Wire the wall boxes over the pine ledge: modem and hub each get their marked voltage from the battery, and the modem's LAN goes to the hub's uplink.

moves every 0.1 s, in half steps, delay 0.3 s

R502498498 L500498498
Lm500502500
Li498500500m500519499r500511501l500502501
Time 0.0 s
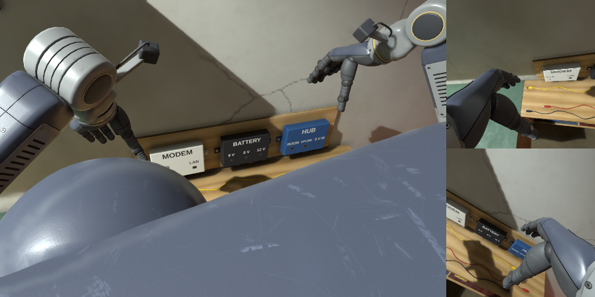C537 R560565393479597509469484594096t515488623i521606624m504606625r487607622l472604602e620584345 L453573354521596518567499426096t515512623i521394624m504394625r487393622l472396602e409558275

R501500496 Li496500500m500544485r500542494l502524507
Li495500500m501556462r502564467l506554496
L503500496m502542456r503552448l507562468
Li498500500m502519468r502524453l504539454
Ll502512462
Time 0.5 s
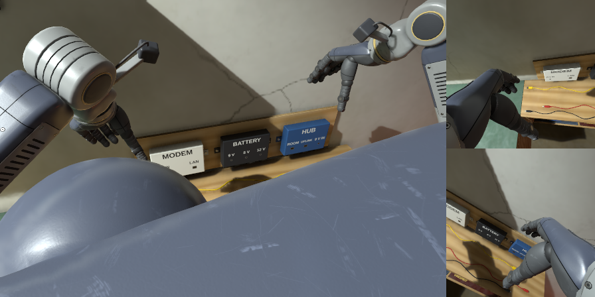C537 R560566393479597509469484594096t515488623i521606624m504606625r487607622l472604602e620584345 L453573354521596518567499426081t515512623i517394624m504438610r488436614l474422609e409558275

Lm501501494
Lm500500495r500500498
Rm500498500 Lr500500498l500500498
Ri498500500m500481499r500489501l500498501
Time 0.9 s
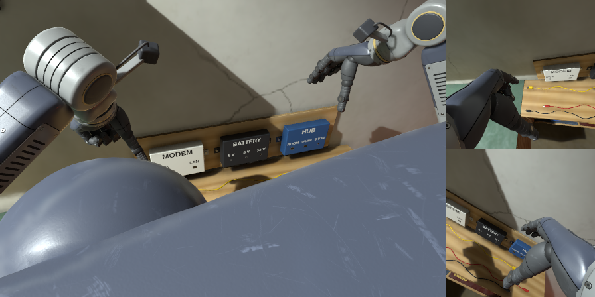C537 R560566393479597509469484594096t515488623i521606624m504606625r487607622l472604602e620584345 L453573354521596518567499426071t515512623i516395624m506457578r490460568l479461562e409558275

Ri496500500m500456485r500458494l502476507
Ri495500500m502444462r502436467l506446496
Rm502458456r503448447l507438468
Ri498500500m502481468r502475456l504461454
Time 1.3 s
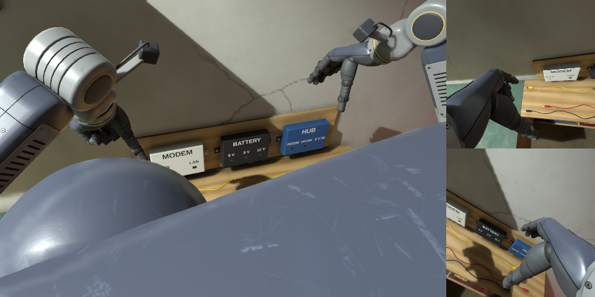C537 R560566393479597509469484594092t515488623i519606624m504585623r487591622l472598605e620584345 L453573354521596518567499426072t515512623i516395624m506456574r490460566l478461560e409558275

Rl502488462
Rm500499493
Rm500500495r500501495l501501494
R500504498 L500504498
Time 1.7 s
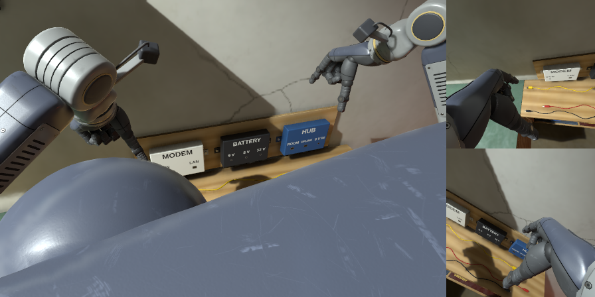C537 R560566393479597509469484594071t515488623i516605624m506544579r490539571l478538565e620584345 L453573354521596518567499426072t515512623i516395624m506456574r490460566l478461560e409558275

R502518498l500500499e500518500 L500516498e500518502
R502534498e500536500 L502532498e499534504
R500544498e498546498 L502544498e500544502
R500546498e499546496 L500546498e500544500
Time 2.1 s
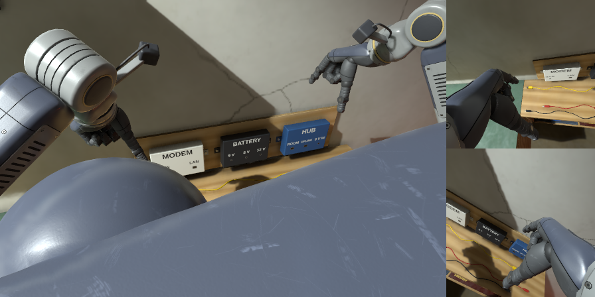C537 R560568393479597509469484594072t515488623i516605624m506544574r490540567l479539560e620586344 L453575354521596518567499426072t515512623i516395624m506456574r490460566l478461560e410560274

R500544498e500544498 L500544498e500544500
R502538498e500542500 L503540496e500542502
R502536498e500538502 L503536496e500538502
R500530498e499532506 L502530498e499532504
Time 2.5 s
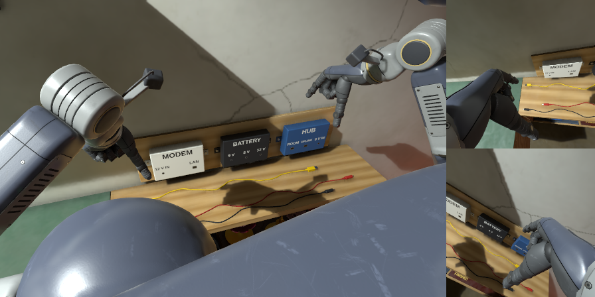C537 R560578393479597509469485594072t515488623i516605624m506544574r490540567l479539560e620596344 L453586354521596518567499426072t515512623i516395624m506456574r490460566l478461560e410570274

R500516498e499520508 L500516498e499522506
hold
hold
R503500496
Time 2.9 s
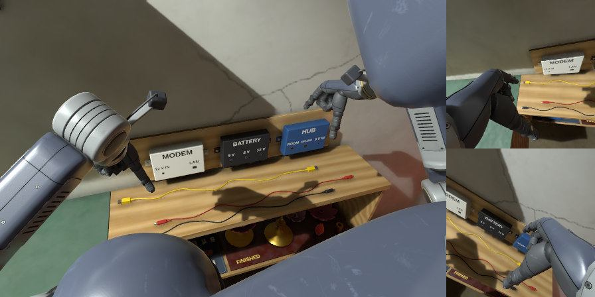C537 R560585393479597509469484594072t515488623i516605624m506544574r490540567l479539560e620603345 L453592354521596518567499426072t515512623i516395624m506456574r490460566l478461560e409577275

hold
hold
B502496503
B508484509
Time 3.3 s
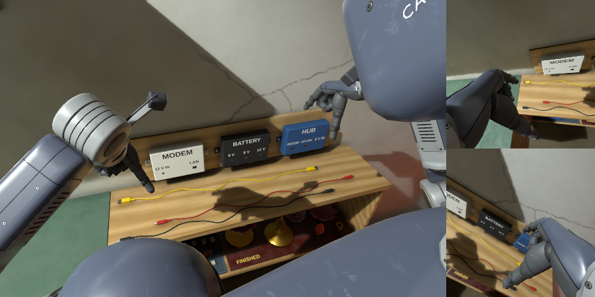C537 R560584393479597509469484594072t515488623i516605624m506544574r490540567l479539560e620603345 L453592354521596518567499426072t515512623i516395624m506456574r490460566l478461560e409577275

B515470517
L513498506 B521460523
B523455526
B522456525
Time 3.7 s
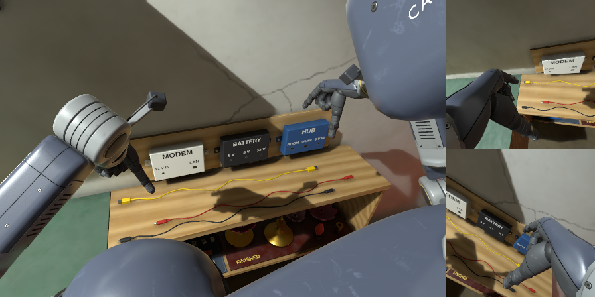C537 R561584397479597509466484593072t515488623i516605624m506544574r490540567l479539560e623603351 L455592355522596519569499428072t515512623i516395624m506456574r490460566l478461560e415577276

B519464521
B513476514
B505491506
hold
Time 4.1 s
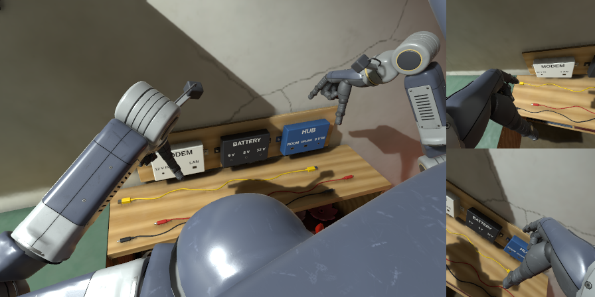C537 R570585413478597506459485590072t515488623i516605624m506544574r490540567l479539560e633603370 L468592363519596520574499433072t515512623i516395624m506456574r490460566l478461560e431577279

hold
hold
R507502504
hold
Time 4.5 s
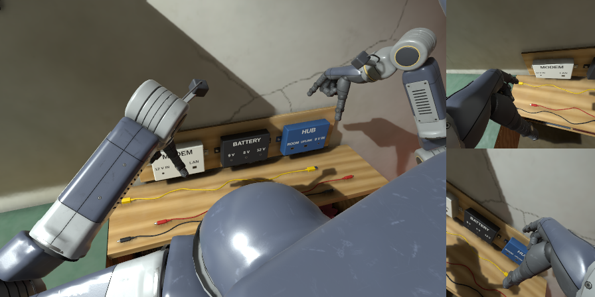C537 R568584413478597507458484589072t515488623i516605624m506544574r490540567l479539560e634603373 L467592362519596520575499434072t515512623i516395624m506456574r490460566l478461560e433577279

hold
hold
hold
hold
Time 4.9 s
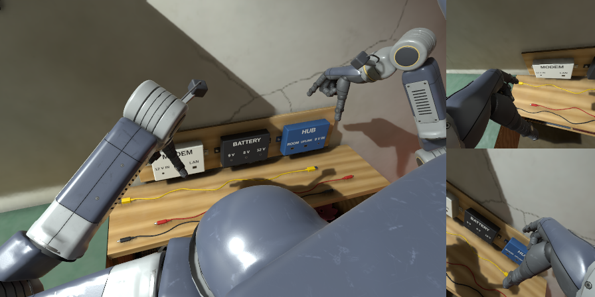C537 R569585415478597507458484590072t515488623i516605624m506544574r490540567l479539560e634603373 L468592363519596520575499434072t515512623i516395624m506456574r490460566l478461560e433577280

R505520505500504492500t500504501i500496501 L485516510495506509500t500496501i500504501
R509544515503506482500t500512501i499489501 L467536522489514518500t500488501i500511501
R511560520504508476500t500511501i500488501 L455546529488518522500t500489501i500512501
R511566522503510474500t500513500i500486500 L449552530488520524500t500487500i500514500
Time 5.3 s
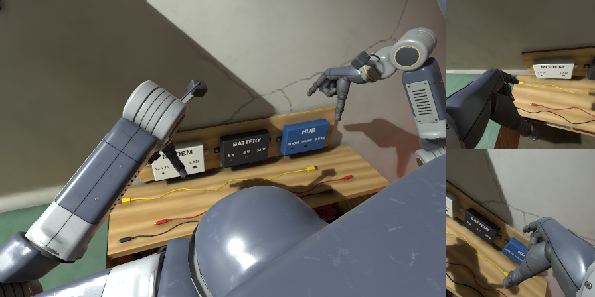C537 R569586415481598507459485590070t515488623i516604624m506544574r490540567l479539560e634603373 L466594364517597518574500432070t515512623i516396624m506457574r490460566l478461560e433577280

R511566522503510472500t500512500i500487500 L449554530487522526500t500488500i500513500e501500504
R511568520503510472500t500513500i500487500 L450554532487522526500t500487500i500513500
R511568520503510472500t500514500i500487500e502508494 L448552532486520527500t500486500i500513500
R511570522505510472500t500512500i500488500e500506494 L450554532486522527500t500488500i500512500
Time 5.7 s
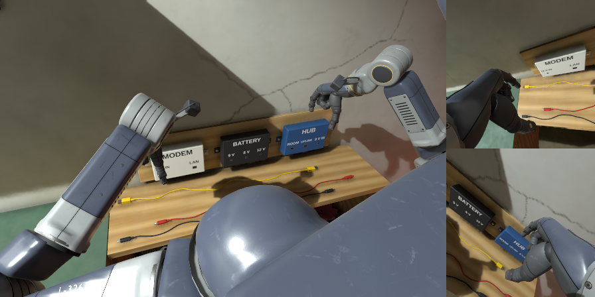C537 R572601420501600510463491592046t515504624i515587625m506544574r490540567l479539560e634607370 L454605371502600506562504421046t515496624i516413625m506456574r490460566l478461560e433579280

R512572524505510472500t500510500i500494500e495510495 L450554532487522526500t500490500i500506500
R511574522503510472500t500507500i500496500e491512495 L449556530487520526500t500493500i500504500
R509578519503510474500t500502499i500494499r500500499e489514495 L451560530487520526500t500498500i500503500
R508582517504508478500t502520495i503475494m500500498r500500497l500500498e490516491 L453564529487522526500t500497500i499503500
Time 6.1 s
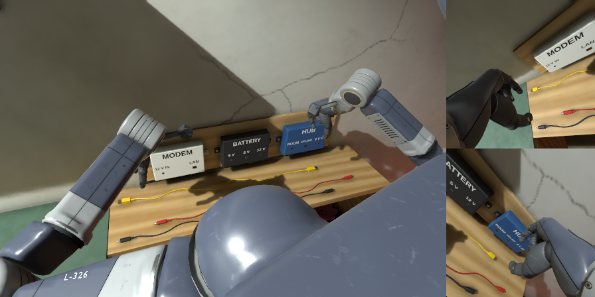C537 R576617425524596512469496595024t515519624i515573625m506543574r490540567l479539560e634609369 L441618378482598497547505412024t515481624i516427625m506457574r490460566l478461560e433579283

R508584510503506480500t500505499i500495499m501500500r500500499l501500500e490520489 L460578525487520526500t501489498i501512498m500500499r500500499l501500499
R506582508502506484500t502523494i503482494m500500498r500501498l500500498e489520489 L468586520488518524500t500498500i500501500m500500501r500500501l501500500
R505570505503506488500t499491502i498513503m500500501r500500501l500500501 L475580516491516518500t500488497i501512497m500500499r500500499l501500499
R503554503503504490500r500500501l500500501 L483564510494512515500t499505501i499495501m500500501r500500501l500500501
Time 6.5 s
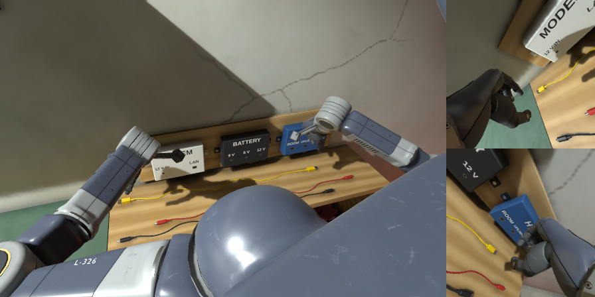C537 R578635429542590511475499597002t516533622i517557622m506543573r490540565l479539558e632612367 L430633384462592490531503405016t515475624i515431625m506457574r490460566l478461560e434581289

R502530501 L493536504l500500501
Rm500500501 L500510500499502502500l500500501
R502498499500500500500t500498501
Ll500500499
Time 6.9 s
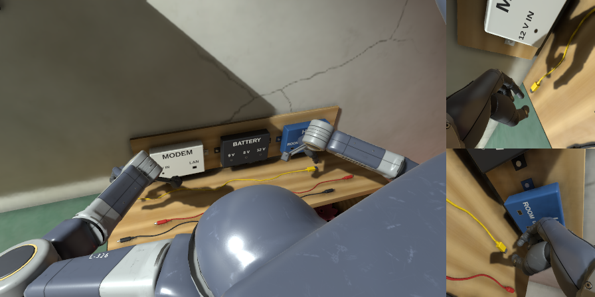C537 R579647431549587511478500597015t515526624i516568625m506543574r490540566l479539559e630616365 L425647387452587489523500403013t515473624i515433625m506457574r490460566l479461560e435587292

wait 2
R502498499 L502496499
hold
L502496499
R502498499
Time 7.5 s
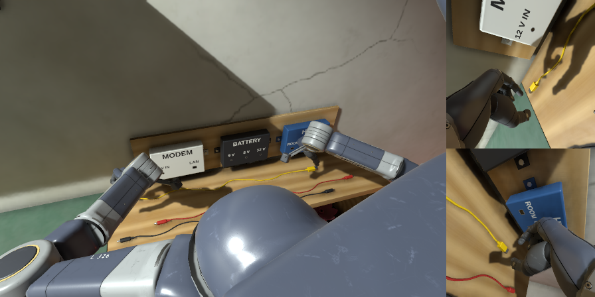C537 R579647431549587511478500597018t515524625i515570625m506543574r490540566l479539560e630616365 L425647387452587489522500403018t515477625i515431625m506457575r490460566l478461559e435587292

hold
hold
Le504514501
Le514548493
L502498499e523572490
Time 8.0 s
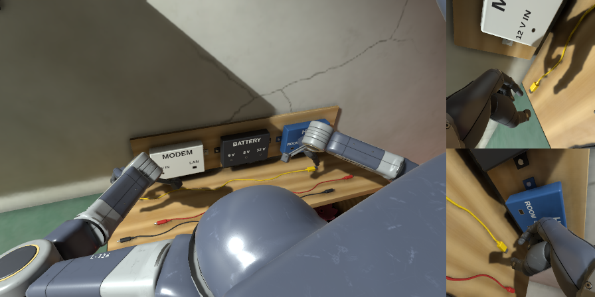C537 R579647431549587511478500597018t515524625i515570625m506543574r490540566l479539560e630616365 L425647387452587489522500403018t515477625i515431625m506457575r490460566l478461559e435586292

Le531580492
Le538580496
Le543574501
Le546568506
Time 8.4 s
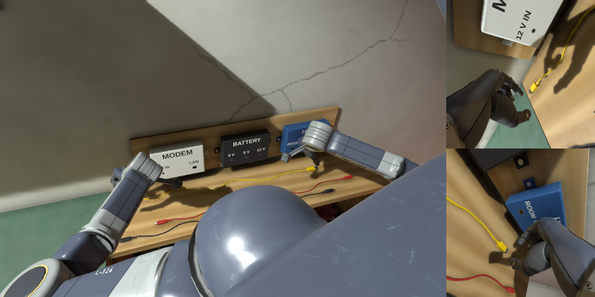C537 R579647431549587511478500597018t515524625i515570625m506543574r490540566l479539560e630616365 L425647387452587489522500403018t515477625i515431625m506457575r490460566l478461559e440600290

Le549564509
Le552560514
Le554554516
Le553546518
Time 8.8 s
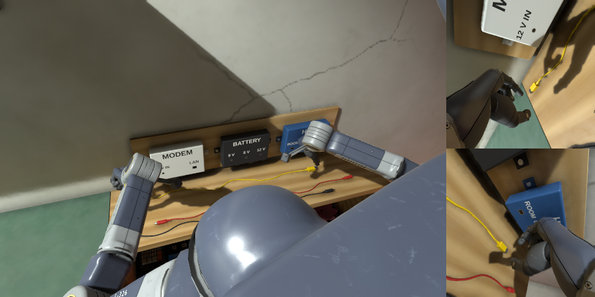C537 R579647431549587511478500597018t515524625i515570625m506543574r490540566l479539560e630616365 L425647387452587489522500403018t515477625i515431625m506457575r490460566l478461559e450616290

Le553540520
Le552536522
Le550532524
Le547526525
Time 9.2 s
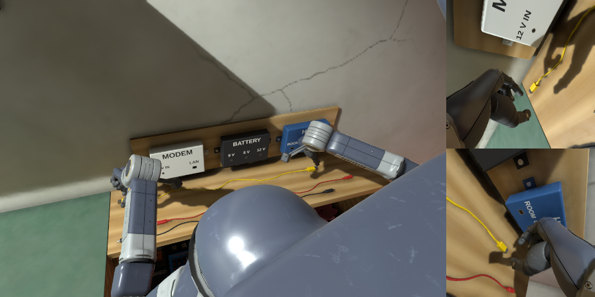C537 R579647431549587511478500597018t515524625i515570625m506543574r490540566l479539560e630616365 L425647387452587489522500403018t515477625i515431625m506457575r490460566l478461559e462627294

Le547520525
Le545516524
Le541514523
L501498498e539512525
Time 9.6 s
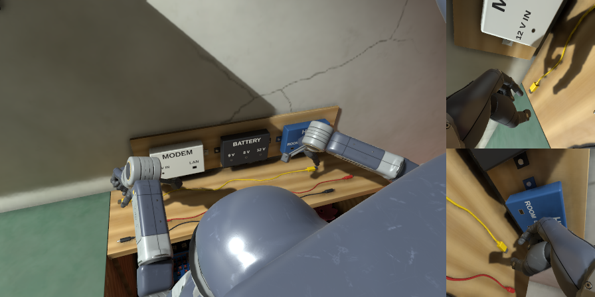C537 R579647431549587511478500597018t515524625i515570625m506543574r490540566l479539560e630616365 L425647387452587489522500403018t515477625i515431625m506457575r490460566l478461559e473633299

Le537508524
hold
hold
hold
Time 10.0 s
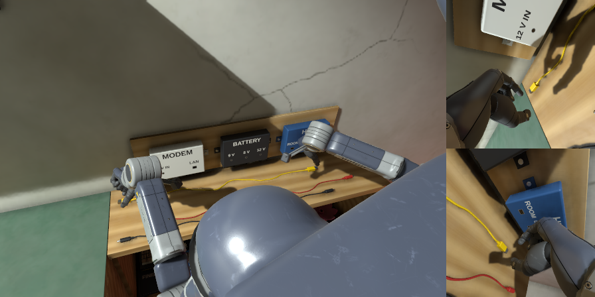C537 R579647431549587511478500597018t515524625i515570625m506543574r490540566l479539560e630616365 L425647387452587489522500403018t515477625i515431625m506457575r490460566l478461559e482635304

Re491512494
R501498498e477532477
Re467544468
Re464542465
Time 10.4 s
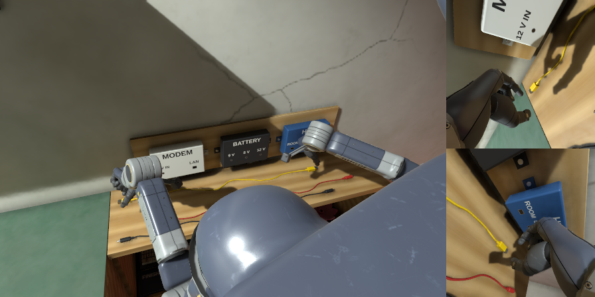C537 R579647431549587511478500598018t515524625i515570625m506543574r490540566l479539560e630617364 L425647387452587489522500403018t515477625i515431625m506457575r490460566l478461559e483636304

Re461538467
R502498499e459534466
Re459530468
Re460526471
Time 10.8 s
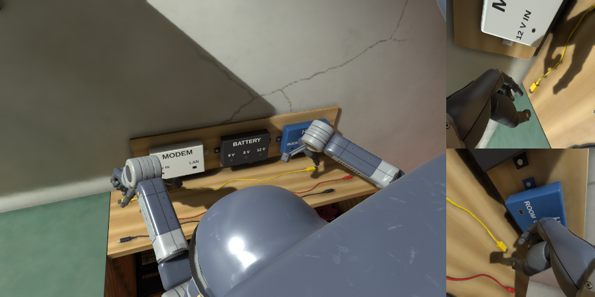C537 R579647431548587511478500597018t515524625i515570625m506543574r490540566l479539560e622626357 L425647387451587489522500403018t515477625i515431625m506457575r490460566l478461559e483635304

R502500499e460522473
Re460518473
Re461514475
R502498499e462512478
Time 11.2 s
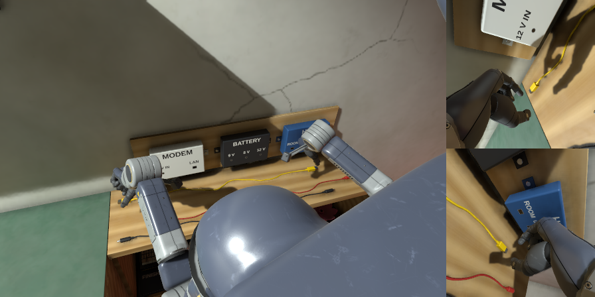C537 R579647431548587511477500597018t515524625i515570625m506543574r490540566l479539560e613632350 L425647387452587489522500403018t515477625i515431625m506457575r490460566l478461559e483636304

Re462510480
Re464508480
R502500499502502499500e464506480
Re474504487
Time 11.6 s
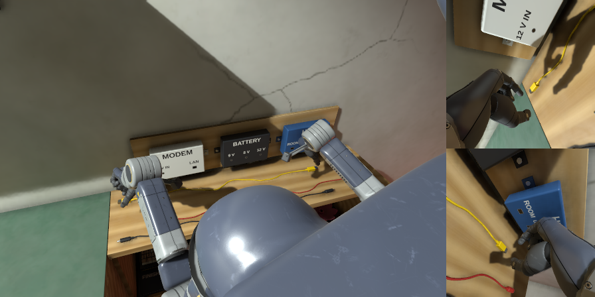C537 R579647431548587511477500597018t515524625i515570625m506543574r490540566l479539560e604635344 L425647387452587489522500403018t515477625i515431625m506457575r490460566l478461559e483636304

hold
R502498499500500500500
hold
hold
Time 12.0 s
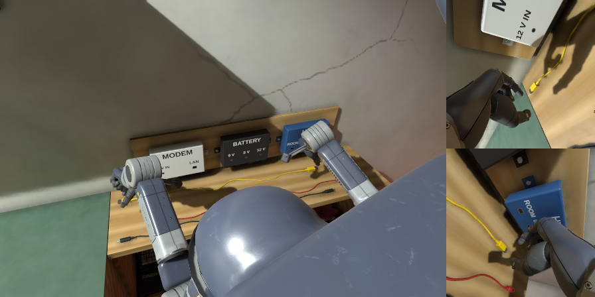C537 R579647431549587511478500598018t515524625i515570625m506543574r490540566l479539560e599636341 L425647387452587489522500403018t515477625i515431625m506457575r490460566l478461559e483636304

R500506500503500490500 L500508508497502512500
R499516504506500479500 L497516520496502522500
R497522505505500472500 L495522526495500528500
R498524508506498469500 L495524528494500531500
R498526508508498469500 L494526530493502533500
R498528506508500469500 L494526530494502531500
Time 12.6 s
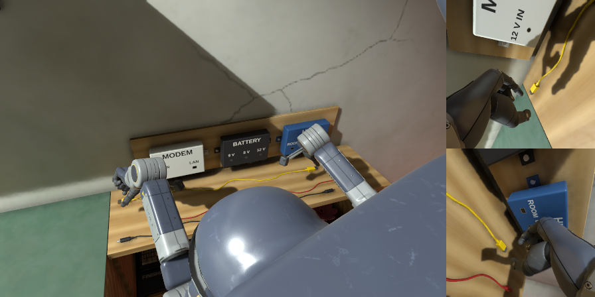C537 R579649431558580513478500598018t515524625i515570625m506543574r490540566l479539560e599636341 L424649390442581487522500402018t515477625i515431625m506457575r490460566l478461559e484636305

R499530504507500473500 L496530522495502528500
R499534502506500479500 L500532515496502524500
R500532500504500486500 L500530506498500516500
R501524498502500494500 L502522501
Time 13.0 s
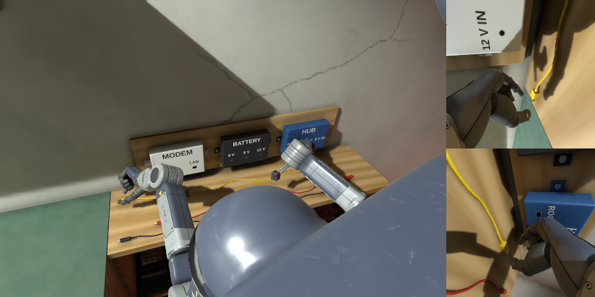C537 R579655434575563517478500597018t515524625i515570625m506543574r490540566l479539560e598636342 L422655397425564484521500402018t515477625i515431625m506457575r490460566l478461559e485636306

R501516498 L502514499
R502510499500500500500 L501510498
R502504499
hold
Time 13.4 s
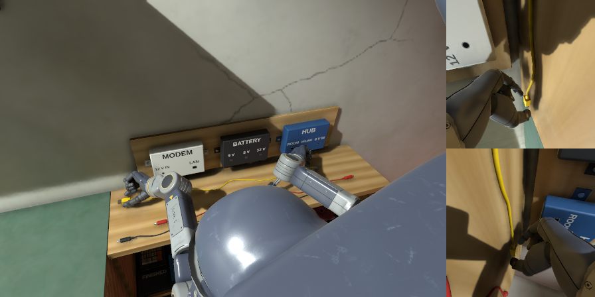C537 R579661434581556519478500597018t515524625i515570625m506543574r490540566l479539560e597636341 L422661398419556483521500402018t515477625i515431625m506457575r490460566l478461559e486636306

hold
L501500498
hold
R502502499 Lt501499500
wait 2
Rt501506500i500496500 Lt501494500i500505500
hold
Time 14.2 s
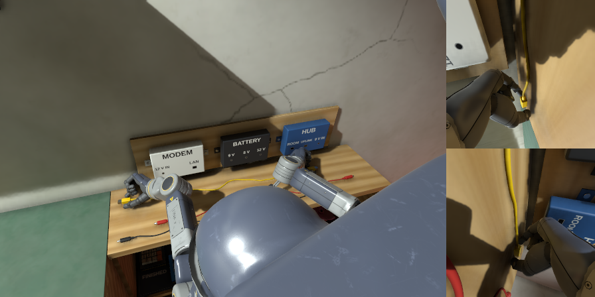C537 R579662434581556519478500597018t514524625i515570625m506543574r490540566l479539560e597636341 L421662398419556483521500402018t514476624i515430625m506457575r490460566l478461559e486636306

Rt501506500i500496500 Li500505500
Rt501506500i500495500 Lt501495500i501506500
Rt501505500i500495500 Lt501495500i501506500
Rt501506500i501494500 Lt501495500i501507500
Rt501506500i501494500 Lt501495500i501507500
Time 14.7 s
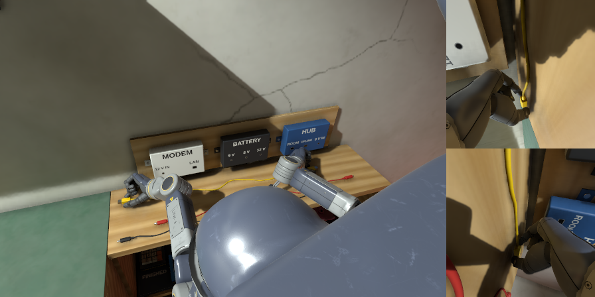C537 R580662434581556519478500597011t514529625i515567625m506543574r490540566l479539560e598636341 L421662398419556483521500402011t514471625i515434626m506457575r490460566l478461559e486636306

Rt501506500i501493500 Lt500495500i501508500
Rt501506499i501492499 Lt500499499i501507499
R503502497t501507498i501491498 Lt501488496i502514495m500500498r500500498l501500499
Rt502518493i503480493m500500497r500500498l500500498 Lt503477491i505525489m500500497r500500497l501500497
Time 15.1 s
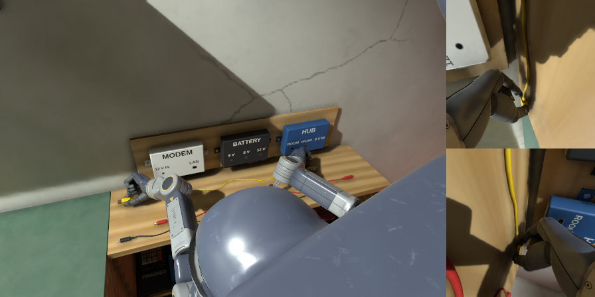C537 R580662434581556519478500597004t514535625i515563626m506543574r490540566l479539560e598636341 L421662398419556483521500402004t515467625i515439627m506457575r490460566l478461559e486636306

Rt504528487i506470486r500500497l501500497 Lt504468485i506531483m500500497
R503498497t504530486i506468484m500500497 L503498497i506530484m500500497r500500497l501500497
R503492497t504530486i507466484m500500497r500500497l501501497 L503492497t504468486i506531485m500500497r500500497l501499497
R503476495500494500500t504528488i506470487m500500497r500500497 L508478492500504500500t504470486i506531484m500500497
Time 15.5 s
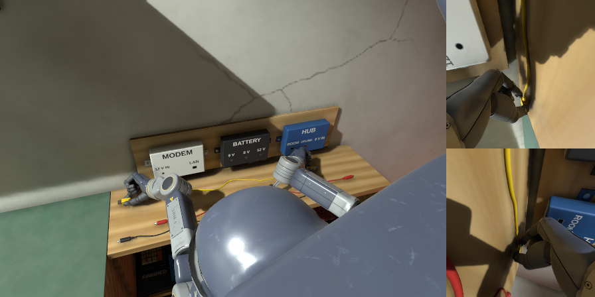C537 R580662434581556519478499597000t515537624i515562626m506543573r490540565l478539559e598636341 L421662398419556483521501402002t515466624i516442626m506456572r490460564l479461558e486636306

R503458490500486500500t502520492i503478491m500500497l500500498 L518462480499512502500t503477491i504525489m500500497r500500497l500500498
R505446483500476500500t502515495i503484494m500500497r500500497l500500498 L532450465499520502500t502485495i502517494m500500497r500499497l500500498
R508438477500468500500m500500497l500500498 L546438452500528500500t502486495i502516494m500500497l500500498
R510442478500464500500m500500497r500501497l500501498 L554440454500532500500t502484494i502518493m500500497r500499497l500499498
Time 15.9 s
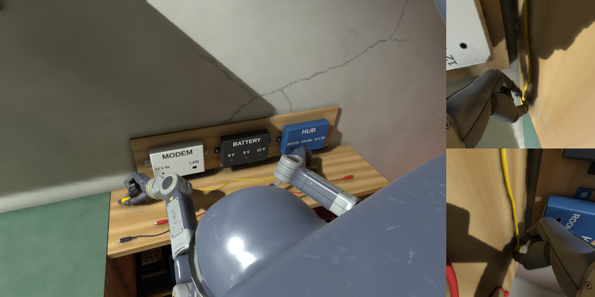C537 R580658433580556521474500597000t515537624i515561626m506544569r490540561l479540555e599637339 L423659397419556485518500402001t515465624i516441626m506456569r490460561l479460554e488638303

R507456481500464500500m500500497l500501498 L551454470500534500500t503480493i504521492m500500497
R506470485501464498500 L549466486498534499500t503477492i504524490r500499498l500499499
R507476489501464498500m500501498r500501499 L549474496500534500500t504474490i505526488m500499498l500499499
R507478489500464500500 L549478501500536500500t503476491i502525489r500499499
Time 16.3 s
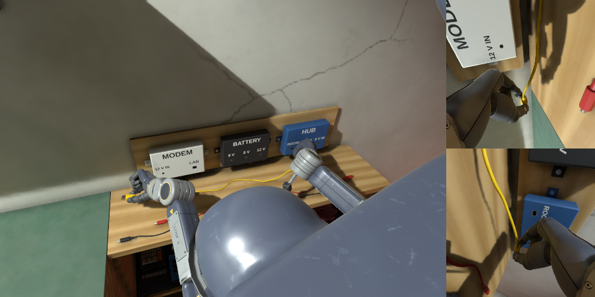C537 R581646430572556540451500587001t514536625i516561626m507544566r490540558l478540553e605641329 L433647389417556503496500400002t515465624i516441626m506456565r490459558l479460552e495642291

R507478487500464500500 L549478501500536500500t504480493i500522491m500499499r499499499l500499499
R507478487500462500500m500500499r499501499l500501499 L548480500500534500500t504486495i501516494
R507480487500462500500 L548480500500534500500t505485495r499498499
R509480490502464501500t503518494i503482494r500501499 L547480502500534500500
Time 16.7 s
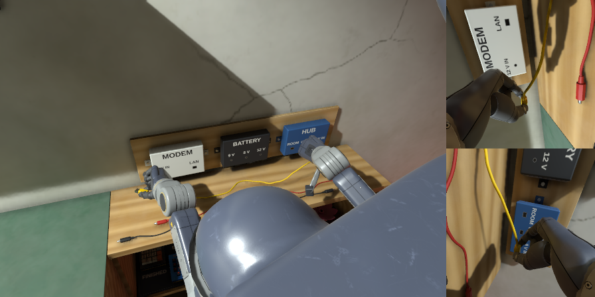C537 R581641428558556559429500570001t514536625i516561626m507545564r490541557l478541552e609643320 L444641389421556525469500405001t513465624i517441626m506455563r490458556l478459551e499643286

R509480490500464500500t502516494i502484494r500501499 L547480502500534500500r500499500
R506482491500464500500 L547480502500536500500
R506484493500462500500 L545482504500536500500
R505488495501462498500t503516495 L544486507500534500500
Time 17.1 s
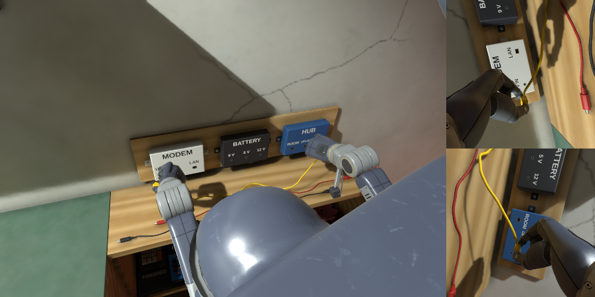C537 R582636426539556573412500547001t515537625i517561626m507545563r490542556l478542551e610643316 L455637390431556545446500416002t516466624i516441626m506455563r489457555l478458550e500643285

R504494499501462498500t503518494i503482494 L543492509500534500500
R501500504500462500500t503516495i503484495 L540500513500536500500
R502504509500462500500t502518494i503482494 L539506519498536499500t501484495
R501508511500462500500t502516494i503483494 L538508522498534499500
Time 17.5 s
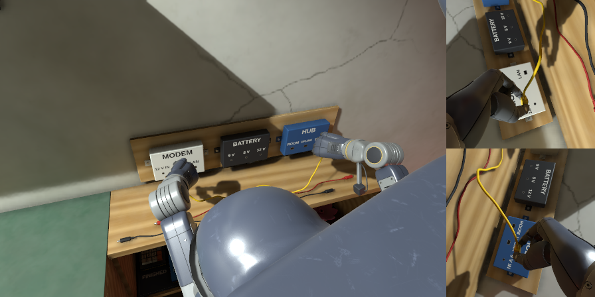C537 R582634426517556581402500520001t515536625i515561626m507545563r490543556l478542551e611643318 L465633392445556562425500434002t516466624i516441626m506455563r490457556l478458550e498642286

R501510511500464500500 L538510522501534498500
R501510511500466500500 L532510519501532498500
R502508509500472500500 L527508515500526500500
R503504505498482501500 L518504509500518500500
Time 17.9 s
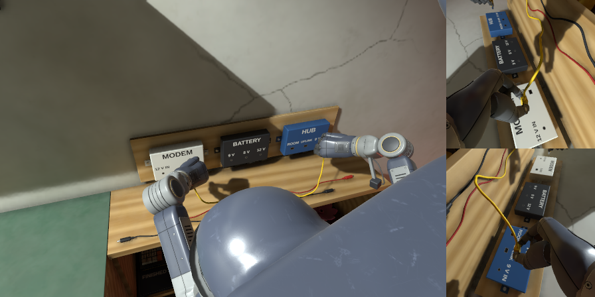C537 R582635428493556583400500491001t515537625i516561626m507545563r490543556l478542551e613642326 L475635398464556574410500457002t516466625i516441626m506455563r490457556l478458550e492641290

R500500500498492501500 L508500502
R501498498500498500500 L502498499
hold
hold
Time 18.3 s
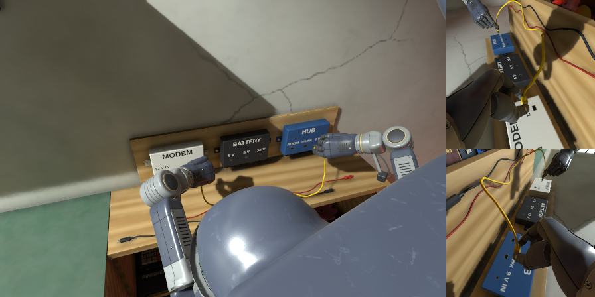C537 R582636430477556580404500473001t515537624i516561626m507545563r490543556l478542551e615640332 L480636401477556580404500473002t516466625i516441626m506455563r490457556l478458550e488640292

hold
L501500498
R498500499 L501502498
hold
hold
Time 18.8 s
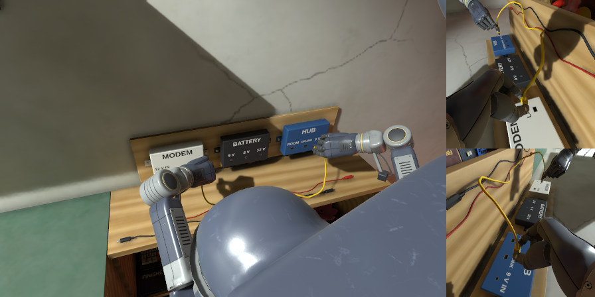C537 R582636430477556580404500473001t515537624i516561626m507545563r490543556l478542551e615640332 L480636401477556580404500473002t516466625i516441626m506455563r490457556l478458550e488640292

hold
R497518510 L497516512
R494534521 L494532523
R491534527 L493534527
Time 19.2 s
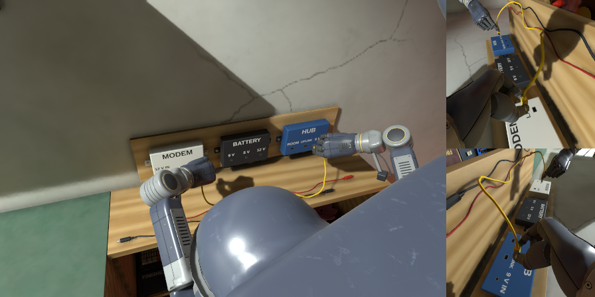C537 R581636430477556580404500473001t515537624i516561626m507545563r490543556l478542551e615640332 L480637401477556579404500473002t516466625i516441626m506455563r490457556l478458550e488640292

R491528525 L493526525
R495516519 L494514521
R496504515t503516495 L495504517
R498500508 L498500508
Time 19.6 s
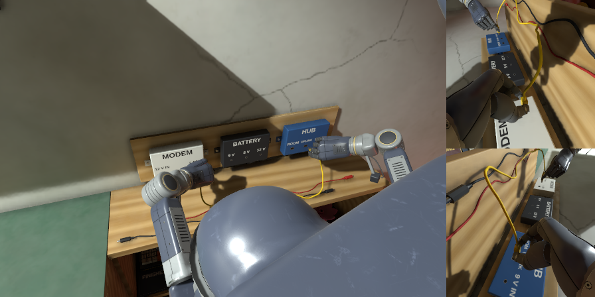C537 R579644436477556580404500473001t515537624i516561626m507545563r490543556l478542551e615639334 L479644407477556579404500473002t516466625i516441626m506455563r490457556l478458550e487639294

R499498502
hold
Lt501484494
hold
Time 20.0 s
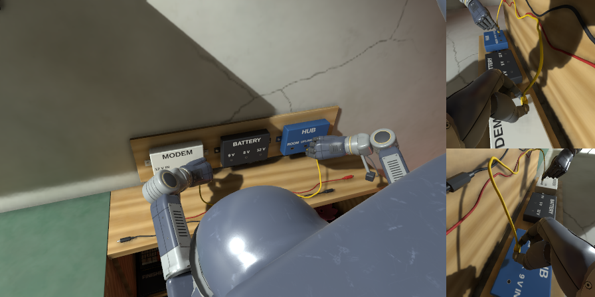C537 R579645438477556580404500473001t515536625i516561626m507545563r490543556l478542551e615639335 L478644410477556579404500473002t516466625i516441626m506455563r490457556l478458550e485639296

hold
R500500500 L499500502
R499500504 L498500506
R497498505 L498498508
R497498505 L498498506
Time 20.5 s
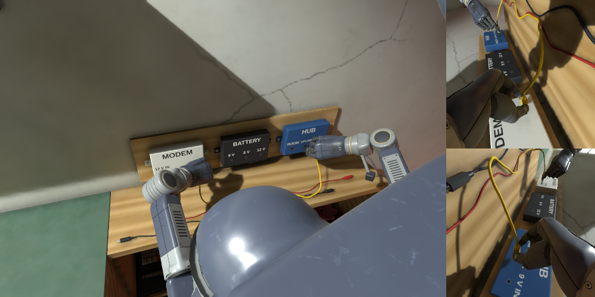C537 R579645438477556580404500473001t515536625i516561626m507545563r490543556l478542551e615639336 L478644410477556579404500473002t515466624i516441626m506455563r490457556l478458550e485639296

R498498506 L498500506
R499498504 L498500506
R499498502
hold
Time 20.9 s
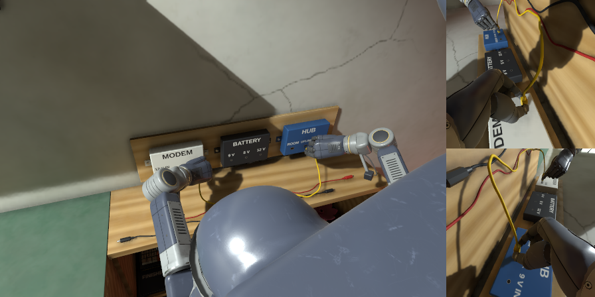C537 R578645440477556580404500473001t515536625i516561626m507545563r490543556l478542551e615638337 L478645412477556579404500473002t515466624i516441626m506455563r490457556l478458550e484638297

L498498499
hold
Lt501482494i503519493
L498498499500504500500t502479492i504522491
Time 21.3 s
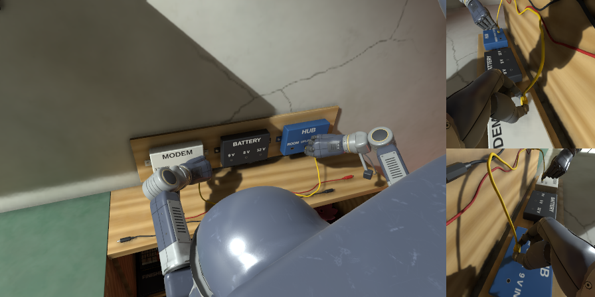C537 R578645440477556580404500473001t516536625i516561626m507545563r490543556l478542551e615638337 L478645412477556580404500473002t515466624i516441626m506455563r490457556l478458550e484638298

L498498499500506500500t502476491i505525489
R500498500 L496500499502504501500t503473489i506528487
L496500499502504501500t503470487i506530485
R501498502 L498500501t503469486i506531484
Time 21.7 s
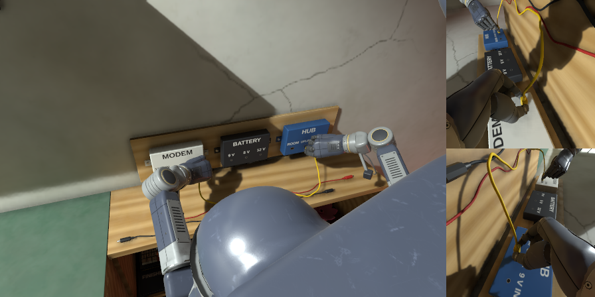C537 R578645440477556580404500473001t516536625i516561626m507545563r490543556l478542551e615638337 L477644412479556580403500475002t515465624i516441626m506455563r490457556l478458550e483637298

R501498504 L497498503
R500498506 L497498505500500500500
R498500508t502519493i502481493 L494500507
Rt503522491i503478491
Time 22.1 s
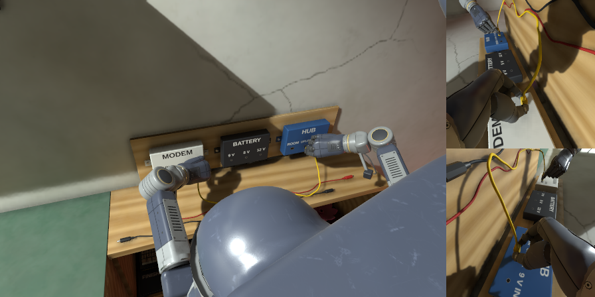C537 R578644441477556580404500473001t516536625i516561626m507545563r490543556l478542551e616638338 L477645412481556581403500477002t515465624i516442626m506455563r490457556l478458550e482637299

Rt503525489i504475489
R501498504t503528488i505472488
Rt504530486i506469485
Rt504531485i505468484
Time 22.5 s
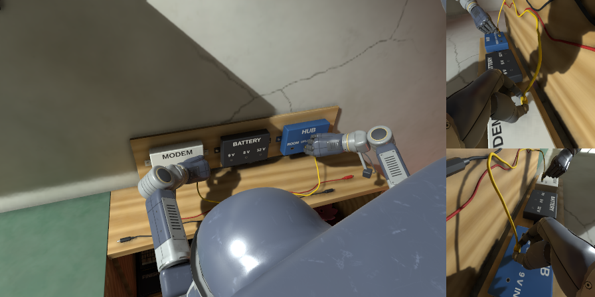C537 R578645441477556579404500472001t516537625i515561626m507545563r490543556l478542551e616638339 L477644413481556581403500477001t515465624i516442626m506455563r490457556l478458550e482637299

L497500503
R501500504 L496500507500498500500
R500500508 L495500509
R499500510 L495500511500496500500
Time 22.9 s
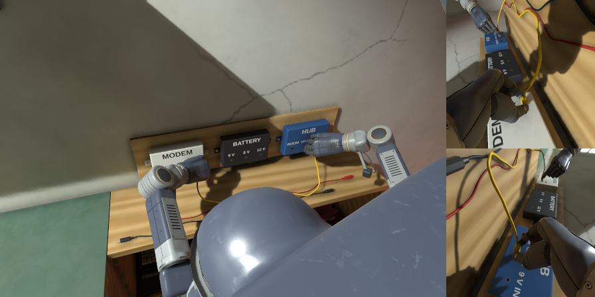C537 R578644442477556579404500472000t516537624i516560626m507545563r490543556l478542551e616637339 L477644413481556581403500477001t515465624i516442626m506455563r490457556l478458550e482637299

R501498513 L494500515
R500498515 L492500516501496502500
R500500516t502530486 L492502516501494502500
hold
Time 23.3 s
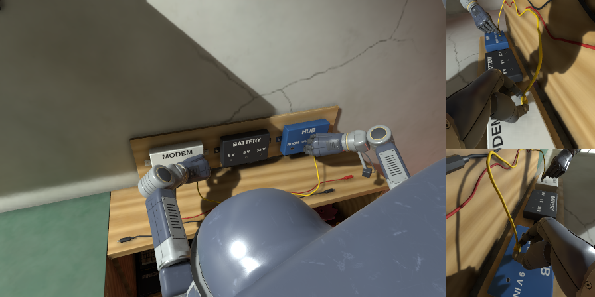C537 R578644442477556579404500472000t517537624i516561626m507545563r490543556l478542551e616637340 L477644414481557580403501476001t515465624i516442626m506455563r490457556l478458550e481636300

hold
hold
R498500514502506499500 L493502513500496500500
R498500516502508499500
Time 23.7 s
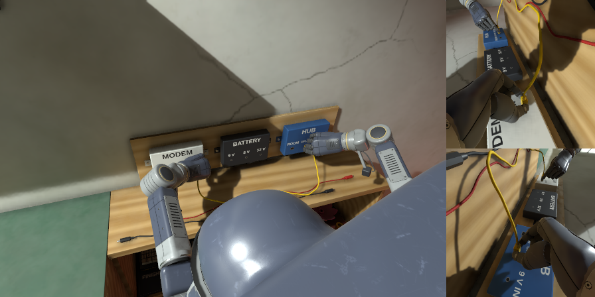C537 R578644443477556579404499472000t517537624i516561626m507545563r490543556l478542551e616637341 L477644415479556580403500474001t515465624i517441626m506455563r490457556l478458550e481636301

R500500515502502501500 L491502512502500501500
R502500515502494501500 L489502511502506501500
R504500516500492500500 L489502510499506502500
R504500516500494500500 L492502506t504470486
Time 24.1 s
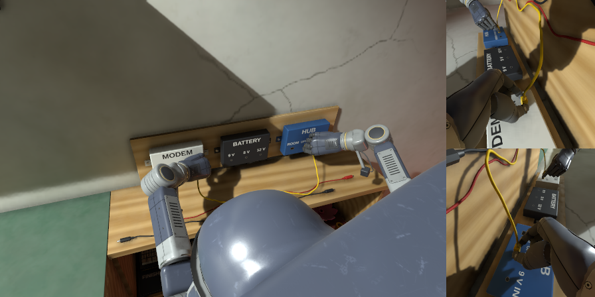C537 R578644443478556580404500474000t517537624i516561626m507545563r490543556l478542551e615637341 L476644415479556580403501474001t515465624i517442626m506455563r490457556l478458550e481636301

R500500515502502501500 L498502501502496501500
R500500515502510501500 L503502497502492501500
R500500515 L503502497
hold
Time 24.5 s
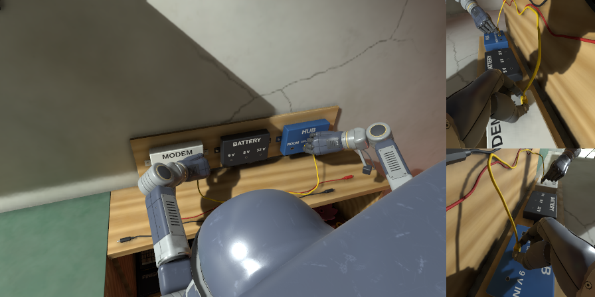C537 R578644444474557578405500469000t517538624i516561626m507545563r490543556l478542551e616636342 L476644415480556581403500476001t516464624i516441626m506455563r490457556l478458550e481636301

hold
R500500516502504499500
R500500516502506499500
R500500516502500501500
R502500517502494501500
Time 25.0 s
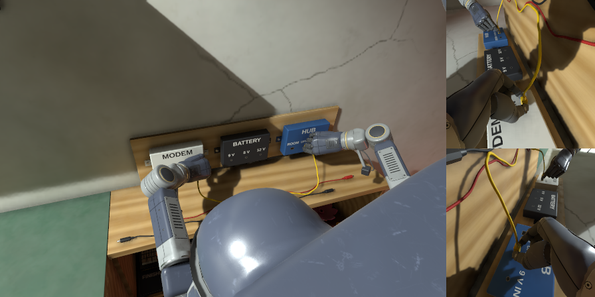C537 R578644444476557579404499472000t517538624i516561626m507545563r490543556l478542551e616636341 L477644414478556580403500474001t515465624i516441626m506455563r490457556l478458550e482637300

R503500513502494501500
R502500509
R501500502502506501500
R501500496502510501500
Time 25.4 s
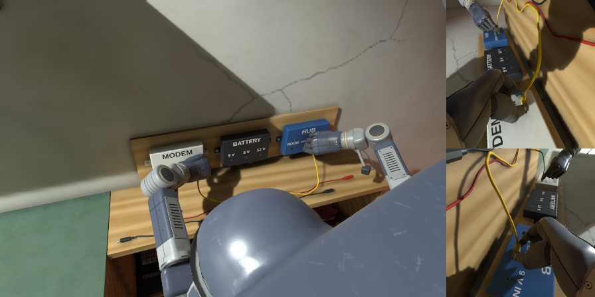C537 R578644444474557578405500469000t517538624i516561626m507545563r490543556l478542551e616636343 L477644414478556580403500474001t515465624i516441626m506455563r490457556l478458550e482637300

hold
R501500498
Rt503528487i506471487
Rt503527488i505472488
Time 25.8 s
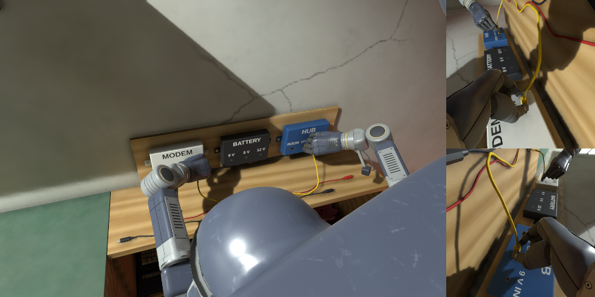C537 R578645443477556579404500472000t516537624i515560626m507545563r490543556l478542551e616637340 L477644415479556580403500474001t515465624i516441626m506455563r490457556l478458550e482637300

Rt501518494i503482494 Lt504477491i504524490
Rt500506498i501493498 Lt501492498i501509498
Rt500499500i499500500 Lt500501500i500499500
Rt500498500i500502500 Lt500502500i500498500
Rt500497500i500503500 Lt500503499i500497499
Rt500496499i500503499 Lt501504500i500497500
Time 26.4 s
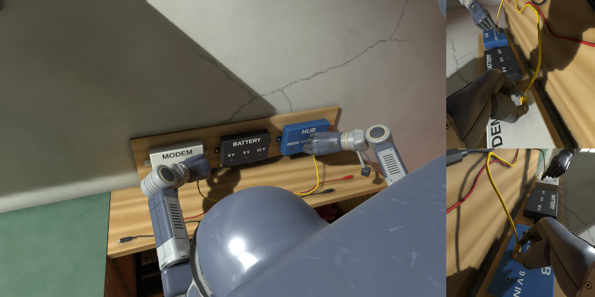C537 R578645443477556580404500472002t516536625i515562626m507545563r490543556l478542551e616637340 L477645414478556580403500474003t514466624i516440627m506455563r490457556l478458550e482637300

Rt500489500i500509499m500499505r500498504l501498504 Lt501510500i500490499m500501505r500502504l500502504
Ri500507499m500499504r500499503l500499503 Lt501508500i500492499m500501504l500501503
Ri500504500m500499508r500498507l501498506 Lm500501508r500502507l501502506
Rm500500506r500499504l500499503 Lt500502500m500500506r500500504l501501502
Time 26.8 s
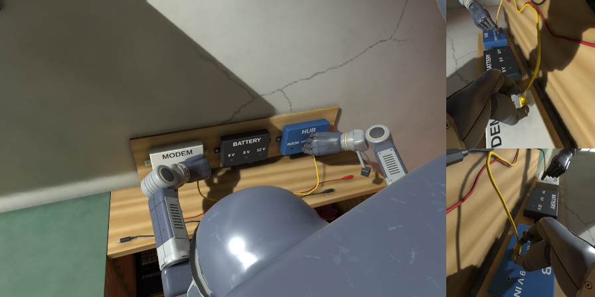C537 R578645443477556580404500473009t516531624i515566626m507544564r490542556l478541551e616637340 L477645414478556580403500474010t515471624i516435626m506455564r490457556l478458551e482637299

R499496498i500499500m500500506l500500503 L501496496m500500506r500500504l501502503
R502482492i500499500m500500502r500500502l500500502 L502484492i500501500r500500502l501501503
R504468485500502500500m500500502r500500502 L504468485498498499500r500500502
R505456472492512500500r500500502 L509454475491488495500m500500501r500500502
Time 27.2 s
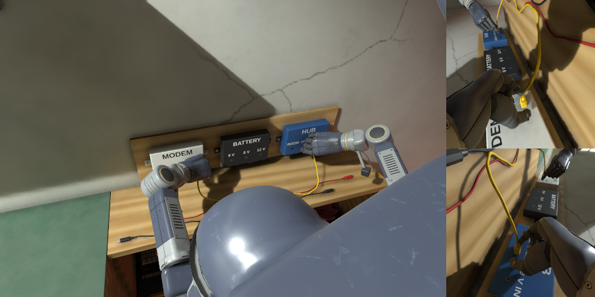C537 R578644443477556580404500473018t516524625i515571626m507543572r490540562l478540557e616637340 L477645414478556580403500474019t515477624i516429625m507456572r490459563l478461556e482637299

R507448465484520500500r500500502l501500501 L513448466486478492500i499500500l500500501
R508450463480524499500r500500502 L512450464482474489500r500501501
R511458466479528501500 L507458465482472489500
R515472473483532502500l500499501 L499472467486468490500
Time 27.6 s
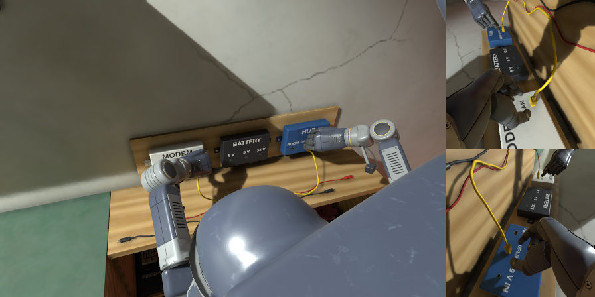C537 R579636438484561578402498481018t516524625i515570626m507543574r490540565l478540558e615638339 L478636409473561574406501465018t515477624i516430625m507456574r490459565l479461559e483637299

R518484478487534503500 L492484469490464491500
R521494483489534503500 L485494471494464492500
R524500486493536504500 L481502472496464493500
R526502486495536505500 L478504473496464493500
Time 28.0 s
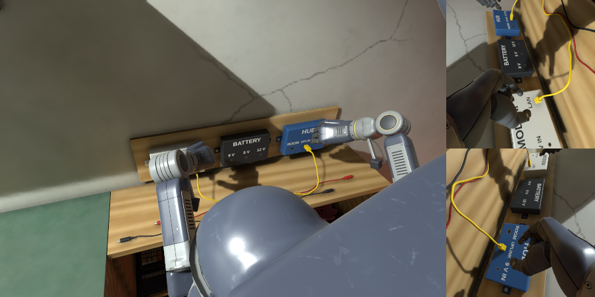C537 R583630432501571570400497505018t516524625i515570626m507543574r490540566l479539559e614638337 L478630401462571559418503443018t515477624i515430625m507456574r490460566l479462559e484638299

R526502488493536504500 L480502474498464493500
R526504488493536504500 L480504474498464493500
R526504488495536505500 L478504475496464493500
R526502488495534505500 L476504475495464495500
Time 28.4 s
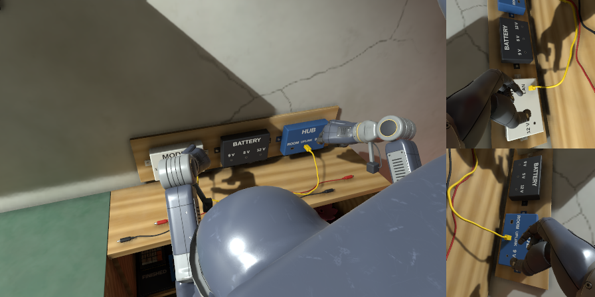C537 R589630429517575563406495533018t516524625i515570626m507543574r490540566l478539560e613640333 L472631395452575545437506423018t515477624i515430625m507456574r490460566l479462559e489640295

R525502490493534502500 L476502473495464495500
R525504490493536502500 L478502473498464493500
R526504488493536504500 L478504475498464493500
R528504489493536504500 L478504475496464493500
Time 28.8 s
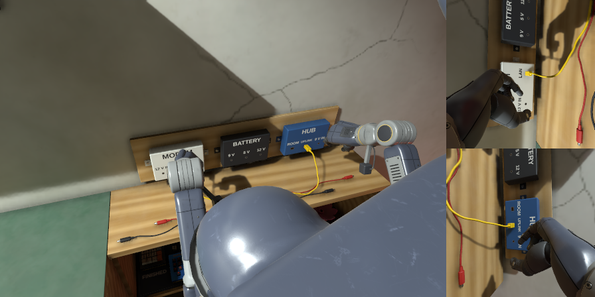C537 R596631427531579553418494557018t516524625i515570626m507543574r490540566l478539560e611641330 L467632389446579528461506408018t515477624i515430625m507456574r490460566l479462559e492640294

R527506491493536504500 L476506475496464493500
R525512490495534505500 L478512475495464495500
R525522490495534505500 L478522475495462495500e498498499
R523538492493536502500 L479536478498464493500
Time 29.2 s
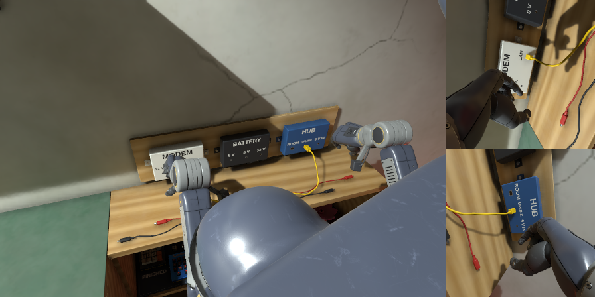C537 R602633424541583538438496578018t516524625i515570626m507543574r490540566l478539560e610641330 L461633383445583511488505401018t515477624i515430625m507456574r490460566l479462559e493641295

R520548493493534502500 L480550480498466493500
R516548494495530503500 L485548486497470495500
R514540495495524503500 L489540489497476495500
R509522498498512501500 L494522492499486498500
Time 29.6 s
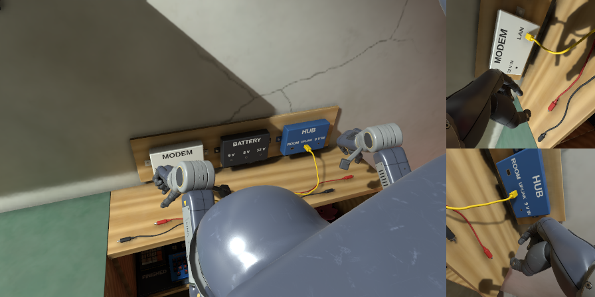C537 R607641422547586522461498592018t516524625i515570626m507543574r490540566l478539560e609641327 L457641378449586493517502401018t515477624i515430625m507456574r490460566l479462559e494641293

R502506499500504500500 L499506496
hold
hold
hold
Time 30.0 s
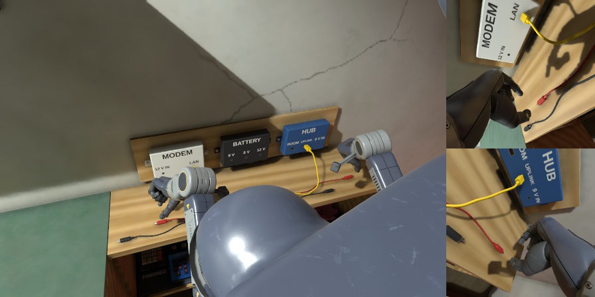C537 R609647421548587514472500596018t516524625i515570626m507543574r490540566l478539560e609642326 L455647376452587486528500404018t515477624i515430625m507456574r490460566l479462559e495641292

hold
R499508498505500491500 L502508501497500510500
R499516498508500479500 L502516501494500521500
R499522498509500473500 L501522498495500528500
R498526499512500472500 L501526498494500531500
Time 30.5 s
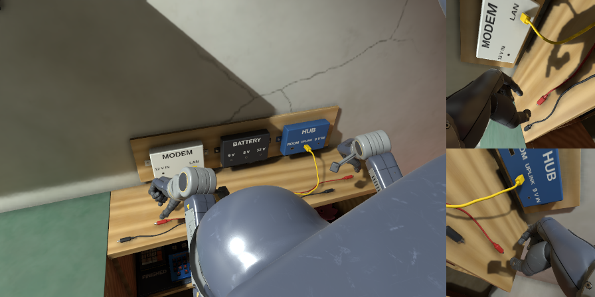C537 R609647421551585515472499596018t516524625i515570626m507543574r490540566l478539560e609642324 L455648376450585486528500404018t515477624i515430625m507456574r490460566l479462559e496641292

R498528499512500470500 L502528499493500533500
R498528499512500470500 L502528501494500531500
R496530499510500472500 L502530501495500528500
R496534499508500477500 L502534499496500524500
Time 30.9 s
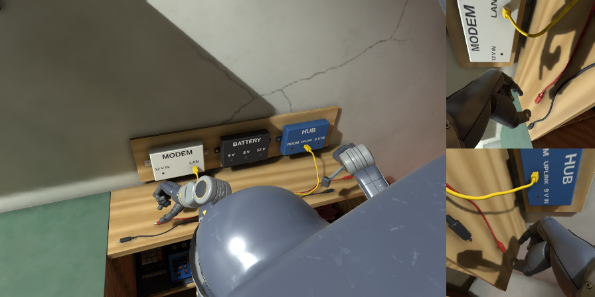C537 R610653422568571521472498596018t516524625i515570626m507543574r490540566l478539560e609643318 L455653376431570481528502404018t515477624i515430625m507456574r490460566l479462559e500642288

R499532498506500487500 L501530498498500516500
R501524498503500495500 L501524498
R501516498 L501518498499500502500
R501510498 L501512498
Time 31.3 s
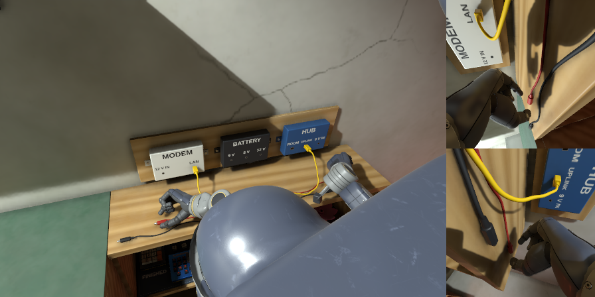C537 R609659422578557525471497596018t516524625i515570626m507543574r490540566l478539560e610643314 L454659376420557479528503404018t515477624i515430625m507456574r490460566l479462559e502643285

R501506498
Rt500500499
Rt501500500
Rt502500500 Lt503500501
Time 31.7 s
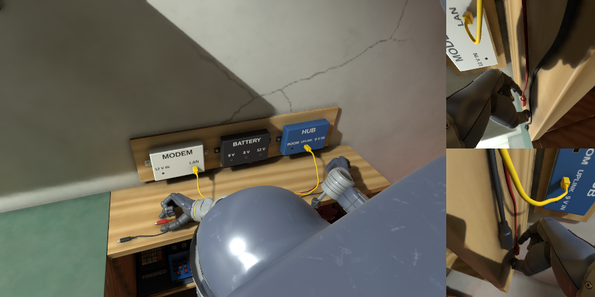C537 R609662422579556526472496596018t514524625i515570626m507543574r490540566l478539560e610643314 L455662376420556479527504404018t513476624i515430625m507456574r490460566l479462559e502643285

Rt502504500i500495500 L499502498t503496501i500503501
R502502499508500502500t502505500 L499504498508500502500t502495500
R503502497514500504500i500495500 L499504498514500504500t502494500i500504500
R501502496510500503500t502504500i500494500 L499504496510500501500t503493500i500507500
Rt503504500i500495500 L499504498i500507500
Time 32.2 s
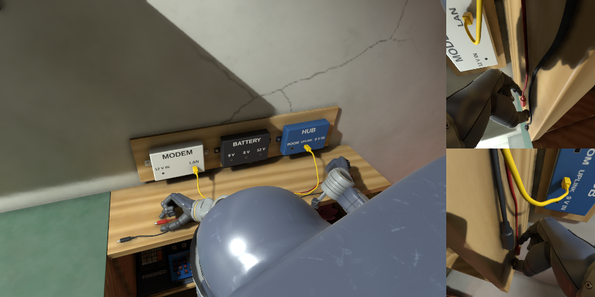C537 R609662422579556527472494596015t513525624i515567626m507543574r490540566l478539560e610643313 L455662376419555480527506404016t512475625i515431626m507456574r490460566l479462559e503643284

Rt503504500i500494500 Lt505494500
Rt503505500i500494500 Lt505493500i501507500
Rt504505500i501494500 Lt504493500i501507500
Rt504505500i501493500 Lt504493500i501508500
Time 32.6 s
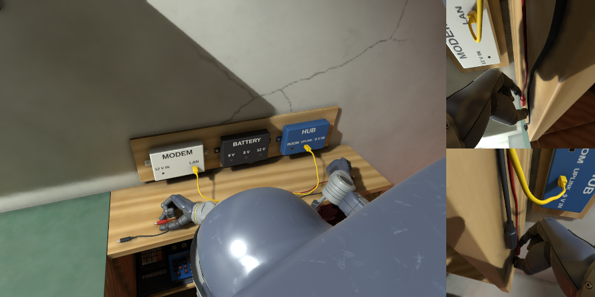C537 R610662422578555529472490595009t511528624i515561626m507543574r490540566l478539560e610643311 L455662376419555483527510404008t511471625i515438626m507456574r490460566l479462559e504643282

Rt503505500i501493499 Lt504493500i502510499
Rt503505500 L499504496t503497499i501507498
R501496498t504509498i502489496r500500499l500501499 L499498496t504489496i502514495m500500499r500500499
R501488498500498500500t504517494i503482492m500500497r500500497l501501498 L501490496500502500500t505481493i504522491m500500497r500500497l501499498
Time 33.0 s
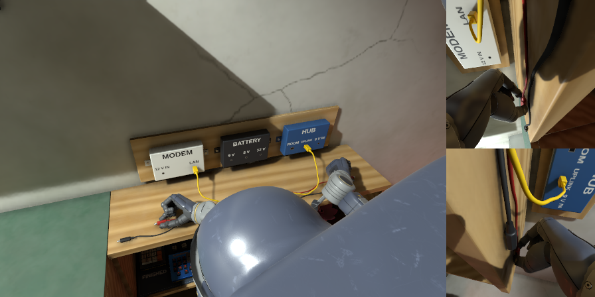C537 R610662422578555529472490595003t512532624i516556627m507543574r490540566l478539560e610643311 L455662376418555483527511404001t512465625i516442627m507456574r490460566l479462559e504643282

R501470498501492502500t504521492i504479491l501501497 L509470498500508500500t505474490i505526488
R500452494501484502500t502514495i502487495m500500497r500500497 L521452499502516499500t503481493i503518493m500500497r500500497l501499497
R498440491502474501500t502511497i502490497m500500497r500500497l501500498 L532440502502526499500t503487496i502512496m500500497r500500497
R496436493502466501500i502489496m500500497r500500497l500500498 L538436504502534499500m500500497l500500498
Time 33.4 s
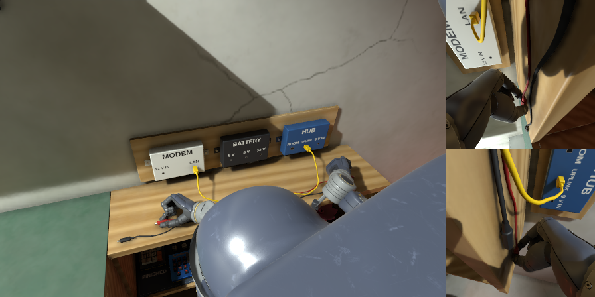C537 R609659422577556531469489595001t513532624i516553626m507543572r490540564l479540558e610643310 L455659377418555485524510404000t513465625i516444626m507456572r490460564l479461558e505643281

R495446495501464502500m500500497r500500497l500500498 L543446509502536499500m500500497r500500497l500500498
R492460498501464502500m500500497r500500497l500500498 L546462514502536501500m500500497l500500498
R494472500500466500500t502513496i502488496m500500497l500501498 L547472517502536501500
R494476500502466501500m500500497r500501497l500501498 L547476519502536499500m500500497r500499497l500499498
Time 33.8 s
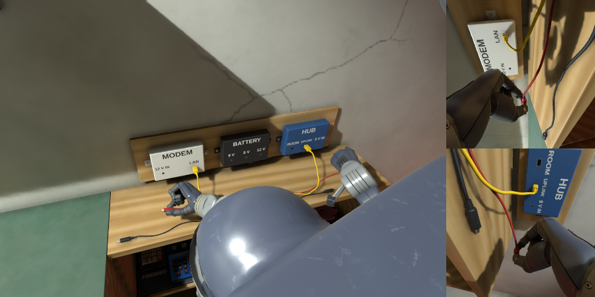C537 R608647421566557549448488584002t513532624i516554626m507543568r490540561l479540555e610642304 L464647379418557506501512401000t513465625i516444626m507456568r490460561l479460555e509643276

R492478500501464502500t501512496i501489496m500500497l500501498 L547480519502536499500
R491480502501464502500t501511497m500501498l500501498 L547480517502536499500
R493480502501464502500i502489496r500501499 L547480517502536499500m500499498r500499499l500499499
R493480502501464502500 L547480519502536499500
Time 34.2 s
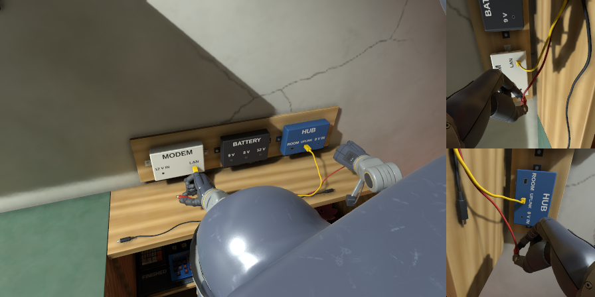C537 R605641422550557565427487567001t513532624i516554626m507544564r490541557l478541552e609642302 L474641384423557529474513404000t513465625i516444626m507456565r490459558l478460552e512642273

R491480504502464501500 L546480521502538499500
R489480503500464500500m500501499r499501499 L544480520501538498500t502487496r500499499l500499499
R491482504499464502500 L544482520501536498500
R492484506501462502500t502513496i502488495r499501499 L546484523502536499500t502486496i502514495r499499499
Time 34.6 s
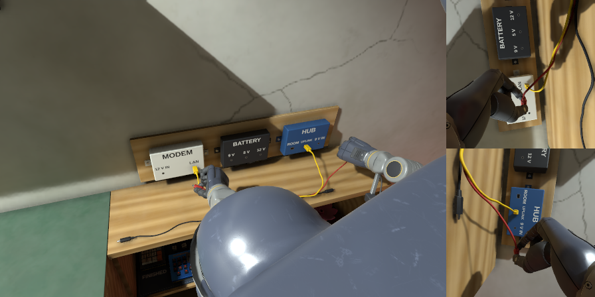C537 R603637424530557577412485545002t513532624i517554626m507544563r490542557l478542551e608643306 L485637389435557550448515416001t513465625i516444626m507455563r490458557l478459552e512642273

R491490510501462502500t502512497i501490496 L545492524502536499500t502487496i502513495
R490498514501464502500t502513496i501489496r500501500 L542498528502536499500t503487496
R490504516501466502500t502512497i501490497 L539502533502536499500i502513496r500499500
R489508518499464502500 L536508535502538499500
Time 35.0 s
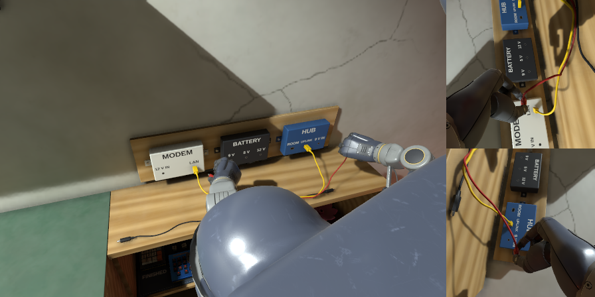C537 R600634426506556582403483518002t513532624i517554626m507545563r490542556l478542551e609643316 L496634395452557567427516433001t512465625i516444626m507455563r490458556l478458551e508643278

R489510520499464502500i502489496 L536510535502538499500
R489510520501466502500e525486554 L536510535502536499500
R492508516501470502500 L531508531502530499500
R494506513499478502500 L523504523501524498500e467492532
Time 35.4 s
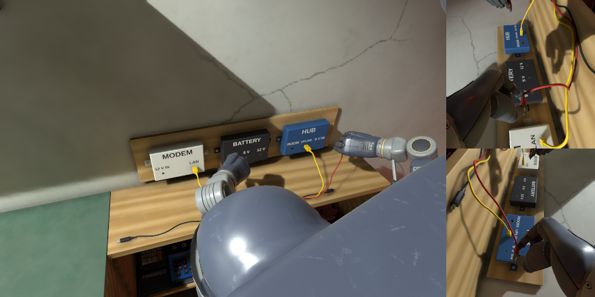C537 R597635430482556581402482491002t513533624i516555626m507545562r490543556l478542551e612641328 L505635404473556579412518457001t512465624i516444627m507455563r490457556l478458551e502643286

R494502507500488500500 L513502512501514498500e476494519
hold
hold
R501498496500500500500
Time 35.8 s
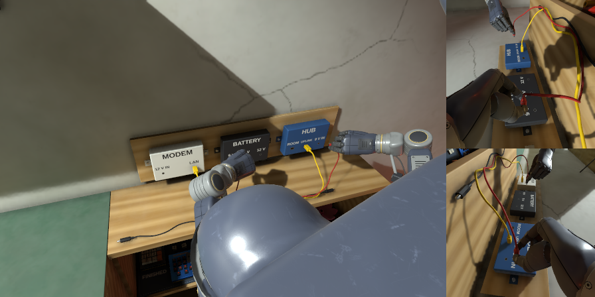C537 R595637433467555577405481474002t513533624i516554626m507545562r490543556l478542551e615638336 L511637410488555583405519473001t512465624i516444627m507455563r490457556l478458551e496641293

hold
R499502502499500502500 L500502500501500498500
R494516513497502512500 L497516512503498488500
R490528522494504521500 L493530525508496477500
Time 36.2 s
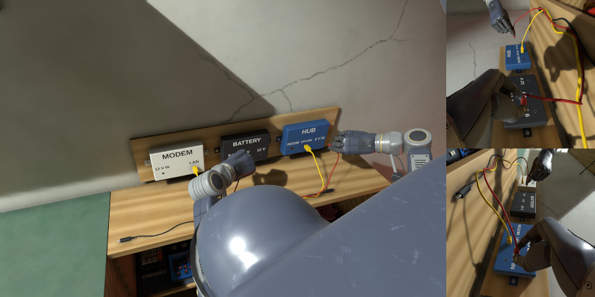C537 R595637433467555577406481473002t513533624i516554626m507545562r490543556l478542551e615638336 L511637410488555583405519474001t512465624i516444627m507455563r490457556l478458551e496641293

R489532526494504523500 L490534528509496475500
R489526526495504519500 L491528527505496481500
R492516521497504512500 L492516521503496488500
R494506515 L493506517
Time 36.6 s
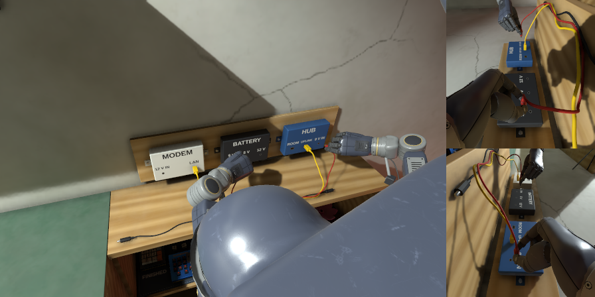C537 R593642438462553576408468476002t513533624i516554626m507545562r490543556l478542551e615638338 L510642415494553585410533473001t512465624i516444627m507455563r490457556l478458551e496641293

R496500507 L495500509
R498498501
hold
hold
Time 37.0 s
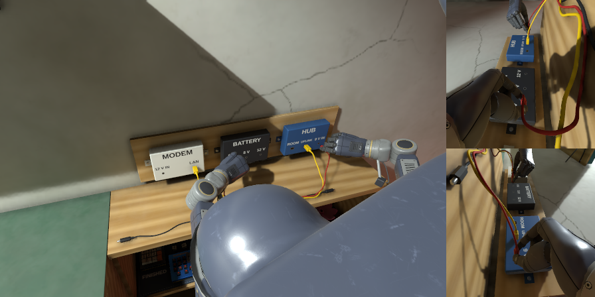C537 R591644442460552575410462479002t513533624i516554626m507545562r490543556l478542551e615637340 L509645419495552585412538471001t512465624i516444627m507455563r490457556l478458551e495641295

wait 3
R499496496t501511496
hold
R501498498
hold
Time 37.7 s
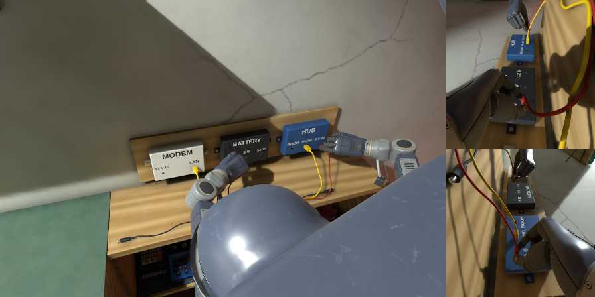C537 R591644442460552576410463478002t513533624i516554626m507545562r490543556l478542551e615637340 L509645419495552585412538472001t512465624i516444627m507455563r490457556l478458551e495641295

hold
R498500499 L498498501499500502500
R496500501502500499500 L497498503499500504500
R495500503503500495500 L498498506499500504500
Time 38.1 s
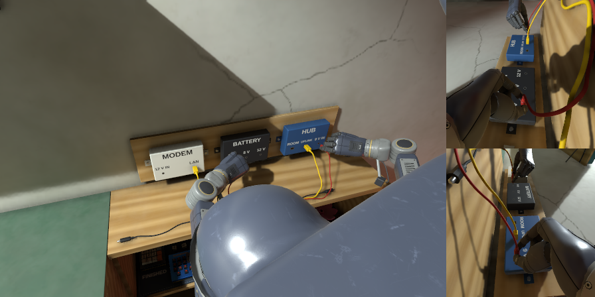C537 R591644442460552575410463478002t512533624i516554626m507545562r490543556l478542551e615637340 L509645419495552585412538472001t512465624i516444627m507455563r490457556l478458551e495641295

R497500503502500492500 L497498505498500506500
R499498504502500492500 L497498505498500508500
R499498504502500494500 L499500504498500508500
R498498501501500496500 L499500502
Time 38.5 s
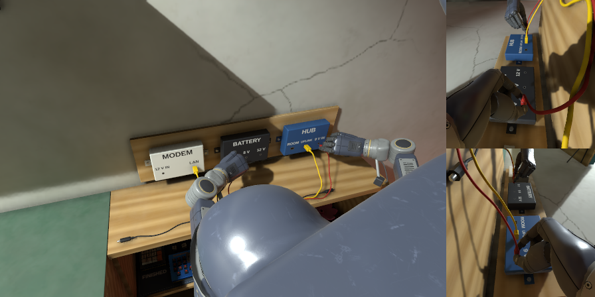C537 R591645442462552576409465478002t512533624i516554626m507545562r490543556l478542551e615637340 L508645420493553585411535471001t512465624i516444627m507455563r490457556l478458551e494640297

hold
L496498499t503486496i502514495
Lt504483495i503516494
Rt503513496i502488495 Lt505479492i504521491
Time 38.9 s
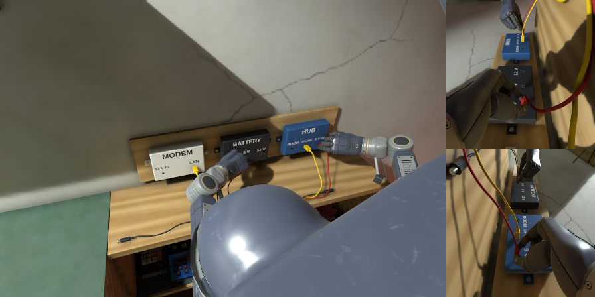C537 R590644443464553577408469478002t512533624i516554626m507545562r490543556l478542551e615637341 L508645421491553584409531471001t512465624i516444627m507455563r490457556l478458551e493640298

R501498498501500498500t503515496i502486495 L498498499501498504500t506472488i505527487
R501498498501498496500 L498498499500496506500t507468486i506530485
R500498500502498494500 L498498499498496508500t507467485i506531484
R499500502502500492500i503485494 L499498502497496510500
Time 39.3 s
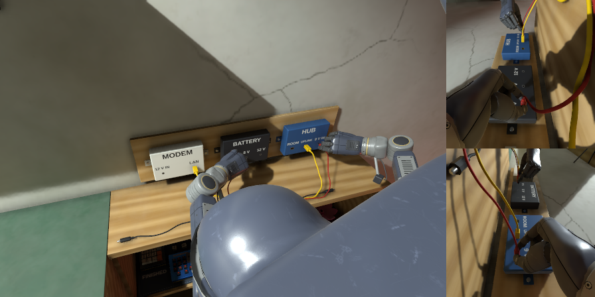C537 R590645443464553577408469478002t512533624i516554626m507545562r490543556l478542551e615637341 L508645421491553584409530471000t511465624i516444626m507455563r490457556l478458551e493640298

R497498503504500486500 L499498504497498512500t509468485
R495498503504500485500 L499498504497500512500
R495498503505500491500 L499498504498500508500
R498500501t503518494i502483493
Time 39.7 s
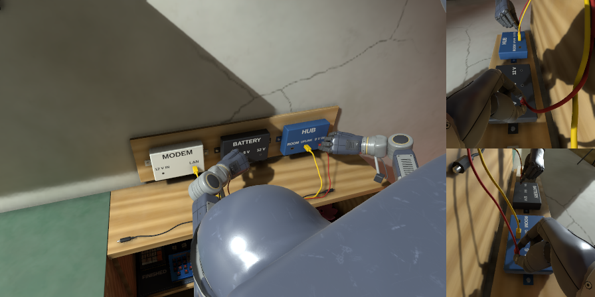C537 R591645444466554577406474477002t512533624i517554626m507545562r490543556l478542551e615636341 L508645421485554583408524468000t509464624i517445626m507455563r490457556l478458551e493640299

Rt503521492i502480491 Lt511469486
Rt504524490i502477489
Rt505526489i501475487
Rt507528488i503471485 Lt512469486
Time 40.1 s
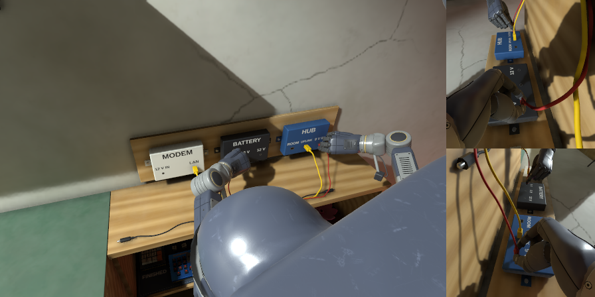C537 R590645444469554578405481476001t512533624i520554626m507545562r490543556l478542551e615636341 L508645422483554582407519468000t509463624i517445626m507455563r490457556l478458551e493639299

Rt508529487i505470484
hold
Rt509529487
L499500502501496502500
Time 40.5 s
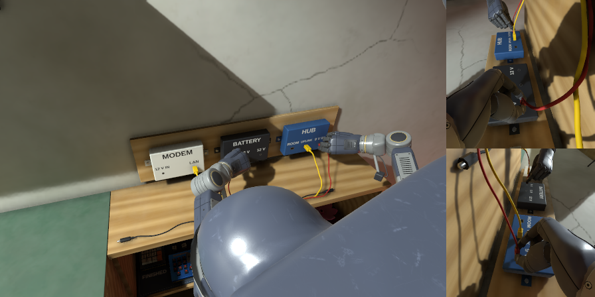C537 R590645444469554578405481476000t510534623i517554626m507545562r490543556l478542551e615636341 L508645422483554582407519468000t509464624i517445626m507455563r490457556l478458551e492639299

L499502502501492504500t513468485
L501502504500492506500
L498500506499494510500
L496500507498498514500
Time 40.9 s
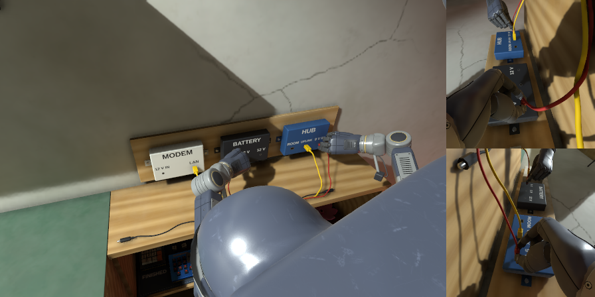C537 R590645444469554578405481476000t511535623i517554626m507545562r490543556l478542551e615636341 L508645422480554582408518466000t510464624i517445626m507455563r490457556l478458551e493640299

L495500509496500514500
L494500507498498508500
hold
Rt510529487i506471484
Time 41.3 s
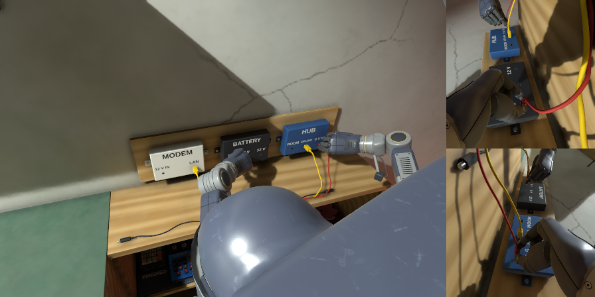C537 R590645444469554578405481476000t511535623i517554626m507545562r490543556l478542551e615636341 L508645422474553581407510464000t511464624i517445626m507455563r490457556l478458551e493639300

hold
hold
R500500500 L496500501
R501500498 L497500497
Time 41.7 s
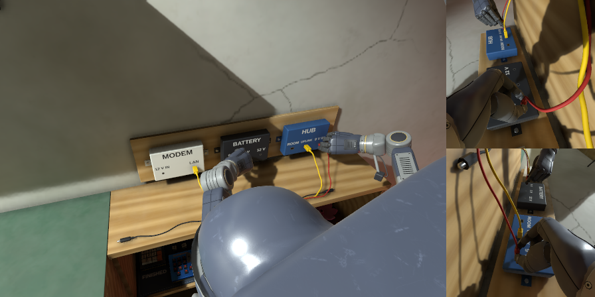C537 R590645444469554578405481476000t511535623i516554626m507545562r490543556l478542551e615636341 L508645422472553580407508463000t512464624i517445626m507455563r490457556l478458551e493639301

R501500496 L499500498
hold
Rt509523492i504478490
Rt509515496i502486495r500501499l500501499 L497500497500500500500
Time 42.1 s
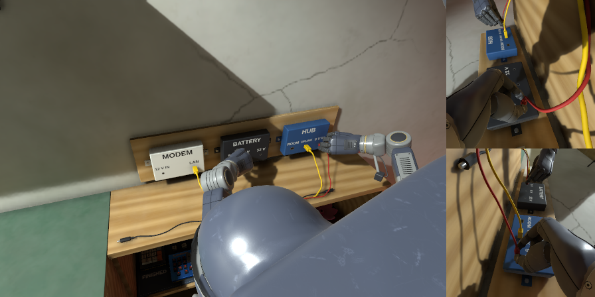C537 R590645444469554578405481476000t511535623i516554626m507545562r490543556l478542551e615636341 L508645422472553580407508463000t512464624i517444626m507455563r490457556l478458551e493639300

Rt509514496i502487495
Ri502486495
Rt506514495l501499500 Lt512468485
Rt504518494i503482493
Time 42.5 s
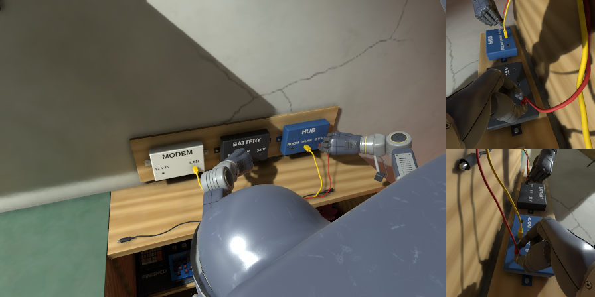C537 R591645444469554578405480476001t513534624i516555626m507545562r490543556l478542551e615637341 L508645422472553580407507463000t511464624i517444626m507455563r490457556l478458551e493640300

Rt504520493i504479491r500499500
Rt503516494i503483493 Lt510475490i504524489
Rt501505498i501494498r499500500 Lt504491497i501508497
Rt501499500i500501500r500501500 Lt500501500i500499500
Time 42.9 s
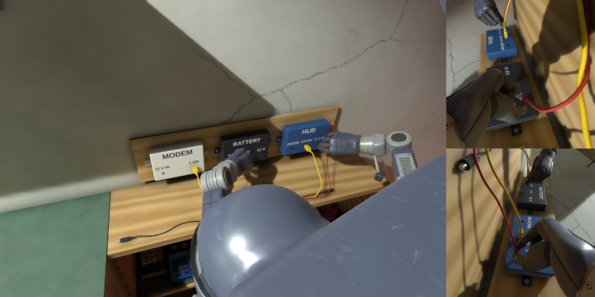C537 R590645444469554578405480476001t515534624i516555626m507545562r490544555l478542550e615637341 L508645422472553580407507463000t512464624i517444626m507455563r490457556l478458551e493640300

Rt501498500i500503500 Lt500502500i501499500
Rt501497500i500504500l500501500 Lt500504500i500498500
Rt500496500i499504500 Lt501504500i500497500
Rt500494500i499509499m500499505r500498503l501498502 L501498498t502508500i499492499m500502503r500502503l501502503
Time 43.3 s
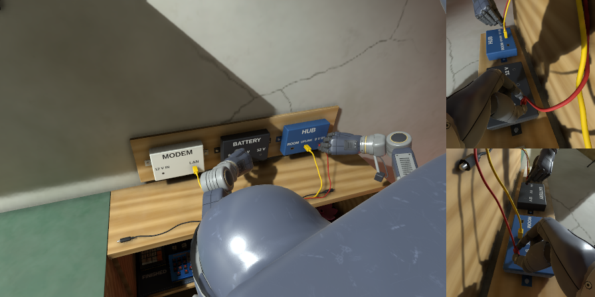C537 R591645444469554578405480476004t515532624i516556626m507545562r490543555l478542550e615637341 L508645422472553580407507463002t511465624i517442627m507455563r490457556l478458551e493640300

R499498498t500498500i499507499m500498507r500496505l501498505 Lt502504500i498492498m500503505r500501503l501503504
Rt500501500m500497506r500498504l501498507 Lt503502500i499496499m500500506r500502506l500502504
Ri500501500m499499505r500498504l500499505 Lm500500504r500501504
Rm499500505r500500506l500499504 L501500496500502500500m500500503l500500502
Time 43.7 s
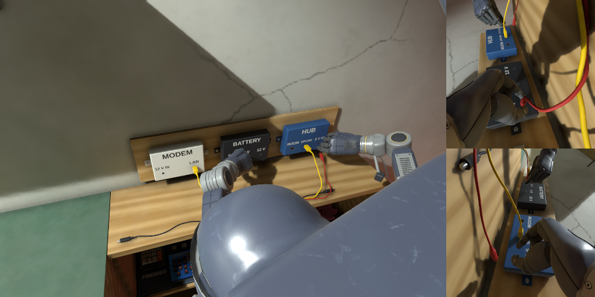C537 R591645444469554578405481476011t515527624i515562626m507545565r490542557l478541551e615637341 L508645422472553580408507463010t512471624i516437626m507456564r490458557l478459552e494640300

R503500495498498499500m500501504 L501500488496512499500m500500502r500500502
R509500490498494499500m500500502 L501500480492522498500m500500502r500500502l501500502
Rm500501501l500500501 L500498485496516499500i499501500m500500502r500500502
Lm499500502r500500502l501500502
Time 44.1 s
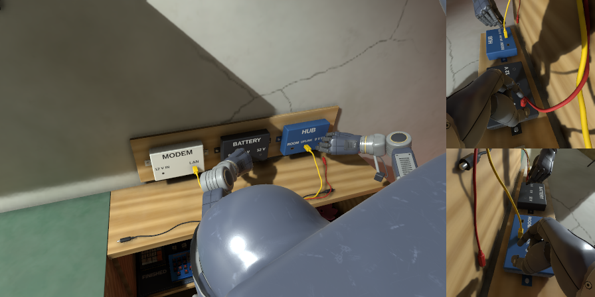C537 R591645444469554578405480476010t515529624i515565625m506543572r490540564l478539558e615636341 L508645422474553580407507464011t515472624i516434626m507457570r490459562l478460556e493639300

Lm499500502r500500502l500500502
Rm500500501 Lm500500502
Rt500503500i500497500 Lm500499502
Rt500504500i500496500
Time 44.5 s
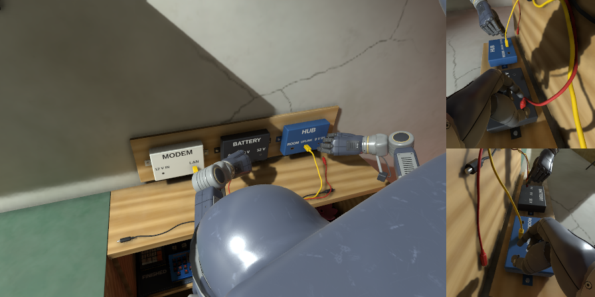C537 R592645443467555577406480474010t515529624i515565625m506544574r490540566l478539559e616636341 L509645420481556581404507473011t515472624i515435626m506457572r490459565l478460559e492639300

R498500499i500496500
Rt500503500i500495500
Rt500503500i501495500
R501498498t500503500i501495500
Rt500503500i501495500
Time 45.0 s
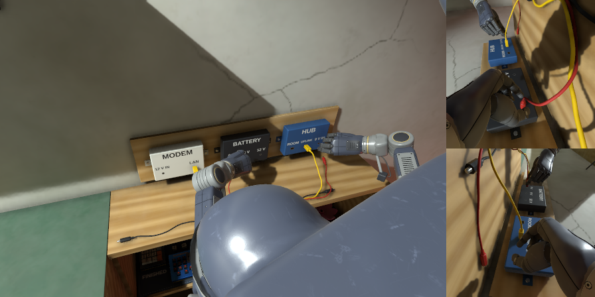C537 R592645443467555577406480474005t515533624i516561625m506543574r490540566l478539559e616636342 L509645420481556581404507473011t515472624i515435626m506456574r490459566l478460559e492639300

Rt499503500i500495500
Rt499504500i500495500
Rt500504500
Rt500504500
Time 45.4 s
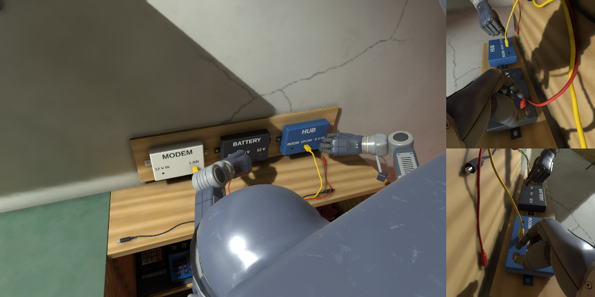C537 R592645443467555577406480474000t515536624i517555626m506544574r490540566l478539559e616636342 L509645420481556581404507473011t515472624i515435626m506456574r490459566l478460559e492639300

Rt500497500i499504500
Rt500489500i498512499
Ri498513500
Ri499510499
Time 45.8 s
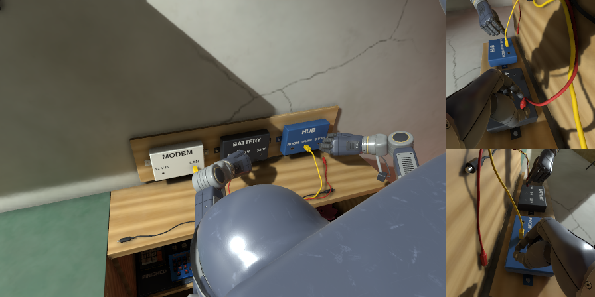C537 R592645443467555577406480474000t515539624i516553626m506544574r490540566l478539559e616636342 L509645420481556581404507473011t515472624i515435626m506456574r490459566l478460559e492639300

hold
hold
hold
R501498496
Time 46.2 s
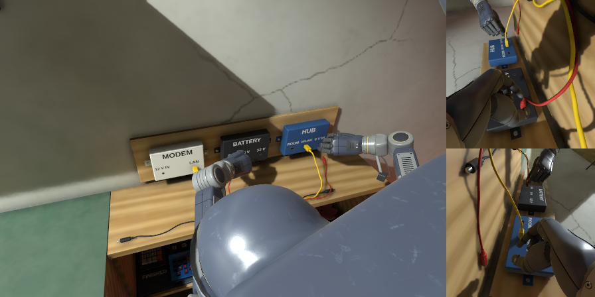C537 R592645443467555577406480474010t515529624i515564626m506544575r490540566l478539559e616636342 L509645420481556581404507473011t515472624i515435626m506456574r490459566l478460559e492639300

R501496496
hold
R501498498
hold
hold
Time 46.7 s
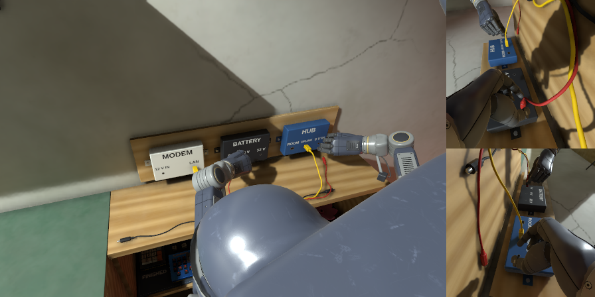C537 R592645443467555577406480474011t515528624i515565626m506544575r490540566l478539559e616636341 L509645420481556581404507473011t515472624i515435626m506456574r490459566l478460559e492639300

R501500498t500505500i500495500
R500500500
Rt500505500i501494500
Rt500505500i501494500
Rt500504500i501494500
Rt500504500i501494500
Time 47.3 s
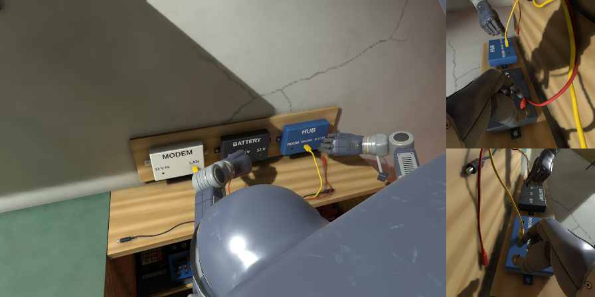C537 R592645443467555577406480474005t515532624i515561626m506544574r490540566l478539559e616636342 L509645420481556581404507473011t515472624i515435626m506456574r490459566l478460559e492639300

Rt500504500i501494500
Rt500504500
Rt500505500i500497499
Rt500503500i500498500
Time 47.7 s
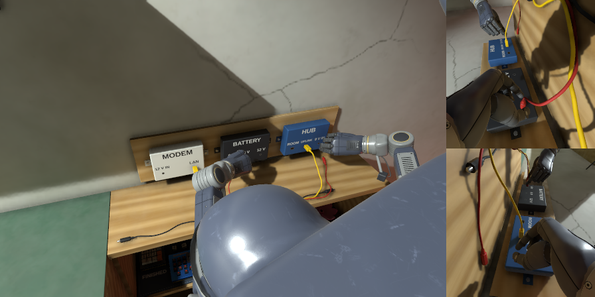C537 R592645443467555577406480474000t515537624i517554626m506544574r490540566l478539559e616636342 L509645420481556581404507473011t515472624i515435626m506456574r490459566l478460559e492639300

Rt500505498i500496498
Rt500501499i500500499
Rt500494499i499507500
Rt500490500i498513500
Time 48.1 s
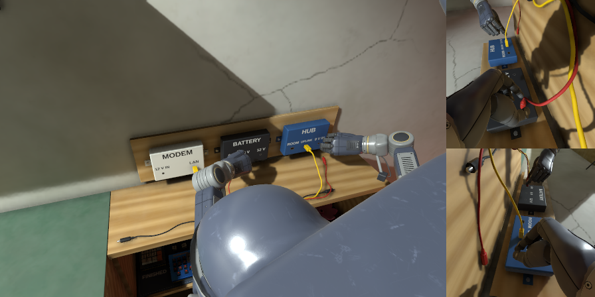C537 R592645443467555577406480474000t515539625i517551626m506544574r490540566l478539559e616636342 L509645420481556581404507473011t515472624i515435626m506456574r490459566l478460559e492639300

Rt500490500
Ri499508500
hold
hold
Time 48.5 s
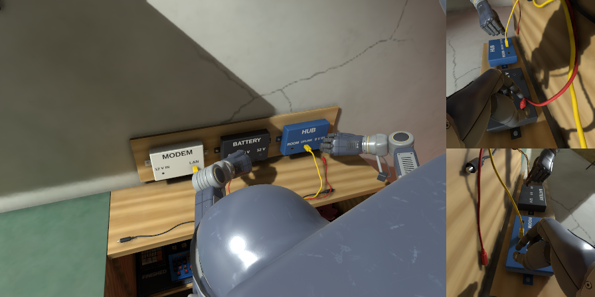C537 R592645443467555577406480474003t515533624i516559625m506544575r490540566l478539559e616636342 L509645420481556581404507473011t515472624i515435626m506456574r490459566l478460559e492639300

hold
R501498496
R503496497
hold
hold
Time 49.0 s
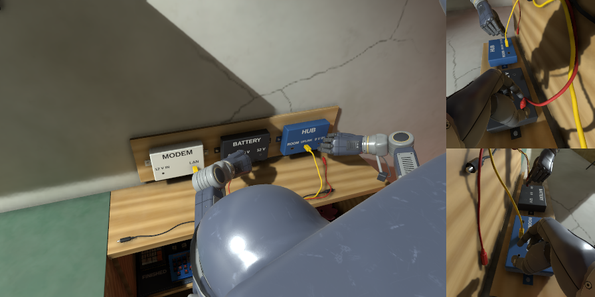C537 R592645443467555577406480474010t515529624i515564625m506544575r490540566l478539559e616636342 L509645420481556581404507473011t515472624i515435626m506456574r490459566l478460559e492639300

hold
Lt500496500i501506500
hold
Lt500496500i501506500
Lt500496500i500506500
Lt500496500i500506500
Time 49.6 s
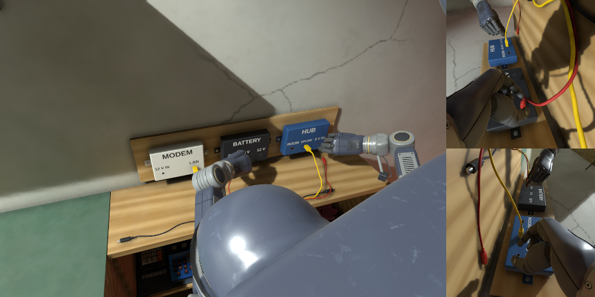C537 R592645443467555577406480474010t515529624i515564625m506544575r490540566l478539559e616636342 L509645420481556581404507473008t515470624i515437626m506456574r490459566l478460559e492639300

Lt500498500i501506500
Lt501489496i502512495m500500499r500500499
L498498499t503477490i505523488m500500497r500500497l501500498
Lt504467484i506531481
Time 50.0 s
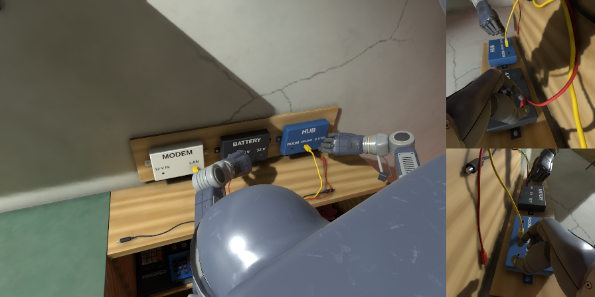C537 R592645443467555577406480474010t515529624i515564625m506544575r490540566l478539559e616636342 L509645420481556581404507473002t515467625i516443626m506456574r490459566l478460559e492639300

Lt504468485i506530483m500500497r500500497l501499497
Li506530483m500500497r500500497
Lm500500497l501500498
L501498496m500500497r500500497l500500498
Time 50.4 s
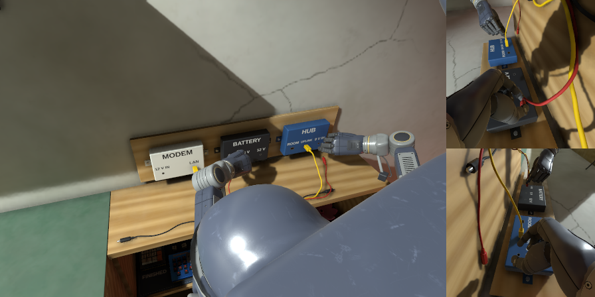C537 R592645443467555577406480474010t515529624i515564625m506544575r490540566l478539559e616636342 L509645420481556581404507473000t515465623i516445625m506456572r490459563l479460557e492639300

L501496496
Lt505469486m500500497r500499497l500500498
hold
Lm500500497r500499498l500499498
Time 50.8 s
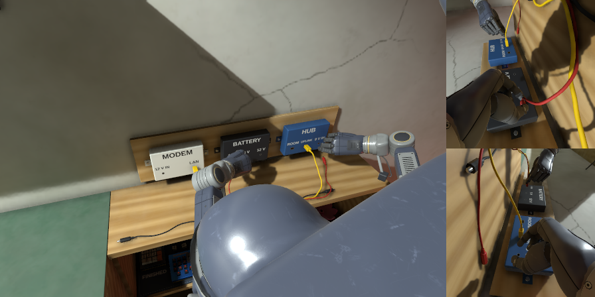C537 R592645443467555577406480474010t515529624i515564625m506544575r490540566l478539559e616636342 L509645420481556581404507473000t514465623i517445625m506456568r490459560l479460554e492639300

hold
L499498498m500499497r500499498l500499498
L498498501
L497498503
L496498507500500500500
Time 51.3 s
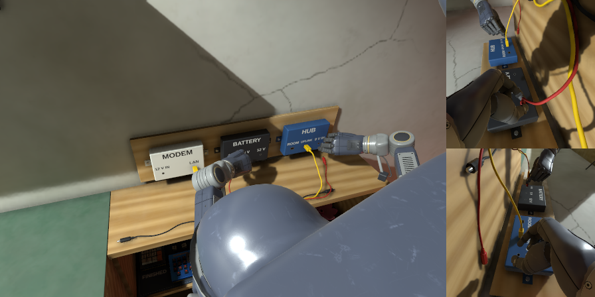C537 R592645443467555577406480474010t515529624i515564625m506544575r490540566l478539559e616636342 L509645420481556581404507473000t514465623i517445625m506456564r490458557l478459552e492639300

L494498509
L491498510
L491498512
hold
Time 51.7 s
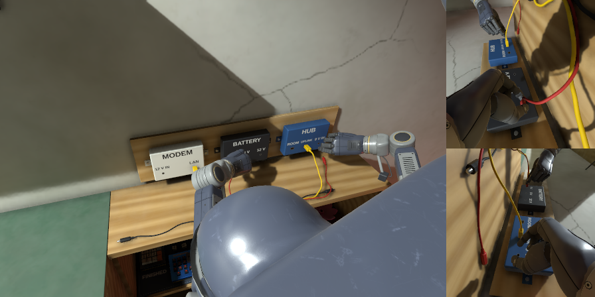C537 R592645443467555577406480474010t515529624i515564625m506544575r490540566l478539559e616636342 L509645420482556581404507473000t515465624i517445625m506455563r490458556l478459551e491639301

hold
L491498512500498506500
L490498514499498512500
L490496514497498520500
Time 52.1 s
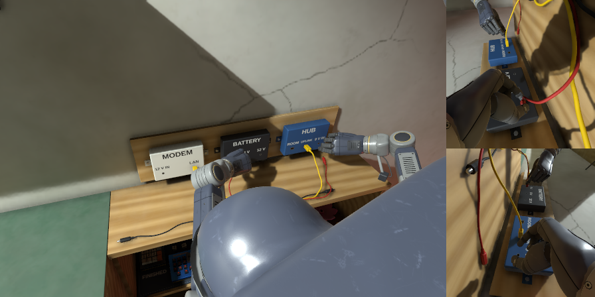C537 R592645443467555577406480474010t515529624i515564625m506544575r490540566l478539559e616636342 L509645420482557580404507474000t516465624i517445625m506455563r490458556l478459551e491638302

L490496514496498524500
L491496512498498516500
hold
hold
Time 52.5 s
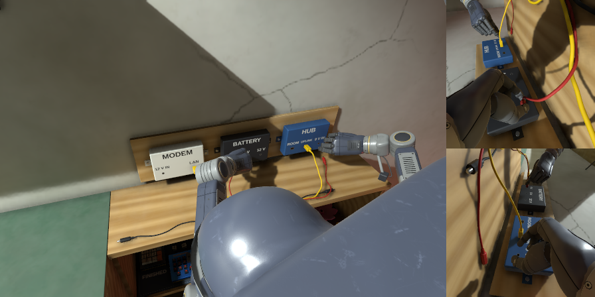C537 R593645443467555577406480474010t515529624i515564625m506544575r490540566l478539559e616636342 L508645422475557578404494474000t516465624i517445625m506455563r490458556l478459551e489637305

hold
L487496509502502499500
L485496509503504495500
L485494509504502493500
L485494510504502493500
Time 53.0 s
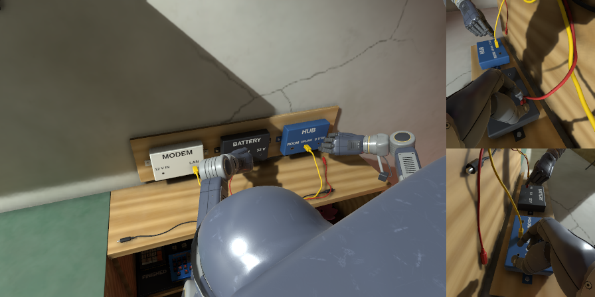C537 R592645443467555577406480474010t515529624i515564625m506544575r490540566l478539559e616636342 L509645422474557578404492474000t517465624i517445625m506455563r490458556l478459551e489637306

L485494509506502491500
L488494507506502491500
L491496504504498493500
L494498500503494495500
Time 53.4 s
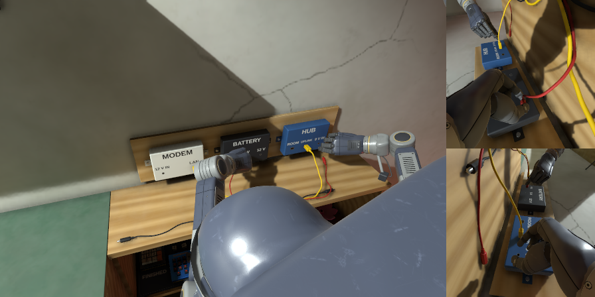C537 R592645443467555577406480474010t515529624i515564625m506544575r490540566l478539559e616636342 L508645422480557580403498478000t517464624i517445625m506455563r490458556l478459551e489637305

L499498498503494495500
L502498494503494495500
L505498491
L505498489501496496500
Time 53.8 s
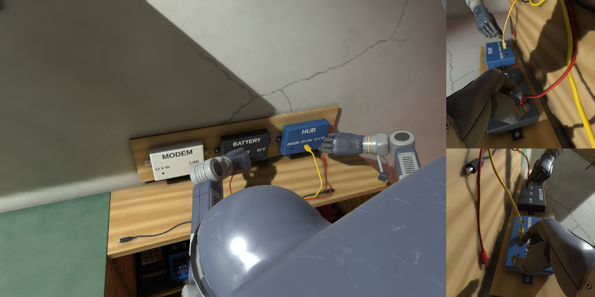C537 R592645443467555577406480474010t515529624i515564625m506544575r490540566l478539559e616636342 L508645421482557581403503476000t516464624i517445625m506455563r490458556l478459551e490638303

L507498489
hold
hold
hold
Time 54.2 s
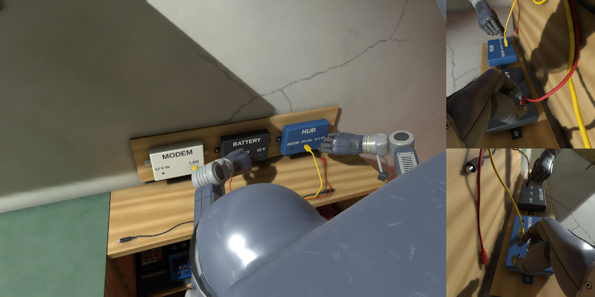C537 R592645443467555577406480474010t515529624i515564625m506544575r490540566l478539559e616636342 L509645421481556581404507473000t514464624i517445625m506455563r490458556l478459551e491639301

L502498494500500500500
L501498498500496500500
L499498502
L497496505500496500500t506470485r499499500
L494496507
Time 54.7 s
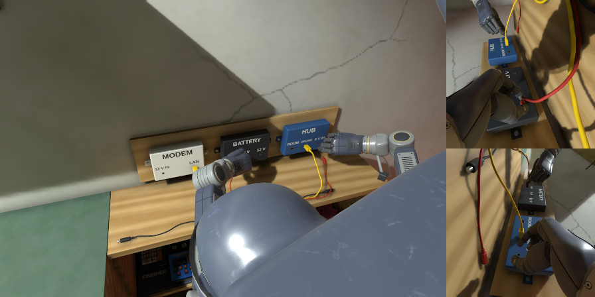C537 R592645443467555577406480474010t515529624i515564625m506544575r490540566l478539559e616636342 L509645421480556581404507472000t514464624i517445625m506455563r490458556l478459551e491639301

L494498509501498502500
L492498508501498504500
L490498508498500506500
L490496508498504508500
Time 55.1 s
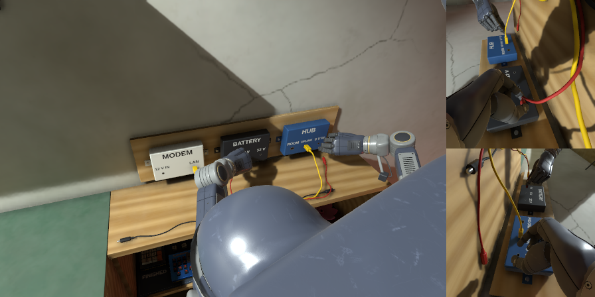C537 R592645443467555577406480474010t515529624i515564625m506544575r490540566l478539559e616636342 L509645422479556580405507470000t516464623i517445625m506455563r490457556l478459551e491638302

L489496510499504510500
L487496509499504510500
L487496509499506512500
L490496508499504512500
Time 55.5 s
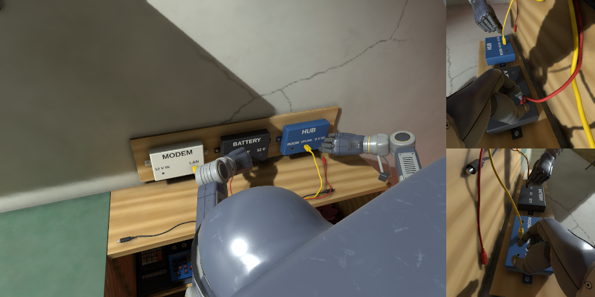C537 R592645443467555577406480474010t515529624i515564625m506544575r490540566l478539559e616636342 L509645422478557579404501472000t517464623i517445625m506455563r490457556l478459551e490638304

L491496504499500510500
L496498499500496506500t502471486
L502498494501494502500
L502498494
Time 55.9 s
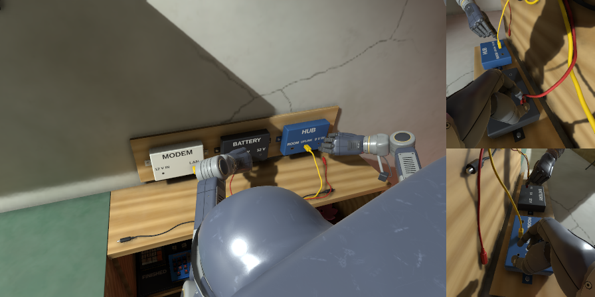C537 R593645443467555577406480474010t515529624i515564625m506544575r490540566l478539559e616636342 L509645422477557579403493476000t518464623i517444625m506455563r490457556l478459551e489637306

hold
hold
R505510497502510494500t500497500i500504500
R508524500501522490500
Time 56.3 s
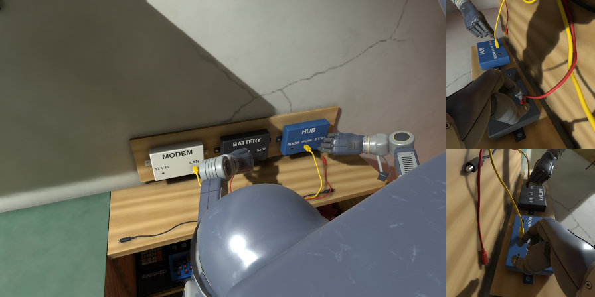C537 R592645443467555577406480474010t515529624i515564625m506544575r490540566l478539559e616636342 L509645422474556578404492474000t517464623i517444625m506455563r490457556l478459551e490637305

R508530500502530486500 L499498496500498500500t502470486i506531483
R508532500502532486500
R508536500502530486500
R506538500503526488500
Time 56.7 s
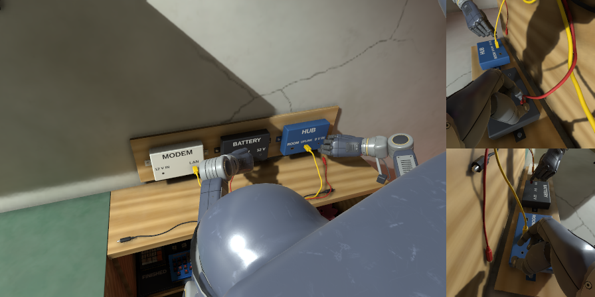C537 R594649444479556580402486484014t515526624i515567625m506544575r490540566l478539559e614639336 L509645421474556578404492474000t517464623i517444625m506455563r490457556l478459551e490637305

R502532499502518492500
R499526498501510496500
R499520498
R499514498
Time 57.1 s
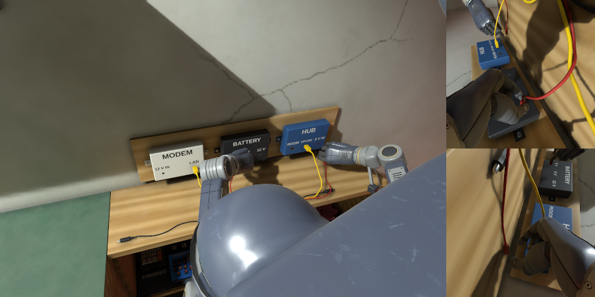C537 R597658444502556583400495505015t515526624i515568625m506544575r490540566l478539559e611641328 L509645421473556578404492473000t516464623i516444625m506455563r490457556l478459551e490637305

R501506498
hold
hold
R501502498500500506500t501504500i500497500
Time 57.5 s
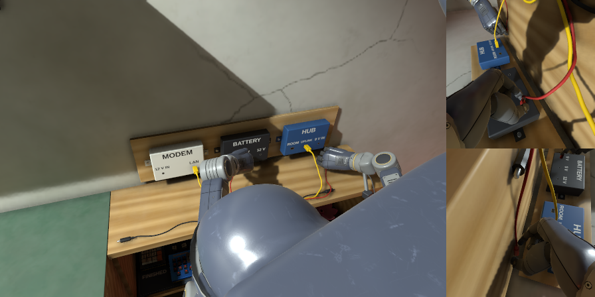C537 R597662444505556583400496508015t514526624i515568625m506544575r490540566l478539559e611641327 L509645421473556578404492473000t516464623i516444625m506455563r490457556l478459551e490637305

R501502498501500513500t501505500i500496500
R501502496501500511500
Rt503505500i500496500
Rt503505500i500496500
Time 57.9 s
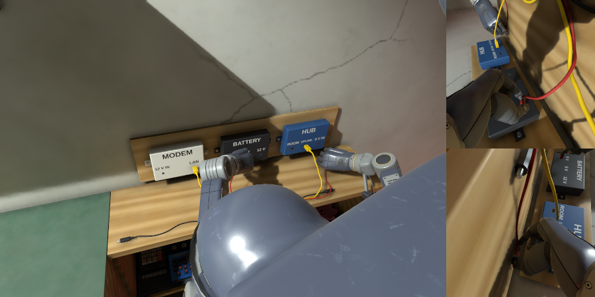C537 R597662444503556583401493508013t513527624i515567625m506544574r490540566l478539559e611641327 L509645421473556578404492473000t516464623i516444625m506455563r490457556l478459551e490637305

Ri500496500
Rt503505500i500496500
Rt503505500i500496500
R499494498t503505500i500495500 Lt502470486
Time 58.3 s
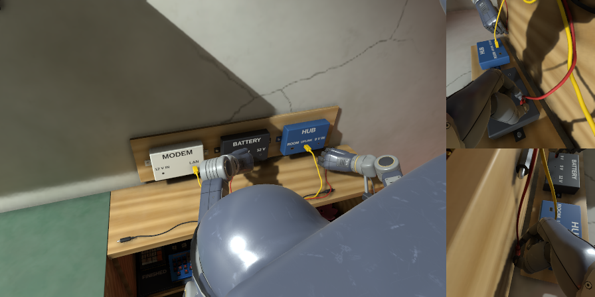C537 R597662444501555583401490508007t512531624i516562625m506544574r490540566l478539559e611641327 L509645421473556578404492473000t516464623i516444625m506455563r490457556l478459551e490637305

R499486498t503506500i500495500
R501472490499498502500t503504499i501496499
R504458476499496502500t501511496i502489496m500500497r500500498l501500498
R511442459499494502500r500500497
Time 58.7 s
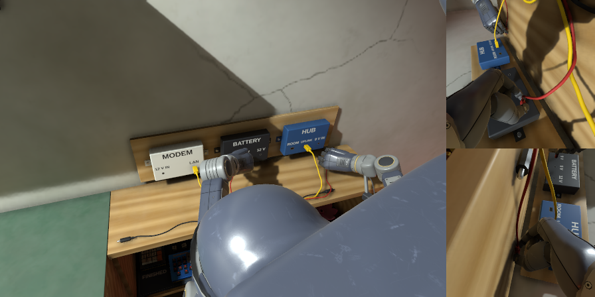C537 R597662444501555583401490508002t513534625i516559626m506544574r490540566l478539559e611641327 L509645421473556578404492473000t516464623i516444625m506455563r490457556l478459551e490637305

R511428449499490502500t500512496i502489496m500500497l501501497
R507422450499484504500t501513496i502489496m500500497r500500497
R501420459500476506500t501515495i502486495m500500497r500500497l501500498
R495432474500470508500t502518494i502484494m500500497l500500498
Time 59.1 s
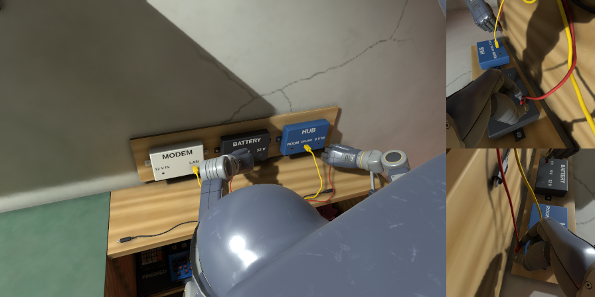C537 R598651438497556583401489504000t514535624i516557625m506544572r490540564l479539558e611642324 L509645421473556578404492473000t516464623i516444625m506455563r490457556l478459551e490637305

R489450487498470508500t503520493i503482493m500500497r500500497l500500498
R486482505498474506500t503522492i504480491m500500497l500500498
R485510519500478506500t502519493i503482492m500500497r500501497l500501498
R490512514501488504500t502512497i502489496m500500497l500501498
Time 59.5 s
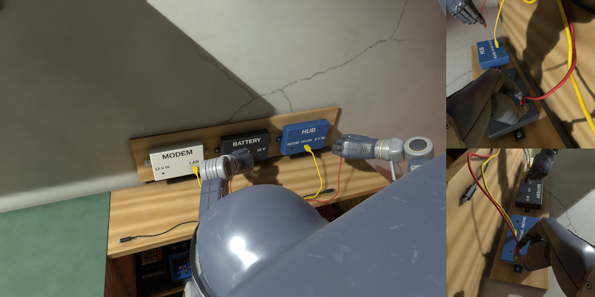C537 R597636430479556581402484486000t513536624i516557625m506544569r490540561l479540555e613640331 L509645421473556578404492473000t515464623i516444625m506455563r490457556l478459551e490637305

Rt502511497i502490497m500500497r500501498l500501498
R499498498r499501498
Rm500501498l500501499
R500500500499500502500r499501499
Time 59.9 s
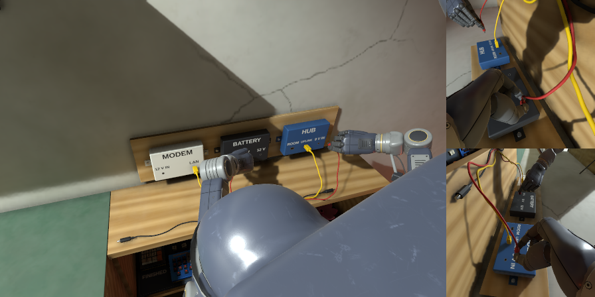C537 R595637433467555577405480474000t512535624i516557625m506544565r490541558l479541552e615638336 L509645421473556578404492473000t515464623i516444625m506455563r490457556l478459551e490637305

R497516512497502512500
R494530523494504521500
R491532525494504523500
R491526525497504520500
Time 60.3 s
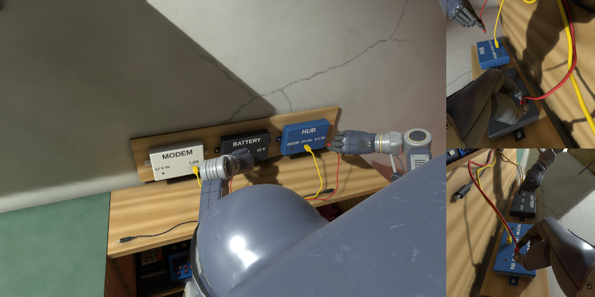C537 R594637434467555577406479474001t512535624i517557626m506545563r490542556l478542551e615638336 L509645421473556578404492473000t515464623i516444625m506455563r490457556l478459551e490637305

R492516521499502512500
R493506517
hold
hold
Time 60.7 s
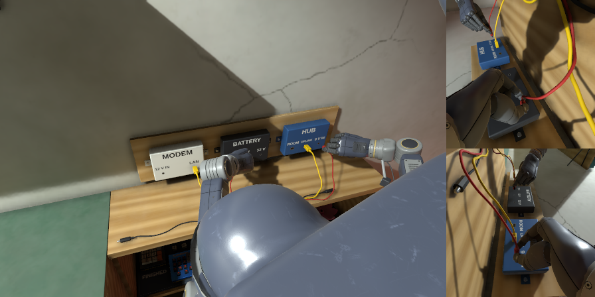C537 R592644440460552576410463478001t512535625i517557626m506545563r490542556l478542551e614637339 L509645421473556578404492473000t515464623i516444625m506455563r490457556l478459551e490637305

R501498498
hold
Lt501477491i505525488
R498498499501500498500 Lt500492498i501509497
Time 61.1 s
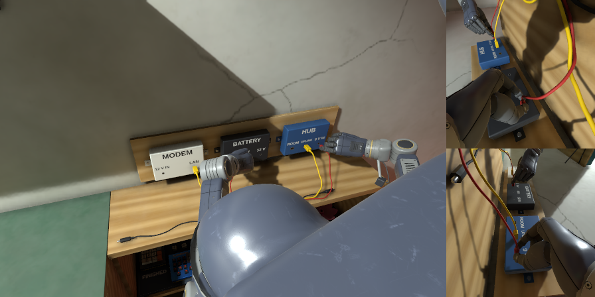C537 R592644442460552576410462478001t512535625i517557626m506545563r490542556l478542551e615637340 L509645421473556578404492473000t515464623i516444625m506455563r490457556l478459551e490637305

R497498503501500496500 Lt500501500i500499500
R497498505502500494500 Lt500502500i500498500
R497500505502500494500 Lt500503500i500497500
R497500505502500492500 Lt500503500i499496500
R497498505502500494500 Lt500508500i499489499m500501505r500502503l500500503
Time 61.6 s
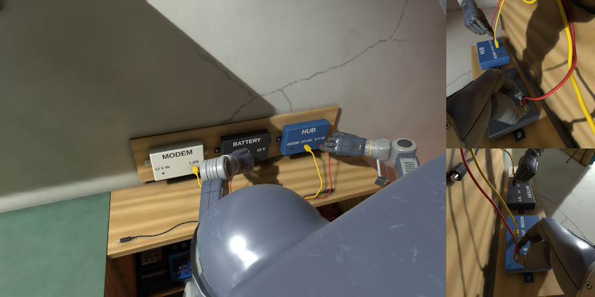C537 R592644443461552576409464478001t512535624i517557626m506545563r490542556l478542551e615637341 L509645421473556578404492473002t515466624i516443626m506455563r490457556l478459551e490637305

R497496503501500496500 Li499491500m500501504r501503504l500501503
Rt503513496i501488495r500501500 Lt500505500m500501508r500501505l501502506
Rt503515495i502486494 Lm500500505r500501503l500501504
Rt503517494i502484494 Ll500500503
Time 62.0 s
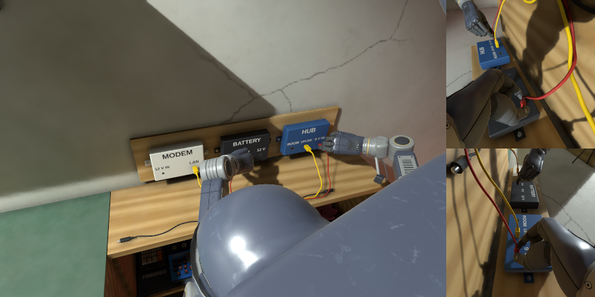C537 R591644444463553576408468477001t513535625i517557626m506545563r490542556l478542551e615636342 L509645421473556578404492473011t515472624i515435625m506456565r490458557l478459552e490637305

Rt503520493i503482493 Lm500500502r500500502l500500502
Rt503522492i503480492 Lm500500502r500500502
Rt503524491i504478490 Lm500500502r500500502
R500500500501502498500t504529487i505473486 Lm500500502r500500502l501500501
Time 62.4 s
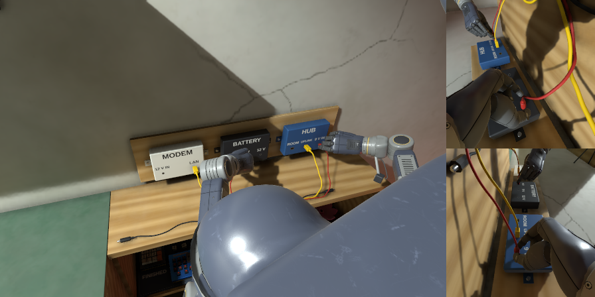C537 R591644444463553576408469477000t513536624i516557625m507545563r490543556l478542551e615636342 L509645421473556578404492473016t515475624i515431625m506456571r490460562l478460557e490637305

R499500498502504494500t504530486i502471484 Lm500500502r500500502
R496498501505504489500t506531486i504470484 Lr500500502
R493498504507502483500 Ll500501501
R493498504504502485500 Lr500500501
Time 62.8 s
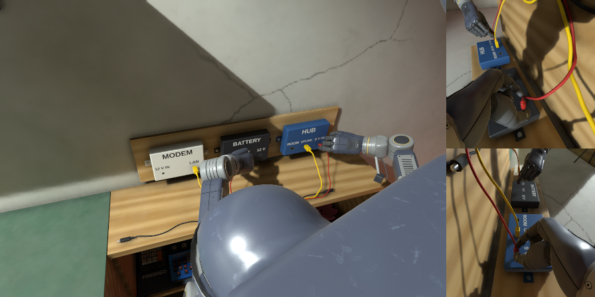C537 R591645444465553577407470478000t512537624i517556625m506545563r490543556l478542551e615636341 L509645421473556578404492473016t515475624i515431625m507457573r490460564l478460558e490637305

hold
Rt508532485i505472485
R497500503
hold
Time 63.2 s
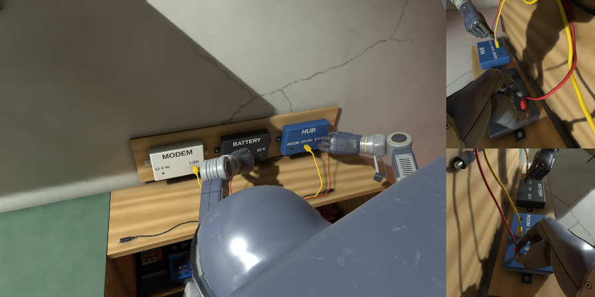C537 R591644444472554579404481479000t511536624i517555625m507545562r490543556l478542551e614637340 L509645421473556578404492473016t515475624i515431625m507457574r490460566l478461560e490637305

R497500505504500493500
R494500507507500481500
R494500509508500479500
hold
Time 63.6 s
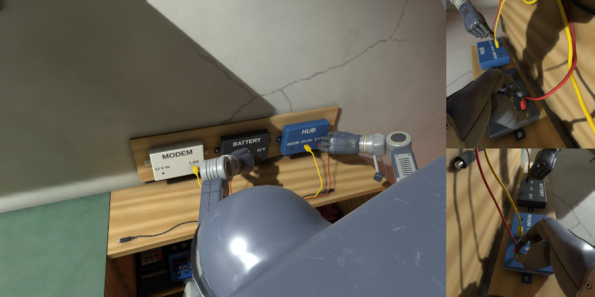C537 R591645444472554579404481479000t511537624i517556625m507545562r490543556l478542551e614637340 L509645421473556578404492473016t515475624i515431625m507457574r490460566l478461560e490637305

R496498507501500496500
hold
Rt508531486
hold
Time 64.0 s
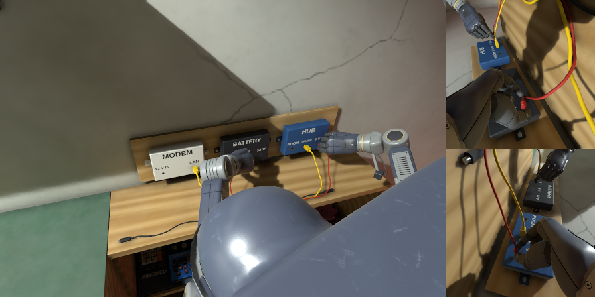C537 R591645445478554581403492479000t512537624i517556625m506545562r490543556l478542551e614637340 L509645421473556578404492473016t515475624i515431625m507457574r490460566l478461560e490637305

R497500503
R497500497502504501500
R497500495
R499500496502502501500
R499500498
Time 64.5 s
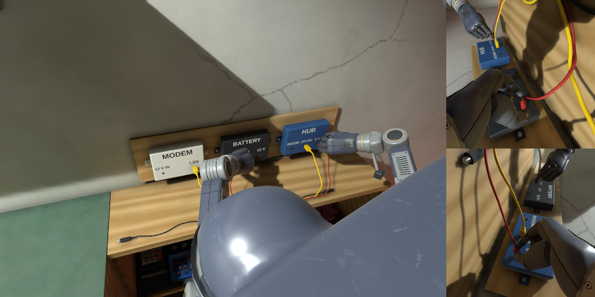C537 R591645445479554582402493480000t512537624i517556625m506545562r490543556l478542551e614637339 L509645421473556578404492473016t515475624i515431625m507457574r490460566l478461560e490637305

Rt509528487i504474487
Rt508524490i503478490
Rt504513496i501489496
Rt499500500i499500500
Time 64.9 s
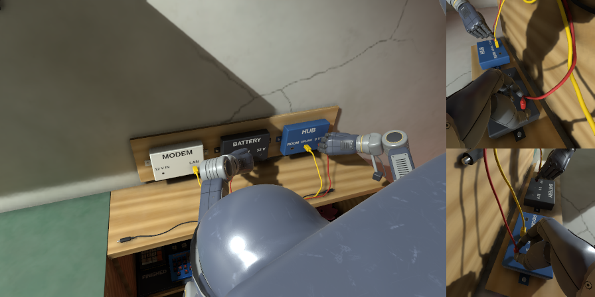C537 R591645444480553582402493481000t512537624i517556625m506545562r490543556l478542551e613638338 L509645421473556578404492473016t515475624i515431625m507457574r490460566l478461560e490637305

Rt499499500i499501500
Rt500498500i500502500
Rt500497499i500503499
Rt502493499i500507499m500500502r500499502l500499501
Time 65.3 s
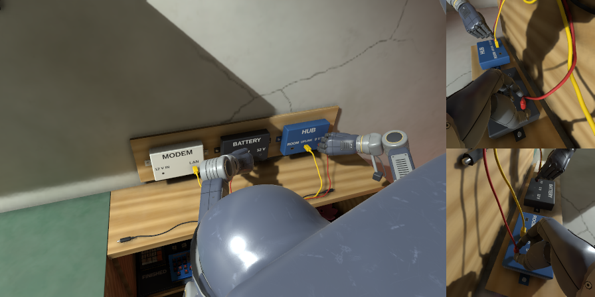C537 R590645444480553582402493481002t511535625i516558626m507545562r490543556l478542551e613638338 L509645421473556578404492473016t515475624i515431625m507457574r490460566l478461560e490637305

Rt503494500i499507500m500497504r500498504l500499503
Rt503496500i499504500m500500505r500499503l500499503
Rt502500501m500498506r500499506l501498505
Ri499500500m500500507l501500503
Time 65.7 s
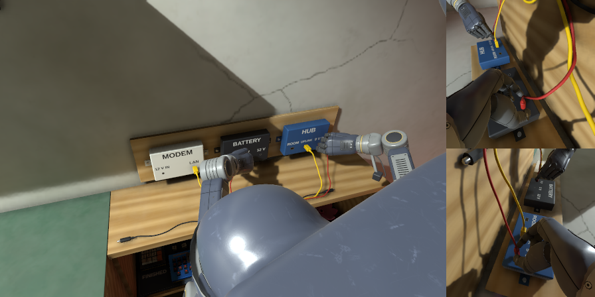C537 R590645445480553582402493481010t513529624i516564625m507544564r490542558l478541552e613638338 L509645421473556578404492473016t515475624i515431625m507457574r490460566l478461560e490637305

R502498494498494499500r500499505l500500503
R507498487496486499500m500501504r500500502l500500502
R509498488496486499500r500500502
hold
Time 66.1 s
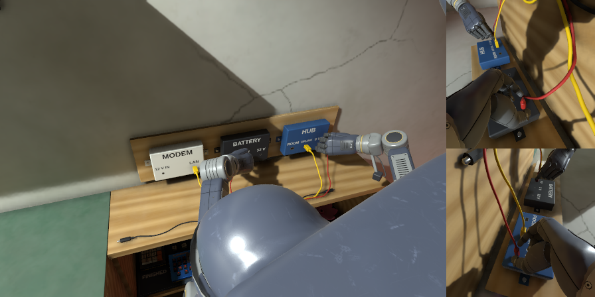C537 R590645444479554581402493479010t514529625i515565625m507543572r490541564l478540557e614637339 L509645421473556578404492473016t515475624i515431625m507457574r490460566l478461560e490637305

Rl501500501
hold
hold
R500500500t500506499i500496500l500500501
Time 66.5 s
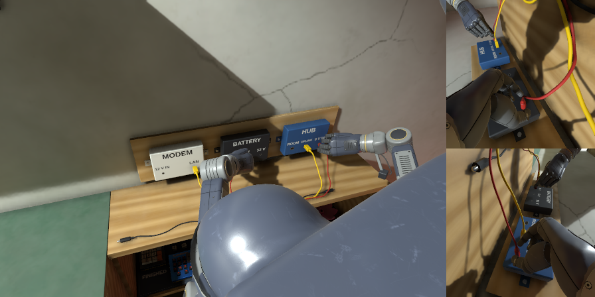C537 R592645443474555579404493473010t514529625i515565625m507543574r490541566l479539559e615637341 L509645421473556578404492473016t515475624i515431625m507457574r490460566l478461560e490637305

hold
Rt501506500i501495500
Rt501504500i501495500
R499498498t500503500i500495500
Rt500500499i500499500
Rt501512496i502488496m500500499r500500499l501500499
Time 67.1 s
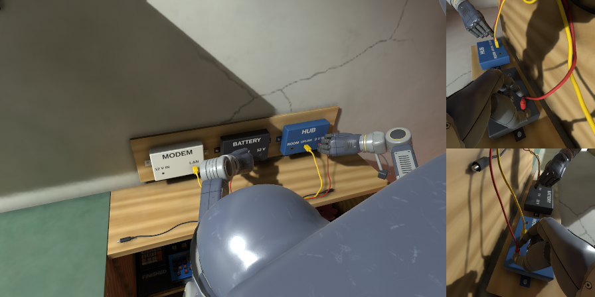C537 R592645443474555579404493473003t515535624i516561625m507544574r490541566l478539560e615637341 L509645421473556578404492473016t515475624i515431625m507457574r490460566l478461560e490637305

Rt503525490i505477490m500500497r500500497l501500497
Rt504532485i506470484
Rm500500497r500500497
Rt504531485i506470484m500500497r500500497l500500498
R499498502m500500497l500500498
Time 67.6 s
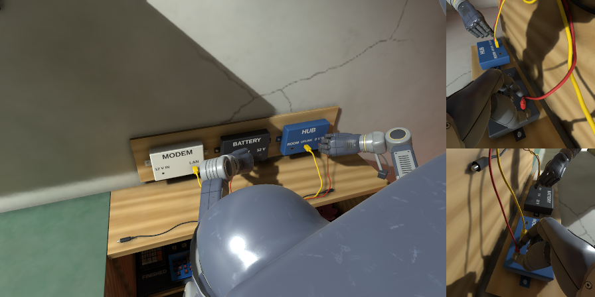C537 R591645443474555579404493473000t515537624i516558625m507544572r490541564l479540558e615637341 L509645421473556578404492473016t515475624i515431625m507457574r490460566l478461560e490637305

R499496504m500500497r500500497l500500498
R498496506m500500497r500500497l501501498
R497498510500500500500
R497496512m500500497r500501497l500501498
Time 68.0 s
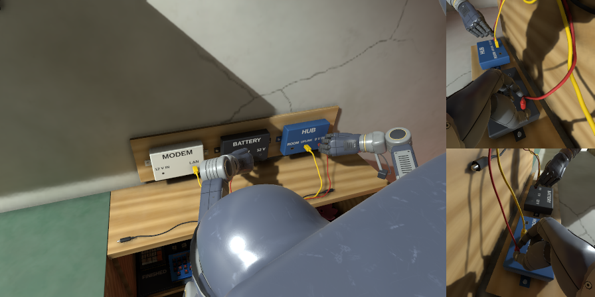C537 R591645443474556579404493473000t515538624i516558625m507544569r490540561l479540555e615636341 L509645421473556578404492473016t515475624i515431625m507457574r490460566l478461560e490637305

R496496514
hold
Rm500501498r500501499l500501498
hold
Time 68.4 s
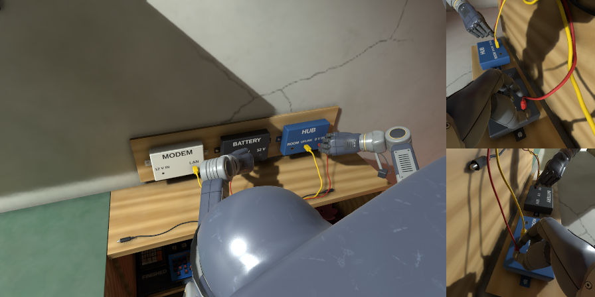C537 R591645443473556578404493473000t516538624i517558625m507544565r490541558l479541553e615636342 L509645421473556578404492473016t515475624i515431625m507457574r490460566l478461560e490637305

hold
R498496516503500495500r499501499
R497494518506500487500
R495494517507502481500
R495494517510502478500
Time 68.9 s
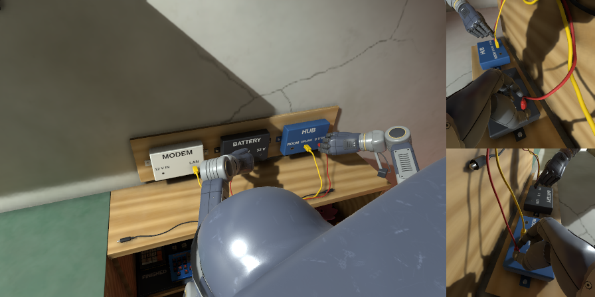C537 R591645444474556578404493473000t517538624i517558625m507545563r490542556l478542551e615636343 L509645421473556578404492473016t515475624i515431625m507457574r490460566l478461560e490637305

R496496515508502486500
hold
hold
R500498516501498502500
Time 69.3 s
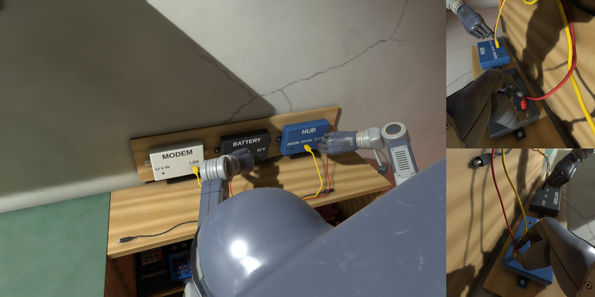C537 R591644444481556580404508472000t520538623i517558625m507545563r490542556l478542551e615636343 L509645421473556578404492473016t515475624i515431625m507457574r490460566l478461560e490637305

R502496517500496506500
R502496517500496508500
R502496517500498508500
R502504507497498510500r500501500
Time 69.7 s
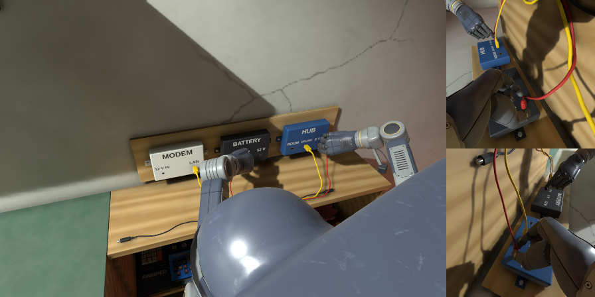C537 R591645444480557580405507471000t520538623i517558625m507545563r490542556l478542551e616635344 L509645421473556578404492473016t515475624i515431625m507457574r490460566l478461560e490637305

R503498495499498510500
R504496486500500508500t497496503i499503502m499499511r500498510l501497509
R502498484499502504500t497498503i499501502
R500500485499504504500
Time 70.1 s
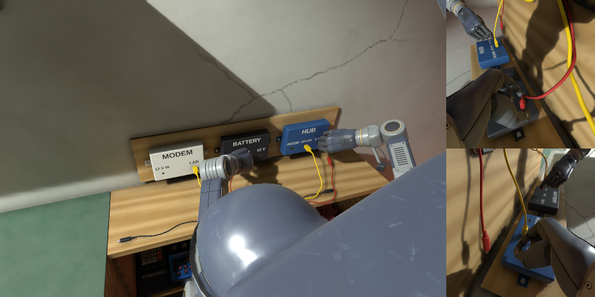C537 R591645447474556579405500469000t518545622i517553623m507545563r490543556l478542551e616634346 L509645422473556578404492473016t515475624i515431625m507457574r490460566l478461560e490637305

R499500487499504504500i500496500m500500503
R501500488499504504500t500508497i502492497
R500500492499504504500t501521491i504479491m500500497r500500498l500501498
Rt502523490i504479490m500500497r500500497l501500497
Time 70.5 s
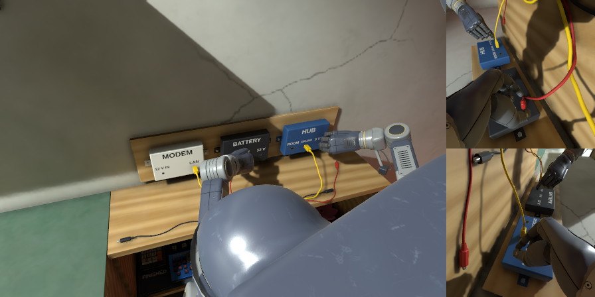C537 R592645444473556579405496471000t516542625i516555626m506544574r490541565l479539559e616636343 L509645421473556578404492473016t515475624i515431625m507457574r490460566l478461560e490637305

Rt501513495i502488495m500500497l501501497
Rt500503499i501496499m500500498r500500498
R507486475t500500499i500499499
R516468438t499491500i499506500m500500501r500500501l500500501
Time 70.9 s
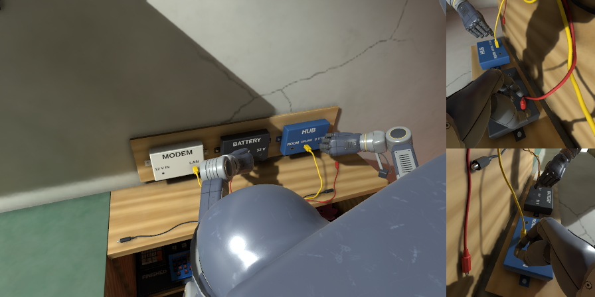C537 R592645443474556579404493473000t515544624i516553625m506544571r490541563l479539557e615636341 L509645421473556578404492473016t515475624i515431625m507457574r490460566l478461560e490637305

R516468438t500484500i499514500m500500504r500500502l500500502
R506484470t500483500i499515501m500500502
R500496494m500500502r500500502l500500502
Ri499505500m500500501r500500502
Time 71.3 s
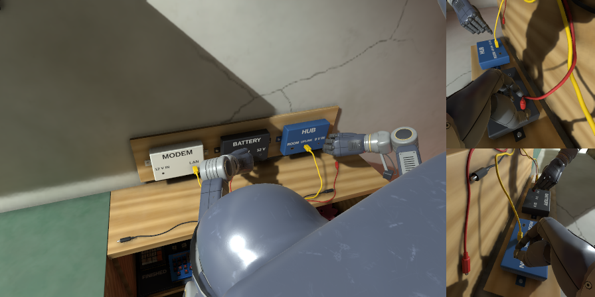C537 R594641435474555579404494473000t515539624i516556625m506544571r490541563l479540557e615639336 L509645421473556578404492473016t515475624i515431625m507457574r490460566l478461560e490637305

hold
Rm500500501l500499501
R503502497500502500500
R510514501500514500500t500501500
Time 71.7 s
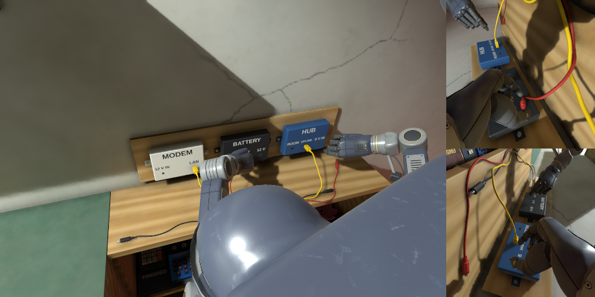C537 R594640434474556579404494473017t515525624i515569626m506544574r490541566l479540559e615639335 L509645421473556578404492473016t515475624i515431625m507457574r490460566l478461560e490637305

R517526505501526498500
R521534506501532498500
R527538507501534498500
R527538507501536498500
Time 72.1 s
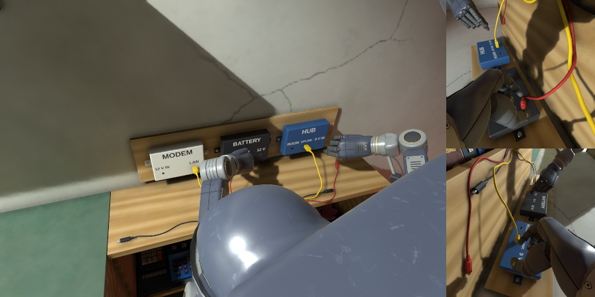C537 R596642434480556580402494480017t515525624i515570626m506544574r490541566l478539560e613640332 L509645421473556578404492473016t515475624i515431625m507457574r490460566l478461560e490637305

R525538509501536498500
R521540508501534498500
R515540506501530498500
R506534502501520498500
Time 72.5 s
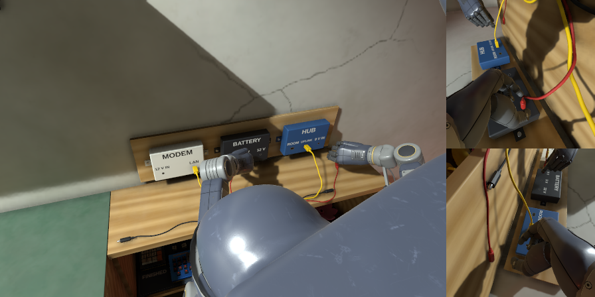C537 R603651436502556583400495506017t515525624i515570626m506544574r490541566l478539560e611642323 L509645421473556578404492473016t515475624i515431625m507457574r490460566l478461560e490637305

R502528499501510498500
R501520498
R499512498500502500500
hold
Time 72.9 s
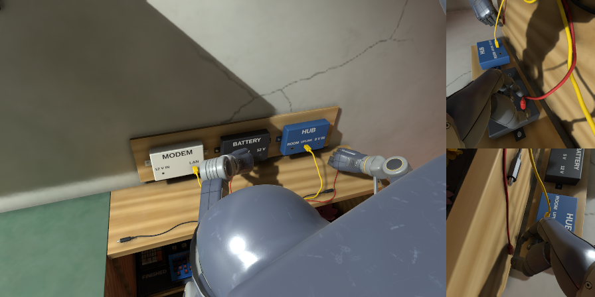C537 R606660438519556581403496525017t515525624i515570626m506544574r490541566l478539560e609642318 L509645421473556578404492473016t515475624i515431625m507457574r490460566l478461560e490637305

Rt500500501
R501500498t501500501
hold
R501500498501500502500t501505500i500495500
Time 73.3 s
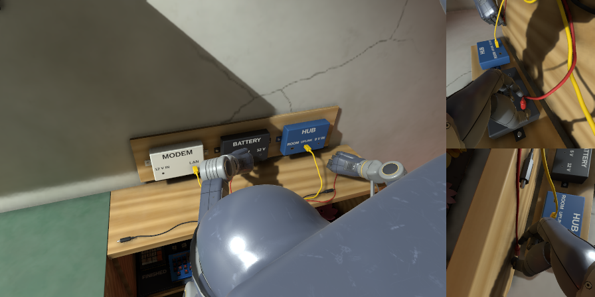C537 R606662438520556580404497527017t514525624i515570626m506544574r490541566l478539560e609643317 L509645421473556578404492473016t515475624i515431625m507457574r490460566l478461560e490637305

R501502498502500509500t501506500
R502504499503500513500i500495500
Rt502506500i500495500
R499502498501498502500t503506500i500495500
Rt503506500i500495500
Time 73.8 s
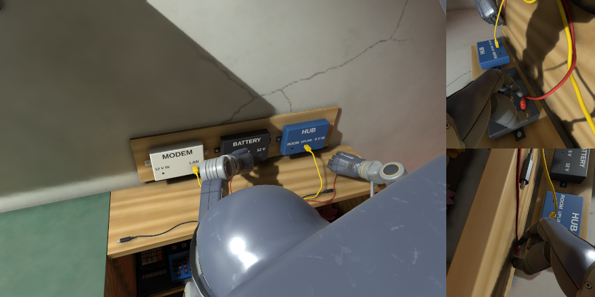C537 R606662438518556581404492527011t512528625i515566626m506544574r490541566l478539560e609643317 L509645421473556578404492473016t515475624i515431625m507457574r490460566l478461560e490637305

R498502499t503506500i501495500
Rt503506500i501495500
Rt503507500i501494500
Rt503507498i501493498
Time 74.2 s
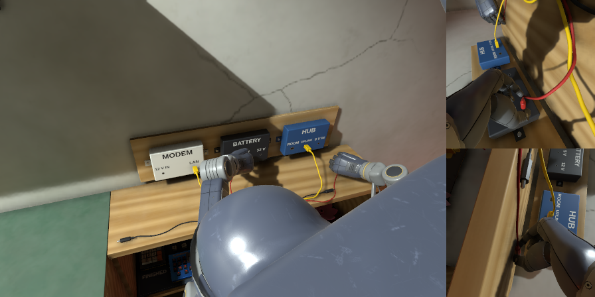C537 R606662438516555582404490526004t512533625i515560626m506544574r490541566l478539560e609643317 L509645421473556578404492473016t515475624i515431625m507457574r490460566l478461560e490637305

R499500498t504515494i502485494m500500497r500500497l501501498
R499494498t505523490i504477489
R499482498t505524490m500500497r500500497l501501497
R497456495499496502500t504517494i503484494m500500497r500500497l501500497
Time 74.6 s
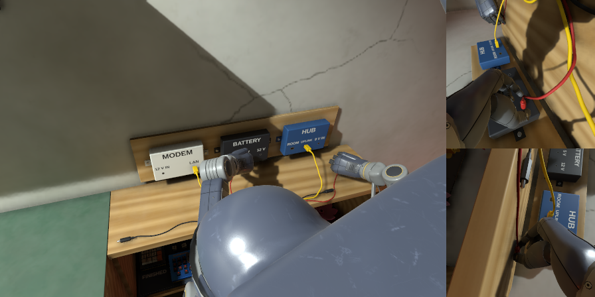C537 R606662438516555582404490526000t512536625i516558627m506544574r490541566l478539560e609643317 L509645421473556578404492473016t515475624i515431625m507457574r490460566l478461560e490637305

R496432491501490502500t503510497i499490496m500500497
R492416483501480502500t504510497i499490496m500500497r500500497l500500498
R488412476499472504500t504512497i500489496m500500497r500500497l500500498
R482422473498466506500t504512496m500500497l500500498
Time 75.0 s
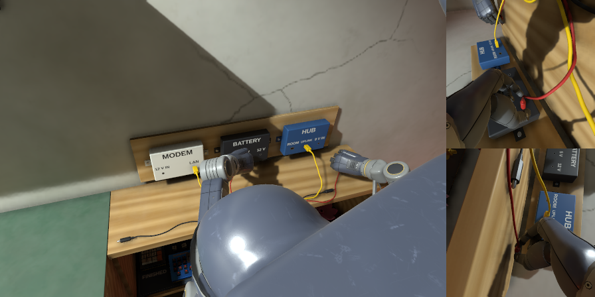C537 R606656437514556582403489524000t512537624i518557626m506544570r490541562l479540556e609642318 L509645421473556578404492473016t515475624i515431625m507457574r490460566l478461560e490637305

R480440476500464506500t503515495i502486495m500500497r500501497l500501498
R477460486500464506500t503517494i503484494m500500497l500501498
R474480497500464506500t503519493i503482493m500500497r500501498l500501498
R473500509500468506500t503517494i503484494m500501498r500501498
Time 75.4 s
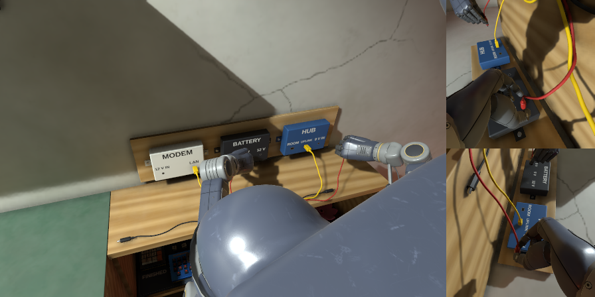C537 R602638432494556583401486502000t514536625i516558626m506544567r490540559l479540554e612641326 L509645421473556578404492473016t515475624i515431625m507457574r490460566l478461560e490637305

R477514515499474504500t502511496i502490496m500501498l500501499
R487510509499486502500r500501499
Rr500501499
Rt502511497
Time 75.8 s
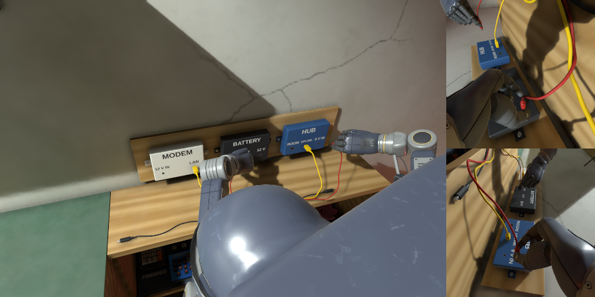C537 R595636432471555578404482477000t513536624i516558626m506545563r490542556l478541551e615638336 L509645421473556578404492473016t515475624i515431625m507457574r490460566l478461560e490637305

hold
R499504502499500504500
R496520515496498514500
R495532528494496521500
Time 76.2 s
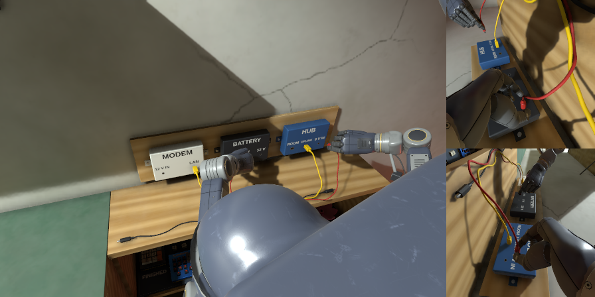C537 R594636433467555577406481473001t513536624i516558625m506545562r490543556l478542551e615638336 L509645421473556578404492473016t515475624i515431625m507457574r490460566l478461560e490637305

R494532530494496523500
R493526525495498519500
R492516521497498510500
R493506517
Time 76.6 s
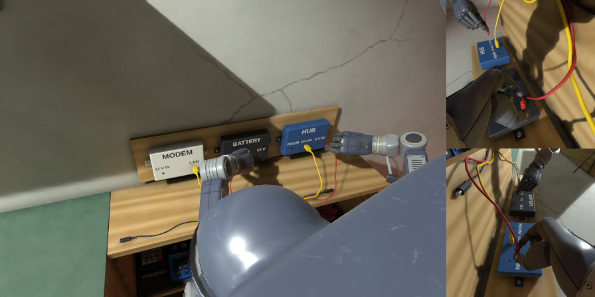C537 R593641437459553574409469472001t513536624i516558625m506545562r490543556l478542551e616637340 L509645421473556578404492473016t515475624i515431625m507457574r490460566l478461560e490637305

hold
R500498500
hold
hold
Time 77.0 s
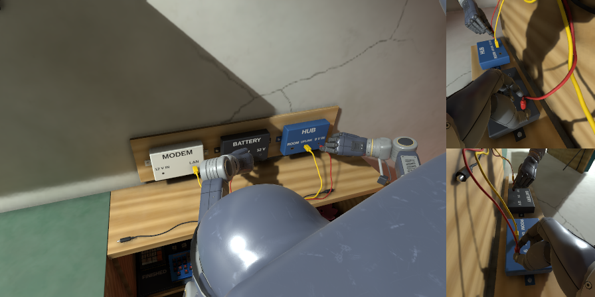C537 R592645442455552573412463472001t513536624i516558625m506545562r490543556l478542551e616635344 L509645421473556578404492473016t515475624i515431625m507457574r490460566l478461560e490637305

R499498502
R498498506501502498500
R497496505502500494500
R497496505502500492500
R497498505502500492500
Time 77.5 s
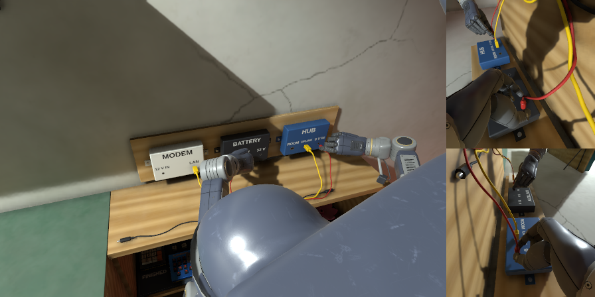C537 R592645443455552573411463472001t513536624i516558625m506545562r490543556l478542551e616635344 L509645421473556578404492473016t515475624i515431625m507457574r490460566l478461560e490637305

R495498503502500494500
R497498503501500496500t501512496i501489496
R498500501t501515495i502486495
Rt501517494i502484494
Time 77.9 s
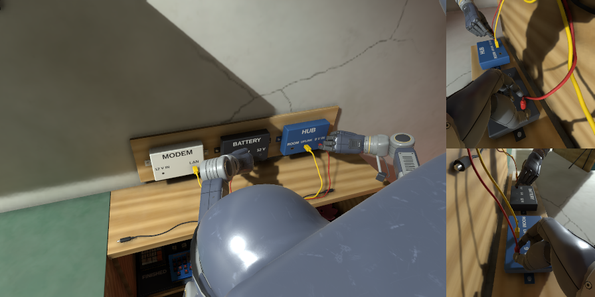C537 R591644444458553574410468472001t514536624i517558625m506545562r490543556l478542551e616634345 L509645421473556578404492473016t515475624i515431625m507457574r490460566l478461560e490637305

Rt501519493i503482493
Rt502524490i504477490
R498498501502502499500t503530486i505472486
R496498501503504497500t504530486i506471486
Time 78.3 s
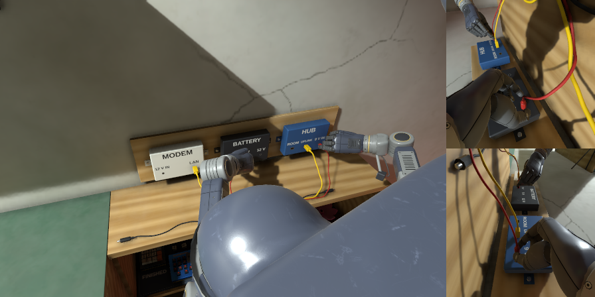C537 R591645444459554574409469472000t514536624i516557625m506545562r490543556l478542551e616634345 L509645421473556578404492473016t515475624i515431625m507457574r490460566l478461560e490637305

R496500501502504492500i505471485
R496500501503502490500
R495498503505500489500
R495498505506500487500
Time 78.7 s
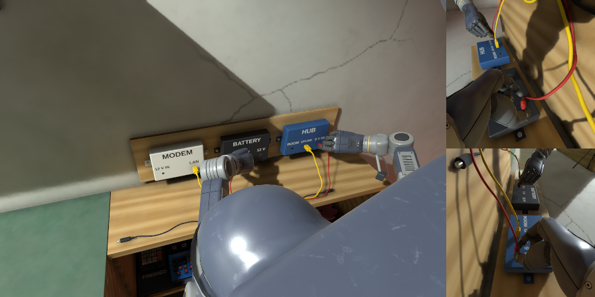C537 R591645445461554575408471473000t513537624i516557625m506545562r490543556l478542551e616635344 L509645421473556578404492473016t515475624i515431625m507457574r490460566l478461560e490637305

R495498505503500490500
hold
hold
hold
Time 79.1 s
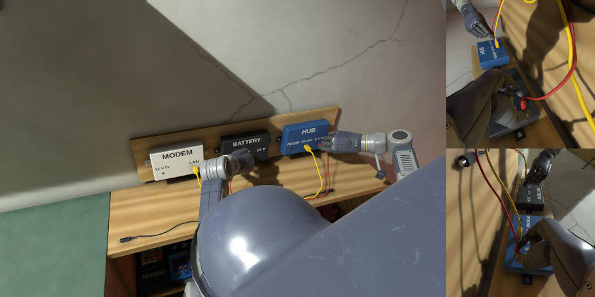C537 R591645445466555576406480473000t513537624i516557625m506545562r490543556l478542551e615635344 L509645421473556578404492473016t515475624i515431625m507457574r490460566l478461560e490637305

R497498505504500493500
R494498509506500487500
R494498509506500485500
R495498509504500485500
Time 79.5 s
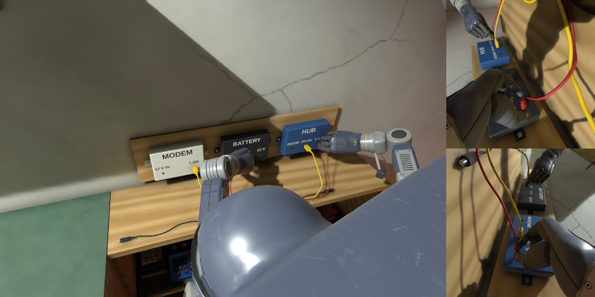C537 R591645445468555577405483473000t513537624i516557625m506545562r490543556l478542551e615635344 L509645421473556578404492473016t515475624i515431625m507457574r490460566l478461560e490637305

hold
hold
R497498510502502499500
hold
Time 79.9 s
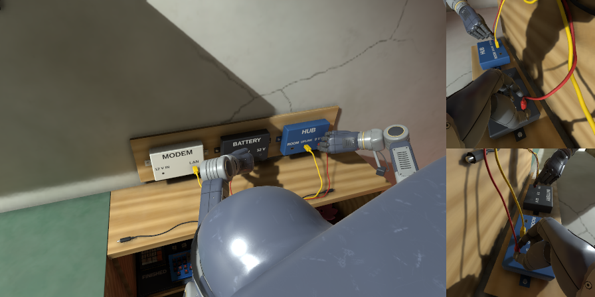C537 R591645445473557578404492472000t514537624i516557625m506545562r490543556l478542551e615635344 L509645421473556578404492473016t515475624i515431625m507457574r490460566l478461560e490637305

R496498507502500501500
Rt502529487
hold
R498500508
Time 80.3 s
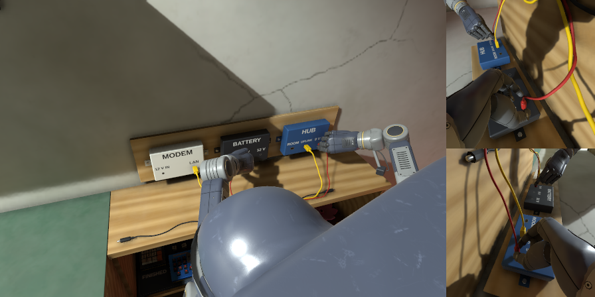C537 R591645445473556578404493473000t514537624i516557625m506545562r490543556l478542551e615635344 L509645421473556578404492473016t515475624i515431625m507457574r490460566l478461560e490637305

R499500504
R500502500
R500502500
hold
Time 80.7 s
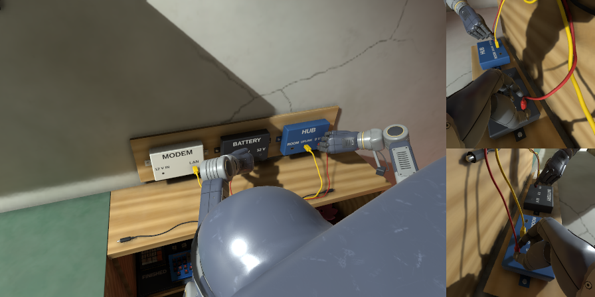C537 R591645445473556578404493472000t513537624i516557625m506545562r490543556l478542551e615635344 L509645421473556578404492473016t515475624i515431625m507457574r490460566l478461560e490637305

hold
Rt501515495i502484494
Rt501500500i500499500
Rt500499500i500502500
Rt500498500i500503500
Rt500497500i500503500
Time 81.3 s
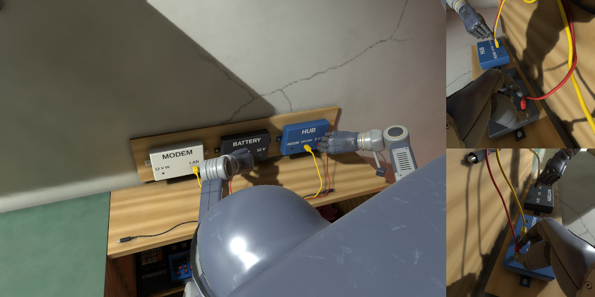C537 R591645445473556579404493472000t513537624i516557625m506545562r490543556l478542551e615635343 L509645421473556578404492473016t515475624i515431625m507457574r490460566l478461560e490637305

Rt501494500i500506500m500500502r500499502l500499501
Rt501494500i499504500m500497504r500498506l500500503
Rt501496500m500500505r500499504l500499503
Rt501499500m500499508r500499503l501498506
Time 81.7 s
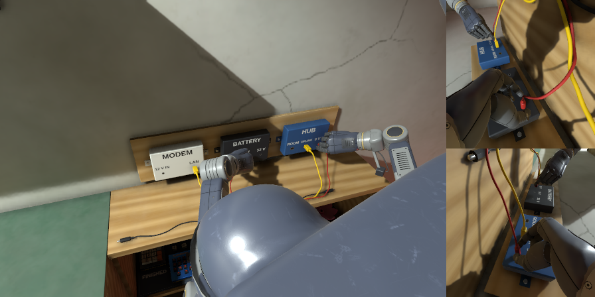C537 R591645446473556579404493472005t513533624i516561626m506545562r490543556l478542551e615635343 L509645421473556578404492473016t515475624i515431625m507457574r490460566l478461560e490637305

Rr500499505
R500498492t501500500m500500505l500500503
R503498482r500500504l500500502
R505498483m500500502
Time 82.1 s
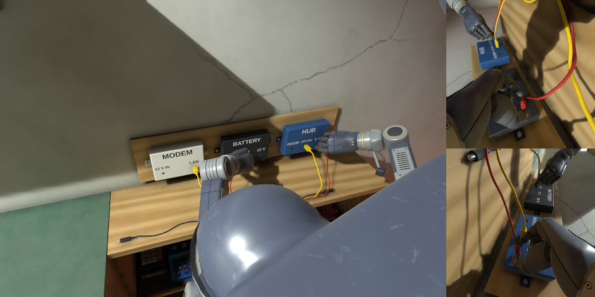C537 R591645446473556579404493472010t514529624i515565626m506544569r490541561l478540556e615635343 L509645421473556578404492473016t515475624i515431625m507457574r490460566l478461560e490637305

R503498490r500500501
Rl501500501
hold
hold
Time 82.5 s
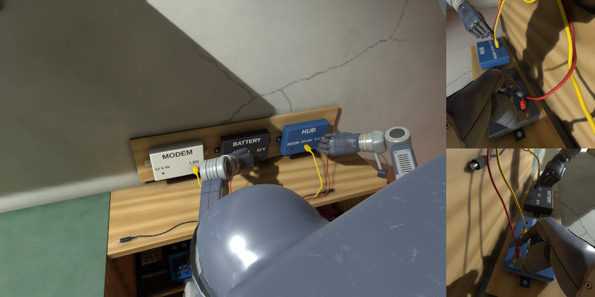C537 R591645443473556579404493473010t515529624i515565626m507543573r490540565l478539559e615636341 L509645421473556578404492473016t515475624i515431625m507457574r490460566l478461560e490637305

R498500499t500505500i500494500
R498502499
Ri501494500
Rt500504500i501494500
R501498498t500504500i501494500
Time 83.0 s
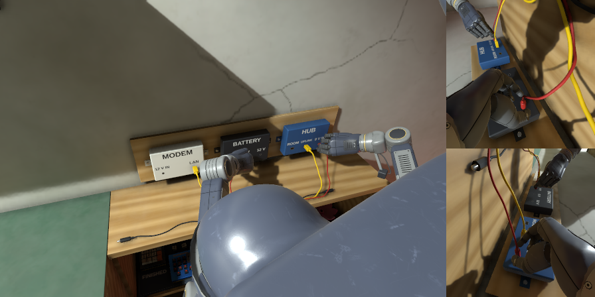C537 R591646443473556579404493472005t515532624i515561626m507543574r490540566l479539560e615636341 L509645421473556578404492473016t515475624i515431625m507457574r490460566l478461560e490637305

Rt500501500i500497499
Rt501514495i502485494m500500499r500500499l500500499
Rt503527488i505473486m500500497r500500497l500500497
Rt505535482i507467480
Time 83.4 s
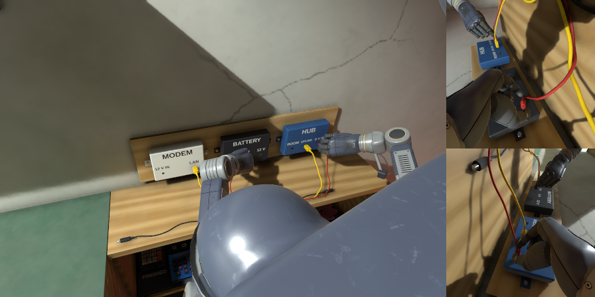C537 R591646443473556579404493472002t515534625i516558627m507543574r490540566l479539560e615636341 L509645421473556578404492473016t515475624i515431625m507457574r490460566l478461560e490637305

Ri507467481m500500497r500500497
Rt506534483i507466481m500500497r500500497l501500498
Rt503524490i504477489m500500498r500500498
Rt501508498i501492497m500500501r500500501l500501500
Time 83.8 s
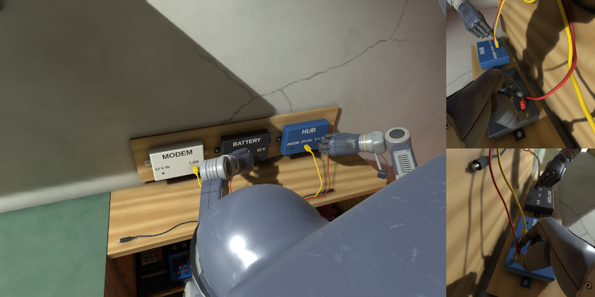C537 R591646443473556579404493473000t514536624i516556625m507543571r491540563l479539557e615636341 L509645421473556578404492473016t515475624i515431625m507457574r490460566l478461560e490637305

Rt500499500i500501500l500500501
Rt500498500i500501500
Rt500497500i500502500
hold
Rt500498500i500502499
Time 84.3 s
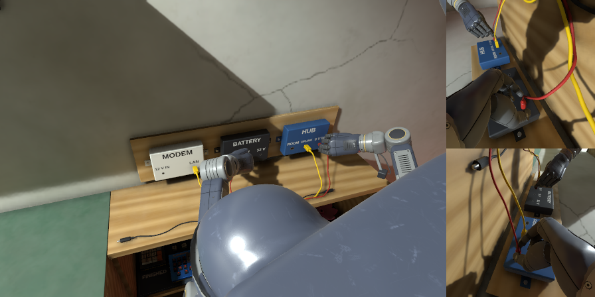C537 R591646443473556579404493473001t514534624i516558626m507543571r491540563l479540556e615636341 L509645421473556578404492473016t515475624i515431625m507457574r490460566l478461560e490637305

Rt500499500
Rt501500500
Ri500502500m500500502r500500502l500500502
Rt501500500i499502500
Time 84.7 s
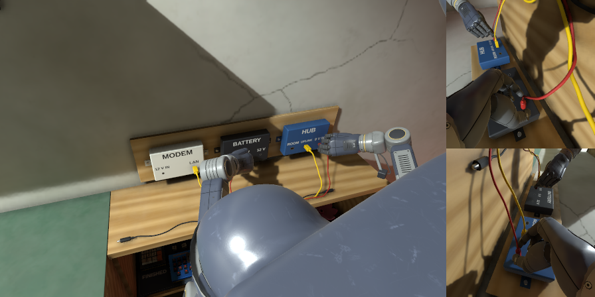C537 R591646443473556579404493472005t514532624i516560625m507544571r491540563l479540557e615636341 L509645421473556578404492473016t515475624i515431625m507457574r490460566l478461560e490637305

Rm500500502
R499496496m500500502r499500502l500500501
hold
R501498498l500500501
hold
Ri500500501
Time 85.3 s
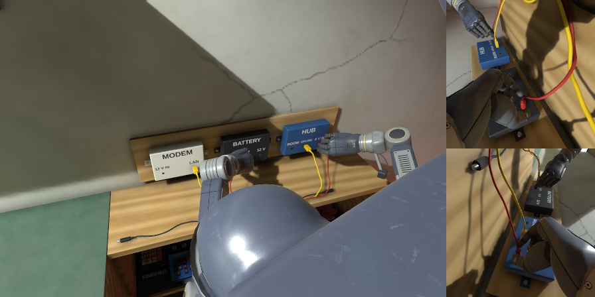C537 R591645443473556579404493472006t515532624i515562625m507543574r490540565l479539559e615636341 L509645421473556578404492473016t515475624i515431625m507457574r490460566l478461560e490637305

Rt500503501i500498501
Rt500504500i500496500
Rt500504500i501494500
Rt500505500i501494500
Rt500506498i501494498
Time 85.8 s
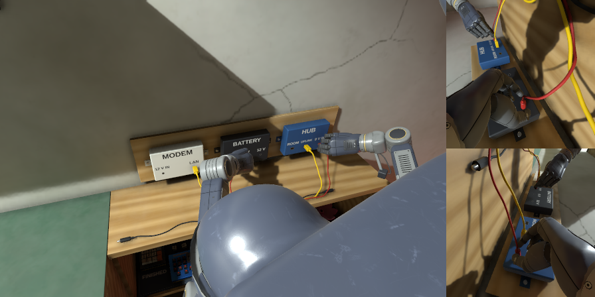C537 R591645443473556579404493473003t515534625i515561626m507543574r490540566l479539559e615636341 L509645421473556578404492473016t515475624i515431625m507457574r490460566l478461560e490637305

Rt502520493i503482492m500500497r500501498l500500498
Rt504532485i506470484r500500497
Rt505534482i507467481m500500497l501500497
Rt505535482m500500497r500500497
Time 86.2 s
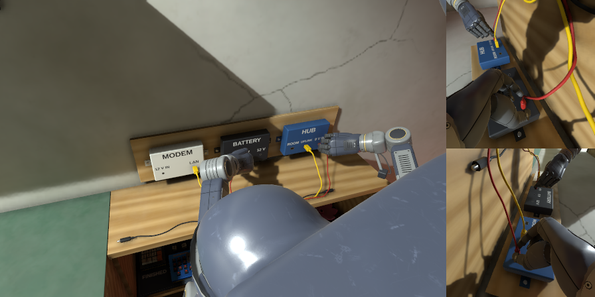C537 R591645443473556579404493473000t515536624i516558625m507544574r490540566l479539559e615636341 L509645421473556578404492473016t515475624i515431625m507457574r490460566l478461560e490637305

Ri507467481m500500497r500500497l501501498
Rm500500497l501501498
Rm500500497r500500497l500500498
Rm500500497l500500498
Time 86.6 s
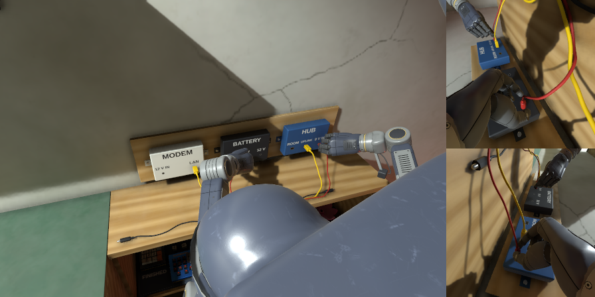C537 R591645443473556579404493473000t515537624i516557625m507544569r490540562l479540556e615636341 L509645421473556578404492473016t515475624i515431625m507457574r490460566l478461560e490637305

hold
Rm500500497r500501497l500501498
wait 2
R498496499m500501498r500501499l500501498
R499494502
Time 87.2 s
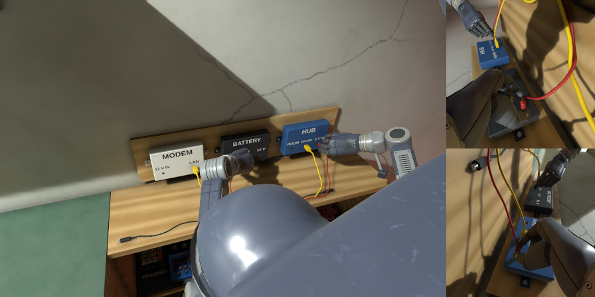C537 R591645443473556579404493473000t515537624i516557625m507544564r490541557l478541552e615636341 L509645421473556578404492473016t515475624i515431625m507457574r490460566l478461560e490637305

R498494506
R498496508r500502499
R497496510
R496498514
R496498515
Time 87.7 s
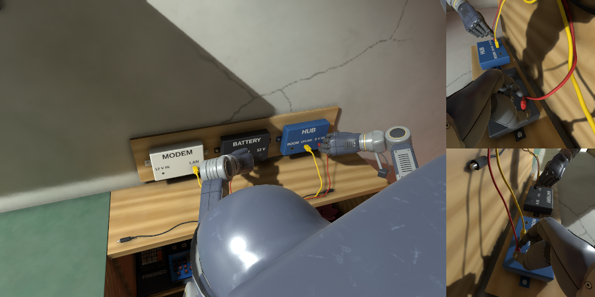C537 R591645443473556578404493472000t516537624i516558625m507545563r490541557l478542551e615636342 L509645421473556578404492473016t515475624i515431625m507457574r490460566l478461560e490637305

R498496516
R498496516
Rt501533483
hold
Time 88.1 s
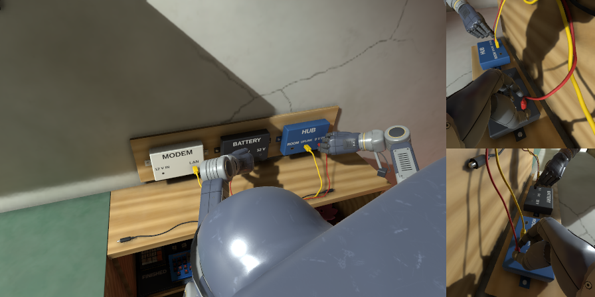C537 R591645444473556578404493472000t518538624i516558625m507545563r490543556l478542550e615635343 L509645421473556578404492473016t515475624i515431625m507457574r490460566l478461560e490637305

hold
R499496518503502495500
R499496520505502489500
R497494520508502484500
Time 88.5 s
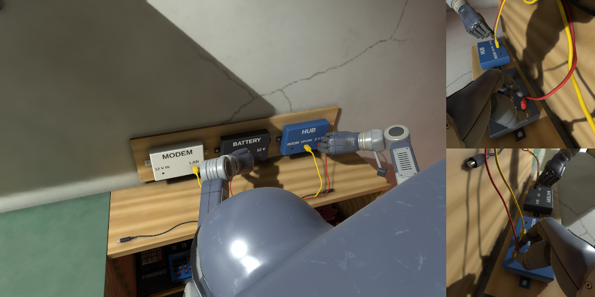C537 R591645444473557578404493472000t518538624i516558625m507545563r490543556l478542550e615635343 L509645421473556578404492473016t515475624i515431625m507457574r490460566l478461560e490637305

R497496510508502477500
R501496504507502483500
R501496504
hold
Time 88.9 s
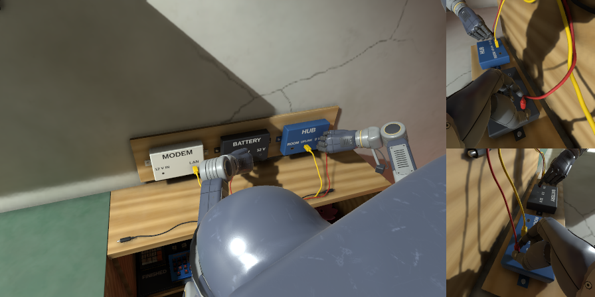C537 R590645447479556580404503472000t518538624i516558625m507545563r490543556l478542550e615635344 L509645421473556578404492473016t515475624i515431625m507457574r490460566l478461560e490637305

Rt502533483
hold
hold
hold
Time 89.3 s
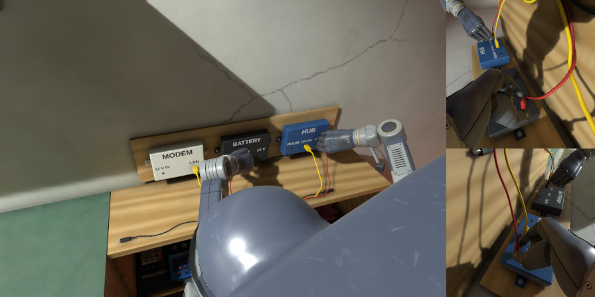C537 R590644447482556581404509472000t518538624i516558625m507545563r490543556l478542550e615635344 L509645421473556578404492473016t515475624i515431625m507457574r490460566l478461560e490637305

hold
hold
hold
hold
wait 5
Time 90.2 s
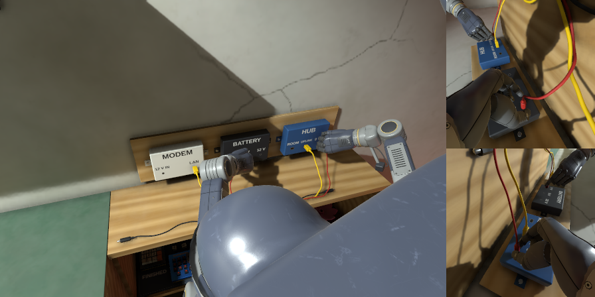C537 R590644447482556581404509473000t518538624i516558625m507545563r490543556l478542550e615635344 L509645421473556578404492473016t515475624i515431625m507457574r490460566l478461560e490637305

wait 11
R502498507
R501498511
R501498513
hold
R501498504
R502500499
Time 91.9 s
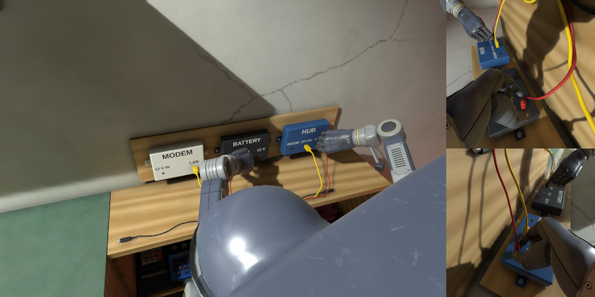C537 R590644447482556581404508472000t519538624i516558625m507545563r490543556l478542550e615635345 L509645421473556578404492473016t515475624i515431625m507457574r490460566l478461560e490637305

R503500497
hold
hold
R503498497
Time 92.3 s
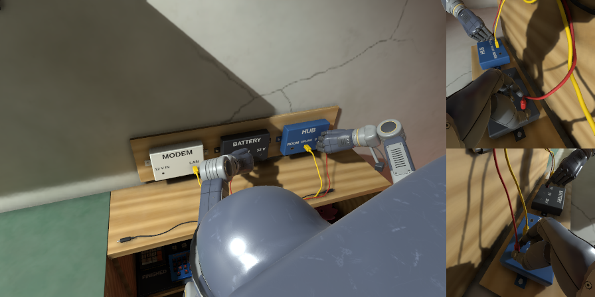C537 R590645447482556581404509473000t518538624i516558625m507545563r490543556l478542550e615635344 L509645421473556578404492473016t515475624i515431625m507457574r490460566l478461560e490637305

R504498493
hold
hold
hold
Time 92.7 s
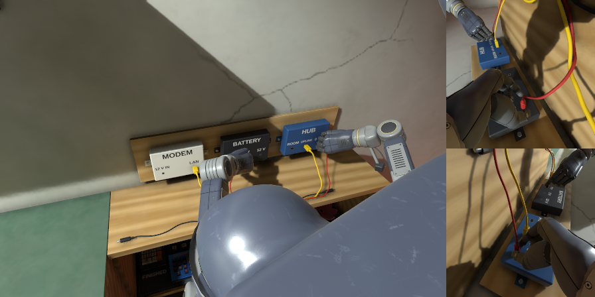C537 R590645447482556581404509473000t518538624i516558625m507545563r490543556l478542550e615635343 L509645421473556578404492473016t515475624i515431625m507457574r490460566l478461560e490637305

R502498499
R502498501
hold
hold
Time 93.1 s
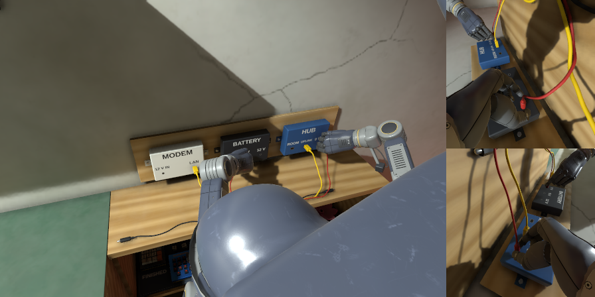C537 R590645447482556581404509473000t518538624i516558625m507545563r490543556l478542550e615635343 L509645421473556578404492473016t515475624i515431625m507457574r490460566l478461560e490637305

R502498501t502526488i505474487
Rt501509497i502490497
Rt500499500i500501500
Rt500498500i500502500
Rt499497500i499502500
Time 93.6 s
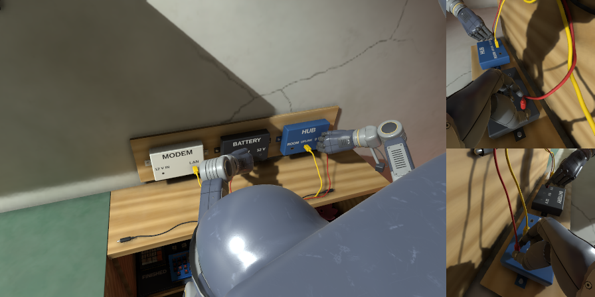C537 R590645447482556581404509473000t518538624i516558625m507545563r490543556l478542550e615635343 L509645421473556578404492473016t515475624i515431625m507457574r490460566l478461560e490637305

Rt499496500i499503500
Rt498494500i499503499m500499505r500498504l500498504
Ri499503499m500499504r500499504l500499503
Ri500501500m499499508r500498507l501498506
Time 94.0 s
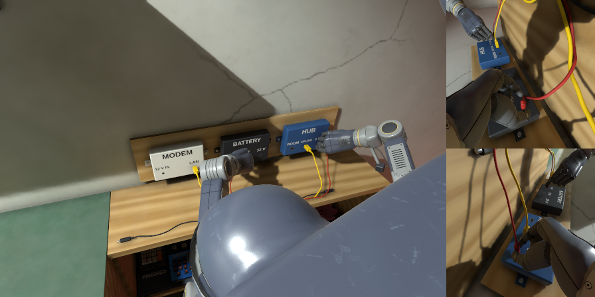C537 R591645447482556581404509473003t518535624i516562626m507545563r490543556l478542550e615635344 L509645421473556578404492473016t515475624i515431625m507457574r490460566l478461560e490637305

Rt499499500m499500505l501499503
Rr500500504l500500502
Ri500499500m500500502r500500502l500500502
R499498496m500500502r500500502
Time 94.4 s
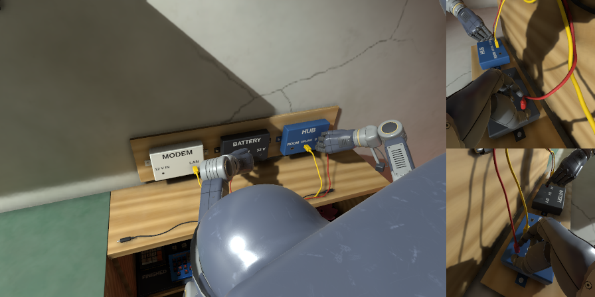C537 R591645447482556581404509473009t516530624i515565625m506543569r490541562l478540555e615635344 L509645421473556578404492473016t515475624i515431625m507457574r490460566l478461560e490637305

R501500488499500504500m500500502
R503500480498500508500m500500502r500500502l500500502
R506500479497500510500m500500502
R506500479497500512500
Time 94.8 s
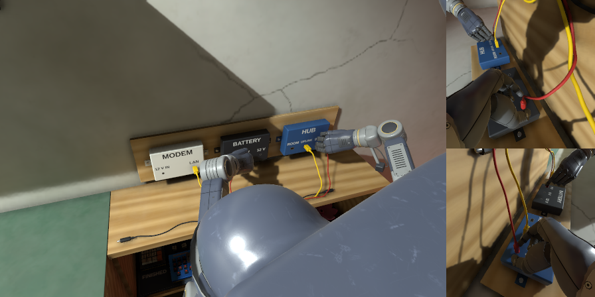C537 R591645446482556581404508473009t515530624i515565626m506543572r490541565l478540558e615636343 L509645421473556578404492473016t515475624i515431625m507457574r490460566l478461560e490637305

R506500477497500512500
R506500479497500510500
R504500486l501499500
hold
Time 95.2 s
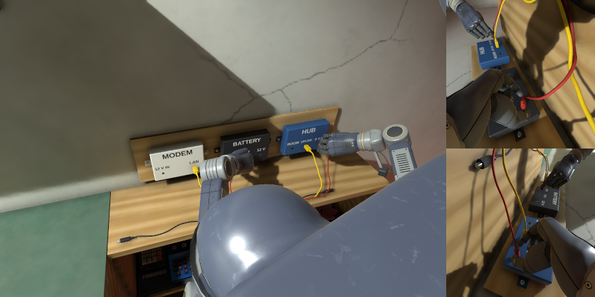C537 R592645442478556580404500473009t515530624i515564626m506543574r490541566l478540559e615637339 L509645421473556578404492473016t515475624i515431625m507457574r490460566l478461560e490637305

hold
hold
R498500499t499504500i500494500
hold
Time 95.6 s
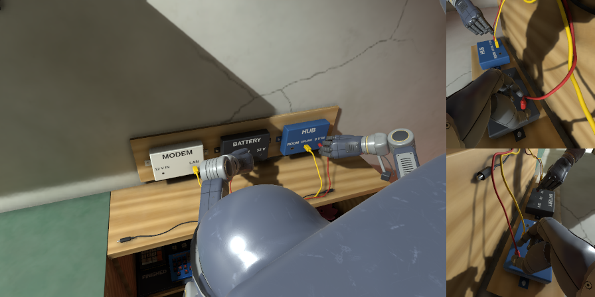C537 R592645440476556579404497473009t515530624i515564626m506543574r490541566l479539559e615638338 L509645421473556578404492473016t515475624i515431625m507457574r490460566l478461560e490637305

Ri501494500
Rt500503501i501494500
R501500498t501503501i501494500
Rt500504500i500494500
Rt500506499i500495499
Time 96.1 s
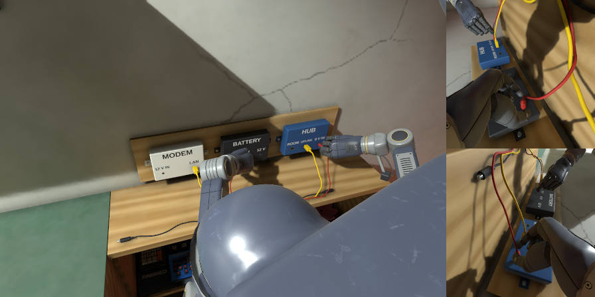C537 R592645440476556579404497473002t515533624i516558626m506543574r490541566l479539559e615638338 L509645421473556578404492473016t515475624i515431625m507457574r490460566l478461560e490637305

Rt500503499i500497499
Rt502515495i503485494m500500499r500500498l500501499
Rt503527489i505473487m500500497r500500497l500500498
Rt504534483i507466480l501500497
Ri506466481m500500497r500500497l501500497
Rm500500497r500500497
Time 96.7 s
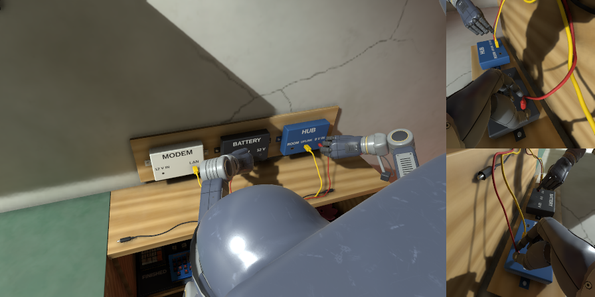C537 R592646440476556579404497473000t515537624i517553626m506543574r490541566l479539559e615638338 L509645421473556578404492473016t515475624i515431625m507457574r490460566l478461560e490637305

R498496499m500500497l500500498
R496492501t505529485m500500497r499500497l500500498
R493492502t506525488i505473485m500500497l500500498
R493496504t508523489i505475486m500500497r500500497l500501498
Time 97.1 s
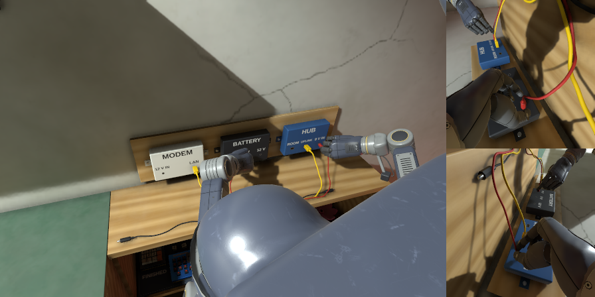C537 R592646440476556579404497473000t512543622i517549625m506544570r491541562l479539556e615638338 L509645421473556578404492473016t515475624i515431625m507457574r490460566l478461560e490637305

R497498505t508514494i502488493m500500497r500501497l500501498
R498496506t509515493i503488492m500500497r500501498
R498496506t509518492i504484490m500501498l500501499
R499498504t508513495i502490494r500502499
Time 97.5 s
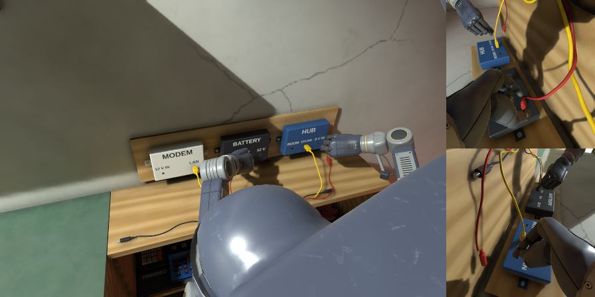C537 R591645441476556579404497473000t509552618i519536619m506544566r490540559l479540553e615637339 L509645421473556578404492473016t515475624i515431625m507457574r490460566l478461560e490637305

Rt508513495l500501500
Rt507509497i501494496m500500501r500501500
Rt507503500i500499500m500501498r499501498l500501499
Rt506498503i500505501l500501498
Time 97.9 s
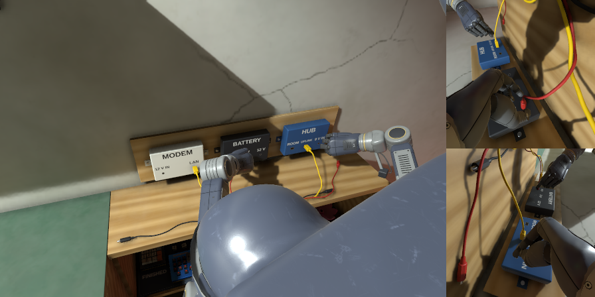C537 R591644442476556579404497473000t509551619i519537620m506545564r490542557l478541552e615637341 L509645421473556578404492473016t515475624i515431625m507457574r490460566l478461560e490637305

Rt506499502i500503500
R498500499t506495504i500508502m500499500l501500500
R498504499t505495503m500498502r500499502l501499502
R498504499m500498503r500499503l501499503
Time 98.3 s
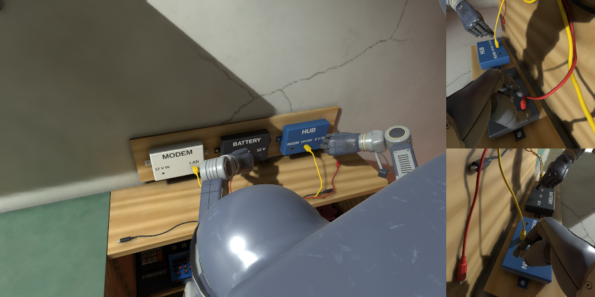C537 R591644442476556579404497473000t508550621i519539621m506546563r489543555l478542550e615637341 L509645421473556578404492473016t515475624i515431625m507457574r490460566l478461560e490637305

R498504499i501506503m500499504r500499504l501499503
R499502498t505496502
Rt504496502m500499503r500499502l500499502
hold
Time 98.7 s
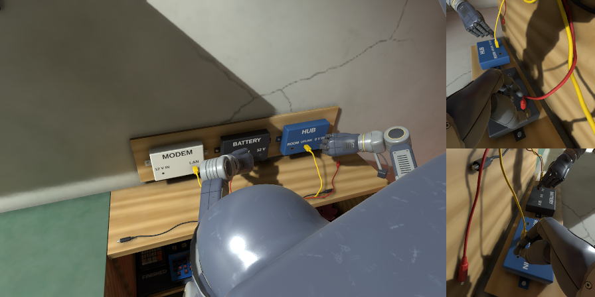C537 R591645443476556579404497473000t508550622i519542620m506545564r490542558l478541552e615637340 L509645421473556578404492473016t515475624i515431625m507457574r490460566l478461560e490637305

Ri501505502m500499502
Rt503495501
Rt502491502i501509504m500500502r500500502l501500501
Rt502482503i500518505m500500502r500499503l501500502
Rt502476503i500525504m500498505r501498504l500500503
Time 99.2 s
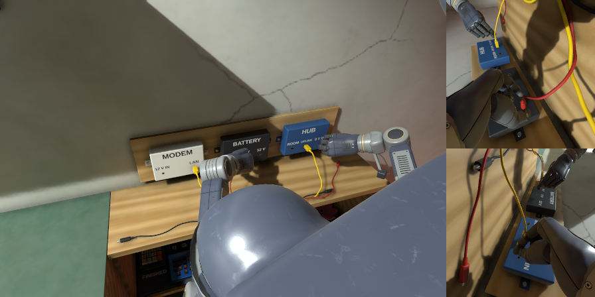C537 R591646443476556579404497473000t509549622i520542621m506544566r490541560l478540555e615637340 L509645421473556578404492473016t515475624i515431625m507457574r490460566l478461560e490637305

Ri499520501m500500506
Rt501490500i498511500r500500502l500500502
Rm500501503r500501502l501499502
Rt502499500i498501500
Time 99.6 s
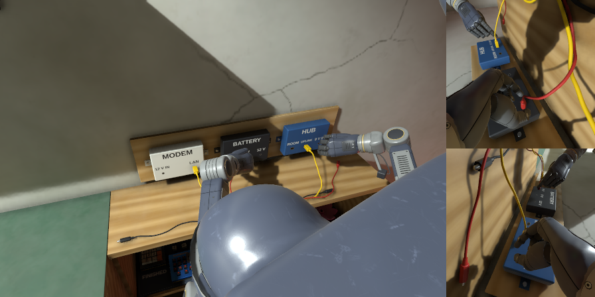C537 R591646443476556579404497473011t511528625i520565626m506543572r490539564l478540557e615637340 L509645421473556578404492473016t515475624i515431625m507457574r490460566l478461560e490637305

R501500498500502500500
R509502496500510500500t502500500i498499500
R520506493500520500500
R527508491500528500500i498499500
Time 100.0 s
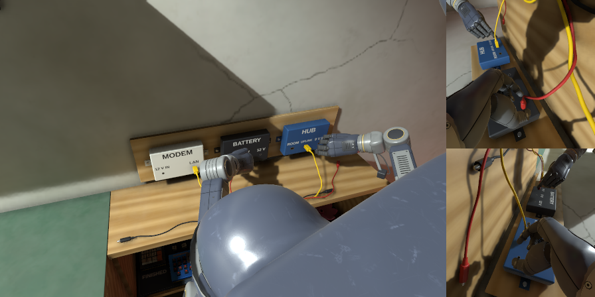C537 R591646443476556580404497474017t513525625i518569625m506544574r491540566l479539559e615637340 L509645421473556578404492473016t515475624i515431625m507457574r490460566l478461560e490637305

R530510489500532500500t501500500i499500500
R530512489500534500500
R531512492500534500500t501500500i499500500
R531510492502532501500
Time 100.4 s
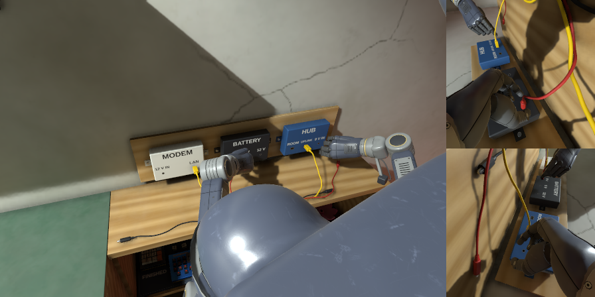C537 R597648442492556582400497493016t514525625i516568625m506543574r491540566l479539559e613640333 L509645421473556578404492473016t515475624i515431625m507457574r490460566l478461560e490637305

R529510491502532501500
R525508492500528500500
R520506495500522500500
R511502497
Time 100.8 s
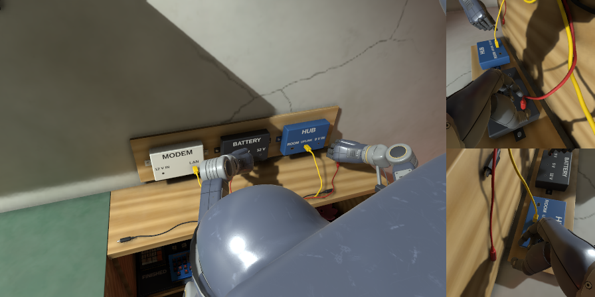C537 R605651440513556582402496518016t515525625i515569625m506543574r491540566l479539559e610642324 L509645421473556578404492473016t515475624i515431625m507457574r490460566l478461560e490637305

R503500497
hold
hold
R498512499500510500500
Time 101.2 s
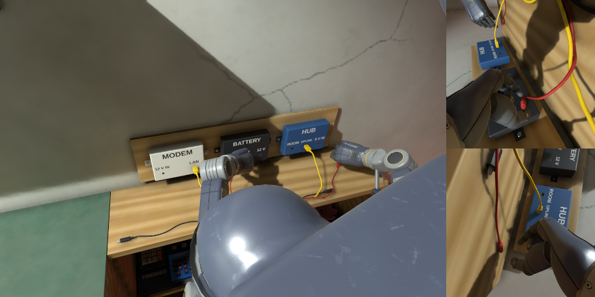C537 R608652440521556580404496528016t515525625i515569625m506543574r491540566l479539559e610642321 L509645421473556578404492473016t515475624i515431625m507457574r490460566l478461560e490637305

R498526501500518500500
R498530501500514500500
R498530499500508500500
R501524498
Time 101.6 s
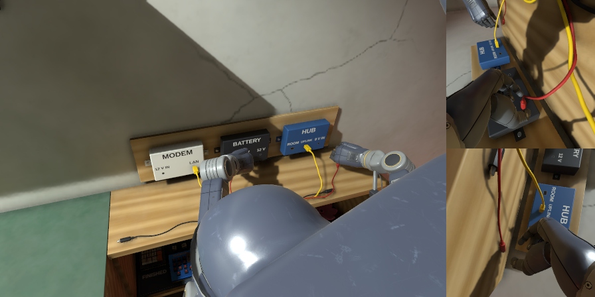C537 R608655440527556578406496535016t515525625i515569625m506543574r491540566l479539559e609642319 L509645421473556578404492473016t515475624i515431625m507457574r490460566l478461560e490637305

R501516498
R501510498
R501508498
R501504498
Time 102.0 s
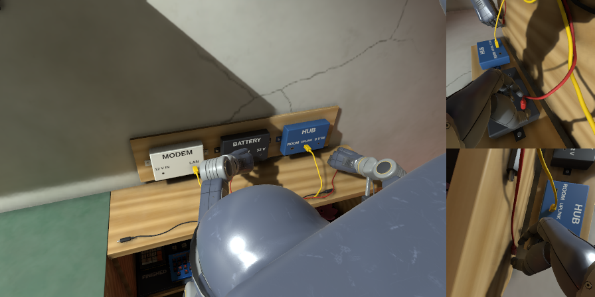C537 R608661440530556577408496538016t515525625i515569625m506543574r491540566l479539559e609643317 L509645421473556578404492473016t515475624i515431625m507457574r490460566l478461560e490637305

hold
Rt501500500
Rt502500500
Rt502505500i500495500
R501502498504500507500t501506500
R501504498507500514500i500494500
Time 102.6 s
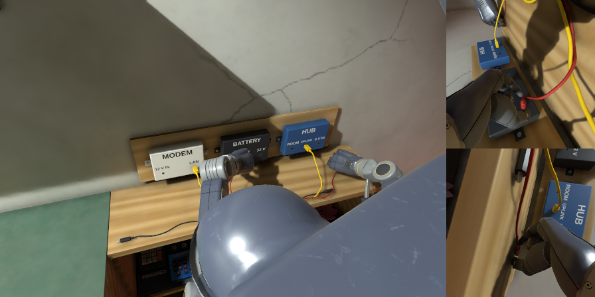C537 R608662440530556577408497538016t514525625i515569625m506543574r491540566l479539559e609643317 L509645421473556578404492473016t515475624i515431625m507457574r490460566l478461560e490637305

Rt502506500i501494500
Rt503506500i500494500
Rt503506500i500494500
Rt503507500i500494500
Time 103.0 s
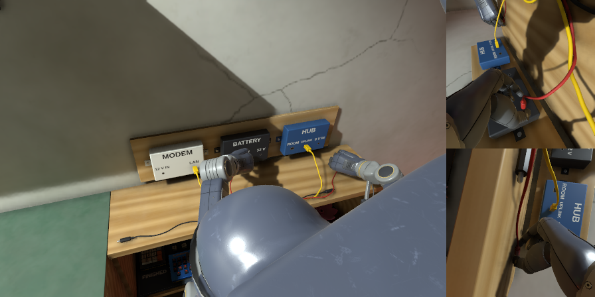C537 R608662440526556579408490538008t512530625i515562626m506543574r491540566l479539559e609643316 L509645421473556578404492473016t515475624i515431625m507457574r490460566l478461560e490637305

Rt503507500i501494500
R499500498t503506498i501494498
R501496498t504514495i502486494m500500497r499500498l500500498
R501486498t505522491i504479490r500500497
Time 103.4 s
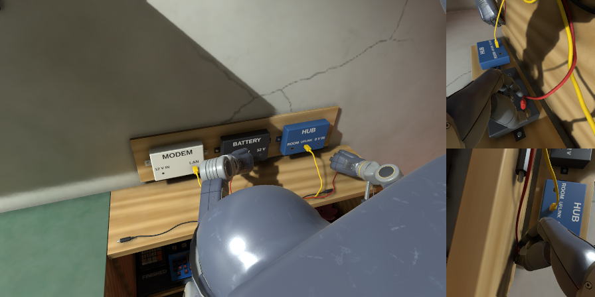C537 R608662440526556579408490538002t512534625i516558627m506543574r491540566l479539559e609643316 L509645421473556578404492473016t515475624i515431625m507457574r490460566l478461560e490637305

R500462492499494502500t504518493i503484493m500500497l501500497
R498440485501488502500t503512496i502490496m500500497r500500497
R494424478501482502500t502511497m500500497r500500497l501501497
R490418475501474504500m500500497
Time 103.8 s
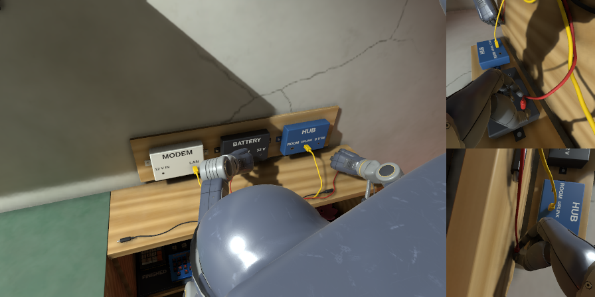C537 R608659439524556579407489536000t513535624i516556625m506544572r490540563l479539557e609643317 L509645421473556578404492473016t515475624i515431625m507457574r490460566l478461560e490637305

R486428474501468504500t502513496i502487496m500500497r500500497l500500498
R482444475499466504500t502516495i502485495m500500497l500500498
R479452478499464504500t503518493i503483493m500500497r500500497l500500498
R478458482500464506500t503521493i503481492m500500497l500501498
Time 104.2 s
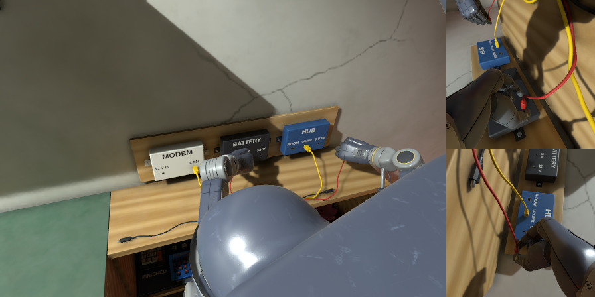C537 R605642434508556583403487518001t513535624i517556625m506544568r491540560l479540554e610642321 L509645421473556578404492473016t515475624i515431625m507457574r490460566l478461560e490637305

R477478494500464506500t504523491i503479490m500500497r499501498
R474500505501464504500t504520493i502481492m500501498l500501499
R474512512499468504500t504518494i502484493m500501498l500501499
R480514511499476504500t504511497i498491496r500501499
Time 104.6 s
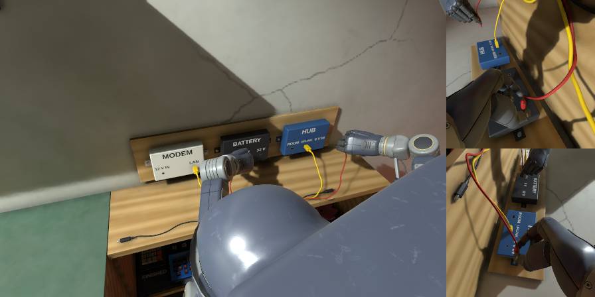C537 R599634431483556581402483491000t512535624i517556626m506544564r490540558l479540552e613640330 L509645421473556578404492473016t515475624i515431625m507457574r490460566l478461560e490637305

R488508505499488502500t506510497i497490496l500501499
R496500501500496500500t507510497r500502499
Ri501489496
hold
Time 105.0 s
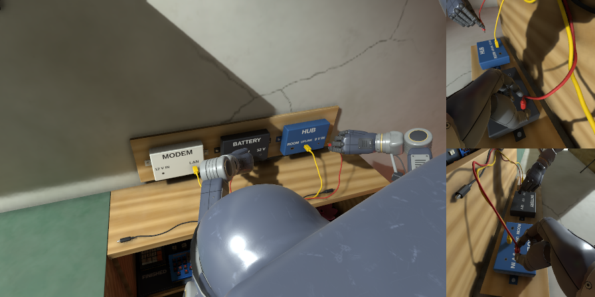C537 R594637433467555577406480474000t511536624i517557626m506545562r490541556l478542551e615638336 L509645421473556578404492473016t515475624i515431625m507457574r490460566l478461560e490637305

Rt501511497
R500502500499500502500
R497516512497498512500
R495530526494498521500
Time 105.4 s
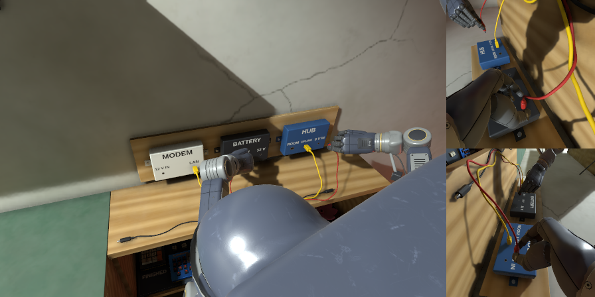C537 R594636433467555576406481473001t515535624i516557626m506545562r490543556l478542551e615638337 L509645421473556578404492473016t515475624i515431625m507457574r490460566l478461560e490637305

R494534531494498523500
R492530529495496519500
R492516523497498512500
R493504517
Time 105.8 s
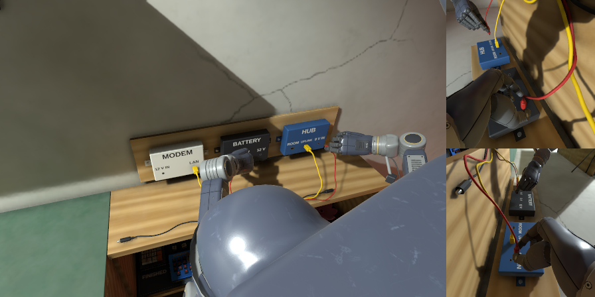C537 R593642438458553574410467473001t514535625i516557625m506545562r490543556l478542551e616637340 L509645421473556578404492473016t515475624i515431625m507457574r490460566l478461560e490637305

R496500507t500511496
hold
hold
hold
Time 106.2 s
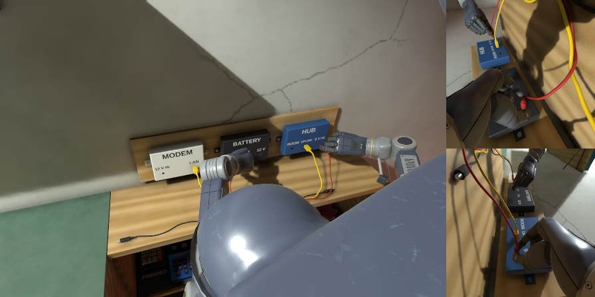C537 R592645442455552572412462472001t514535625i516557625m506545562r490543556l478542551e616635344 L509645421473556578404492473016t515475624i515431625m507457574r490460566l478461560e490637305

R499498502
R499498504501500498500
R497498505502500494500
R497498505502500492500
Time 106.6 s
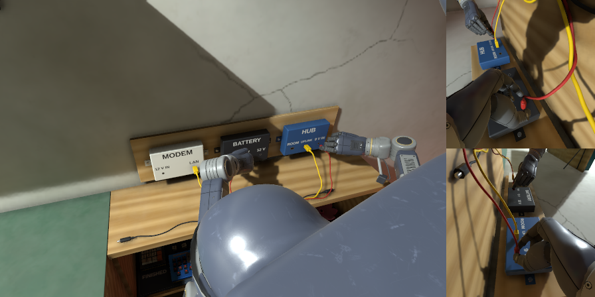C537 R592645443455552573412462472001t513535624i516557625m506545562r490543556l478542551e616635344 L509645421473556578404492473016t515475624i515431625m507457574r490460566l478461560e490637305

R497498505502500492500
R497498505502500492500
Rt501512497i502488496
Rt501514496i502486495
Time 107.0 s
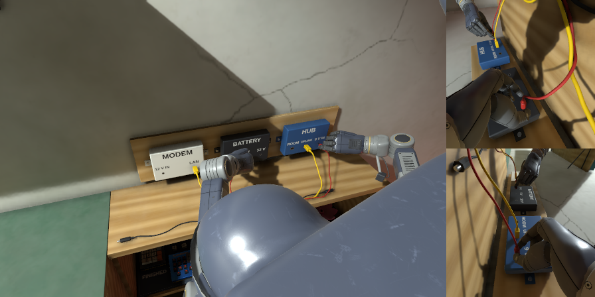C537 R591645444458553573410467472001t513535624i516556625m506545562r490543556l478542551e616634345 L509645421473556578404492473016t515475624i515431625m507457574r490460566l478461560e490637305

Rt501517495i503484494
Rt502519493i504482492
Rt503524490i505477489
R498498499503502497500t504530487i504471485
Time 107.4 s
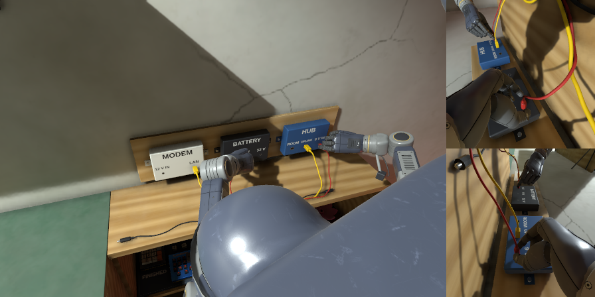C537 R591645445459554573409469472001t513535624i516556625m506545562r490543556l478542551e616634346 L509645421473556578404492473016t515475624i515431625m507457574r490460566l478461560e490637305

R494498498504504493500
R491498502506504487500t507530487i505471485
R491498504505502483500
R493498504504500486500
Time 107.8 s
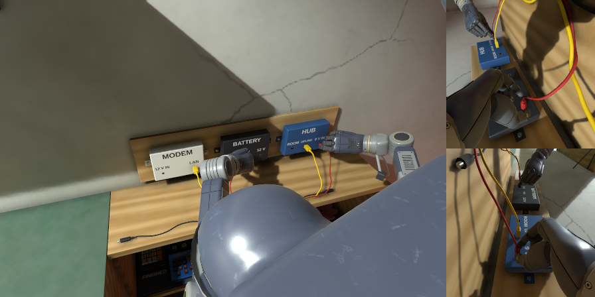C537 R591645445461554575408472473000t510536624i516555625m506545562r490543556l478542551e616635344 L509645421473556578404492473016t515475624i515431625m507457574r490460566l478461560e490637305

R495498505
hold
hold
R491500502505510497500t509531486i505473485
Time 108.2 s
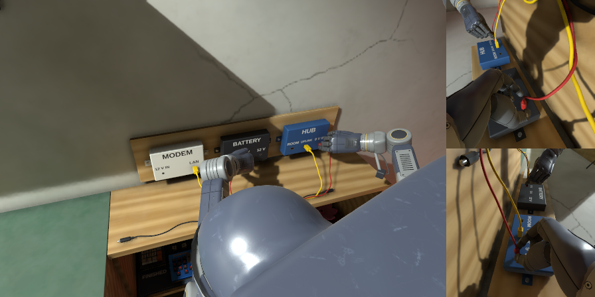C537 R591645445467556576406481473000t510535624i517554625m506545562r490543556l478542551e615635344 L509645421473556578404492473016t515475624i515431625m507457574r490460566l478461560e490637305

R489500501508520494500
R488498505507514487500
R492498508507506483500
R494498509506502487500
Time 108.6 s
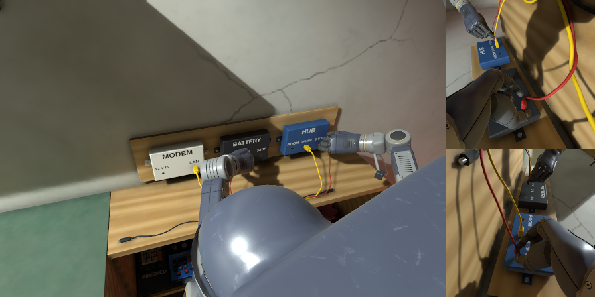C537 R591645445474554580403484480000t511535624i517554625m506545562r490543556l478542551e614637340 L509645421473556578404492473016t515475624i515431625m507457574r490460566l478461560e490637305

hold
hold
R499500502
R501500498
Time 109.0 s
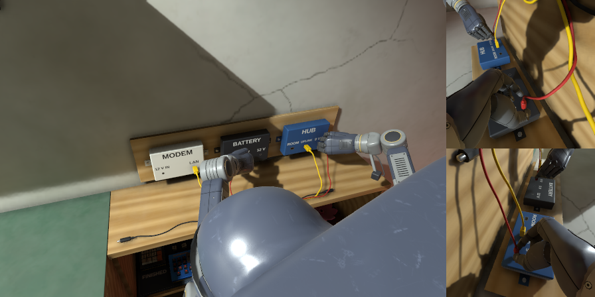C537 R590645445481554582402493482000t513535624i517554625m506545562r490543556l478542551e613637339 L509645421473556578404492473016t515475624i515431625m507457574r490460566l478461560e490637305

hold
hold
hold
R500500500t503517494i503486494
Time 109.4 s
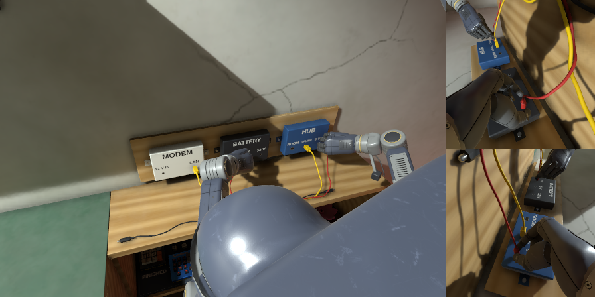C537 R590645445481553582402493482000t513535624i516554625m506545562r490543556l478542551e613638338 L509645421473556578404492473016t515475624i515431625m507457574r490460566l478461560e490637305

Rt500499500i500499500
Rt500498500i499501500
Rt500497500i499502500
Rt500497500i499503500
Rt501496500i499505500m500500502r500499502l500499501
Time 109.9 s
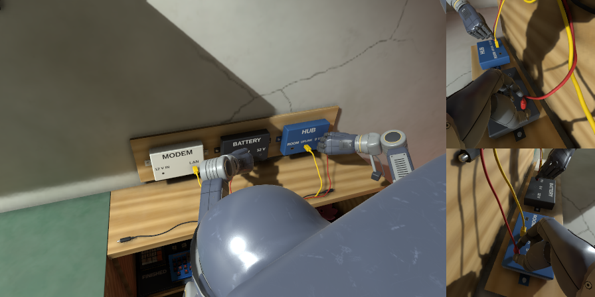C537 R590645445481553582402493482003t512533625i517556625m506545562r490543556l478542551e613638338 L509645421473556578404492473016t515475624i515431625m507457574r490460566l478461560e490637305

Rt502498500i499506500m500497504r500497503l501497503
Rt502500500m500500506r500498506l500499504
Rm500498506r500499504l500499503
Rt501501500m500500507r500500503l500499506
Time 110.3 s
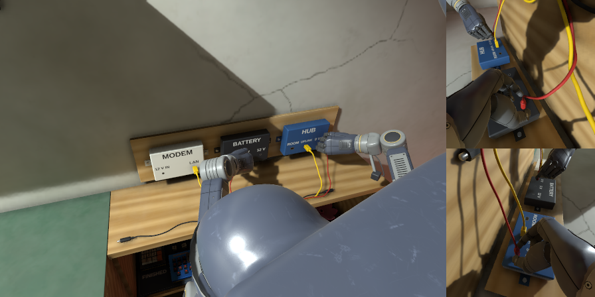C537 R590645445481553582402493482008t513529625i515561625m506544564r490541558l478541552e613638338 L509645421473556578404492473016t515475624i515431625m507457574r490460566l478461560e490637305

Rm500500505r500500502
Rm500501504r500500502
R502498492500498500500r500500502
R507498481499492498500r500500502l501500501
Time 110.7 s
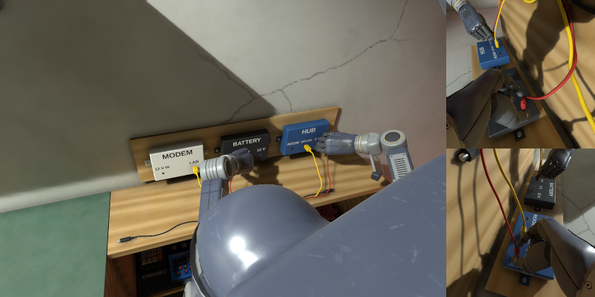C537 R590645445481553582402493482008t515530625i515564625m507543572r490540562l478539558e613638338 L509645421473556578404492473016t515475624i515431625m507457574r490460566l478461560e490637305

R511498476497488495500r500500502
R512500476497488495500r500500502
R510500480497490495500
hold
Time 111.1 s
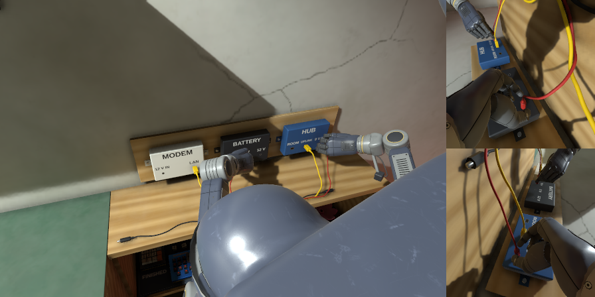C537 R591645442478555581403495477009t515530625i515564625m507543574r490540565l479539560e614638338 L509645421473556578404492473016t515475624i515431625m507457574r490460566l478461560e490637305

hold
hold
hold
Rt500505500i500496500
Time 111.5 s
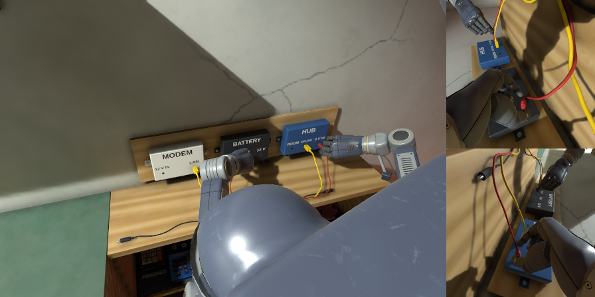C537 R592645440475556579404496473009t515530625i515564625m507543574r490540566l479539560e615637339 L509645421473556578404492473016t515475624i515431625m507457574r490460566l478461560e490637305

Rt500506500i500495500
hold
Rt500501500i500498500
Rt501509497i501491497m500500499r500500499l500501499
Rt500502500i500497500m499500500r500500501
Rt501510497i502491497m500500499r500500499
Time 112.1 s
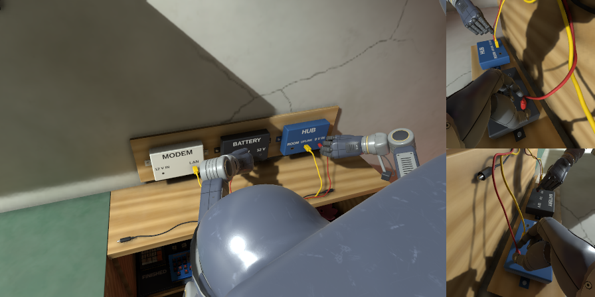C537 R592645440475556579404496473001t515535625i516559625m507543574r490540566l479539560e615637339 L509645421473556578404492473016t515475624i515431625m507457574r490460566l478461560e490637305

Rt502520491i503481491m500500497r500500497l500500497
Rt503528487i505473486
Rt502523490i500478489m500500497r500500497l501500497
Rt503511496i495491496m500500497r500500497l501501498
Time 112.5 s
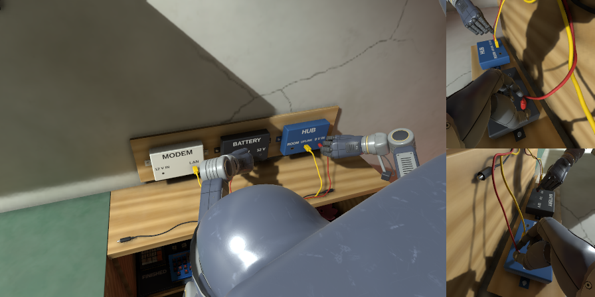C537 R592645440475556579404496473000t515539624i517555625m506544573r490540566l479540559e615637339 L509645421473556578404492473016t515475624i515431625m507457574r490460566l478461560e490637305

Rt506509496i499488494m500500497l501501498
Rm500500497r500500497l500500498
Rt508505499i500491496m500500497r500500497l500500498
Rt508504500i500493497
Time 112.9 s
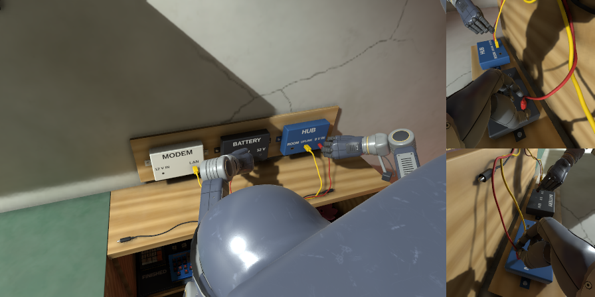C537 R593646439475557579404496473000t509548620i519550623m506544569r490540561l479540555e615638338 L509645421473556578404492473016t515475624i515431625m507457574r490460566l478461560e490637305

R499496504t508499501i500498499m500500501r500500501l500500501
R499496502t509490503i499507501m500500502l500499504
Rt508483504i498513502m500500507r500501505l500499503
R500496500t508483504i498515502
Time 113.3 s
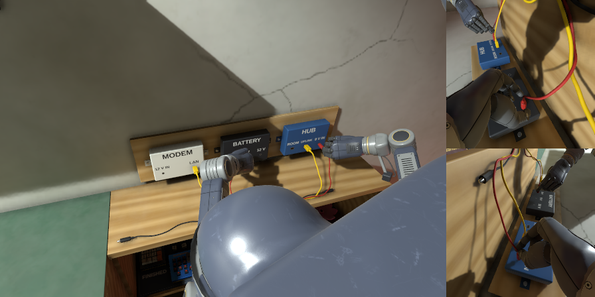C537 R593646439475557579404496473000t507547620i517550623m506544566r490540559l479540553e615638338 L509645421473556578404492473016t515475624i515431625m507457574r490460566l478461560e490637305

R499498496t504486502m500500505r500500504l500500502
R502498494t501495501i499504501
R502498494t499500500r500500502
Rl501500502
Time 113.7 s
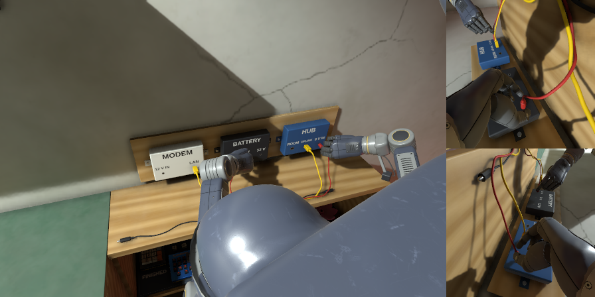C537 R592645439475556579404496473007t515531624i516563625m506544573r490541563l478539556e615638338 L509645421473556578404492473016t515475624i515431625m507457574r490460566l478461560e490637305

Ri500499500
R499498498
hold
hold
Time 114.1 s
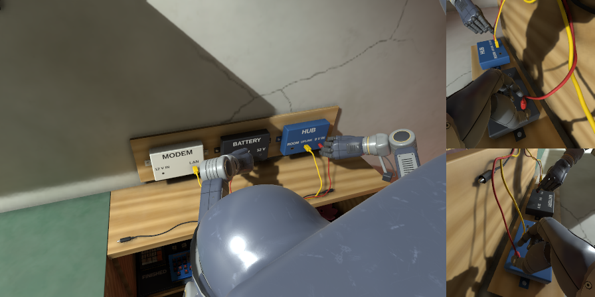C537 R593645439475556579404496473010t515529624i515565626m507544574r490541566l479539559e615638338 L509645421473556578404492473016t515475624i515431625m507457574r490460566l478461560e490637305

R499498504
R498500508499500502500
R497500510499500504500
R497500510
R497498510499500502500
R495498509499500504500
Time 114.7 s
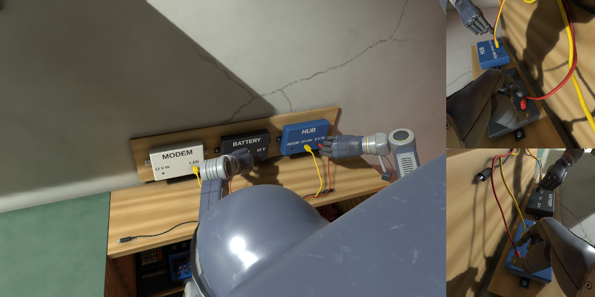C537 R592646440475556579404495473010t515529624i515565626m507544574r490541566l479539559e615637339 L509645421473556578404492473016t515475624i515431625m507457574r490460566l478461560e490637305

hold
hold
hold
R501498498t500505500i501494500
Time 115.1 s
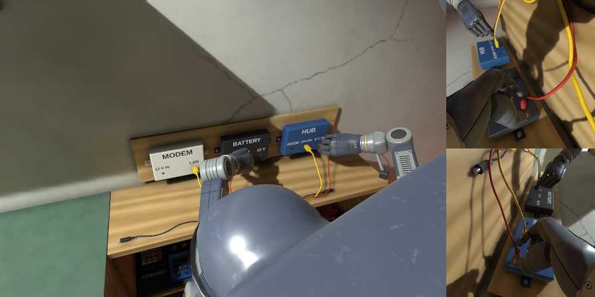C537 R592646443473556578404493473010t515529624i515565626m507544574r490541566l479539559e615636341 L509645421473556578404492473016t515475624i515431625m507457574r490460566l478461560e490637305

hold
Ri500493500
Rt500504500i500493500
Rt500504500
Rt501512496i502486495m500500499r500500499l500500499
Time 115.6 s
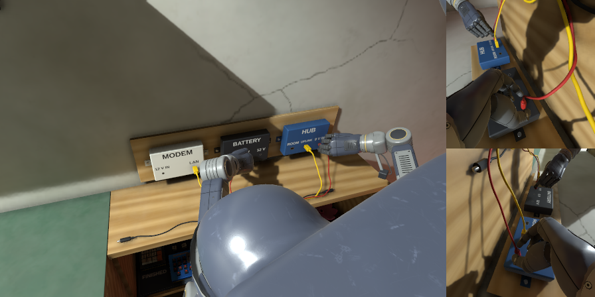C537 R592645443474556578404493473003t515533624i516560626m507544574r490541566l479539559e615636341 L509645421473556578404492473016t515475624i515431625m507457574r490460566l478461560e490637305

Rt503525489i505474487m500500497r500500497l500500497
Rt505535482i508466479
Ri507467480m500500497r500500497
R501498498t505535483i507465480m500500497r499500497l501501498
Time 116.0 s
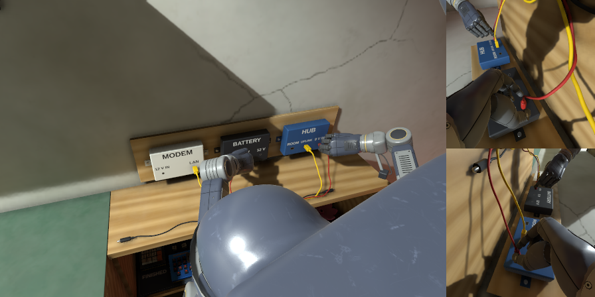C537 R592645443474556578404493473001t515534625i516557626m507544573r490541565l479539559e615636341 L509645421473556578404492473016t515475624i515431625m507457574r490460566l478461560e490637305

Rm500500497l501501498
Rm500500497r500500497l501501498
Rm500500497r500501497l500500498
hold
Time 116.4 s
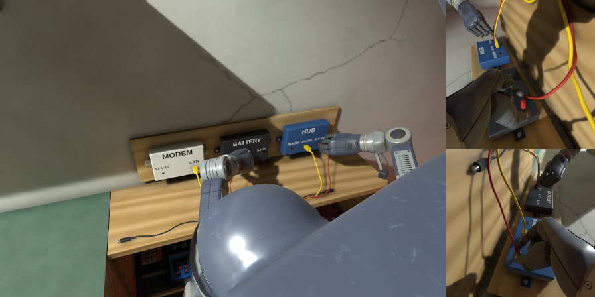C537 R592645443473556578404493473000t515536624i516556626m507544569r490540561l479540556e615636341 L509645421473556578404492473016t515475624i515431625m507457574r490460566l478461560e490637305

Rm500500497r500501497l500500498
hold
hold
R499498498m500501498r499501499l500501499
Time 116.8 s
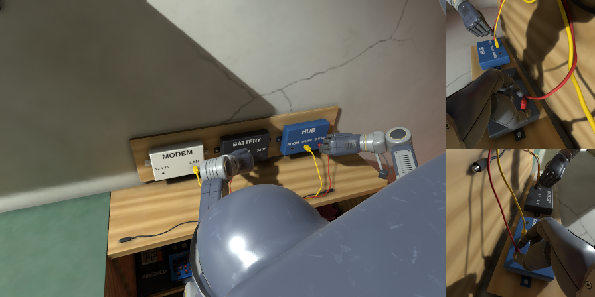C537 R592645443474556578404493473000t515536624i516556626m507544565r490542557l479540552e615636341 L509645421473556578404492473016t515475624i515431625m507457574r490460566l478461560e490637305

R498496499
R496496499
R496496499
R498496501
R497496503
R497496505
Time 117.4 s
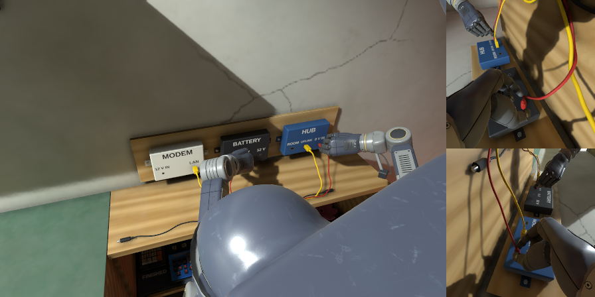C537 R591645443474556578404493473000t515536624i516556626m507545563r490542556l478541551e615636341 L509645421473556578404492473016t515475624i515431625m507457574r490460566l478461560e490637305

R496496507
R497496512
R496498514
hold
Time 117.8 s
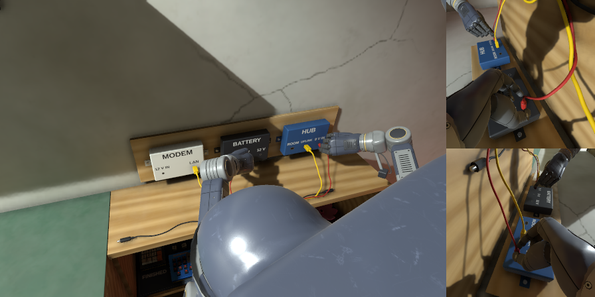C537 R591645443474557578404493473000t516536624i517556626m507545563r490542556l478541551e615636342 L509645421473556578404492473016t515475624i515431625m507457574r490460566l478461560e490637305

R497496510
hold
hold
Rt504539478i508461475r500501499
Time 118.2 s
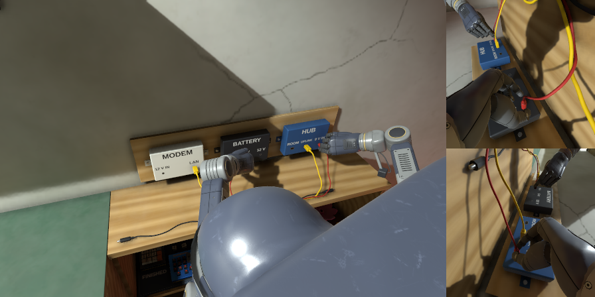C537 R591645443473557578404492473000t517536624i517556626m507545563r490542556l478541551e615636342 L509645421473556578404492473016t515475624i515431625m507457574r490460566l478461560e490637305

Rt505544473i510457469
Ri510456468
Ri510455467
Rt504541475
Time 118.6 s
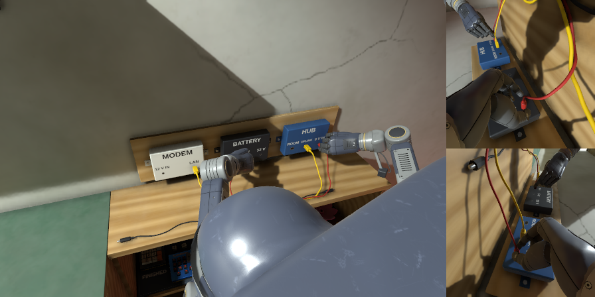C537 R591645443473557578404493473000t517536624i517556626m507545563r490543556l478541551e615636342 L509645421473556578404492473016t515475624i515431625m507457574r490460566l478461560e490637305

Rt504540476i511452466
R498494508
hold
R497496510502500499500t503538476i511451465
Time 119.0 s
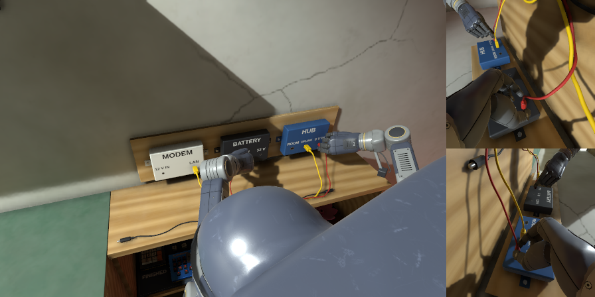C537 R591645444473557578404493473000t517539623i516559626m507545563r490543556l478541551e615636343 L509645421473556578404492473016t515475624i515431625m507457574r490460566l478461560e490637305

R497496510503500497500
R497496512503502495500
R494496513503502495500t502536478
R494494513505502495500
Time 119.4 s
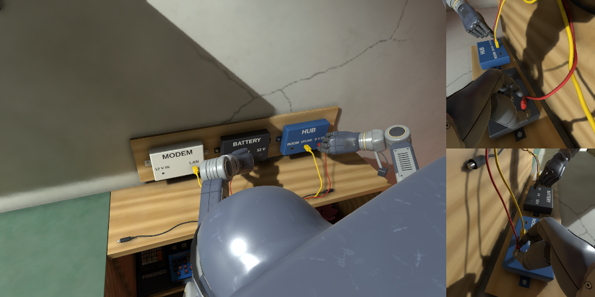C537 R591645444473557578404494472000t518541622i516560626m507545563r490543556l478541551e615636343 L509645421473556578404492473016t515475624i515431625m507457574r490460566l478461560e490637305

R496496515506502493500i511449464
R496496515505502491500
R496496515505502491500t504538475i511450467
hold
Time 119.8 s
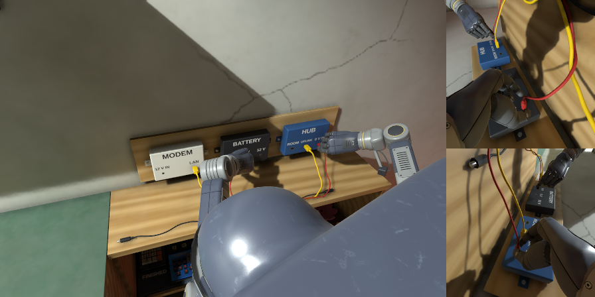C537 R591644444476557579404498472000t518542622i516561626m507545563r490543556l478541551e615636343 L509645421473556578404492473016t515475624i515431625m507457574r490460566l478461560e490637305

hold
Rt501534477
Rt499530481i512446465
Rt497525484i513443463
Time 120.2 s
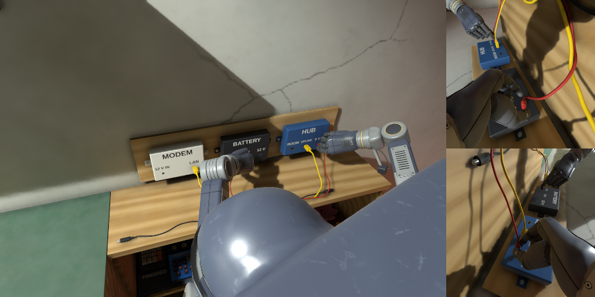C537 R591644444479557579404503472000t521546620i515564626m507545563r490543556l478541551e615635343 L509645421473556578404492473016t515475624i515431625m507457574r490460566l478461560e490637305

hold
Rt495520486i509462473
Rt494520486i506472479
Rt487486509i498510506m500499512r500497510l501498508
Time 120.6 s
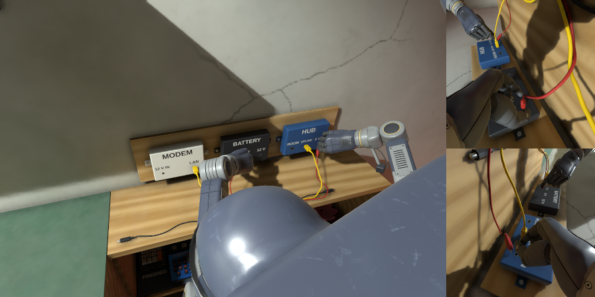C537 R590644446479556580404503473000t527557615i518545621m507545563r490543556l478541551e615635344 L509645421473556578404492473016t515475624i515431625m507457574r490460566l478461560e490637305

Rt487485509i498510506
Rt487485508i499507505
R502498501t488491505i500501501r500500503
R503498503t489493503i501497499m500500499r500501500l500500499
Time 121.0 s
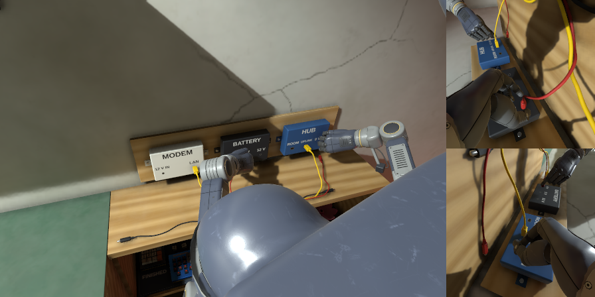C537 R591644446479556580404503473000t528554618i518547623m507543569r490541560l479540555e615635344 L509645421473556578404492473016t515475624i515431625m507457574r490460566l478461560e490637305

Rt489493502i500497499m500500497r500501498l500500498
Rt490493501r500500497l500500497
R499496496t491492502i499498500m500500497r500500498
R509482467t491489503i498502501m500500499
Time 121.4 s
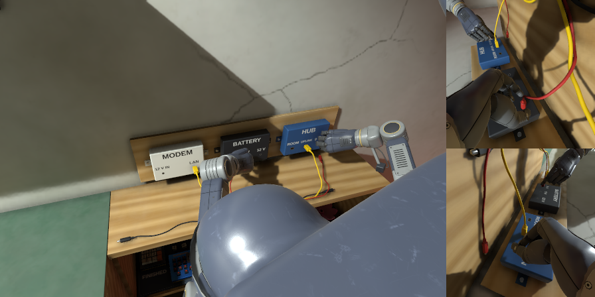C537 R591644447479556580404503473000t527552621i517550625m507544574r490540565l479539559e615635344 L509645421473556578404492473016t515475624i515431625m507457574r490460566l478461560e490637305

R517466434t490481503i497512502m500500501r500500501l501500502
R515470444t490475503i496519502m499500503r500500502
Rt491477502i496519501l500500502
R501498496i498511500r500500502l500500502
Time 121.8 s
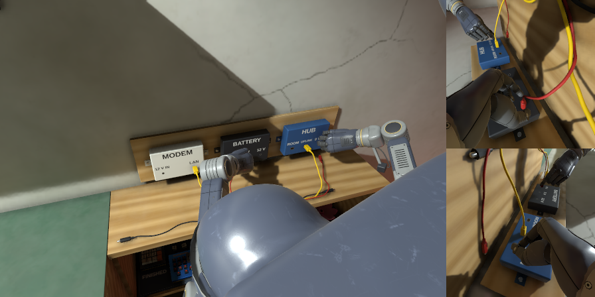C537 R592642442479556580404503473000t527549620i517550625m507544571r490540563l478539556e615637340 L509645421473556578404492473016t515475624i515431625m507457574r490460566l478461560e490637305

Rt499496500m500500501
Rt499499501
R499500498
R498516508499510502500t499501501
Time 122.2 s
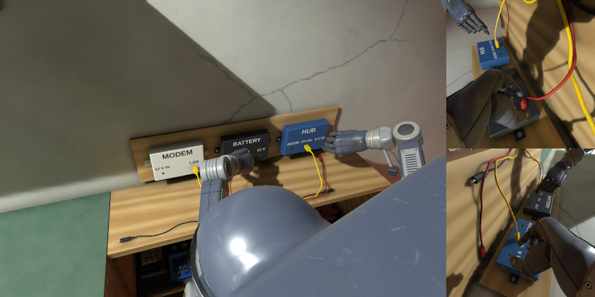C537 R594639437479556580404503473017t517524623i514569627m506544574r490540565l478539559e615637338 L509645421473556578404492473016t515475624i515431625m507457574r490460566l478461560e490637305

R499538520501520504500
R501552529500528506500
R499558535500532506500
R498558531501528504500
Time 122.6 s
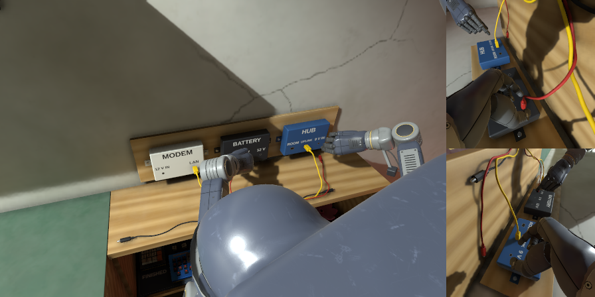C537 R594642439483556581402502478018t516524624i514570627m506544575r490540566l479539560e614638336 L509645421473556578404492473016t515475624i515431625m507457574r490460566l478461560e490637305

R499554520501524504500
R499540510501516504500t499500500
R499528502499508502500
R501520498500504500500
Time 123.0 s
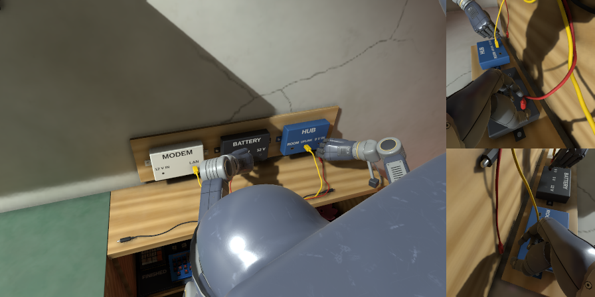C537 R594655446498556583400498499017t516525624i514570627m506544575r490540566l479539560e611640332 L509645421473556578404492473016t515475624i515431625m507457574r490460566l478461560e490637305

R501514498
hold
hold
R501502498500500508500t501501500i500493500
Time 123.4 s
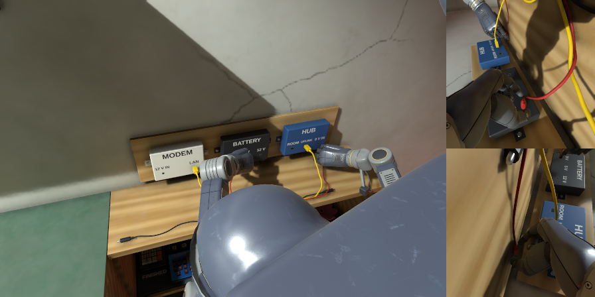C537 R594662447503556583400496506017t515525624i514570627m506544575r490540566l479539560e611640331 L509645421473556578404492473016t515475624i515431625m507457574r490460566l478461560e490637305

R501504498500500515500t501504500i500489500
R501504498501500511500i500489500
Ri500489499
Rt503504500i500491498
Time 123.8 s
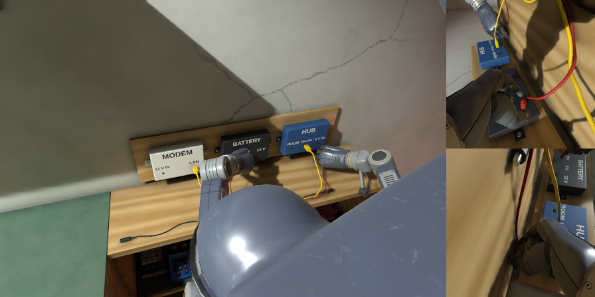C537 R594662447501556583400492506015t513525624i514567627m506544574r490540566l479539560e611640330 L509645421473556578404492473016t515475624i515431625m507457574r490460566l478461560e490637305

Rt503504500i500493498
Rt503505500i500496499
Rt503505500i500497499
Rt503502500
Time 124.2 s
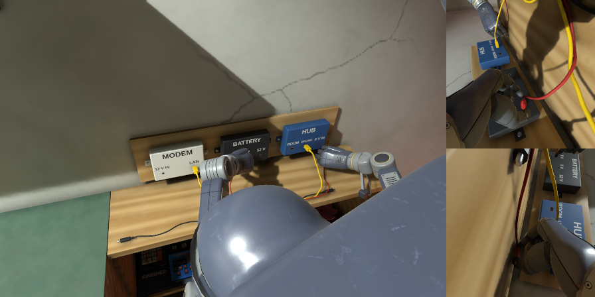C537 R594662447499555583401489506007t512528624i516555626m506544574r490540566l479539560e611640330 L509645421473556578404492473016t515475624i515431625m507457574r490460566l478461560e490637305

R501502498t503509498i502488496m500500498r500500499l500500499
R501496498t504517495i504480492m500500497r500500497l501500497
R501490496t505523492i505475488m500500497
R504474486500498500500t504519493i504481491m500500497r500500497
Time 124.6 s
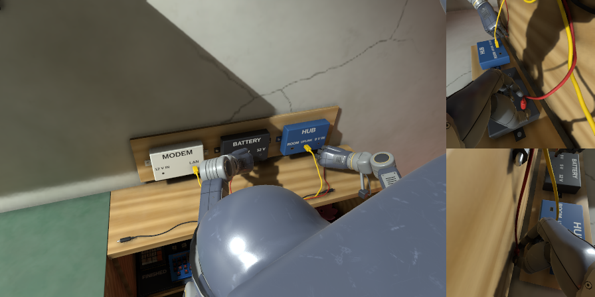C537 R594662448499555583401489506004t512530624i516554626m506544574r490540566l479539560e611640330 L509645421473556578404492473016t515475624i515431625m507457574r490460566l478461560e490637305

R506460470500496500500t503513496i502488495m500500497r500500497l501500497
R511446451499496502500t503511497i502491497m500500497
R516434440499492502500m500500497r500500497
R513426442499486504500i502489496m500500497r500500497l500500498
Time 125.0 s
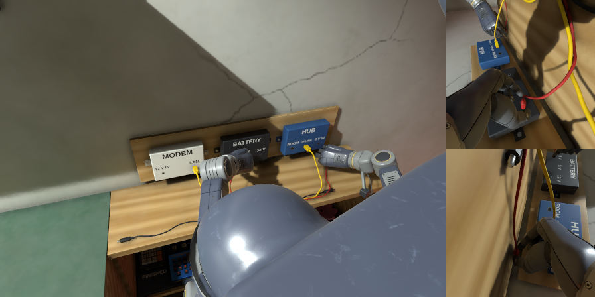C537 R595658446498556583401489505002t513530624i517551625m506544571r490540563l479539557e611641329 L509645421473556578404492473016t515475624i515431625m507457574r490460566l478461560e490637305

R507422452500480506500t502513496i502486494m500500497l500500498
R500428467500472506500t502516495i502484493m500500497r500501497
R494440482498470508500t503519494i503482492m500500497l500501498
R490476506498472508500t503521493i503480491
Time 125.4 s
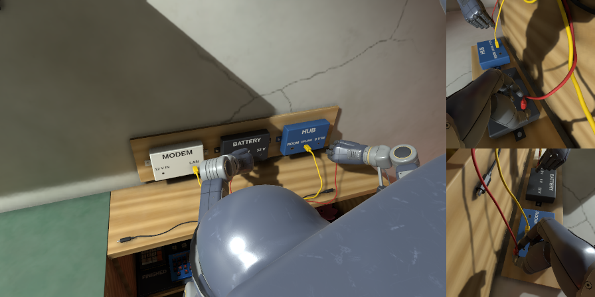C537 R597644433490556582401487497003t513530624i517552626m506544567r490540559l479539554e611641326 L509645421473556578404492473016t515475624i515431625m507457574r490460566l478461560e490637305

R488510522500478506500t503518494i503483492m500501498r500501499
R490512516501488504500t504516496i503485494l500501499
R495502503t503510498i501491497r499501499
Rr499501499
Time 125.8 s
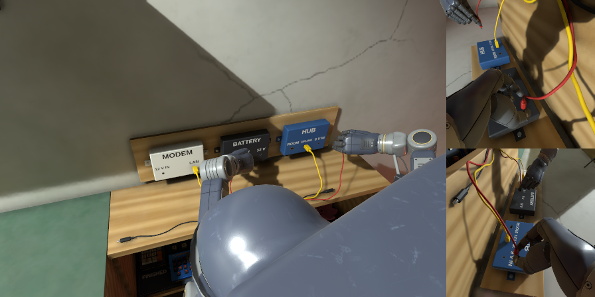C537 R595635432470555578404482477002t512531624i517551625m506544564r490541557l479540552e615639335 L509645421473556578404492473016t515475624i515431625m507457574r490460566l478461560e490637305

Rt504509498i498489496r499502499l500501500
hold
hold
Rt503511497i501490496
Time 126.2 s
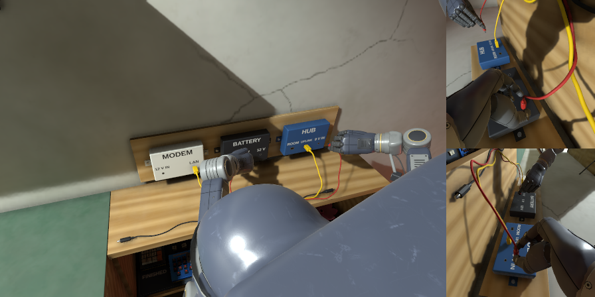C537 R594636433467555577406481473003t512531624i518553626m506545563r490542556l478541551e615638336 L509645421473556578404492473016t515475624i515431625m507457574r490460566l478461560e490637305

R500502500499500502500
R494516513497500512500
R489528526494500521500
R488530530494500523500
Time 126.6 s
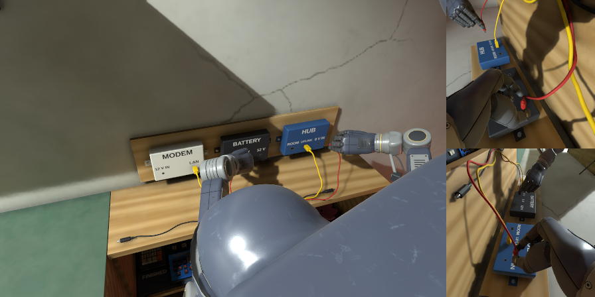C537 R594637433467555577406480474003t514530624i517552626m506545563r490543556l478542551e615638336 L509645421473556578404492473016t515475624i515431625m507457574r490460566l478461560e490637305

R488526528495500519500
R490516522497500512500
R493506517
R497500510
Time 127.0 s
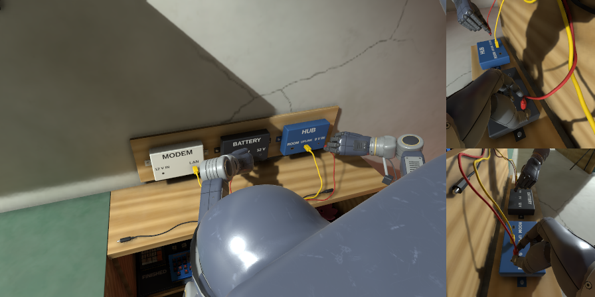C537 R592643439459553575410466475003t514530624i517552626m506545563r490543556l478542551e615637340 L509645421473556578404492473016t515475624i515431625m507457574r490460566l478461560e490637305

hold
Rt501511497
R499498496
R499498498
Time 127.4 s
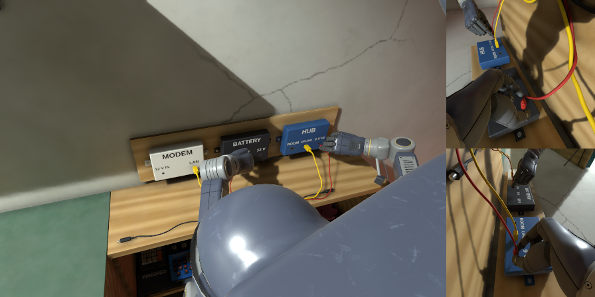C537 R591644443457552574411462475003t514530624i517552626m506545563r490543556l478542551e615636342 L509645421473556578404492473016t515475624i515431625m507457574r490460566l478461560e490637305

R498498501
R497498503501500498500
R497500503501500496500
R497500505502500492500
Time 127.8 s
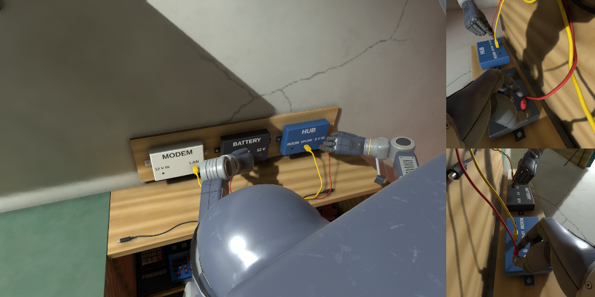C537 R590644443457552574411462475003t513530624i517552626m506545563r490543556l478542551e615636342 L509645421473556578404492473016t515475624i515431625m507457574r490460566l478461560e490637305

R497498505503500490500
R497498505502500492500
Rt501513496i502488495
R499498504502500499500t501515495i503486494
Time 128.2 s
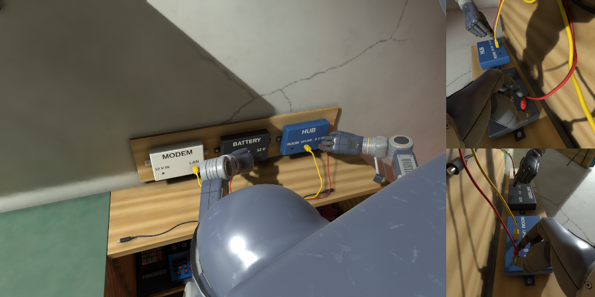C537 R590644444460553575409466475003t513530624i517552626m506545563r490543556l478542551e615635343 L509645421473556578404492473016t515475624i515431625m507457574r490460566l478461560e490637305

Rt501518494i503484493
Rt502520493i503482492
Rt502521493i501480491
Rt503522493i502478490
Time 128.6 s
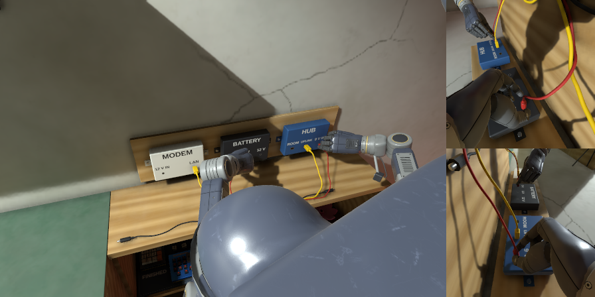C537 R590644445461553575408469474003t514531624i519552626m506545563r490543556l478542551e615635344 L509645421473556578404492473016t515475624i515431625m507457574r490460566l478461560e490637305

hold
R498498501501500498500t504524491i505477488
R497498503503500488500t504526490i505476488
R495496503508500479500
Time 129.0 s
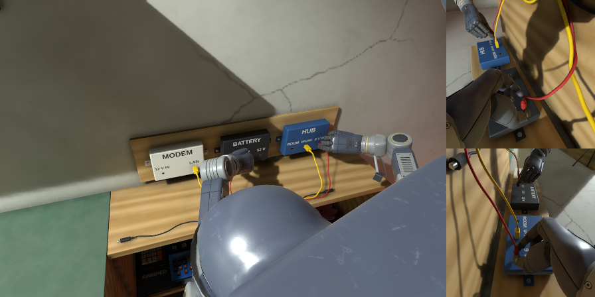C537 R590644444461553575408469474002t512531624i517551625m506545563r490543556l478542551e615635344 L509645421473556578404492473016t515475624i515431625m507457574r490460566l478461560e490637305

R493496504509500475500t504527490i505476488
R492498506507500475500
R494498507504500485500
hold
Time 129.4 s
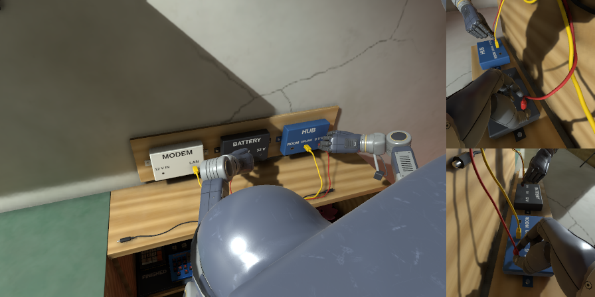C537 R590644445467555577406480474002t513531624i517551625m506545563r490543556l478542551e615635343 L509645421473556578404492473016t515475624i515431625m507457574r490460566l478461560e490637305

hold
R498498501503500495500
R498500499505500489500
R496500499
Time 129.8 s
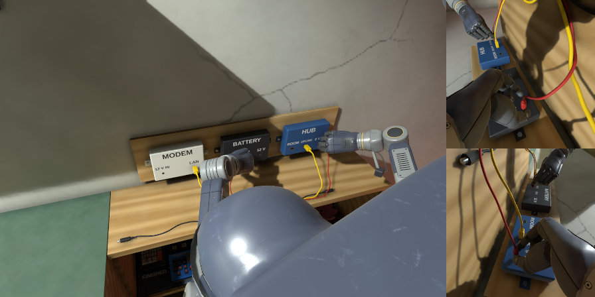C537 R590645445472556578404489473002t513531624i517551625m506545563r490543556l478542551e615635343 L509645421473556578404492473016t515475624i515431625m507457574r490460566l478461560e490637305

hold
R498498499
hold
Rt504520493i504481491
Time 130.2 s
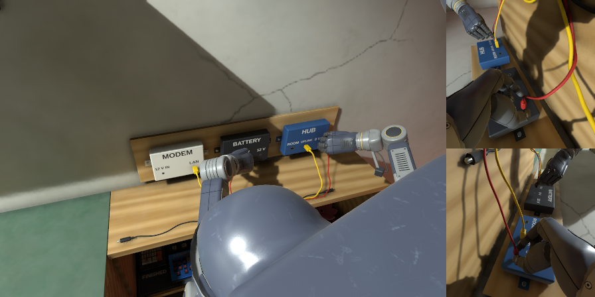C537 R589645445475556579404494473002t512531624i517551625m506545563r490543556l478542551e615636342 L509645421473556578404492473016t515475624i515431625m507457574r490460566l478461560e490637305

Rt501507498i501493497
Rt500499500i500501500
Rt500498500i500502500
Rt500497500i500503500
Rt500496500i499504500
Rt502494500i499512500m500499505r500498504l500498504
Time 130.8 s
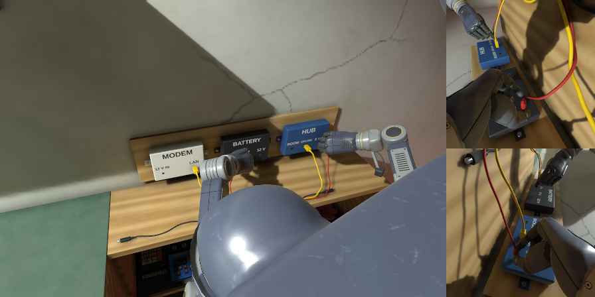C537 R589645445475556579404494473004t512529624i516553626m506545563r490543556l478542551e615636342 L509645421473556578404492473016t515475624i515431625m507457574r490460566l478461560e490637305

Rt502497500m500499504r500499503l500499503
Rt502502500i499508500m500499507r500498507l501498506
Rt501505500m500500504r500500504l501500503
R501498496501498498500m500501504r500500504l500500503
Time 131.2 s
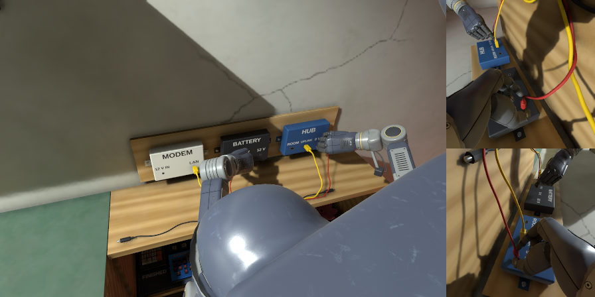C537 R589645445475556579404494473013t513524624i516560625m506544565r490542558l478541553e615636342 L509645421473556578404492473016t515475624i515431625m507457574r490460566l478461560e490637305

R505500491501496496500t501502500m500500502r500500502l500500502
R508500484500494494500m500500502r500500502
R510502480500494494500m500500502
R511500480500494494500m500500502r500500501l501500501
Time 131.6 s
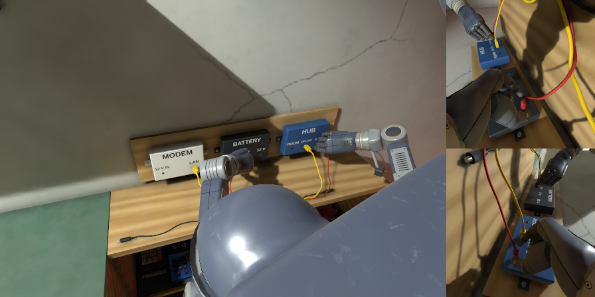C537 R590645445474556579404495472012t514528624i515565625m506544570r490542563l478540557e615636342 L509645421473556578404492473016t515475624i515431625m507457574r490460566l478461560e490637305

R507500487m500500502r500499501
hold
Rm500500501r500499501l500499501
Rm500500501
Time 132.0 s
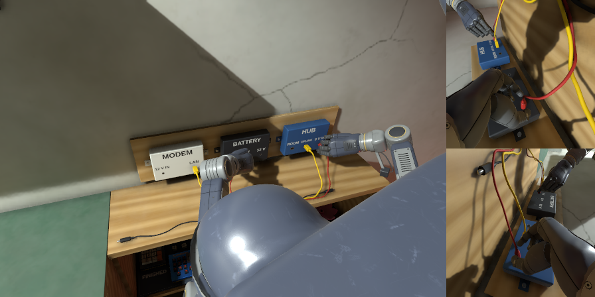C537 R592645441474557578405499468011t515528624i515565625m506544573r490541565l478540559e616636342 L509645421473556578404492473016t515475624i515431625m507457574r490460566l478461560e490637305

Rt500503500i500496500
R498496499t500504500i500495500
Ri500495500
Rt500503500i501494500
Rt500503500
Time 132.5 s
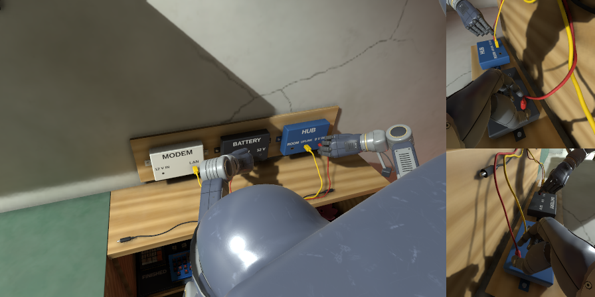C537 R592645441473557577405499468009t515530624i515564626m506544574r490540566l478539560e616636342 L509645421473556578404492473016t515475624i515431625m507457574r490460566l478461560e490637305

hold
Rt500503501
hold
Rt500507498i501492497m500500499r500500499l501500499
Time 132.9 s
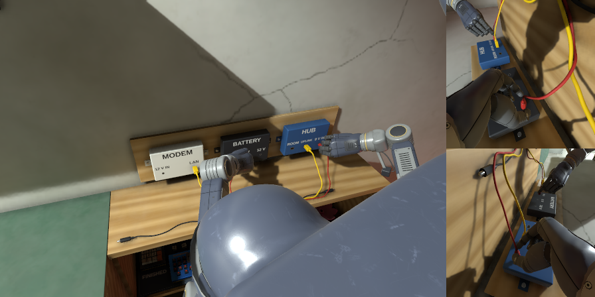C537 R592645441473557577405499468002t515534624i516557626m506544574r490540566l478539560e616636342 L509645421473556578404492473016t515475624i515431625m507457574r490460566l478461560e490637305

Rt500502500i500499500m499500500r501500500l501500500
Rt500502499r500500501
R500498500m500500501r500500501
R499498502t500506498i501494498m501500499r500500499l500500499
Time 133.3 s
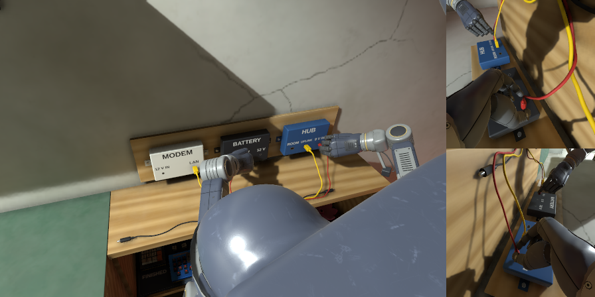C537 R592645441474557577405499468000t515536624i516555625m506544574r490540566l479539559e616636342 L509645421473556578404492473016t515475624i515431625m507457574r490460566l478461560e490637305

R497498503t500507498i501492497m501500497r500500497l500500497
R497498503l501500497
R499496504m500500497r500500497
R498496506m500500497r500500497l501501497
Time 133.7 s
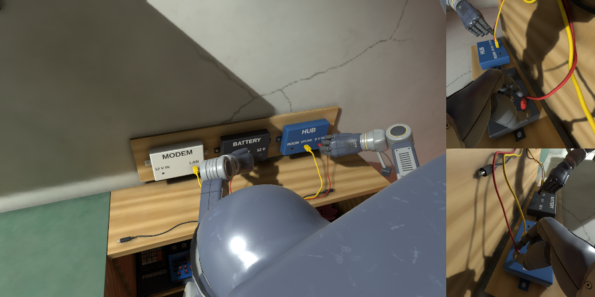C537 R592645441473558577405499468000t516537624i516556625m506544574r490540566l479539559e616636342 L509645421473556578404492473016t515475624i515431625m507457574r490460566l478461560e490637305

R498496508m500500497
Rm500500497r500501498
Rt498507498r500501498l500501499
hold
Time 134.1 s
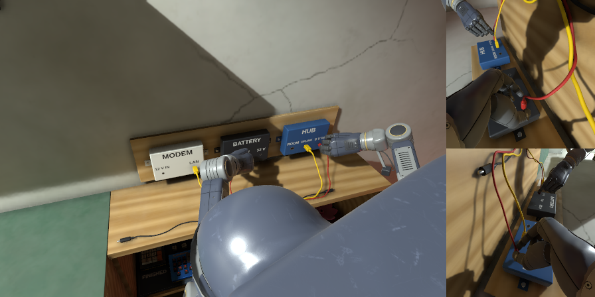C537 R592645442473558577405499468000t516537624i516555625m507544570r490540562l479539555e616636343 L509645421473556578404492473016t515475624i515431625m507457574r490460566l478461560e490637305

Rr499501499
hold
R496498507
R495496509
R495496511
R495496511
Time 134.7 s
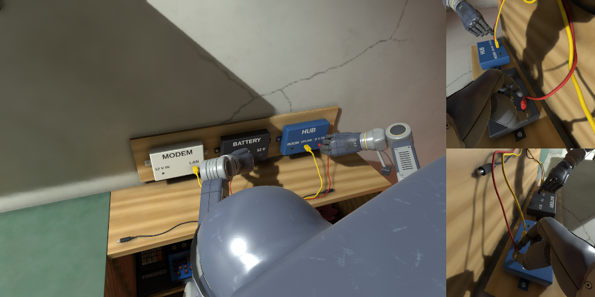C537 R592645442473558577405499468000t517537624i516555625m507544567r490541560l479541554e616635343 L509645421473556578404492473016t515475624i515431625m507457574r490460566l478461560e490637305

R494496513
hold
Rt496507498
R496496514
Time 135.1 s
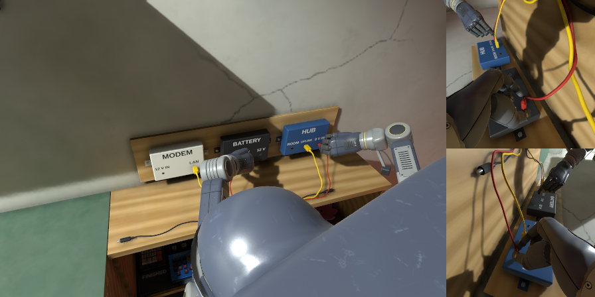C537 R591645442473558577405499468000t517537624i516555625m507544567r490541560l479541554e616635343 L509645421473556578404492473016t515475624i515431625m507457574r490460566l478461560e490637305

Rt495507498
Rt498507498
hold
R496496515
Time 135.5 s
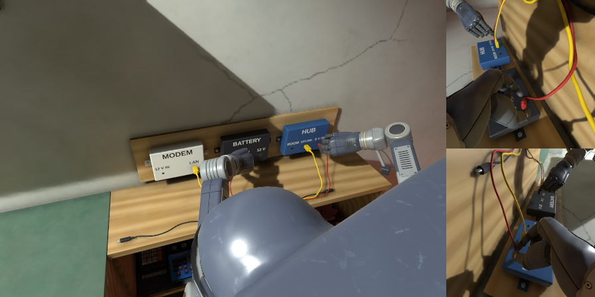C537 R591645442473558577405499468000t518537624i516555625m507544567r490541560l479541554e616635344 L509645421473556578404492473016t515475624i515431625m507457574r490460566l478461560e490637305

hold
R495496517
hold
R495494519
hold
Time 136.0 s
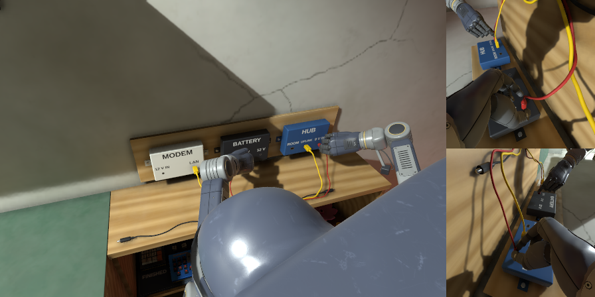C537 R591645442473558577405499468000t519537624i516555625m507544567r490541560l479541554e616635344 L509645421473556578404492473016t515475624i515431625m507457574r490460566l478461560e490637305

hold
Rr500500501l500500501
Rt499506498
Rt502505498i500497499
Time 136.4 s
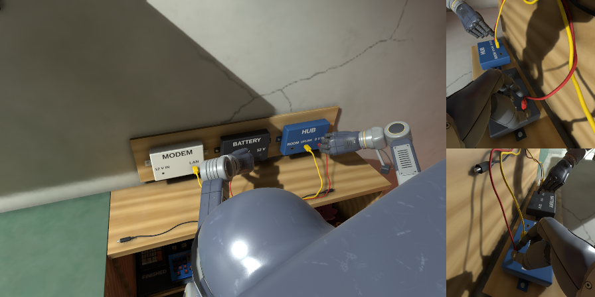C537 R591644443474558577405499468000t521537624i516556625m507544567r490541560l479541554e616635345 L509645421473556578404492473016t515475624i515431625m507457574r490460566l478461560e490637305

R501502498t500504499
Rr500500499
hold
R500500500l500500499
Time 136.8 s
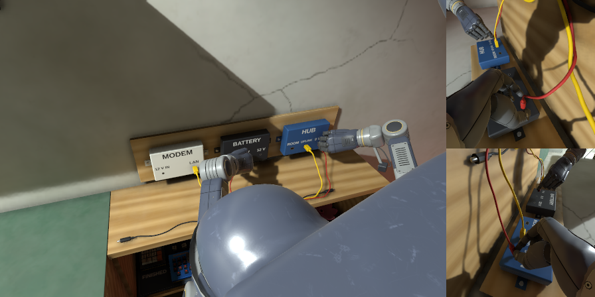C537 R590644445473557578405500468000t516540623i517553624m507544567r490541561l478541555e616634345 L509645421473556578404492473016t515475624i515431625m507457574r490460566l478461560e490637305

R500498500t501504499i501496499m500500499r500501499
R499496502r500501498
R499494502t500503499i500497499m500500498l501500499
R500494500t500501500i500499500m500500499
R499492498t499497501i499504501m500498505r500497505l501497504
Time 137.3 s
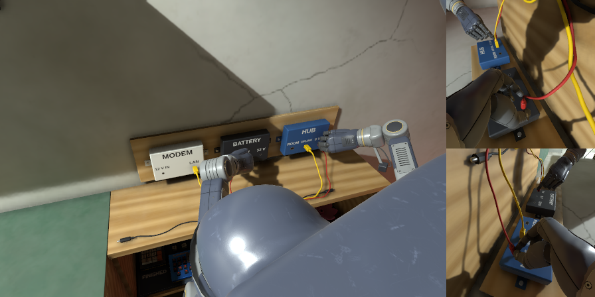C537 R590644445473557577405499468000t515541623i517553624m507544567r490542559l478541554e616634346 L509645421473556578404492473016t515475624i515431625m507457574r490460566l478461560e490637305

Rt500497501r500497505l501498506
Rl500499506
Rm500500502r500500502
R501498498m500500502r500500502
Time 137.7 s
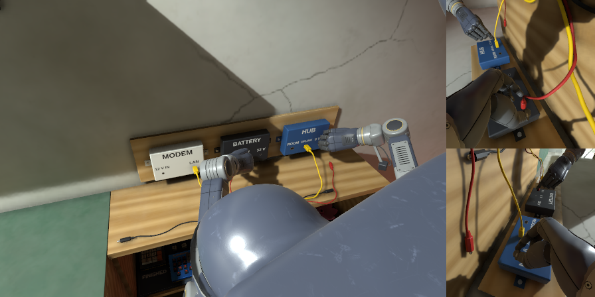C537 R590642446474557577405500468000t515539624i516554625m507543568r490540561l479539555e616634346 L509645421473556578404492473016t515475624i515431625m507457574r490460566l478461560e490637305

R503500497500502500500t500496500i500504500
R511510490500512500500t500488500i499512500m500501502r500501501
R519522482502522501500t500488500r500501501
R525530476501528502500
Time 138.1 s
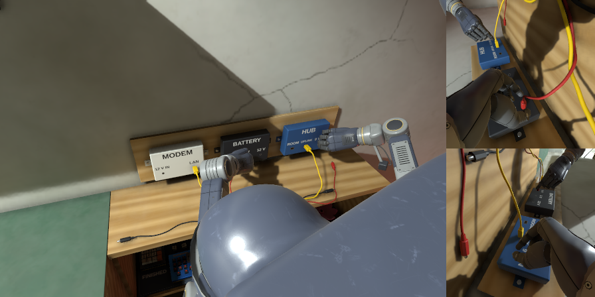C537 R590642445474557577405499468000t515538624i516556625m507542572r490539565l478539560e616634346 L509645421473556578404492473016t515475624i515431625m507457574r490460566l478461560e490637305

R528532472501532502500m499501501
R530534473501534502500
R529536475501532502500
R522536479502528501500
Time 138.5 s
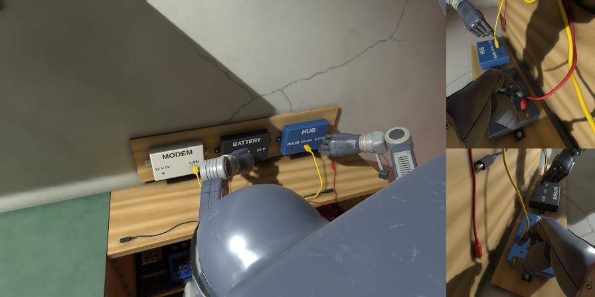C537 R596648442487557581401498485014t515526624i515568625m507543574r490540566l479539560e613639334 L509645421473556578404492473016t515475624i515431625m507457574r490460566l478461560e490637305

R514536485502524501500
R506530493502516501500
R501524496500508500500
R499518498
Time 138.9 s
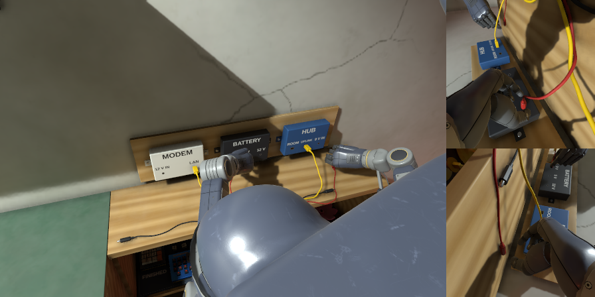C537 R602656437505556583400497509016t515525624i515568625m506544575r490540566l479539560e610642321 L509645421473556578404492473016t515475624i515431625m507457574r490460566l478461560e490637305

R500512500
R501506498
hold
hold
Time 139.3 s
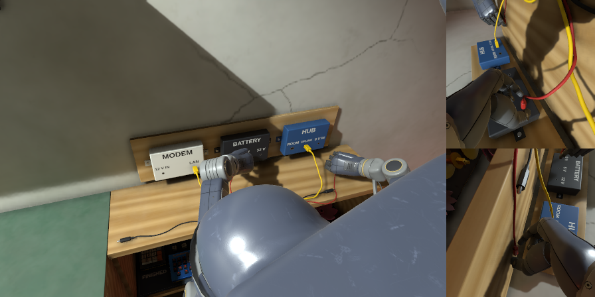C537 R603662437510556582401497514016t515525624i515568625m506544575r490540566l479539560e610642319 L509645421473556578404492473016t515475624i515431625m507457574r490460566l478461560e490637305

hold
R501502498502500509500t501506500i500495500
R501502498502500515500
R501502498501500511500t502506500i500495500
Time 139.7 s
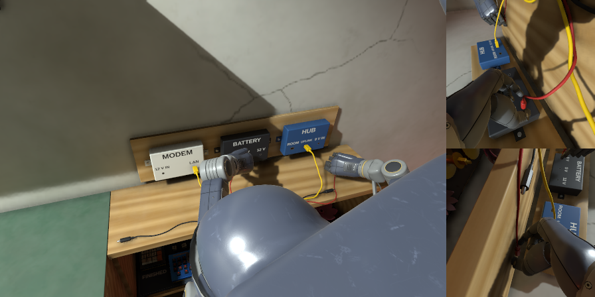C537 R603662437510556582401497514015t514526624i515568625m506544575r490540566l479539560e610642319 L509645421473556578404492473016t515475624i515431625m507457574r490460566l478461560e490637305

Rt503506500i500494500
Rt503505500i500494500
Rt503505500i500494500
Rt503506500i501494500
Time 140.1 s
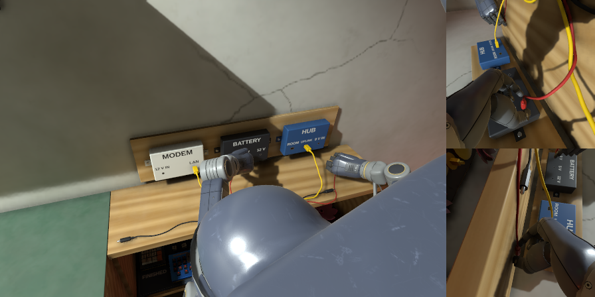C537 R603662437506555583402490514008t512530624i515563626m506544575r490540566l479539560e610642319 L509645421473556578404492473016t515475624i515431625m507457574r490460566l478461560e490637305

Rt503506500i501494500
R499496498t503505499i501495499
R499488498t504513496i502487495m500500497r500501498l500500498
R499470498500498500500t504521492i504480491r500500497l501500497
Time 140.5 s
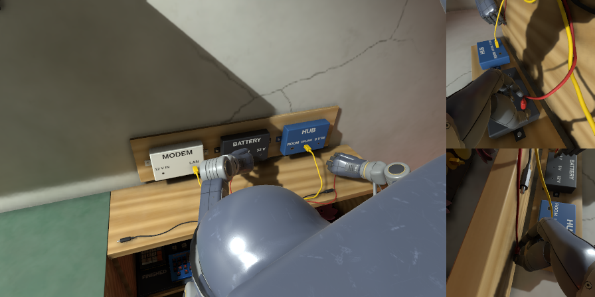C537 R603662437506555583402490514002t512534625i516557627m506544575r490540566l479539560e610642319 L509645421473556578404492473016t515475624i515431625m507457574r490460566l478461560e490637305

R500450494501494502500t502514495i502487494m500500497
R497428489501490504500t501510497i499490496m501500497r500500497l501501497
R494414484499484504500t505509497i494491496m501500497r500500497
R492416477499476504500t507509497m500500497l501500498
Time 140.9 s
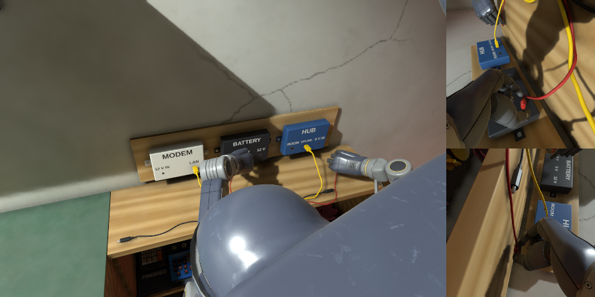C537 R602656436504556583401489512000t511537624i524554626m506544572r490540563l479539557e610642320 L509645421473556578404492473016t515475624i515431625m507457574r490460566l478461560e490637305

R488428474500470506500t507513496i502487495m500500497r500500497l500500498
R482446481500468506500t505516495i503486494m500500497l500500498
R479466492500468506500t503518494i503483493m500500497r500501497l500500498
R480494507498472506500t502516495i502486495m500500497l500501498
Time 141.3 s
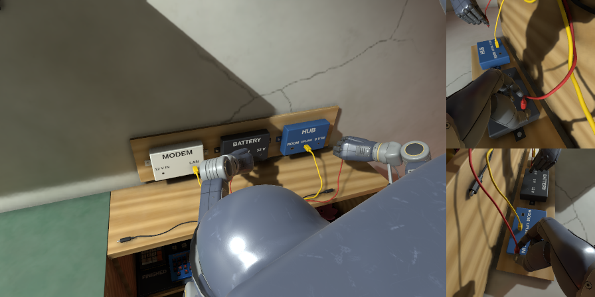C537 R600639432488556582401485495001t514534624i516556625m506544568r490540560l479539555e612641327 L509645421473556578404492473016t515475624i515431625m507457574r490460566l478461560e490637305

R481512518498478506500t502511497i501490497m500500497r500501498l500501498
R489512511m500501498
Rt502510497i501489496m500501498r499501499l500501499
R499498498
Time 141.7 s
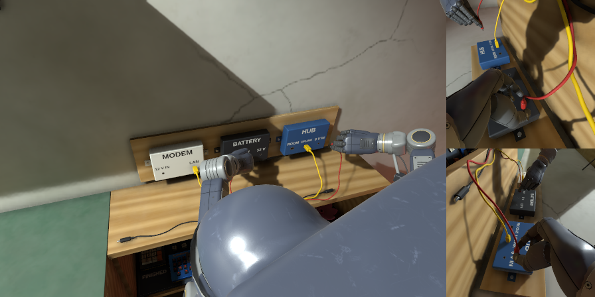C537 R595636433468555577405481475000t514535624i517556626m507544564r490541557l479540552e615638336 L509645421473556578404492473016t515475624i515431625m507457574r490460566l478461560e490637305

hold
Ri502490496r500502499
R499502502499498502500
R496516514497498512500
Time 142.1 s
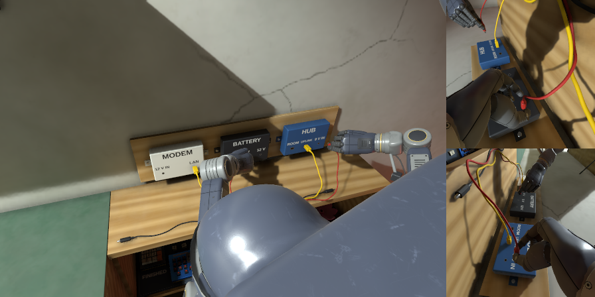C537 R594636433467555577405481474001t514534624i516556626m507545563r490542556l478541551e615638336 L509645421473556578404492473016t515475624i515431625m507457574r490460566l478461560e490637305

R493530525494496521500
R492534529494496523500
R493528527495498519500
R494516521497498512500
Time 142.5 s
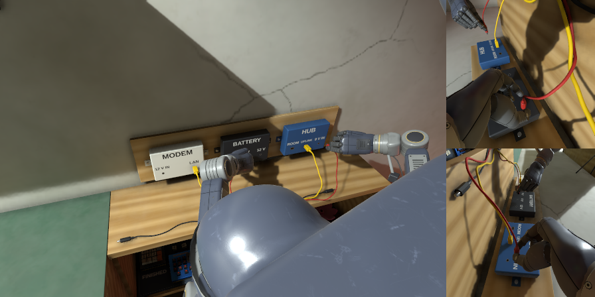C537 R593640436461554575408472472001t514534624i517556625m507545563r490543556l478541551e615637339 L509645421473556578404492473016t515475624i515431625m507457574r490460566l478461560e490637305

R496506515
R496500507
R498498501t501511497
hold
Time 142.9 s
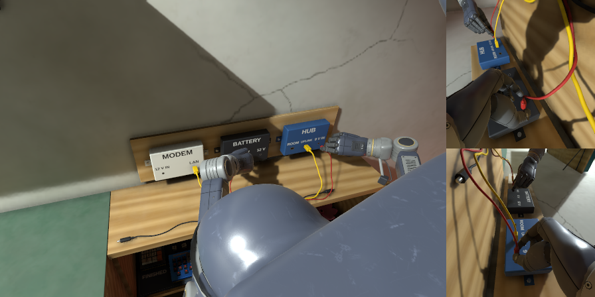C537 R592644442455552573412462472001t514534624i517556625m507545563r490543556l478541551e616635343 L509645421473556578404492473016t515475624i515431625m507457574r490460566l478461560e490637305

hold
R499498502
R499498504501500498500
R497498505502500494500
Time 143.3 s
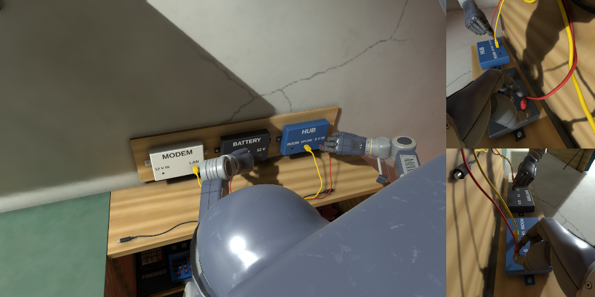C537 R591644442455552573412462472001t513534624i517556625m507545563r490543556l478541551e616635344 L509645421473556578404492473016t515475624i515431625m507457574r490460566l478461560e490637305

R497498505502500492500
R497498505502500492500
R495498505502500492500
Rt501512496i501489496
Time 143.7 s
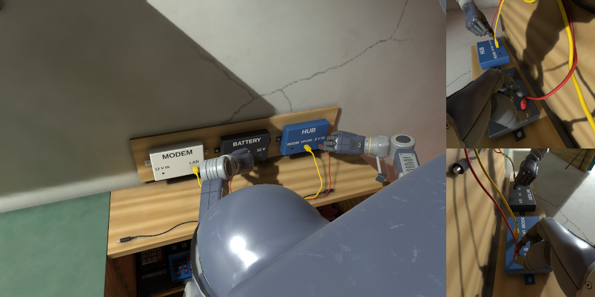C537 R591644444457553573410466472001t513534624i517556625m507545563r490543556l478541551e616634345 L509645421473556578404492473016t515475624i515431625m507457574r490460566l478461560e490637305

Rt501515495i502487495
Rt501517494i502485494
Rt502519493i503482493
Rt502524491i504477490
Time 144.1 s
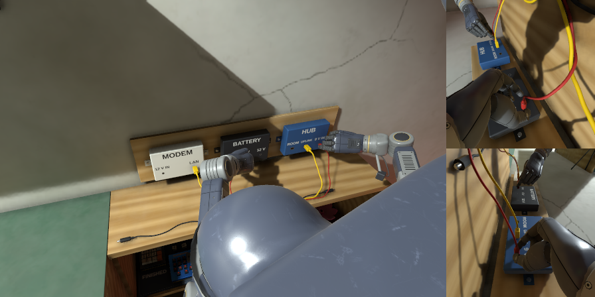C537 R591644444459554574409469471001t514534624i516556625m507545563r490543556l478541551e616634345 L509645421473556578404492473016t515475624i515431625m507457574r490460566l478461560e490637305

R498498501503500495500t503526489i505475488
R495498503506500487500t503526489i505474487
R495498505505500483500
R494498507505500483500
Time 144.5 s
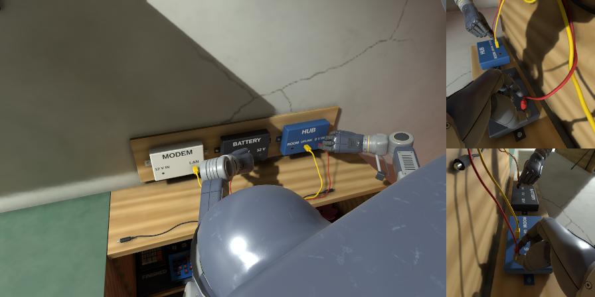C537 R591644445459554574409471471000t513535624i516556625m507545562r490543556l478541551e616634345 L509645421473556578404492473016t515475624i515431625m507457574r490460566l478461560e490637305

R494498507503500488500
hold
hold
hold
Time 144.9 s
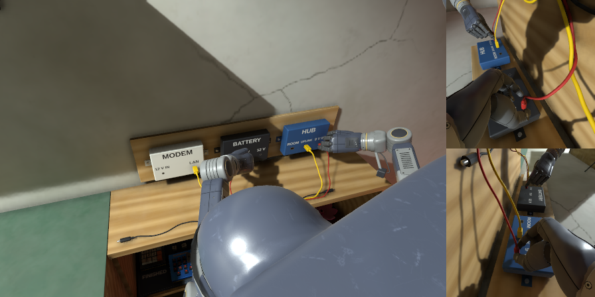C537 R591644445466556575406482471000t513536624i517556625m507545562r490543556l478541551e616634345 L509645421473556578404492473016t515475624i515431625m507457574r490460566l478461560e490637305

R498500501500504508500
R496502499497508518500
R496502499498506514500
hold
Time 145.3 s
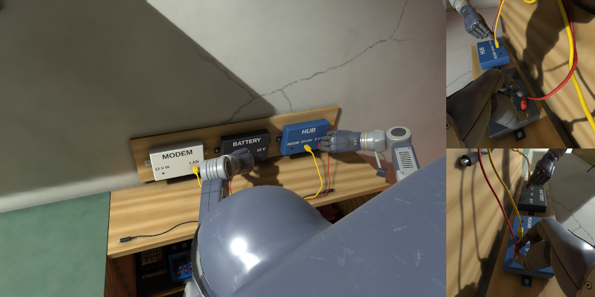C537 R591644445465555576406480472000t513536624i517556625m507545562r490543556l478541551e616635345 L509645421473556578404492473016t515475624i515431625m507457574r490460566l478461560e490637305

hold
Rt503513496i502487495
Rt501500500i500499500
Rt500499500i500501500
R498500499t500498500i500503500
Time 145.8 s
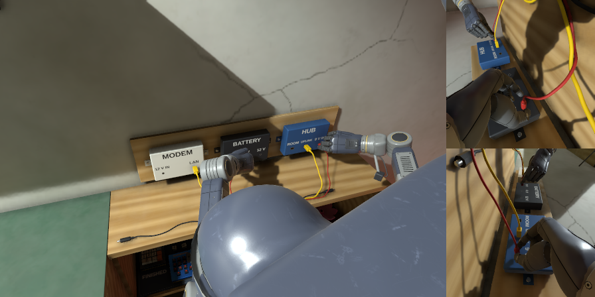C537 R591645445464554576407474475000t512536624i517556625m507545562r490543556l478541551e615635343 L509645421473556578404492473016t515475624i515431625m507457574r490460566l478461560e490637305

Rt500497500i500504500
Rt501495500i499507500m500500502r500499502l500499501
Rt502495500m500497504r500496504l500499504
Rt502498500i498504500m500500506r500499505l500499503
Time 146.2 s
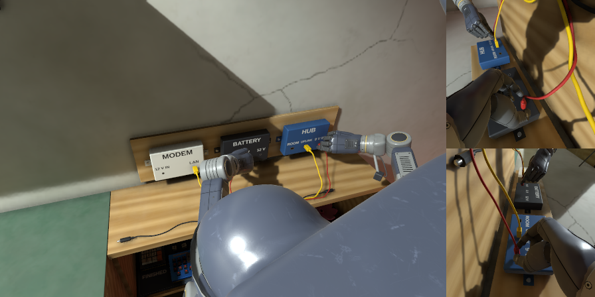C537 R590645445464554576407474474004t512532624i517559626m507545562r490543556l478541551e615635343 L509645421473556578404492473016t515475624i515431625m507457574r490460566l478461560e490637305

Rt502500500m500498506r500499503l501499506
Rm500500507r500501505l501499504
R501498496502500492500l501499504
R503498488506498477500m500501504
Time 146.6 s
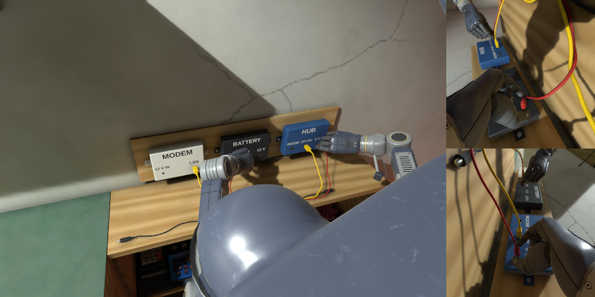C537 R590645445464554576407474474010t514529624i515565626m507544568r490541560l478540555e615635343 L509645421473556578404492473016t515475624i515431625m507457574r490460566l478461560e490637305

R504498485509494467500r500500502
R503498482507494465500l500500501
R502498486505496472500r500499501
Rr500499501
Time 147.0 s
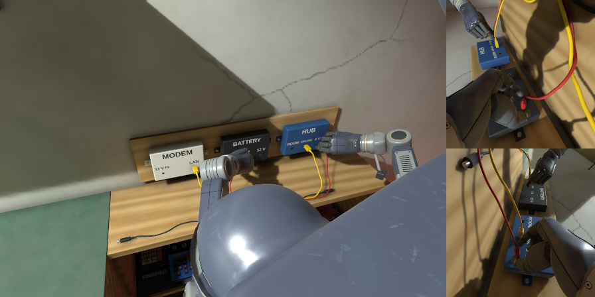C537 R591645443471556578405489472010t514529624i515565626m507543574r490541564l479539559e615636342 L509645421473556578404492473016t515475624i515431625m507457574r490460566l478461560e490637305

hold
hold
R501498498
Rt501504500i501494500
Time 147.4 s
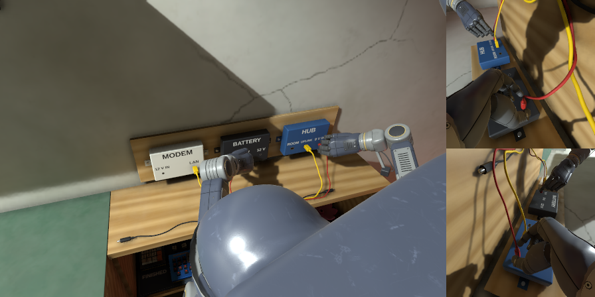C537 R592645442476557579405501470010t514529624i515565626m507543574r490540566l479539560e616636341 L509645421473556578404492473016t515475624i515431625m507457574r490460566l478461560e490637305

hold
R498500499i501493500
Rt500503500i500498499
Rt500503500
Rt500503500
Rt500504500
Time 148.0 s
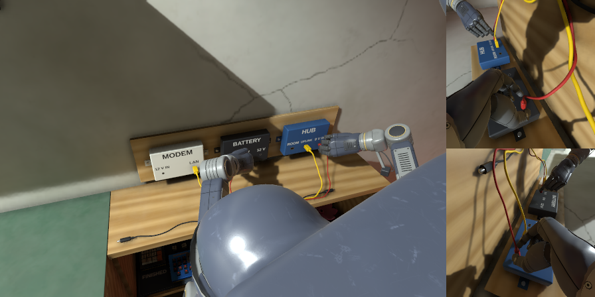C537 R592645442476557578405501470004t515533624i516559626m507544574r490540566l479539560e615636342 L509645421473556578404492473016t515475624i515431625m507457574r490460566l478461560e490637305

R501498498t501510497i502489497m500500499r500500499l500500499
Rt502521491i504477490m500500497r500500497l501500497
Rt504530485i507468483
Rt503527487i504471485m500500497r500500497
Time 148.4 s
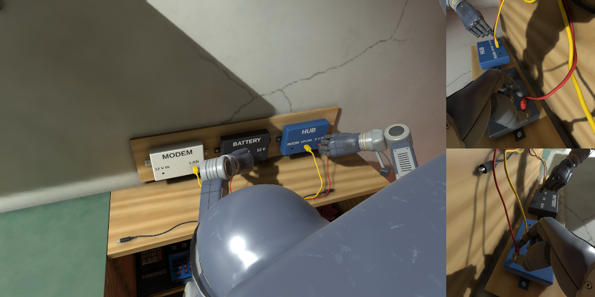C537 R592645442476557579405501470001t515536624i516560625m507544574r490540566l479539560e616636342 L509645421473556578404492473016t515475624i515431625m507457574r490460566l478461560e490637305

Rt502519491i501480490m500500497r500500497l501500497
Rt505519491i503481490m500500497
Rt502494503i499505503m499500504r500500504l500500503
Rt503503500i500498499m499500504r500500504
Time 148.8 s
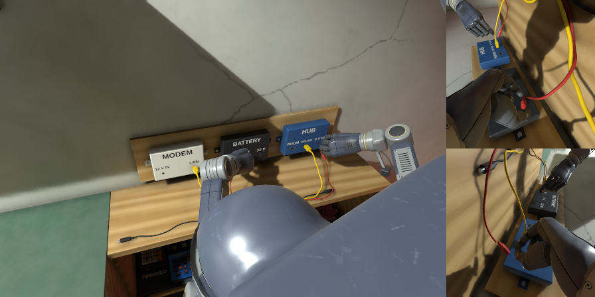C537 R592645442476557579405501470000t513543621i518551623m507544571r490540562l479539557e616636342 L509645421473556578404492473016t515475624i515431625m507457574r490460566l478461560e490637305

Rt504515494i503485493m500500501r500501501l500501501
Rt501497501i499503501m500500502r500500502l500500501
Rt501496502l500500501
Rt501495502m500500502
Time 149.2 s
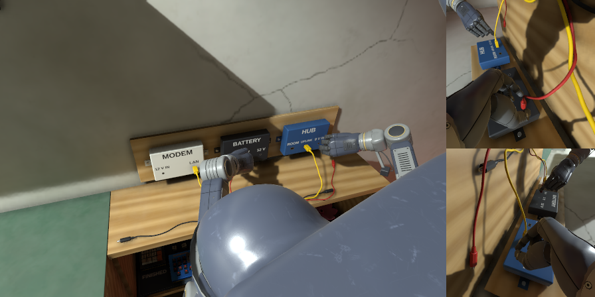C537 R592645442476557579405501470000t514541623i517552624m506544573r490540565l479539559e616636342 L509645421473556578404492473016t515475624i515431625m507457574r490460566l478461560e490637305

R503502497500504500500t501490501i499510501
R512510495501516502500t500487500i499513500
R519516493501526502500
R523522490501532502500
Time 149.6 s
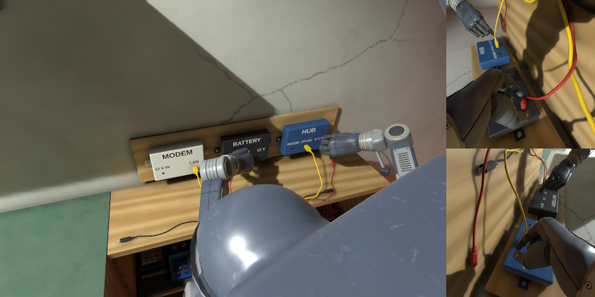C537 R592645442476557579405501470000t515538624i516556625m506543574r490540566l479539559e615636341 L509645421473556578404492473016t515475624i515431625m507457574r490460566l478461560e490637305

R527524491501536502500
R527524493501536502500
R524526494501536502500
R520530493501534502500
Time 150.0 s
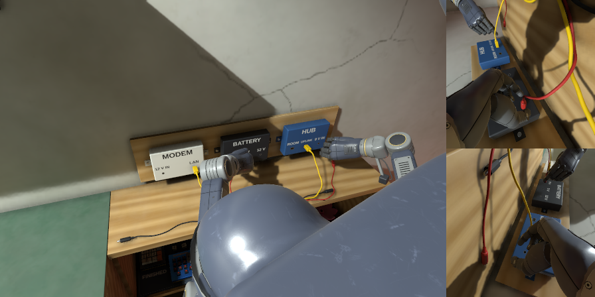C537 R597650441492556582400500491015t515526624i515568625m506544574r490540566l479539559e612640331 L509645421473556578404492473016t515475624i515431625m507457574r490460566l478461560e490637305

R516530494501528502500
R507528496501518502500
R501526498502510501500
R499520498500504500500
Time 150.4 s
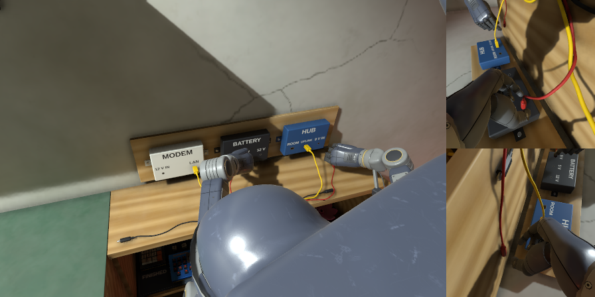C537 R603657440513556582402497517016t515525624i515568625m506544574r490540566l479539559e610642322 L509645421473556578404492473016t515475624i515431625m507457574r490460566l478461560e490637305

R499512498
hold
hold
R501502498502498507500t501502500i499499500
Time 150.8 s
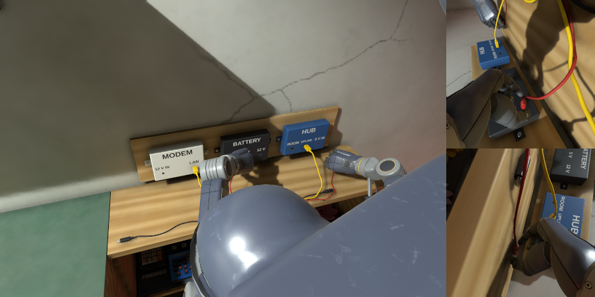C537 R604662440518556581403497524016t515525624i515568625m506544574r490540566l479539559e609642319 L509645421473556578404492473016t515475624i515431625m507457574r490460566l478461560e490637305

R501502498505500514500t502505500i500496500
R502502499501500511500t502505500
Ri500496500
Rt503505500i500496500
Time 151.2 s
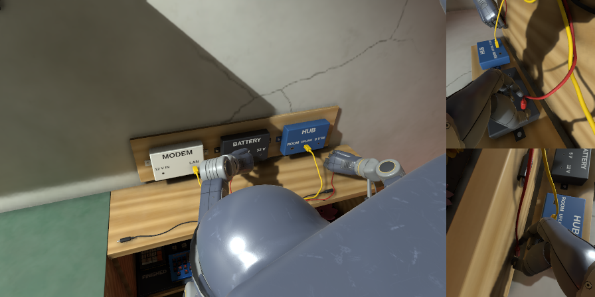C537 R604662440516555582403493523015t513526624i515568625m506544574r490540566l479539559e609642319 L509645421473556578404492473016t515475624i515431625m507457574r490460566l478461560e490637305

Ri500496500
R499502498t503505500i500496500
Rt503505500i500495500
R499496498t503505500
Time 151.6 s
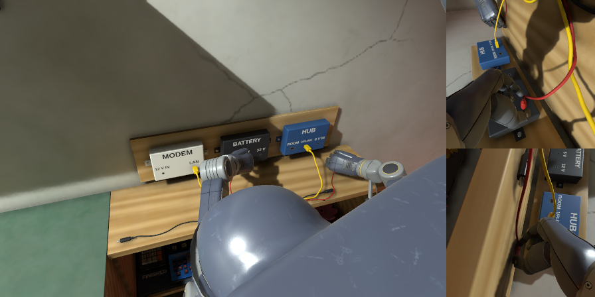C537 R604662440514556582403490523009t512529624i515563625m506544574r490540566l479539559e609642319 L509645421473556578404492473016t515475624i515431625m507457574r490460566l478461560e490637305

R499484498t503505500i500495500
R500462492501496502500t502501500
R501438482501492502500t501506498i501492497m500500499r500500499
R497420472501484502500t501512496i502487495m500500497r500500497l500500497
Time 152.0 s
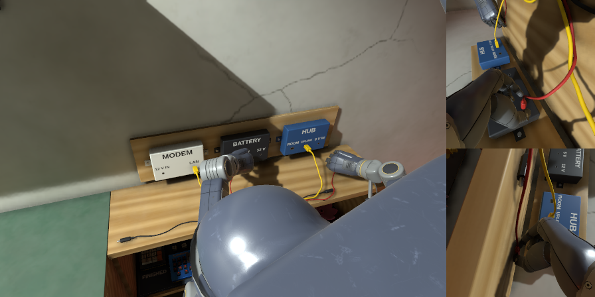C537 R604662440514556582403490523003t514534624i516559626m506544574r490540566l479539559e609642319 L509645421473556578404492473016t515475624i515431625m507457574r490460566l478461560e490637305

R494412467501476504500t501519493i503483492l501500497
R490420468498470506500t501521492i503482492m500500497r500500497
R484434473498464506500t503522491i504480491m500500497r500500497l501501498
R479454484500462506500t503522491m500500497l500500498
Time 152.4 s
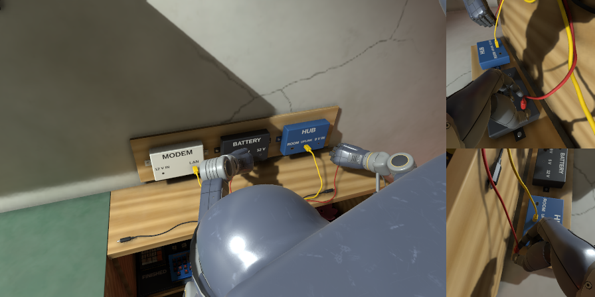C537 R603647436505555583402488514001t514534624i516556625m506544572r491540564l479539558e610642322 L509645421473556578404492473016t515475624i515431625m507457574r490460566l478461560e490637305

R478476496500464506500m500500497r500500497l500500498
R478498506498468506500m500500497r500500497l500500498
R477512515499476504500
R487510511501486502500m500500497r499501497l500501498
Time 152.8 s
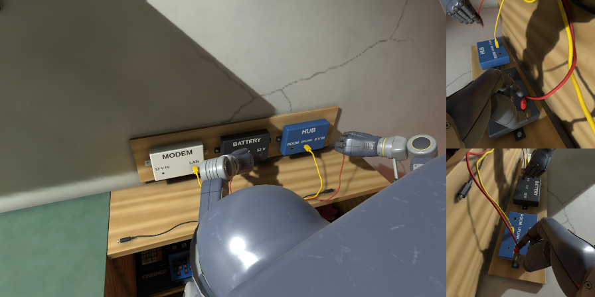C537 R598635431481555581402484488000t513535624i516556625m506544569r491540561l479540555e614640331 L509645421473556578404492473016t515475624i515431625m507457574r490460566l478461560e490637305

hold
R501500498500500500500
Rm500501498r500501499l500501499
hold
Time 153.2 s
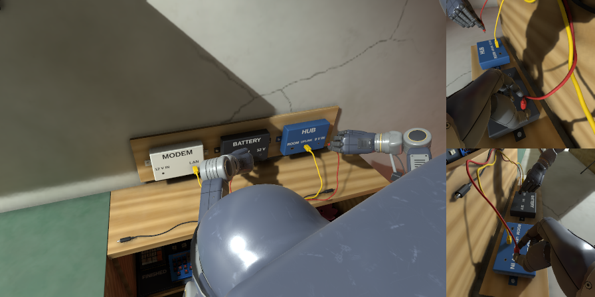C537 R594636433467555577406481473000t513535624i516556625m506544566r490540558l479540553e615638336 L509645421473556578404492473016t515475624i515431625m507457574r490460566l478461560e490637305

R499498498
R498500499499500502500m500500499r500501499l500501499
R497516512497500512500
R495530526494498523500
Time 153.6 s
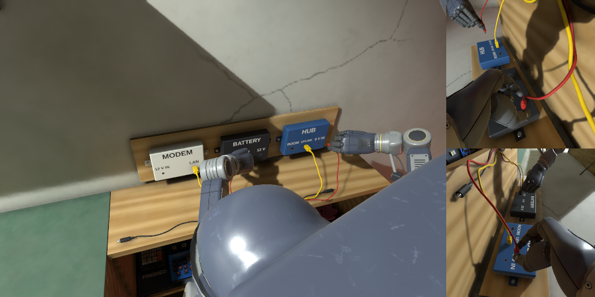C537 R594637433467555577406481473000t513535624i516556625m507545563r490541557l478541552e615638336 L509645421473556578404492473016t515475624i515431625m507457574r490460566l478461560e490637305

R492532531493498525500
R492528529495498519500
R494516523497500510500
R496506515
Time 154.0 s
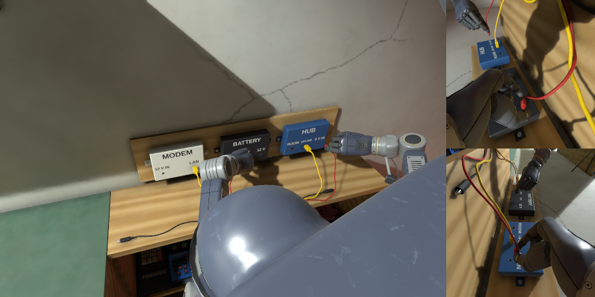C537 R593642438459553574409467473000t513535624i516556625m507545563r490542556l478542551e615637340 L509645421473556578404492473016t515475624i515431625m507457574r490460566l478461560e490637305

R496500507500500500500
hold
hold
hold
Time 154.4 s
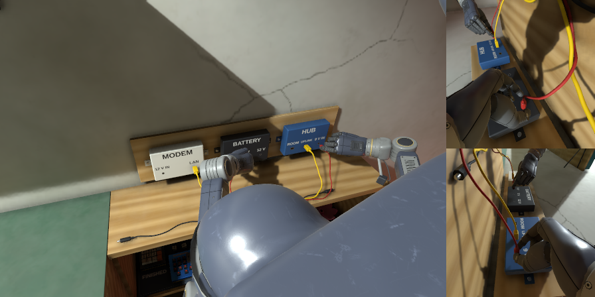C537 R592645442456552573411462474000t513535624i516556625m507545563r490542556l478542551e616635343 L509645421473556578404492473016t515475624i515431625m507457574r490460566l478461560e490637305

R499498502501500498500
R499496504
R497496505502500494500
R497498505505500491500
R497498505505500491500
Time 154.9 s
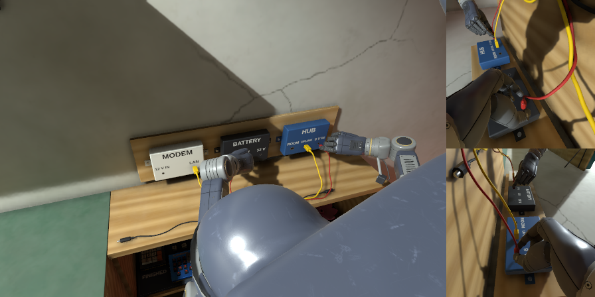C537 R591644443457552573411463473000t513535624i516556625m507545563r490542556l478542551e616635344 L509645421473556578404492473016t515475624i515431625m507457574r490460566l478461560e490637305

R497498505502500492500
R497498503502500494500
hold
hold
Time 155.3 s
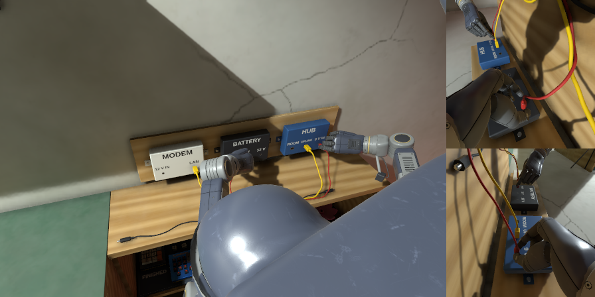C537 R591644444460553575409470473000t514535624i516556625m507545563r490542556l478542551e616635344 L509645421473556578404492473016t515475624i515431625m507457574r490460566l478461560e490637305

R498500501501500498500t503523491i504478490r499501500
R498500501501500496500t503525490i504477489
R498500501502500494500
R496500501503500490500i504476488
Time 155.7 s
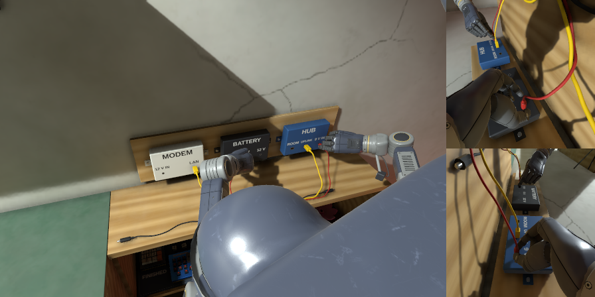C537 R591644444461554575408472472000t514535624i516556625m507545563r490542556l478542551e616635344 L509645421473556578404492473016t515475624i515431625m507457574r490460566l478461560e490637305

R495500503505500483500
R494498507508500479500
R495498505506500487500
hold
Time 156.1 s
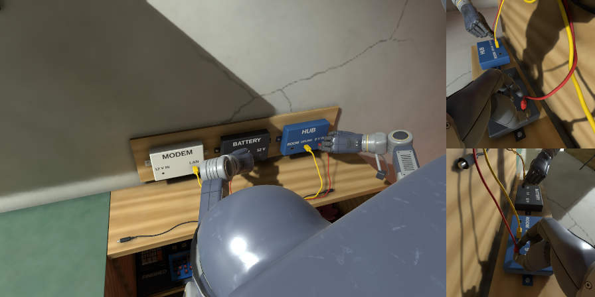C537 R591645445465555576406480472000t514535624i518555625m507545563r489543556l478542551e616635344 L509645421473556578404492473016t515475624i515431625m507457574r490460566l478461560e490637305

hold
hold
R496500501500504500500
R496500499502508501500
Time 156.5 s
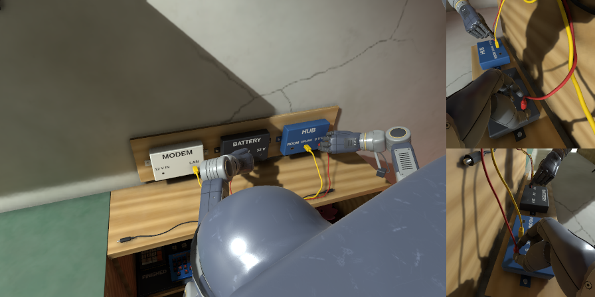C537 R591645445469555577405486471000t514535624i518555625m507545563r489543556l478542551e616635344 L509645421473556578404492473016t515475624i515431625m507457574r490460566l478461560e490637305

R496500499
hold
R498498499
hold
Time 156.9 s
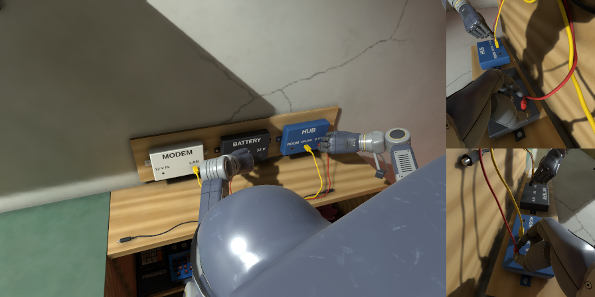C537 R591645445471555579404486475000t514535624i518555625m507545563r489543556l478542551e615636342 L509645421473556578404492473016t515475624i515431625m507457574r490460566l478461560e490637305

Rt503520493i502482492
Rt501507498i500494498
Rt500499500i499501500
Rt500498500i498502500
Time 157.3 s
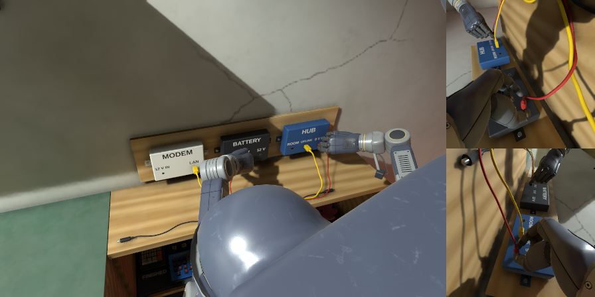C537 R591645445471555579404486475000t514535624i518555625m507545563r489543556l478542551e615636342 L509645421473556578404492473016t515475624i515431625m507457574r490460566l478461560e490637305

Rt500497500i500503500
Rt500496500i500504500
Rt501495500i499506500m500499505r500500503l501498503
Rt501497500i498505500m500499506r500499504l501497504
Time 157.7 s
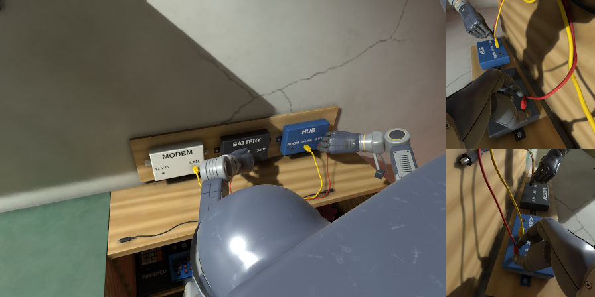C537 R590645445471555579404486475004t514533624i518558625m507545563r489543556l478542551e615636342 L509645421473556578404492473016t515475624i515431625m507457574r490460566l478461560e490637305

Rm500500506r501498507l500499504
Rm500500506r500499504l501498504
Ri499501500m500500505r500501503
R501500496507500498500m500499504r500500502l501499503
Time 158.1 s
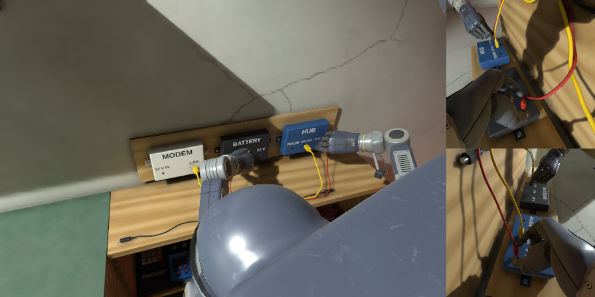C537 R590645445471555579404486475010t514529624i516564625m507544568r490541560l478540554e615636342 L509645421473556578404492473016t515475624i515431625m507457574r490460566l478461560e490637305

R502502494513500497500m500500502r500500502
R502502492517500498500
R502502492517500498500r500500502l500500501
R502502492518498496500r500499501l500500501
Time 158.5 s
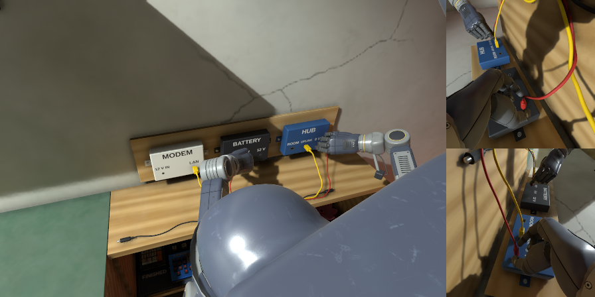C537 R591645445472551581404488474011t515528624i515565625m507543573r490541564l479539558e614637340 L509645421473556578404492473016t515475624i515431625m507457574r490460566l478461560e490637305

R502502494516498496500r500499501
R503502495515500498500
R502502494515500498500
R502502494511500499500
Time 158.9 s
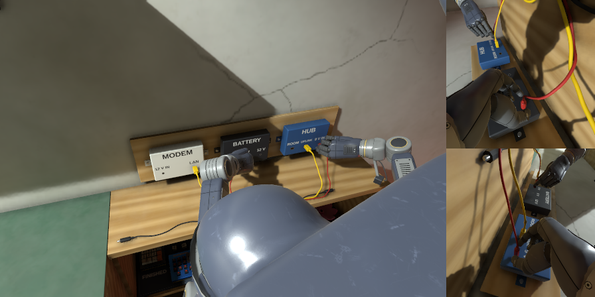C537 R591645444472541587404494472011t515528624i515565625m507544574r490540566l479539559e614638337 L509645421473556578404492473016t515475624i515431625m507457574r490460566l478461560e490637305

hold
hold
hold
R498498499t500504500i500495500
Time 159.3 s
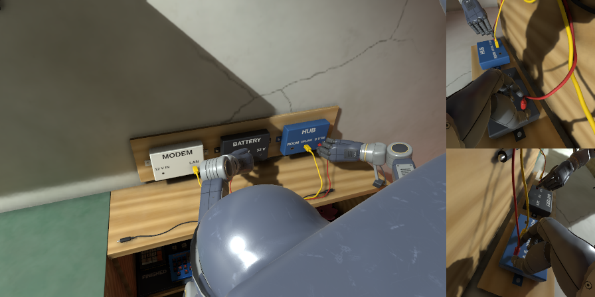C537 R592646443472534590404497472011t515528624i515565625m507544574r490540566l479539559e613639334 L509645421473556578404492473016t515475624i515431625m507457574r490460566l478461560e490637305

hold
R498500499i500495500
Rt501503500i501495500
Rt501503500i501495500
Ri500499500
R501498498t500503500
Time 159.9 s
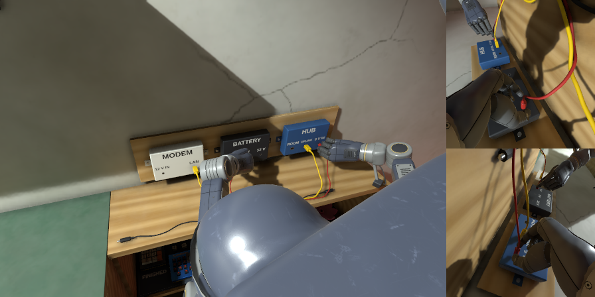C537 R591646444472534590404497472005t515532624i515561626m507544574r490540566l479539559e613639334 L509645421473556578404492473016t515475624i515431625m507457574r490460566l478461560e490637305

Rt500506498i501491497
Rt502519493i504476491m500500497r500500497l500501498
Rt504531485i507465481l501500497
Rt504534483i507464479m500500497r500500497l501501497
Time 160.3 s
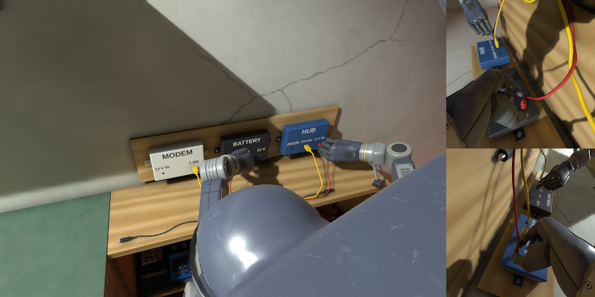C537 R591646443472534590404497472002t515534624i516559626m507544574r490540566l479539559e613639334 L509645421473556578404492473016t515475624i515431625m507457574r490460566l478461560e490637305

Rm500500497r500500497l501501498
Rm500500497r500500497l501501498
Rt506531485i507468482m500500497l500500498
R500496500t505524490i505475488m500500497r500500497l500500498
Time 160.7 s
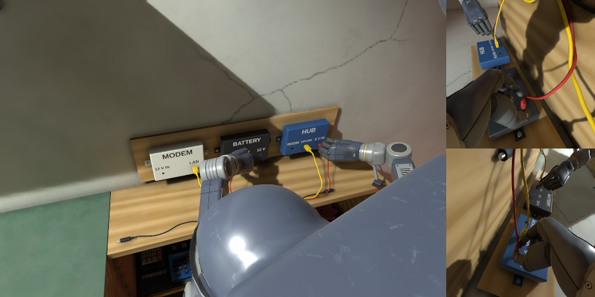C537 R591646443472534590404497472000t514536624i517556625m507544571r490540563l479539556e613639334 L509645421473556578404492473016t515475624i515431625m507457574r490460566l478461560e490637305

R498494499t504516495i503482493m500500497l500500498
R498494501t504517493i504481492m500500497r500501497l500501498
Rt503521492i504477490m500500497l500501498
R497496503t503525489i502474487
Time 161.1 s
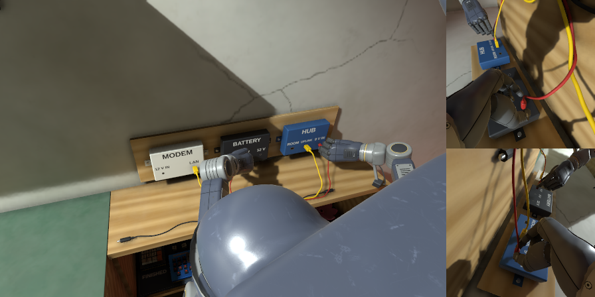C537 R591645443472535590404497472000t515536624i516556625m507544567r490540559l479540554e613639334 L509645421473556578404492473016t515475624i515431625m507457574r490460566l478461560e490637305

R495498503t504525489i496472485m500501498r500501499l500501499
R496496507t508528487i502468482l500501499
R496496509t510532484i506466480
Rt510533483i506465479r499501499
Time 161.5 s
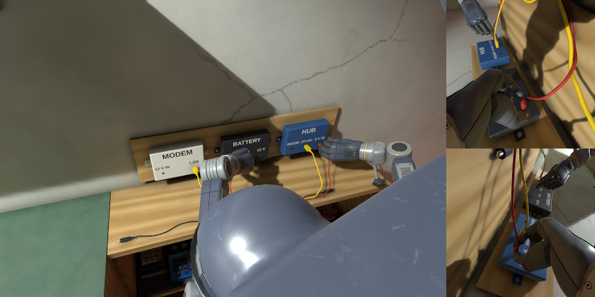C537 R591645444472535590404497472000t512537623i519556626m507544564r490541557l478541552e613639335 L509645421473556578404492473016t515475624i515431625m507457574r490460566l478461560e490637305

hold
Rr499501499
R498496508
hold
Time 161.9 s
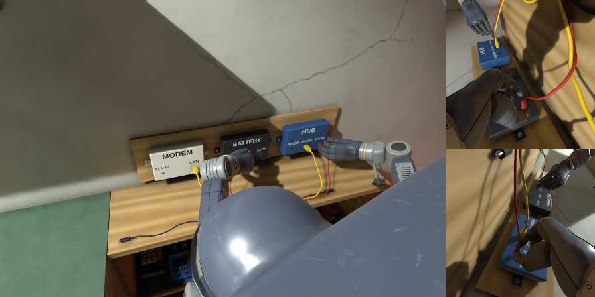C537 R591645444472535589404497472000t514537623i517556626m507545563r490542556l478542551e613639335 L509645421473556578404492473016t515475624i515431625m507457574r490460566l478461560e490637305

hold
hold
hold
R500496508
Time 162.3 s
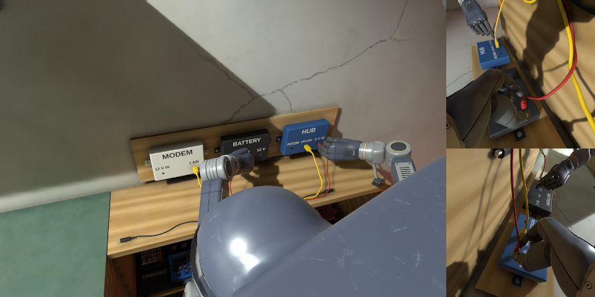C537 R591645444472535589404497471000t516537623i516556626m507545563r489543556l478542551e613639335 L509645421473556578404492473016t515475624i515431625m507457574r490460566l478461560e490637305

R499496510
hold
R499498512
Rt503532483
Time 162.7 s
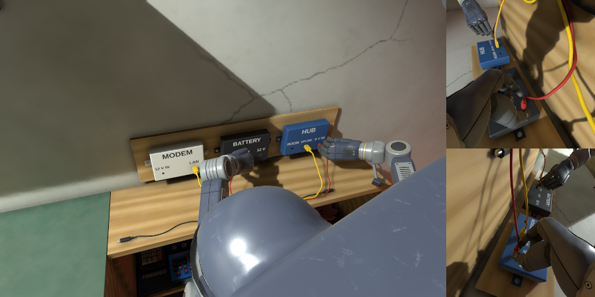C537 R591645444472535589404497471000t517537623i516556626m507545563r489543556l478542551e613639336 L509645421473556578404492473016t515475624i515431625m507457574r490460566l478461560e490637305

R498504506t499524488i506472484
Rt498522489i505474485
Rt494497503i500501502m499499512r501498510l501497509
Rt495498503i500500501
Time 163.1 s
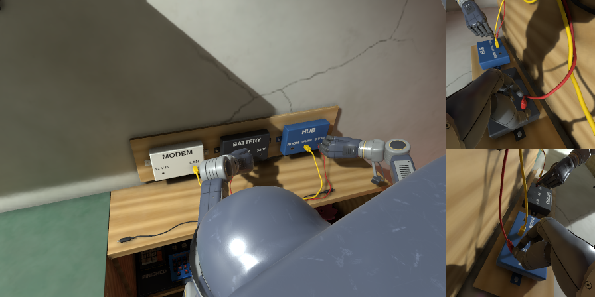C537 R591645446472535590404497472000t521543621i517550624m507545563r489543556l478542551e613638337 L509645421473556578404492473016t515475624i515431625m507457574r490460566l478461560e490637305

Rt496500502
Rt498503500i500496499
Rt500517494i503482493m500500498r500500499l500500499
R503504495496504499500t500513494i503485494
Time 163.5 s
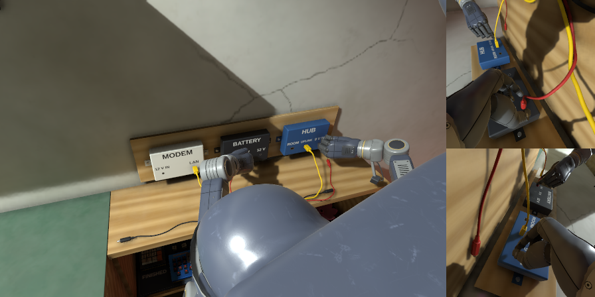C537 R590644446472534590404497472000t517540624i517552626m506544573r490540565l479539559e613638337 L509645421473556578404492473016t515475624i515431625m507457574r490460566l478461560e490637305

R511512490492512500500t500501498i501498498m500500499r500500499l500500499
R516520486488520499500t499488500i498513500m500500501r500500501l500500501
R519524482484524498500t498484500i497518500m500500502
R521526483484526498500
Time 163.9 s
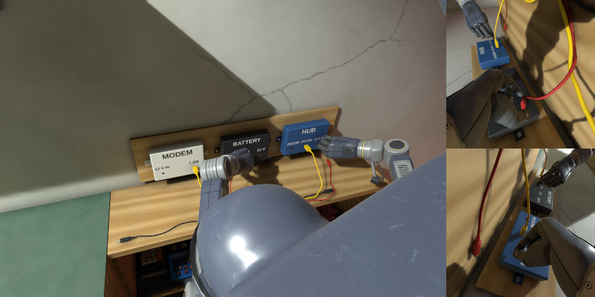C537 R591646446475537590403496474000t516541624i518551626m506544572r490540564l479539558e613639335 L509645421473556578404492473016t515475624i515431625m507457574r490460566l478461560e490637305

R521528483484528498500
R518528486484526500500i499503500
R513530489486522498500
R506530493490516497500
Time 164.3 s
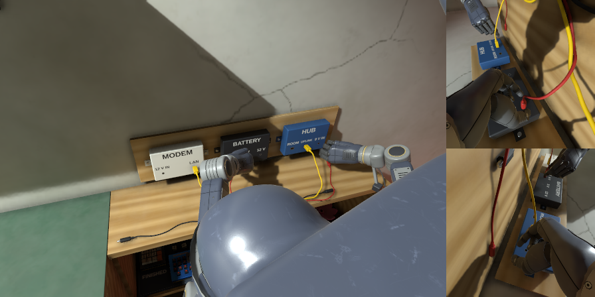C537 R596652443492547588400496493014t515526624i516567625m506544574r490541566l478539560e611641328 L509645421473556578404492473016t515475624i515431625m507457574r490460566l478461560e490637305

R501526496
R501520498498502499500
R501512498
R499506498
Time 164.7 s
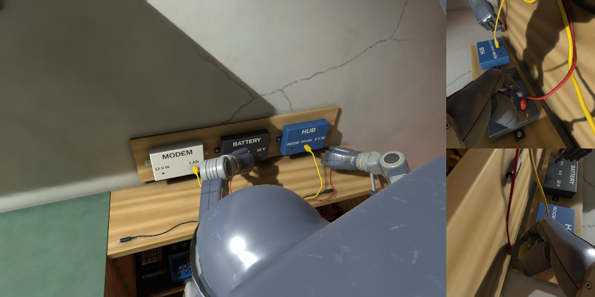C537 R599659441505555583400497508017t515525624i515569625m506544574r490541566l478539560e610642324 L509645421473556578404492473016t515475624i515431625m507457574r490460566l478461560e490637305

R499502498
Rt501501501
hold
Rt502501501
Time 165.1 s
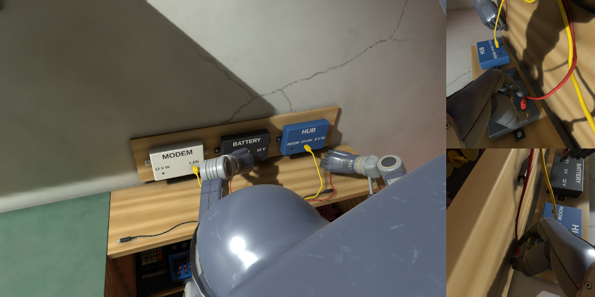C537 R599662441506556583400497509017t514524624i515569625m506544574r490541566l478539560e610642324 L509645421473556578404492473016t515475624i515431625m507457574r490460566l478461560e490637305

R500502500501500504500t502506500i500496500
R502502501501500513500t501506500
R502504499501500513500t502507500i500496500
Rt502506500i500496500
Rt503507500i500496500
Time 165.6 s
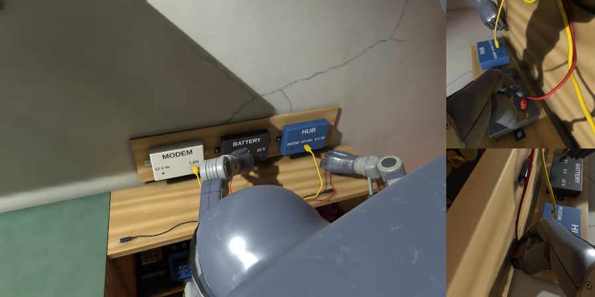C537 R599662441503556583401493509013t513527625i515566625m506544574r490541566l478539560e610642324 L509645421473556578404492473016t515475624i515431625m507457574r490460566l478461560e490637305

R499502498499500502500t503507499i500495500
Rt504507500i501495500
Rt504507500i501494500
R501498498i501494500
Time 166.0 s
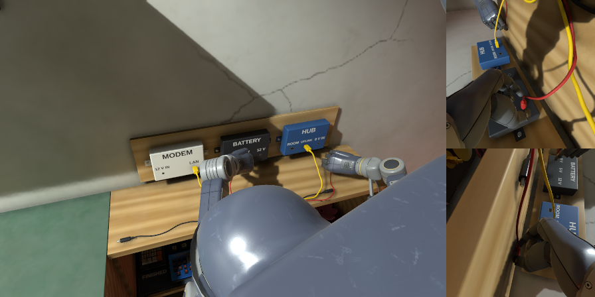C537 R599662441502555583401490509005t511533625i515562626m506544574r490541566l478539560e610642324 L509645421473556578404492473016t515475624i515431625m507457574r490460566l478461560e490637305

R501494498t503505498i501494498
R501482496t504513495i502486495m500500498r500500498l500500498
R503466490499498502500t503518493i503483493m500500497r500500497l501500497
R503448480499494502500t501512496i501490496
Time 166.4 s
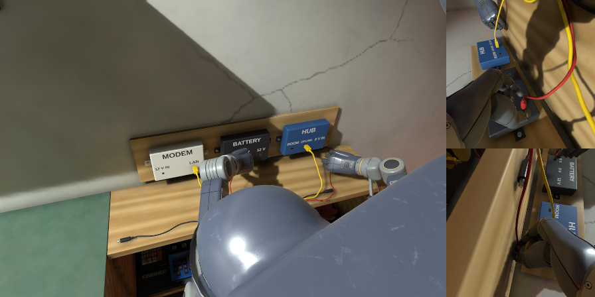C537 R599662441502556583401490509001t513536625i516559627m506544574r490541566l478539560e610642324 L509645421473556578404492473016t515475624i515431625m507457574r490460566l478461560e490637305

R504428468501490502500m500500497r500500497l501501497
R502418463501486504500m500500497r500500497
R497420464498478506500t502512496i502488496m500500497l500500498
R491428473498472506500t502514495i502486495m500500497r499500497l500500498
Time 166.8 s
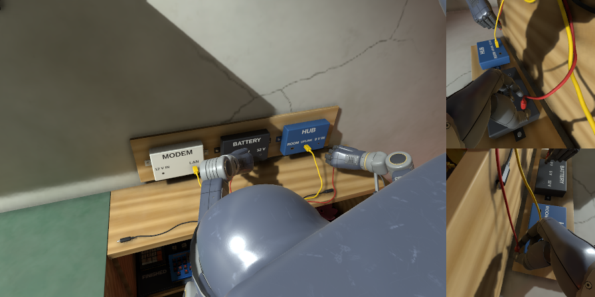C537 R600651437497555583401489505000t513537624i516558625m506544571r491540562l479539556e610642324 L509645421473556578404492473016t515475624i515431625m507457574r490460566l478461560e490637305

R486444484500470506500t503517494i503484494m500500497l500500498
R482472497500472508500t502519493i503482493m500500497r500501497l500501498
R482502512498476506500t502516494i503484494m500500497l500501498
R485514517499482504500t502511497i502490497m500500497r500501498
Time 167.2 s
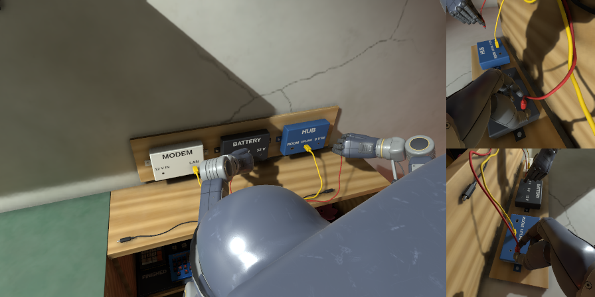C537 R597635431479555581402484486000t513537624i516558625m506544568r490540559l479540554e613640331 L509645421473556578404492473016t515475624i515431625m507457574r490460566l478461560e490637305

Rm500500497r499501499l500501499
Rm500501498r499501499l500501499
Rr500501499
hold
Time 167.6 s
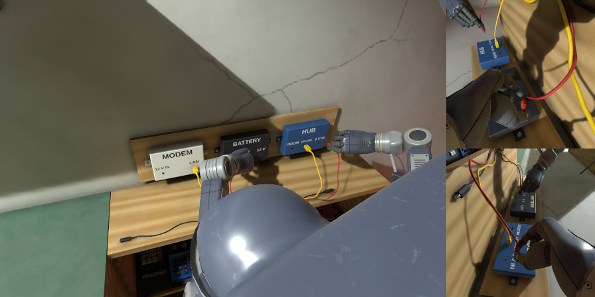C537 R594637433467555577406481473000t513537624i517559626m506544564r490541557l478541552e615638337 L509645421473556578404492473016t515475624i515431625m507457574r490460566l478461560e490637305

hold
R497518512497498512500
R495536526494498523500
R496536530493498525500
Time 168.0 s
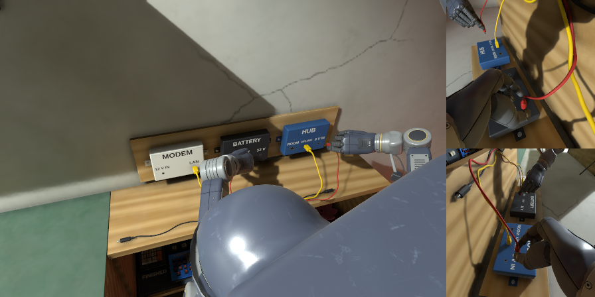C537 R594636433467555577406481473000t513537624i517559626m506545563r490542556l478542551e615638337 L509645421473556578404492473016t515475624i515431625m507457574r490460566l478461560e490637305

R497528526495498519500
R494516521497498510500
R493506517
R495500509
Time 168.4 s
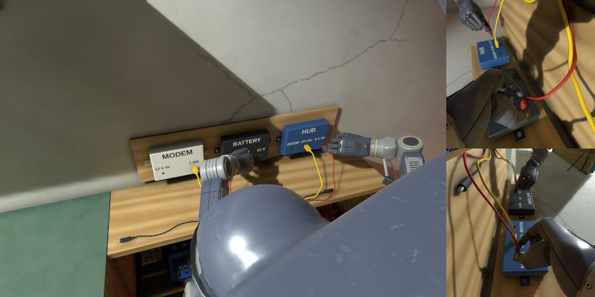C537 R593644439457552573411464473000t513537624i517559626m506545563r490542556l478542551e615636341 L509645421473556578404492473016t515475624i515431625m507457574r490460566l478461560e490637305

hold
hold
R500496500
R499496504501500498500
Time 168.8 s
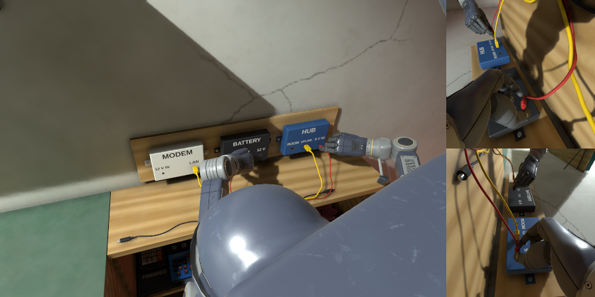C537 R592645442456552573411463472000t513537624i517559626m506545563r490542556l478542551e615635343 L509645421473556578404492473016t515475624i515431625m507457574r490460566l478461560e490637305

R497498505501500496500
R497498505502500494500
R497498505502500492500
R497498505504500493500
Ri501489496r500501500
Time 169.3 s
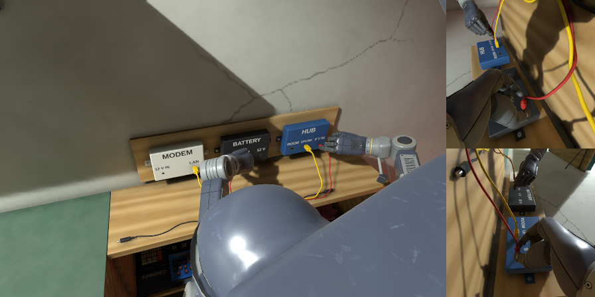C537 R592645443457553573411465472000t513537624i517559626m506545563r490542556l478542551e616635344 L509645421473556578404492473016t515475624i515431625m507457574r490460566l478461560e490637305

R498498501501500498500t502513495i502487495
Rt502515494i502485494
Rt502518493i502483493
Rt503523491i503479491
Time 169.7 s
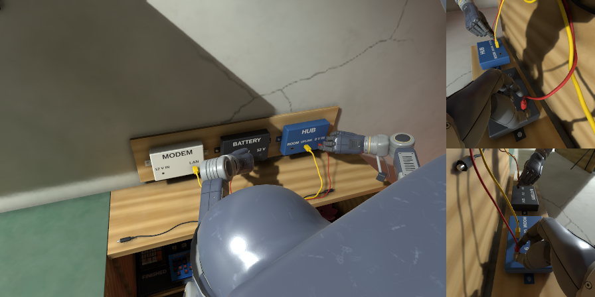C537 R592645444459553574409469472000t513537625i516559626m506545563r490543556l478542551e616635345 L509645421473556578404492473016t515475624i515431625m507457574r490460566l478461560e490637305

R498498501501500496500t503526489i504475489
R497498503502500492500t504527488
R495498503505500489500i503475488
R495496505505500489500
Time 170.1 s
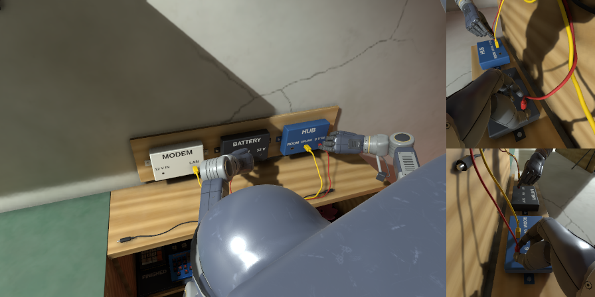C537 R592645444459553574409470472000t513537624i517558625m506545563r490543556l478542551e616634345 L509645421473556578404492473016t515475624i515431625m507457574r490460566l478461560e490637305

hold
R497498505501500498500
hold
hold
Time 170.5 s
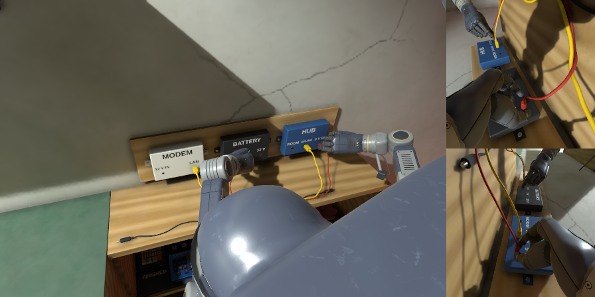C537 R591645445463555575407477471000t513538624i517558625m506545563r490543556l478542551e616635345 L509645421473556578404492473016t515475624i515431625m507457574r490460566l478461560e490637305

R498500501
R499502498
hold
hold
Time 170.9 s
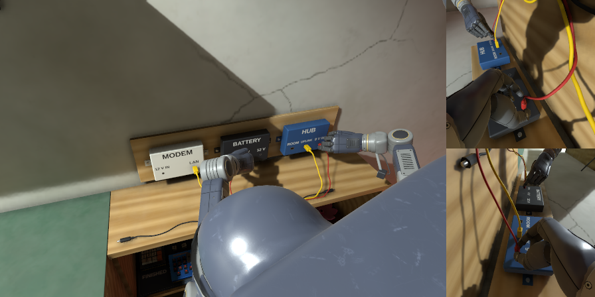C537 R591645445463555575407477471000t513538624i517558625m506545563r490543556l478542551e616635345 L509645421473556578404492473016t515475624i515431625m507457574r490460566l478461560e490637305

hold
Rt502513495i502486495
Rt501500500i500499500
Rt500499500i500502500
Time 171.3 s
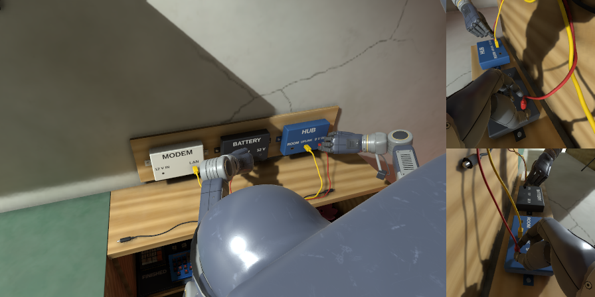C537 R591645444463555575407477471000t513538624i517558625m506545563r490543556l478542551e616635345 L509645421473556578404492473016t515475624i515431625m507457574r490460566l478461560e490637305

Rt500498500i500503500
Rt500497500i500503500
Rt500494500i499504500m500500502r500499502l500499501
Rt501495500i499503500m500498507r500500504l501497503
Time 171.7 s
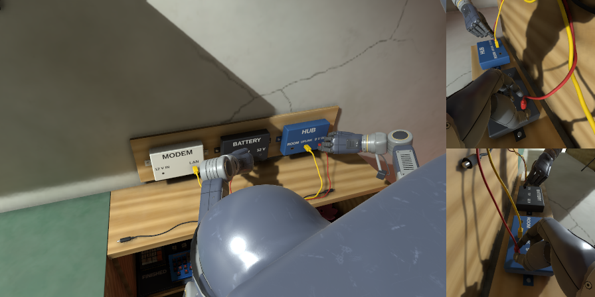C537 R591645445463555575407477471002t513536624i517560626m506545563r490543556l478542551e615635345 L509645421473556578404492473016t515475624i515431625m507457574r490460566l478461560e490637305

Rm500499504r500499504l500499504
Rt501499500m500499507r500498506l500499503
Rt501500500m500500505r500498505l500500502
R501498496502500494500m500500505r500499504l500500503
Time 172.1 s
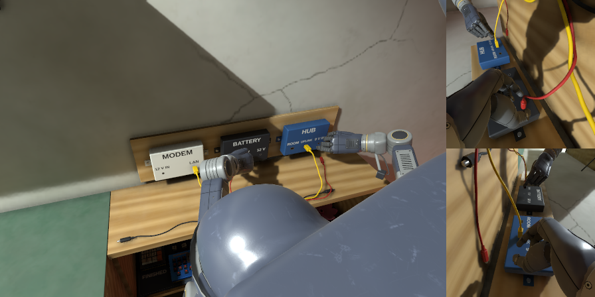C537 R591645445463555575407477471008t514530624i516564626m506544567r490542559l478540553e615635345 L509645421473556578404492473016t515475624i515431625m507457574r490460566l478461560e490637305

R500498494504502486500i499500500
R498498491505502483500m500500502r500500502l500500503
R499500489507500481500
R500498492506500485500l501499502
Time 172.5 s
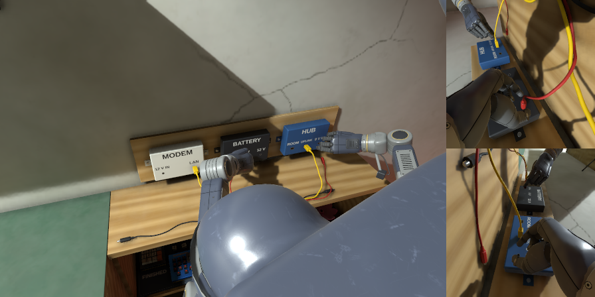C537 R591645444465555576406481471009t514530624i516564626m506544573r490541564l478540557e615635344 L509645421473556578404492473016t515475624i515431625m507457574r490460566l478461560e490637305

R499498496
hold
hold
hold
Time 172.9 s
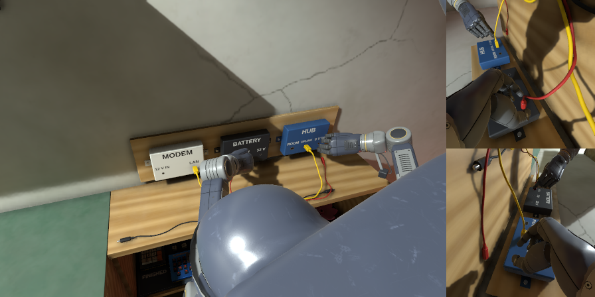C537 R592645443472556578405493471009t515530624i515564626m506544574r490540566l478539559e615636342 L509645421473556578404492473016t515475624i515431625m507457574r490460566l478461560e490637305

R504512499501512498500t500495501i500504500
R508526500501524498500
R509532498501530498500t500496500
R508536500501532496500
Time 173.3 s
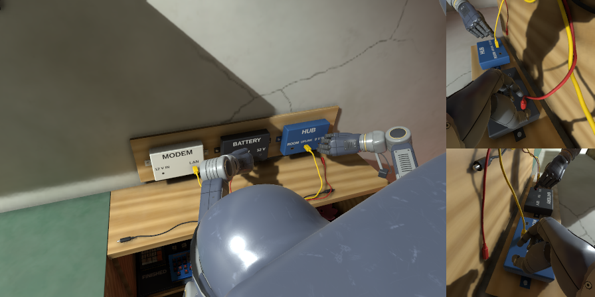C537 R592647443476556579403494475010t515529624i515565626m506544574r490540566l479539560e614637341 L509645421473556578404492473016t515475624i515431625m507457574r490460566l478461560e490637305

R508538500503528497500
R506538500503522497500
R502534499501514498500
R501526498500506500500
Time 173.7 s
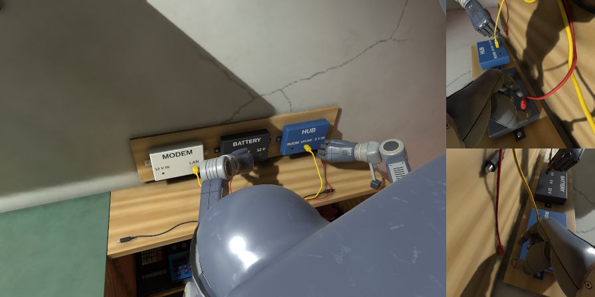C537 R595655444495556583400496497015t514526624i515568626m506544574r490540566l479539560e611640331 L509645421473556578404492473016t515475624i515431625m507457574r490460566l478461560e490637305

R501518498500502500500
R501510498
R499504498
Rt501500500
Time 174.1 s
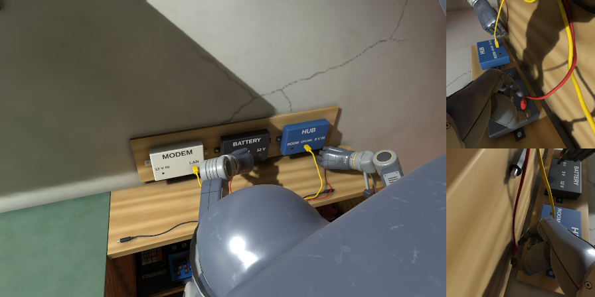C537 R595661444501556583400496504015t514525624i515568626m506544574r490540566l479539560e610641328 L509645421473556578404492473016t515475624i515431625m507457574r490460566l478461560e490637305

hold
Rt502500500
Rt502504500i500495500
R501502498500500508500t502505500i500494500
R501504498500500515500i500494500
R501504498t502505500i501493500
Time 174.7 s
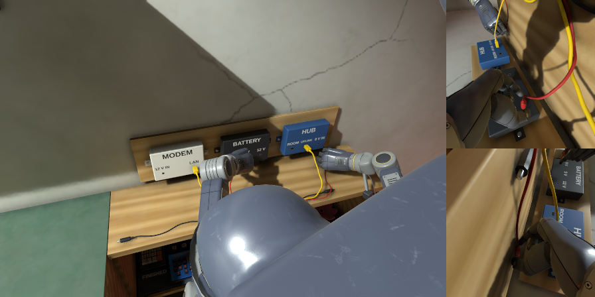C537 R595662444501556583400497504015t513525624i515567626m506544574r490540566l479539560e610641328 L509645421473556578404492473016t515475624i515431625m507457574r490460566l478461560e490637305

Rt503505500i501494500
R498502499499500502500t503505500i501493500
Rt503505500i501493499
Rt503505500i501492499
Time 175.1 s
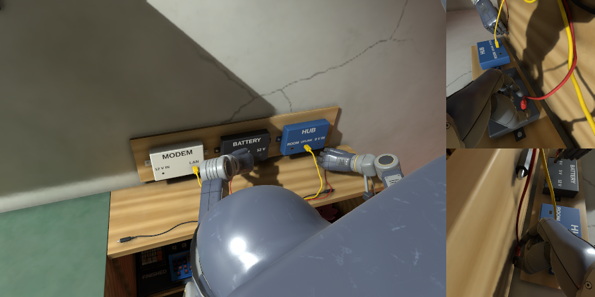C537 R595662444498555583401490504007t512529624i516560626m506544574r490540566l479539560e610641328 L509645421473556578404492473016t515475624i515431625m507457574r490460566l478461560e490637305

Rt503503500i501494499
R501498498t504509497i502489496m500500499r500500499l500500499
R501490496t504517494i503482492m500500497r500500497l500500497
R503478490500498500500t504524491i504477489l501500497
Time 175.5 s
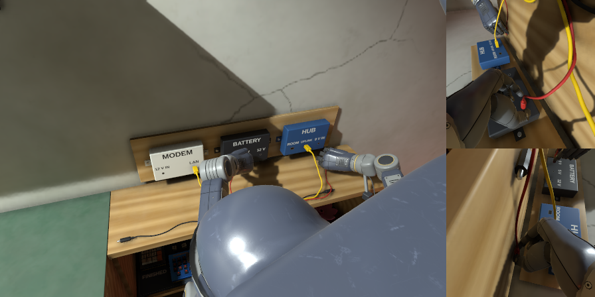C537 R595662444498555583401490504003t512532625i516556627m506544574r490540566l479539560e610641328 L509645421473556578404492473016t515475624i515431625m507457574r490460566l478461560e490637305

R505462481t502517494i503485493m500500497r500500497
R508444463499496502500t502511497i502491497m500500497r500500497l501501497
R511432449499492502500m500500497
R509424451501486504500t502512497i501488496m500500497r500500497
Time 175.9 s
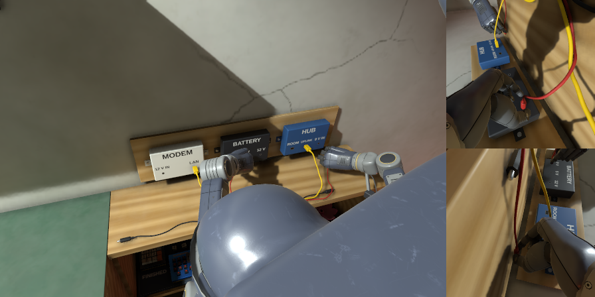C537 R596657442497556583401490503001t513533624i517554625m506544571r491540563l479539557e611641327 L509645421473556578404492473016t515475624i515431625m507457574r490460566l478461560e490637305

R504422460500480506500t502514496i501485494m500500497r499500497l500500498
R499426471498474508500t502516495i502483493m500500497l500500498
R496442484498472508500t503519493i504482492m500500497r500501497
R490478506500474506500t503521492i504480491m500500497r500501498l500501498
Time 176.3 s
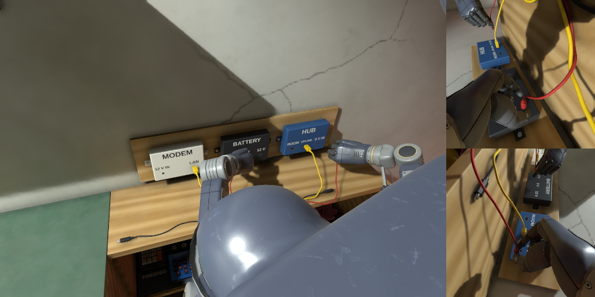C537 R597641432487555582401487493001t513533624i516555626m506544568r490540560l479540554e611641326 L509645421473556578404492473016t515475624i515431625m507457574r490460566l478461560e490637305

R486508521500480506500t503519493i501482492
R490512516499488504500t506509498i494490496m500501498r500501499
Rt509507499i496490496l500501499
Rt510505499i493490495r500501499
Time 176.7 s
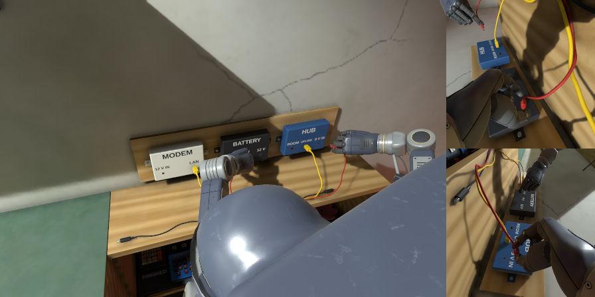C537 R595636432469555578405481475000t509536623i522553625m506544564r490541557l479541551e614639335 L509645421473556578404492473016t515475624i515431625m507457574r490460566l478461560e490637305

Rt510508498i498489495r499501499
Rt507511497i501491497r499501499
Rt502513496
hold
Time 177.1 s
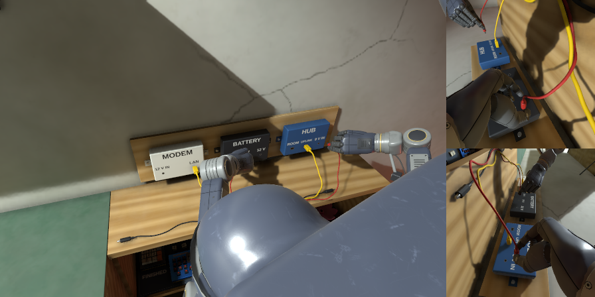C537 R594636433467555577406481473003t516532625i516553625m506545563r490542556l478541551e614638337 L509645421473556578404492473016t515475624i515431625m507457574r490460566l478461560e490637305

Rt499511497
hold
R500502500501500502500i501489496
R497516512501500513500
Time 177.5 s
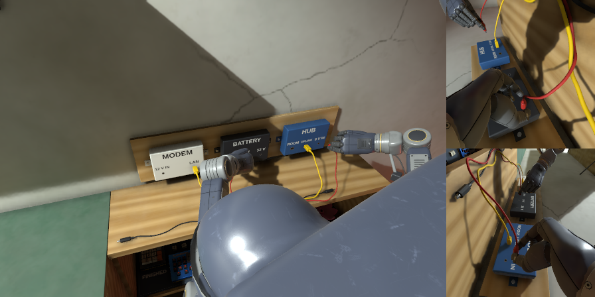C537 R594636433467555577406481473002t517533624i516555626m506545563r490543556l478542551e614638336 L509645421473556578404492473016t515475624i515431625m507457574r490460566l478461560e490637305

R491530525500500523500
R490532530502500525500
R492528529501500521500
R492516523501498513500t499511497i502489496
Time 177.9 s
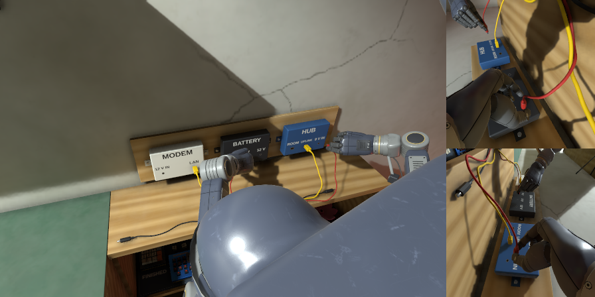C537 R593640436462551577408472473002t516533624i516555626m506545563r490543556l478542551e614638337 L509645421473556578404492473016t515475624i515431625m507457574r490460566l478461560e490637305

R493506517
R496500507
hold
hold
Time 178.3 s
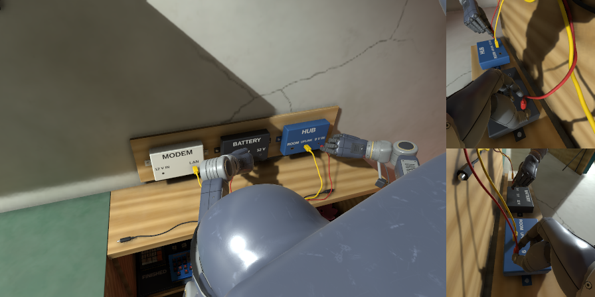C537 R591644442456547577412463472002t514533624i516555626m506545563r490543556l478542551e614636341 L509645421473556578404492473016t515475624i515431625m507457574r490460566l478461560e490637305

R501498498
R500498500498500499500
R499498502495498497500
R499498504493496494500
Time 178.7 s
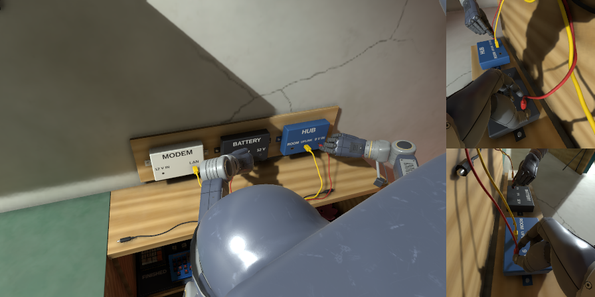C537 R591644442456547577411463472002t513533624i516555626m506545563r490543556l478542551e614636341 L509645421473556578404492473016t515475624i515431625m507457574r490460566l478461560e490637305

R498498506496498493500
R497498505500500494500
R497498505502500494500
R496498507502500494500t501512496i502489496
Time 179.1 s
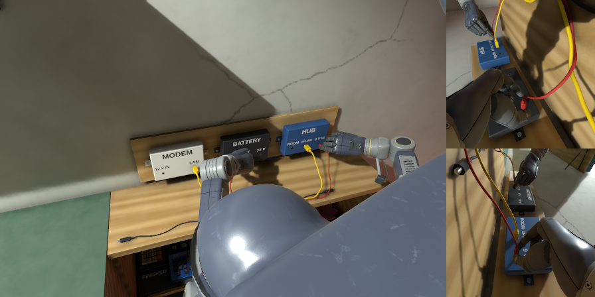C537 R591644443457551574411465472002t513533624i516554626m506545563r490543556l478542551e615635344 L509645421473556578404492473016t515475624i515431625m507457574r490460566l478461560e490637305

R497498505501500496500t501515495i502487495
Rt501517494i502484494
Rt501519493i503482492
Rt502521492i504480491
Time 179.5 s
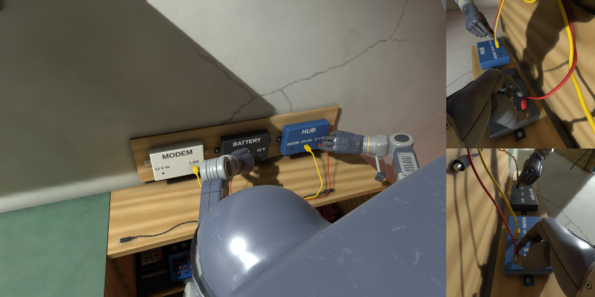C537 R591644444459553574409469472002t514533624i517554626m506545563r490543556l478542551e615635345 L509645421473556578404492473016t515475624i515431625m507457574r490460566l478461560e490637305

R497498503501500496500t502524491i505476489
R497498505504500486500t503525490i505476488
R494498507508500477500t502525490
R495500505507502483500
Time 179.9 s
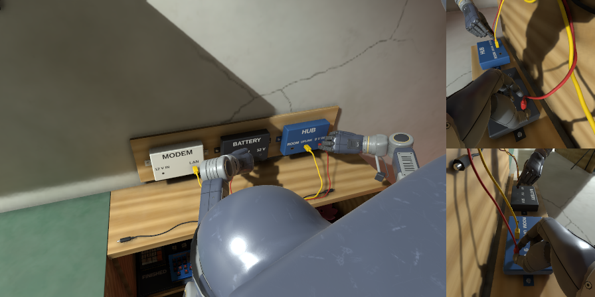C537 R591644444459553574409470472001t514534624i516554626m506545563r490543556l478542551e615635345 L509645421473556578404492473016t515475624i515431625m507457574r490460566l478461560e490637305

hold
hold
hold
R499498502
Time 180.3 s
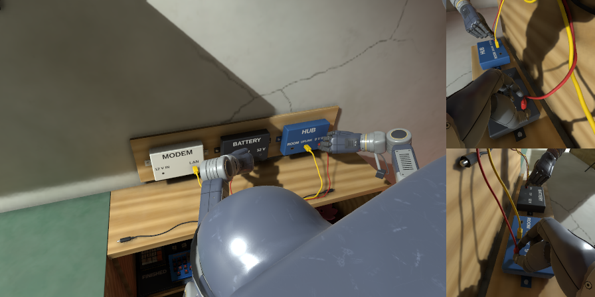C537 R590645444466555576406481471001t513534624i516554625m506545563r490543556l478542551e615635344 L509645421473556578404492473016t515475624i515431625m507457574r490460566l478461560e490637305

R499500498
hold
hold
hold
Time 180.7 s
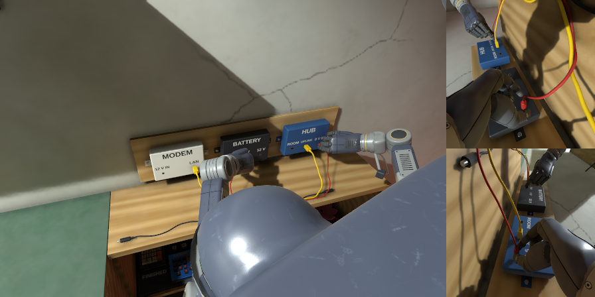C537 R590645444466555576406481471001t513534624i516554625m506545563r490543556l478542551e615635344 L509645421473556578404492473016t515475624i515431625m507457574r490460566l478461560e490637305

Rt501513496i502487495
Rt501500500i500499500
Rt500498500i500501500
Rt500498500i500503500
Rt500497500i500503500
Rt501493500i499511500m500500502r500499502l500499501
R501498498t502492500i499511500m500500504r500498506l501498505
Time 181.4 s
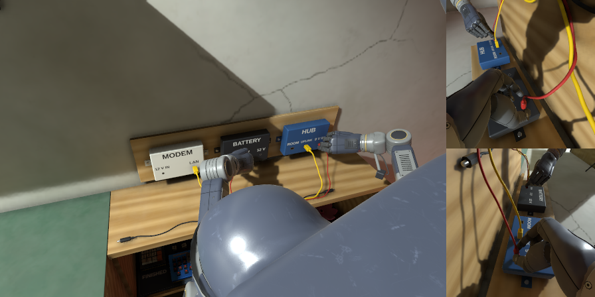C537 R590645444466554577406481471004t513531624i516556626m506545563r490543556l478542551e615635344 L509645421473556578404492473016t515475624i515431625m507457574r490460566l478461560e490637305

Rt502497500m500499504l500499504
Ri499503500m500499507r500499503l501498504
Rm500500504r500500505l500499504
Rt500501500m500501504l501499504
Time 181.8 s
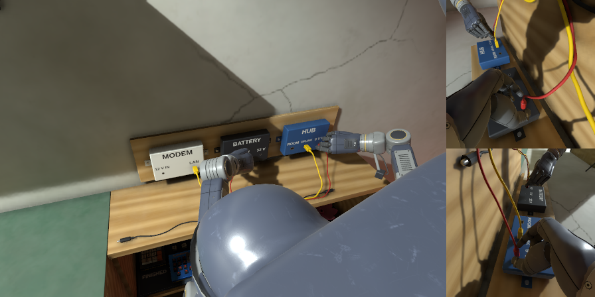C537 R590645445466554577406481471016t514524624i515566626m506545566r490541559l478540553e615635344 L509645421473556578404492473016t515475624i515431625m507457574r490460566l478461560e490637305

Rm500500502r500500504l500501503
R499494496m500500502l501500502
R500486492m500500502
R501478488502500499500m500500502
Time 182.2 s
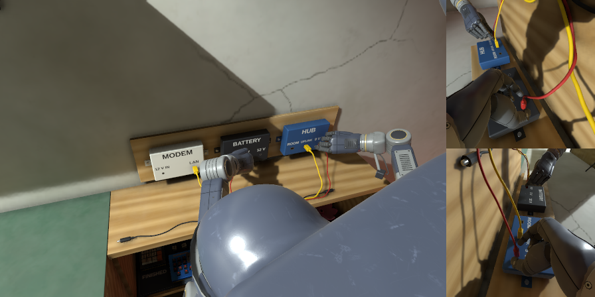C537 R590645445466554577406481471015t515526624i515568626m506544571r490540565l479539558e615635344 L509645421473556578404492473016t515475624i515431625m507457574r490460566l478461560e490637305

R503476482507502496500
R502476476512504493500
R502474469517504490500
R501480473517504490500
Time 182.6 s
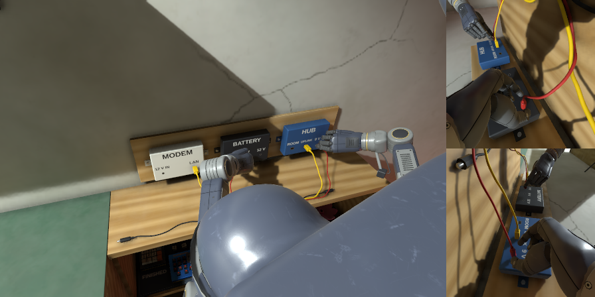C537 R591641443466554577406482471015t515526624i515567626m507544573r490540566l479539560e615636342 L509645421473556578404492473016t515475624i515431625m507457574r490460566l478461560e490637305

hold
R499498496
R500498500
hold
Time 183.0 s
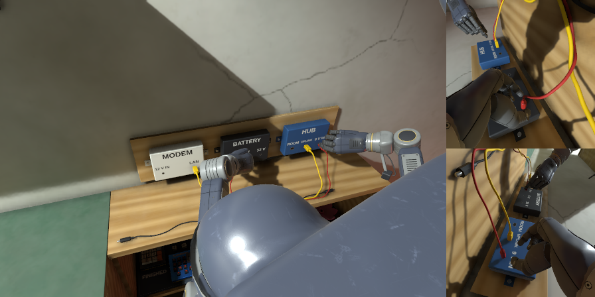C537 R591637438472547584404492473015t515526624i515567626m507544574r490540566l479539560e613639336 L509645421473556578404492473016t515475624i515431625m507457574r490460566l478461560e490637305

Rt500499500i500502500m500500501
Rt500491502i500511502m499501512
Rt500478502i504525501m498511533
Rt500468500i504530499m497536547
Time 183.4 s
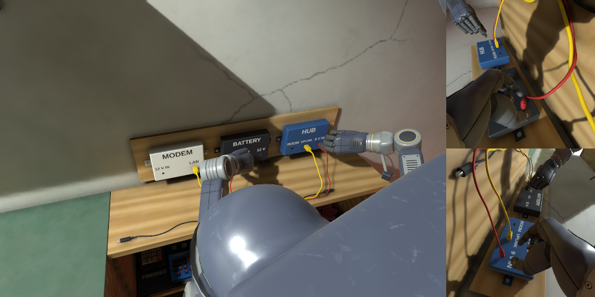C537 R591637438472547584404492473015t515526624i515567626m507544574r490540566l479539560e613639336 L509645421473556578404492473016t515475624i515431625m507457574r490460566l478461560e490637305

Rt500471497i507526497m500554538
Ri506516497m502550519
Rm502532503
hold
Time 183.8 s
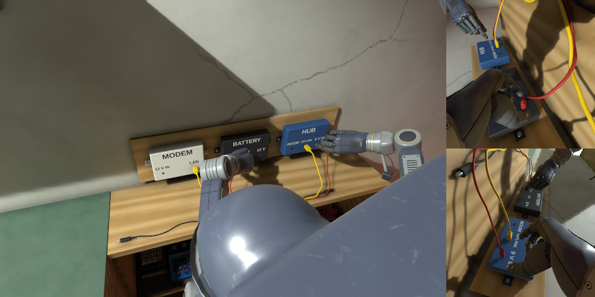C537 R591637438472547584404491473064t515501626i518595627m504563616r490540566l479539560e613639336 L509645421473556578404492473016t515475624i515431625m507457574r490460566l478461560e490637305

hold
hold
hold
Rt500513501i500492501m500491500
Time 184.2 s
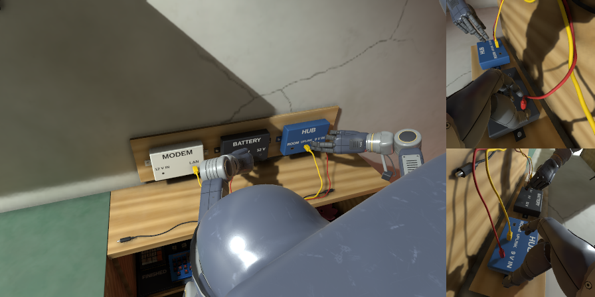C537 R591637438472547584404491473096t515488623i523606624m506606625r490540566l479539560e613639336 L509645421473556578404492473016t515475624i515431625m507457574r490460566l478461560e490637305

Rt500516501i500488501m500487500
Rt500515501i500487501m500487501
Rt500512500i500489500m500487500
Rt500513500i500489500m500488500
Rt500513500i500489500m500488500
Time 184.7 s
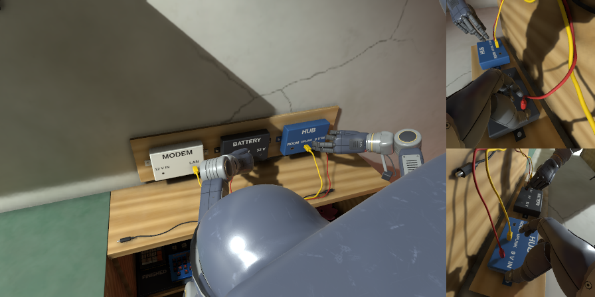C537 R591637438472547584404491473076t515503624i523594625m506595625r490540566l479539560e613639336 L509645421473556578404492473016t515475624i515431625m507457574r490460566l478461560e490637305

Rt500512500i500489500m500488500
Rt500510500i500489500m500488500
Rt500509500i500488500m500488500
Rt500509500i500488500m500489500
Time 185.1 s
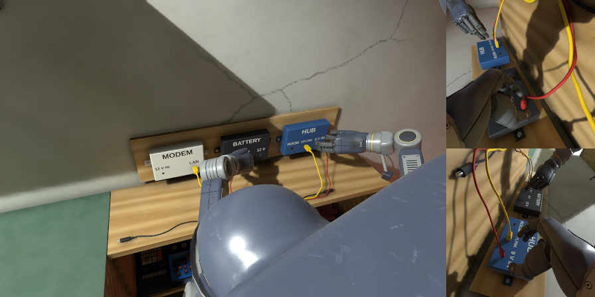C537 R591637438472547584404491473048t515517624i523581626m506580625r490540566l479539560e613639336 L509645421473556578404492473016t515475624i515431625m507457574r490460566l478461560e490637305

Rt501502499i500498499m500498499
Rt501511497i500494498m500494498r500500498l500501498
Rt500500499i500498500m500499500r501500500l500501500
Rt501509498i500493499m500494499r500500499l500500499
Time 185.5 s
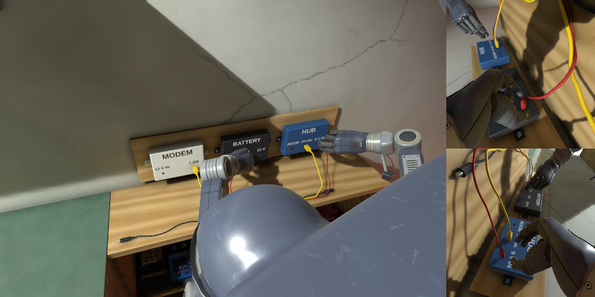C537 R591637438472547584404491473025t515527624i523568626m506567625r490540566l479539560e613639336 L509645421473556578404492473016t515475624i515431625m507457574r490460566l478461560e490637305

Rt501514496i499491498m500492498r500500497l500500498
Rt500498502i500499501m500500501r500500501l500500501
Rt500498501i500500501m500499500r500500501l500500501
Rt499490503i501504502m500504502r500500502
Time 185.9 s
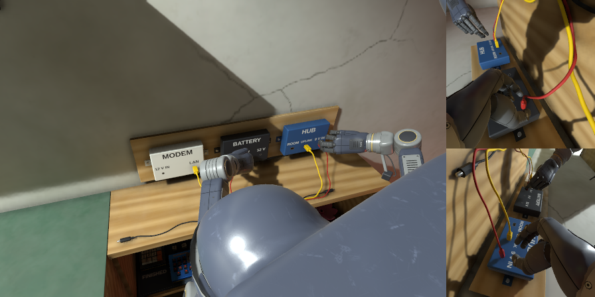C537 R591637438472547584404491473011t516536622i523562624m506562624r490540564l479539558e613639336 L509645421473556578404492473016t515475624i515431625m507457574r490460566l478461560e490637305

Rr500500501
hold
Ri500501500
hold
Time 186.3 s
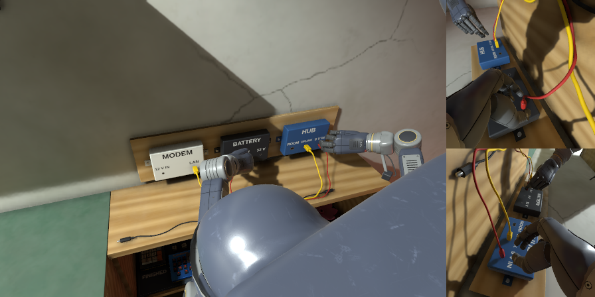C537 R591637438472547584404491473017t515531624i524563626m506563625r490540566l479539559e613639336 L509645421473556578404492473016t515475624i515431625m507457574r490460566l478461560e490637305

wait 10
R499500498505500497500
R499502496513498491500
R499504496521498485500
R499504498525500482500
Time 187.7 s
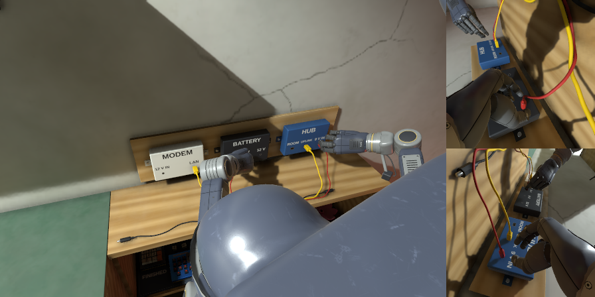C537 R591637438472546585404493473019t515529624i524564626m506564625r490540566l479539559e613639335 L509645421473556578404492473016t515475624i515431625m507457574r490460566l478461560e490637305

R497506497528498481500
R499504496528498479500
R499504496525498482500
R499504498521498485500
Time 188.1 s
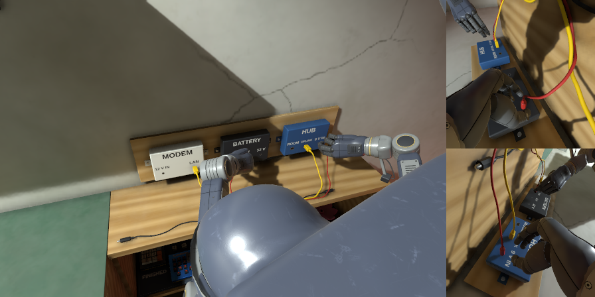C537 R591638438476533591405510472019t515529624i524564626m506564625r490540566l479539559e612640331 L509645421473556578404492473016t515475624i515431625m507457574r490460566l478461560e490637305

R501502498515500490500
hold
hold
hold
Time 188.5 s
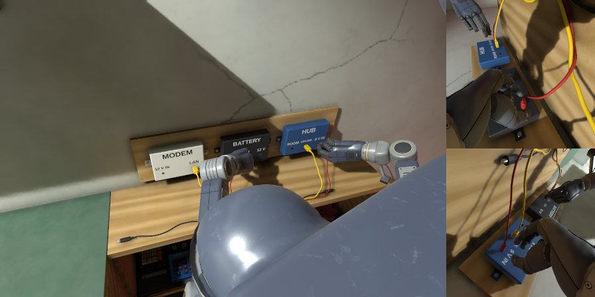C537 R591639438479520596407526474019t515529624i524564626m506564625r490540566l479539559e611641326 L509645421473556578404492473016t515475624i515431625m507457574r490460566l478461560e490637305

R500496500490500508500
R500492500480502513500
R502490501477504515500
R502492499480504513500
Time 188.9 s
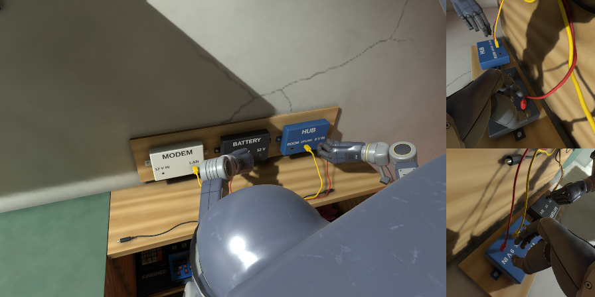C537 R591638438478522595406523473019t515529624i524564626m506564625r490540566l479539559e611641327 L509645421473556578404492473016t515475624i515431625m507457574r490460566l478461560e490637305

R501494498487502509500
hold
hold
hold
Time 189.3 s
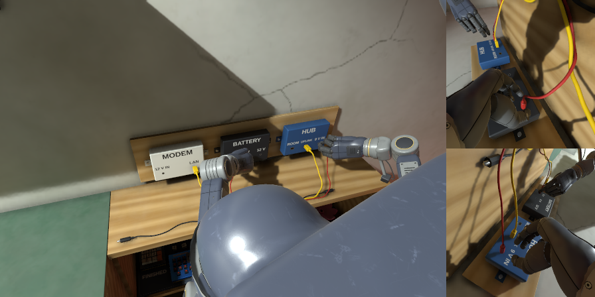C537 R591637438478534592404511473019t515529624i524564626m506564625r490540566l479539559e612640331 L509645421473556578404492473016t515475624i515431625m507457574r490460566l478461560e490637305

Rt500499501i500502501
Rt500490502i499512502m500493494
Rt500476502i497525502m499481477
Rt500465499i493535498m500482462
Rt501471498i494528497m500490460
Rt500480497i494517496m501497473
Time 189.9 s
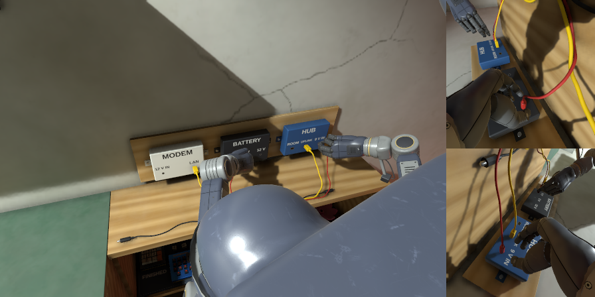C537 R591637438478534592404510473031t515520626i523576628m506555617r490540566l479539559e612640331 L509645421473556578404492473016t515475624i515431625m507457574r490460566l478461560e490637305

Rm501500488
Rt500496499m500499495
Rm500500498
Rt502506501i506502500m500498502
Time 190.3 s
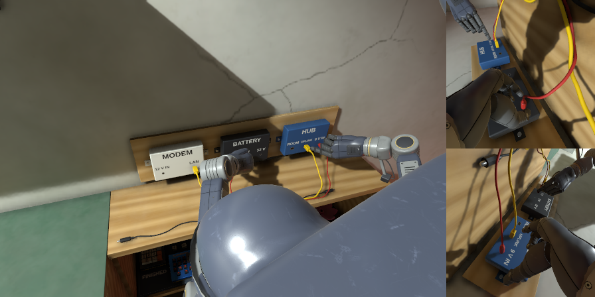C537 R591637438478534592404510473070t515489624i515605624m506544577r490540566l479539559e612640331 L509645421473556578404492473016t515475624i515431625m507457574r490460566l478461560e490637305

Rt503515503i506490503m500500504
Rt503525504i505489504m500500504
Rt502526502i503489503m500500504
Rt502521500i502489502m500499503
Rt502514499i501489502m500499503
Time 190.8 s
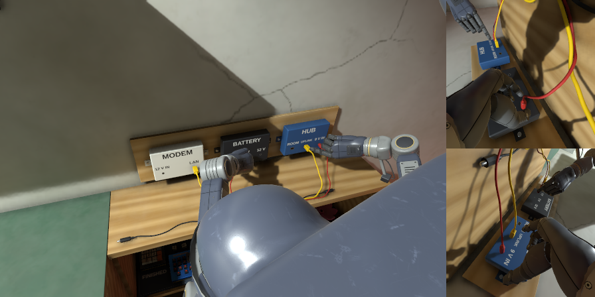C537 R591637438478534592404510473059t517498625i520601626m506543578r490540566l479539559e612640331 L509645421473556578404492473016t515475624i515431625m507457574r490460566l478461560e490637305

Rt502509498i500489501m500499503
Rt501507498i499489500m500499503
Ri499494500m500499503
Ri500493500m500499503
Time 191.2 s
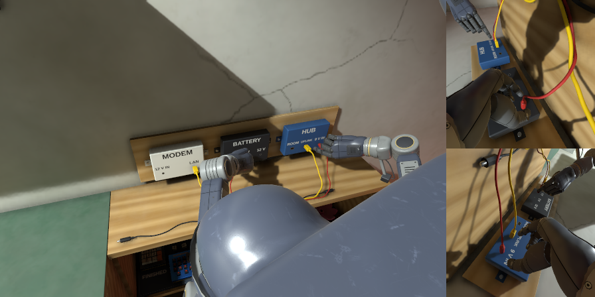C537 R591637438478534592404510473027t520523626i522587629m506542582r490540566l479539559e612640331 L509645421473556578404492473016t515475624i515431625m507457574r490460566l478461560e490637305

Ri500493499m500499503
Ri500495499m500499503
Ri500497499m500499503
Ri500496499m500499503
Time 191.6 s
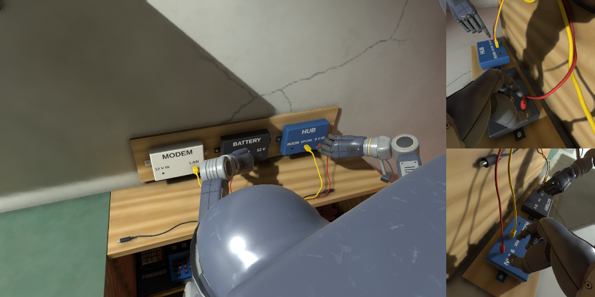C537 R591637438478534592404510473015t521528624i522577629m506541586r490540566l479539559e612640331 L509645421473556578404492473016t515475624i515431625m507457574r490460566l478461560e490637305

Ri500495499m500499503
Rm500500503
Ri500496499m500500503
Rm500500503
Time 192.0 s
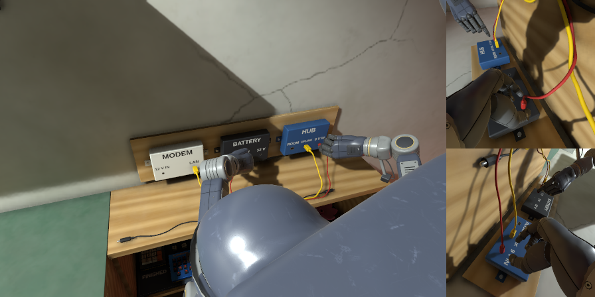C537 R591637438478534592404510473011t521529624i522569627m506539591r490540566l479539559e612640331 L509645421473556578404492473016t515475624i515431625m507457574r490460566l478461560e490637305

Rm500500503
Ri500499499m500500503
Rt494504500i494496499m500504480
Ri494497499
Rt495504500i495498500
Rt499504500i499496500
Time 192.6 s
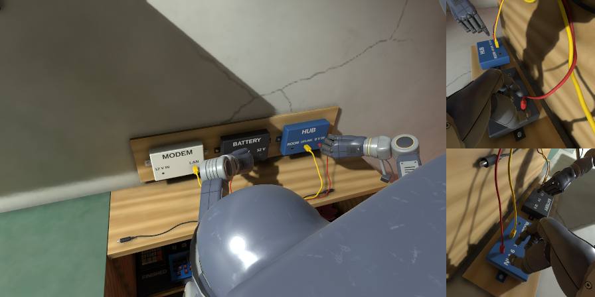C537 R591637438478534592404510473008t520529624i520565626m506539591r490540566l479539559e612640331 L509645421473556578404492473016t515475624i515431625m507457574r490460566l478461560e490637305

Rt500504500i500496500
Rt500504500i500495500
Rt500504499i500495499
Rt502520492i503481492m500500498r500500498l500500499
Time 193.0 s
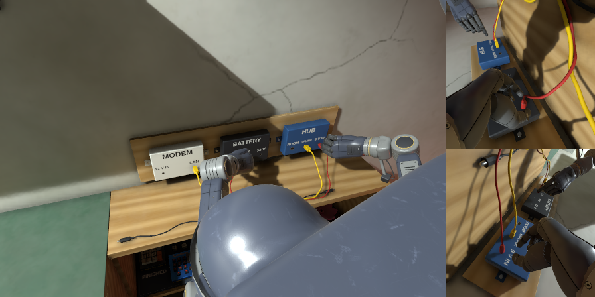C537 R591637438478534592404510473002t515534624i516560625m506543574r490540566l479539559e612640331 L509645421473556578404492473016t515475624i515431625m507457574r490460566l478461560e490637305

Rt500505498i501494498m500500499r499500500l501500500
Rt502516494i503485494m500500498r500500498l500500498
Rt501508497i501492497m500500497r500500497l501501497
Rt500500501i499500500
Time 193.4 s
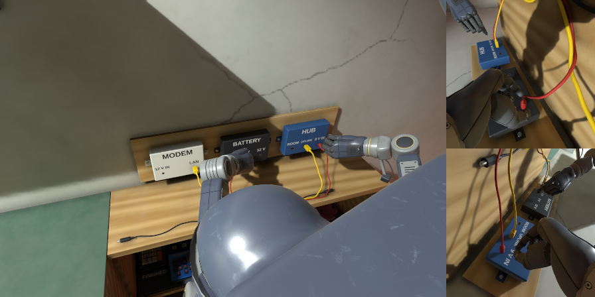C537 R591637438478534592404510473000t515542622i517552623m506543573r490540565l479539559e612640331 L509645421473556578404492473016t515475624i515431625m507457574r490460566l478461560e490637305

Rt500496501i498504501m500500502r500500502l500500502
Rt500498500i500502500m500500501r500500501l500499502
Rt500498500i500503501m500500503r500500503l500499503
Rt501509497i501493497m500500499r500501500l501500500
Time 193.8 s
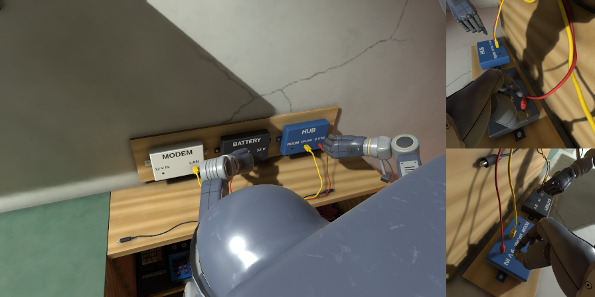C537 R591637438478534592404510473000t515540623i517553624m506543571r490540563l479540557e612640331 L509645421473556578404492473016t515475624i515431625m507457574r490460566l478461560e490637305

Rt502519493i503483493m500500497r500501498l500501498
Rt504529486i505473485r500500497l501500497
Rt502520490i503481490m500500497r500500497l501500497
Rt501510495i500489495m500500497r500500497l501500498
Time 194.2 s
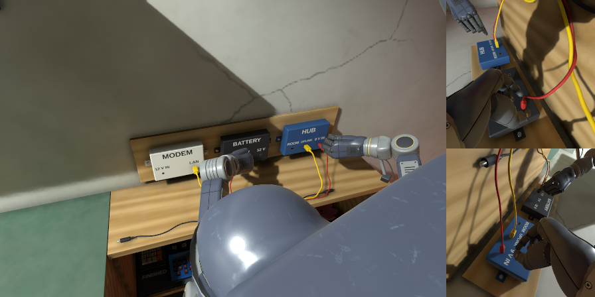C537 R591637438478534592404510473000t515543622i517553624m506543572r490541564l479539558e612640331 L509645421473556578404492473016t515475624i515431625m507457574r490460566l478461560e490637305

Rt502501499i500498499m500500497r500500497l500500498
Rt501496501i499504501m500500497r500500497l500500498
Rt501496500m500500497r500500497l500500498
Rt500485502m500497506
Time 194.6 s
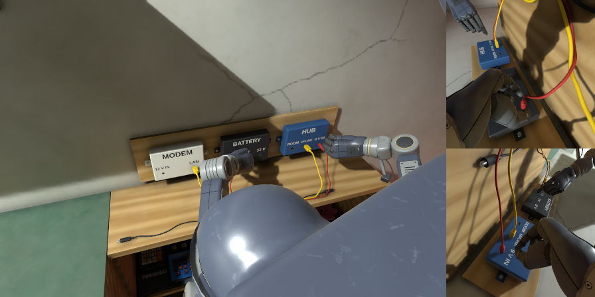C537 R591637438478534592404510473000t514543622i517552624m506544568r490540561l479540555e612640331 L509645421473556578404492473016t515475624i515431625m507457574r490460566l478461560e490637305

Ri500500501m500501511
Rt500490501i500499500m500501511
Rm500501510
Rm500498507
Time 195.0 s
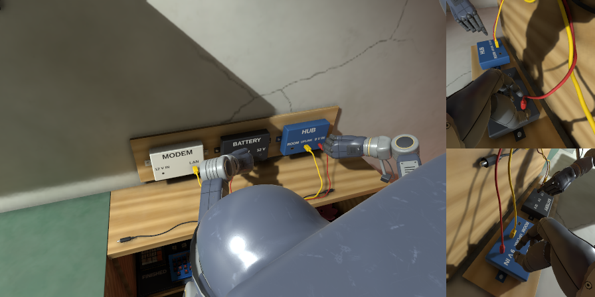C537 R591637438478534592404510473003t515531624i517556625m506542572r491540558l479540553e612640331 L509645421473556578404492473016t515475624i515431625m507457574r490460566l478461560e490637305

Rt500500501m500498506
Ri500499500m499498506
Rt500501501m499498506
Rm500499506
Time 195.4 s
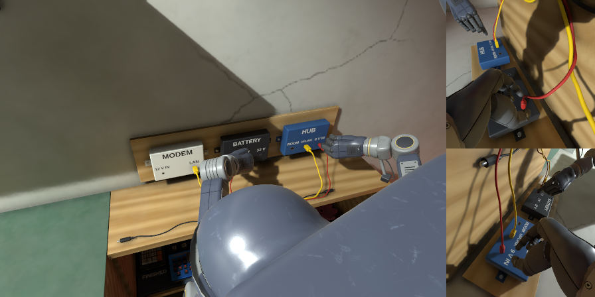C537 R591637438478534592404510473005t515528624i517555624m506542583r491540558l479540553e612640331 L509645421473556578404492473016t515475624i515431625m507457574r490460566l478461560e490637305

Rm500499507
Rm500499507
Rm500500507
Rm500500507
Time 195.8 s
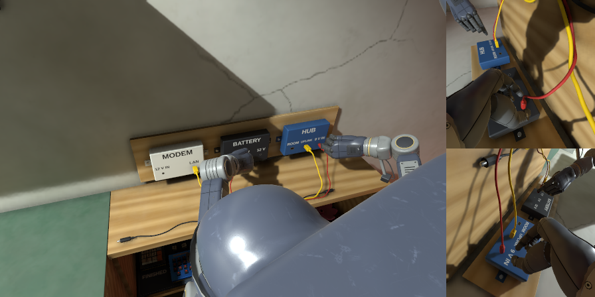C537 R591637438478534592404510473003t515528625i517554625m506540590r491540558l479540553e612640331 L509645421473556578404492473016t515475624i515431625m507457574r490460566l478461560e490637305

Rm500501507
Rm500501507
Rm500501507
Rm499502507
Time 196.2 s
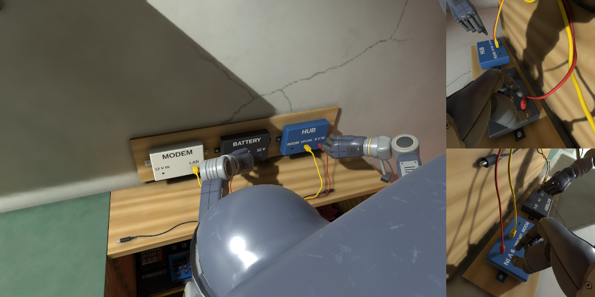C537 R591637438478534592404510473003t515528625i517554625m506539600r491540558l479540553e612640331 L509645421473556578404492473016t515475624i515431625m507457574r490460566l478461560e490637305

Rm499502507
Rm500503507
Rm500503506
Rm501504506
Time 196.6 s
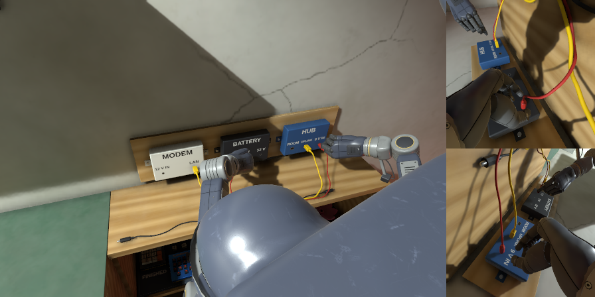C537 R591637438478534592404510473004t515528625i517553624m505541609r491540558l479540553e612640331 L509645421473556578404492473016t515475624i515431625m507457574r490460566l478461560e490637305

Rm500503504
hold
hold
hold
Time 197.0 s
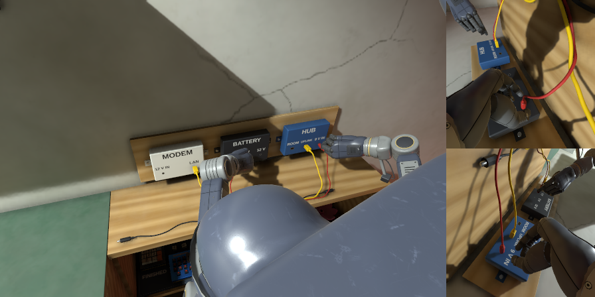C537 R591637438478534592404510473005t515529625i517554625m505544615r491540558l479540553e612640331 L509645421473556578404492473016t515475624i515431625m507457574r490460566l478461560e490637305

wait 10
Rm499506506
hold
hold
hold
hold
hold
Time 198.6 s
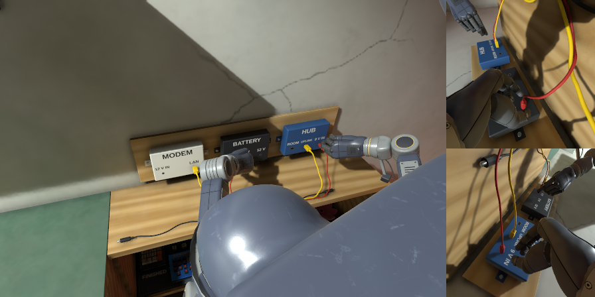C537 R591637438478534592404510473008t515529625i517554625m504550621r491540558l479540553e612640331 L509645421473556578404492473016t515475624i515431625m507457574r490460566l478461560e490637305

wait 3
R500518500
R499536502502500501500
R499534502
R499524502
R500518500
R501516498
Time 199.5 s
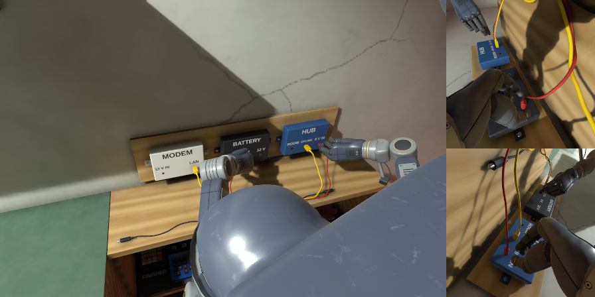C537 R591642439478533592404510473008t515529625i517554625m504550621r491540558l479540553e612640330 L509645421473556578404492473016t515475624i515431625m507457574r490460566l478461560e490637305

R501508498
hold
hold
R502498501
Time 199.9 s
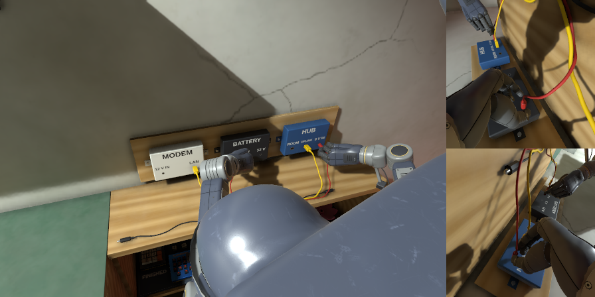C537 R591647439478533592404510473008t515529625i517554625m504550621r491540558l479540553e612641329 L509645421473556578404492473016t515475624i515431625m507457574r490460566l478461560e490637305

R504498501
hold
hold
hold
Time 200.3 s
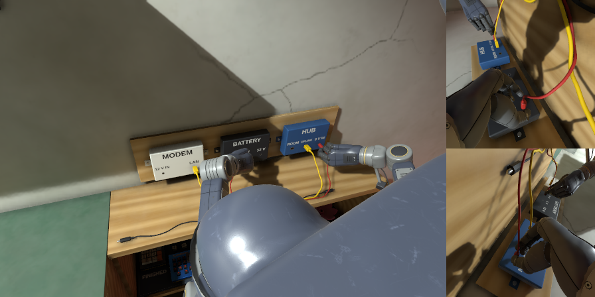C537 R592647440478533592404510473008t515529625i517554625m504550621r491540558l479540553e612641329 L509645421473556578404492473016t515475624i515431625m507457574r490460566l478461560e490637305

R502500499
hold
R502500499
Rm501501501
hold
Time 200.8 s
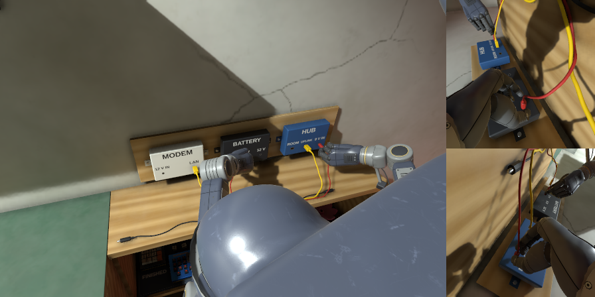C537 R592647440478533592404510473008t515529625i517554625m504550621r491540558l479540553e612640329 L509645421473556578404492473016t515475624i515431625m507457574r490460566l478461560e490637305

R501498498m501501501
hold
Rt500507500
Rm500499500
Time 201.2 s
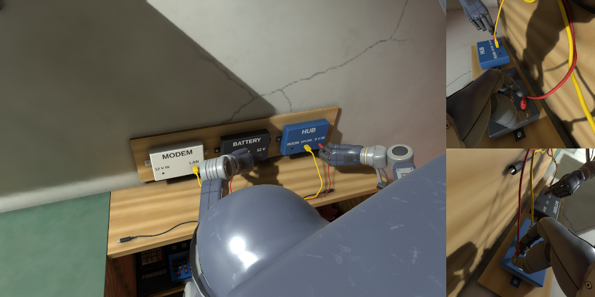C537 R592647440478533592404510473008t515529625i517554625m505550622r491540558l479540553e612640330 L509645421473556578404492473016t515475624i515431625m507457574r490460566l478461560e490637305

Rt500507500
Rt500505500
Rt501506499m499499499
Rt501508498m499499498
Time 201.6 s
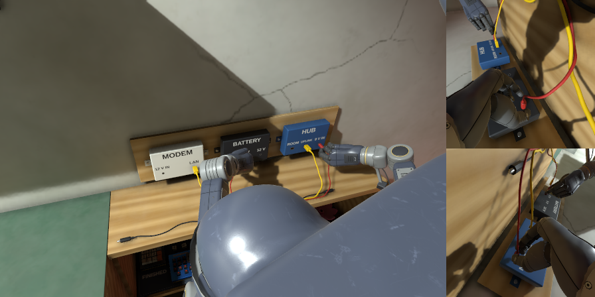C537 R592647440478533592404510473003t515534625i517554625m505551622r491540558l479540553e612640330 L509645421473556578404492473016t515475624i515431625m507457574r490460566l478461560e490637305

Rt501510497
Rt501510496
Rt501510496m501500501
hold
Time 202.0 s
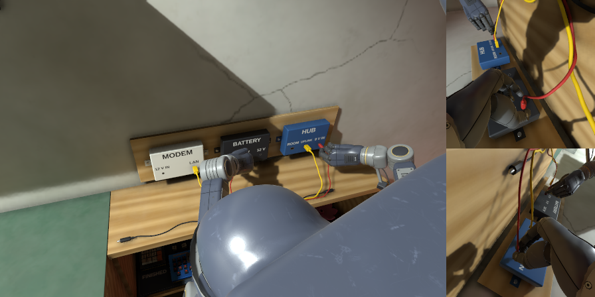C537 R593647440478533592404510473000t515537625i517555625m504550621r491540558l479540553e612640330 L509645421473556578404492473016t515475624i515431625m507457574r490460566l478461560e490637305

hold
Rt500498501
Rt500496502
R500498500t500495502m499500500
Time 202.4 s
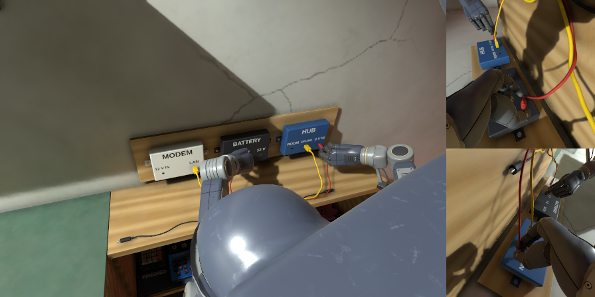C537 R592647440478533592404510473000t515540624i516557625m505550622r491540558l479540553e612640330 L509645421473556578404492473016t515475624i515431625m507457574r490460566l478461560e490637305

R501494502
R501494504t501500500
R501494504t500504499
Rt500507498m501501501
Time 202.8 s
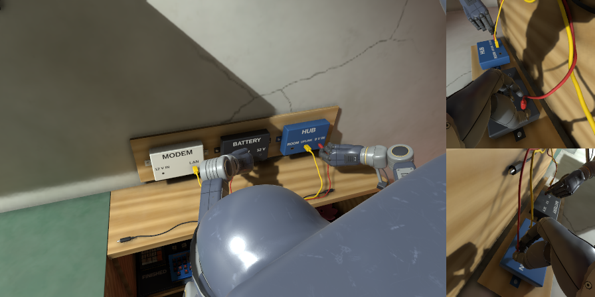C537 R592647440478533592404510473002t515535626i517555625m504550622r491540558l479540553e612640330 L509645421473556578404492473016t515475624i515431625m507457574r490460566l478461560e490637305

Rt500509496m501502501
Rt499510495m501502502
Rt499511495m501502502
hold
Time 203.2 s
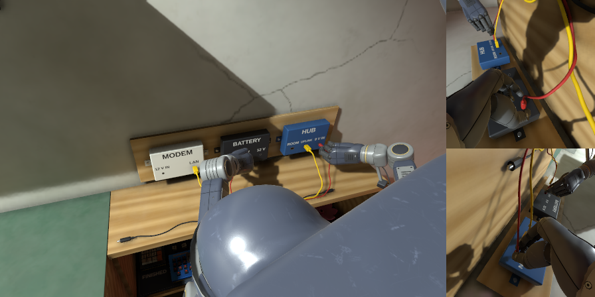C537 R593646441478533592404510473001t515536625i517555625m504550621r491540558l479540553e612640331 L509645421473556578404492473016t515475624i515431625m507457574r490460566l478461560e490637305

hold
hold
Rt503494503m499497497
Rt505496503m499496496
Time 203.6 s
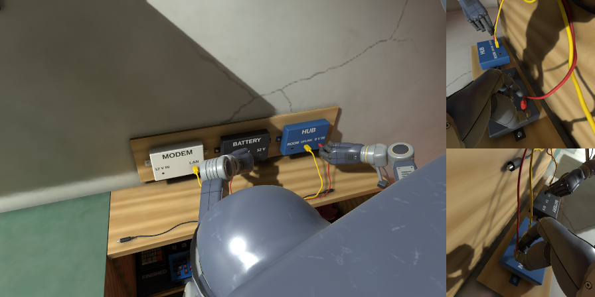C537 R593646441478533592404510473000t514541622i517557625m505552623r491540558l479540553e612640331 L509645421473556578404492473016t515475624i515431625m507457574r490460566l478461560e490637305

Rt506497503m499498498
Rt501499501m500500501
Rt498500500
Rt496501499
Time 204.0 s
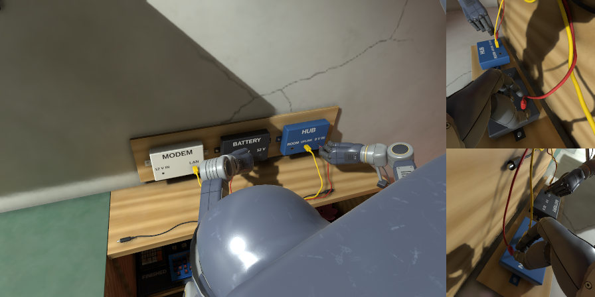C537 R593646441478533592404510473000t517537625i517554625m504549620r491540558l479540553e612640331 L509645421473556578404492473016t515475624i515431625m507457574r490460566l478461560e490637305

hold
hold
R505502497495508503500t500496500i499506501m501492487r499500505l500499506
R511504497488518505500t500487500i498515501m502491461r500500506
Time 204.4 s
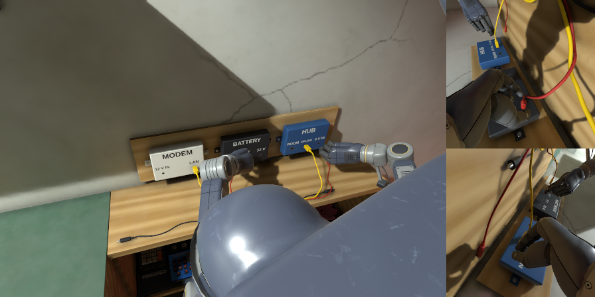C537 R593646441478533592404510473000t516538625i517554625m504550622r491540558l479540553e612640331 L509645421473556578404492473016t515475624i515431625m507457574r490460566l478461560e490637305

R515506498486524507500m502497456
R517508498483528508500m501503469r500500502
R517506498481528507500r500500502l500500501
R516506500481528507500i500501500m500500497
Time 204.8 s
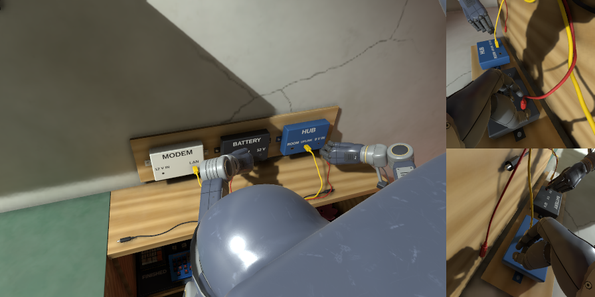C537 R595647441485538591402506482005t515531625i516562625m506539595r490540563l479539558e611641328 L509645421473556578404492473016t515475624i515431625m507457574r490460566l478461560e490637305

R515506500485524509500r500500502
R513504499488518505500
R509502498493510502500
hold
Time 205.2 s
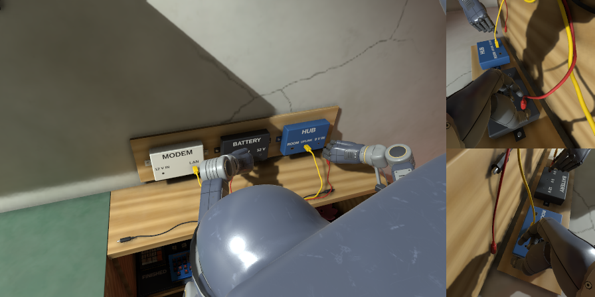C537 R599649441502550587400499502016t515525624i515568626m506544575r490540565l478539559e610641326 L509645421473556578404492473016t515475624i515431625m507457574r490460566l478461560e490637305

hold
hold
R496526507498506501500
R493550517495510503500
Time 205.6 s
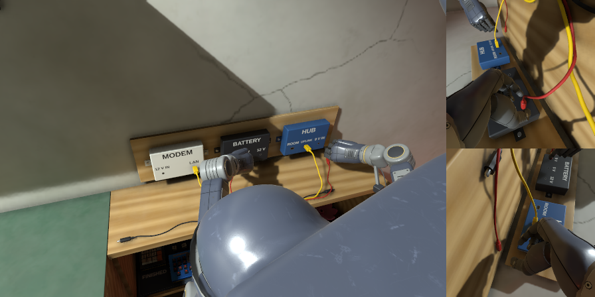C537 R601650441506554584400498509016t515525625i515568626m506544575r490540566l478539559e610641326 L509645421473556578404492473016t515475624i515431625m507457574r490460566l478461560e490637305

R495546511
R498530501500502500500
R501522498
R501516498
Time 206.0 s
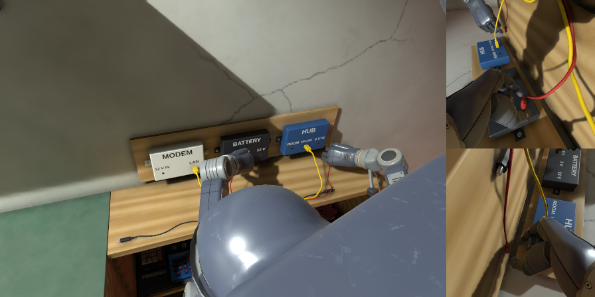C537 R600658444509556582401497513016t515525625i515568626m506544575r490540566l478539559e610641326 L509645421473556578404492473016t515475624i515431625m507457574r490460566l478461560e490637305

hold
hold
hold
hold
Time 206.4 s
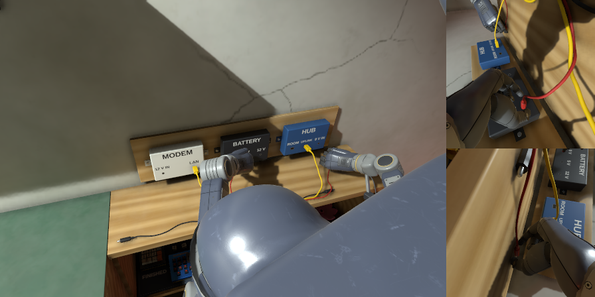C537 R600662444510556582401497514016t514525624i515568626m506544575r490540566l478539559e610641325 L509645421473556578404492473016t515475624i515431625m507457574r490460566l478461560e490637305

R501502498500500508500t501505500i500495500
R501504498500500515500
R501504498501500511500t502506500i500494500
Rt503506500i500494500
Rt504506500i501494500
R499502498t504506500i501494500
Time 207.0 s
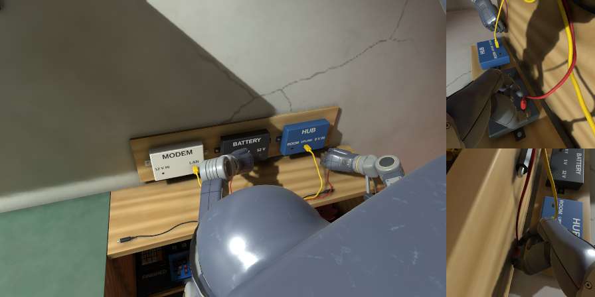C537 R600662444506556583401491514011t512528624i515564626m506544575r490540566l478539559e610641325 L509645421473556578404492473016t515475624i515431625m507457574r490460566l478461560e490637305

Rt504506500i501494500
Rt503506500i501493500
R499496498t503503499
R499488496t504510497i502489496m500500498r500500499l500501499
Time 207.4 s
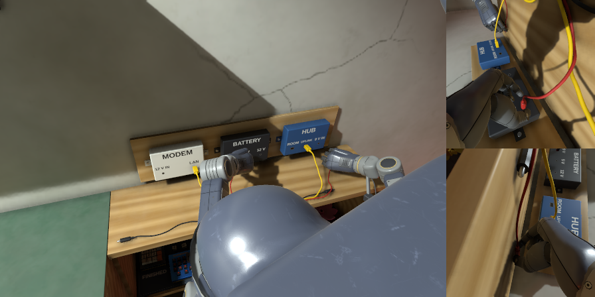C537 R600662444506555583401490514004t512533625i516559626m506544575r490540566l478539559e610641325 L509645421473556578404492473016t515475624i515431625m507457574r490460566l478461560e490637305

R501470488500498500500t503518494i503482492m500500497r500500497l501501498
R504452476500494500500t502515495i502487494m500500497l501501497
R506434462499490502500t501513496i502490496m500500497r500500497
R506420454501486504500t502514496i502489496m500500497r500500497l500500498
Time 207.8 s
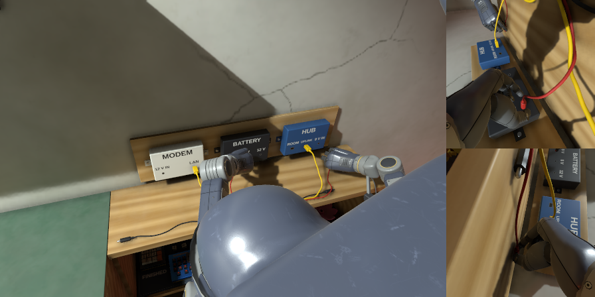C537 R600660443506556583401490514001t514533625i516556626m506544574r490540566l478539559e610642325 L509645421473556578404492473016t515475624i515431625m507457574r490460566l478461560e490637305

R499418456500478506500t501515495i502486494m500500497r500500497l500500498
R491424464498470506500t502517494i503483493m500500497r500500497l500500498
R485440477498468506500t502519493i503481492m500500497r500500497l500501498
R482460491500468508500t503521492i504479491m500500497l500501498
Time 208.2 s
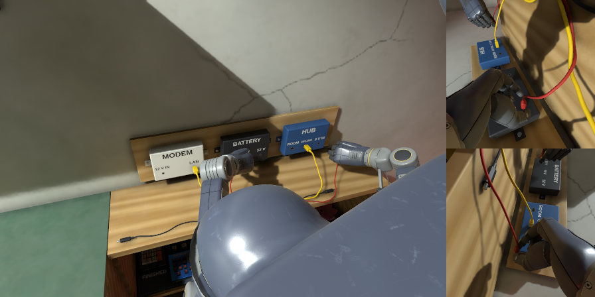C537 R601645435497556583401488504001t514534625i516556626m506544570r490540562l479540556e611642325 L509645421473556578404492473016t515475624i515431625m507457574r490460566l478461560e490637305

R480488507500470508500t503519493i503481492m500500497r500501497l500501498
R483510516501476504500t502512496i502488496m500500497l500501498
R489512511499488502500t502511497i502489497m500500497l500501498
Ri502489496m500501498r499501499
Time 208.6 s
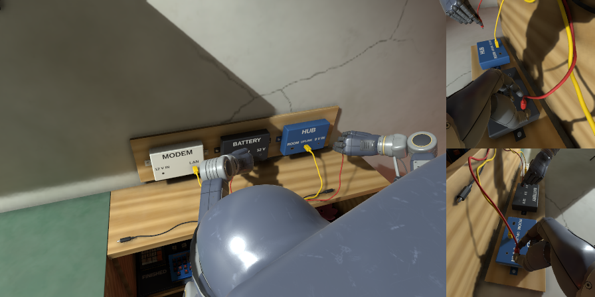C537 R596634431474555579403483481000t513535624i516556626m506544566r491540559l479541553e614639334 L509645421473556578404492473016t515475624i515431625m507457574r490460566l478461560e490637305

hold
Rr499502499
hold
R499502502499500502500
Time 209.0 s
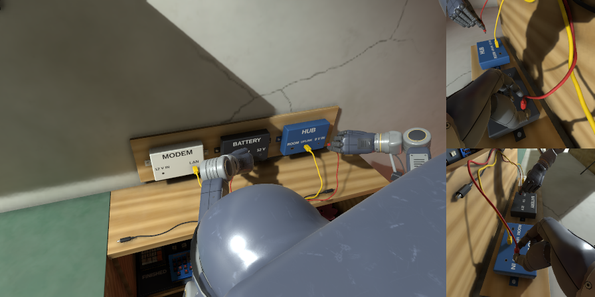C537 R594637433467555577405481473001t513534624i516556626m507545563r490541557l478542551e614638337 L509645421473556578404492473016t515475624i515431625m507457574r490460566l478461560e490637305

R496516514497498512500
R494530523494496521500
R493532527494496523500
R491526525494496521500
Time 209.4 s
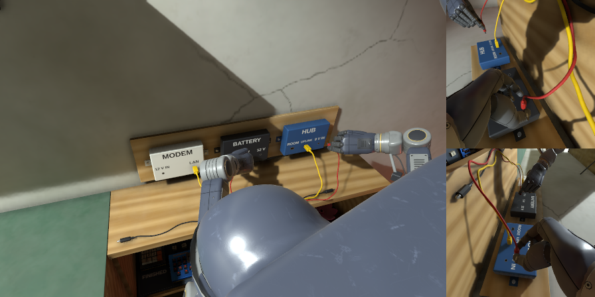C537 R594637434466555576406479473001t513534624i516556626m507545563r490543556l478542551e614638338 L509645421473556578404492473016t515475624i515431625m507457574r490460566l478461560e490637305

R492516521
R493506517
R495500509500500500500
hold
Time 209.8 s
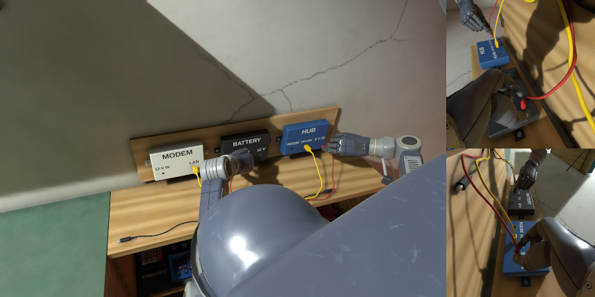C537 R592644440455552572412463472001t513534625i516556626m507545563r490543556l478542551e615636343 L509645421473556578404492473016t515475624i515431625m507457574r490460566l478461560e490637305

hold
hold
R500498500
R499498504501500498500
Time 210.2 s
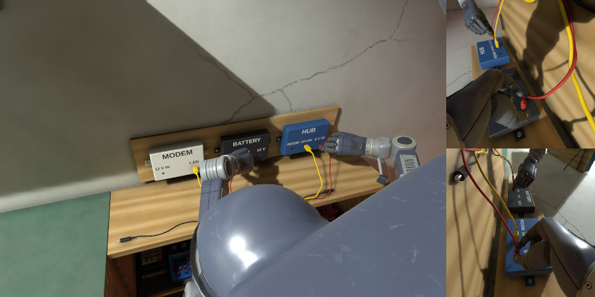C537 R591644442455552572412463472001t513534625i516556626m507545563r490543556l478542551e615635344 L509645421473556578404492473016t515475624i515431625m507457574r490460566l478461560e490637305

R497498505502500494500
R497498505502500492500
R497498505504500493500
R497498505504500493500
R497498503501500496500
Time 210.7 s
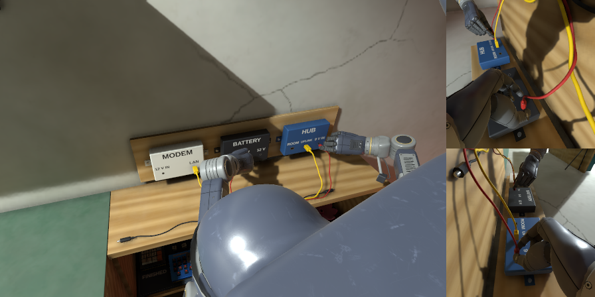C537 R591644443456553573411465471001t513534625i516556626m507545563r490543556l478542551e615635345 L509645421473556578404492473016t515475624i515431625m507457574r490460566l478461560e490637305

Rt500515495i502488495
Rt500517494i502485494
Rt501519493i503483493
R498498501501500498500t502523491i504478491
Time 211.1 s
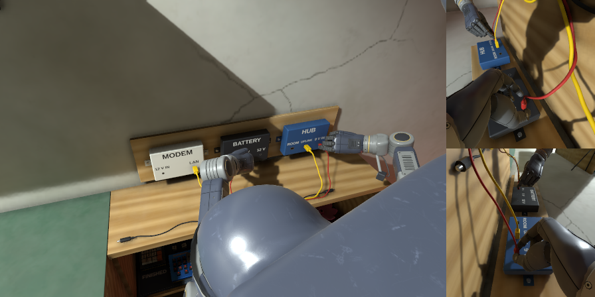C537 R591644444458554573409469471001t514534625i516556626m507545563r490543556l478542551e615634345 L509645421473556578404492473016t515475624i515431625m507457574r490460566l478461560e490637305

R496498501502500492500t502527489i505474488
R495498503504500486500
R495498505507500481500i505474487
R494498507507500481500t503527488
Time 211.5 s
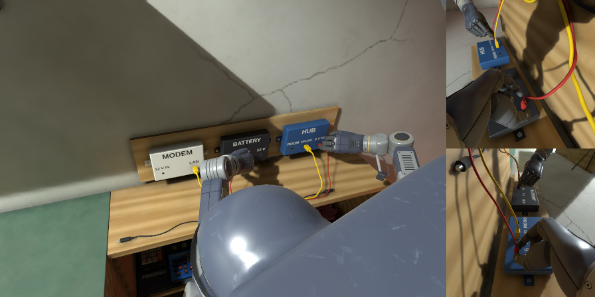C537 R591644444459554574409471471000t514535624i517556626m507545563r490543556l478542551e615634345 L509645421473556578404492473016t515475624i515431625m507457574r490460566l478461560e490637305

R495498505503500488500
hold
R497498505
hold
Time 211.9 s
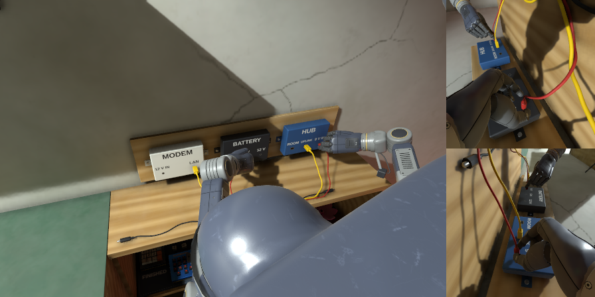C537 R591645444466556575406483470000t513535624i516555626m507545563r490543556l478542551e615635345 L509645421473556578404492473016t515475624i515431625m507457574r490460566l478461560e490637305

hold
R498498501
R499500498
hold
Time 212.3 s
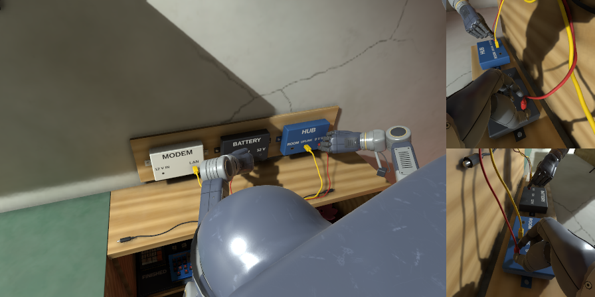C537 R591645444467557575406484470000t513535624i516555626m507545563r490543556l478542551e615634345 L509645421473556578404492473016t515475624i515431625m507457574r490460566l478461560e490637305

hold
hold
Rt501514496i502486495
Rt501500500i500499500
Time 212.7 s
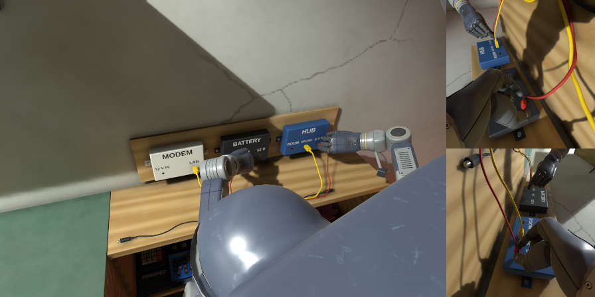C537 R591645444467556576406484470000t513535624i516555626m507545563r490543556l478542551e615635345 L509645421473556578404492473016t515475624i515431625m507457574r490460566l478461560e490637305

R498498499t500499500i500501500
Rt500498500i500502500
Rt500497499i500503499
Rt500493499i499509499m500500502r500499502l500499501
Rt501494500m500501504r501497503l501497503
Rt501497501i499506500m500500505r500498506l500499504
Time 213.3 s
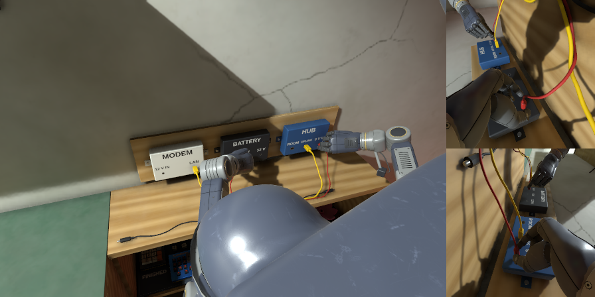C537 R590645445467556576406484470004t513532624i516558626m507545563r490543556l478542551e615635345 L509645421473556578404492473016t515475624i515431625m507457574r490460566l478461560e490637305

Rt502501501m500498508r500499504l500499503
Rm500498506r500500503l500501504
Rt501501500i500499500r500500502l501499504
Rm500500502r500500502l501499504
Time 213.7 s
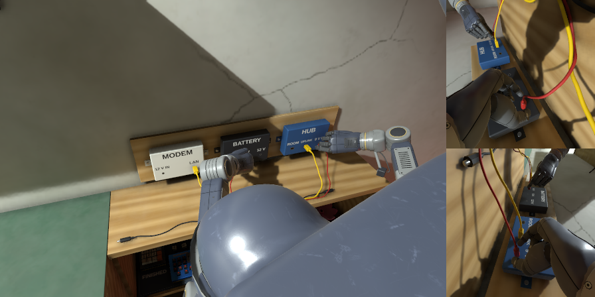C537 R590645445466556576406484470013t514527624i515566625m507544569r490540561l478540555e615635345 L509645421473556578404492473016t515475624i515431625m507457574r490460566l478461560e490637305

R499498496496500493500m499500502r500500502
R500498494486500482500r500500502
R500496494480502474500r500500502
R501494496477502471500r500500502
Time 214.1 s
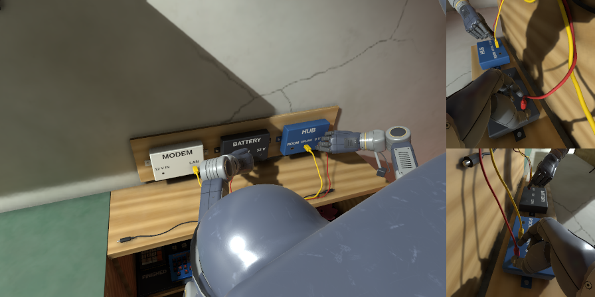C537 R591645444468558575406486470011t515528624i515566625m507543573r490540564l479539559e615635345 L509645421473556578404492473016t515475624i515431625m507457574r490460566l478461560e490637305

R501496496481502478500
hold
hold
hold
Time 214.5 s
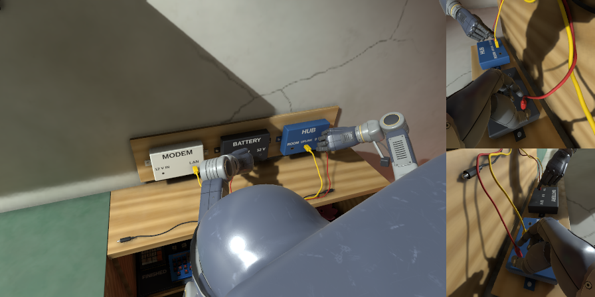C537 R591645443481574565404500473011t515528624i515565625m506543574r490540566l479539559e616632350 L509645421473556578404492473016t515475624i515431625m507457574r490460566l478461560e490637305

R499498498t500505500i500496500
R497498497
Rt500505500i500496500
Rt500505500i500495500
Rt500504500
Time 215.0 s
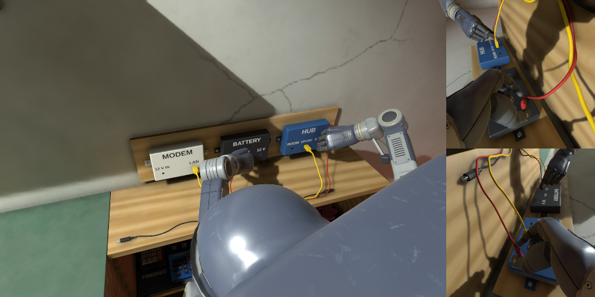C537 R591645443482574564404500473007t515531624i515563625m506543574r490540566l479539559e616631350 L509645421473556578404492473016t515475624i515431625m507457574r490460566l478461560e490637305

Rt500505500i501495500
Rt500504499i500496499
Rt501512496i502488496m500500498r500500498l500501498
Rt502520492i504481492m501500497r500500497l501500497
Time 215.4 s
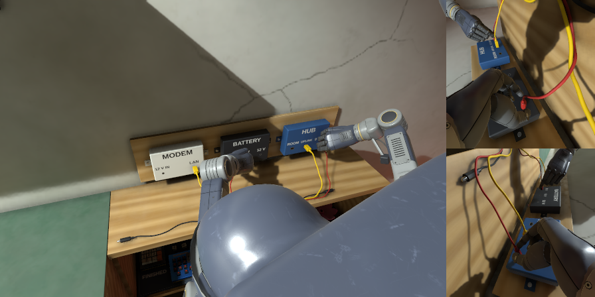C537 R591645443482574564404500473001t515535625i516560626m506543574r490540566l479539559e616632350 L509645421473556578404492473016t515475624i515431625m507457574r490460566l478461560e490637305

Rt502522490i504478490l501500497
Rt502523491i503477490m500500497r500500497l501500497
Rt502522491m500500497r500500497
Ri500478490m500500497l500500498
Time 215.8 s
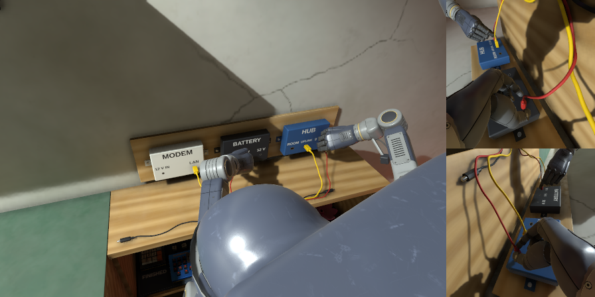C537 R591645443482574565404500473000t516537624i519558626m507543571r490540563l479539557e616631350 L509645421473556578404492473016t515475624i515431625m507457574r490460566l478461560e490637305

Rm500500497r500500497l500500498
Rt503524490i500476489m500500497l500500498
R498498499t504526489i503475488m500500497r500501497l500501498
R498496499m500500497l500501498
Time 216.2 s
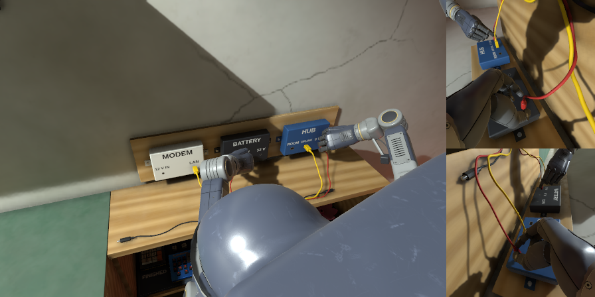C537 R591645443482574565404500473000t515537624i518557625m506543568r490540560l479539554e616632350 L509645421473556578404492473016t515475624i515431625m507457574r490460566l478461560e490637305

R498496499t504526489
R498496501m500501498r499501499l500501499
hold
hold
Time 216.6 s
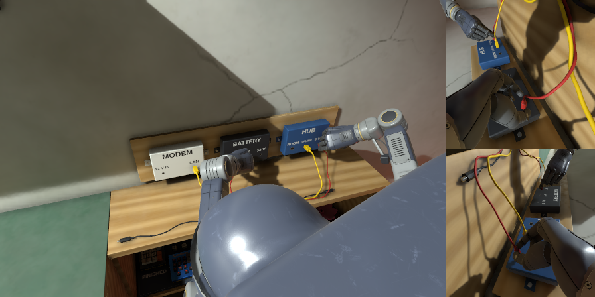C537 R591645443482574564404500473000t515537624i516557625m506543564r490541558l479540552e616631350 L509645421473556578404492473016t515475624i515431625m507457574r490460566l478461560e490637305

Rm500501499r500501499l500501499
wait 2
R501496502t505534483i507468482r500501499
R501494502t505535482i507466481
Rt505535481
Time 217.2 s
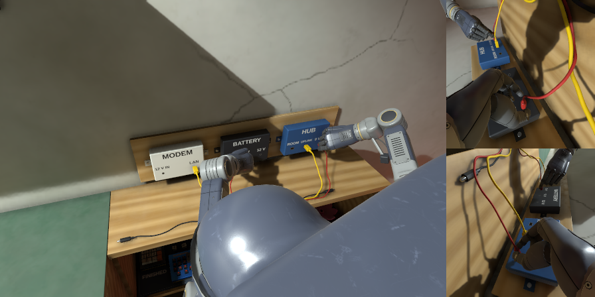C537 R591645443482574564404500473000t516537624i516557625m507545563r490542556l478542551e616631351 L509645421473556578404492473016t515475624i515431625m507457574r490460566l478461560e490637305

Ri507466480
hold
hold
Rt505541476i509459473
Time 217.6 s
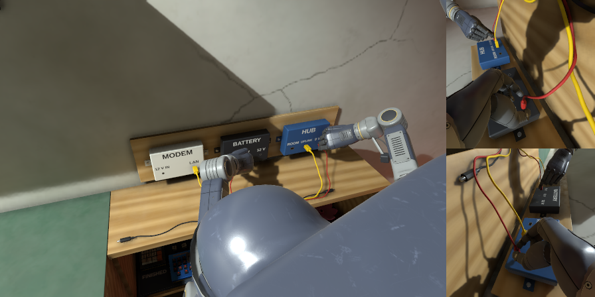C537 R591644443482575564404500472000t517538624i516558625m507545563r490543556l478542550e616631351 L509645421473556578404492473016t515475624i515431625m507457574r490460566l478461560e490637305

R501496504t506542474i510458471
hold
R500496506
R500498508i510457470
R500496508
Rt504539476
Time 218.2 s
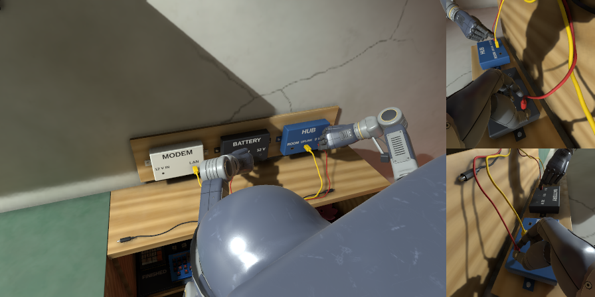C537 R591644443481575564404500472000t517539623i516559625m507545563r490543556l478542550e617631351 L509645421473556578404492473016t515475624i515431625m507457574r490460566l478461560e490637305

hold
hold
hold
R502498507
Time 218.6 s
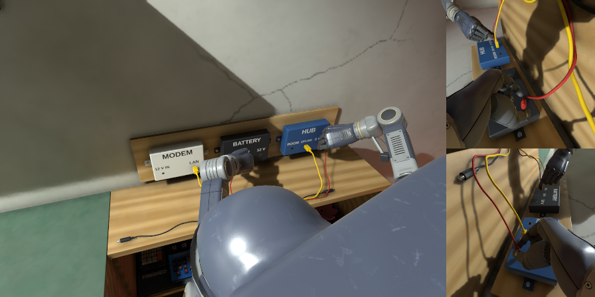C537 R591644444481575564404500472000t518540623i516560625m507545563r490543556l478542550e617631352 L509645421473556578404492473016t515475624i515431625m507457574r490460566l478461560e490637305

R504498507
R504496507t503538477i510455470
R504496507
Ri510454469
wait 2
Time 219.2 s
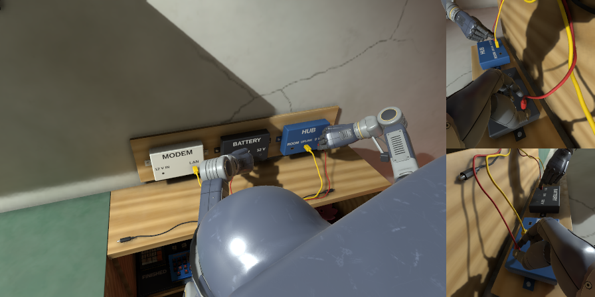C537 R591644444481575564404500472000t518541623i516560625m507545563r490543556l478542550e617630352 L509645421473556578404492473016t515475624i515431625m507457574r490460566l478461560e490637305

hold
R504496507
R506496508t502537478i510453468
R506498508
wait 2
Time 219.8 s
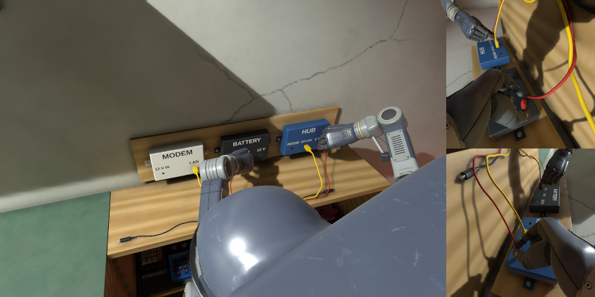C537 R591644444481575564404500472000t518541623i516561625m507545563r490543556l478542550e617630352 L509645421473556578404492473016t515475624i515431625m507457574r490460566l478461560e490637305

hold
R504496507502490499500t502535479i510452467
R506496508502480499500
R504498507502486501500
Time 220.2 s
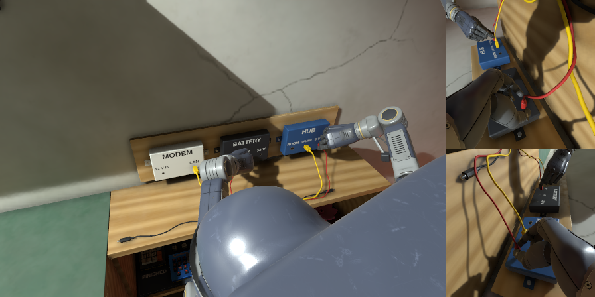C537 R592644444481575564404500472000t517542623i516561625m507545563r490543556l478542550e617630352 L509645421473556578404492473016t515475624i515431625m507457574r490460566l478461560e490637305

hold
hold
hold
R500496506t502537477i511451465
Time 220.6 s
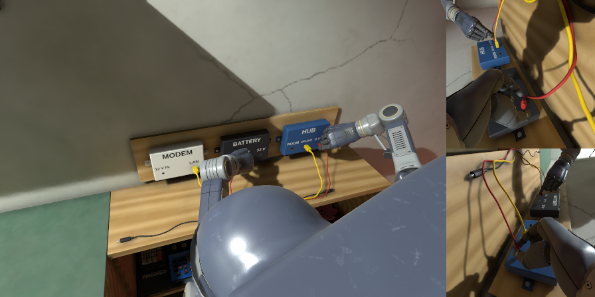C537 R592644444475575562407500462000t517542623i516561625m507545563r490543556l478542550e618628355 L509645421473556578404492473016t515475624i515431625m507457574r490460566l478461560e490637305

R499496510
R499496512500500500500
R499496512
R499496512502500501500
R498496514
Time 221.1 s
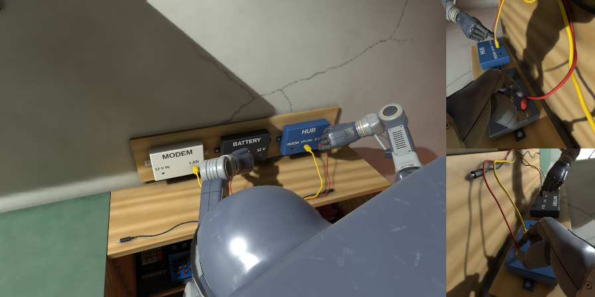C537 R592644445475575561408500462000t517542623i516561625m507545562r490543556l478542550e619627356 L509645421473556578404492473016t515475624i515431625m507457574r490460566l478461560e490637305

R498496516504500501500
R498496516t500535478i511449464
R498496514502500501500
Rt499532480i512447463
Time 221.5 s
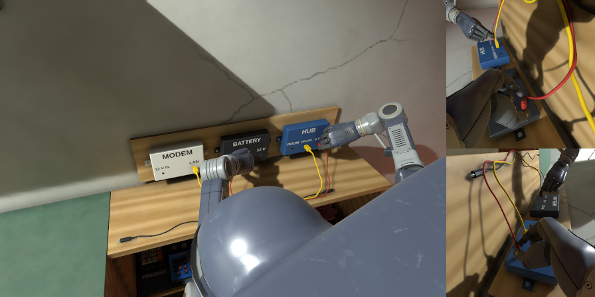C537 R592644445474575560408500460000t518543622i516563625m507545562r490543556l478542550e619627357 L509645421473556578404492473016t515475624i515431625m507457574r490460566l478461560e490637305

hold
hold
R498498514504500499500
Rt498532481i512447462
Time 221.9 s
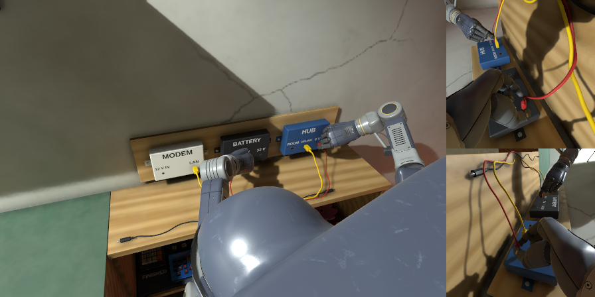C537 R592644445473576560409499459000t519544622i515563625m507545562r490543556l478542550e619626358 L509645421473556578404492473016t515475624i515431625m507457574r490460566l478461560e490637305

R498498514504500501500
R498498516502498501500t497531482
R498498516t503536475i511450469
R498498516504500501500
R498498516504498501500
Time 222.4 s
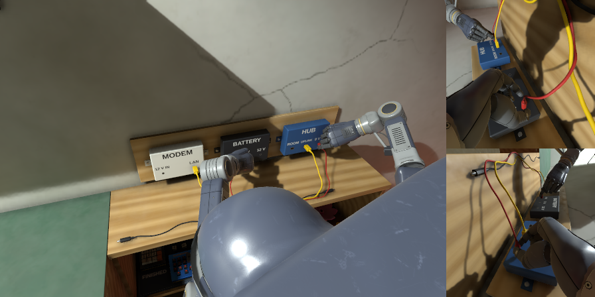C537 R592644446472575560409500457000t519545621i515564625m507545562r490543556l478542550e619625359 L509645421473556578404492473016t515475624i515431625m507457574r490460566l478461560e490637305

Rt498531478i512448467
R500502508t495527481i512447466
R500500500500500500500t495519486i507470478
R501496496i506473481
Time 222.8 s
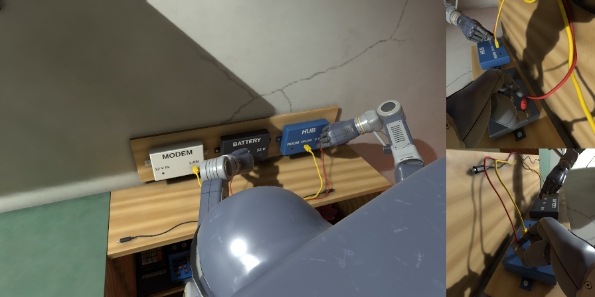C537 R592643447470574560411500455000t526557616i517555623m507545562r490543556l478542550e619624360 L509645421473556578404492473016t515475624i515431625m507457574r490460566l478461560e490637305

Rt487483510i497512507m500498512r500498510l501497509
Rt487482510i498511507
Ri498507505
Rt488488506i500500502r500500503
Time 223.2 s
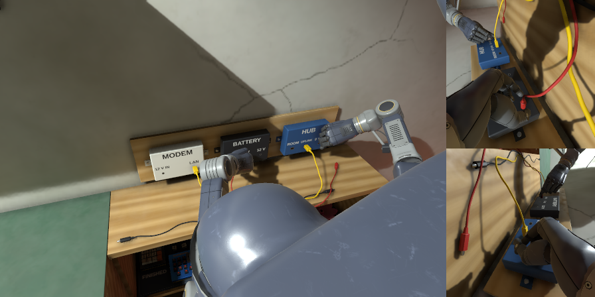C537 R592644448470575560411500455000t528558615i518544619m507545563r490543556l478542551e619624360 L509645421473556578404492473016t515475624i515431625m507457574r490460566l478461560e490637305

Rt488490505
Rt489493502i500496499m500500498r500500499l500500499
Rt490495501m500500497r500500497l500500498
Rm500500497l501500497
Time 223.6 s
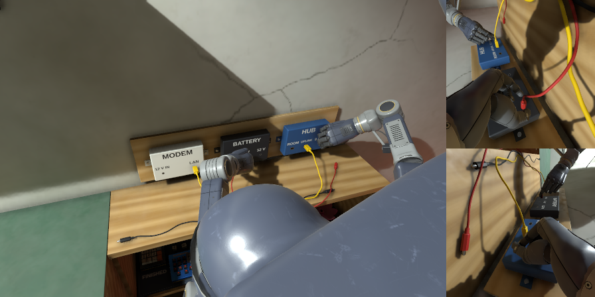C537 R592644448470575560411500455000t526551621i516552626m507543574r490541566l479539559e619624360 L509645421473556578404492473016t515475624i515431625m507457574r490460566l478461560e490637305

Rt490494501i499498499m500500497r500500497
R500498494t492493501i499499499
R505498481t492487502i498506501m499500500r499500500l500501500
R512500470502504501500t491479503i496516503m500500503r500500502l500500502
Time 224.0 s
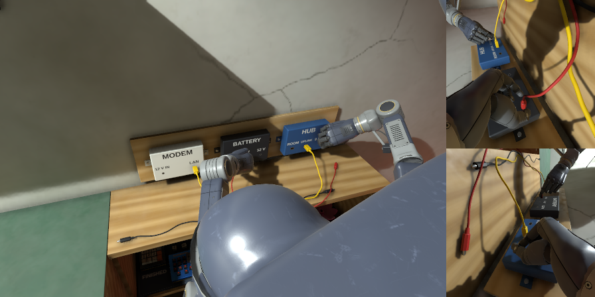C537 R592644448470575560410500455000t527550621i517551625m507543571r490540563l479539557e619624360 L509645421473556578404492473016t515475624i515431625m507457574r490460566l478461560e490637305

R514504471504516501500t491475503i495522503m500500504r500501503
R513506474508528502500t493482501i496518501r500500502l500500502
R512506478510534501500t497492500i498510499r500500502l500500502
R512506485510534501500i499505498
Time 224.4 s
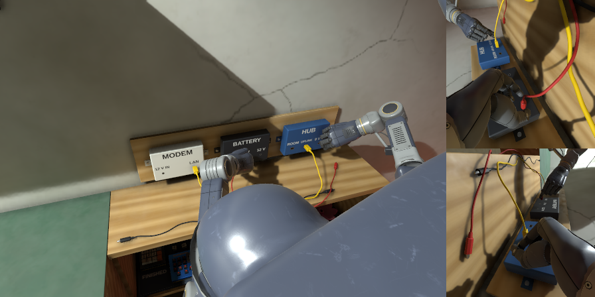C537 R594644444472574561409500458000t521536622i516557627m506543572r490540563l479539557e619628354 L509645421473556578404492473016t515475624i515431625m507457574r490460566l478461560e490637305

R512506487510534501500t499500501
R511506489510536503500
R509508488512536503500t499501501
R510508486512534501500
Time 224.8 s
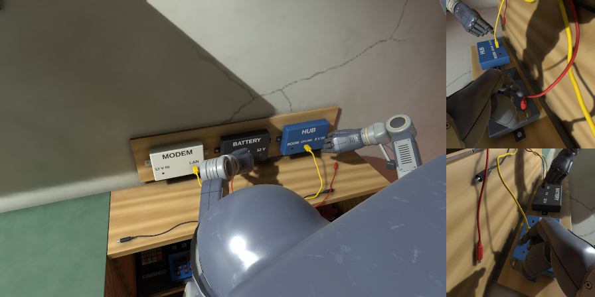C537 R597646441488569571402501483017t517524623i514568627m506543574r490541566l479539560e615636341 L509645421473556578404492473016t515475624i515431625m507457574r490460566l478461560e490637305

R512506487510534501500
R511506489510536501500
R511506490510536501500
R509506490510532501500
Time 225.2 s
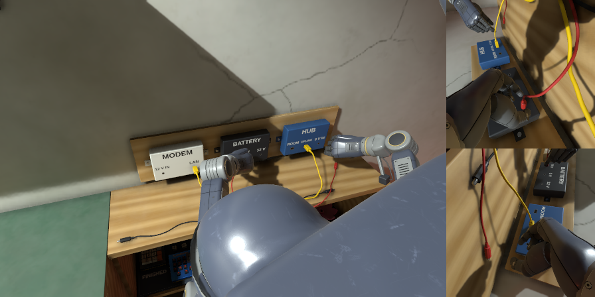C537 R600648439508563577400500510017t516524624i514569626m506543574r490541566l479539560e611641328 L509645421473556578404492473016t515475624i515431625m507457574r490460566l478461560e490637305

R507506489510528501500
R506504493508520502500
R503500497504510501500
Rt499501500
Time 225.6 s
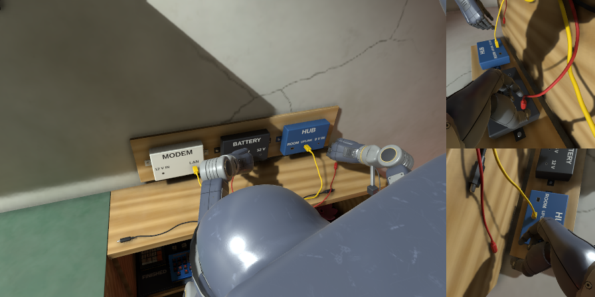C537 R603649437528558577407498535017t516525624i514569626m506543574r490541566l479539560e609643317 L509645421473556578404492473016t515475624i515431625m507457574r490460566l478461560e490637305

hold
hold
R502524494500492500500
R502546492500484500500
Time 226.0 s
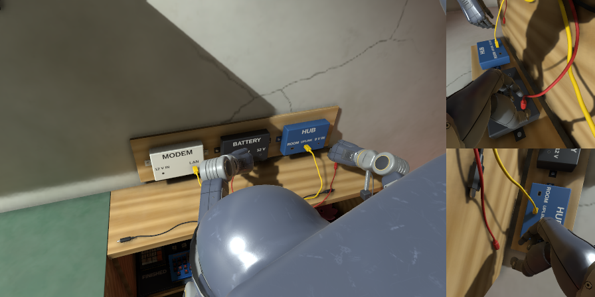C537 R604649437533556576409496542016t515525624i514569626m506543574r490541566l479539560e609643315 L509645421473556578404492473016t515475624i515431625m507457574r490460566l478461560e490637305

R502544492500488500500
R501532496500494500500
R501524498
R501518498
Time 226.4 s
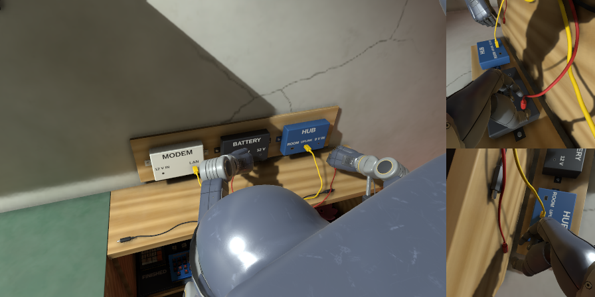C537 R604657436527556578406496535016t515526624i514570626m506543574r490541566l479539560e609643314 L509645421473556578404492473016t515475624i515431625m507457574r490460566l478461560e490637305

R501510498
R501508498
hold
hold
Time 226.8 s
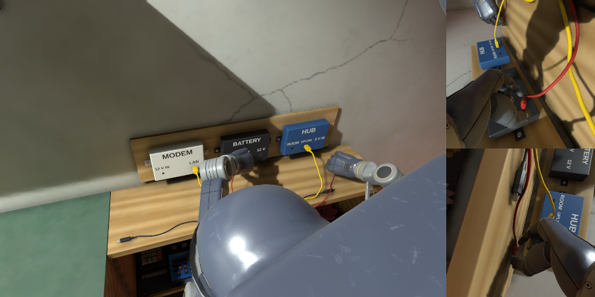C537 R604661436526556579406496534016t515526624i514570626m506543574r490541566l479539560e609643313 L509645421473556578404492473016t515475624i515431625m507457574r490460566l478461560e490637305

hold
R501502498502500507500t501503500i500492500
R501502496505500514500
R503502497i500492500
Rt502504501i500492500
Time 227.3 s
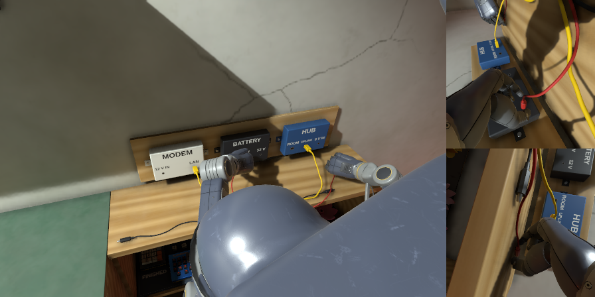C537 R604662436526556579406496534016t514526624i514569626m506543574r490541566l479539560e609643313 L509645421473556578404492473016t515475624i515431625m507457574r490460566l478461560e490637305

R498502499i500492500
Rt502504500i500492499
Rt503506500i500494499
Rt503507500i500496499
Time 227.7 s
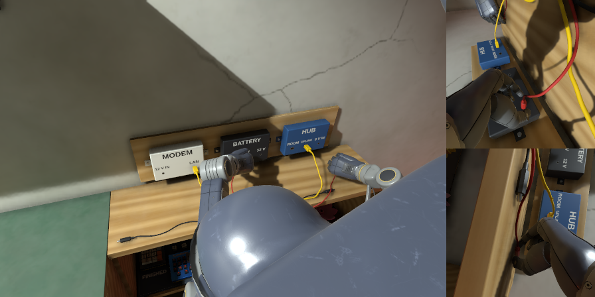C537 R605662435523556580406490534008t512529624i515560627m506543574r490541566l479539560e608643312 L509645421473556578404492473016t515475624i515431625m507457574r490460566l478461560e490637305

Rt503505499i501493498
Rt503513496i502484495m500500498r500500498l500500498
R498496499t504521492i504476490m500500497r500500497l501500497
R499486498499498502500t505525491i505476489m500500497
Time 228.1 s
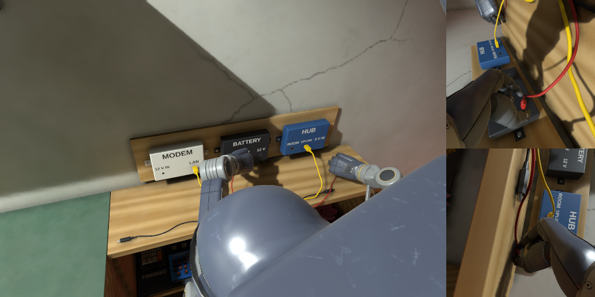C537 R605662436523556580406490534003t512531625i516555626m506543574r490541566l479539560e608643312 L509645421473556578404492473016t515475624i515431625m507457574r490460566l478461560e490637305

R499466498501496502500t505522492i504481492m500500497r500500497l501501497
R497446497501492502500t504515496i501489496m500500497r500500497
R494428492499484502500t504512497i502491497m500500497l500500498
R492418490499476502500i502490496m500500497r500500497l500500498
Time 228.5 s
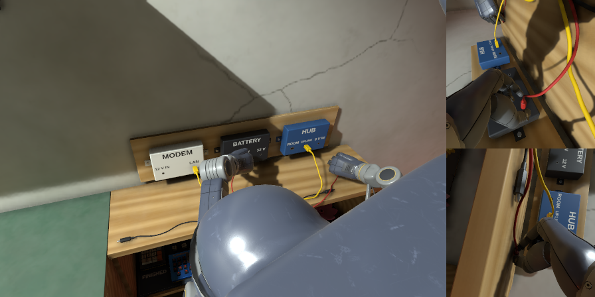C537 R604660436522556580406490533001t512531625i517551625m506543571r490541563l479539557e609643313 L509645421473556578404492473016t515475624i515431625m507457574r490460566l478461560e490637305

R491426485501470504500t503514496i502488496m500500497l500500498
R489442480500466506500t503516495i502486495m500500497r500501497l500501498
R489450480500466506500t503520494i502485494m500500497l500501498
R488456482499466504500t504522493i503484493m500501498r500501498
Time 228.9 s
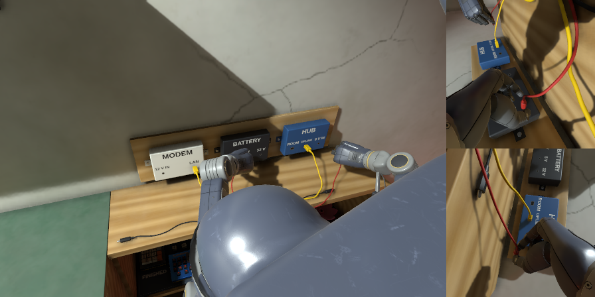C537 R602644434509556582403488519002t513530625i517551626m506543567r490540560l479540554e610642320 L509645421473556578404492473016t515475624i515431625m507457574r490460566l478461560e490637305

R485478494499466504500t504524492i504481492m500501498l500501499
R481498507501468504500t504521493i503482492r499501499l500501499
R480510513501472504500t503518494i503484493m500501499r499501499
R484514514499476504500t503511497i502489496l500501499
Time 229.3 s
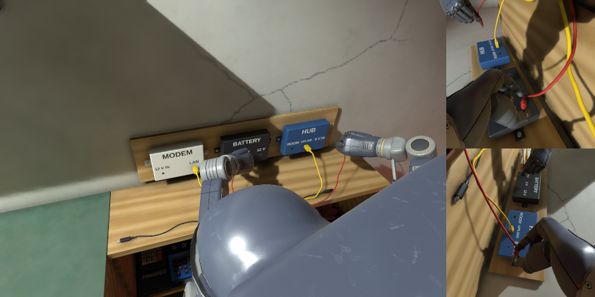C537 R599634430485556582402484493002t513531625i516552626m506544564r490541557l479541552e613640329 L509645421473556578404492473016t515475624i515431625m507457574r490460566l478461560e490637305

R492508508r500501499
hold
hold
hold
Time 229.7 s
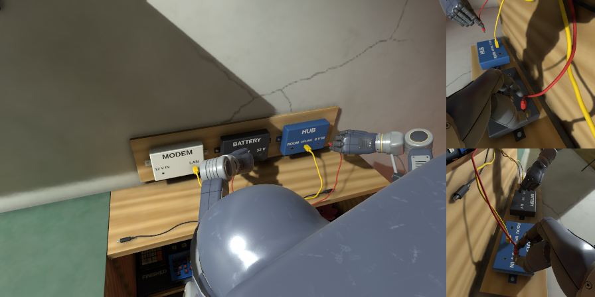C537 R594636433468555577405481474002t512532624i518553626m506545563r490542556l478542551e615638336 L509645421473556578404492473016t515475624i515431625m507457574r490460566l478461560e490637305

R495516511497498512500
R492532523494496523500
R491532527493496525500
R489526524495498519500
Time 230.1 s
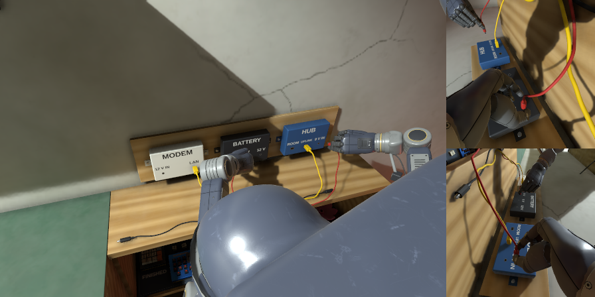C537 R594637433467555577406480474002t513532624i517553626m506545563r490543556l478542551e615638337 L509645421473556578404492473016t515475624i515431625m507457574r490460566l478461560e490637305

R490516520497500510500
R494506515499500504500
R498500508
R499498502
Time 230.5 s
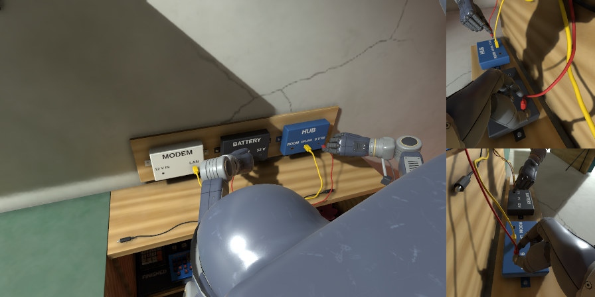C537 R591644439456552573411463473003t513532624i517553626m506545563r490543556l478542551e615636341 L509645421473556578404492473016t515475624i515431625m507457574r490460566l478461560e490637305

hold
hold
R498498499501500498500
R497500503
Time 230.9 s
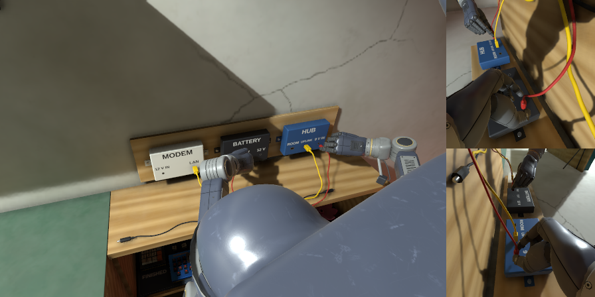C537 R591644441455552573411462473003t513532624i517553626m506545563r490543556l478542551e616636343 L509645421473556578404492473016t515475624i515431625m507457574r490460566l478461560e490637305

R497500505501500496500
R497498505502500492500
R496496507505500491500
R497498505504500493500
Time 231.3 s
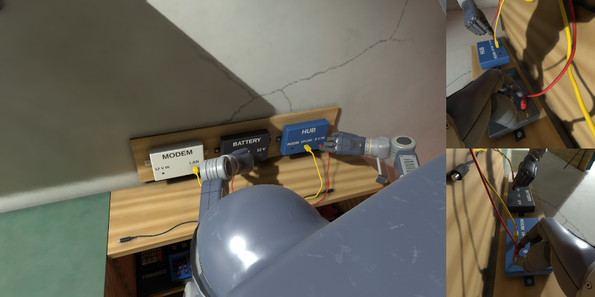C537 R591644442456553573411464473003t513532624i517553626m506545563r490543556l478542551e616635343 L509645421473556578404492473016t515475624i515431625m507457574r490460566l478461560e490637305

R497498503t502512496i501487495
R499498504501500498500t502514496i502484494
Rt502517495i503482493
Rt502519494i504481492
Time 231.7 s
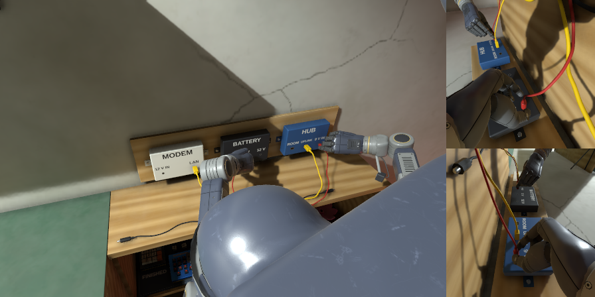C537 R590644443459553574409469472003t514532624i517553626m506545563r490543556l478542551e616635344 L509645421473556578404492473016t515475624i515431625m507457574r490460566l478461560e490637305

Rt503524491i505476489
R499500504502500494500t503527489i506473486
R497500503504500486500
R497498505507502481500
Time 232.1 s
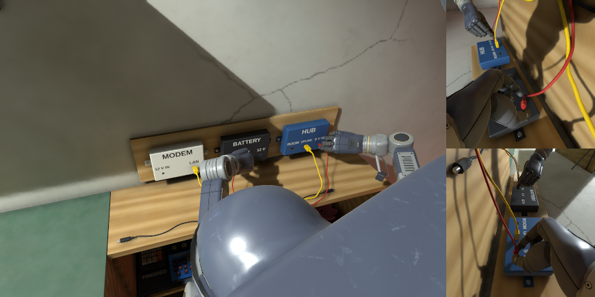C537 R590644443459554574409469472002t515532624i516552626m506545563r490543556l478542551e616635344 L509645421473556578404492473016t515475624i515431625m507457574r490460566l478461560e490637305

R496498507508500479500t502527489
R496498507506500487500
hold
hold
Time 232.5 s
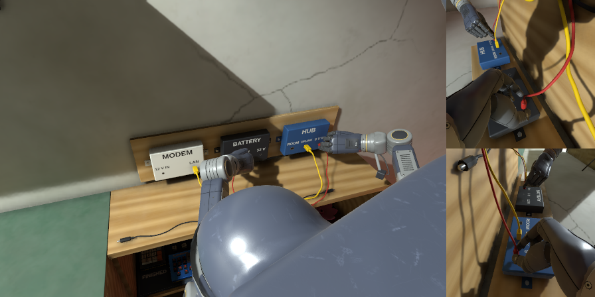C537 R590644444466556576406482471002t515532624i516552626m506545563r490543556l478542551e616635344 L509645421473556578404492473016t515475624i515431625m507457574r490460566l478461560e490637305

hold
R499498502
R500498500501500498500
hold
R500498500
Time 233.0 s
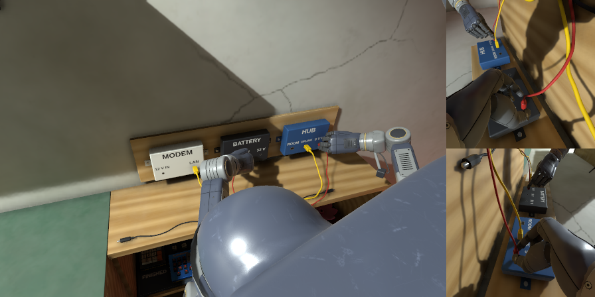C537 R590644444467556576406484471002t514532624i516552626m506545563r490543556l478542551e616635344 L509645421473556578404492473016t515475624i515431625m507457574r490460566l478461560e490637305

hold
hold
Rt501514496i503486495
Rt501500500i500499500
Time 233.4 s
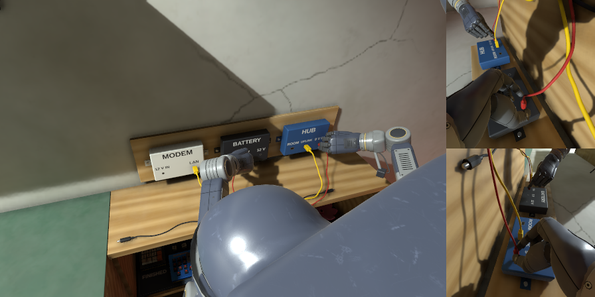C537 R590644444467556576406485471001t514532624i516552626m506545563r490543556l478542551e616635344 L509645421473556578404492473016t515475624i515431625m507457574r490460566l478461560e490637305

Rt500498500i499501500
Rt500497500i499502500
Rt499497499i499503499
Rt500494500i499513499m500499503r500499502l500499501
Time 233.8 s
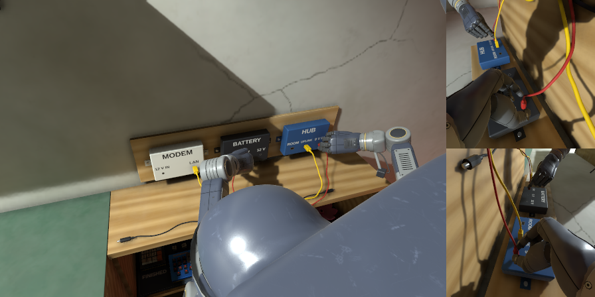C537 R590644444467556576406485471004t515531624i517554626m506545563r490543556l478542551e616635344 L509645421473556578404492473016t515475624i515431625m507457574r490460566l478461560e490637305

Rt500492500i498517498m500499506r500497503l501497503
Rt501495500i499512499r500498506l501498506
Rt501501500m500498505r500499504l500499504
Ri500499501m500498504l500500502
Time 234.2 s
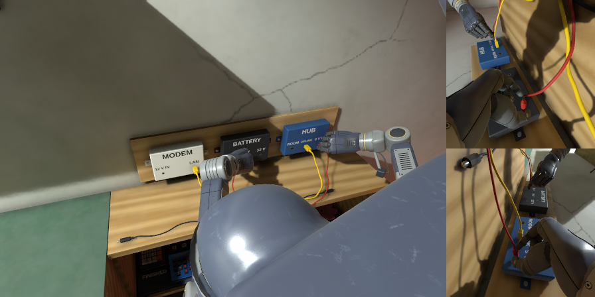C537 R590644444467556576406485471014t514524624i516563625m506544565r490541557l478541552e616635344 L509645421473556578404492473016t515475624i515431625m507457574r490460566l478461560e490637305

Rt500504501m500499504r500501504l500500502
hold
Rt500501500
Rm500501502r500500502l500500502
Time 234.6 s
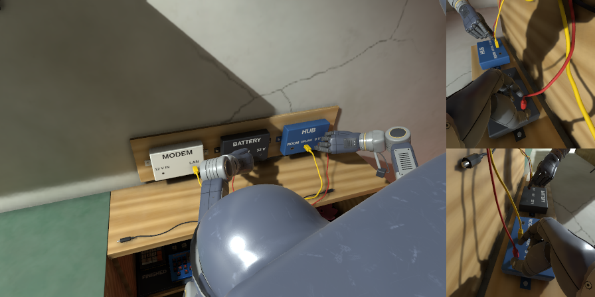C537 R590644444467556576406485471015t515525624i515568626m507542571r490541562l478540556e616635344 L509645421473556578404492473016t515475624i515431625m507457574r490460566l478461560e490637305

Rr500499501
Rl501500501
R502496499
R505492497l501499501
R506484493502500501500
R506472485507502498500
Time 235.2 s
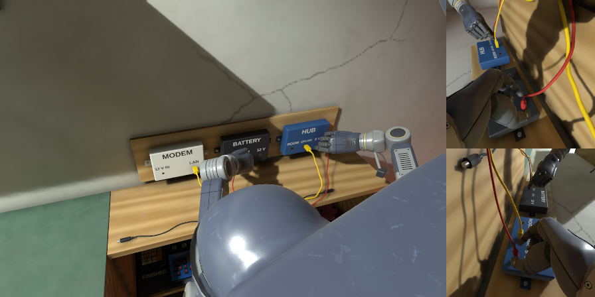C537 R590644444467556576406485471014t515526624i515567626m507543574r490540566l478540559e616635344 L509645421473556578404492473016t515475624i515431625m507457574r490460566l478461560e490637305

R503470480514502493500
R501480482524502488500
R500490485529502485500
R501494488529502485500
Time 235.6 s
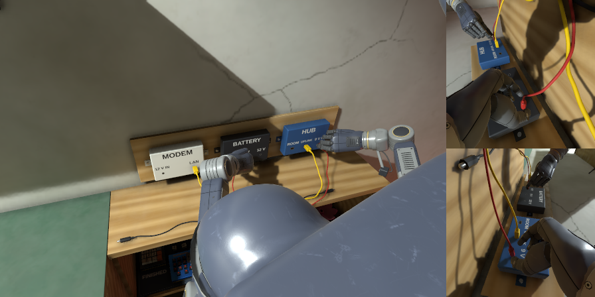C537 R592640442469553579405487471014t515526624i515567626m507543574r490540566l479539560e615636341 L509645421473556578404492473016t515475624i515431625m507457574r490460566l478461560e490637305

R501496488528502487500
R501496490523502490500
R500496492516502494500
R499496496507500496500
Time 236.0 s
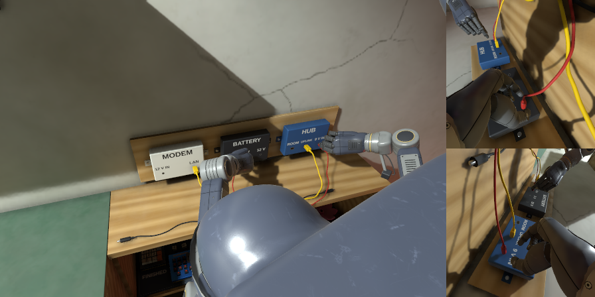C537 R592637440475539589404504472014t515526624i515567626m507543574r490540566l479539560e613639333 L509645421473556578404492473016t515475624i515431625m507457574r490460566l478461560e490637305

hold
hold
hold
Rt500499500i500502500m500500501
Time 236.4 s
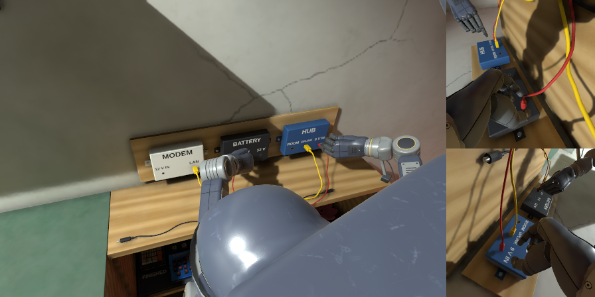C537 R592637439477531592404511473014t515526624i515567626m507543574r490540566l479539560e613640331 L509645421473556578404492473016t515475624i515431625m507457574r490460566l478461560e490637305

Rt500491502i501511502m499501512
Rt500478502i501524502m498512533
Rt500468500i504531499m497537547
Rt500470497i507526497m500554538
Ri507516496m502546518
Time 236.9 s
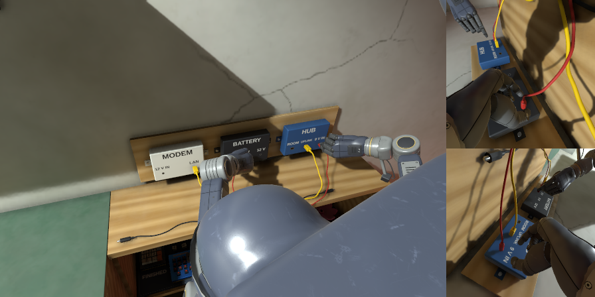C537 R592637439477531592404511473022t515522625i516574627m506543581r490540566l479539560e613640331 L509645421473556578404492473016t515475624i515431625m507457574r490460566l478461560e490637305

Ri505507498m502531503
hold
Rm500507500
Rt500508501i500487501m500488500
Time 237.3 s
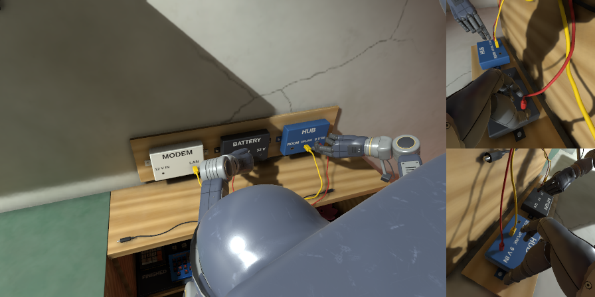C537 R592637439477531592404511473096t515489623i523605624m506596626r490540566l479539560e613640331 L509645421473556578404492473016t515475624i515431625m507457574r490460566l478461560e490637305

Rt500512501i500484501m500488500
Rt500514501i500486501m500489500
Rt500513500i500488500m500488500
Rt500513500i500488500m500488500
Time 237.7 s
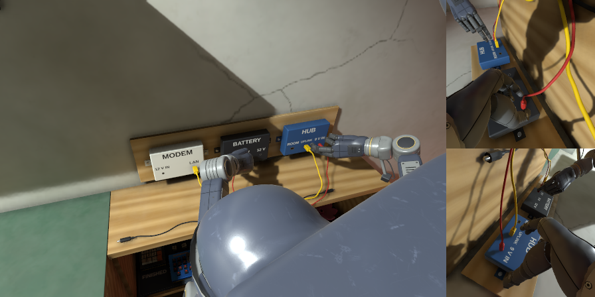C537 R592637439477531592404511473091t515492624i524598625m506599626r490540566l479539560e613640331 L509645421473556578404492473016t515475624i515431625m507457574r490460566l478461560e490637305

Rt500513500i500489500m500488500
Rt500512500i500488500m500488500
Rt500511500i500488500m500488500
Rt500510500i500489500m500487500
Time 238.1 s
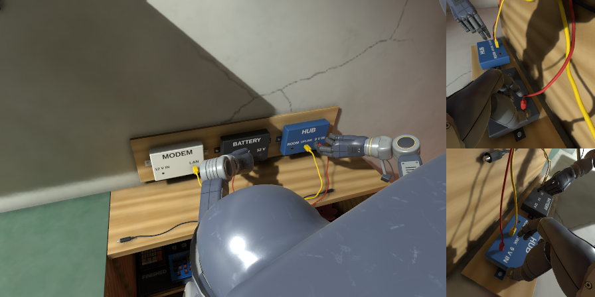C537 R592637439477531592404511473059t515509624i524581625m506584626r490540566l479539560e613640331 L509645421473556578404492473016t515475624i515431625m507457574r490460566l478461560e490637305

Rt500509500i500494500m500494500
Rt500499500i500499500m500499500
Rt501506499i499496499m500496499r500500499l500500499
Rt500502500i500499500m500498500r500500501l500501500
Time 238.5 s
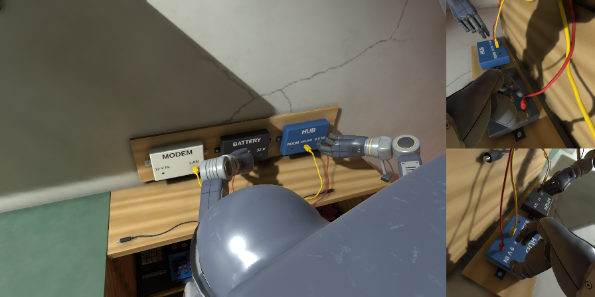C537 R592637439477531592404511473032t515522624i524568626m506569626r490540566l479539560e613640331 L509645421473556578404492473016t515475624i515431625m507457574r490460566l478461560e490637305

Rt501508499i500496499m500496499r500500499l500500499
Rt501516496i499493498m500492497r500500497l500500498
Rt500500501i500501500m501500500r500500501l501500500
Rt499496501m500503501r500500501l500500501
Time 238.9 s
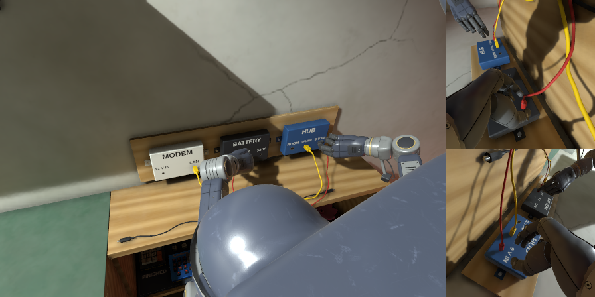C537 R592637439477531592404511473024t515526624i523565625m506566625r490540566l479539559e613640331 L509645421473556578404492473016t515475624i515431625m507457574r490460566l478461560e490637305

hold
hold
hold
hold
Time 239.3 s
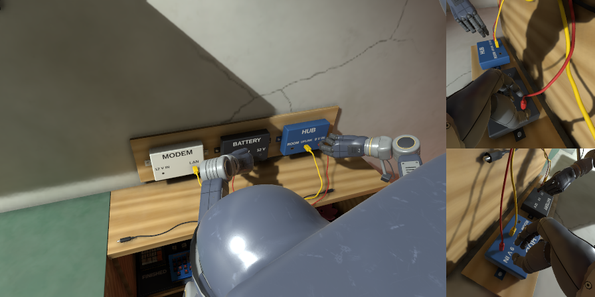C537 R592637439477531592404511473021t515529624i523565625m506565625r490540566l479539559e613640331 L509645421473556578404492473016t515475624i515431625m507457574r490460566l478461560e490637305

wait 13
R499504502
R498514508
R497522510
R497524510
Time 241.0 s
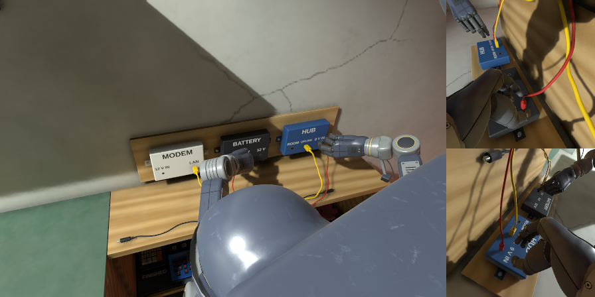C537 R592637440477531592404511473024t515528624i524566625m506567625r490540566l478539560e613640331 L509645421473556578404492473016t515475624i515431625m507457574r490460566l478461560e490637305

R498520508
R498516506
R499514504
R499512504
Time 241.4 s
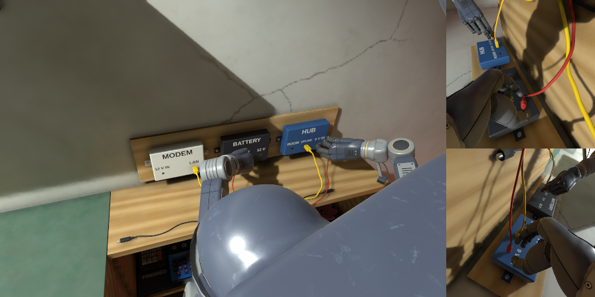C537 R592642442477531592404511473024t515528624i524566625m506567625r490540566l478539560e613640332 L509645421473556578404492473016t515475624i515431625m507457574r490460566l478461560e490637305

R499508502
hold
hold
hold
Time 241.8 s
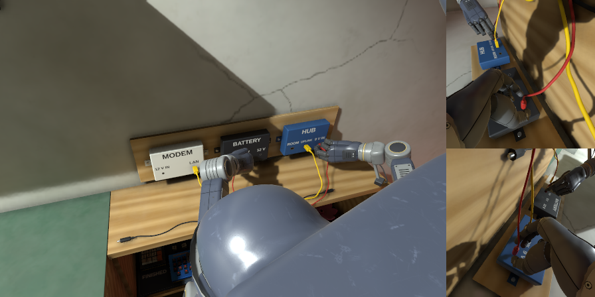C537 R591645443477531592404511473024t515528624i524566625m506567625r490540566l478539560e613640332 L509645421473556578404492473016t515475624i515431625m507457574r490460566l478461560e490637305

Rt500505500i500496500m500495500
R499500498
Rt500505500i500496500m500495500
Rt500504500i500496500m500495500
Rt500504500i500496500m500495500
Rt500504500i500496500m500495500
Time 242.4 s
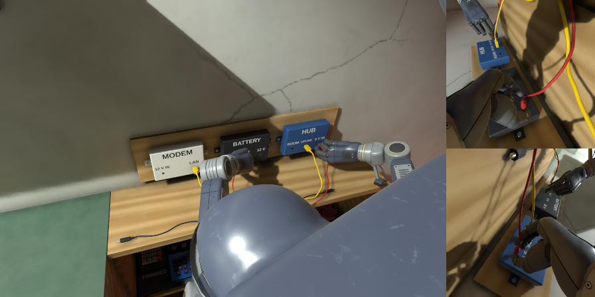C537 R591645443477531592404511473015t515532624i524562625m506562625r490540566l478539560e613640332 L509645421473556578404492473016t515475624i515431625m507457574r490460566l478461560e490637305

Rt500504500i500495500m500495500
Rt500499500i500497500m500495500
Ri500501500m500495500
Rt501506498i499497499m500498498
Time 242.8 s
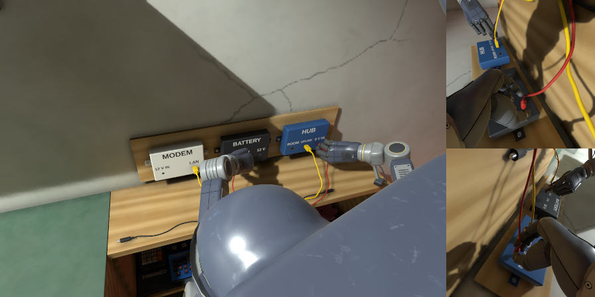C537 R591646443477531592404511473007t515535625i524558626m506556626r490540566l478539560e613640332 L509645421473556578404492473016t515475624i515431625m507457574r490460566l478461560e490637305

Rt501516495i499494498m500495497r500500497l501500498
Rt501515496i499493498m500495496
Rt501515495i499492497m500492496r500500497l501501497
Ri498491497m499491495r500500497l501500497
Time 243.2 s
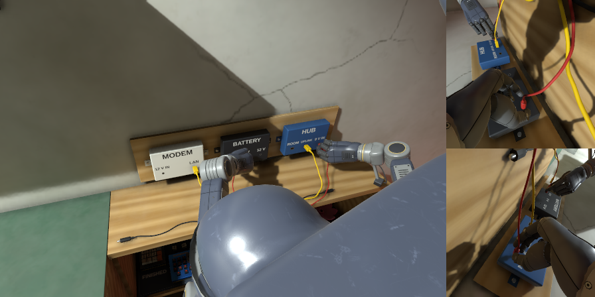C537 R591645443477531592404511473005t515536624i524557626m506555626r490540565l479539559e613640332 L509645421473556578404492473016t515475624i515431625m507457574r490460566l478461560e490637305

R501498498t502518493i497489496m499489494r500500497
R500498500496500499500t503526489i497486494m499485492r500500497l500500498
R502496501494500498500t504527488i497485494m499485492r500500497l500500498
R502496501492502498500t504529487i497484493m498484491l500500498
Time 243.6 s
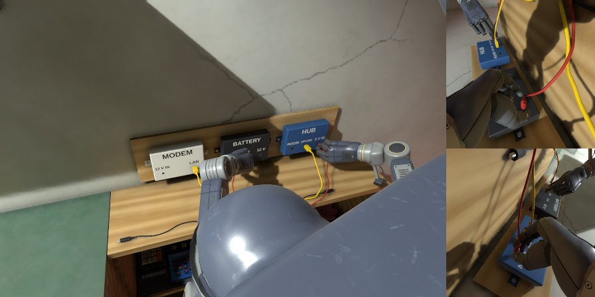C537 R591645443477531592404511473004t515537624i524557626m506555625r490540561l479539556e613640332 L509645421473556578404492473016t515475624i515431625m507457574r490460566l478461560e490637305

R501498502492502498500t505533483i495483492m496482489r500501497l500501498
R501498504t506534481i495479490l500501498
R497498503i494475488
R497496505500500500500t507531483i497472487m500490494r499501499l500501499
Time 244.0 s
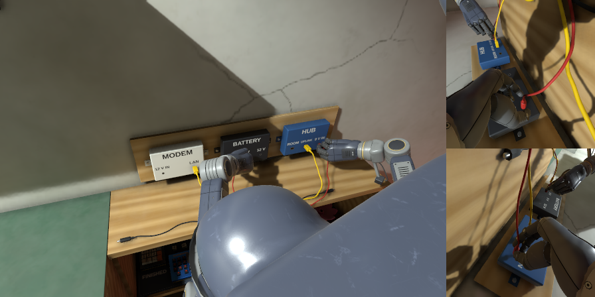C537 R592645444478536591404511473000t513542623i525559626m504547621r490540558l479540553e613639334 L509645421473556578404492473016t515475624i515431625m507457574r490460566l478461560e490637305

R498496508i498471486
Rr499501499l500501499
hold
hold
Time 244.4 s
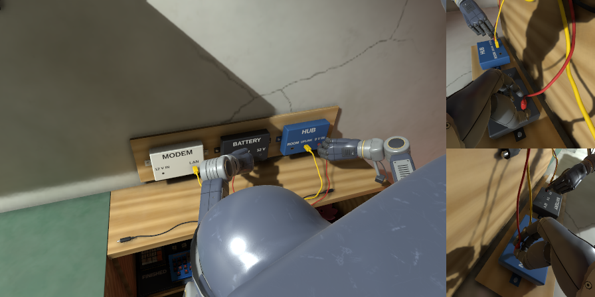C537 R592645444478537590404510473000t515543622i526560626m505546621r490541557l478541552e613639335 L509645421473556578404492473016t515475624i515431625m507457574r490460566l478461560e490637305

R498496501t503516493i497485495m500495497
R498496499t501500500i501500500m500499500
Rt500499500i500502500m500501500
Rt500498500i499503500m500503500
Rt499497500i499503500m500504500
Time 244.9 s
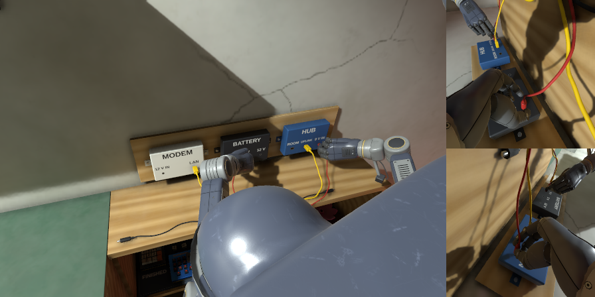C537 R592645444478537590404510473000t515542622i526560626m505546621r490542556l478542551e613639335 L509645421473556578404492473016t515475624i515431625m507457574r490460566l478461560e490637305

Rt499492500i499506499m500511501r500499502l500499502
Rt500486501i499507499m500515503r500499503l501497503
Rt500489501i499503499m501514503r500499507l500499504
R499494496m501509503l500499503
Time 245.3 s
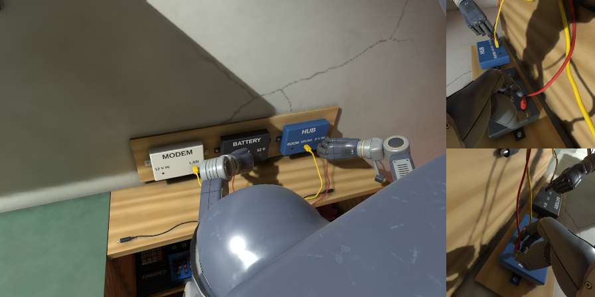C537 R591645444478537590404511473003t515539623i525564626m505550621r490542556l478542551e613639335 L509645421473556578404492473016t515475624i515431625m507457574r490460566l478461560e490637305

R500488494t500498501m501505501l501500502
R501480490r500500502l501500503
R502476486r500500502
R503474482r500500502l500500503
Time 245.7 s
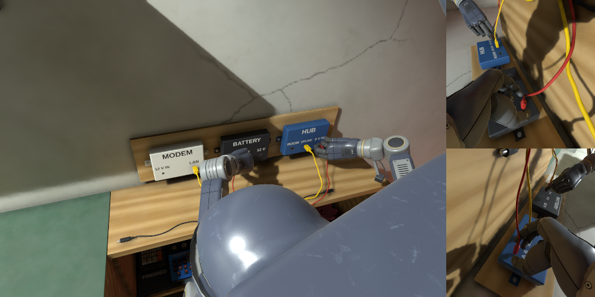C537 R591644444478537590404510473025t515527624i524568625m506565625r490540563l478540555e613639335 L509645421473556578404492473016t515475624i515431625m507457574r490460566l478461560e490637305

R503474480r500500502
R504482486
hold
hold
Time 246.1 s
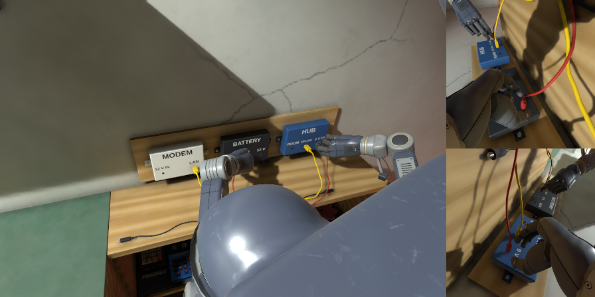C537 R592639441478536590404511473026t515526624i524568625m506567625r490540565l478539558e613639333 L509645421473556578404492473016t515475624i515431625m507457574r490460566l478461560e490637305

hold
hold
R501494496490502506500
R502492492478506511500
R505490491474508514500
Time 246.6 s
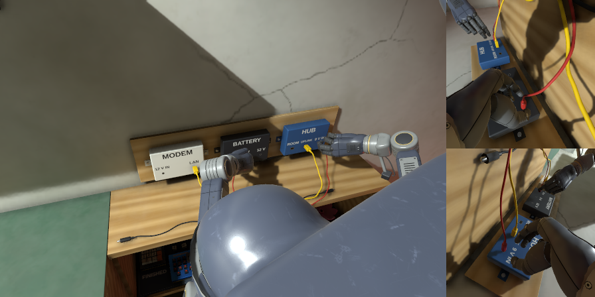C537 R592638440478537590404511473026t515526624i524568625m506567625r490540566l478539559e613639333 L509645421473556578404492473016t515475624i515431625m507457574r490460566l478461560e490637305

R505488491471510515500
R505488491469510515500
R503490490469510515500
R504490493469510515500
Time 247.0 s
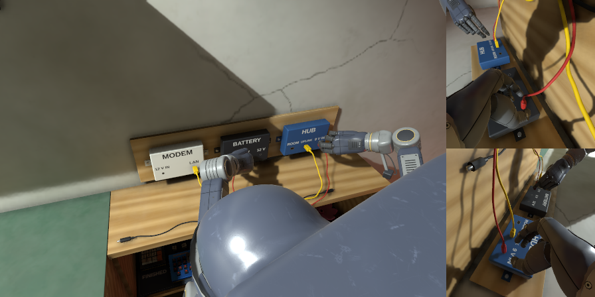C537 R593636439479549584403498476026t515526624i524568625m506567625r490540566l478539559e614638336 L509645421473556578404492473016t515475624i515431625m507457574r490460566l478461560e490637305

R504492493467510514500
R503492495467512514500
R503494495470512513500
R503492495470512513500
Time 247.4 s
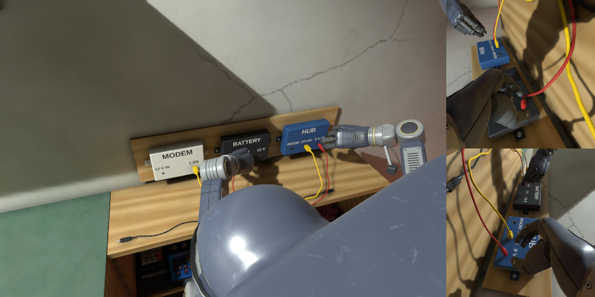C537 R594635437478566572402483487026t515526624i524568625m506567625r490540566l478539559e615636341 L509645421473556578404492473016t515475624i515431625m507457574r490460566l478461560e490637305

R503492495470512513500
R503494497470514513500
R505496497468514510500
R505494497468514510500
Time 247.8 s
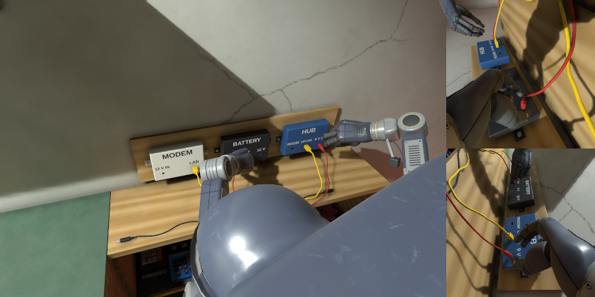C537 R595634435477580556404471501026t515526624i524568625m506567625r490540566l478539559e616634345 L509645421473556578404492473016t515475624i515431625m507457574r490460566l478461560e490637305

R503496497468514510500
R503496497470514511500
R505496497470516511500
R504496499469516508500
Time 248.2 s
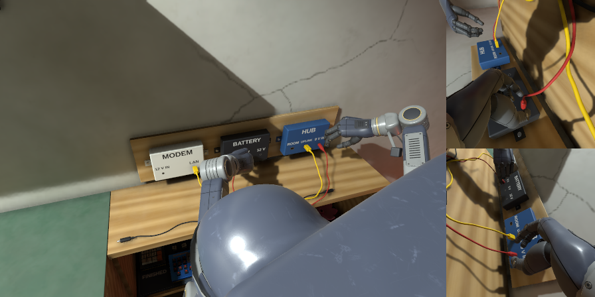C537 R596634434475589537408466520026t515526624i524568625m506567625r490540566l478539559e616632349 L509645421473556578404492473016t515475624i515431625m507457574r490460566l478461560e490637305

R502498499469516508500
R502498499469516506500
R503498497469516506500
R502498499471518507500
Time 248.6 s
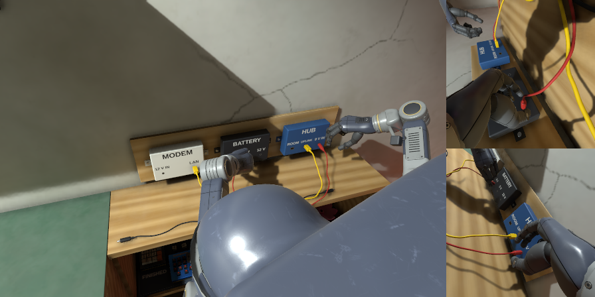C537 R596634434472594518414467539026t515526624i524568625m506567625r490540566l478539559e617630353 L509645421473556578404492473016t515475624i515431625m507457574r490460566l478461560e490637305

R504500499471520507500
R504500499471518507500
R502500501471518507500
R502500501470520504500
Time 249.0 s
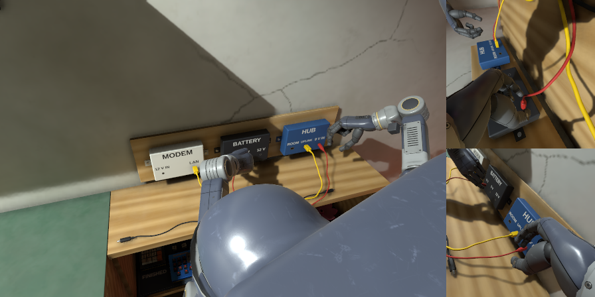C537 R597634433468595500422474557026t515526624i524568625m506567625r490540566l478539559e617627356 L509645421473556578404492473016t515475624i515431625m507457574r490460566l478461560e490637305

R504500501470520504500
R502500501472520505500
R502502499472520505500
R504502501472522503500
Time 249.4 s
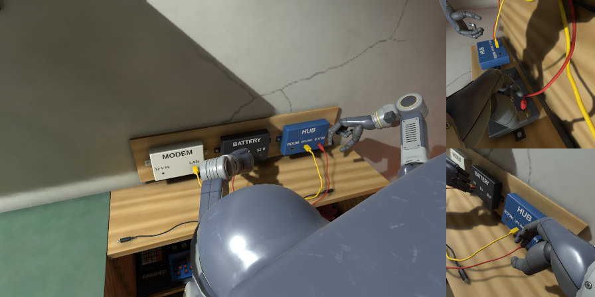C537 R598634433462591483433486573026t515526624i524568625m506567625r490540566l478539559e617625359 L509645421473556578404492473016t515475624i515431625m507457574r490460566l478461560e490637305

R504502501472522503500
R502502501472522503500
R502502501472522503500
R503502503472522503500
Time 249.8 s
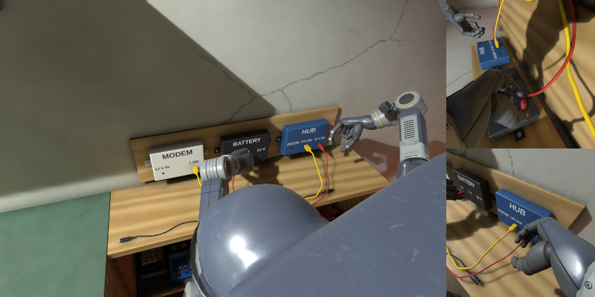C537 R598635433456584470446502584026t515526624i524568625m506567625r490540566l478539559e617623361 L509645421473556578404492473016t515475624i515431625m507457574r490460566l478461560e490637305

R503504503475524502500
R501504502475524500500
R502502501475524502500
R501502502475524502500
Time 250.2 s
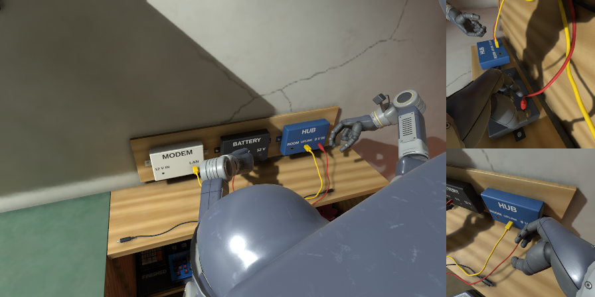C537 R599635434447575461461520590026t515526624i524568625m506567625r490540566l478539559e617622363 L509645421473556578404492473016t515475624i515431625m507457574r490460566l478461560e490637305

R501504502475524502500
R501504502473524499500
R501504502475526500500
R501504502475526500500
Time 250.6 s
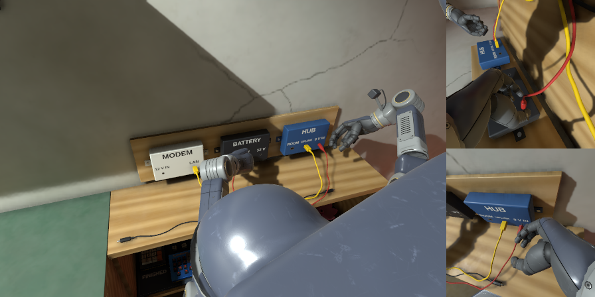C537 R599636435439567457478538590026t515526624i524568625m506567625r490540566l478539559e617621364 L509645421473556578404492473016t515475624i515431625m507457574r490460566l478461560e490637305

R501504502476526498500
R501502504478526498500
R501504504478526498500
R501504504478528498500
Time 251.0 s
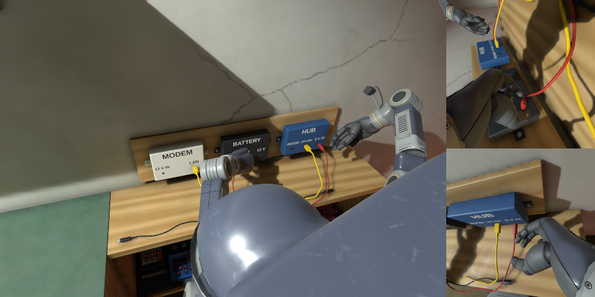C537 R599637436431558457496556583026t515526624i524568625m506567625r490540566l478539559e616620365 L509645421473556578404492473016t515475624i515431625m507457574r490460566l478461560e490637305

R501504504478528498500
R499504504478528498500
R499504504478528498500
R499504504478528496500
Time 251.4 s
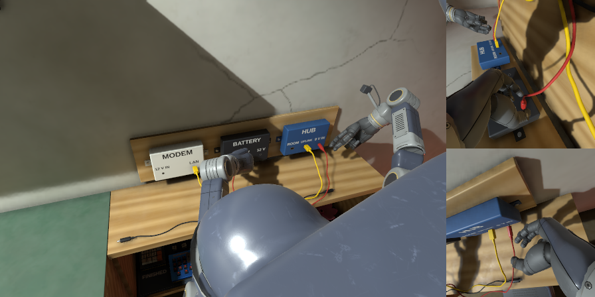C537 R599638437423552463513569571026t515526624i524568625m506567625r490540566l478539559e615619366 L509645421473556578404492473016t515475624i515431625m507457574r490460566l478461560e490637305

R501504504480528497500
R500504506480528497500
R498504508480530497500
R496504507481530495500
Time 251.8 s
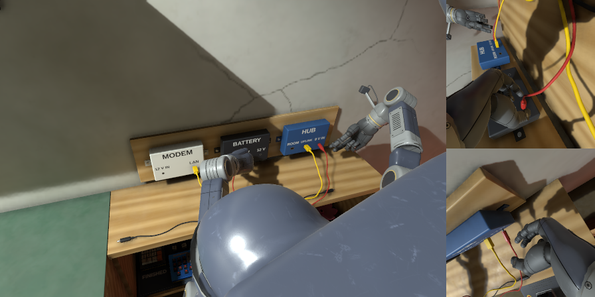C537 R599639439417548472529580553026t515526624i524568625m506567625r490540566l478539559e614618367 L509645421473556578404492473016t515475624i515431625m507457574r490460566l478461560e490637305

R498506508481530495500
R498506508483530495500
R494506509483528495500
R483510508488518497500
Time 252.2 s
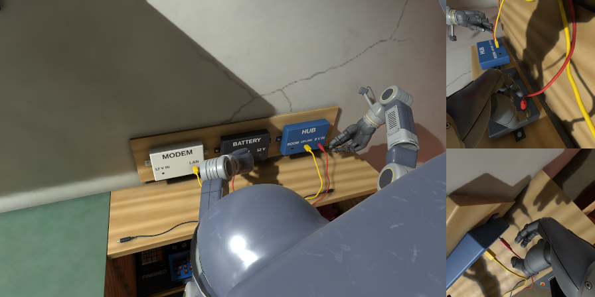C537 R599640442413548485541585532026t515526624i524568625m506567625r490540566l478539559e612617368 L509645421473556578404492473016t515475624i515431625m507457574r490460566l478461560e490637305

R476512506494510498500
R477512502
R479508501
R484506498
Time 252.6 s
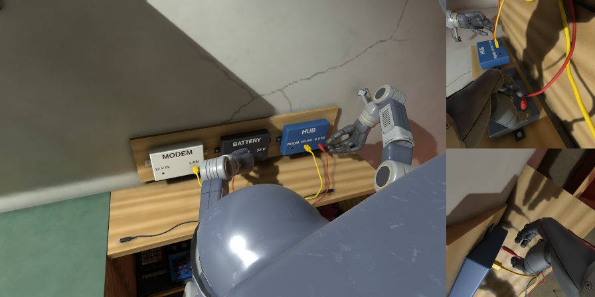C537 R596643445413549495548587515026t515526624i524568625m506567625r490540566l478539559e609616369 L509645421473556578404492473016t515475624i515431625m507457574r490460566l478461560e490637305

R488504497
R494502498
hold
hold
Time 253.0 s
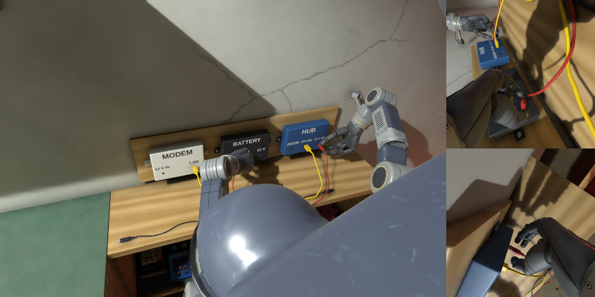C537 R592645445413549495548587513026t515526624i524568625m506567625r490540566l478539559e608616369 L509645421473556578404492473016t515475624i515431625m507457574r490460566l478461560e490637305

hold
R499496498t500505500i499495500m500496501
R496496499
Rt500505500i500495500m500496500
Rt500505500i500495500m500494500
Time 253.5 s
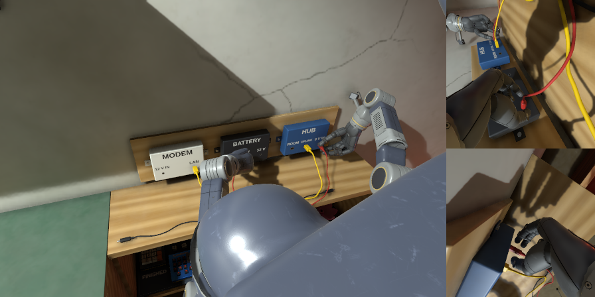C537 R592645445413549495548587513025t515527624i524567625m506566625r490540566l478539559e608616369 L509645421473556578404492473016t515475624i515431625m507457574r490460566l478461560e490637305

Rt500504500i500495500m500494500
Rt500505500i500495500m500495500
Rt500505500i500495500
Rt500501499i500499499
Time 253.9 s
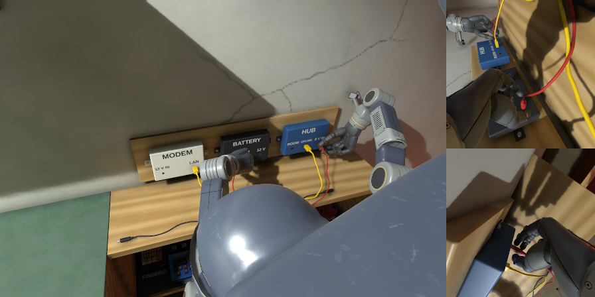C537 R591645445413549495548587514011t515533625i524560625m506560626r490540566l478539559e608616369 L509645421473556578404492473016t515475624i515431625m507457574r490460566l478461560e490637305

Rt501510496i499495498m500494497r500500499l501500499
Rt502520492i498491496m500490495r500500497l501500497
Rt503526489i497488495m499487493
Rm499488494r500500497
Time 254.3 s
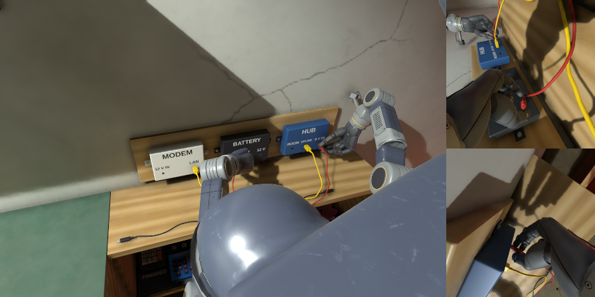C537 R591645445413549495548587513009t515534624i524558625m506558626r490540566l478539559e608616369 L509645421473556578404492473016t515475624i515431625m507457574r490460566l478461560e490637305

Rt503524490r500500497l501501498
Rl501501498
Rr500500497l500501498
hold
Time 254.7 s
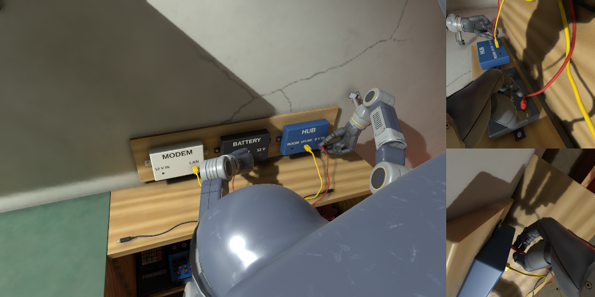C537 R591645445413549495548587514006t515536624i523558625m506557625r490540562l479540556e608616369 L509645421473556578404492473016t515475624i515431625m507457574r490460566l478461560e490637305

Rt504528487i498486494m499486493r500501497l500500498
Rt506540477i497479490m499480488l500501498
R499496498t506541476m499479488r500501498
R498496499i497478490r500501498l500501498
R498494501t506541476m500479488
R498494501
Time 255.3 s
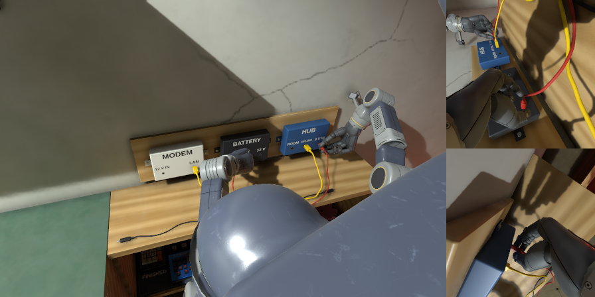C537 R591645445413549495548587514005t515537624i523557625m505557625r490541558l478541552e608616369 L509645421473556578404492473016t515475624i515431625m507457574r490460566l478461560e490637305

R498496501i498477489r500501499
hold
hold
hold
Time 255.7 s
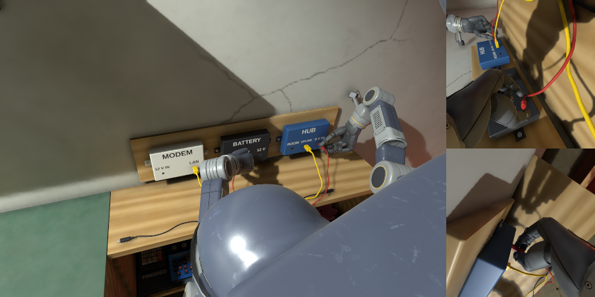C537 R591644446413549495548587513005t514537623i520558625m505557625r490542556l478542551e608616369 L509645421473556578404492473016t515475624i515431625m507457574r490460566l478461560e490637305

hold
hold
Rt506543473i494477488m499477486
R495492505t507543473i494476488
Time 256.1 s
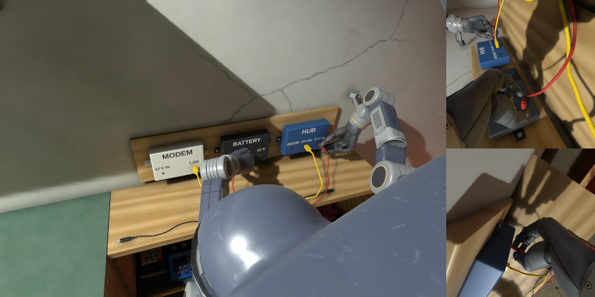C537 R591645445413549495548587513005t515537623i525557625m505557625r490542556l478542551e608616369 L509645421473556578404492473016t515475624i515431625m507457574r490460566l478461560e490637305

Ri494476488
R495494505
R496494507
R495492509
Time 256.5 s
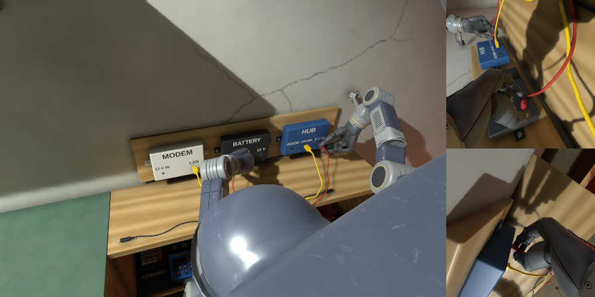C537 R591645446413549495548587513005t515537623i522558625m506557625r490542556l478542551e608615369 L509645421473556578404492473016t515475624i515431625m507457574r490460566l478461560e490637305

hold
R494492507
hold
hold
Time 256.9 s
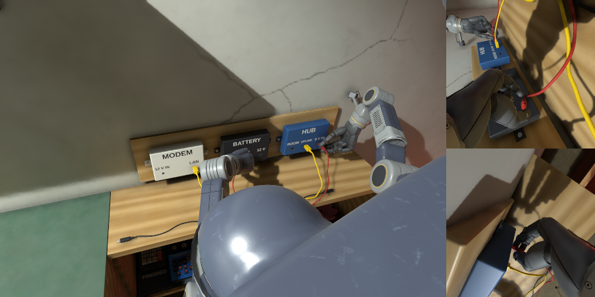C537 R591645446413549494548587512005t515537623i524558625m507557625r490542556l478542551e608615370 L509645421473556578404492473016t515475624i515431625m507457574r490460566l478461560e490637305

hold
R494492509503500505500t508544471i495475487m498476486
R495492509501500511500
R495492509501500513500
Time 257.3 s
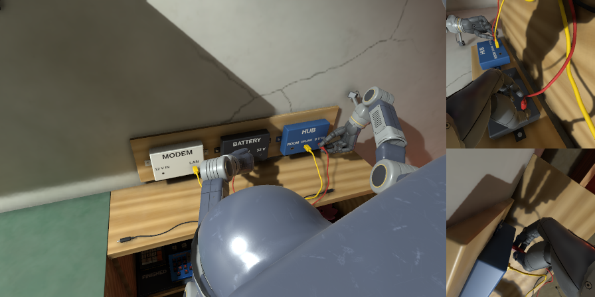C537 R591645446413549494548587512005t515537623i524558625m507557625r490542556l478542551e608615370 L509645421473556578404492473016t515475624i515431625m507457574r490460566l478461560e490637305

R495494509501500511500t508544471i496473486
R495494509500500506500
hold
R494492509504502499500
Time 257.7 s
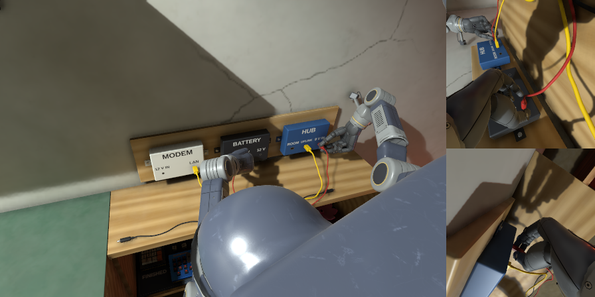C537 R591645446410543493542590511005t515538623i522558625m506557625r490542556l478542551e609614371 L509645421473556578404492473016t515475624i515431625m507457574r490460566l478461560e490637305

R494490509505502495500
R493490511506500491500
R493490511506500491500
hold
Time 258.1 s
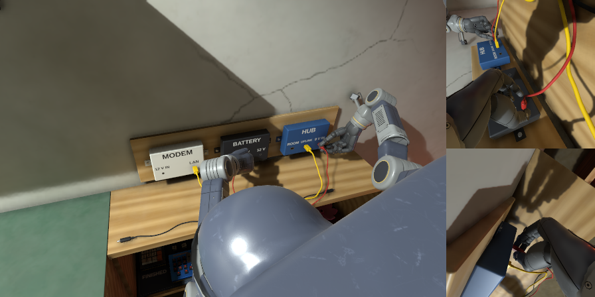C537 R591645446410543494542590510005t515538623i523558625m506557625r490542556l478542551e608614371 L509645421473556578404492473016t515475624i515431625m507457574r490460566l478461560e490637305

hold
hold
R495494509503500503500
R495494511502500507500
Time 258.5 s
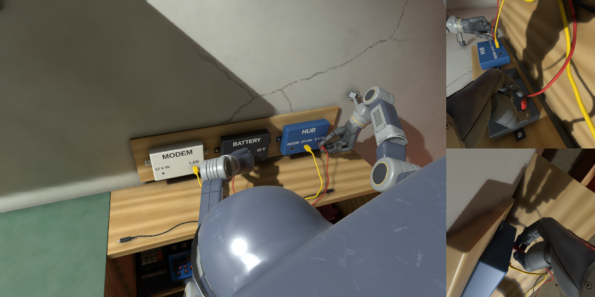C537 R591644446412547494546588511005t515538623i523558625m506557625r490542556l478542551e608614371 L509645421473556578404492473016t515475624i515431625m507457574r490460566l478461560e490637305

R495494511502500507500
R495494511502502507500
R495496511502502507500
R497496512502500507500
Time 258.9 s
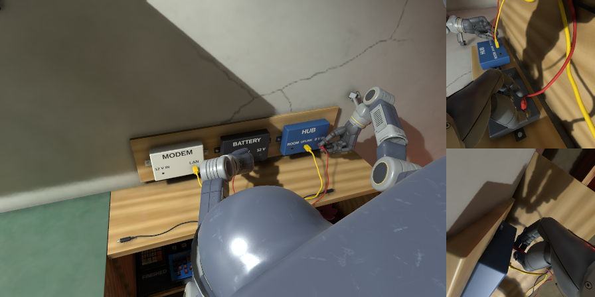C537 R591645446411545493544589511005t514538623i523558625m506557625r490542556l478542551e608613371 L509645421473556578404492473016t515475624i515431625m507457574r490460566l478461560e490637305

R497494512503500503500
R495492511505502497500
R493492511506502493500m499475484
R493490511506500491500
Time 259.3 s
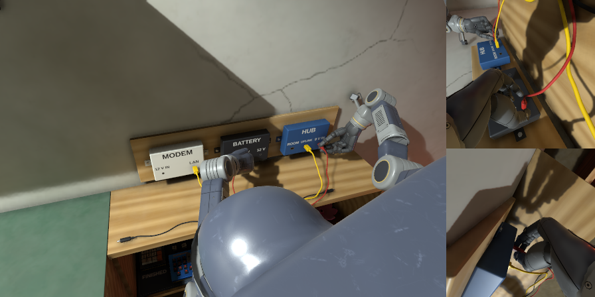C537 R591645446409541493540591510005t514538623i523558625m506557625r490542556l478542551e609613372 L509645421473556578404492473016t515475624i515431625m507457574r490460566l478461560e490637305

hold
Rt509545470i496475487
hold
hold
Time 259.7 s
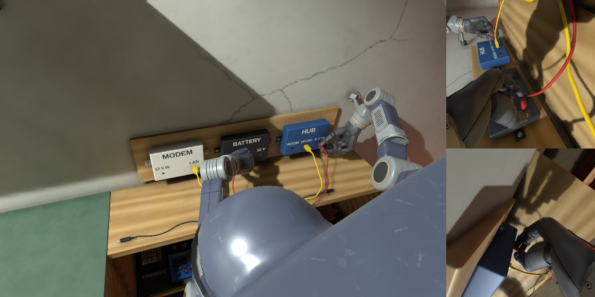C537 R591645446411546493545589512005t513538623i523558625m505557625r490542556l478542551e608614371 L509645421473556578404492473016t515475624i515431625m507457574r490460566l478461560e490637305

R493490511505502495500t510547467i495474486m499474483
R493490511506502491500
R493488513506500491500
R493488513506500491500i495473486
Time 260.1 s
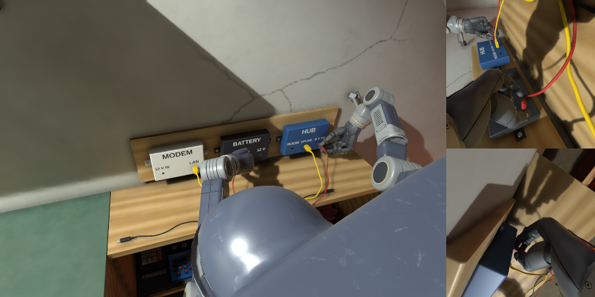C537 R591645446412546494546588512005t513538623i524558625m505558626r490542556l478542551e608614371 L509645421473556578404492473016t515475624i515431625m507457574r490460566l478461560e490637305

R494488509506500491500
R494490507506500493500
R494492507504500501500
R494492507502500509500
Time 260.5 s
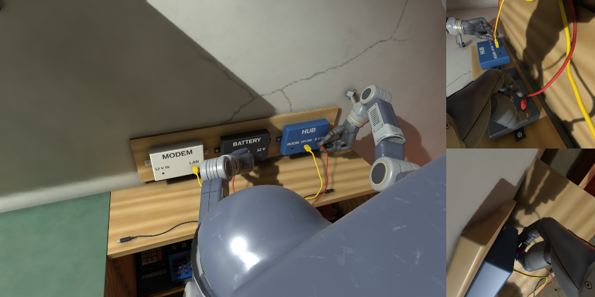C537 R591645447415553495552584513005t513538623i523558625m506558626r490542556l478542551e607614371 L509645421473556578404492473016t515475624i515431625m507457574r490460566l478461560e490637305

R496494507500500515500
R496494507500500516500
R495494509500502515500
R495494509500502515500
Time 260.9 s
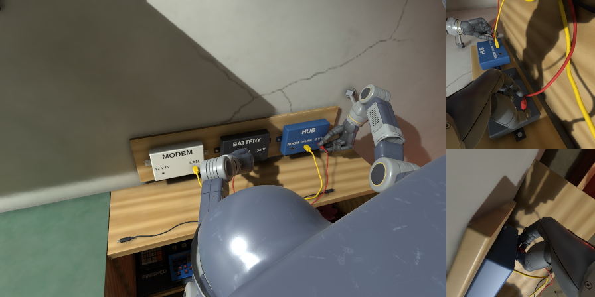C537 R591645447414551494550585513005t513538623i523558625m506558626r490542556l478542551e608613371 L509645421473556578404492473016t515475624i515431625m507457574r490460566l478461560e490637305

hold
hold
hold
R494492509
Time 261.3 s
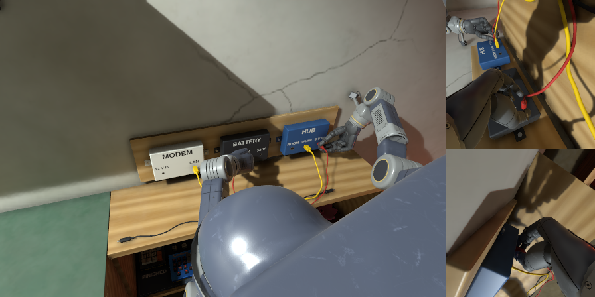C537 R591645447409542494541590511005t513538623i522558625m506558625r490542556l478542551e609612372 L509645421473556578404492473016t515475624i515431625m507457574r490460566l478461560e490637305

R494492509504500499500
R494492509505500497500
R494492507505500497500
R495492503
R498494501502500499500
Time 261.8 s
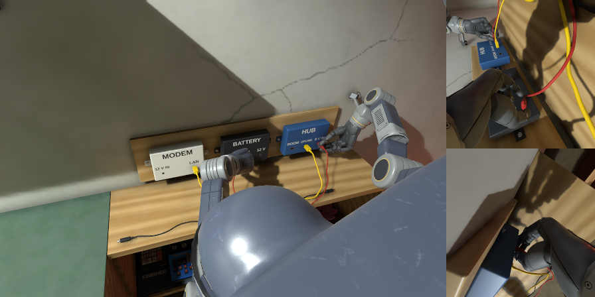C537 R591645447410543494542590511005t513538623i522558625m506558625r490542556l478542551e609612372 L509645421473556578404492473016t515475624i515431625m507457574r490460566l478461560e490637305

R498496499
R499496496
R500498494
R500498494502500501500
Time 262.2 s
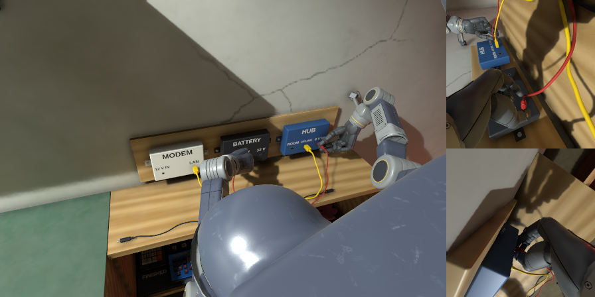C537 R591645447411545494544589511005t514538623i523558625m506558625r490542556l478542551e608613371 L509645421473556578404492473016t515475624i515431625m507457574r490460566l478461560e490637305

R500498492
hold
Rt507547467
hold
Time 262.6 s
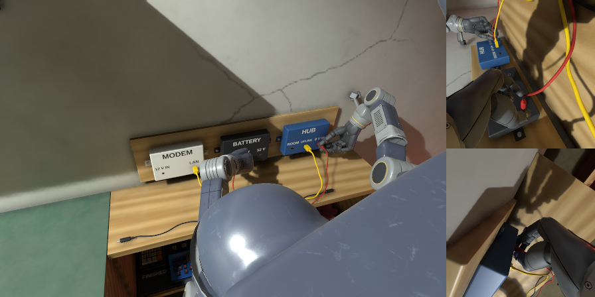C537 R591645447411544495544589512005t515538623i523558625m506557625r490542556l478542551e608614370 L509645421473556578404492473016t515475624i515431625m507457574r490460566l478461560e490637305

hold
R499498496t502527487i498485494m499486493
R499498498t501500500i500499500m500499500
Rt500499500i500501500m500501500
R499498498t500498500i499503500m500502500
Rt500497499i499503499m500503499
R501498498t500492500i500507499m500507499r500499502l500499501
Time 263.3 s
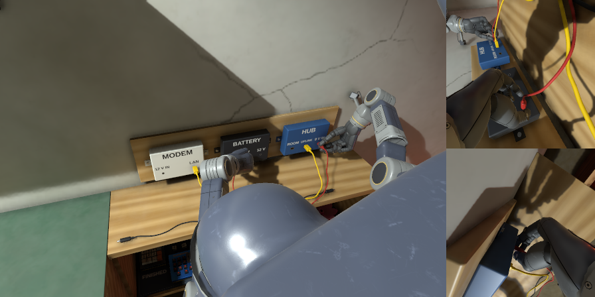C537 R591645447411544495543589512008t515536623i523560626m506559626r490542556l478542551e608614371 L509645421473556578404492473016t515475624i515431625m507457574r490460566l478461560e490638305

R507494496t500490501i501509500m500509500r500497503l501497503
R514490495i501505500m500506500r500498506l501498505
R520488493502500501500
R526486488506500502500r500500503l500500502e516508494
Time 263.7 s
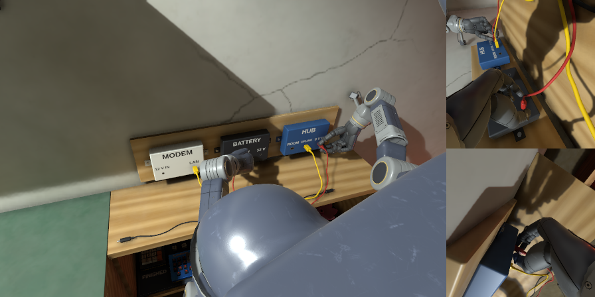C537 R591645447411544494543589512018t515531623i523565625m506564625r490542557l478541551e609614371 L509645421473556578404492473016t515475624i515431625m507457574r490460566l478461560e490637305

R530482479512500503500r500500502l500500503
R532478473515500504500r500500502
R530478473515500504500r500500502l500500503
R523484477512500503500r500500502
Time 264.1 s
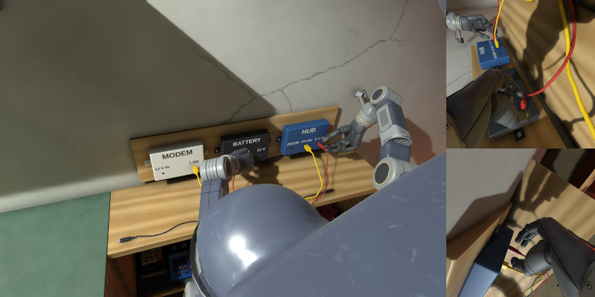C537 R596642445410544496543589515028t515525624i523568625m506568625r490540562l479539556e611617369 L509645421473556578404492473016t515475624i515431625m507457574r490460566l478461560e490637305

R511490489r500500502
R503496497
Rl501500501
hold
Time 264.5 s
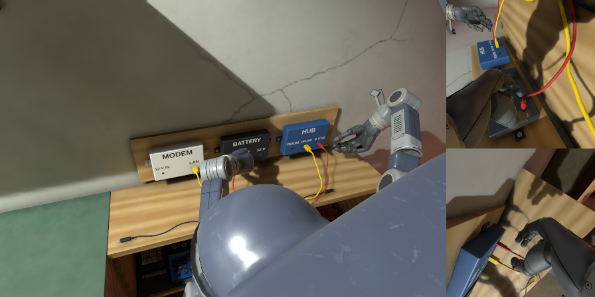C537 R602638441409542501541588524028t514525624i523568625m506568625r490540565l478539559e612621365 L509645421473556578404492473016t515475624i515431625m507457574r490460566l478461560e490637305

R499498496502500501500
Rt501496501i500505502m500496498
R499498498t500485502i498518503m499484486
Rt500473501i494529501m500475467
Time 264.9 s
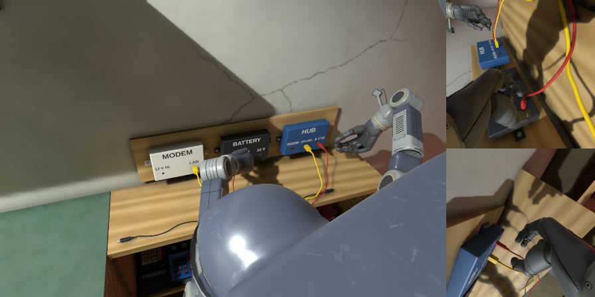C537 R602638441409542500540588524028t514525624i523568625m506568625r490540566l479539560e612621365 L509645421473556578404492473016t515475624i515431625m507457574r490460566l478461560e490637305

Rt500469498i493530497m500482461
Rt501476497i494520496m501492465
Rm501498483
Rt500495499m501498493
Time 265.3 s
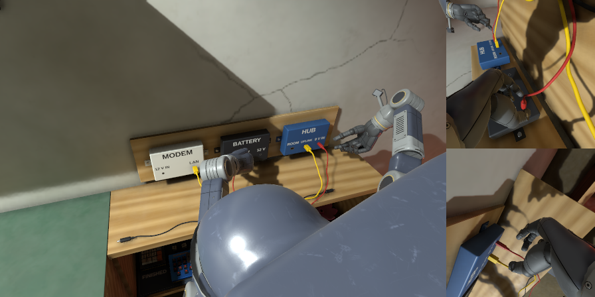C537 R602638441409541501540588524048t515506626i520592628m505547602r490540566l479539560e612621365 L509645421473556578404492473016t515475624i515431625m507457574r490460566l478461560e490637305

Ri499502499m500500497
R501498498501498498500t499504501i499496501m500501497 L499496496
R500494494506494493500t500512501i500488501 L500488494
R499488487512488487500t500514501i500488500 L503478488
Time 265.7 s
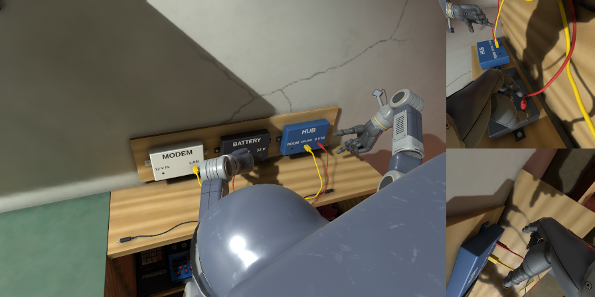C537 R602638441409541501540588524070t515488623i516604624m506542577r490540566l479539560e612621365 L509645421473556578404492473016t515475624i515431625m507457574r490460566l478461560e490637305

R498486483515482481500t500512500 L505466483497494497500
R498484483518480478500t500506499i500491499 L506460477493488494500
R498484483520480478500t500504498i500487500 L509458473490484491500
R496484482520480478500t500511500i500486501 L508462471489480489500
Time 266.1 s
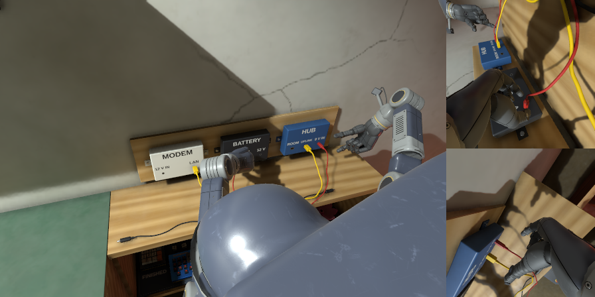C537 R602637439412548497545583532052t515500626i515591626m506544574r490540566l479539560e612622363 L509642420473557578404492472016t515475624i515431625m507457574r490460566l478461560e490637305

R496484482518480478500t500512500i500487500 L503464472489478489500
R498486483518480478500t500512500i500489500 L498468468489478489500
R498484483518478478500t500510500i500494500 L480478466490476491500
R497484481519478476500t500509500i500496500 L462488465494474492500
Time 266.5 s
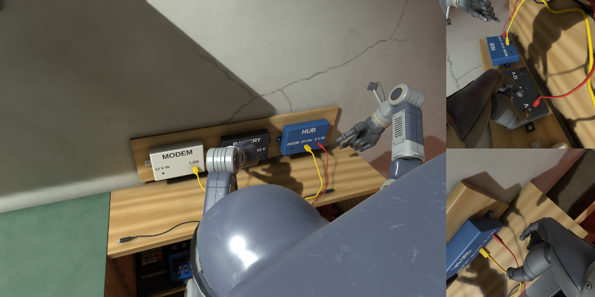C537 R602634436423563493551569552036t515509624i515577626m506544574r490540566l479539560e612625360 L511633414467564569408496460016t515475624i515431625m507457574r490460566l478461560e491637307

R495486478519480476500t501500500i500497500 L448496463496472493500
R495488480518480478500t501506499i501489498m500500498r500500499l500500498 L440502461498472493500
R493490480516478477500t500501500i499499500m500500501r500500501l500499500 L438504461497472495500
R491494479514478477500t500510498i500493498m500500499r500500499l500500499 L439502463497472495500
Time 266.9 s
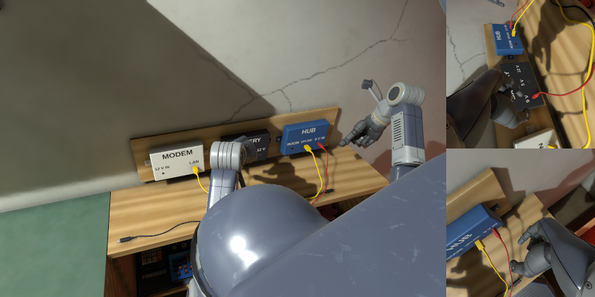C537 R603632432437577491552550569020t515522624i515569626m506543574r490540566l479539560e612628356 L505629406460571558417500444016t515475624i515431625m507457574r490460566l478461560e492638304

R489496478512478476500t499502501i499506501m500500501r500500501l500500501 L439502463499472496500
R488498476511478474500 L439502463499472496500
R486500476511480474500t500498501 L439502463498472493500
R483504477509478473500i500502500 L439502463498472493500
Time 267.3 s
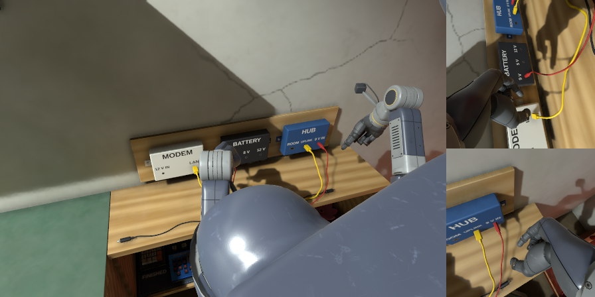C537 R602631428453588492547532582012t515526623i515563624m506543574r490540565l479539559e613631352 L491630398452574547432502427016t515475624i515431625m507457574r490460566l478461560e495640297

R481506476507478473500 L440502461497472495500
R482508475507478473500 L439502463497472495500
R482508475505478472500 L439502463497472495500
R480508474505480472500 L439502463499472496500
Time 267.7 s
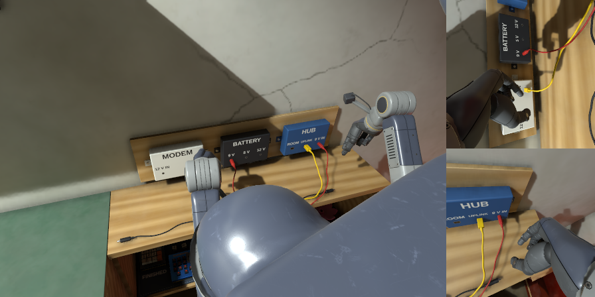C537 R599632423474596493537517591015t515526625i515568625m506544574r490540566l479539560e612634347 L477631389447577535449504414016t515475624i515431625m507457574r490460566l478461560e497641293

R480508474507480473500 L439502463499472496500
R480508474507478473500 L437502463497472495500
R482510475505478472500 L439502463497472495500
R482512475505478472500 L439502463497472495500
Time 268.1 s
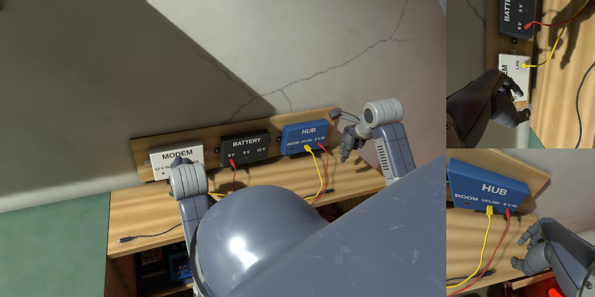C537 R596634418496600496524505597015t515525624i515568625m506544574r490540566l479539560e612636341 L463632381444580522469504405016t515475624i515431625m507457574r490460566l478461560e498642291

R480512474505478472500 L441506466500472494500
R480514474505478472500 L441510466499472496500
R482518475503476474500 L447520467497474495500
R483524479500476475500 L450532470497474495500
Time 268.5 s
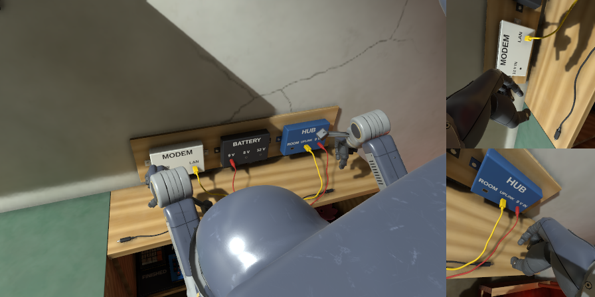C537 R593636412518598501507497600015t515525624i515568625m506544574r490540566l479539560e611639335 L449633372444583508490503401016t515475624i515431625m507457574r490460566l478461560e497642292

R482528481500476475500 L455540474497472495500
R482530481498476477500 L459540477499474496500
R486528484497478479500 L466536479499478496500
R490522489498484483500 L474528483499482496500
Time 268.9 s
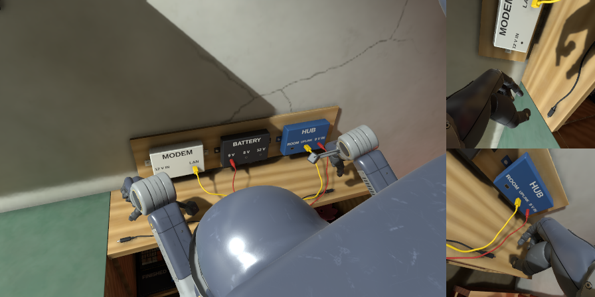C537 R589641408536593508488496599015t515525624i515568625m506544574r490540566l479539560e611641327 L437639365448585495512502401016t515475624i515431625m507457574r490460566l478461560e498642291

R496512493500492492500 L486514490
L497502497500498500500
hold
R502498499500500500500
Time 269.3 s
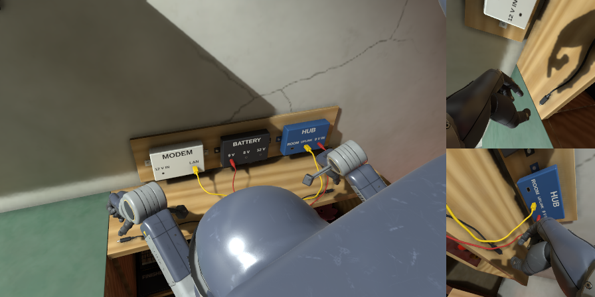C537 R586646405548587513473500596015t515525624i515568625m506544574r490540566l479539560e611642322 L430646361452587487527500404016t515475624i515431625m507457574r490460566l478461560e498642290

hold
hold
hold
L502500501
hold
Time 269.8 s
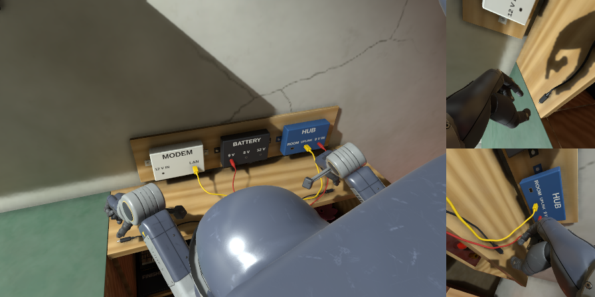C537 R586646405548586514473500596015t515525624i515568625m506544574r490540566l479539560e611642322 L430647361452587486527500404016t515475624i515431625m507457574r490460566l478461560e498642290

L502498499
R501500498
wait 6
R523516506502500492500 L504508499497500512500
R543534511507500483500 L506518502496500522500
R533542509510500478500 L508522502495500528500
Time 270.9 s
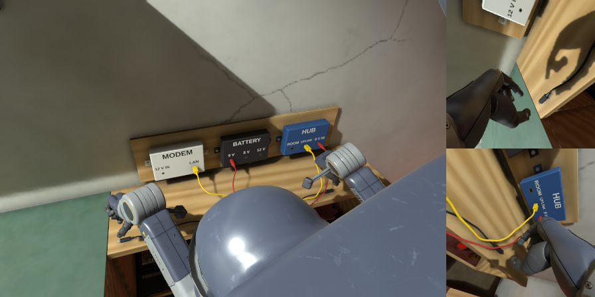C537 R586647405548586514473500596015t515525624i515568625m506544574r490540566l479539560e611642322 L430647361452587486527500404016t515475624i515431625m507457574r490460566l478461560e498642290

R514540502511498474500 L508524502494498531500
R497538497510498470500 L506526502495500534500
R487534494510498472500 L506526502496500532500
R479526492511498474500 L506532502495500528500
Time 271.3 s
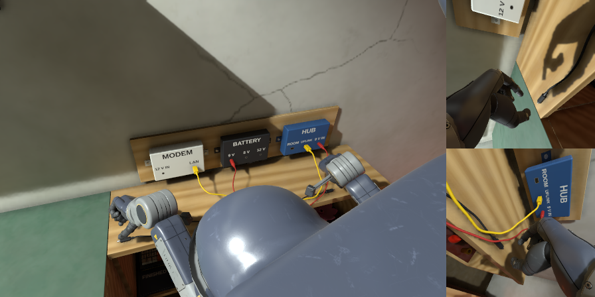C537 R593654407559578518473499596015t515525624i515568625m506544574r490540566l479539560e611643314 L431650361438577483527501404016t515475624i515431625m507457574r490460566l478461560e505643284

R474518489510500478500 L506534502496500524500
R476512489507500483500 L504530499496502515500
R481510493505500489500 L502524499498502508500
R487508494 L501516498
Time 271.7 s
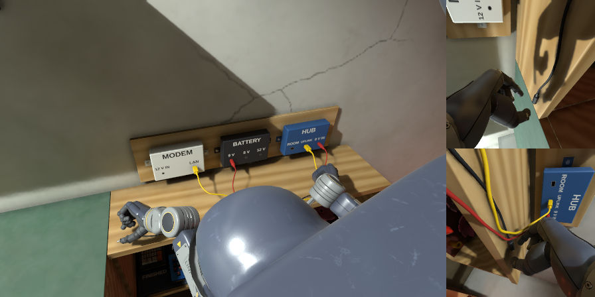C537 R590660406574562524471497596015t515525624i515568625m506544574r490540566l479539560e612643313 L431657362423560480527503404016t515475624i515431625m507457574r490460566l478461560e510643278

R493504496501500498500 L501512498
R497502497
Lt501500501
Lt501500501
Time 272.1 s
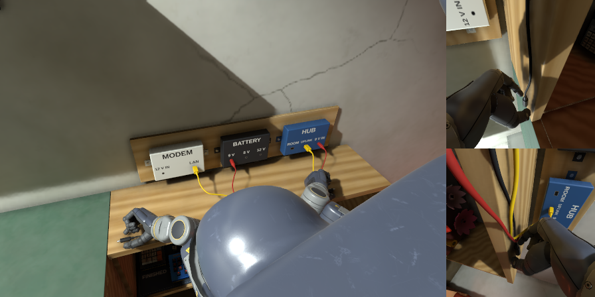C537 R587662405579556526471496596015t514526624i515568625m506544574r490540566l479539560e611643315 L431661362419556480526503404016t515475624i515431625m507457574r490460566l478461560e511642277

Ri499500500
Lt502500501
Rt502499500 Lt502500500
Rt502504500i500496500 L499500498502500501500t502495500i500505500
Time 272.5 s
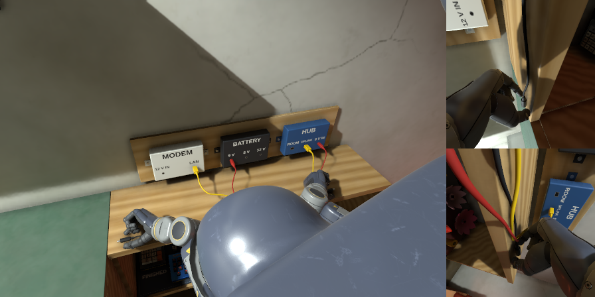C537 R586662405579556526471496596015t514526624i514569625m506543574r490540566l479539560e611643315 L432662362419556480526503404015t514474625i515431625m507457574r490460566l478461560e511642277

R501502498508500502500t502505500i501495500 L499502498508498502500t501494500
R501502496513500506500t501505500i500494500 L499504496514500504500i500506500
R501502496509498505500t502505500i501494500 L501504498510500503500t502494500i500506500
Rt503505500i501495500 L501502498504500501500t504494500i501506500
Rt503505500i501494500 Lt504494500i501506500
Rt503506500i501494500 Lt504493500i501506500
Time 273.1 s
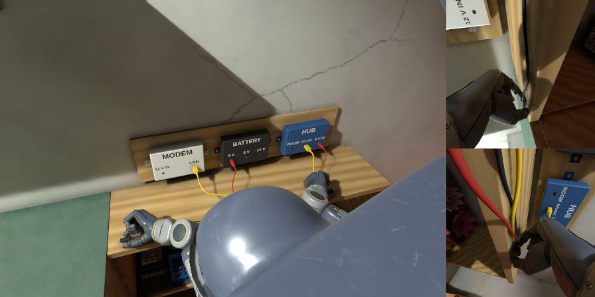C537 R586662405578556529471490595010t512528624i515564626m506543574r490540566l479539560e612643312 L431662361419555483526510404008t511470625i515437626m507457574r490460566l478461560e512642275

Rt503506500i500494500 Lt504493500i501506500
Rt503506500i500493500 Lt504494498i501506498
Rt503506498i501493498 Lt504485495i502514494m500500498r500500498l501499498
Rt504516495i503484494m500500498r500500498l500500498 L500502500t505478491i504522490m500500497r500500497
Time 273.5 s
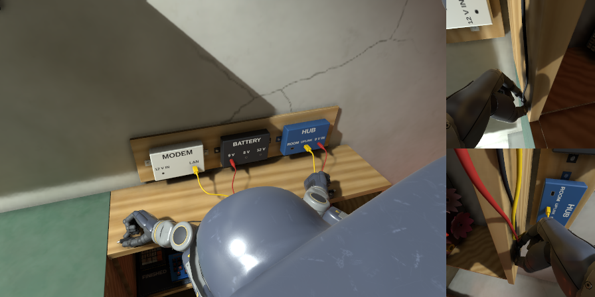C537 R586662405577556530470490595003t512533625i516558626m506543574r490540566l479539560e612643312 L431662362418555484526510404002t512466625i516442626m507457574r490460566l478461560e513642275

R502496501t505525491i504475489m500500497r500500497 L500496500t505476490i504523489m500500497l501499497
R501486498t505527490i505474488m500500497l501500497 L502486499t505476490i504523489m500500497r500500497
R495468495500492500500m500500497r500500497l501501497 L507468498501508498500t504480493i503520492m500500497r500500497l500500498
R489452493502484501500t505519494i501481493m500500497r500500497 L513452499502518499500t505487496i500513495m500500497l500500498
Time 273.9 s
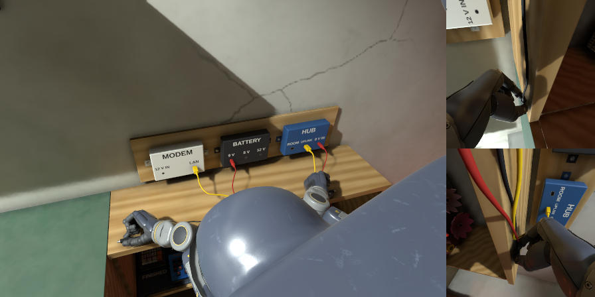C537 R586662405577556530470490595001t512534624i516556626m506544573r490540565l479539559e612643312 L431662362418555484526510404000t512464624i516443626m507456572r490460564l479460558e512642275

R484442490502474501500t506513497i501487496m500500497l500500498 L517442498502528499500t507490497i500511496m500500497r500500497l500500498
R478438488501468502500m500500497r500500497l500500498 L519438499502534501500t507489497m500500497l500499498
R473446491501466502500m500500497l500500498 L519446505502536501500t505487496i502512496m500500497r500499497l500499498
R470460496502464501500t505515496i502486495m500500497r500500497l500501498 L520460511502536499500t503487496i502511496m500500497r500499497l500499498
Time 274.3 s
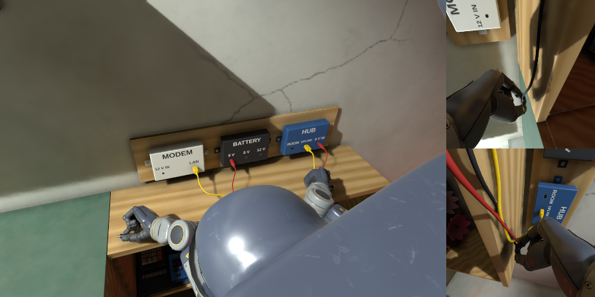C537 R584654405574556537462489592000t510535624i516555626m506544569r491540562l479540556e612643308 L433654362418557492517511402000t511464624i516443626m507456568r490460561l479460555e515642273

R465470499502464501500 L521472516502536499500m500500497l500499498
R465476501501464502500m500500497r499501498l500501498 L523478516502536499500m500499498r500499498l500499498
R465478501501464502500 L523478516502536499500
R467480501501466502500t505517495i503485494m500501498 L522480518502536501500m500499499r500499499
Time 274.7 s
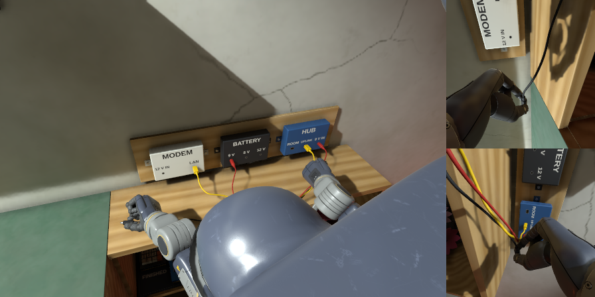C537 R577644404561557556439488578000t511534625i516555626m506544566r491540559l479540553e612642301 L437644365419557515490512401000t513465624i516443626m507456565r490459557l478459553e516641272

R467480501501466502500t505515496i503486495r500501499l500501499 L520478518502536501500r499498499
R467480501501464502500 L520478518502538499500
R467480501501464502500r500502499 L520478518502538499500
R466480503501464502500t504516495i501485494 L520480518501536498500t502487496i502513496
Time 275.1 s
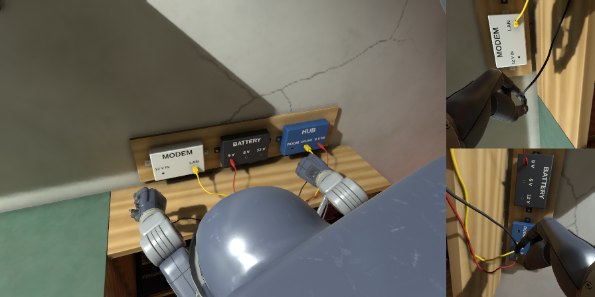C537 R568639405542557570420487559001t511534625i516555626m506544563r490541557l478541552e612642299 L442639370426557537464514408001t513465624i516443626m507455563r490458556l478458551e515642275

R465482505501464502500t504515496i501486495 L518484519501536498500t502488496i502512496
R465484507501464502500t504516495i501485494 L517486523502536499500t502487496i502513495
R464492511501464502500t504515496i501486495 L516490527502536499500t502488497i501512496
R463498515501464502500 L515496529502536499500
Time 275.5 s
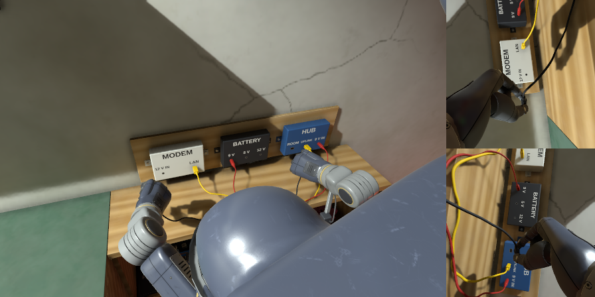C537 R559635406520557580407485535001t512534625i517555626m506545563r490542556l478542551e612642301 L447635375441557557440515422001t513465624i516443626m507455563r490457555l478458551e509643283

R462502519501464502500 L512502532502536499500i502511496
R463506523501464502500 L511506536502536499500
R462510525501464502500 L511510538501536498500e451488535
R462510525501466502500e508496562 L511510538501534498500
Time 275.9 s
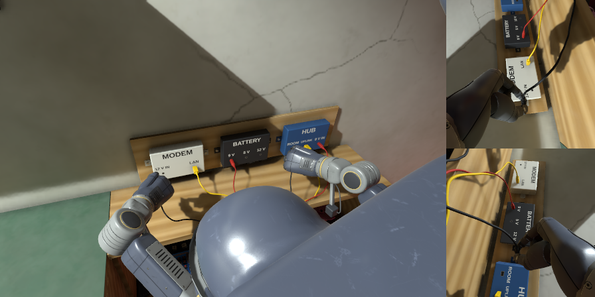C537 R550634410497556583402483508001t511534625i516555626m506545563r490542556l478542551e611643309 L451634382459556572420517442001t513465625i516443626m507455563r490457555l478458551e500642291

R467508522501470502500 L510508534502530499500
R477506517499476502500t505516495i503484494 L510504525502524499500
R486502507499486502500t505515496i503486495 L505500512
hold
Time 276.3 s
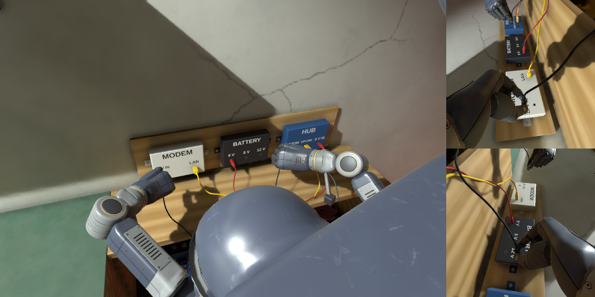C537 R540636416475555579403482482001t511534625i516555626m506545563r490543556l478542551e612642322 L454636391481555581408519465001t512465625i517443626m507455563r490457555l478458551e490639299

L503498497500500500500
hold
hold
R497516512497504512500 L496518514503498488500
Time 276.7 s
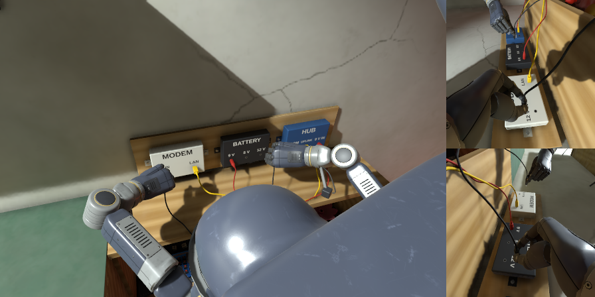C537 R537636417467555577406481473001t512534625i518555627m506545563r490543556l478542551e612641325 L455636394488555583406519473001t512465625i517443626m507455563r490457555l478458551e488638301

R493532525496510524500 L491534527508496477500
R492534529496512524500t504516495i501484494 L490534528508496477500
R493530525495510519500t504515496i500486495 L491526527505496481500
R496518522497506512500i501486495 L494516521503496488500
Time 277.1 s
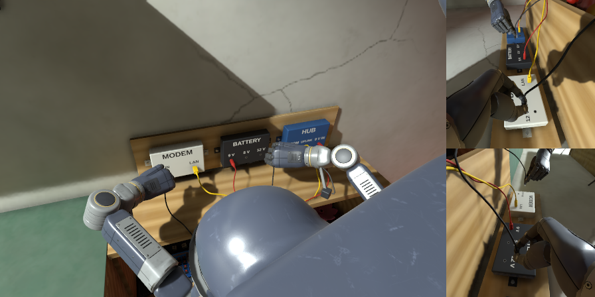C537 R537639419466554577406475476001t512534625i518555627m506545563r490543556l478542551e612642324 L454639396490554583407526473001t512465625i517443626m507455563r490457555l478458551e488638302

R497506518 L495506517
R499500510
L501498502
L502498499
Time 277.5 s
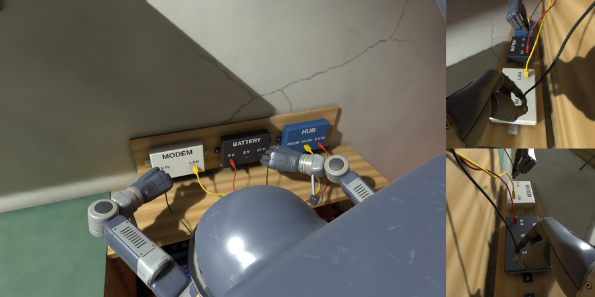C537 R535644425464552577409463483001t512534625i516556626m506545563r490543556l478542551e611641326 L452644402495552585412538471001t512465625i517443626m507455563r490457555l478458551e486637304

hold
hold
R501500502 L499498502
R500500506 L498498506
R500498506501500496500 L500498506499500504500
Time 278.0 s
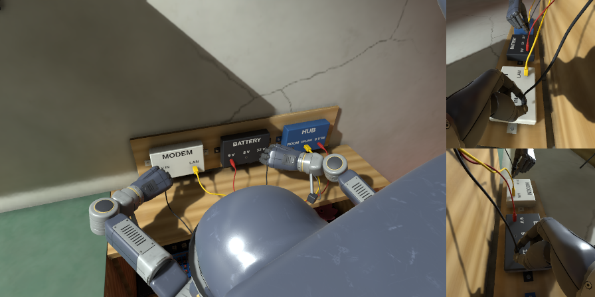C537 R535644426464552577409463483001t512534625i517556627m506545563r490543556l478542551e611641326 L452644403494552585412538471001t512465625i517443626m507455563r490457555l478458551e486636305

R498498506504500493500 L500498506498500508500
R498498506504500493500 L500498506497500510500
R500498506502500492500 L500498506498500508500
R502498507t503517495i502483494
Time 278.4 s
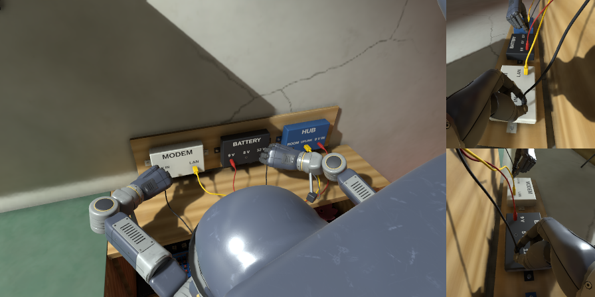C537 R535645427465553578408465482001t513534625i517556627m506545563r490543556l478542551e611641328 L452644404493552585411536471001t512465625i517443626m507455563r490457555l478458551e485636306

Rt503519493i502481492 L502500501499500502500
Rt504522492i503479491
Rt504524491i504477490
Rt505527489i505476489
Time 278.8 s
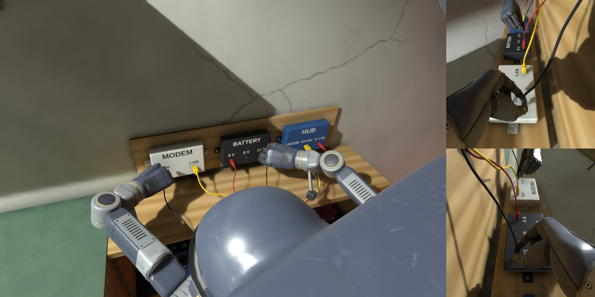C537 R534645428467553578407469482001t513534625i517555627m506545563r490543556l478542551e611641329 L452644405491553584410531471001t512465625i517444626m507455563r490457555l478458551e485636306

Rt505531487i505472487 Lt504486495i501512496
R503498505502502499500t506533486i506471485 L500498500499498502500t504485495i501513495
Ri506470485 L501500502
R501498502501502496500t506532486 L501500502501496502500
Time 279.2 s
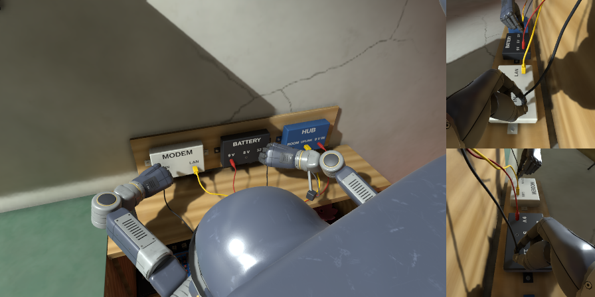C537 R534645428467553578407469482000t512534625i516554626m506545563r490543556l478542551e611641329 L452644405491553584410531471001t512465625i517444626m507455563r490457555l478458551e485636306

R501496502501502496500 L501500502501496504500t504482494i503516494
R501496504503502495500 L501500502499496504500t504479492i503519492
R502498507505502491500 L501498502498496506500t504477491i504522491
R502498507505502489500 L500498506497498512500t505474489i505524489
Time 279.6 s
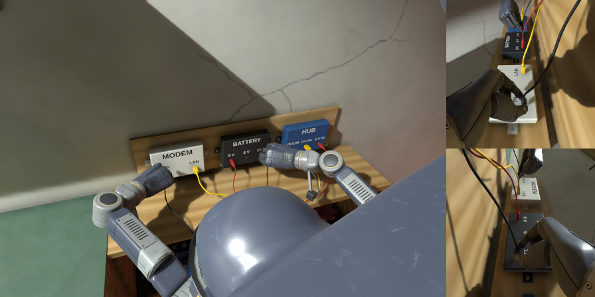C537 R534645428469553579406471482000t512534625i516554626m506545563r490543556l478542551e611641329 L452645405488553584410530469000t513465625i516443626m507455563r490457555l478458551e486636305

R500498508503502488500 L500500508496498515500t505472488i505526487
R502498509502502492500 L498498506497498512500t506471487i506528486
hold
hold
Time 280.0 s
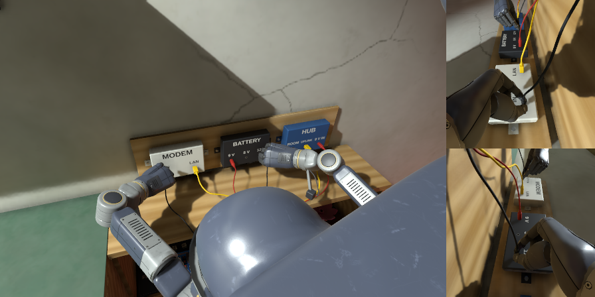C537 R534645428473553580404478482000t512534625i516554626m506545563r490543556l478542551e611640331 L452645406483554583409523467000t512464624i516444626m507455563r490457555l478458551e487637305

R502498509504500493500t505534485i506469484 L498500506500500508500t506470486
R501498511506500487500i506468483 L497500510498500514500t506469486i506529485
R501498511506502485500t506535484 L497500510496500515500
R501498511506502485500 L497498512496500515500
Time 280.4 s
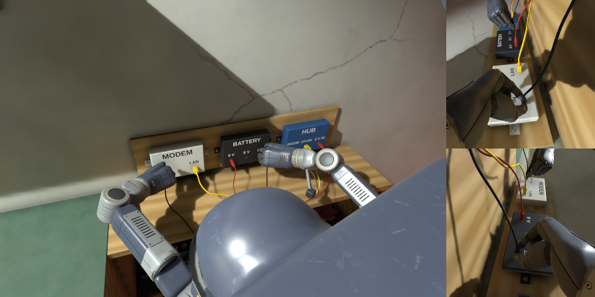C537 R534645428475554580403482482000t512534625i516554626m506545563r490543556l478542551e611640331 L452645406481554582408519466000t512464624i516444625m507455563r490457555l478458551e487637305

hold
hold
hold
R501500513505502491500 L497500512497498510500
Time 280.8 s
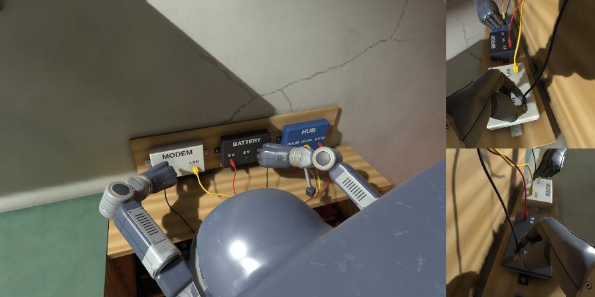C537 R534644428481553582402493482000t512535625i517554626m506545563r490543556l478542551e610640333 L452644407476554581406508466000t512464624i516444625m507455563r490457555l478458551e487636305

R500500515507502483500 L496502514496498515500
R500498515507500481500 L496502514497500520500
R500500515507500481500 L496500514496500522500
R502500515 L497500512496500514500
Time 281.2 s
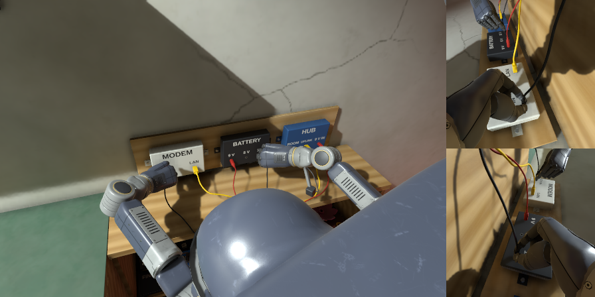C537 R534645429483553583402498482000t512535625i517554626m506545563r490543556l478542551e610639334 L452644407473554580406503466000t512464624i516444625m507455563r490457555l478458551e487636305

R502498515503502497500 L495500509498498506500
hold
hold
R504500516499502504500t506537483i506466481 L495500509503500497500t507467484i506531483
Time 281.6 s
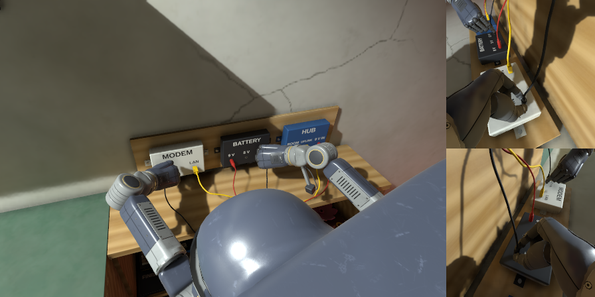C537 R534645429488552584402508481000t512535625i517554626m506545563r490543556l478542551e609639336 L452645407467553578406492466000t512464624i516444625m507455563r490457555l478458551e487637305

R504500518498502506500t507538482i507465480 L493500511504500493500t507466483i507532482
R506500518500500508500t507538481i507464479 L493500511502500492500t507465483i506533482
R505500520499500510500 L494500509503500490500
R505500520499502512500 L497500503505498491500
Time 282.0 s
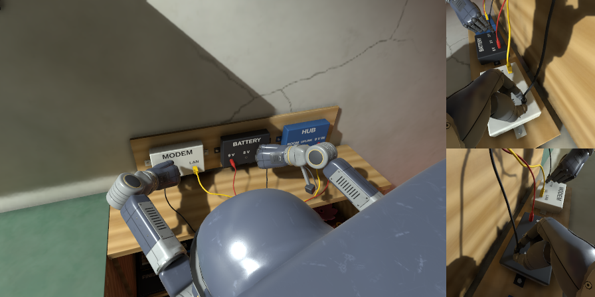C537 R534645429488553584402507482000t512535625i517554626m506545563r490543556l478542551e609639336 L452645408468553579406494466000t512464624i517444625m507455563r490457555l478458551e487636305

R505500520499502512500 L498502499503498495500
R505500520499502510500 L502502494501500496500
R504500518499502510500 L503500490501500496500
L502500492501500496500t509469485i505531483
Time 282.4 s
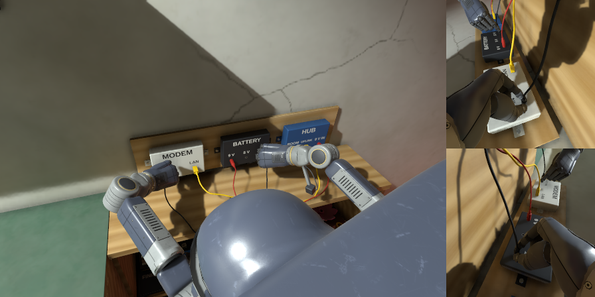C537 R534645429484554583402499481000t512535625i517554626m506545563r490543556l478542551e610639335 L452645407471553580406501465000t511463624i517444626m507455563r490457555l478458551e487637305

Lt511468485i506532482
Lt512467484i506533481
hold
hold
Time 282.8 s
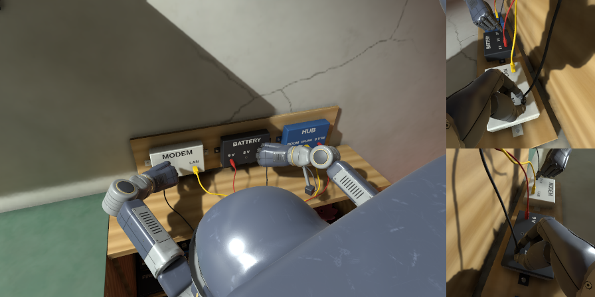C537 R533645430481554582402493482000t510535625i517554626m506545563r490543556l478542551e610639334 L452645407472553580406504465000t509462623i517444626m507455563r490457555l478458551e487637305

R505496514502502499500
R503496513503502495500
R501496513504500493500 L503500497t513467484
R502496509504500493500 L502500499
R501498504
R501498498 L501500498
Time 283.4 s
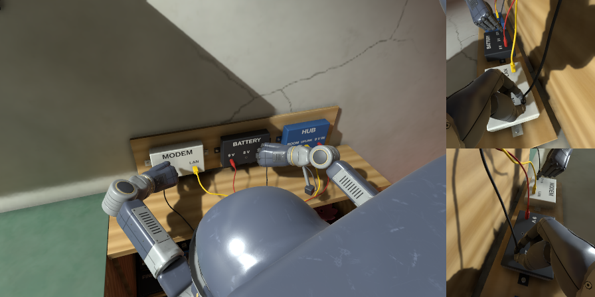C537 R533645430483554583402496482000t511535625i517554626m506545563r490543556l478542551e610639335 L452645407472553580406504465000t509462624i517444626m507455563r490457555l478458551e487637305

R500498494502500499500 L500500500t514466483
R499496489 Lt514469486i506530484
R499496489501500498500t509535484i506467482 Lt514468485i506531483
Rt511538482i507465480 Lt514466483i507533481
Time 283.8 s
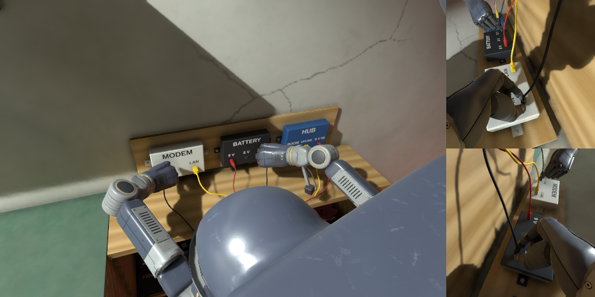C537 R533645430484553583402499482000t510535625i517554626m506545563r490543556l478542551e610639334 L452645407473553580406504465000t509462624i517444626m507455563r490457555l478458551e487637305

hold
hold
Rt506520493i503481492 Lt508482494i503518493
Rt501499500i500501500 Lt501500500i501500500
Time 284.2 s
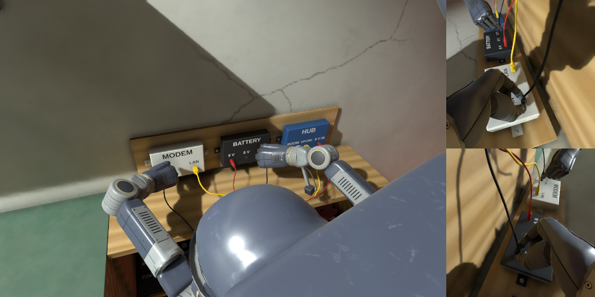C537 R533645429485553584402500482000t508535624i517553626m506545563r490543556l478542551e610639334 L452645407473553580406504465000t510463624i516444626m507455563r490457555l478458551e487637305

Rt501498500i500502500 Lt500502500i500499500
Rt502497500i500503500 Lt500503500i499498500
R501500496t501496500i499504500 Lt501503500i499497500
Rt503493500i499508500m500500502r500499502l500499501 Lt502507500i499493499m500500502r500501502l500501501
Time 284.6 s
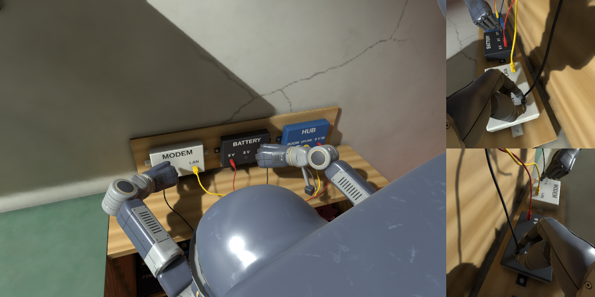C537 R533645429485553584402500482000t507534624i517554626m506545563r490543556l478542551e610639334 L451645407473553580406504465000t509464624i517443626m507455563r490457555l478458551e487637305

Rt506486500i499515500m500497504r500497503l500500503 Lt504511500i499486499m500503504r501504504l501502505
Rt506491500m500499507r500498506l500499504 Lt504509500i499490499m500500505r500501505l500501503
Rt504496500i499508499m500500504r500499504l501498506 Lm500502505r500501503l501501506
Rt502501500m500501506r500500503 Lt502502500m499500506r500499505l501501504
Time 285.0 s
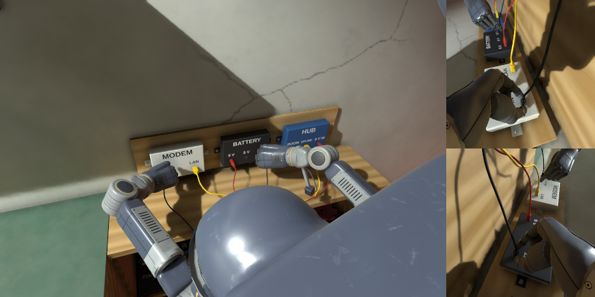C537 R533645428485553583402500482008t509529624i516560626m506545564r490542557l478541551e610639334 L451645407473553580406504465008t510469624i516438626m507455564r490457556l478459551e487637305

Rm500500505r500500502l500499502 Lm499500506
Rm500500502r500500502l500500502 Ll500500502
R501492496m500500502r500500502 L501492496m500500502r500500502l500500501
R503478490r500500502 L503478490m500500501l500500501
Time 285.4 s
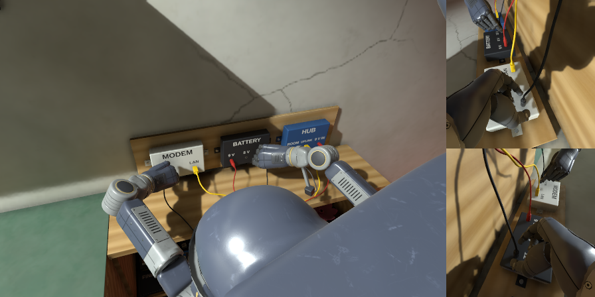C537 R533645428485553583402500482020t514522624i515570625m507543571r490540562l479539557e610639334 L451645407473553580406504465018t514476624i515429625m506457571r490459562l479461558e487637305

R507464481496504501500r500500502 L507464483496496499500m500500501
R509456473489510501500 L511456474489490495500r500501501
R509450467482516499500 L513450466484484492500
R510448463477518500500 L512448462480480490500
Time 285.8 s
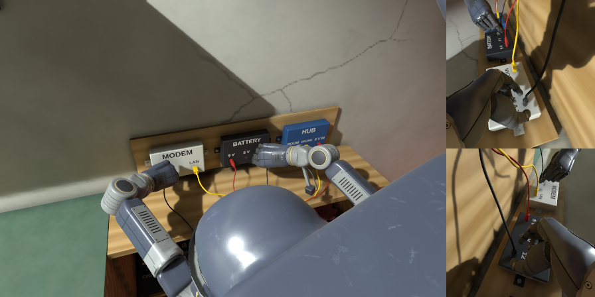C537 R533642427485553583402500482019t515523624i515571625m507543573r490540565l478539559e610639334 L451642406472554580406504465019t514477624i515429625m506457573r490459565l478461559e487637304

R520450456479516501500 L508448453482484491500
R535450445485512500500 L500448438487488494500
R544454443492508500500 L494454430493492496500
R542464449 L492464436
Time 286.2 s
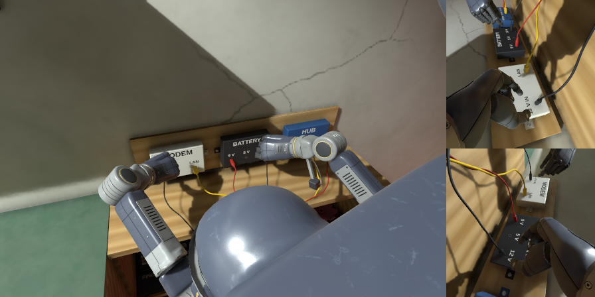C537 R536631419494565576400498494019t515523624i515571625m507543574r490540566l478540559e608638337 L454632398467565568412504453019t514477624i515429625m506457574r490460566l478461559e487637304

R530478466 L493476455
R514490487
hold
R502500501 L502500501
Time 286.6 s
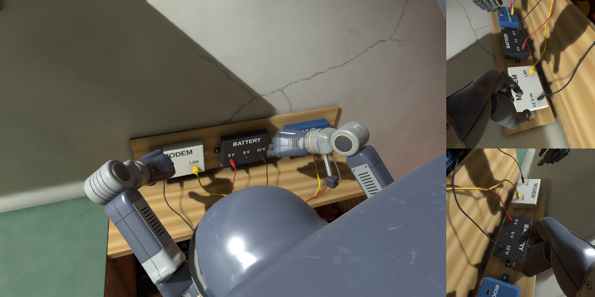C537 R545622408498568573400498499019t515523624i515571625m507543574r490540566l478540559e608640333 L452623384465569564414504449019t514477624i515429625m506457574r490460566l478461559e486637303

hold
hold
hold
hold
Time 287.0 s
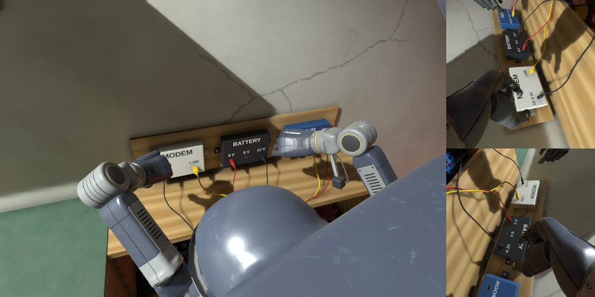C537 R545622408498569573400498499019t515523624i515571625m507543574r490540566l478540559e609640333 L452622383466569563414504449019t514477624i515429625m506457574r490460566l478461559e486637303

L501498498
hold
hold
hold
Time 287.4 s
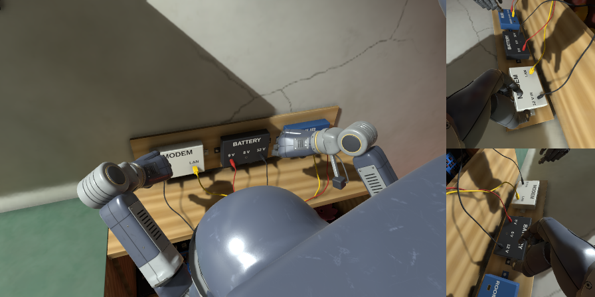C537 R545622407498569573400498499019t515523624i515571625m507543574r490540566l478540559e609640333 L452622383466569564414504449019t514477624i515429625m506457574r490460566l478461559e486637303

hold
hold
hold
hold
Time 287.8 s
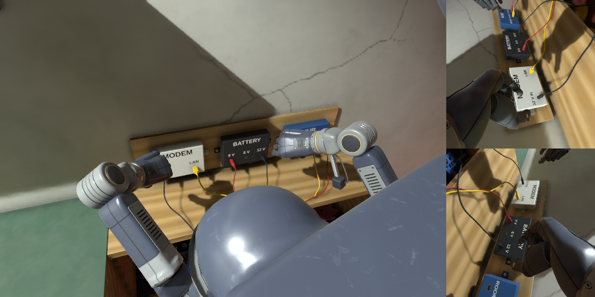C537 R545622407498569573400498499019t515523624i515571625m507543574r490540566l478540559e609640333 L452622383466569564414504449019t514477624i515429625m506457574r490460566l478461559e486637303

hold
hold
hold
hold
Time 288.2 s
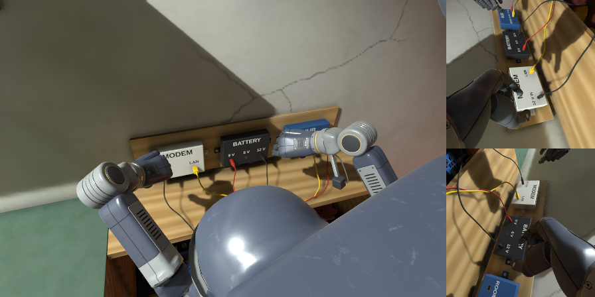C537 R545622407498569573400498499019t515523624i515571625m507543574r490540566l478540559e609640333 L452622383466569564414504449019t514477624i515429625m506457574r490460566l478461559e486637303

done
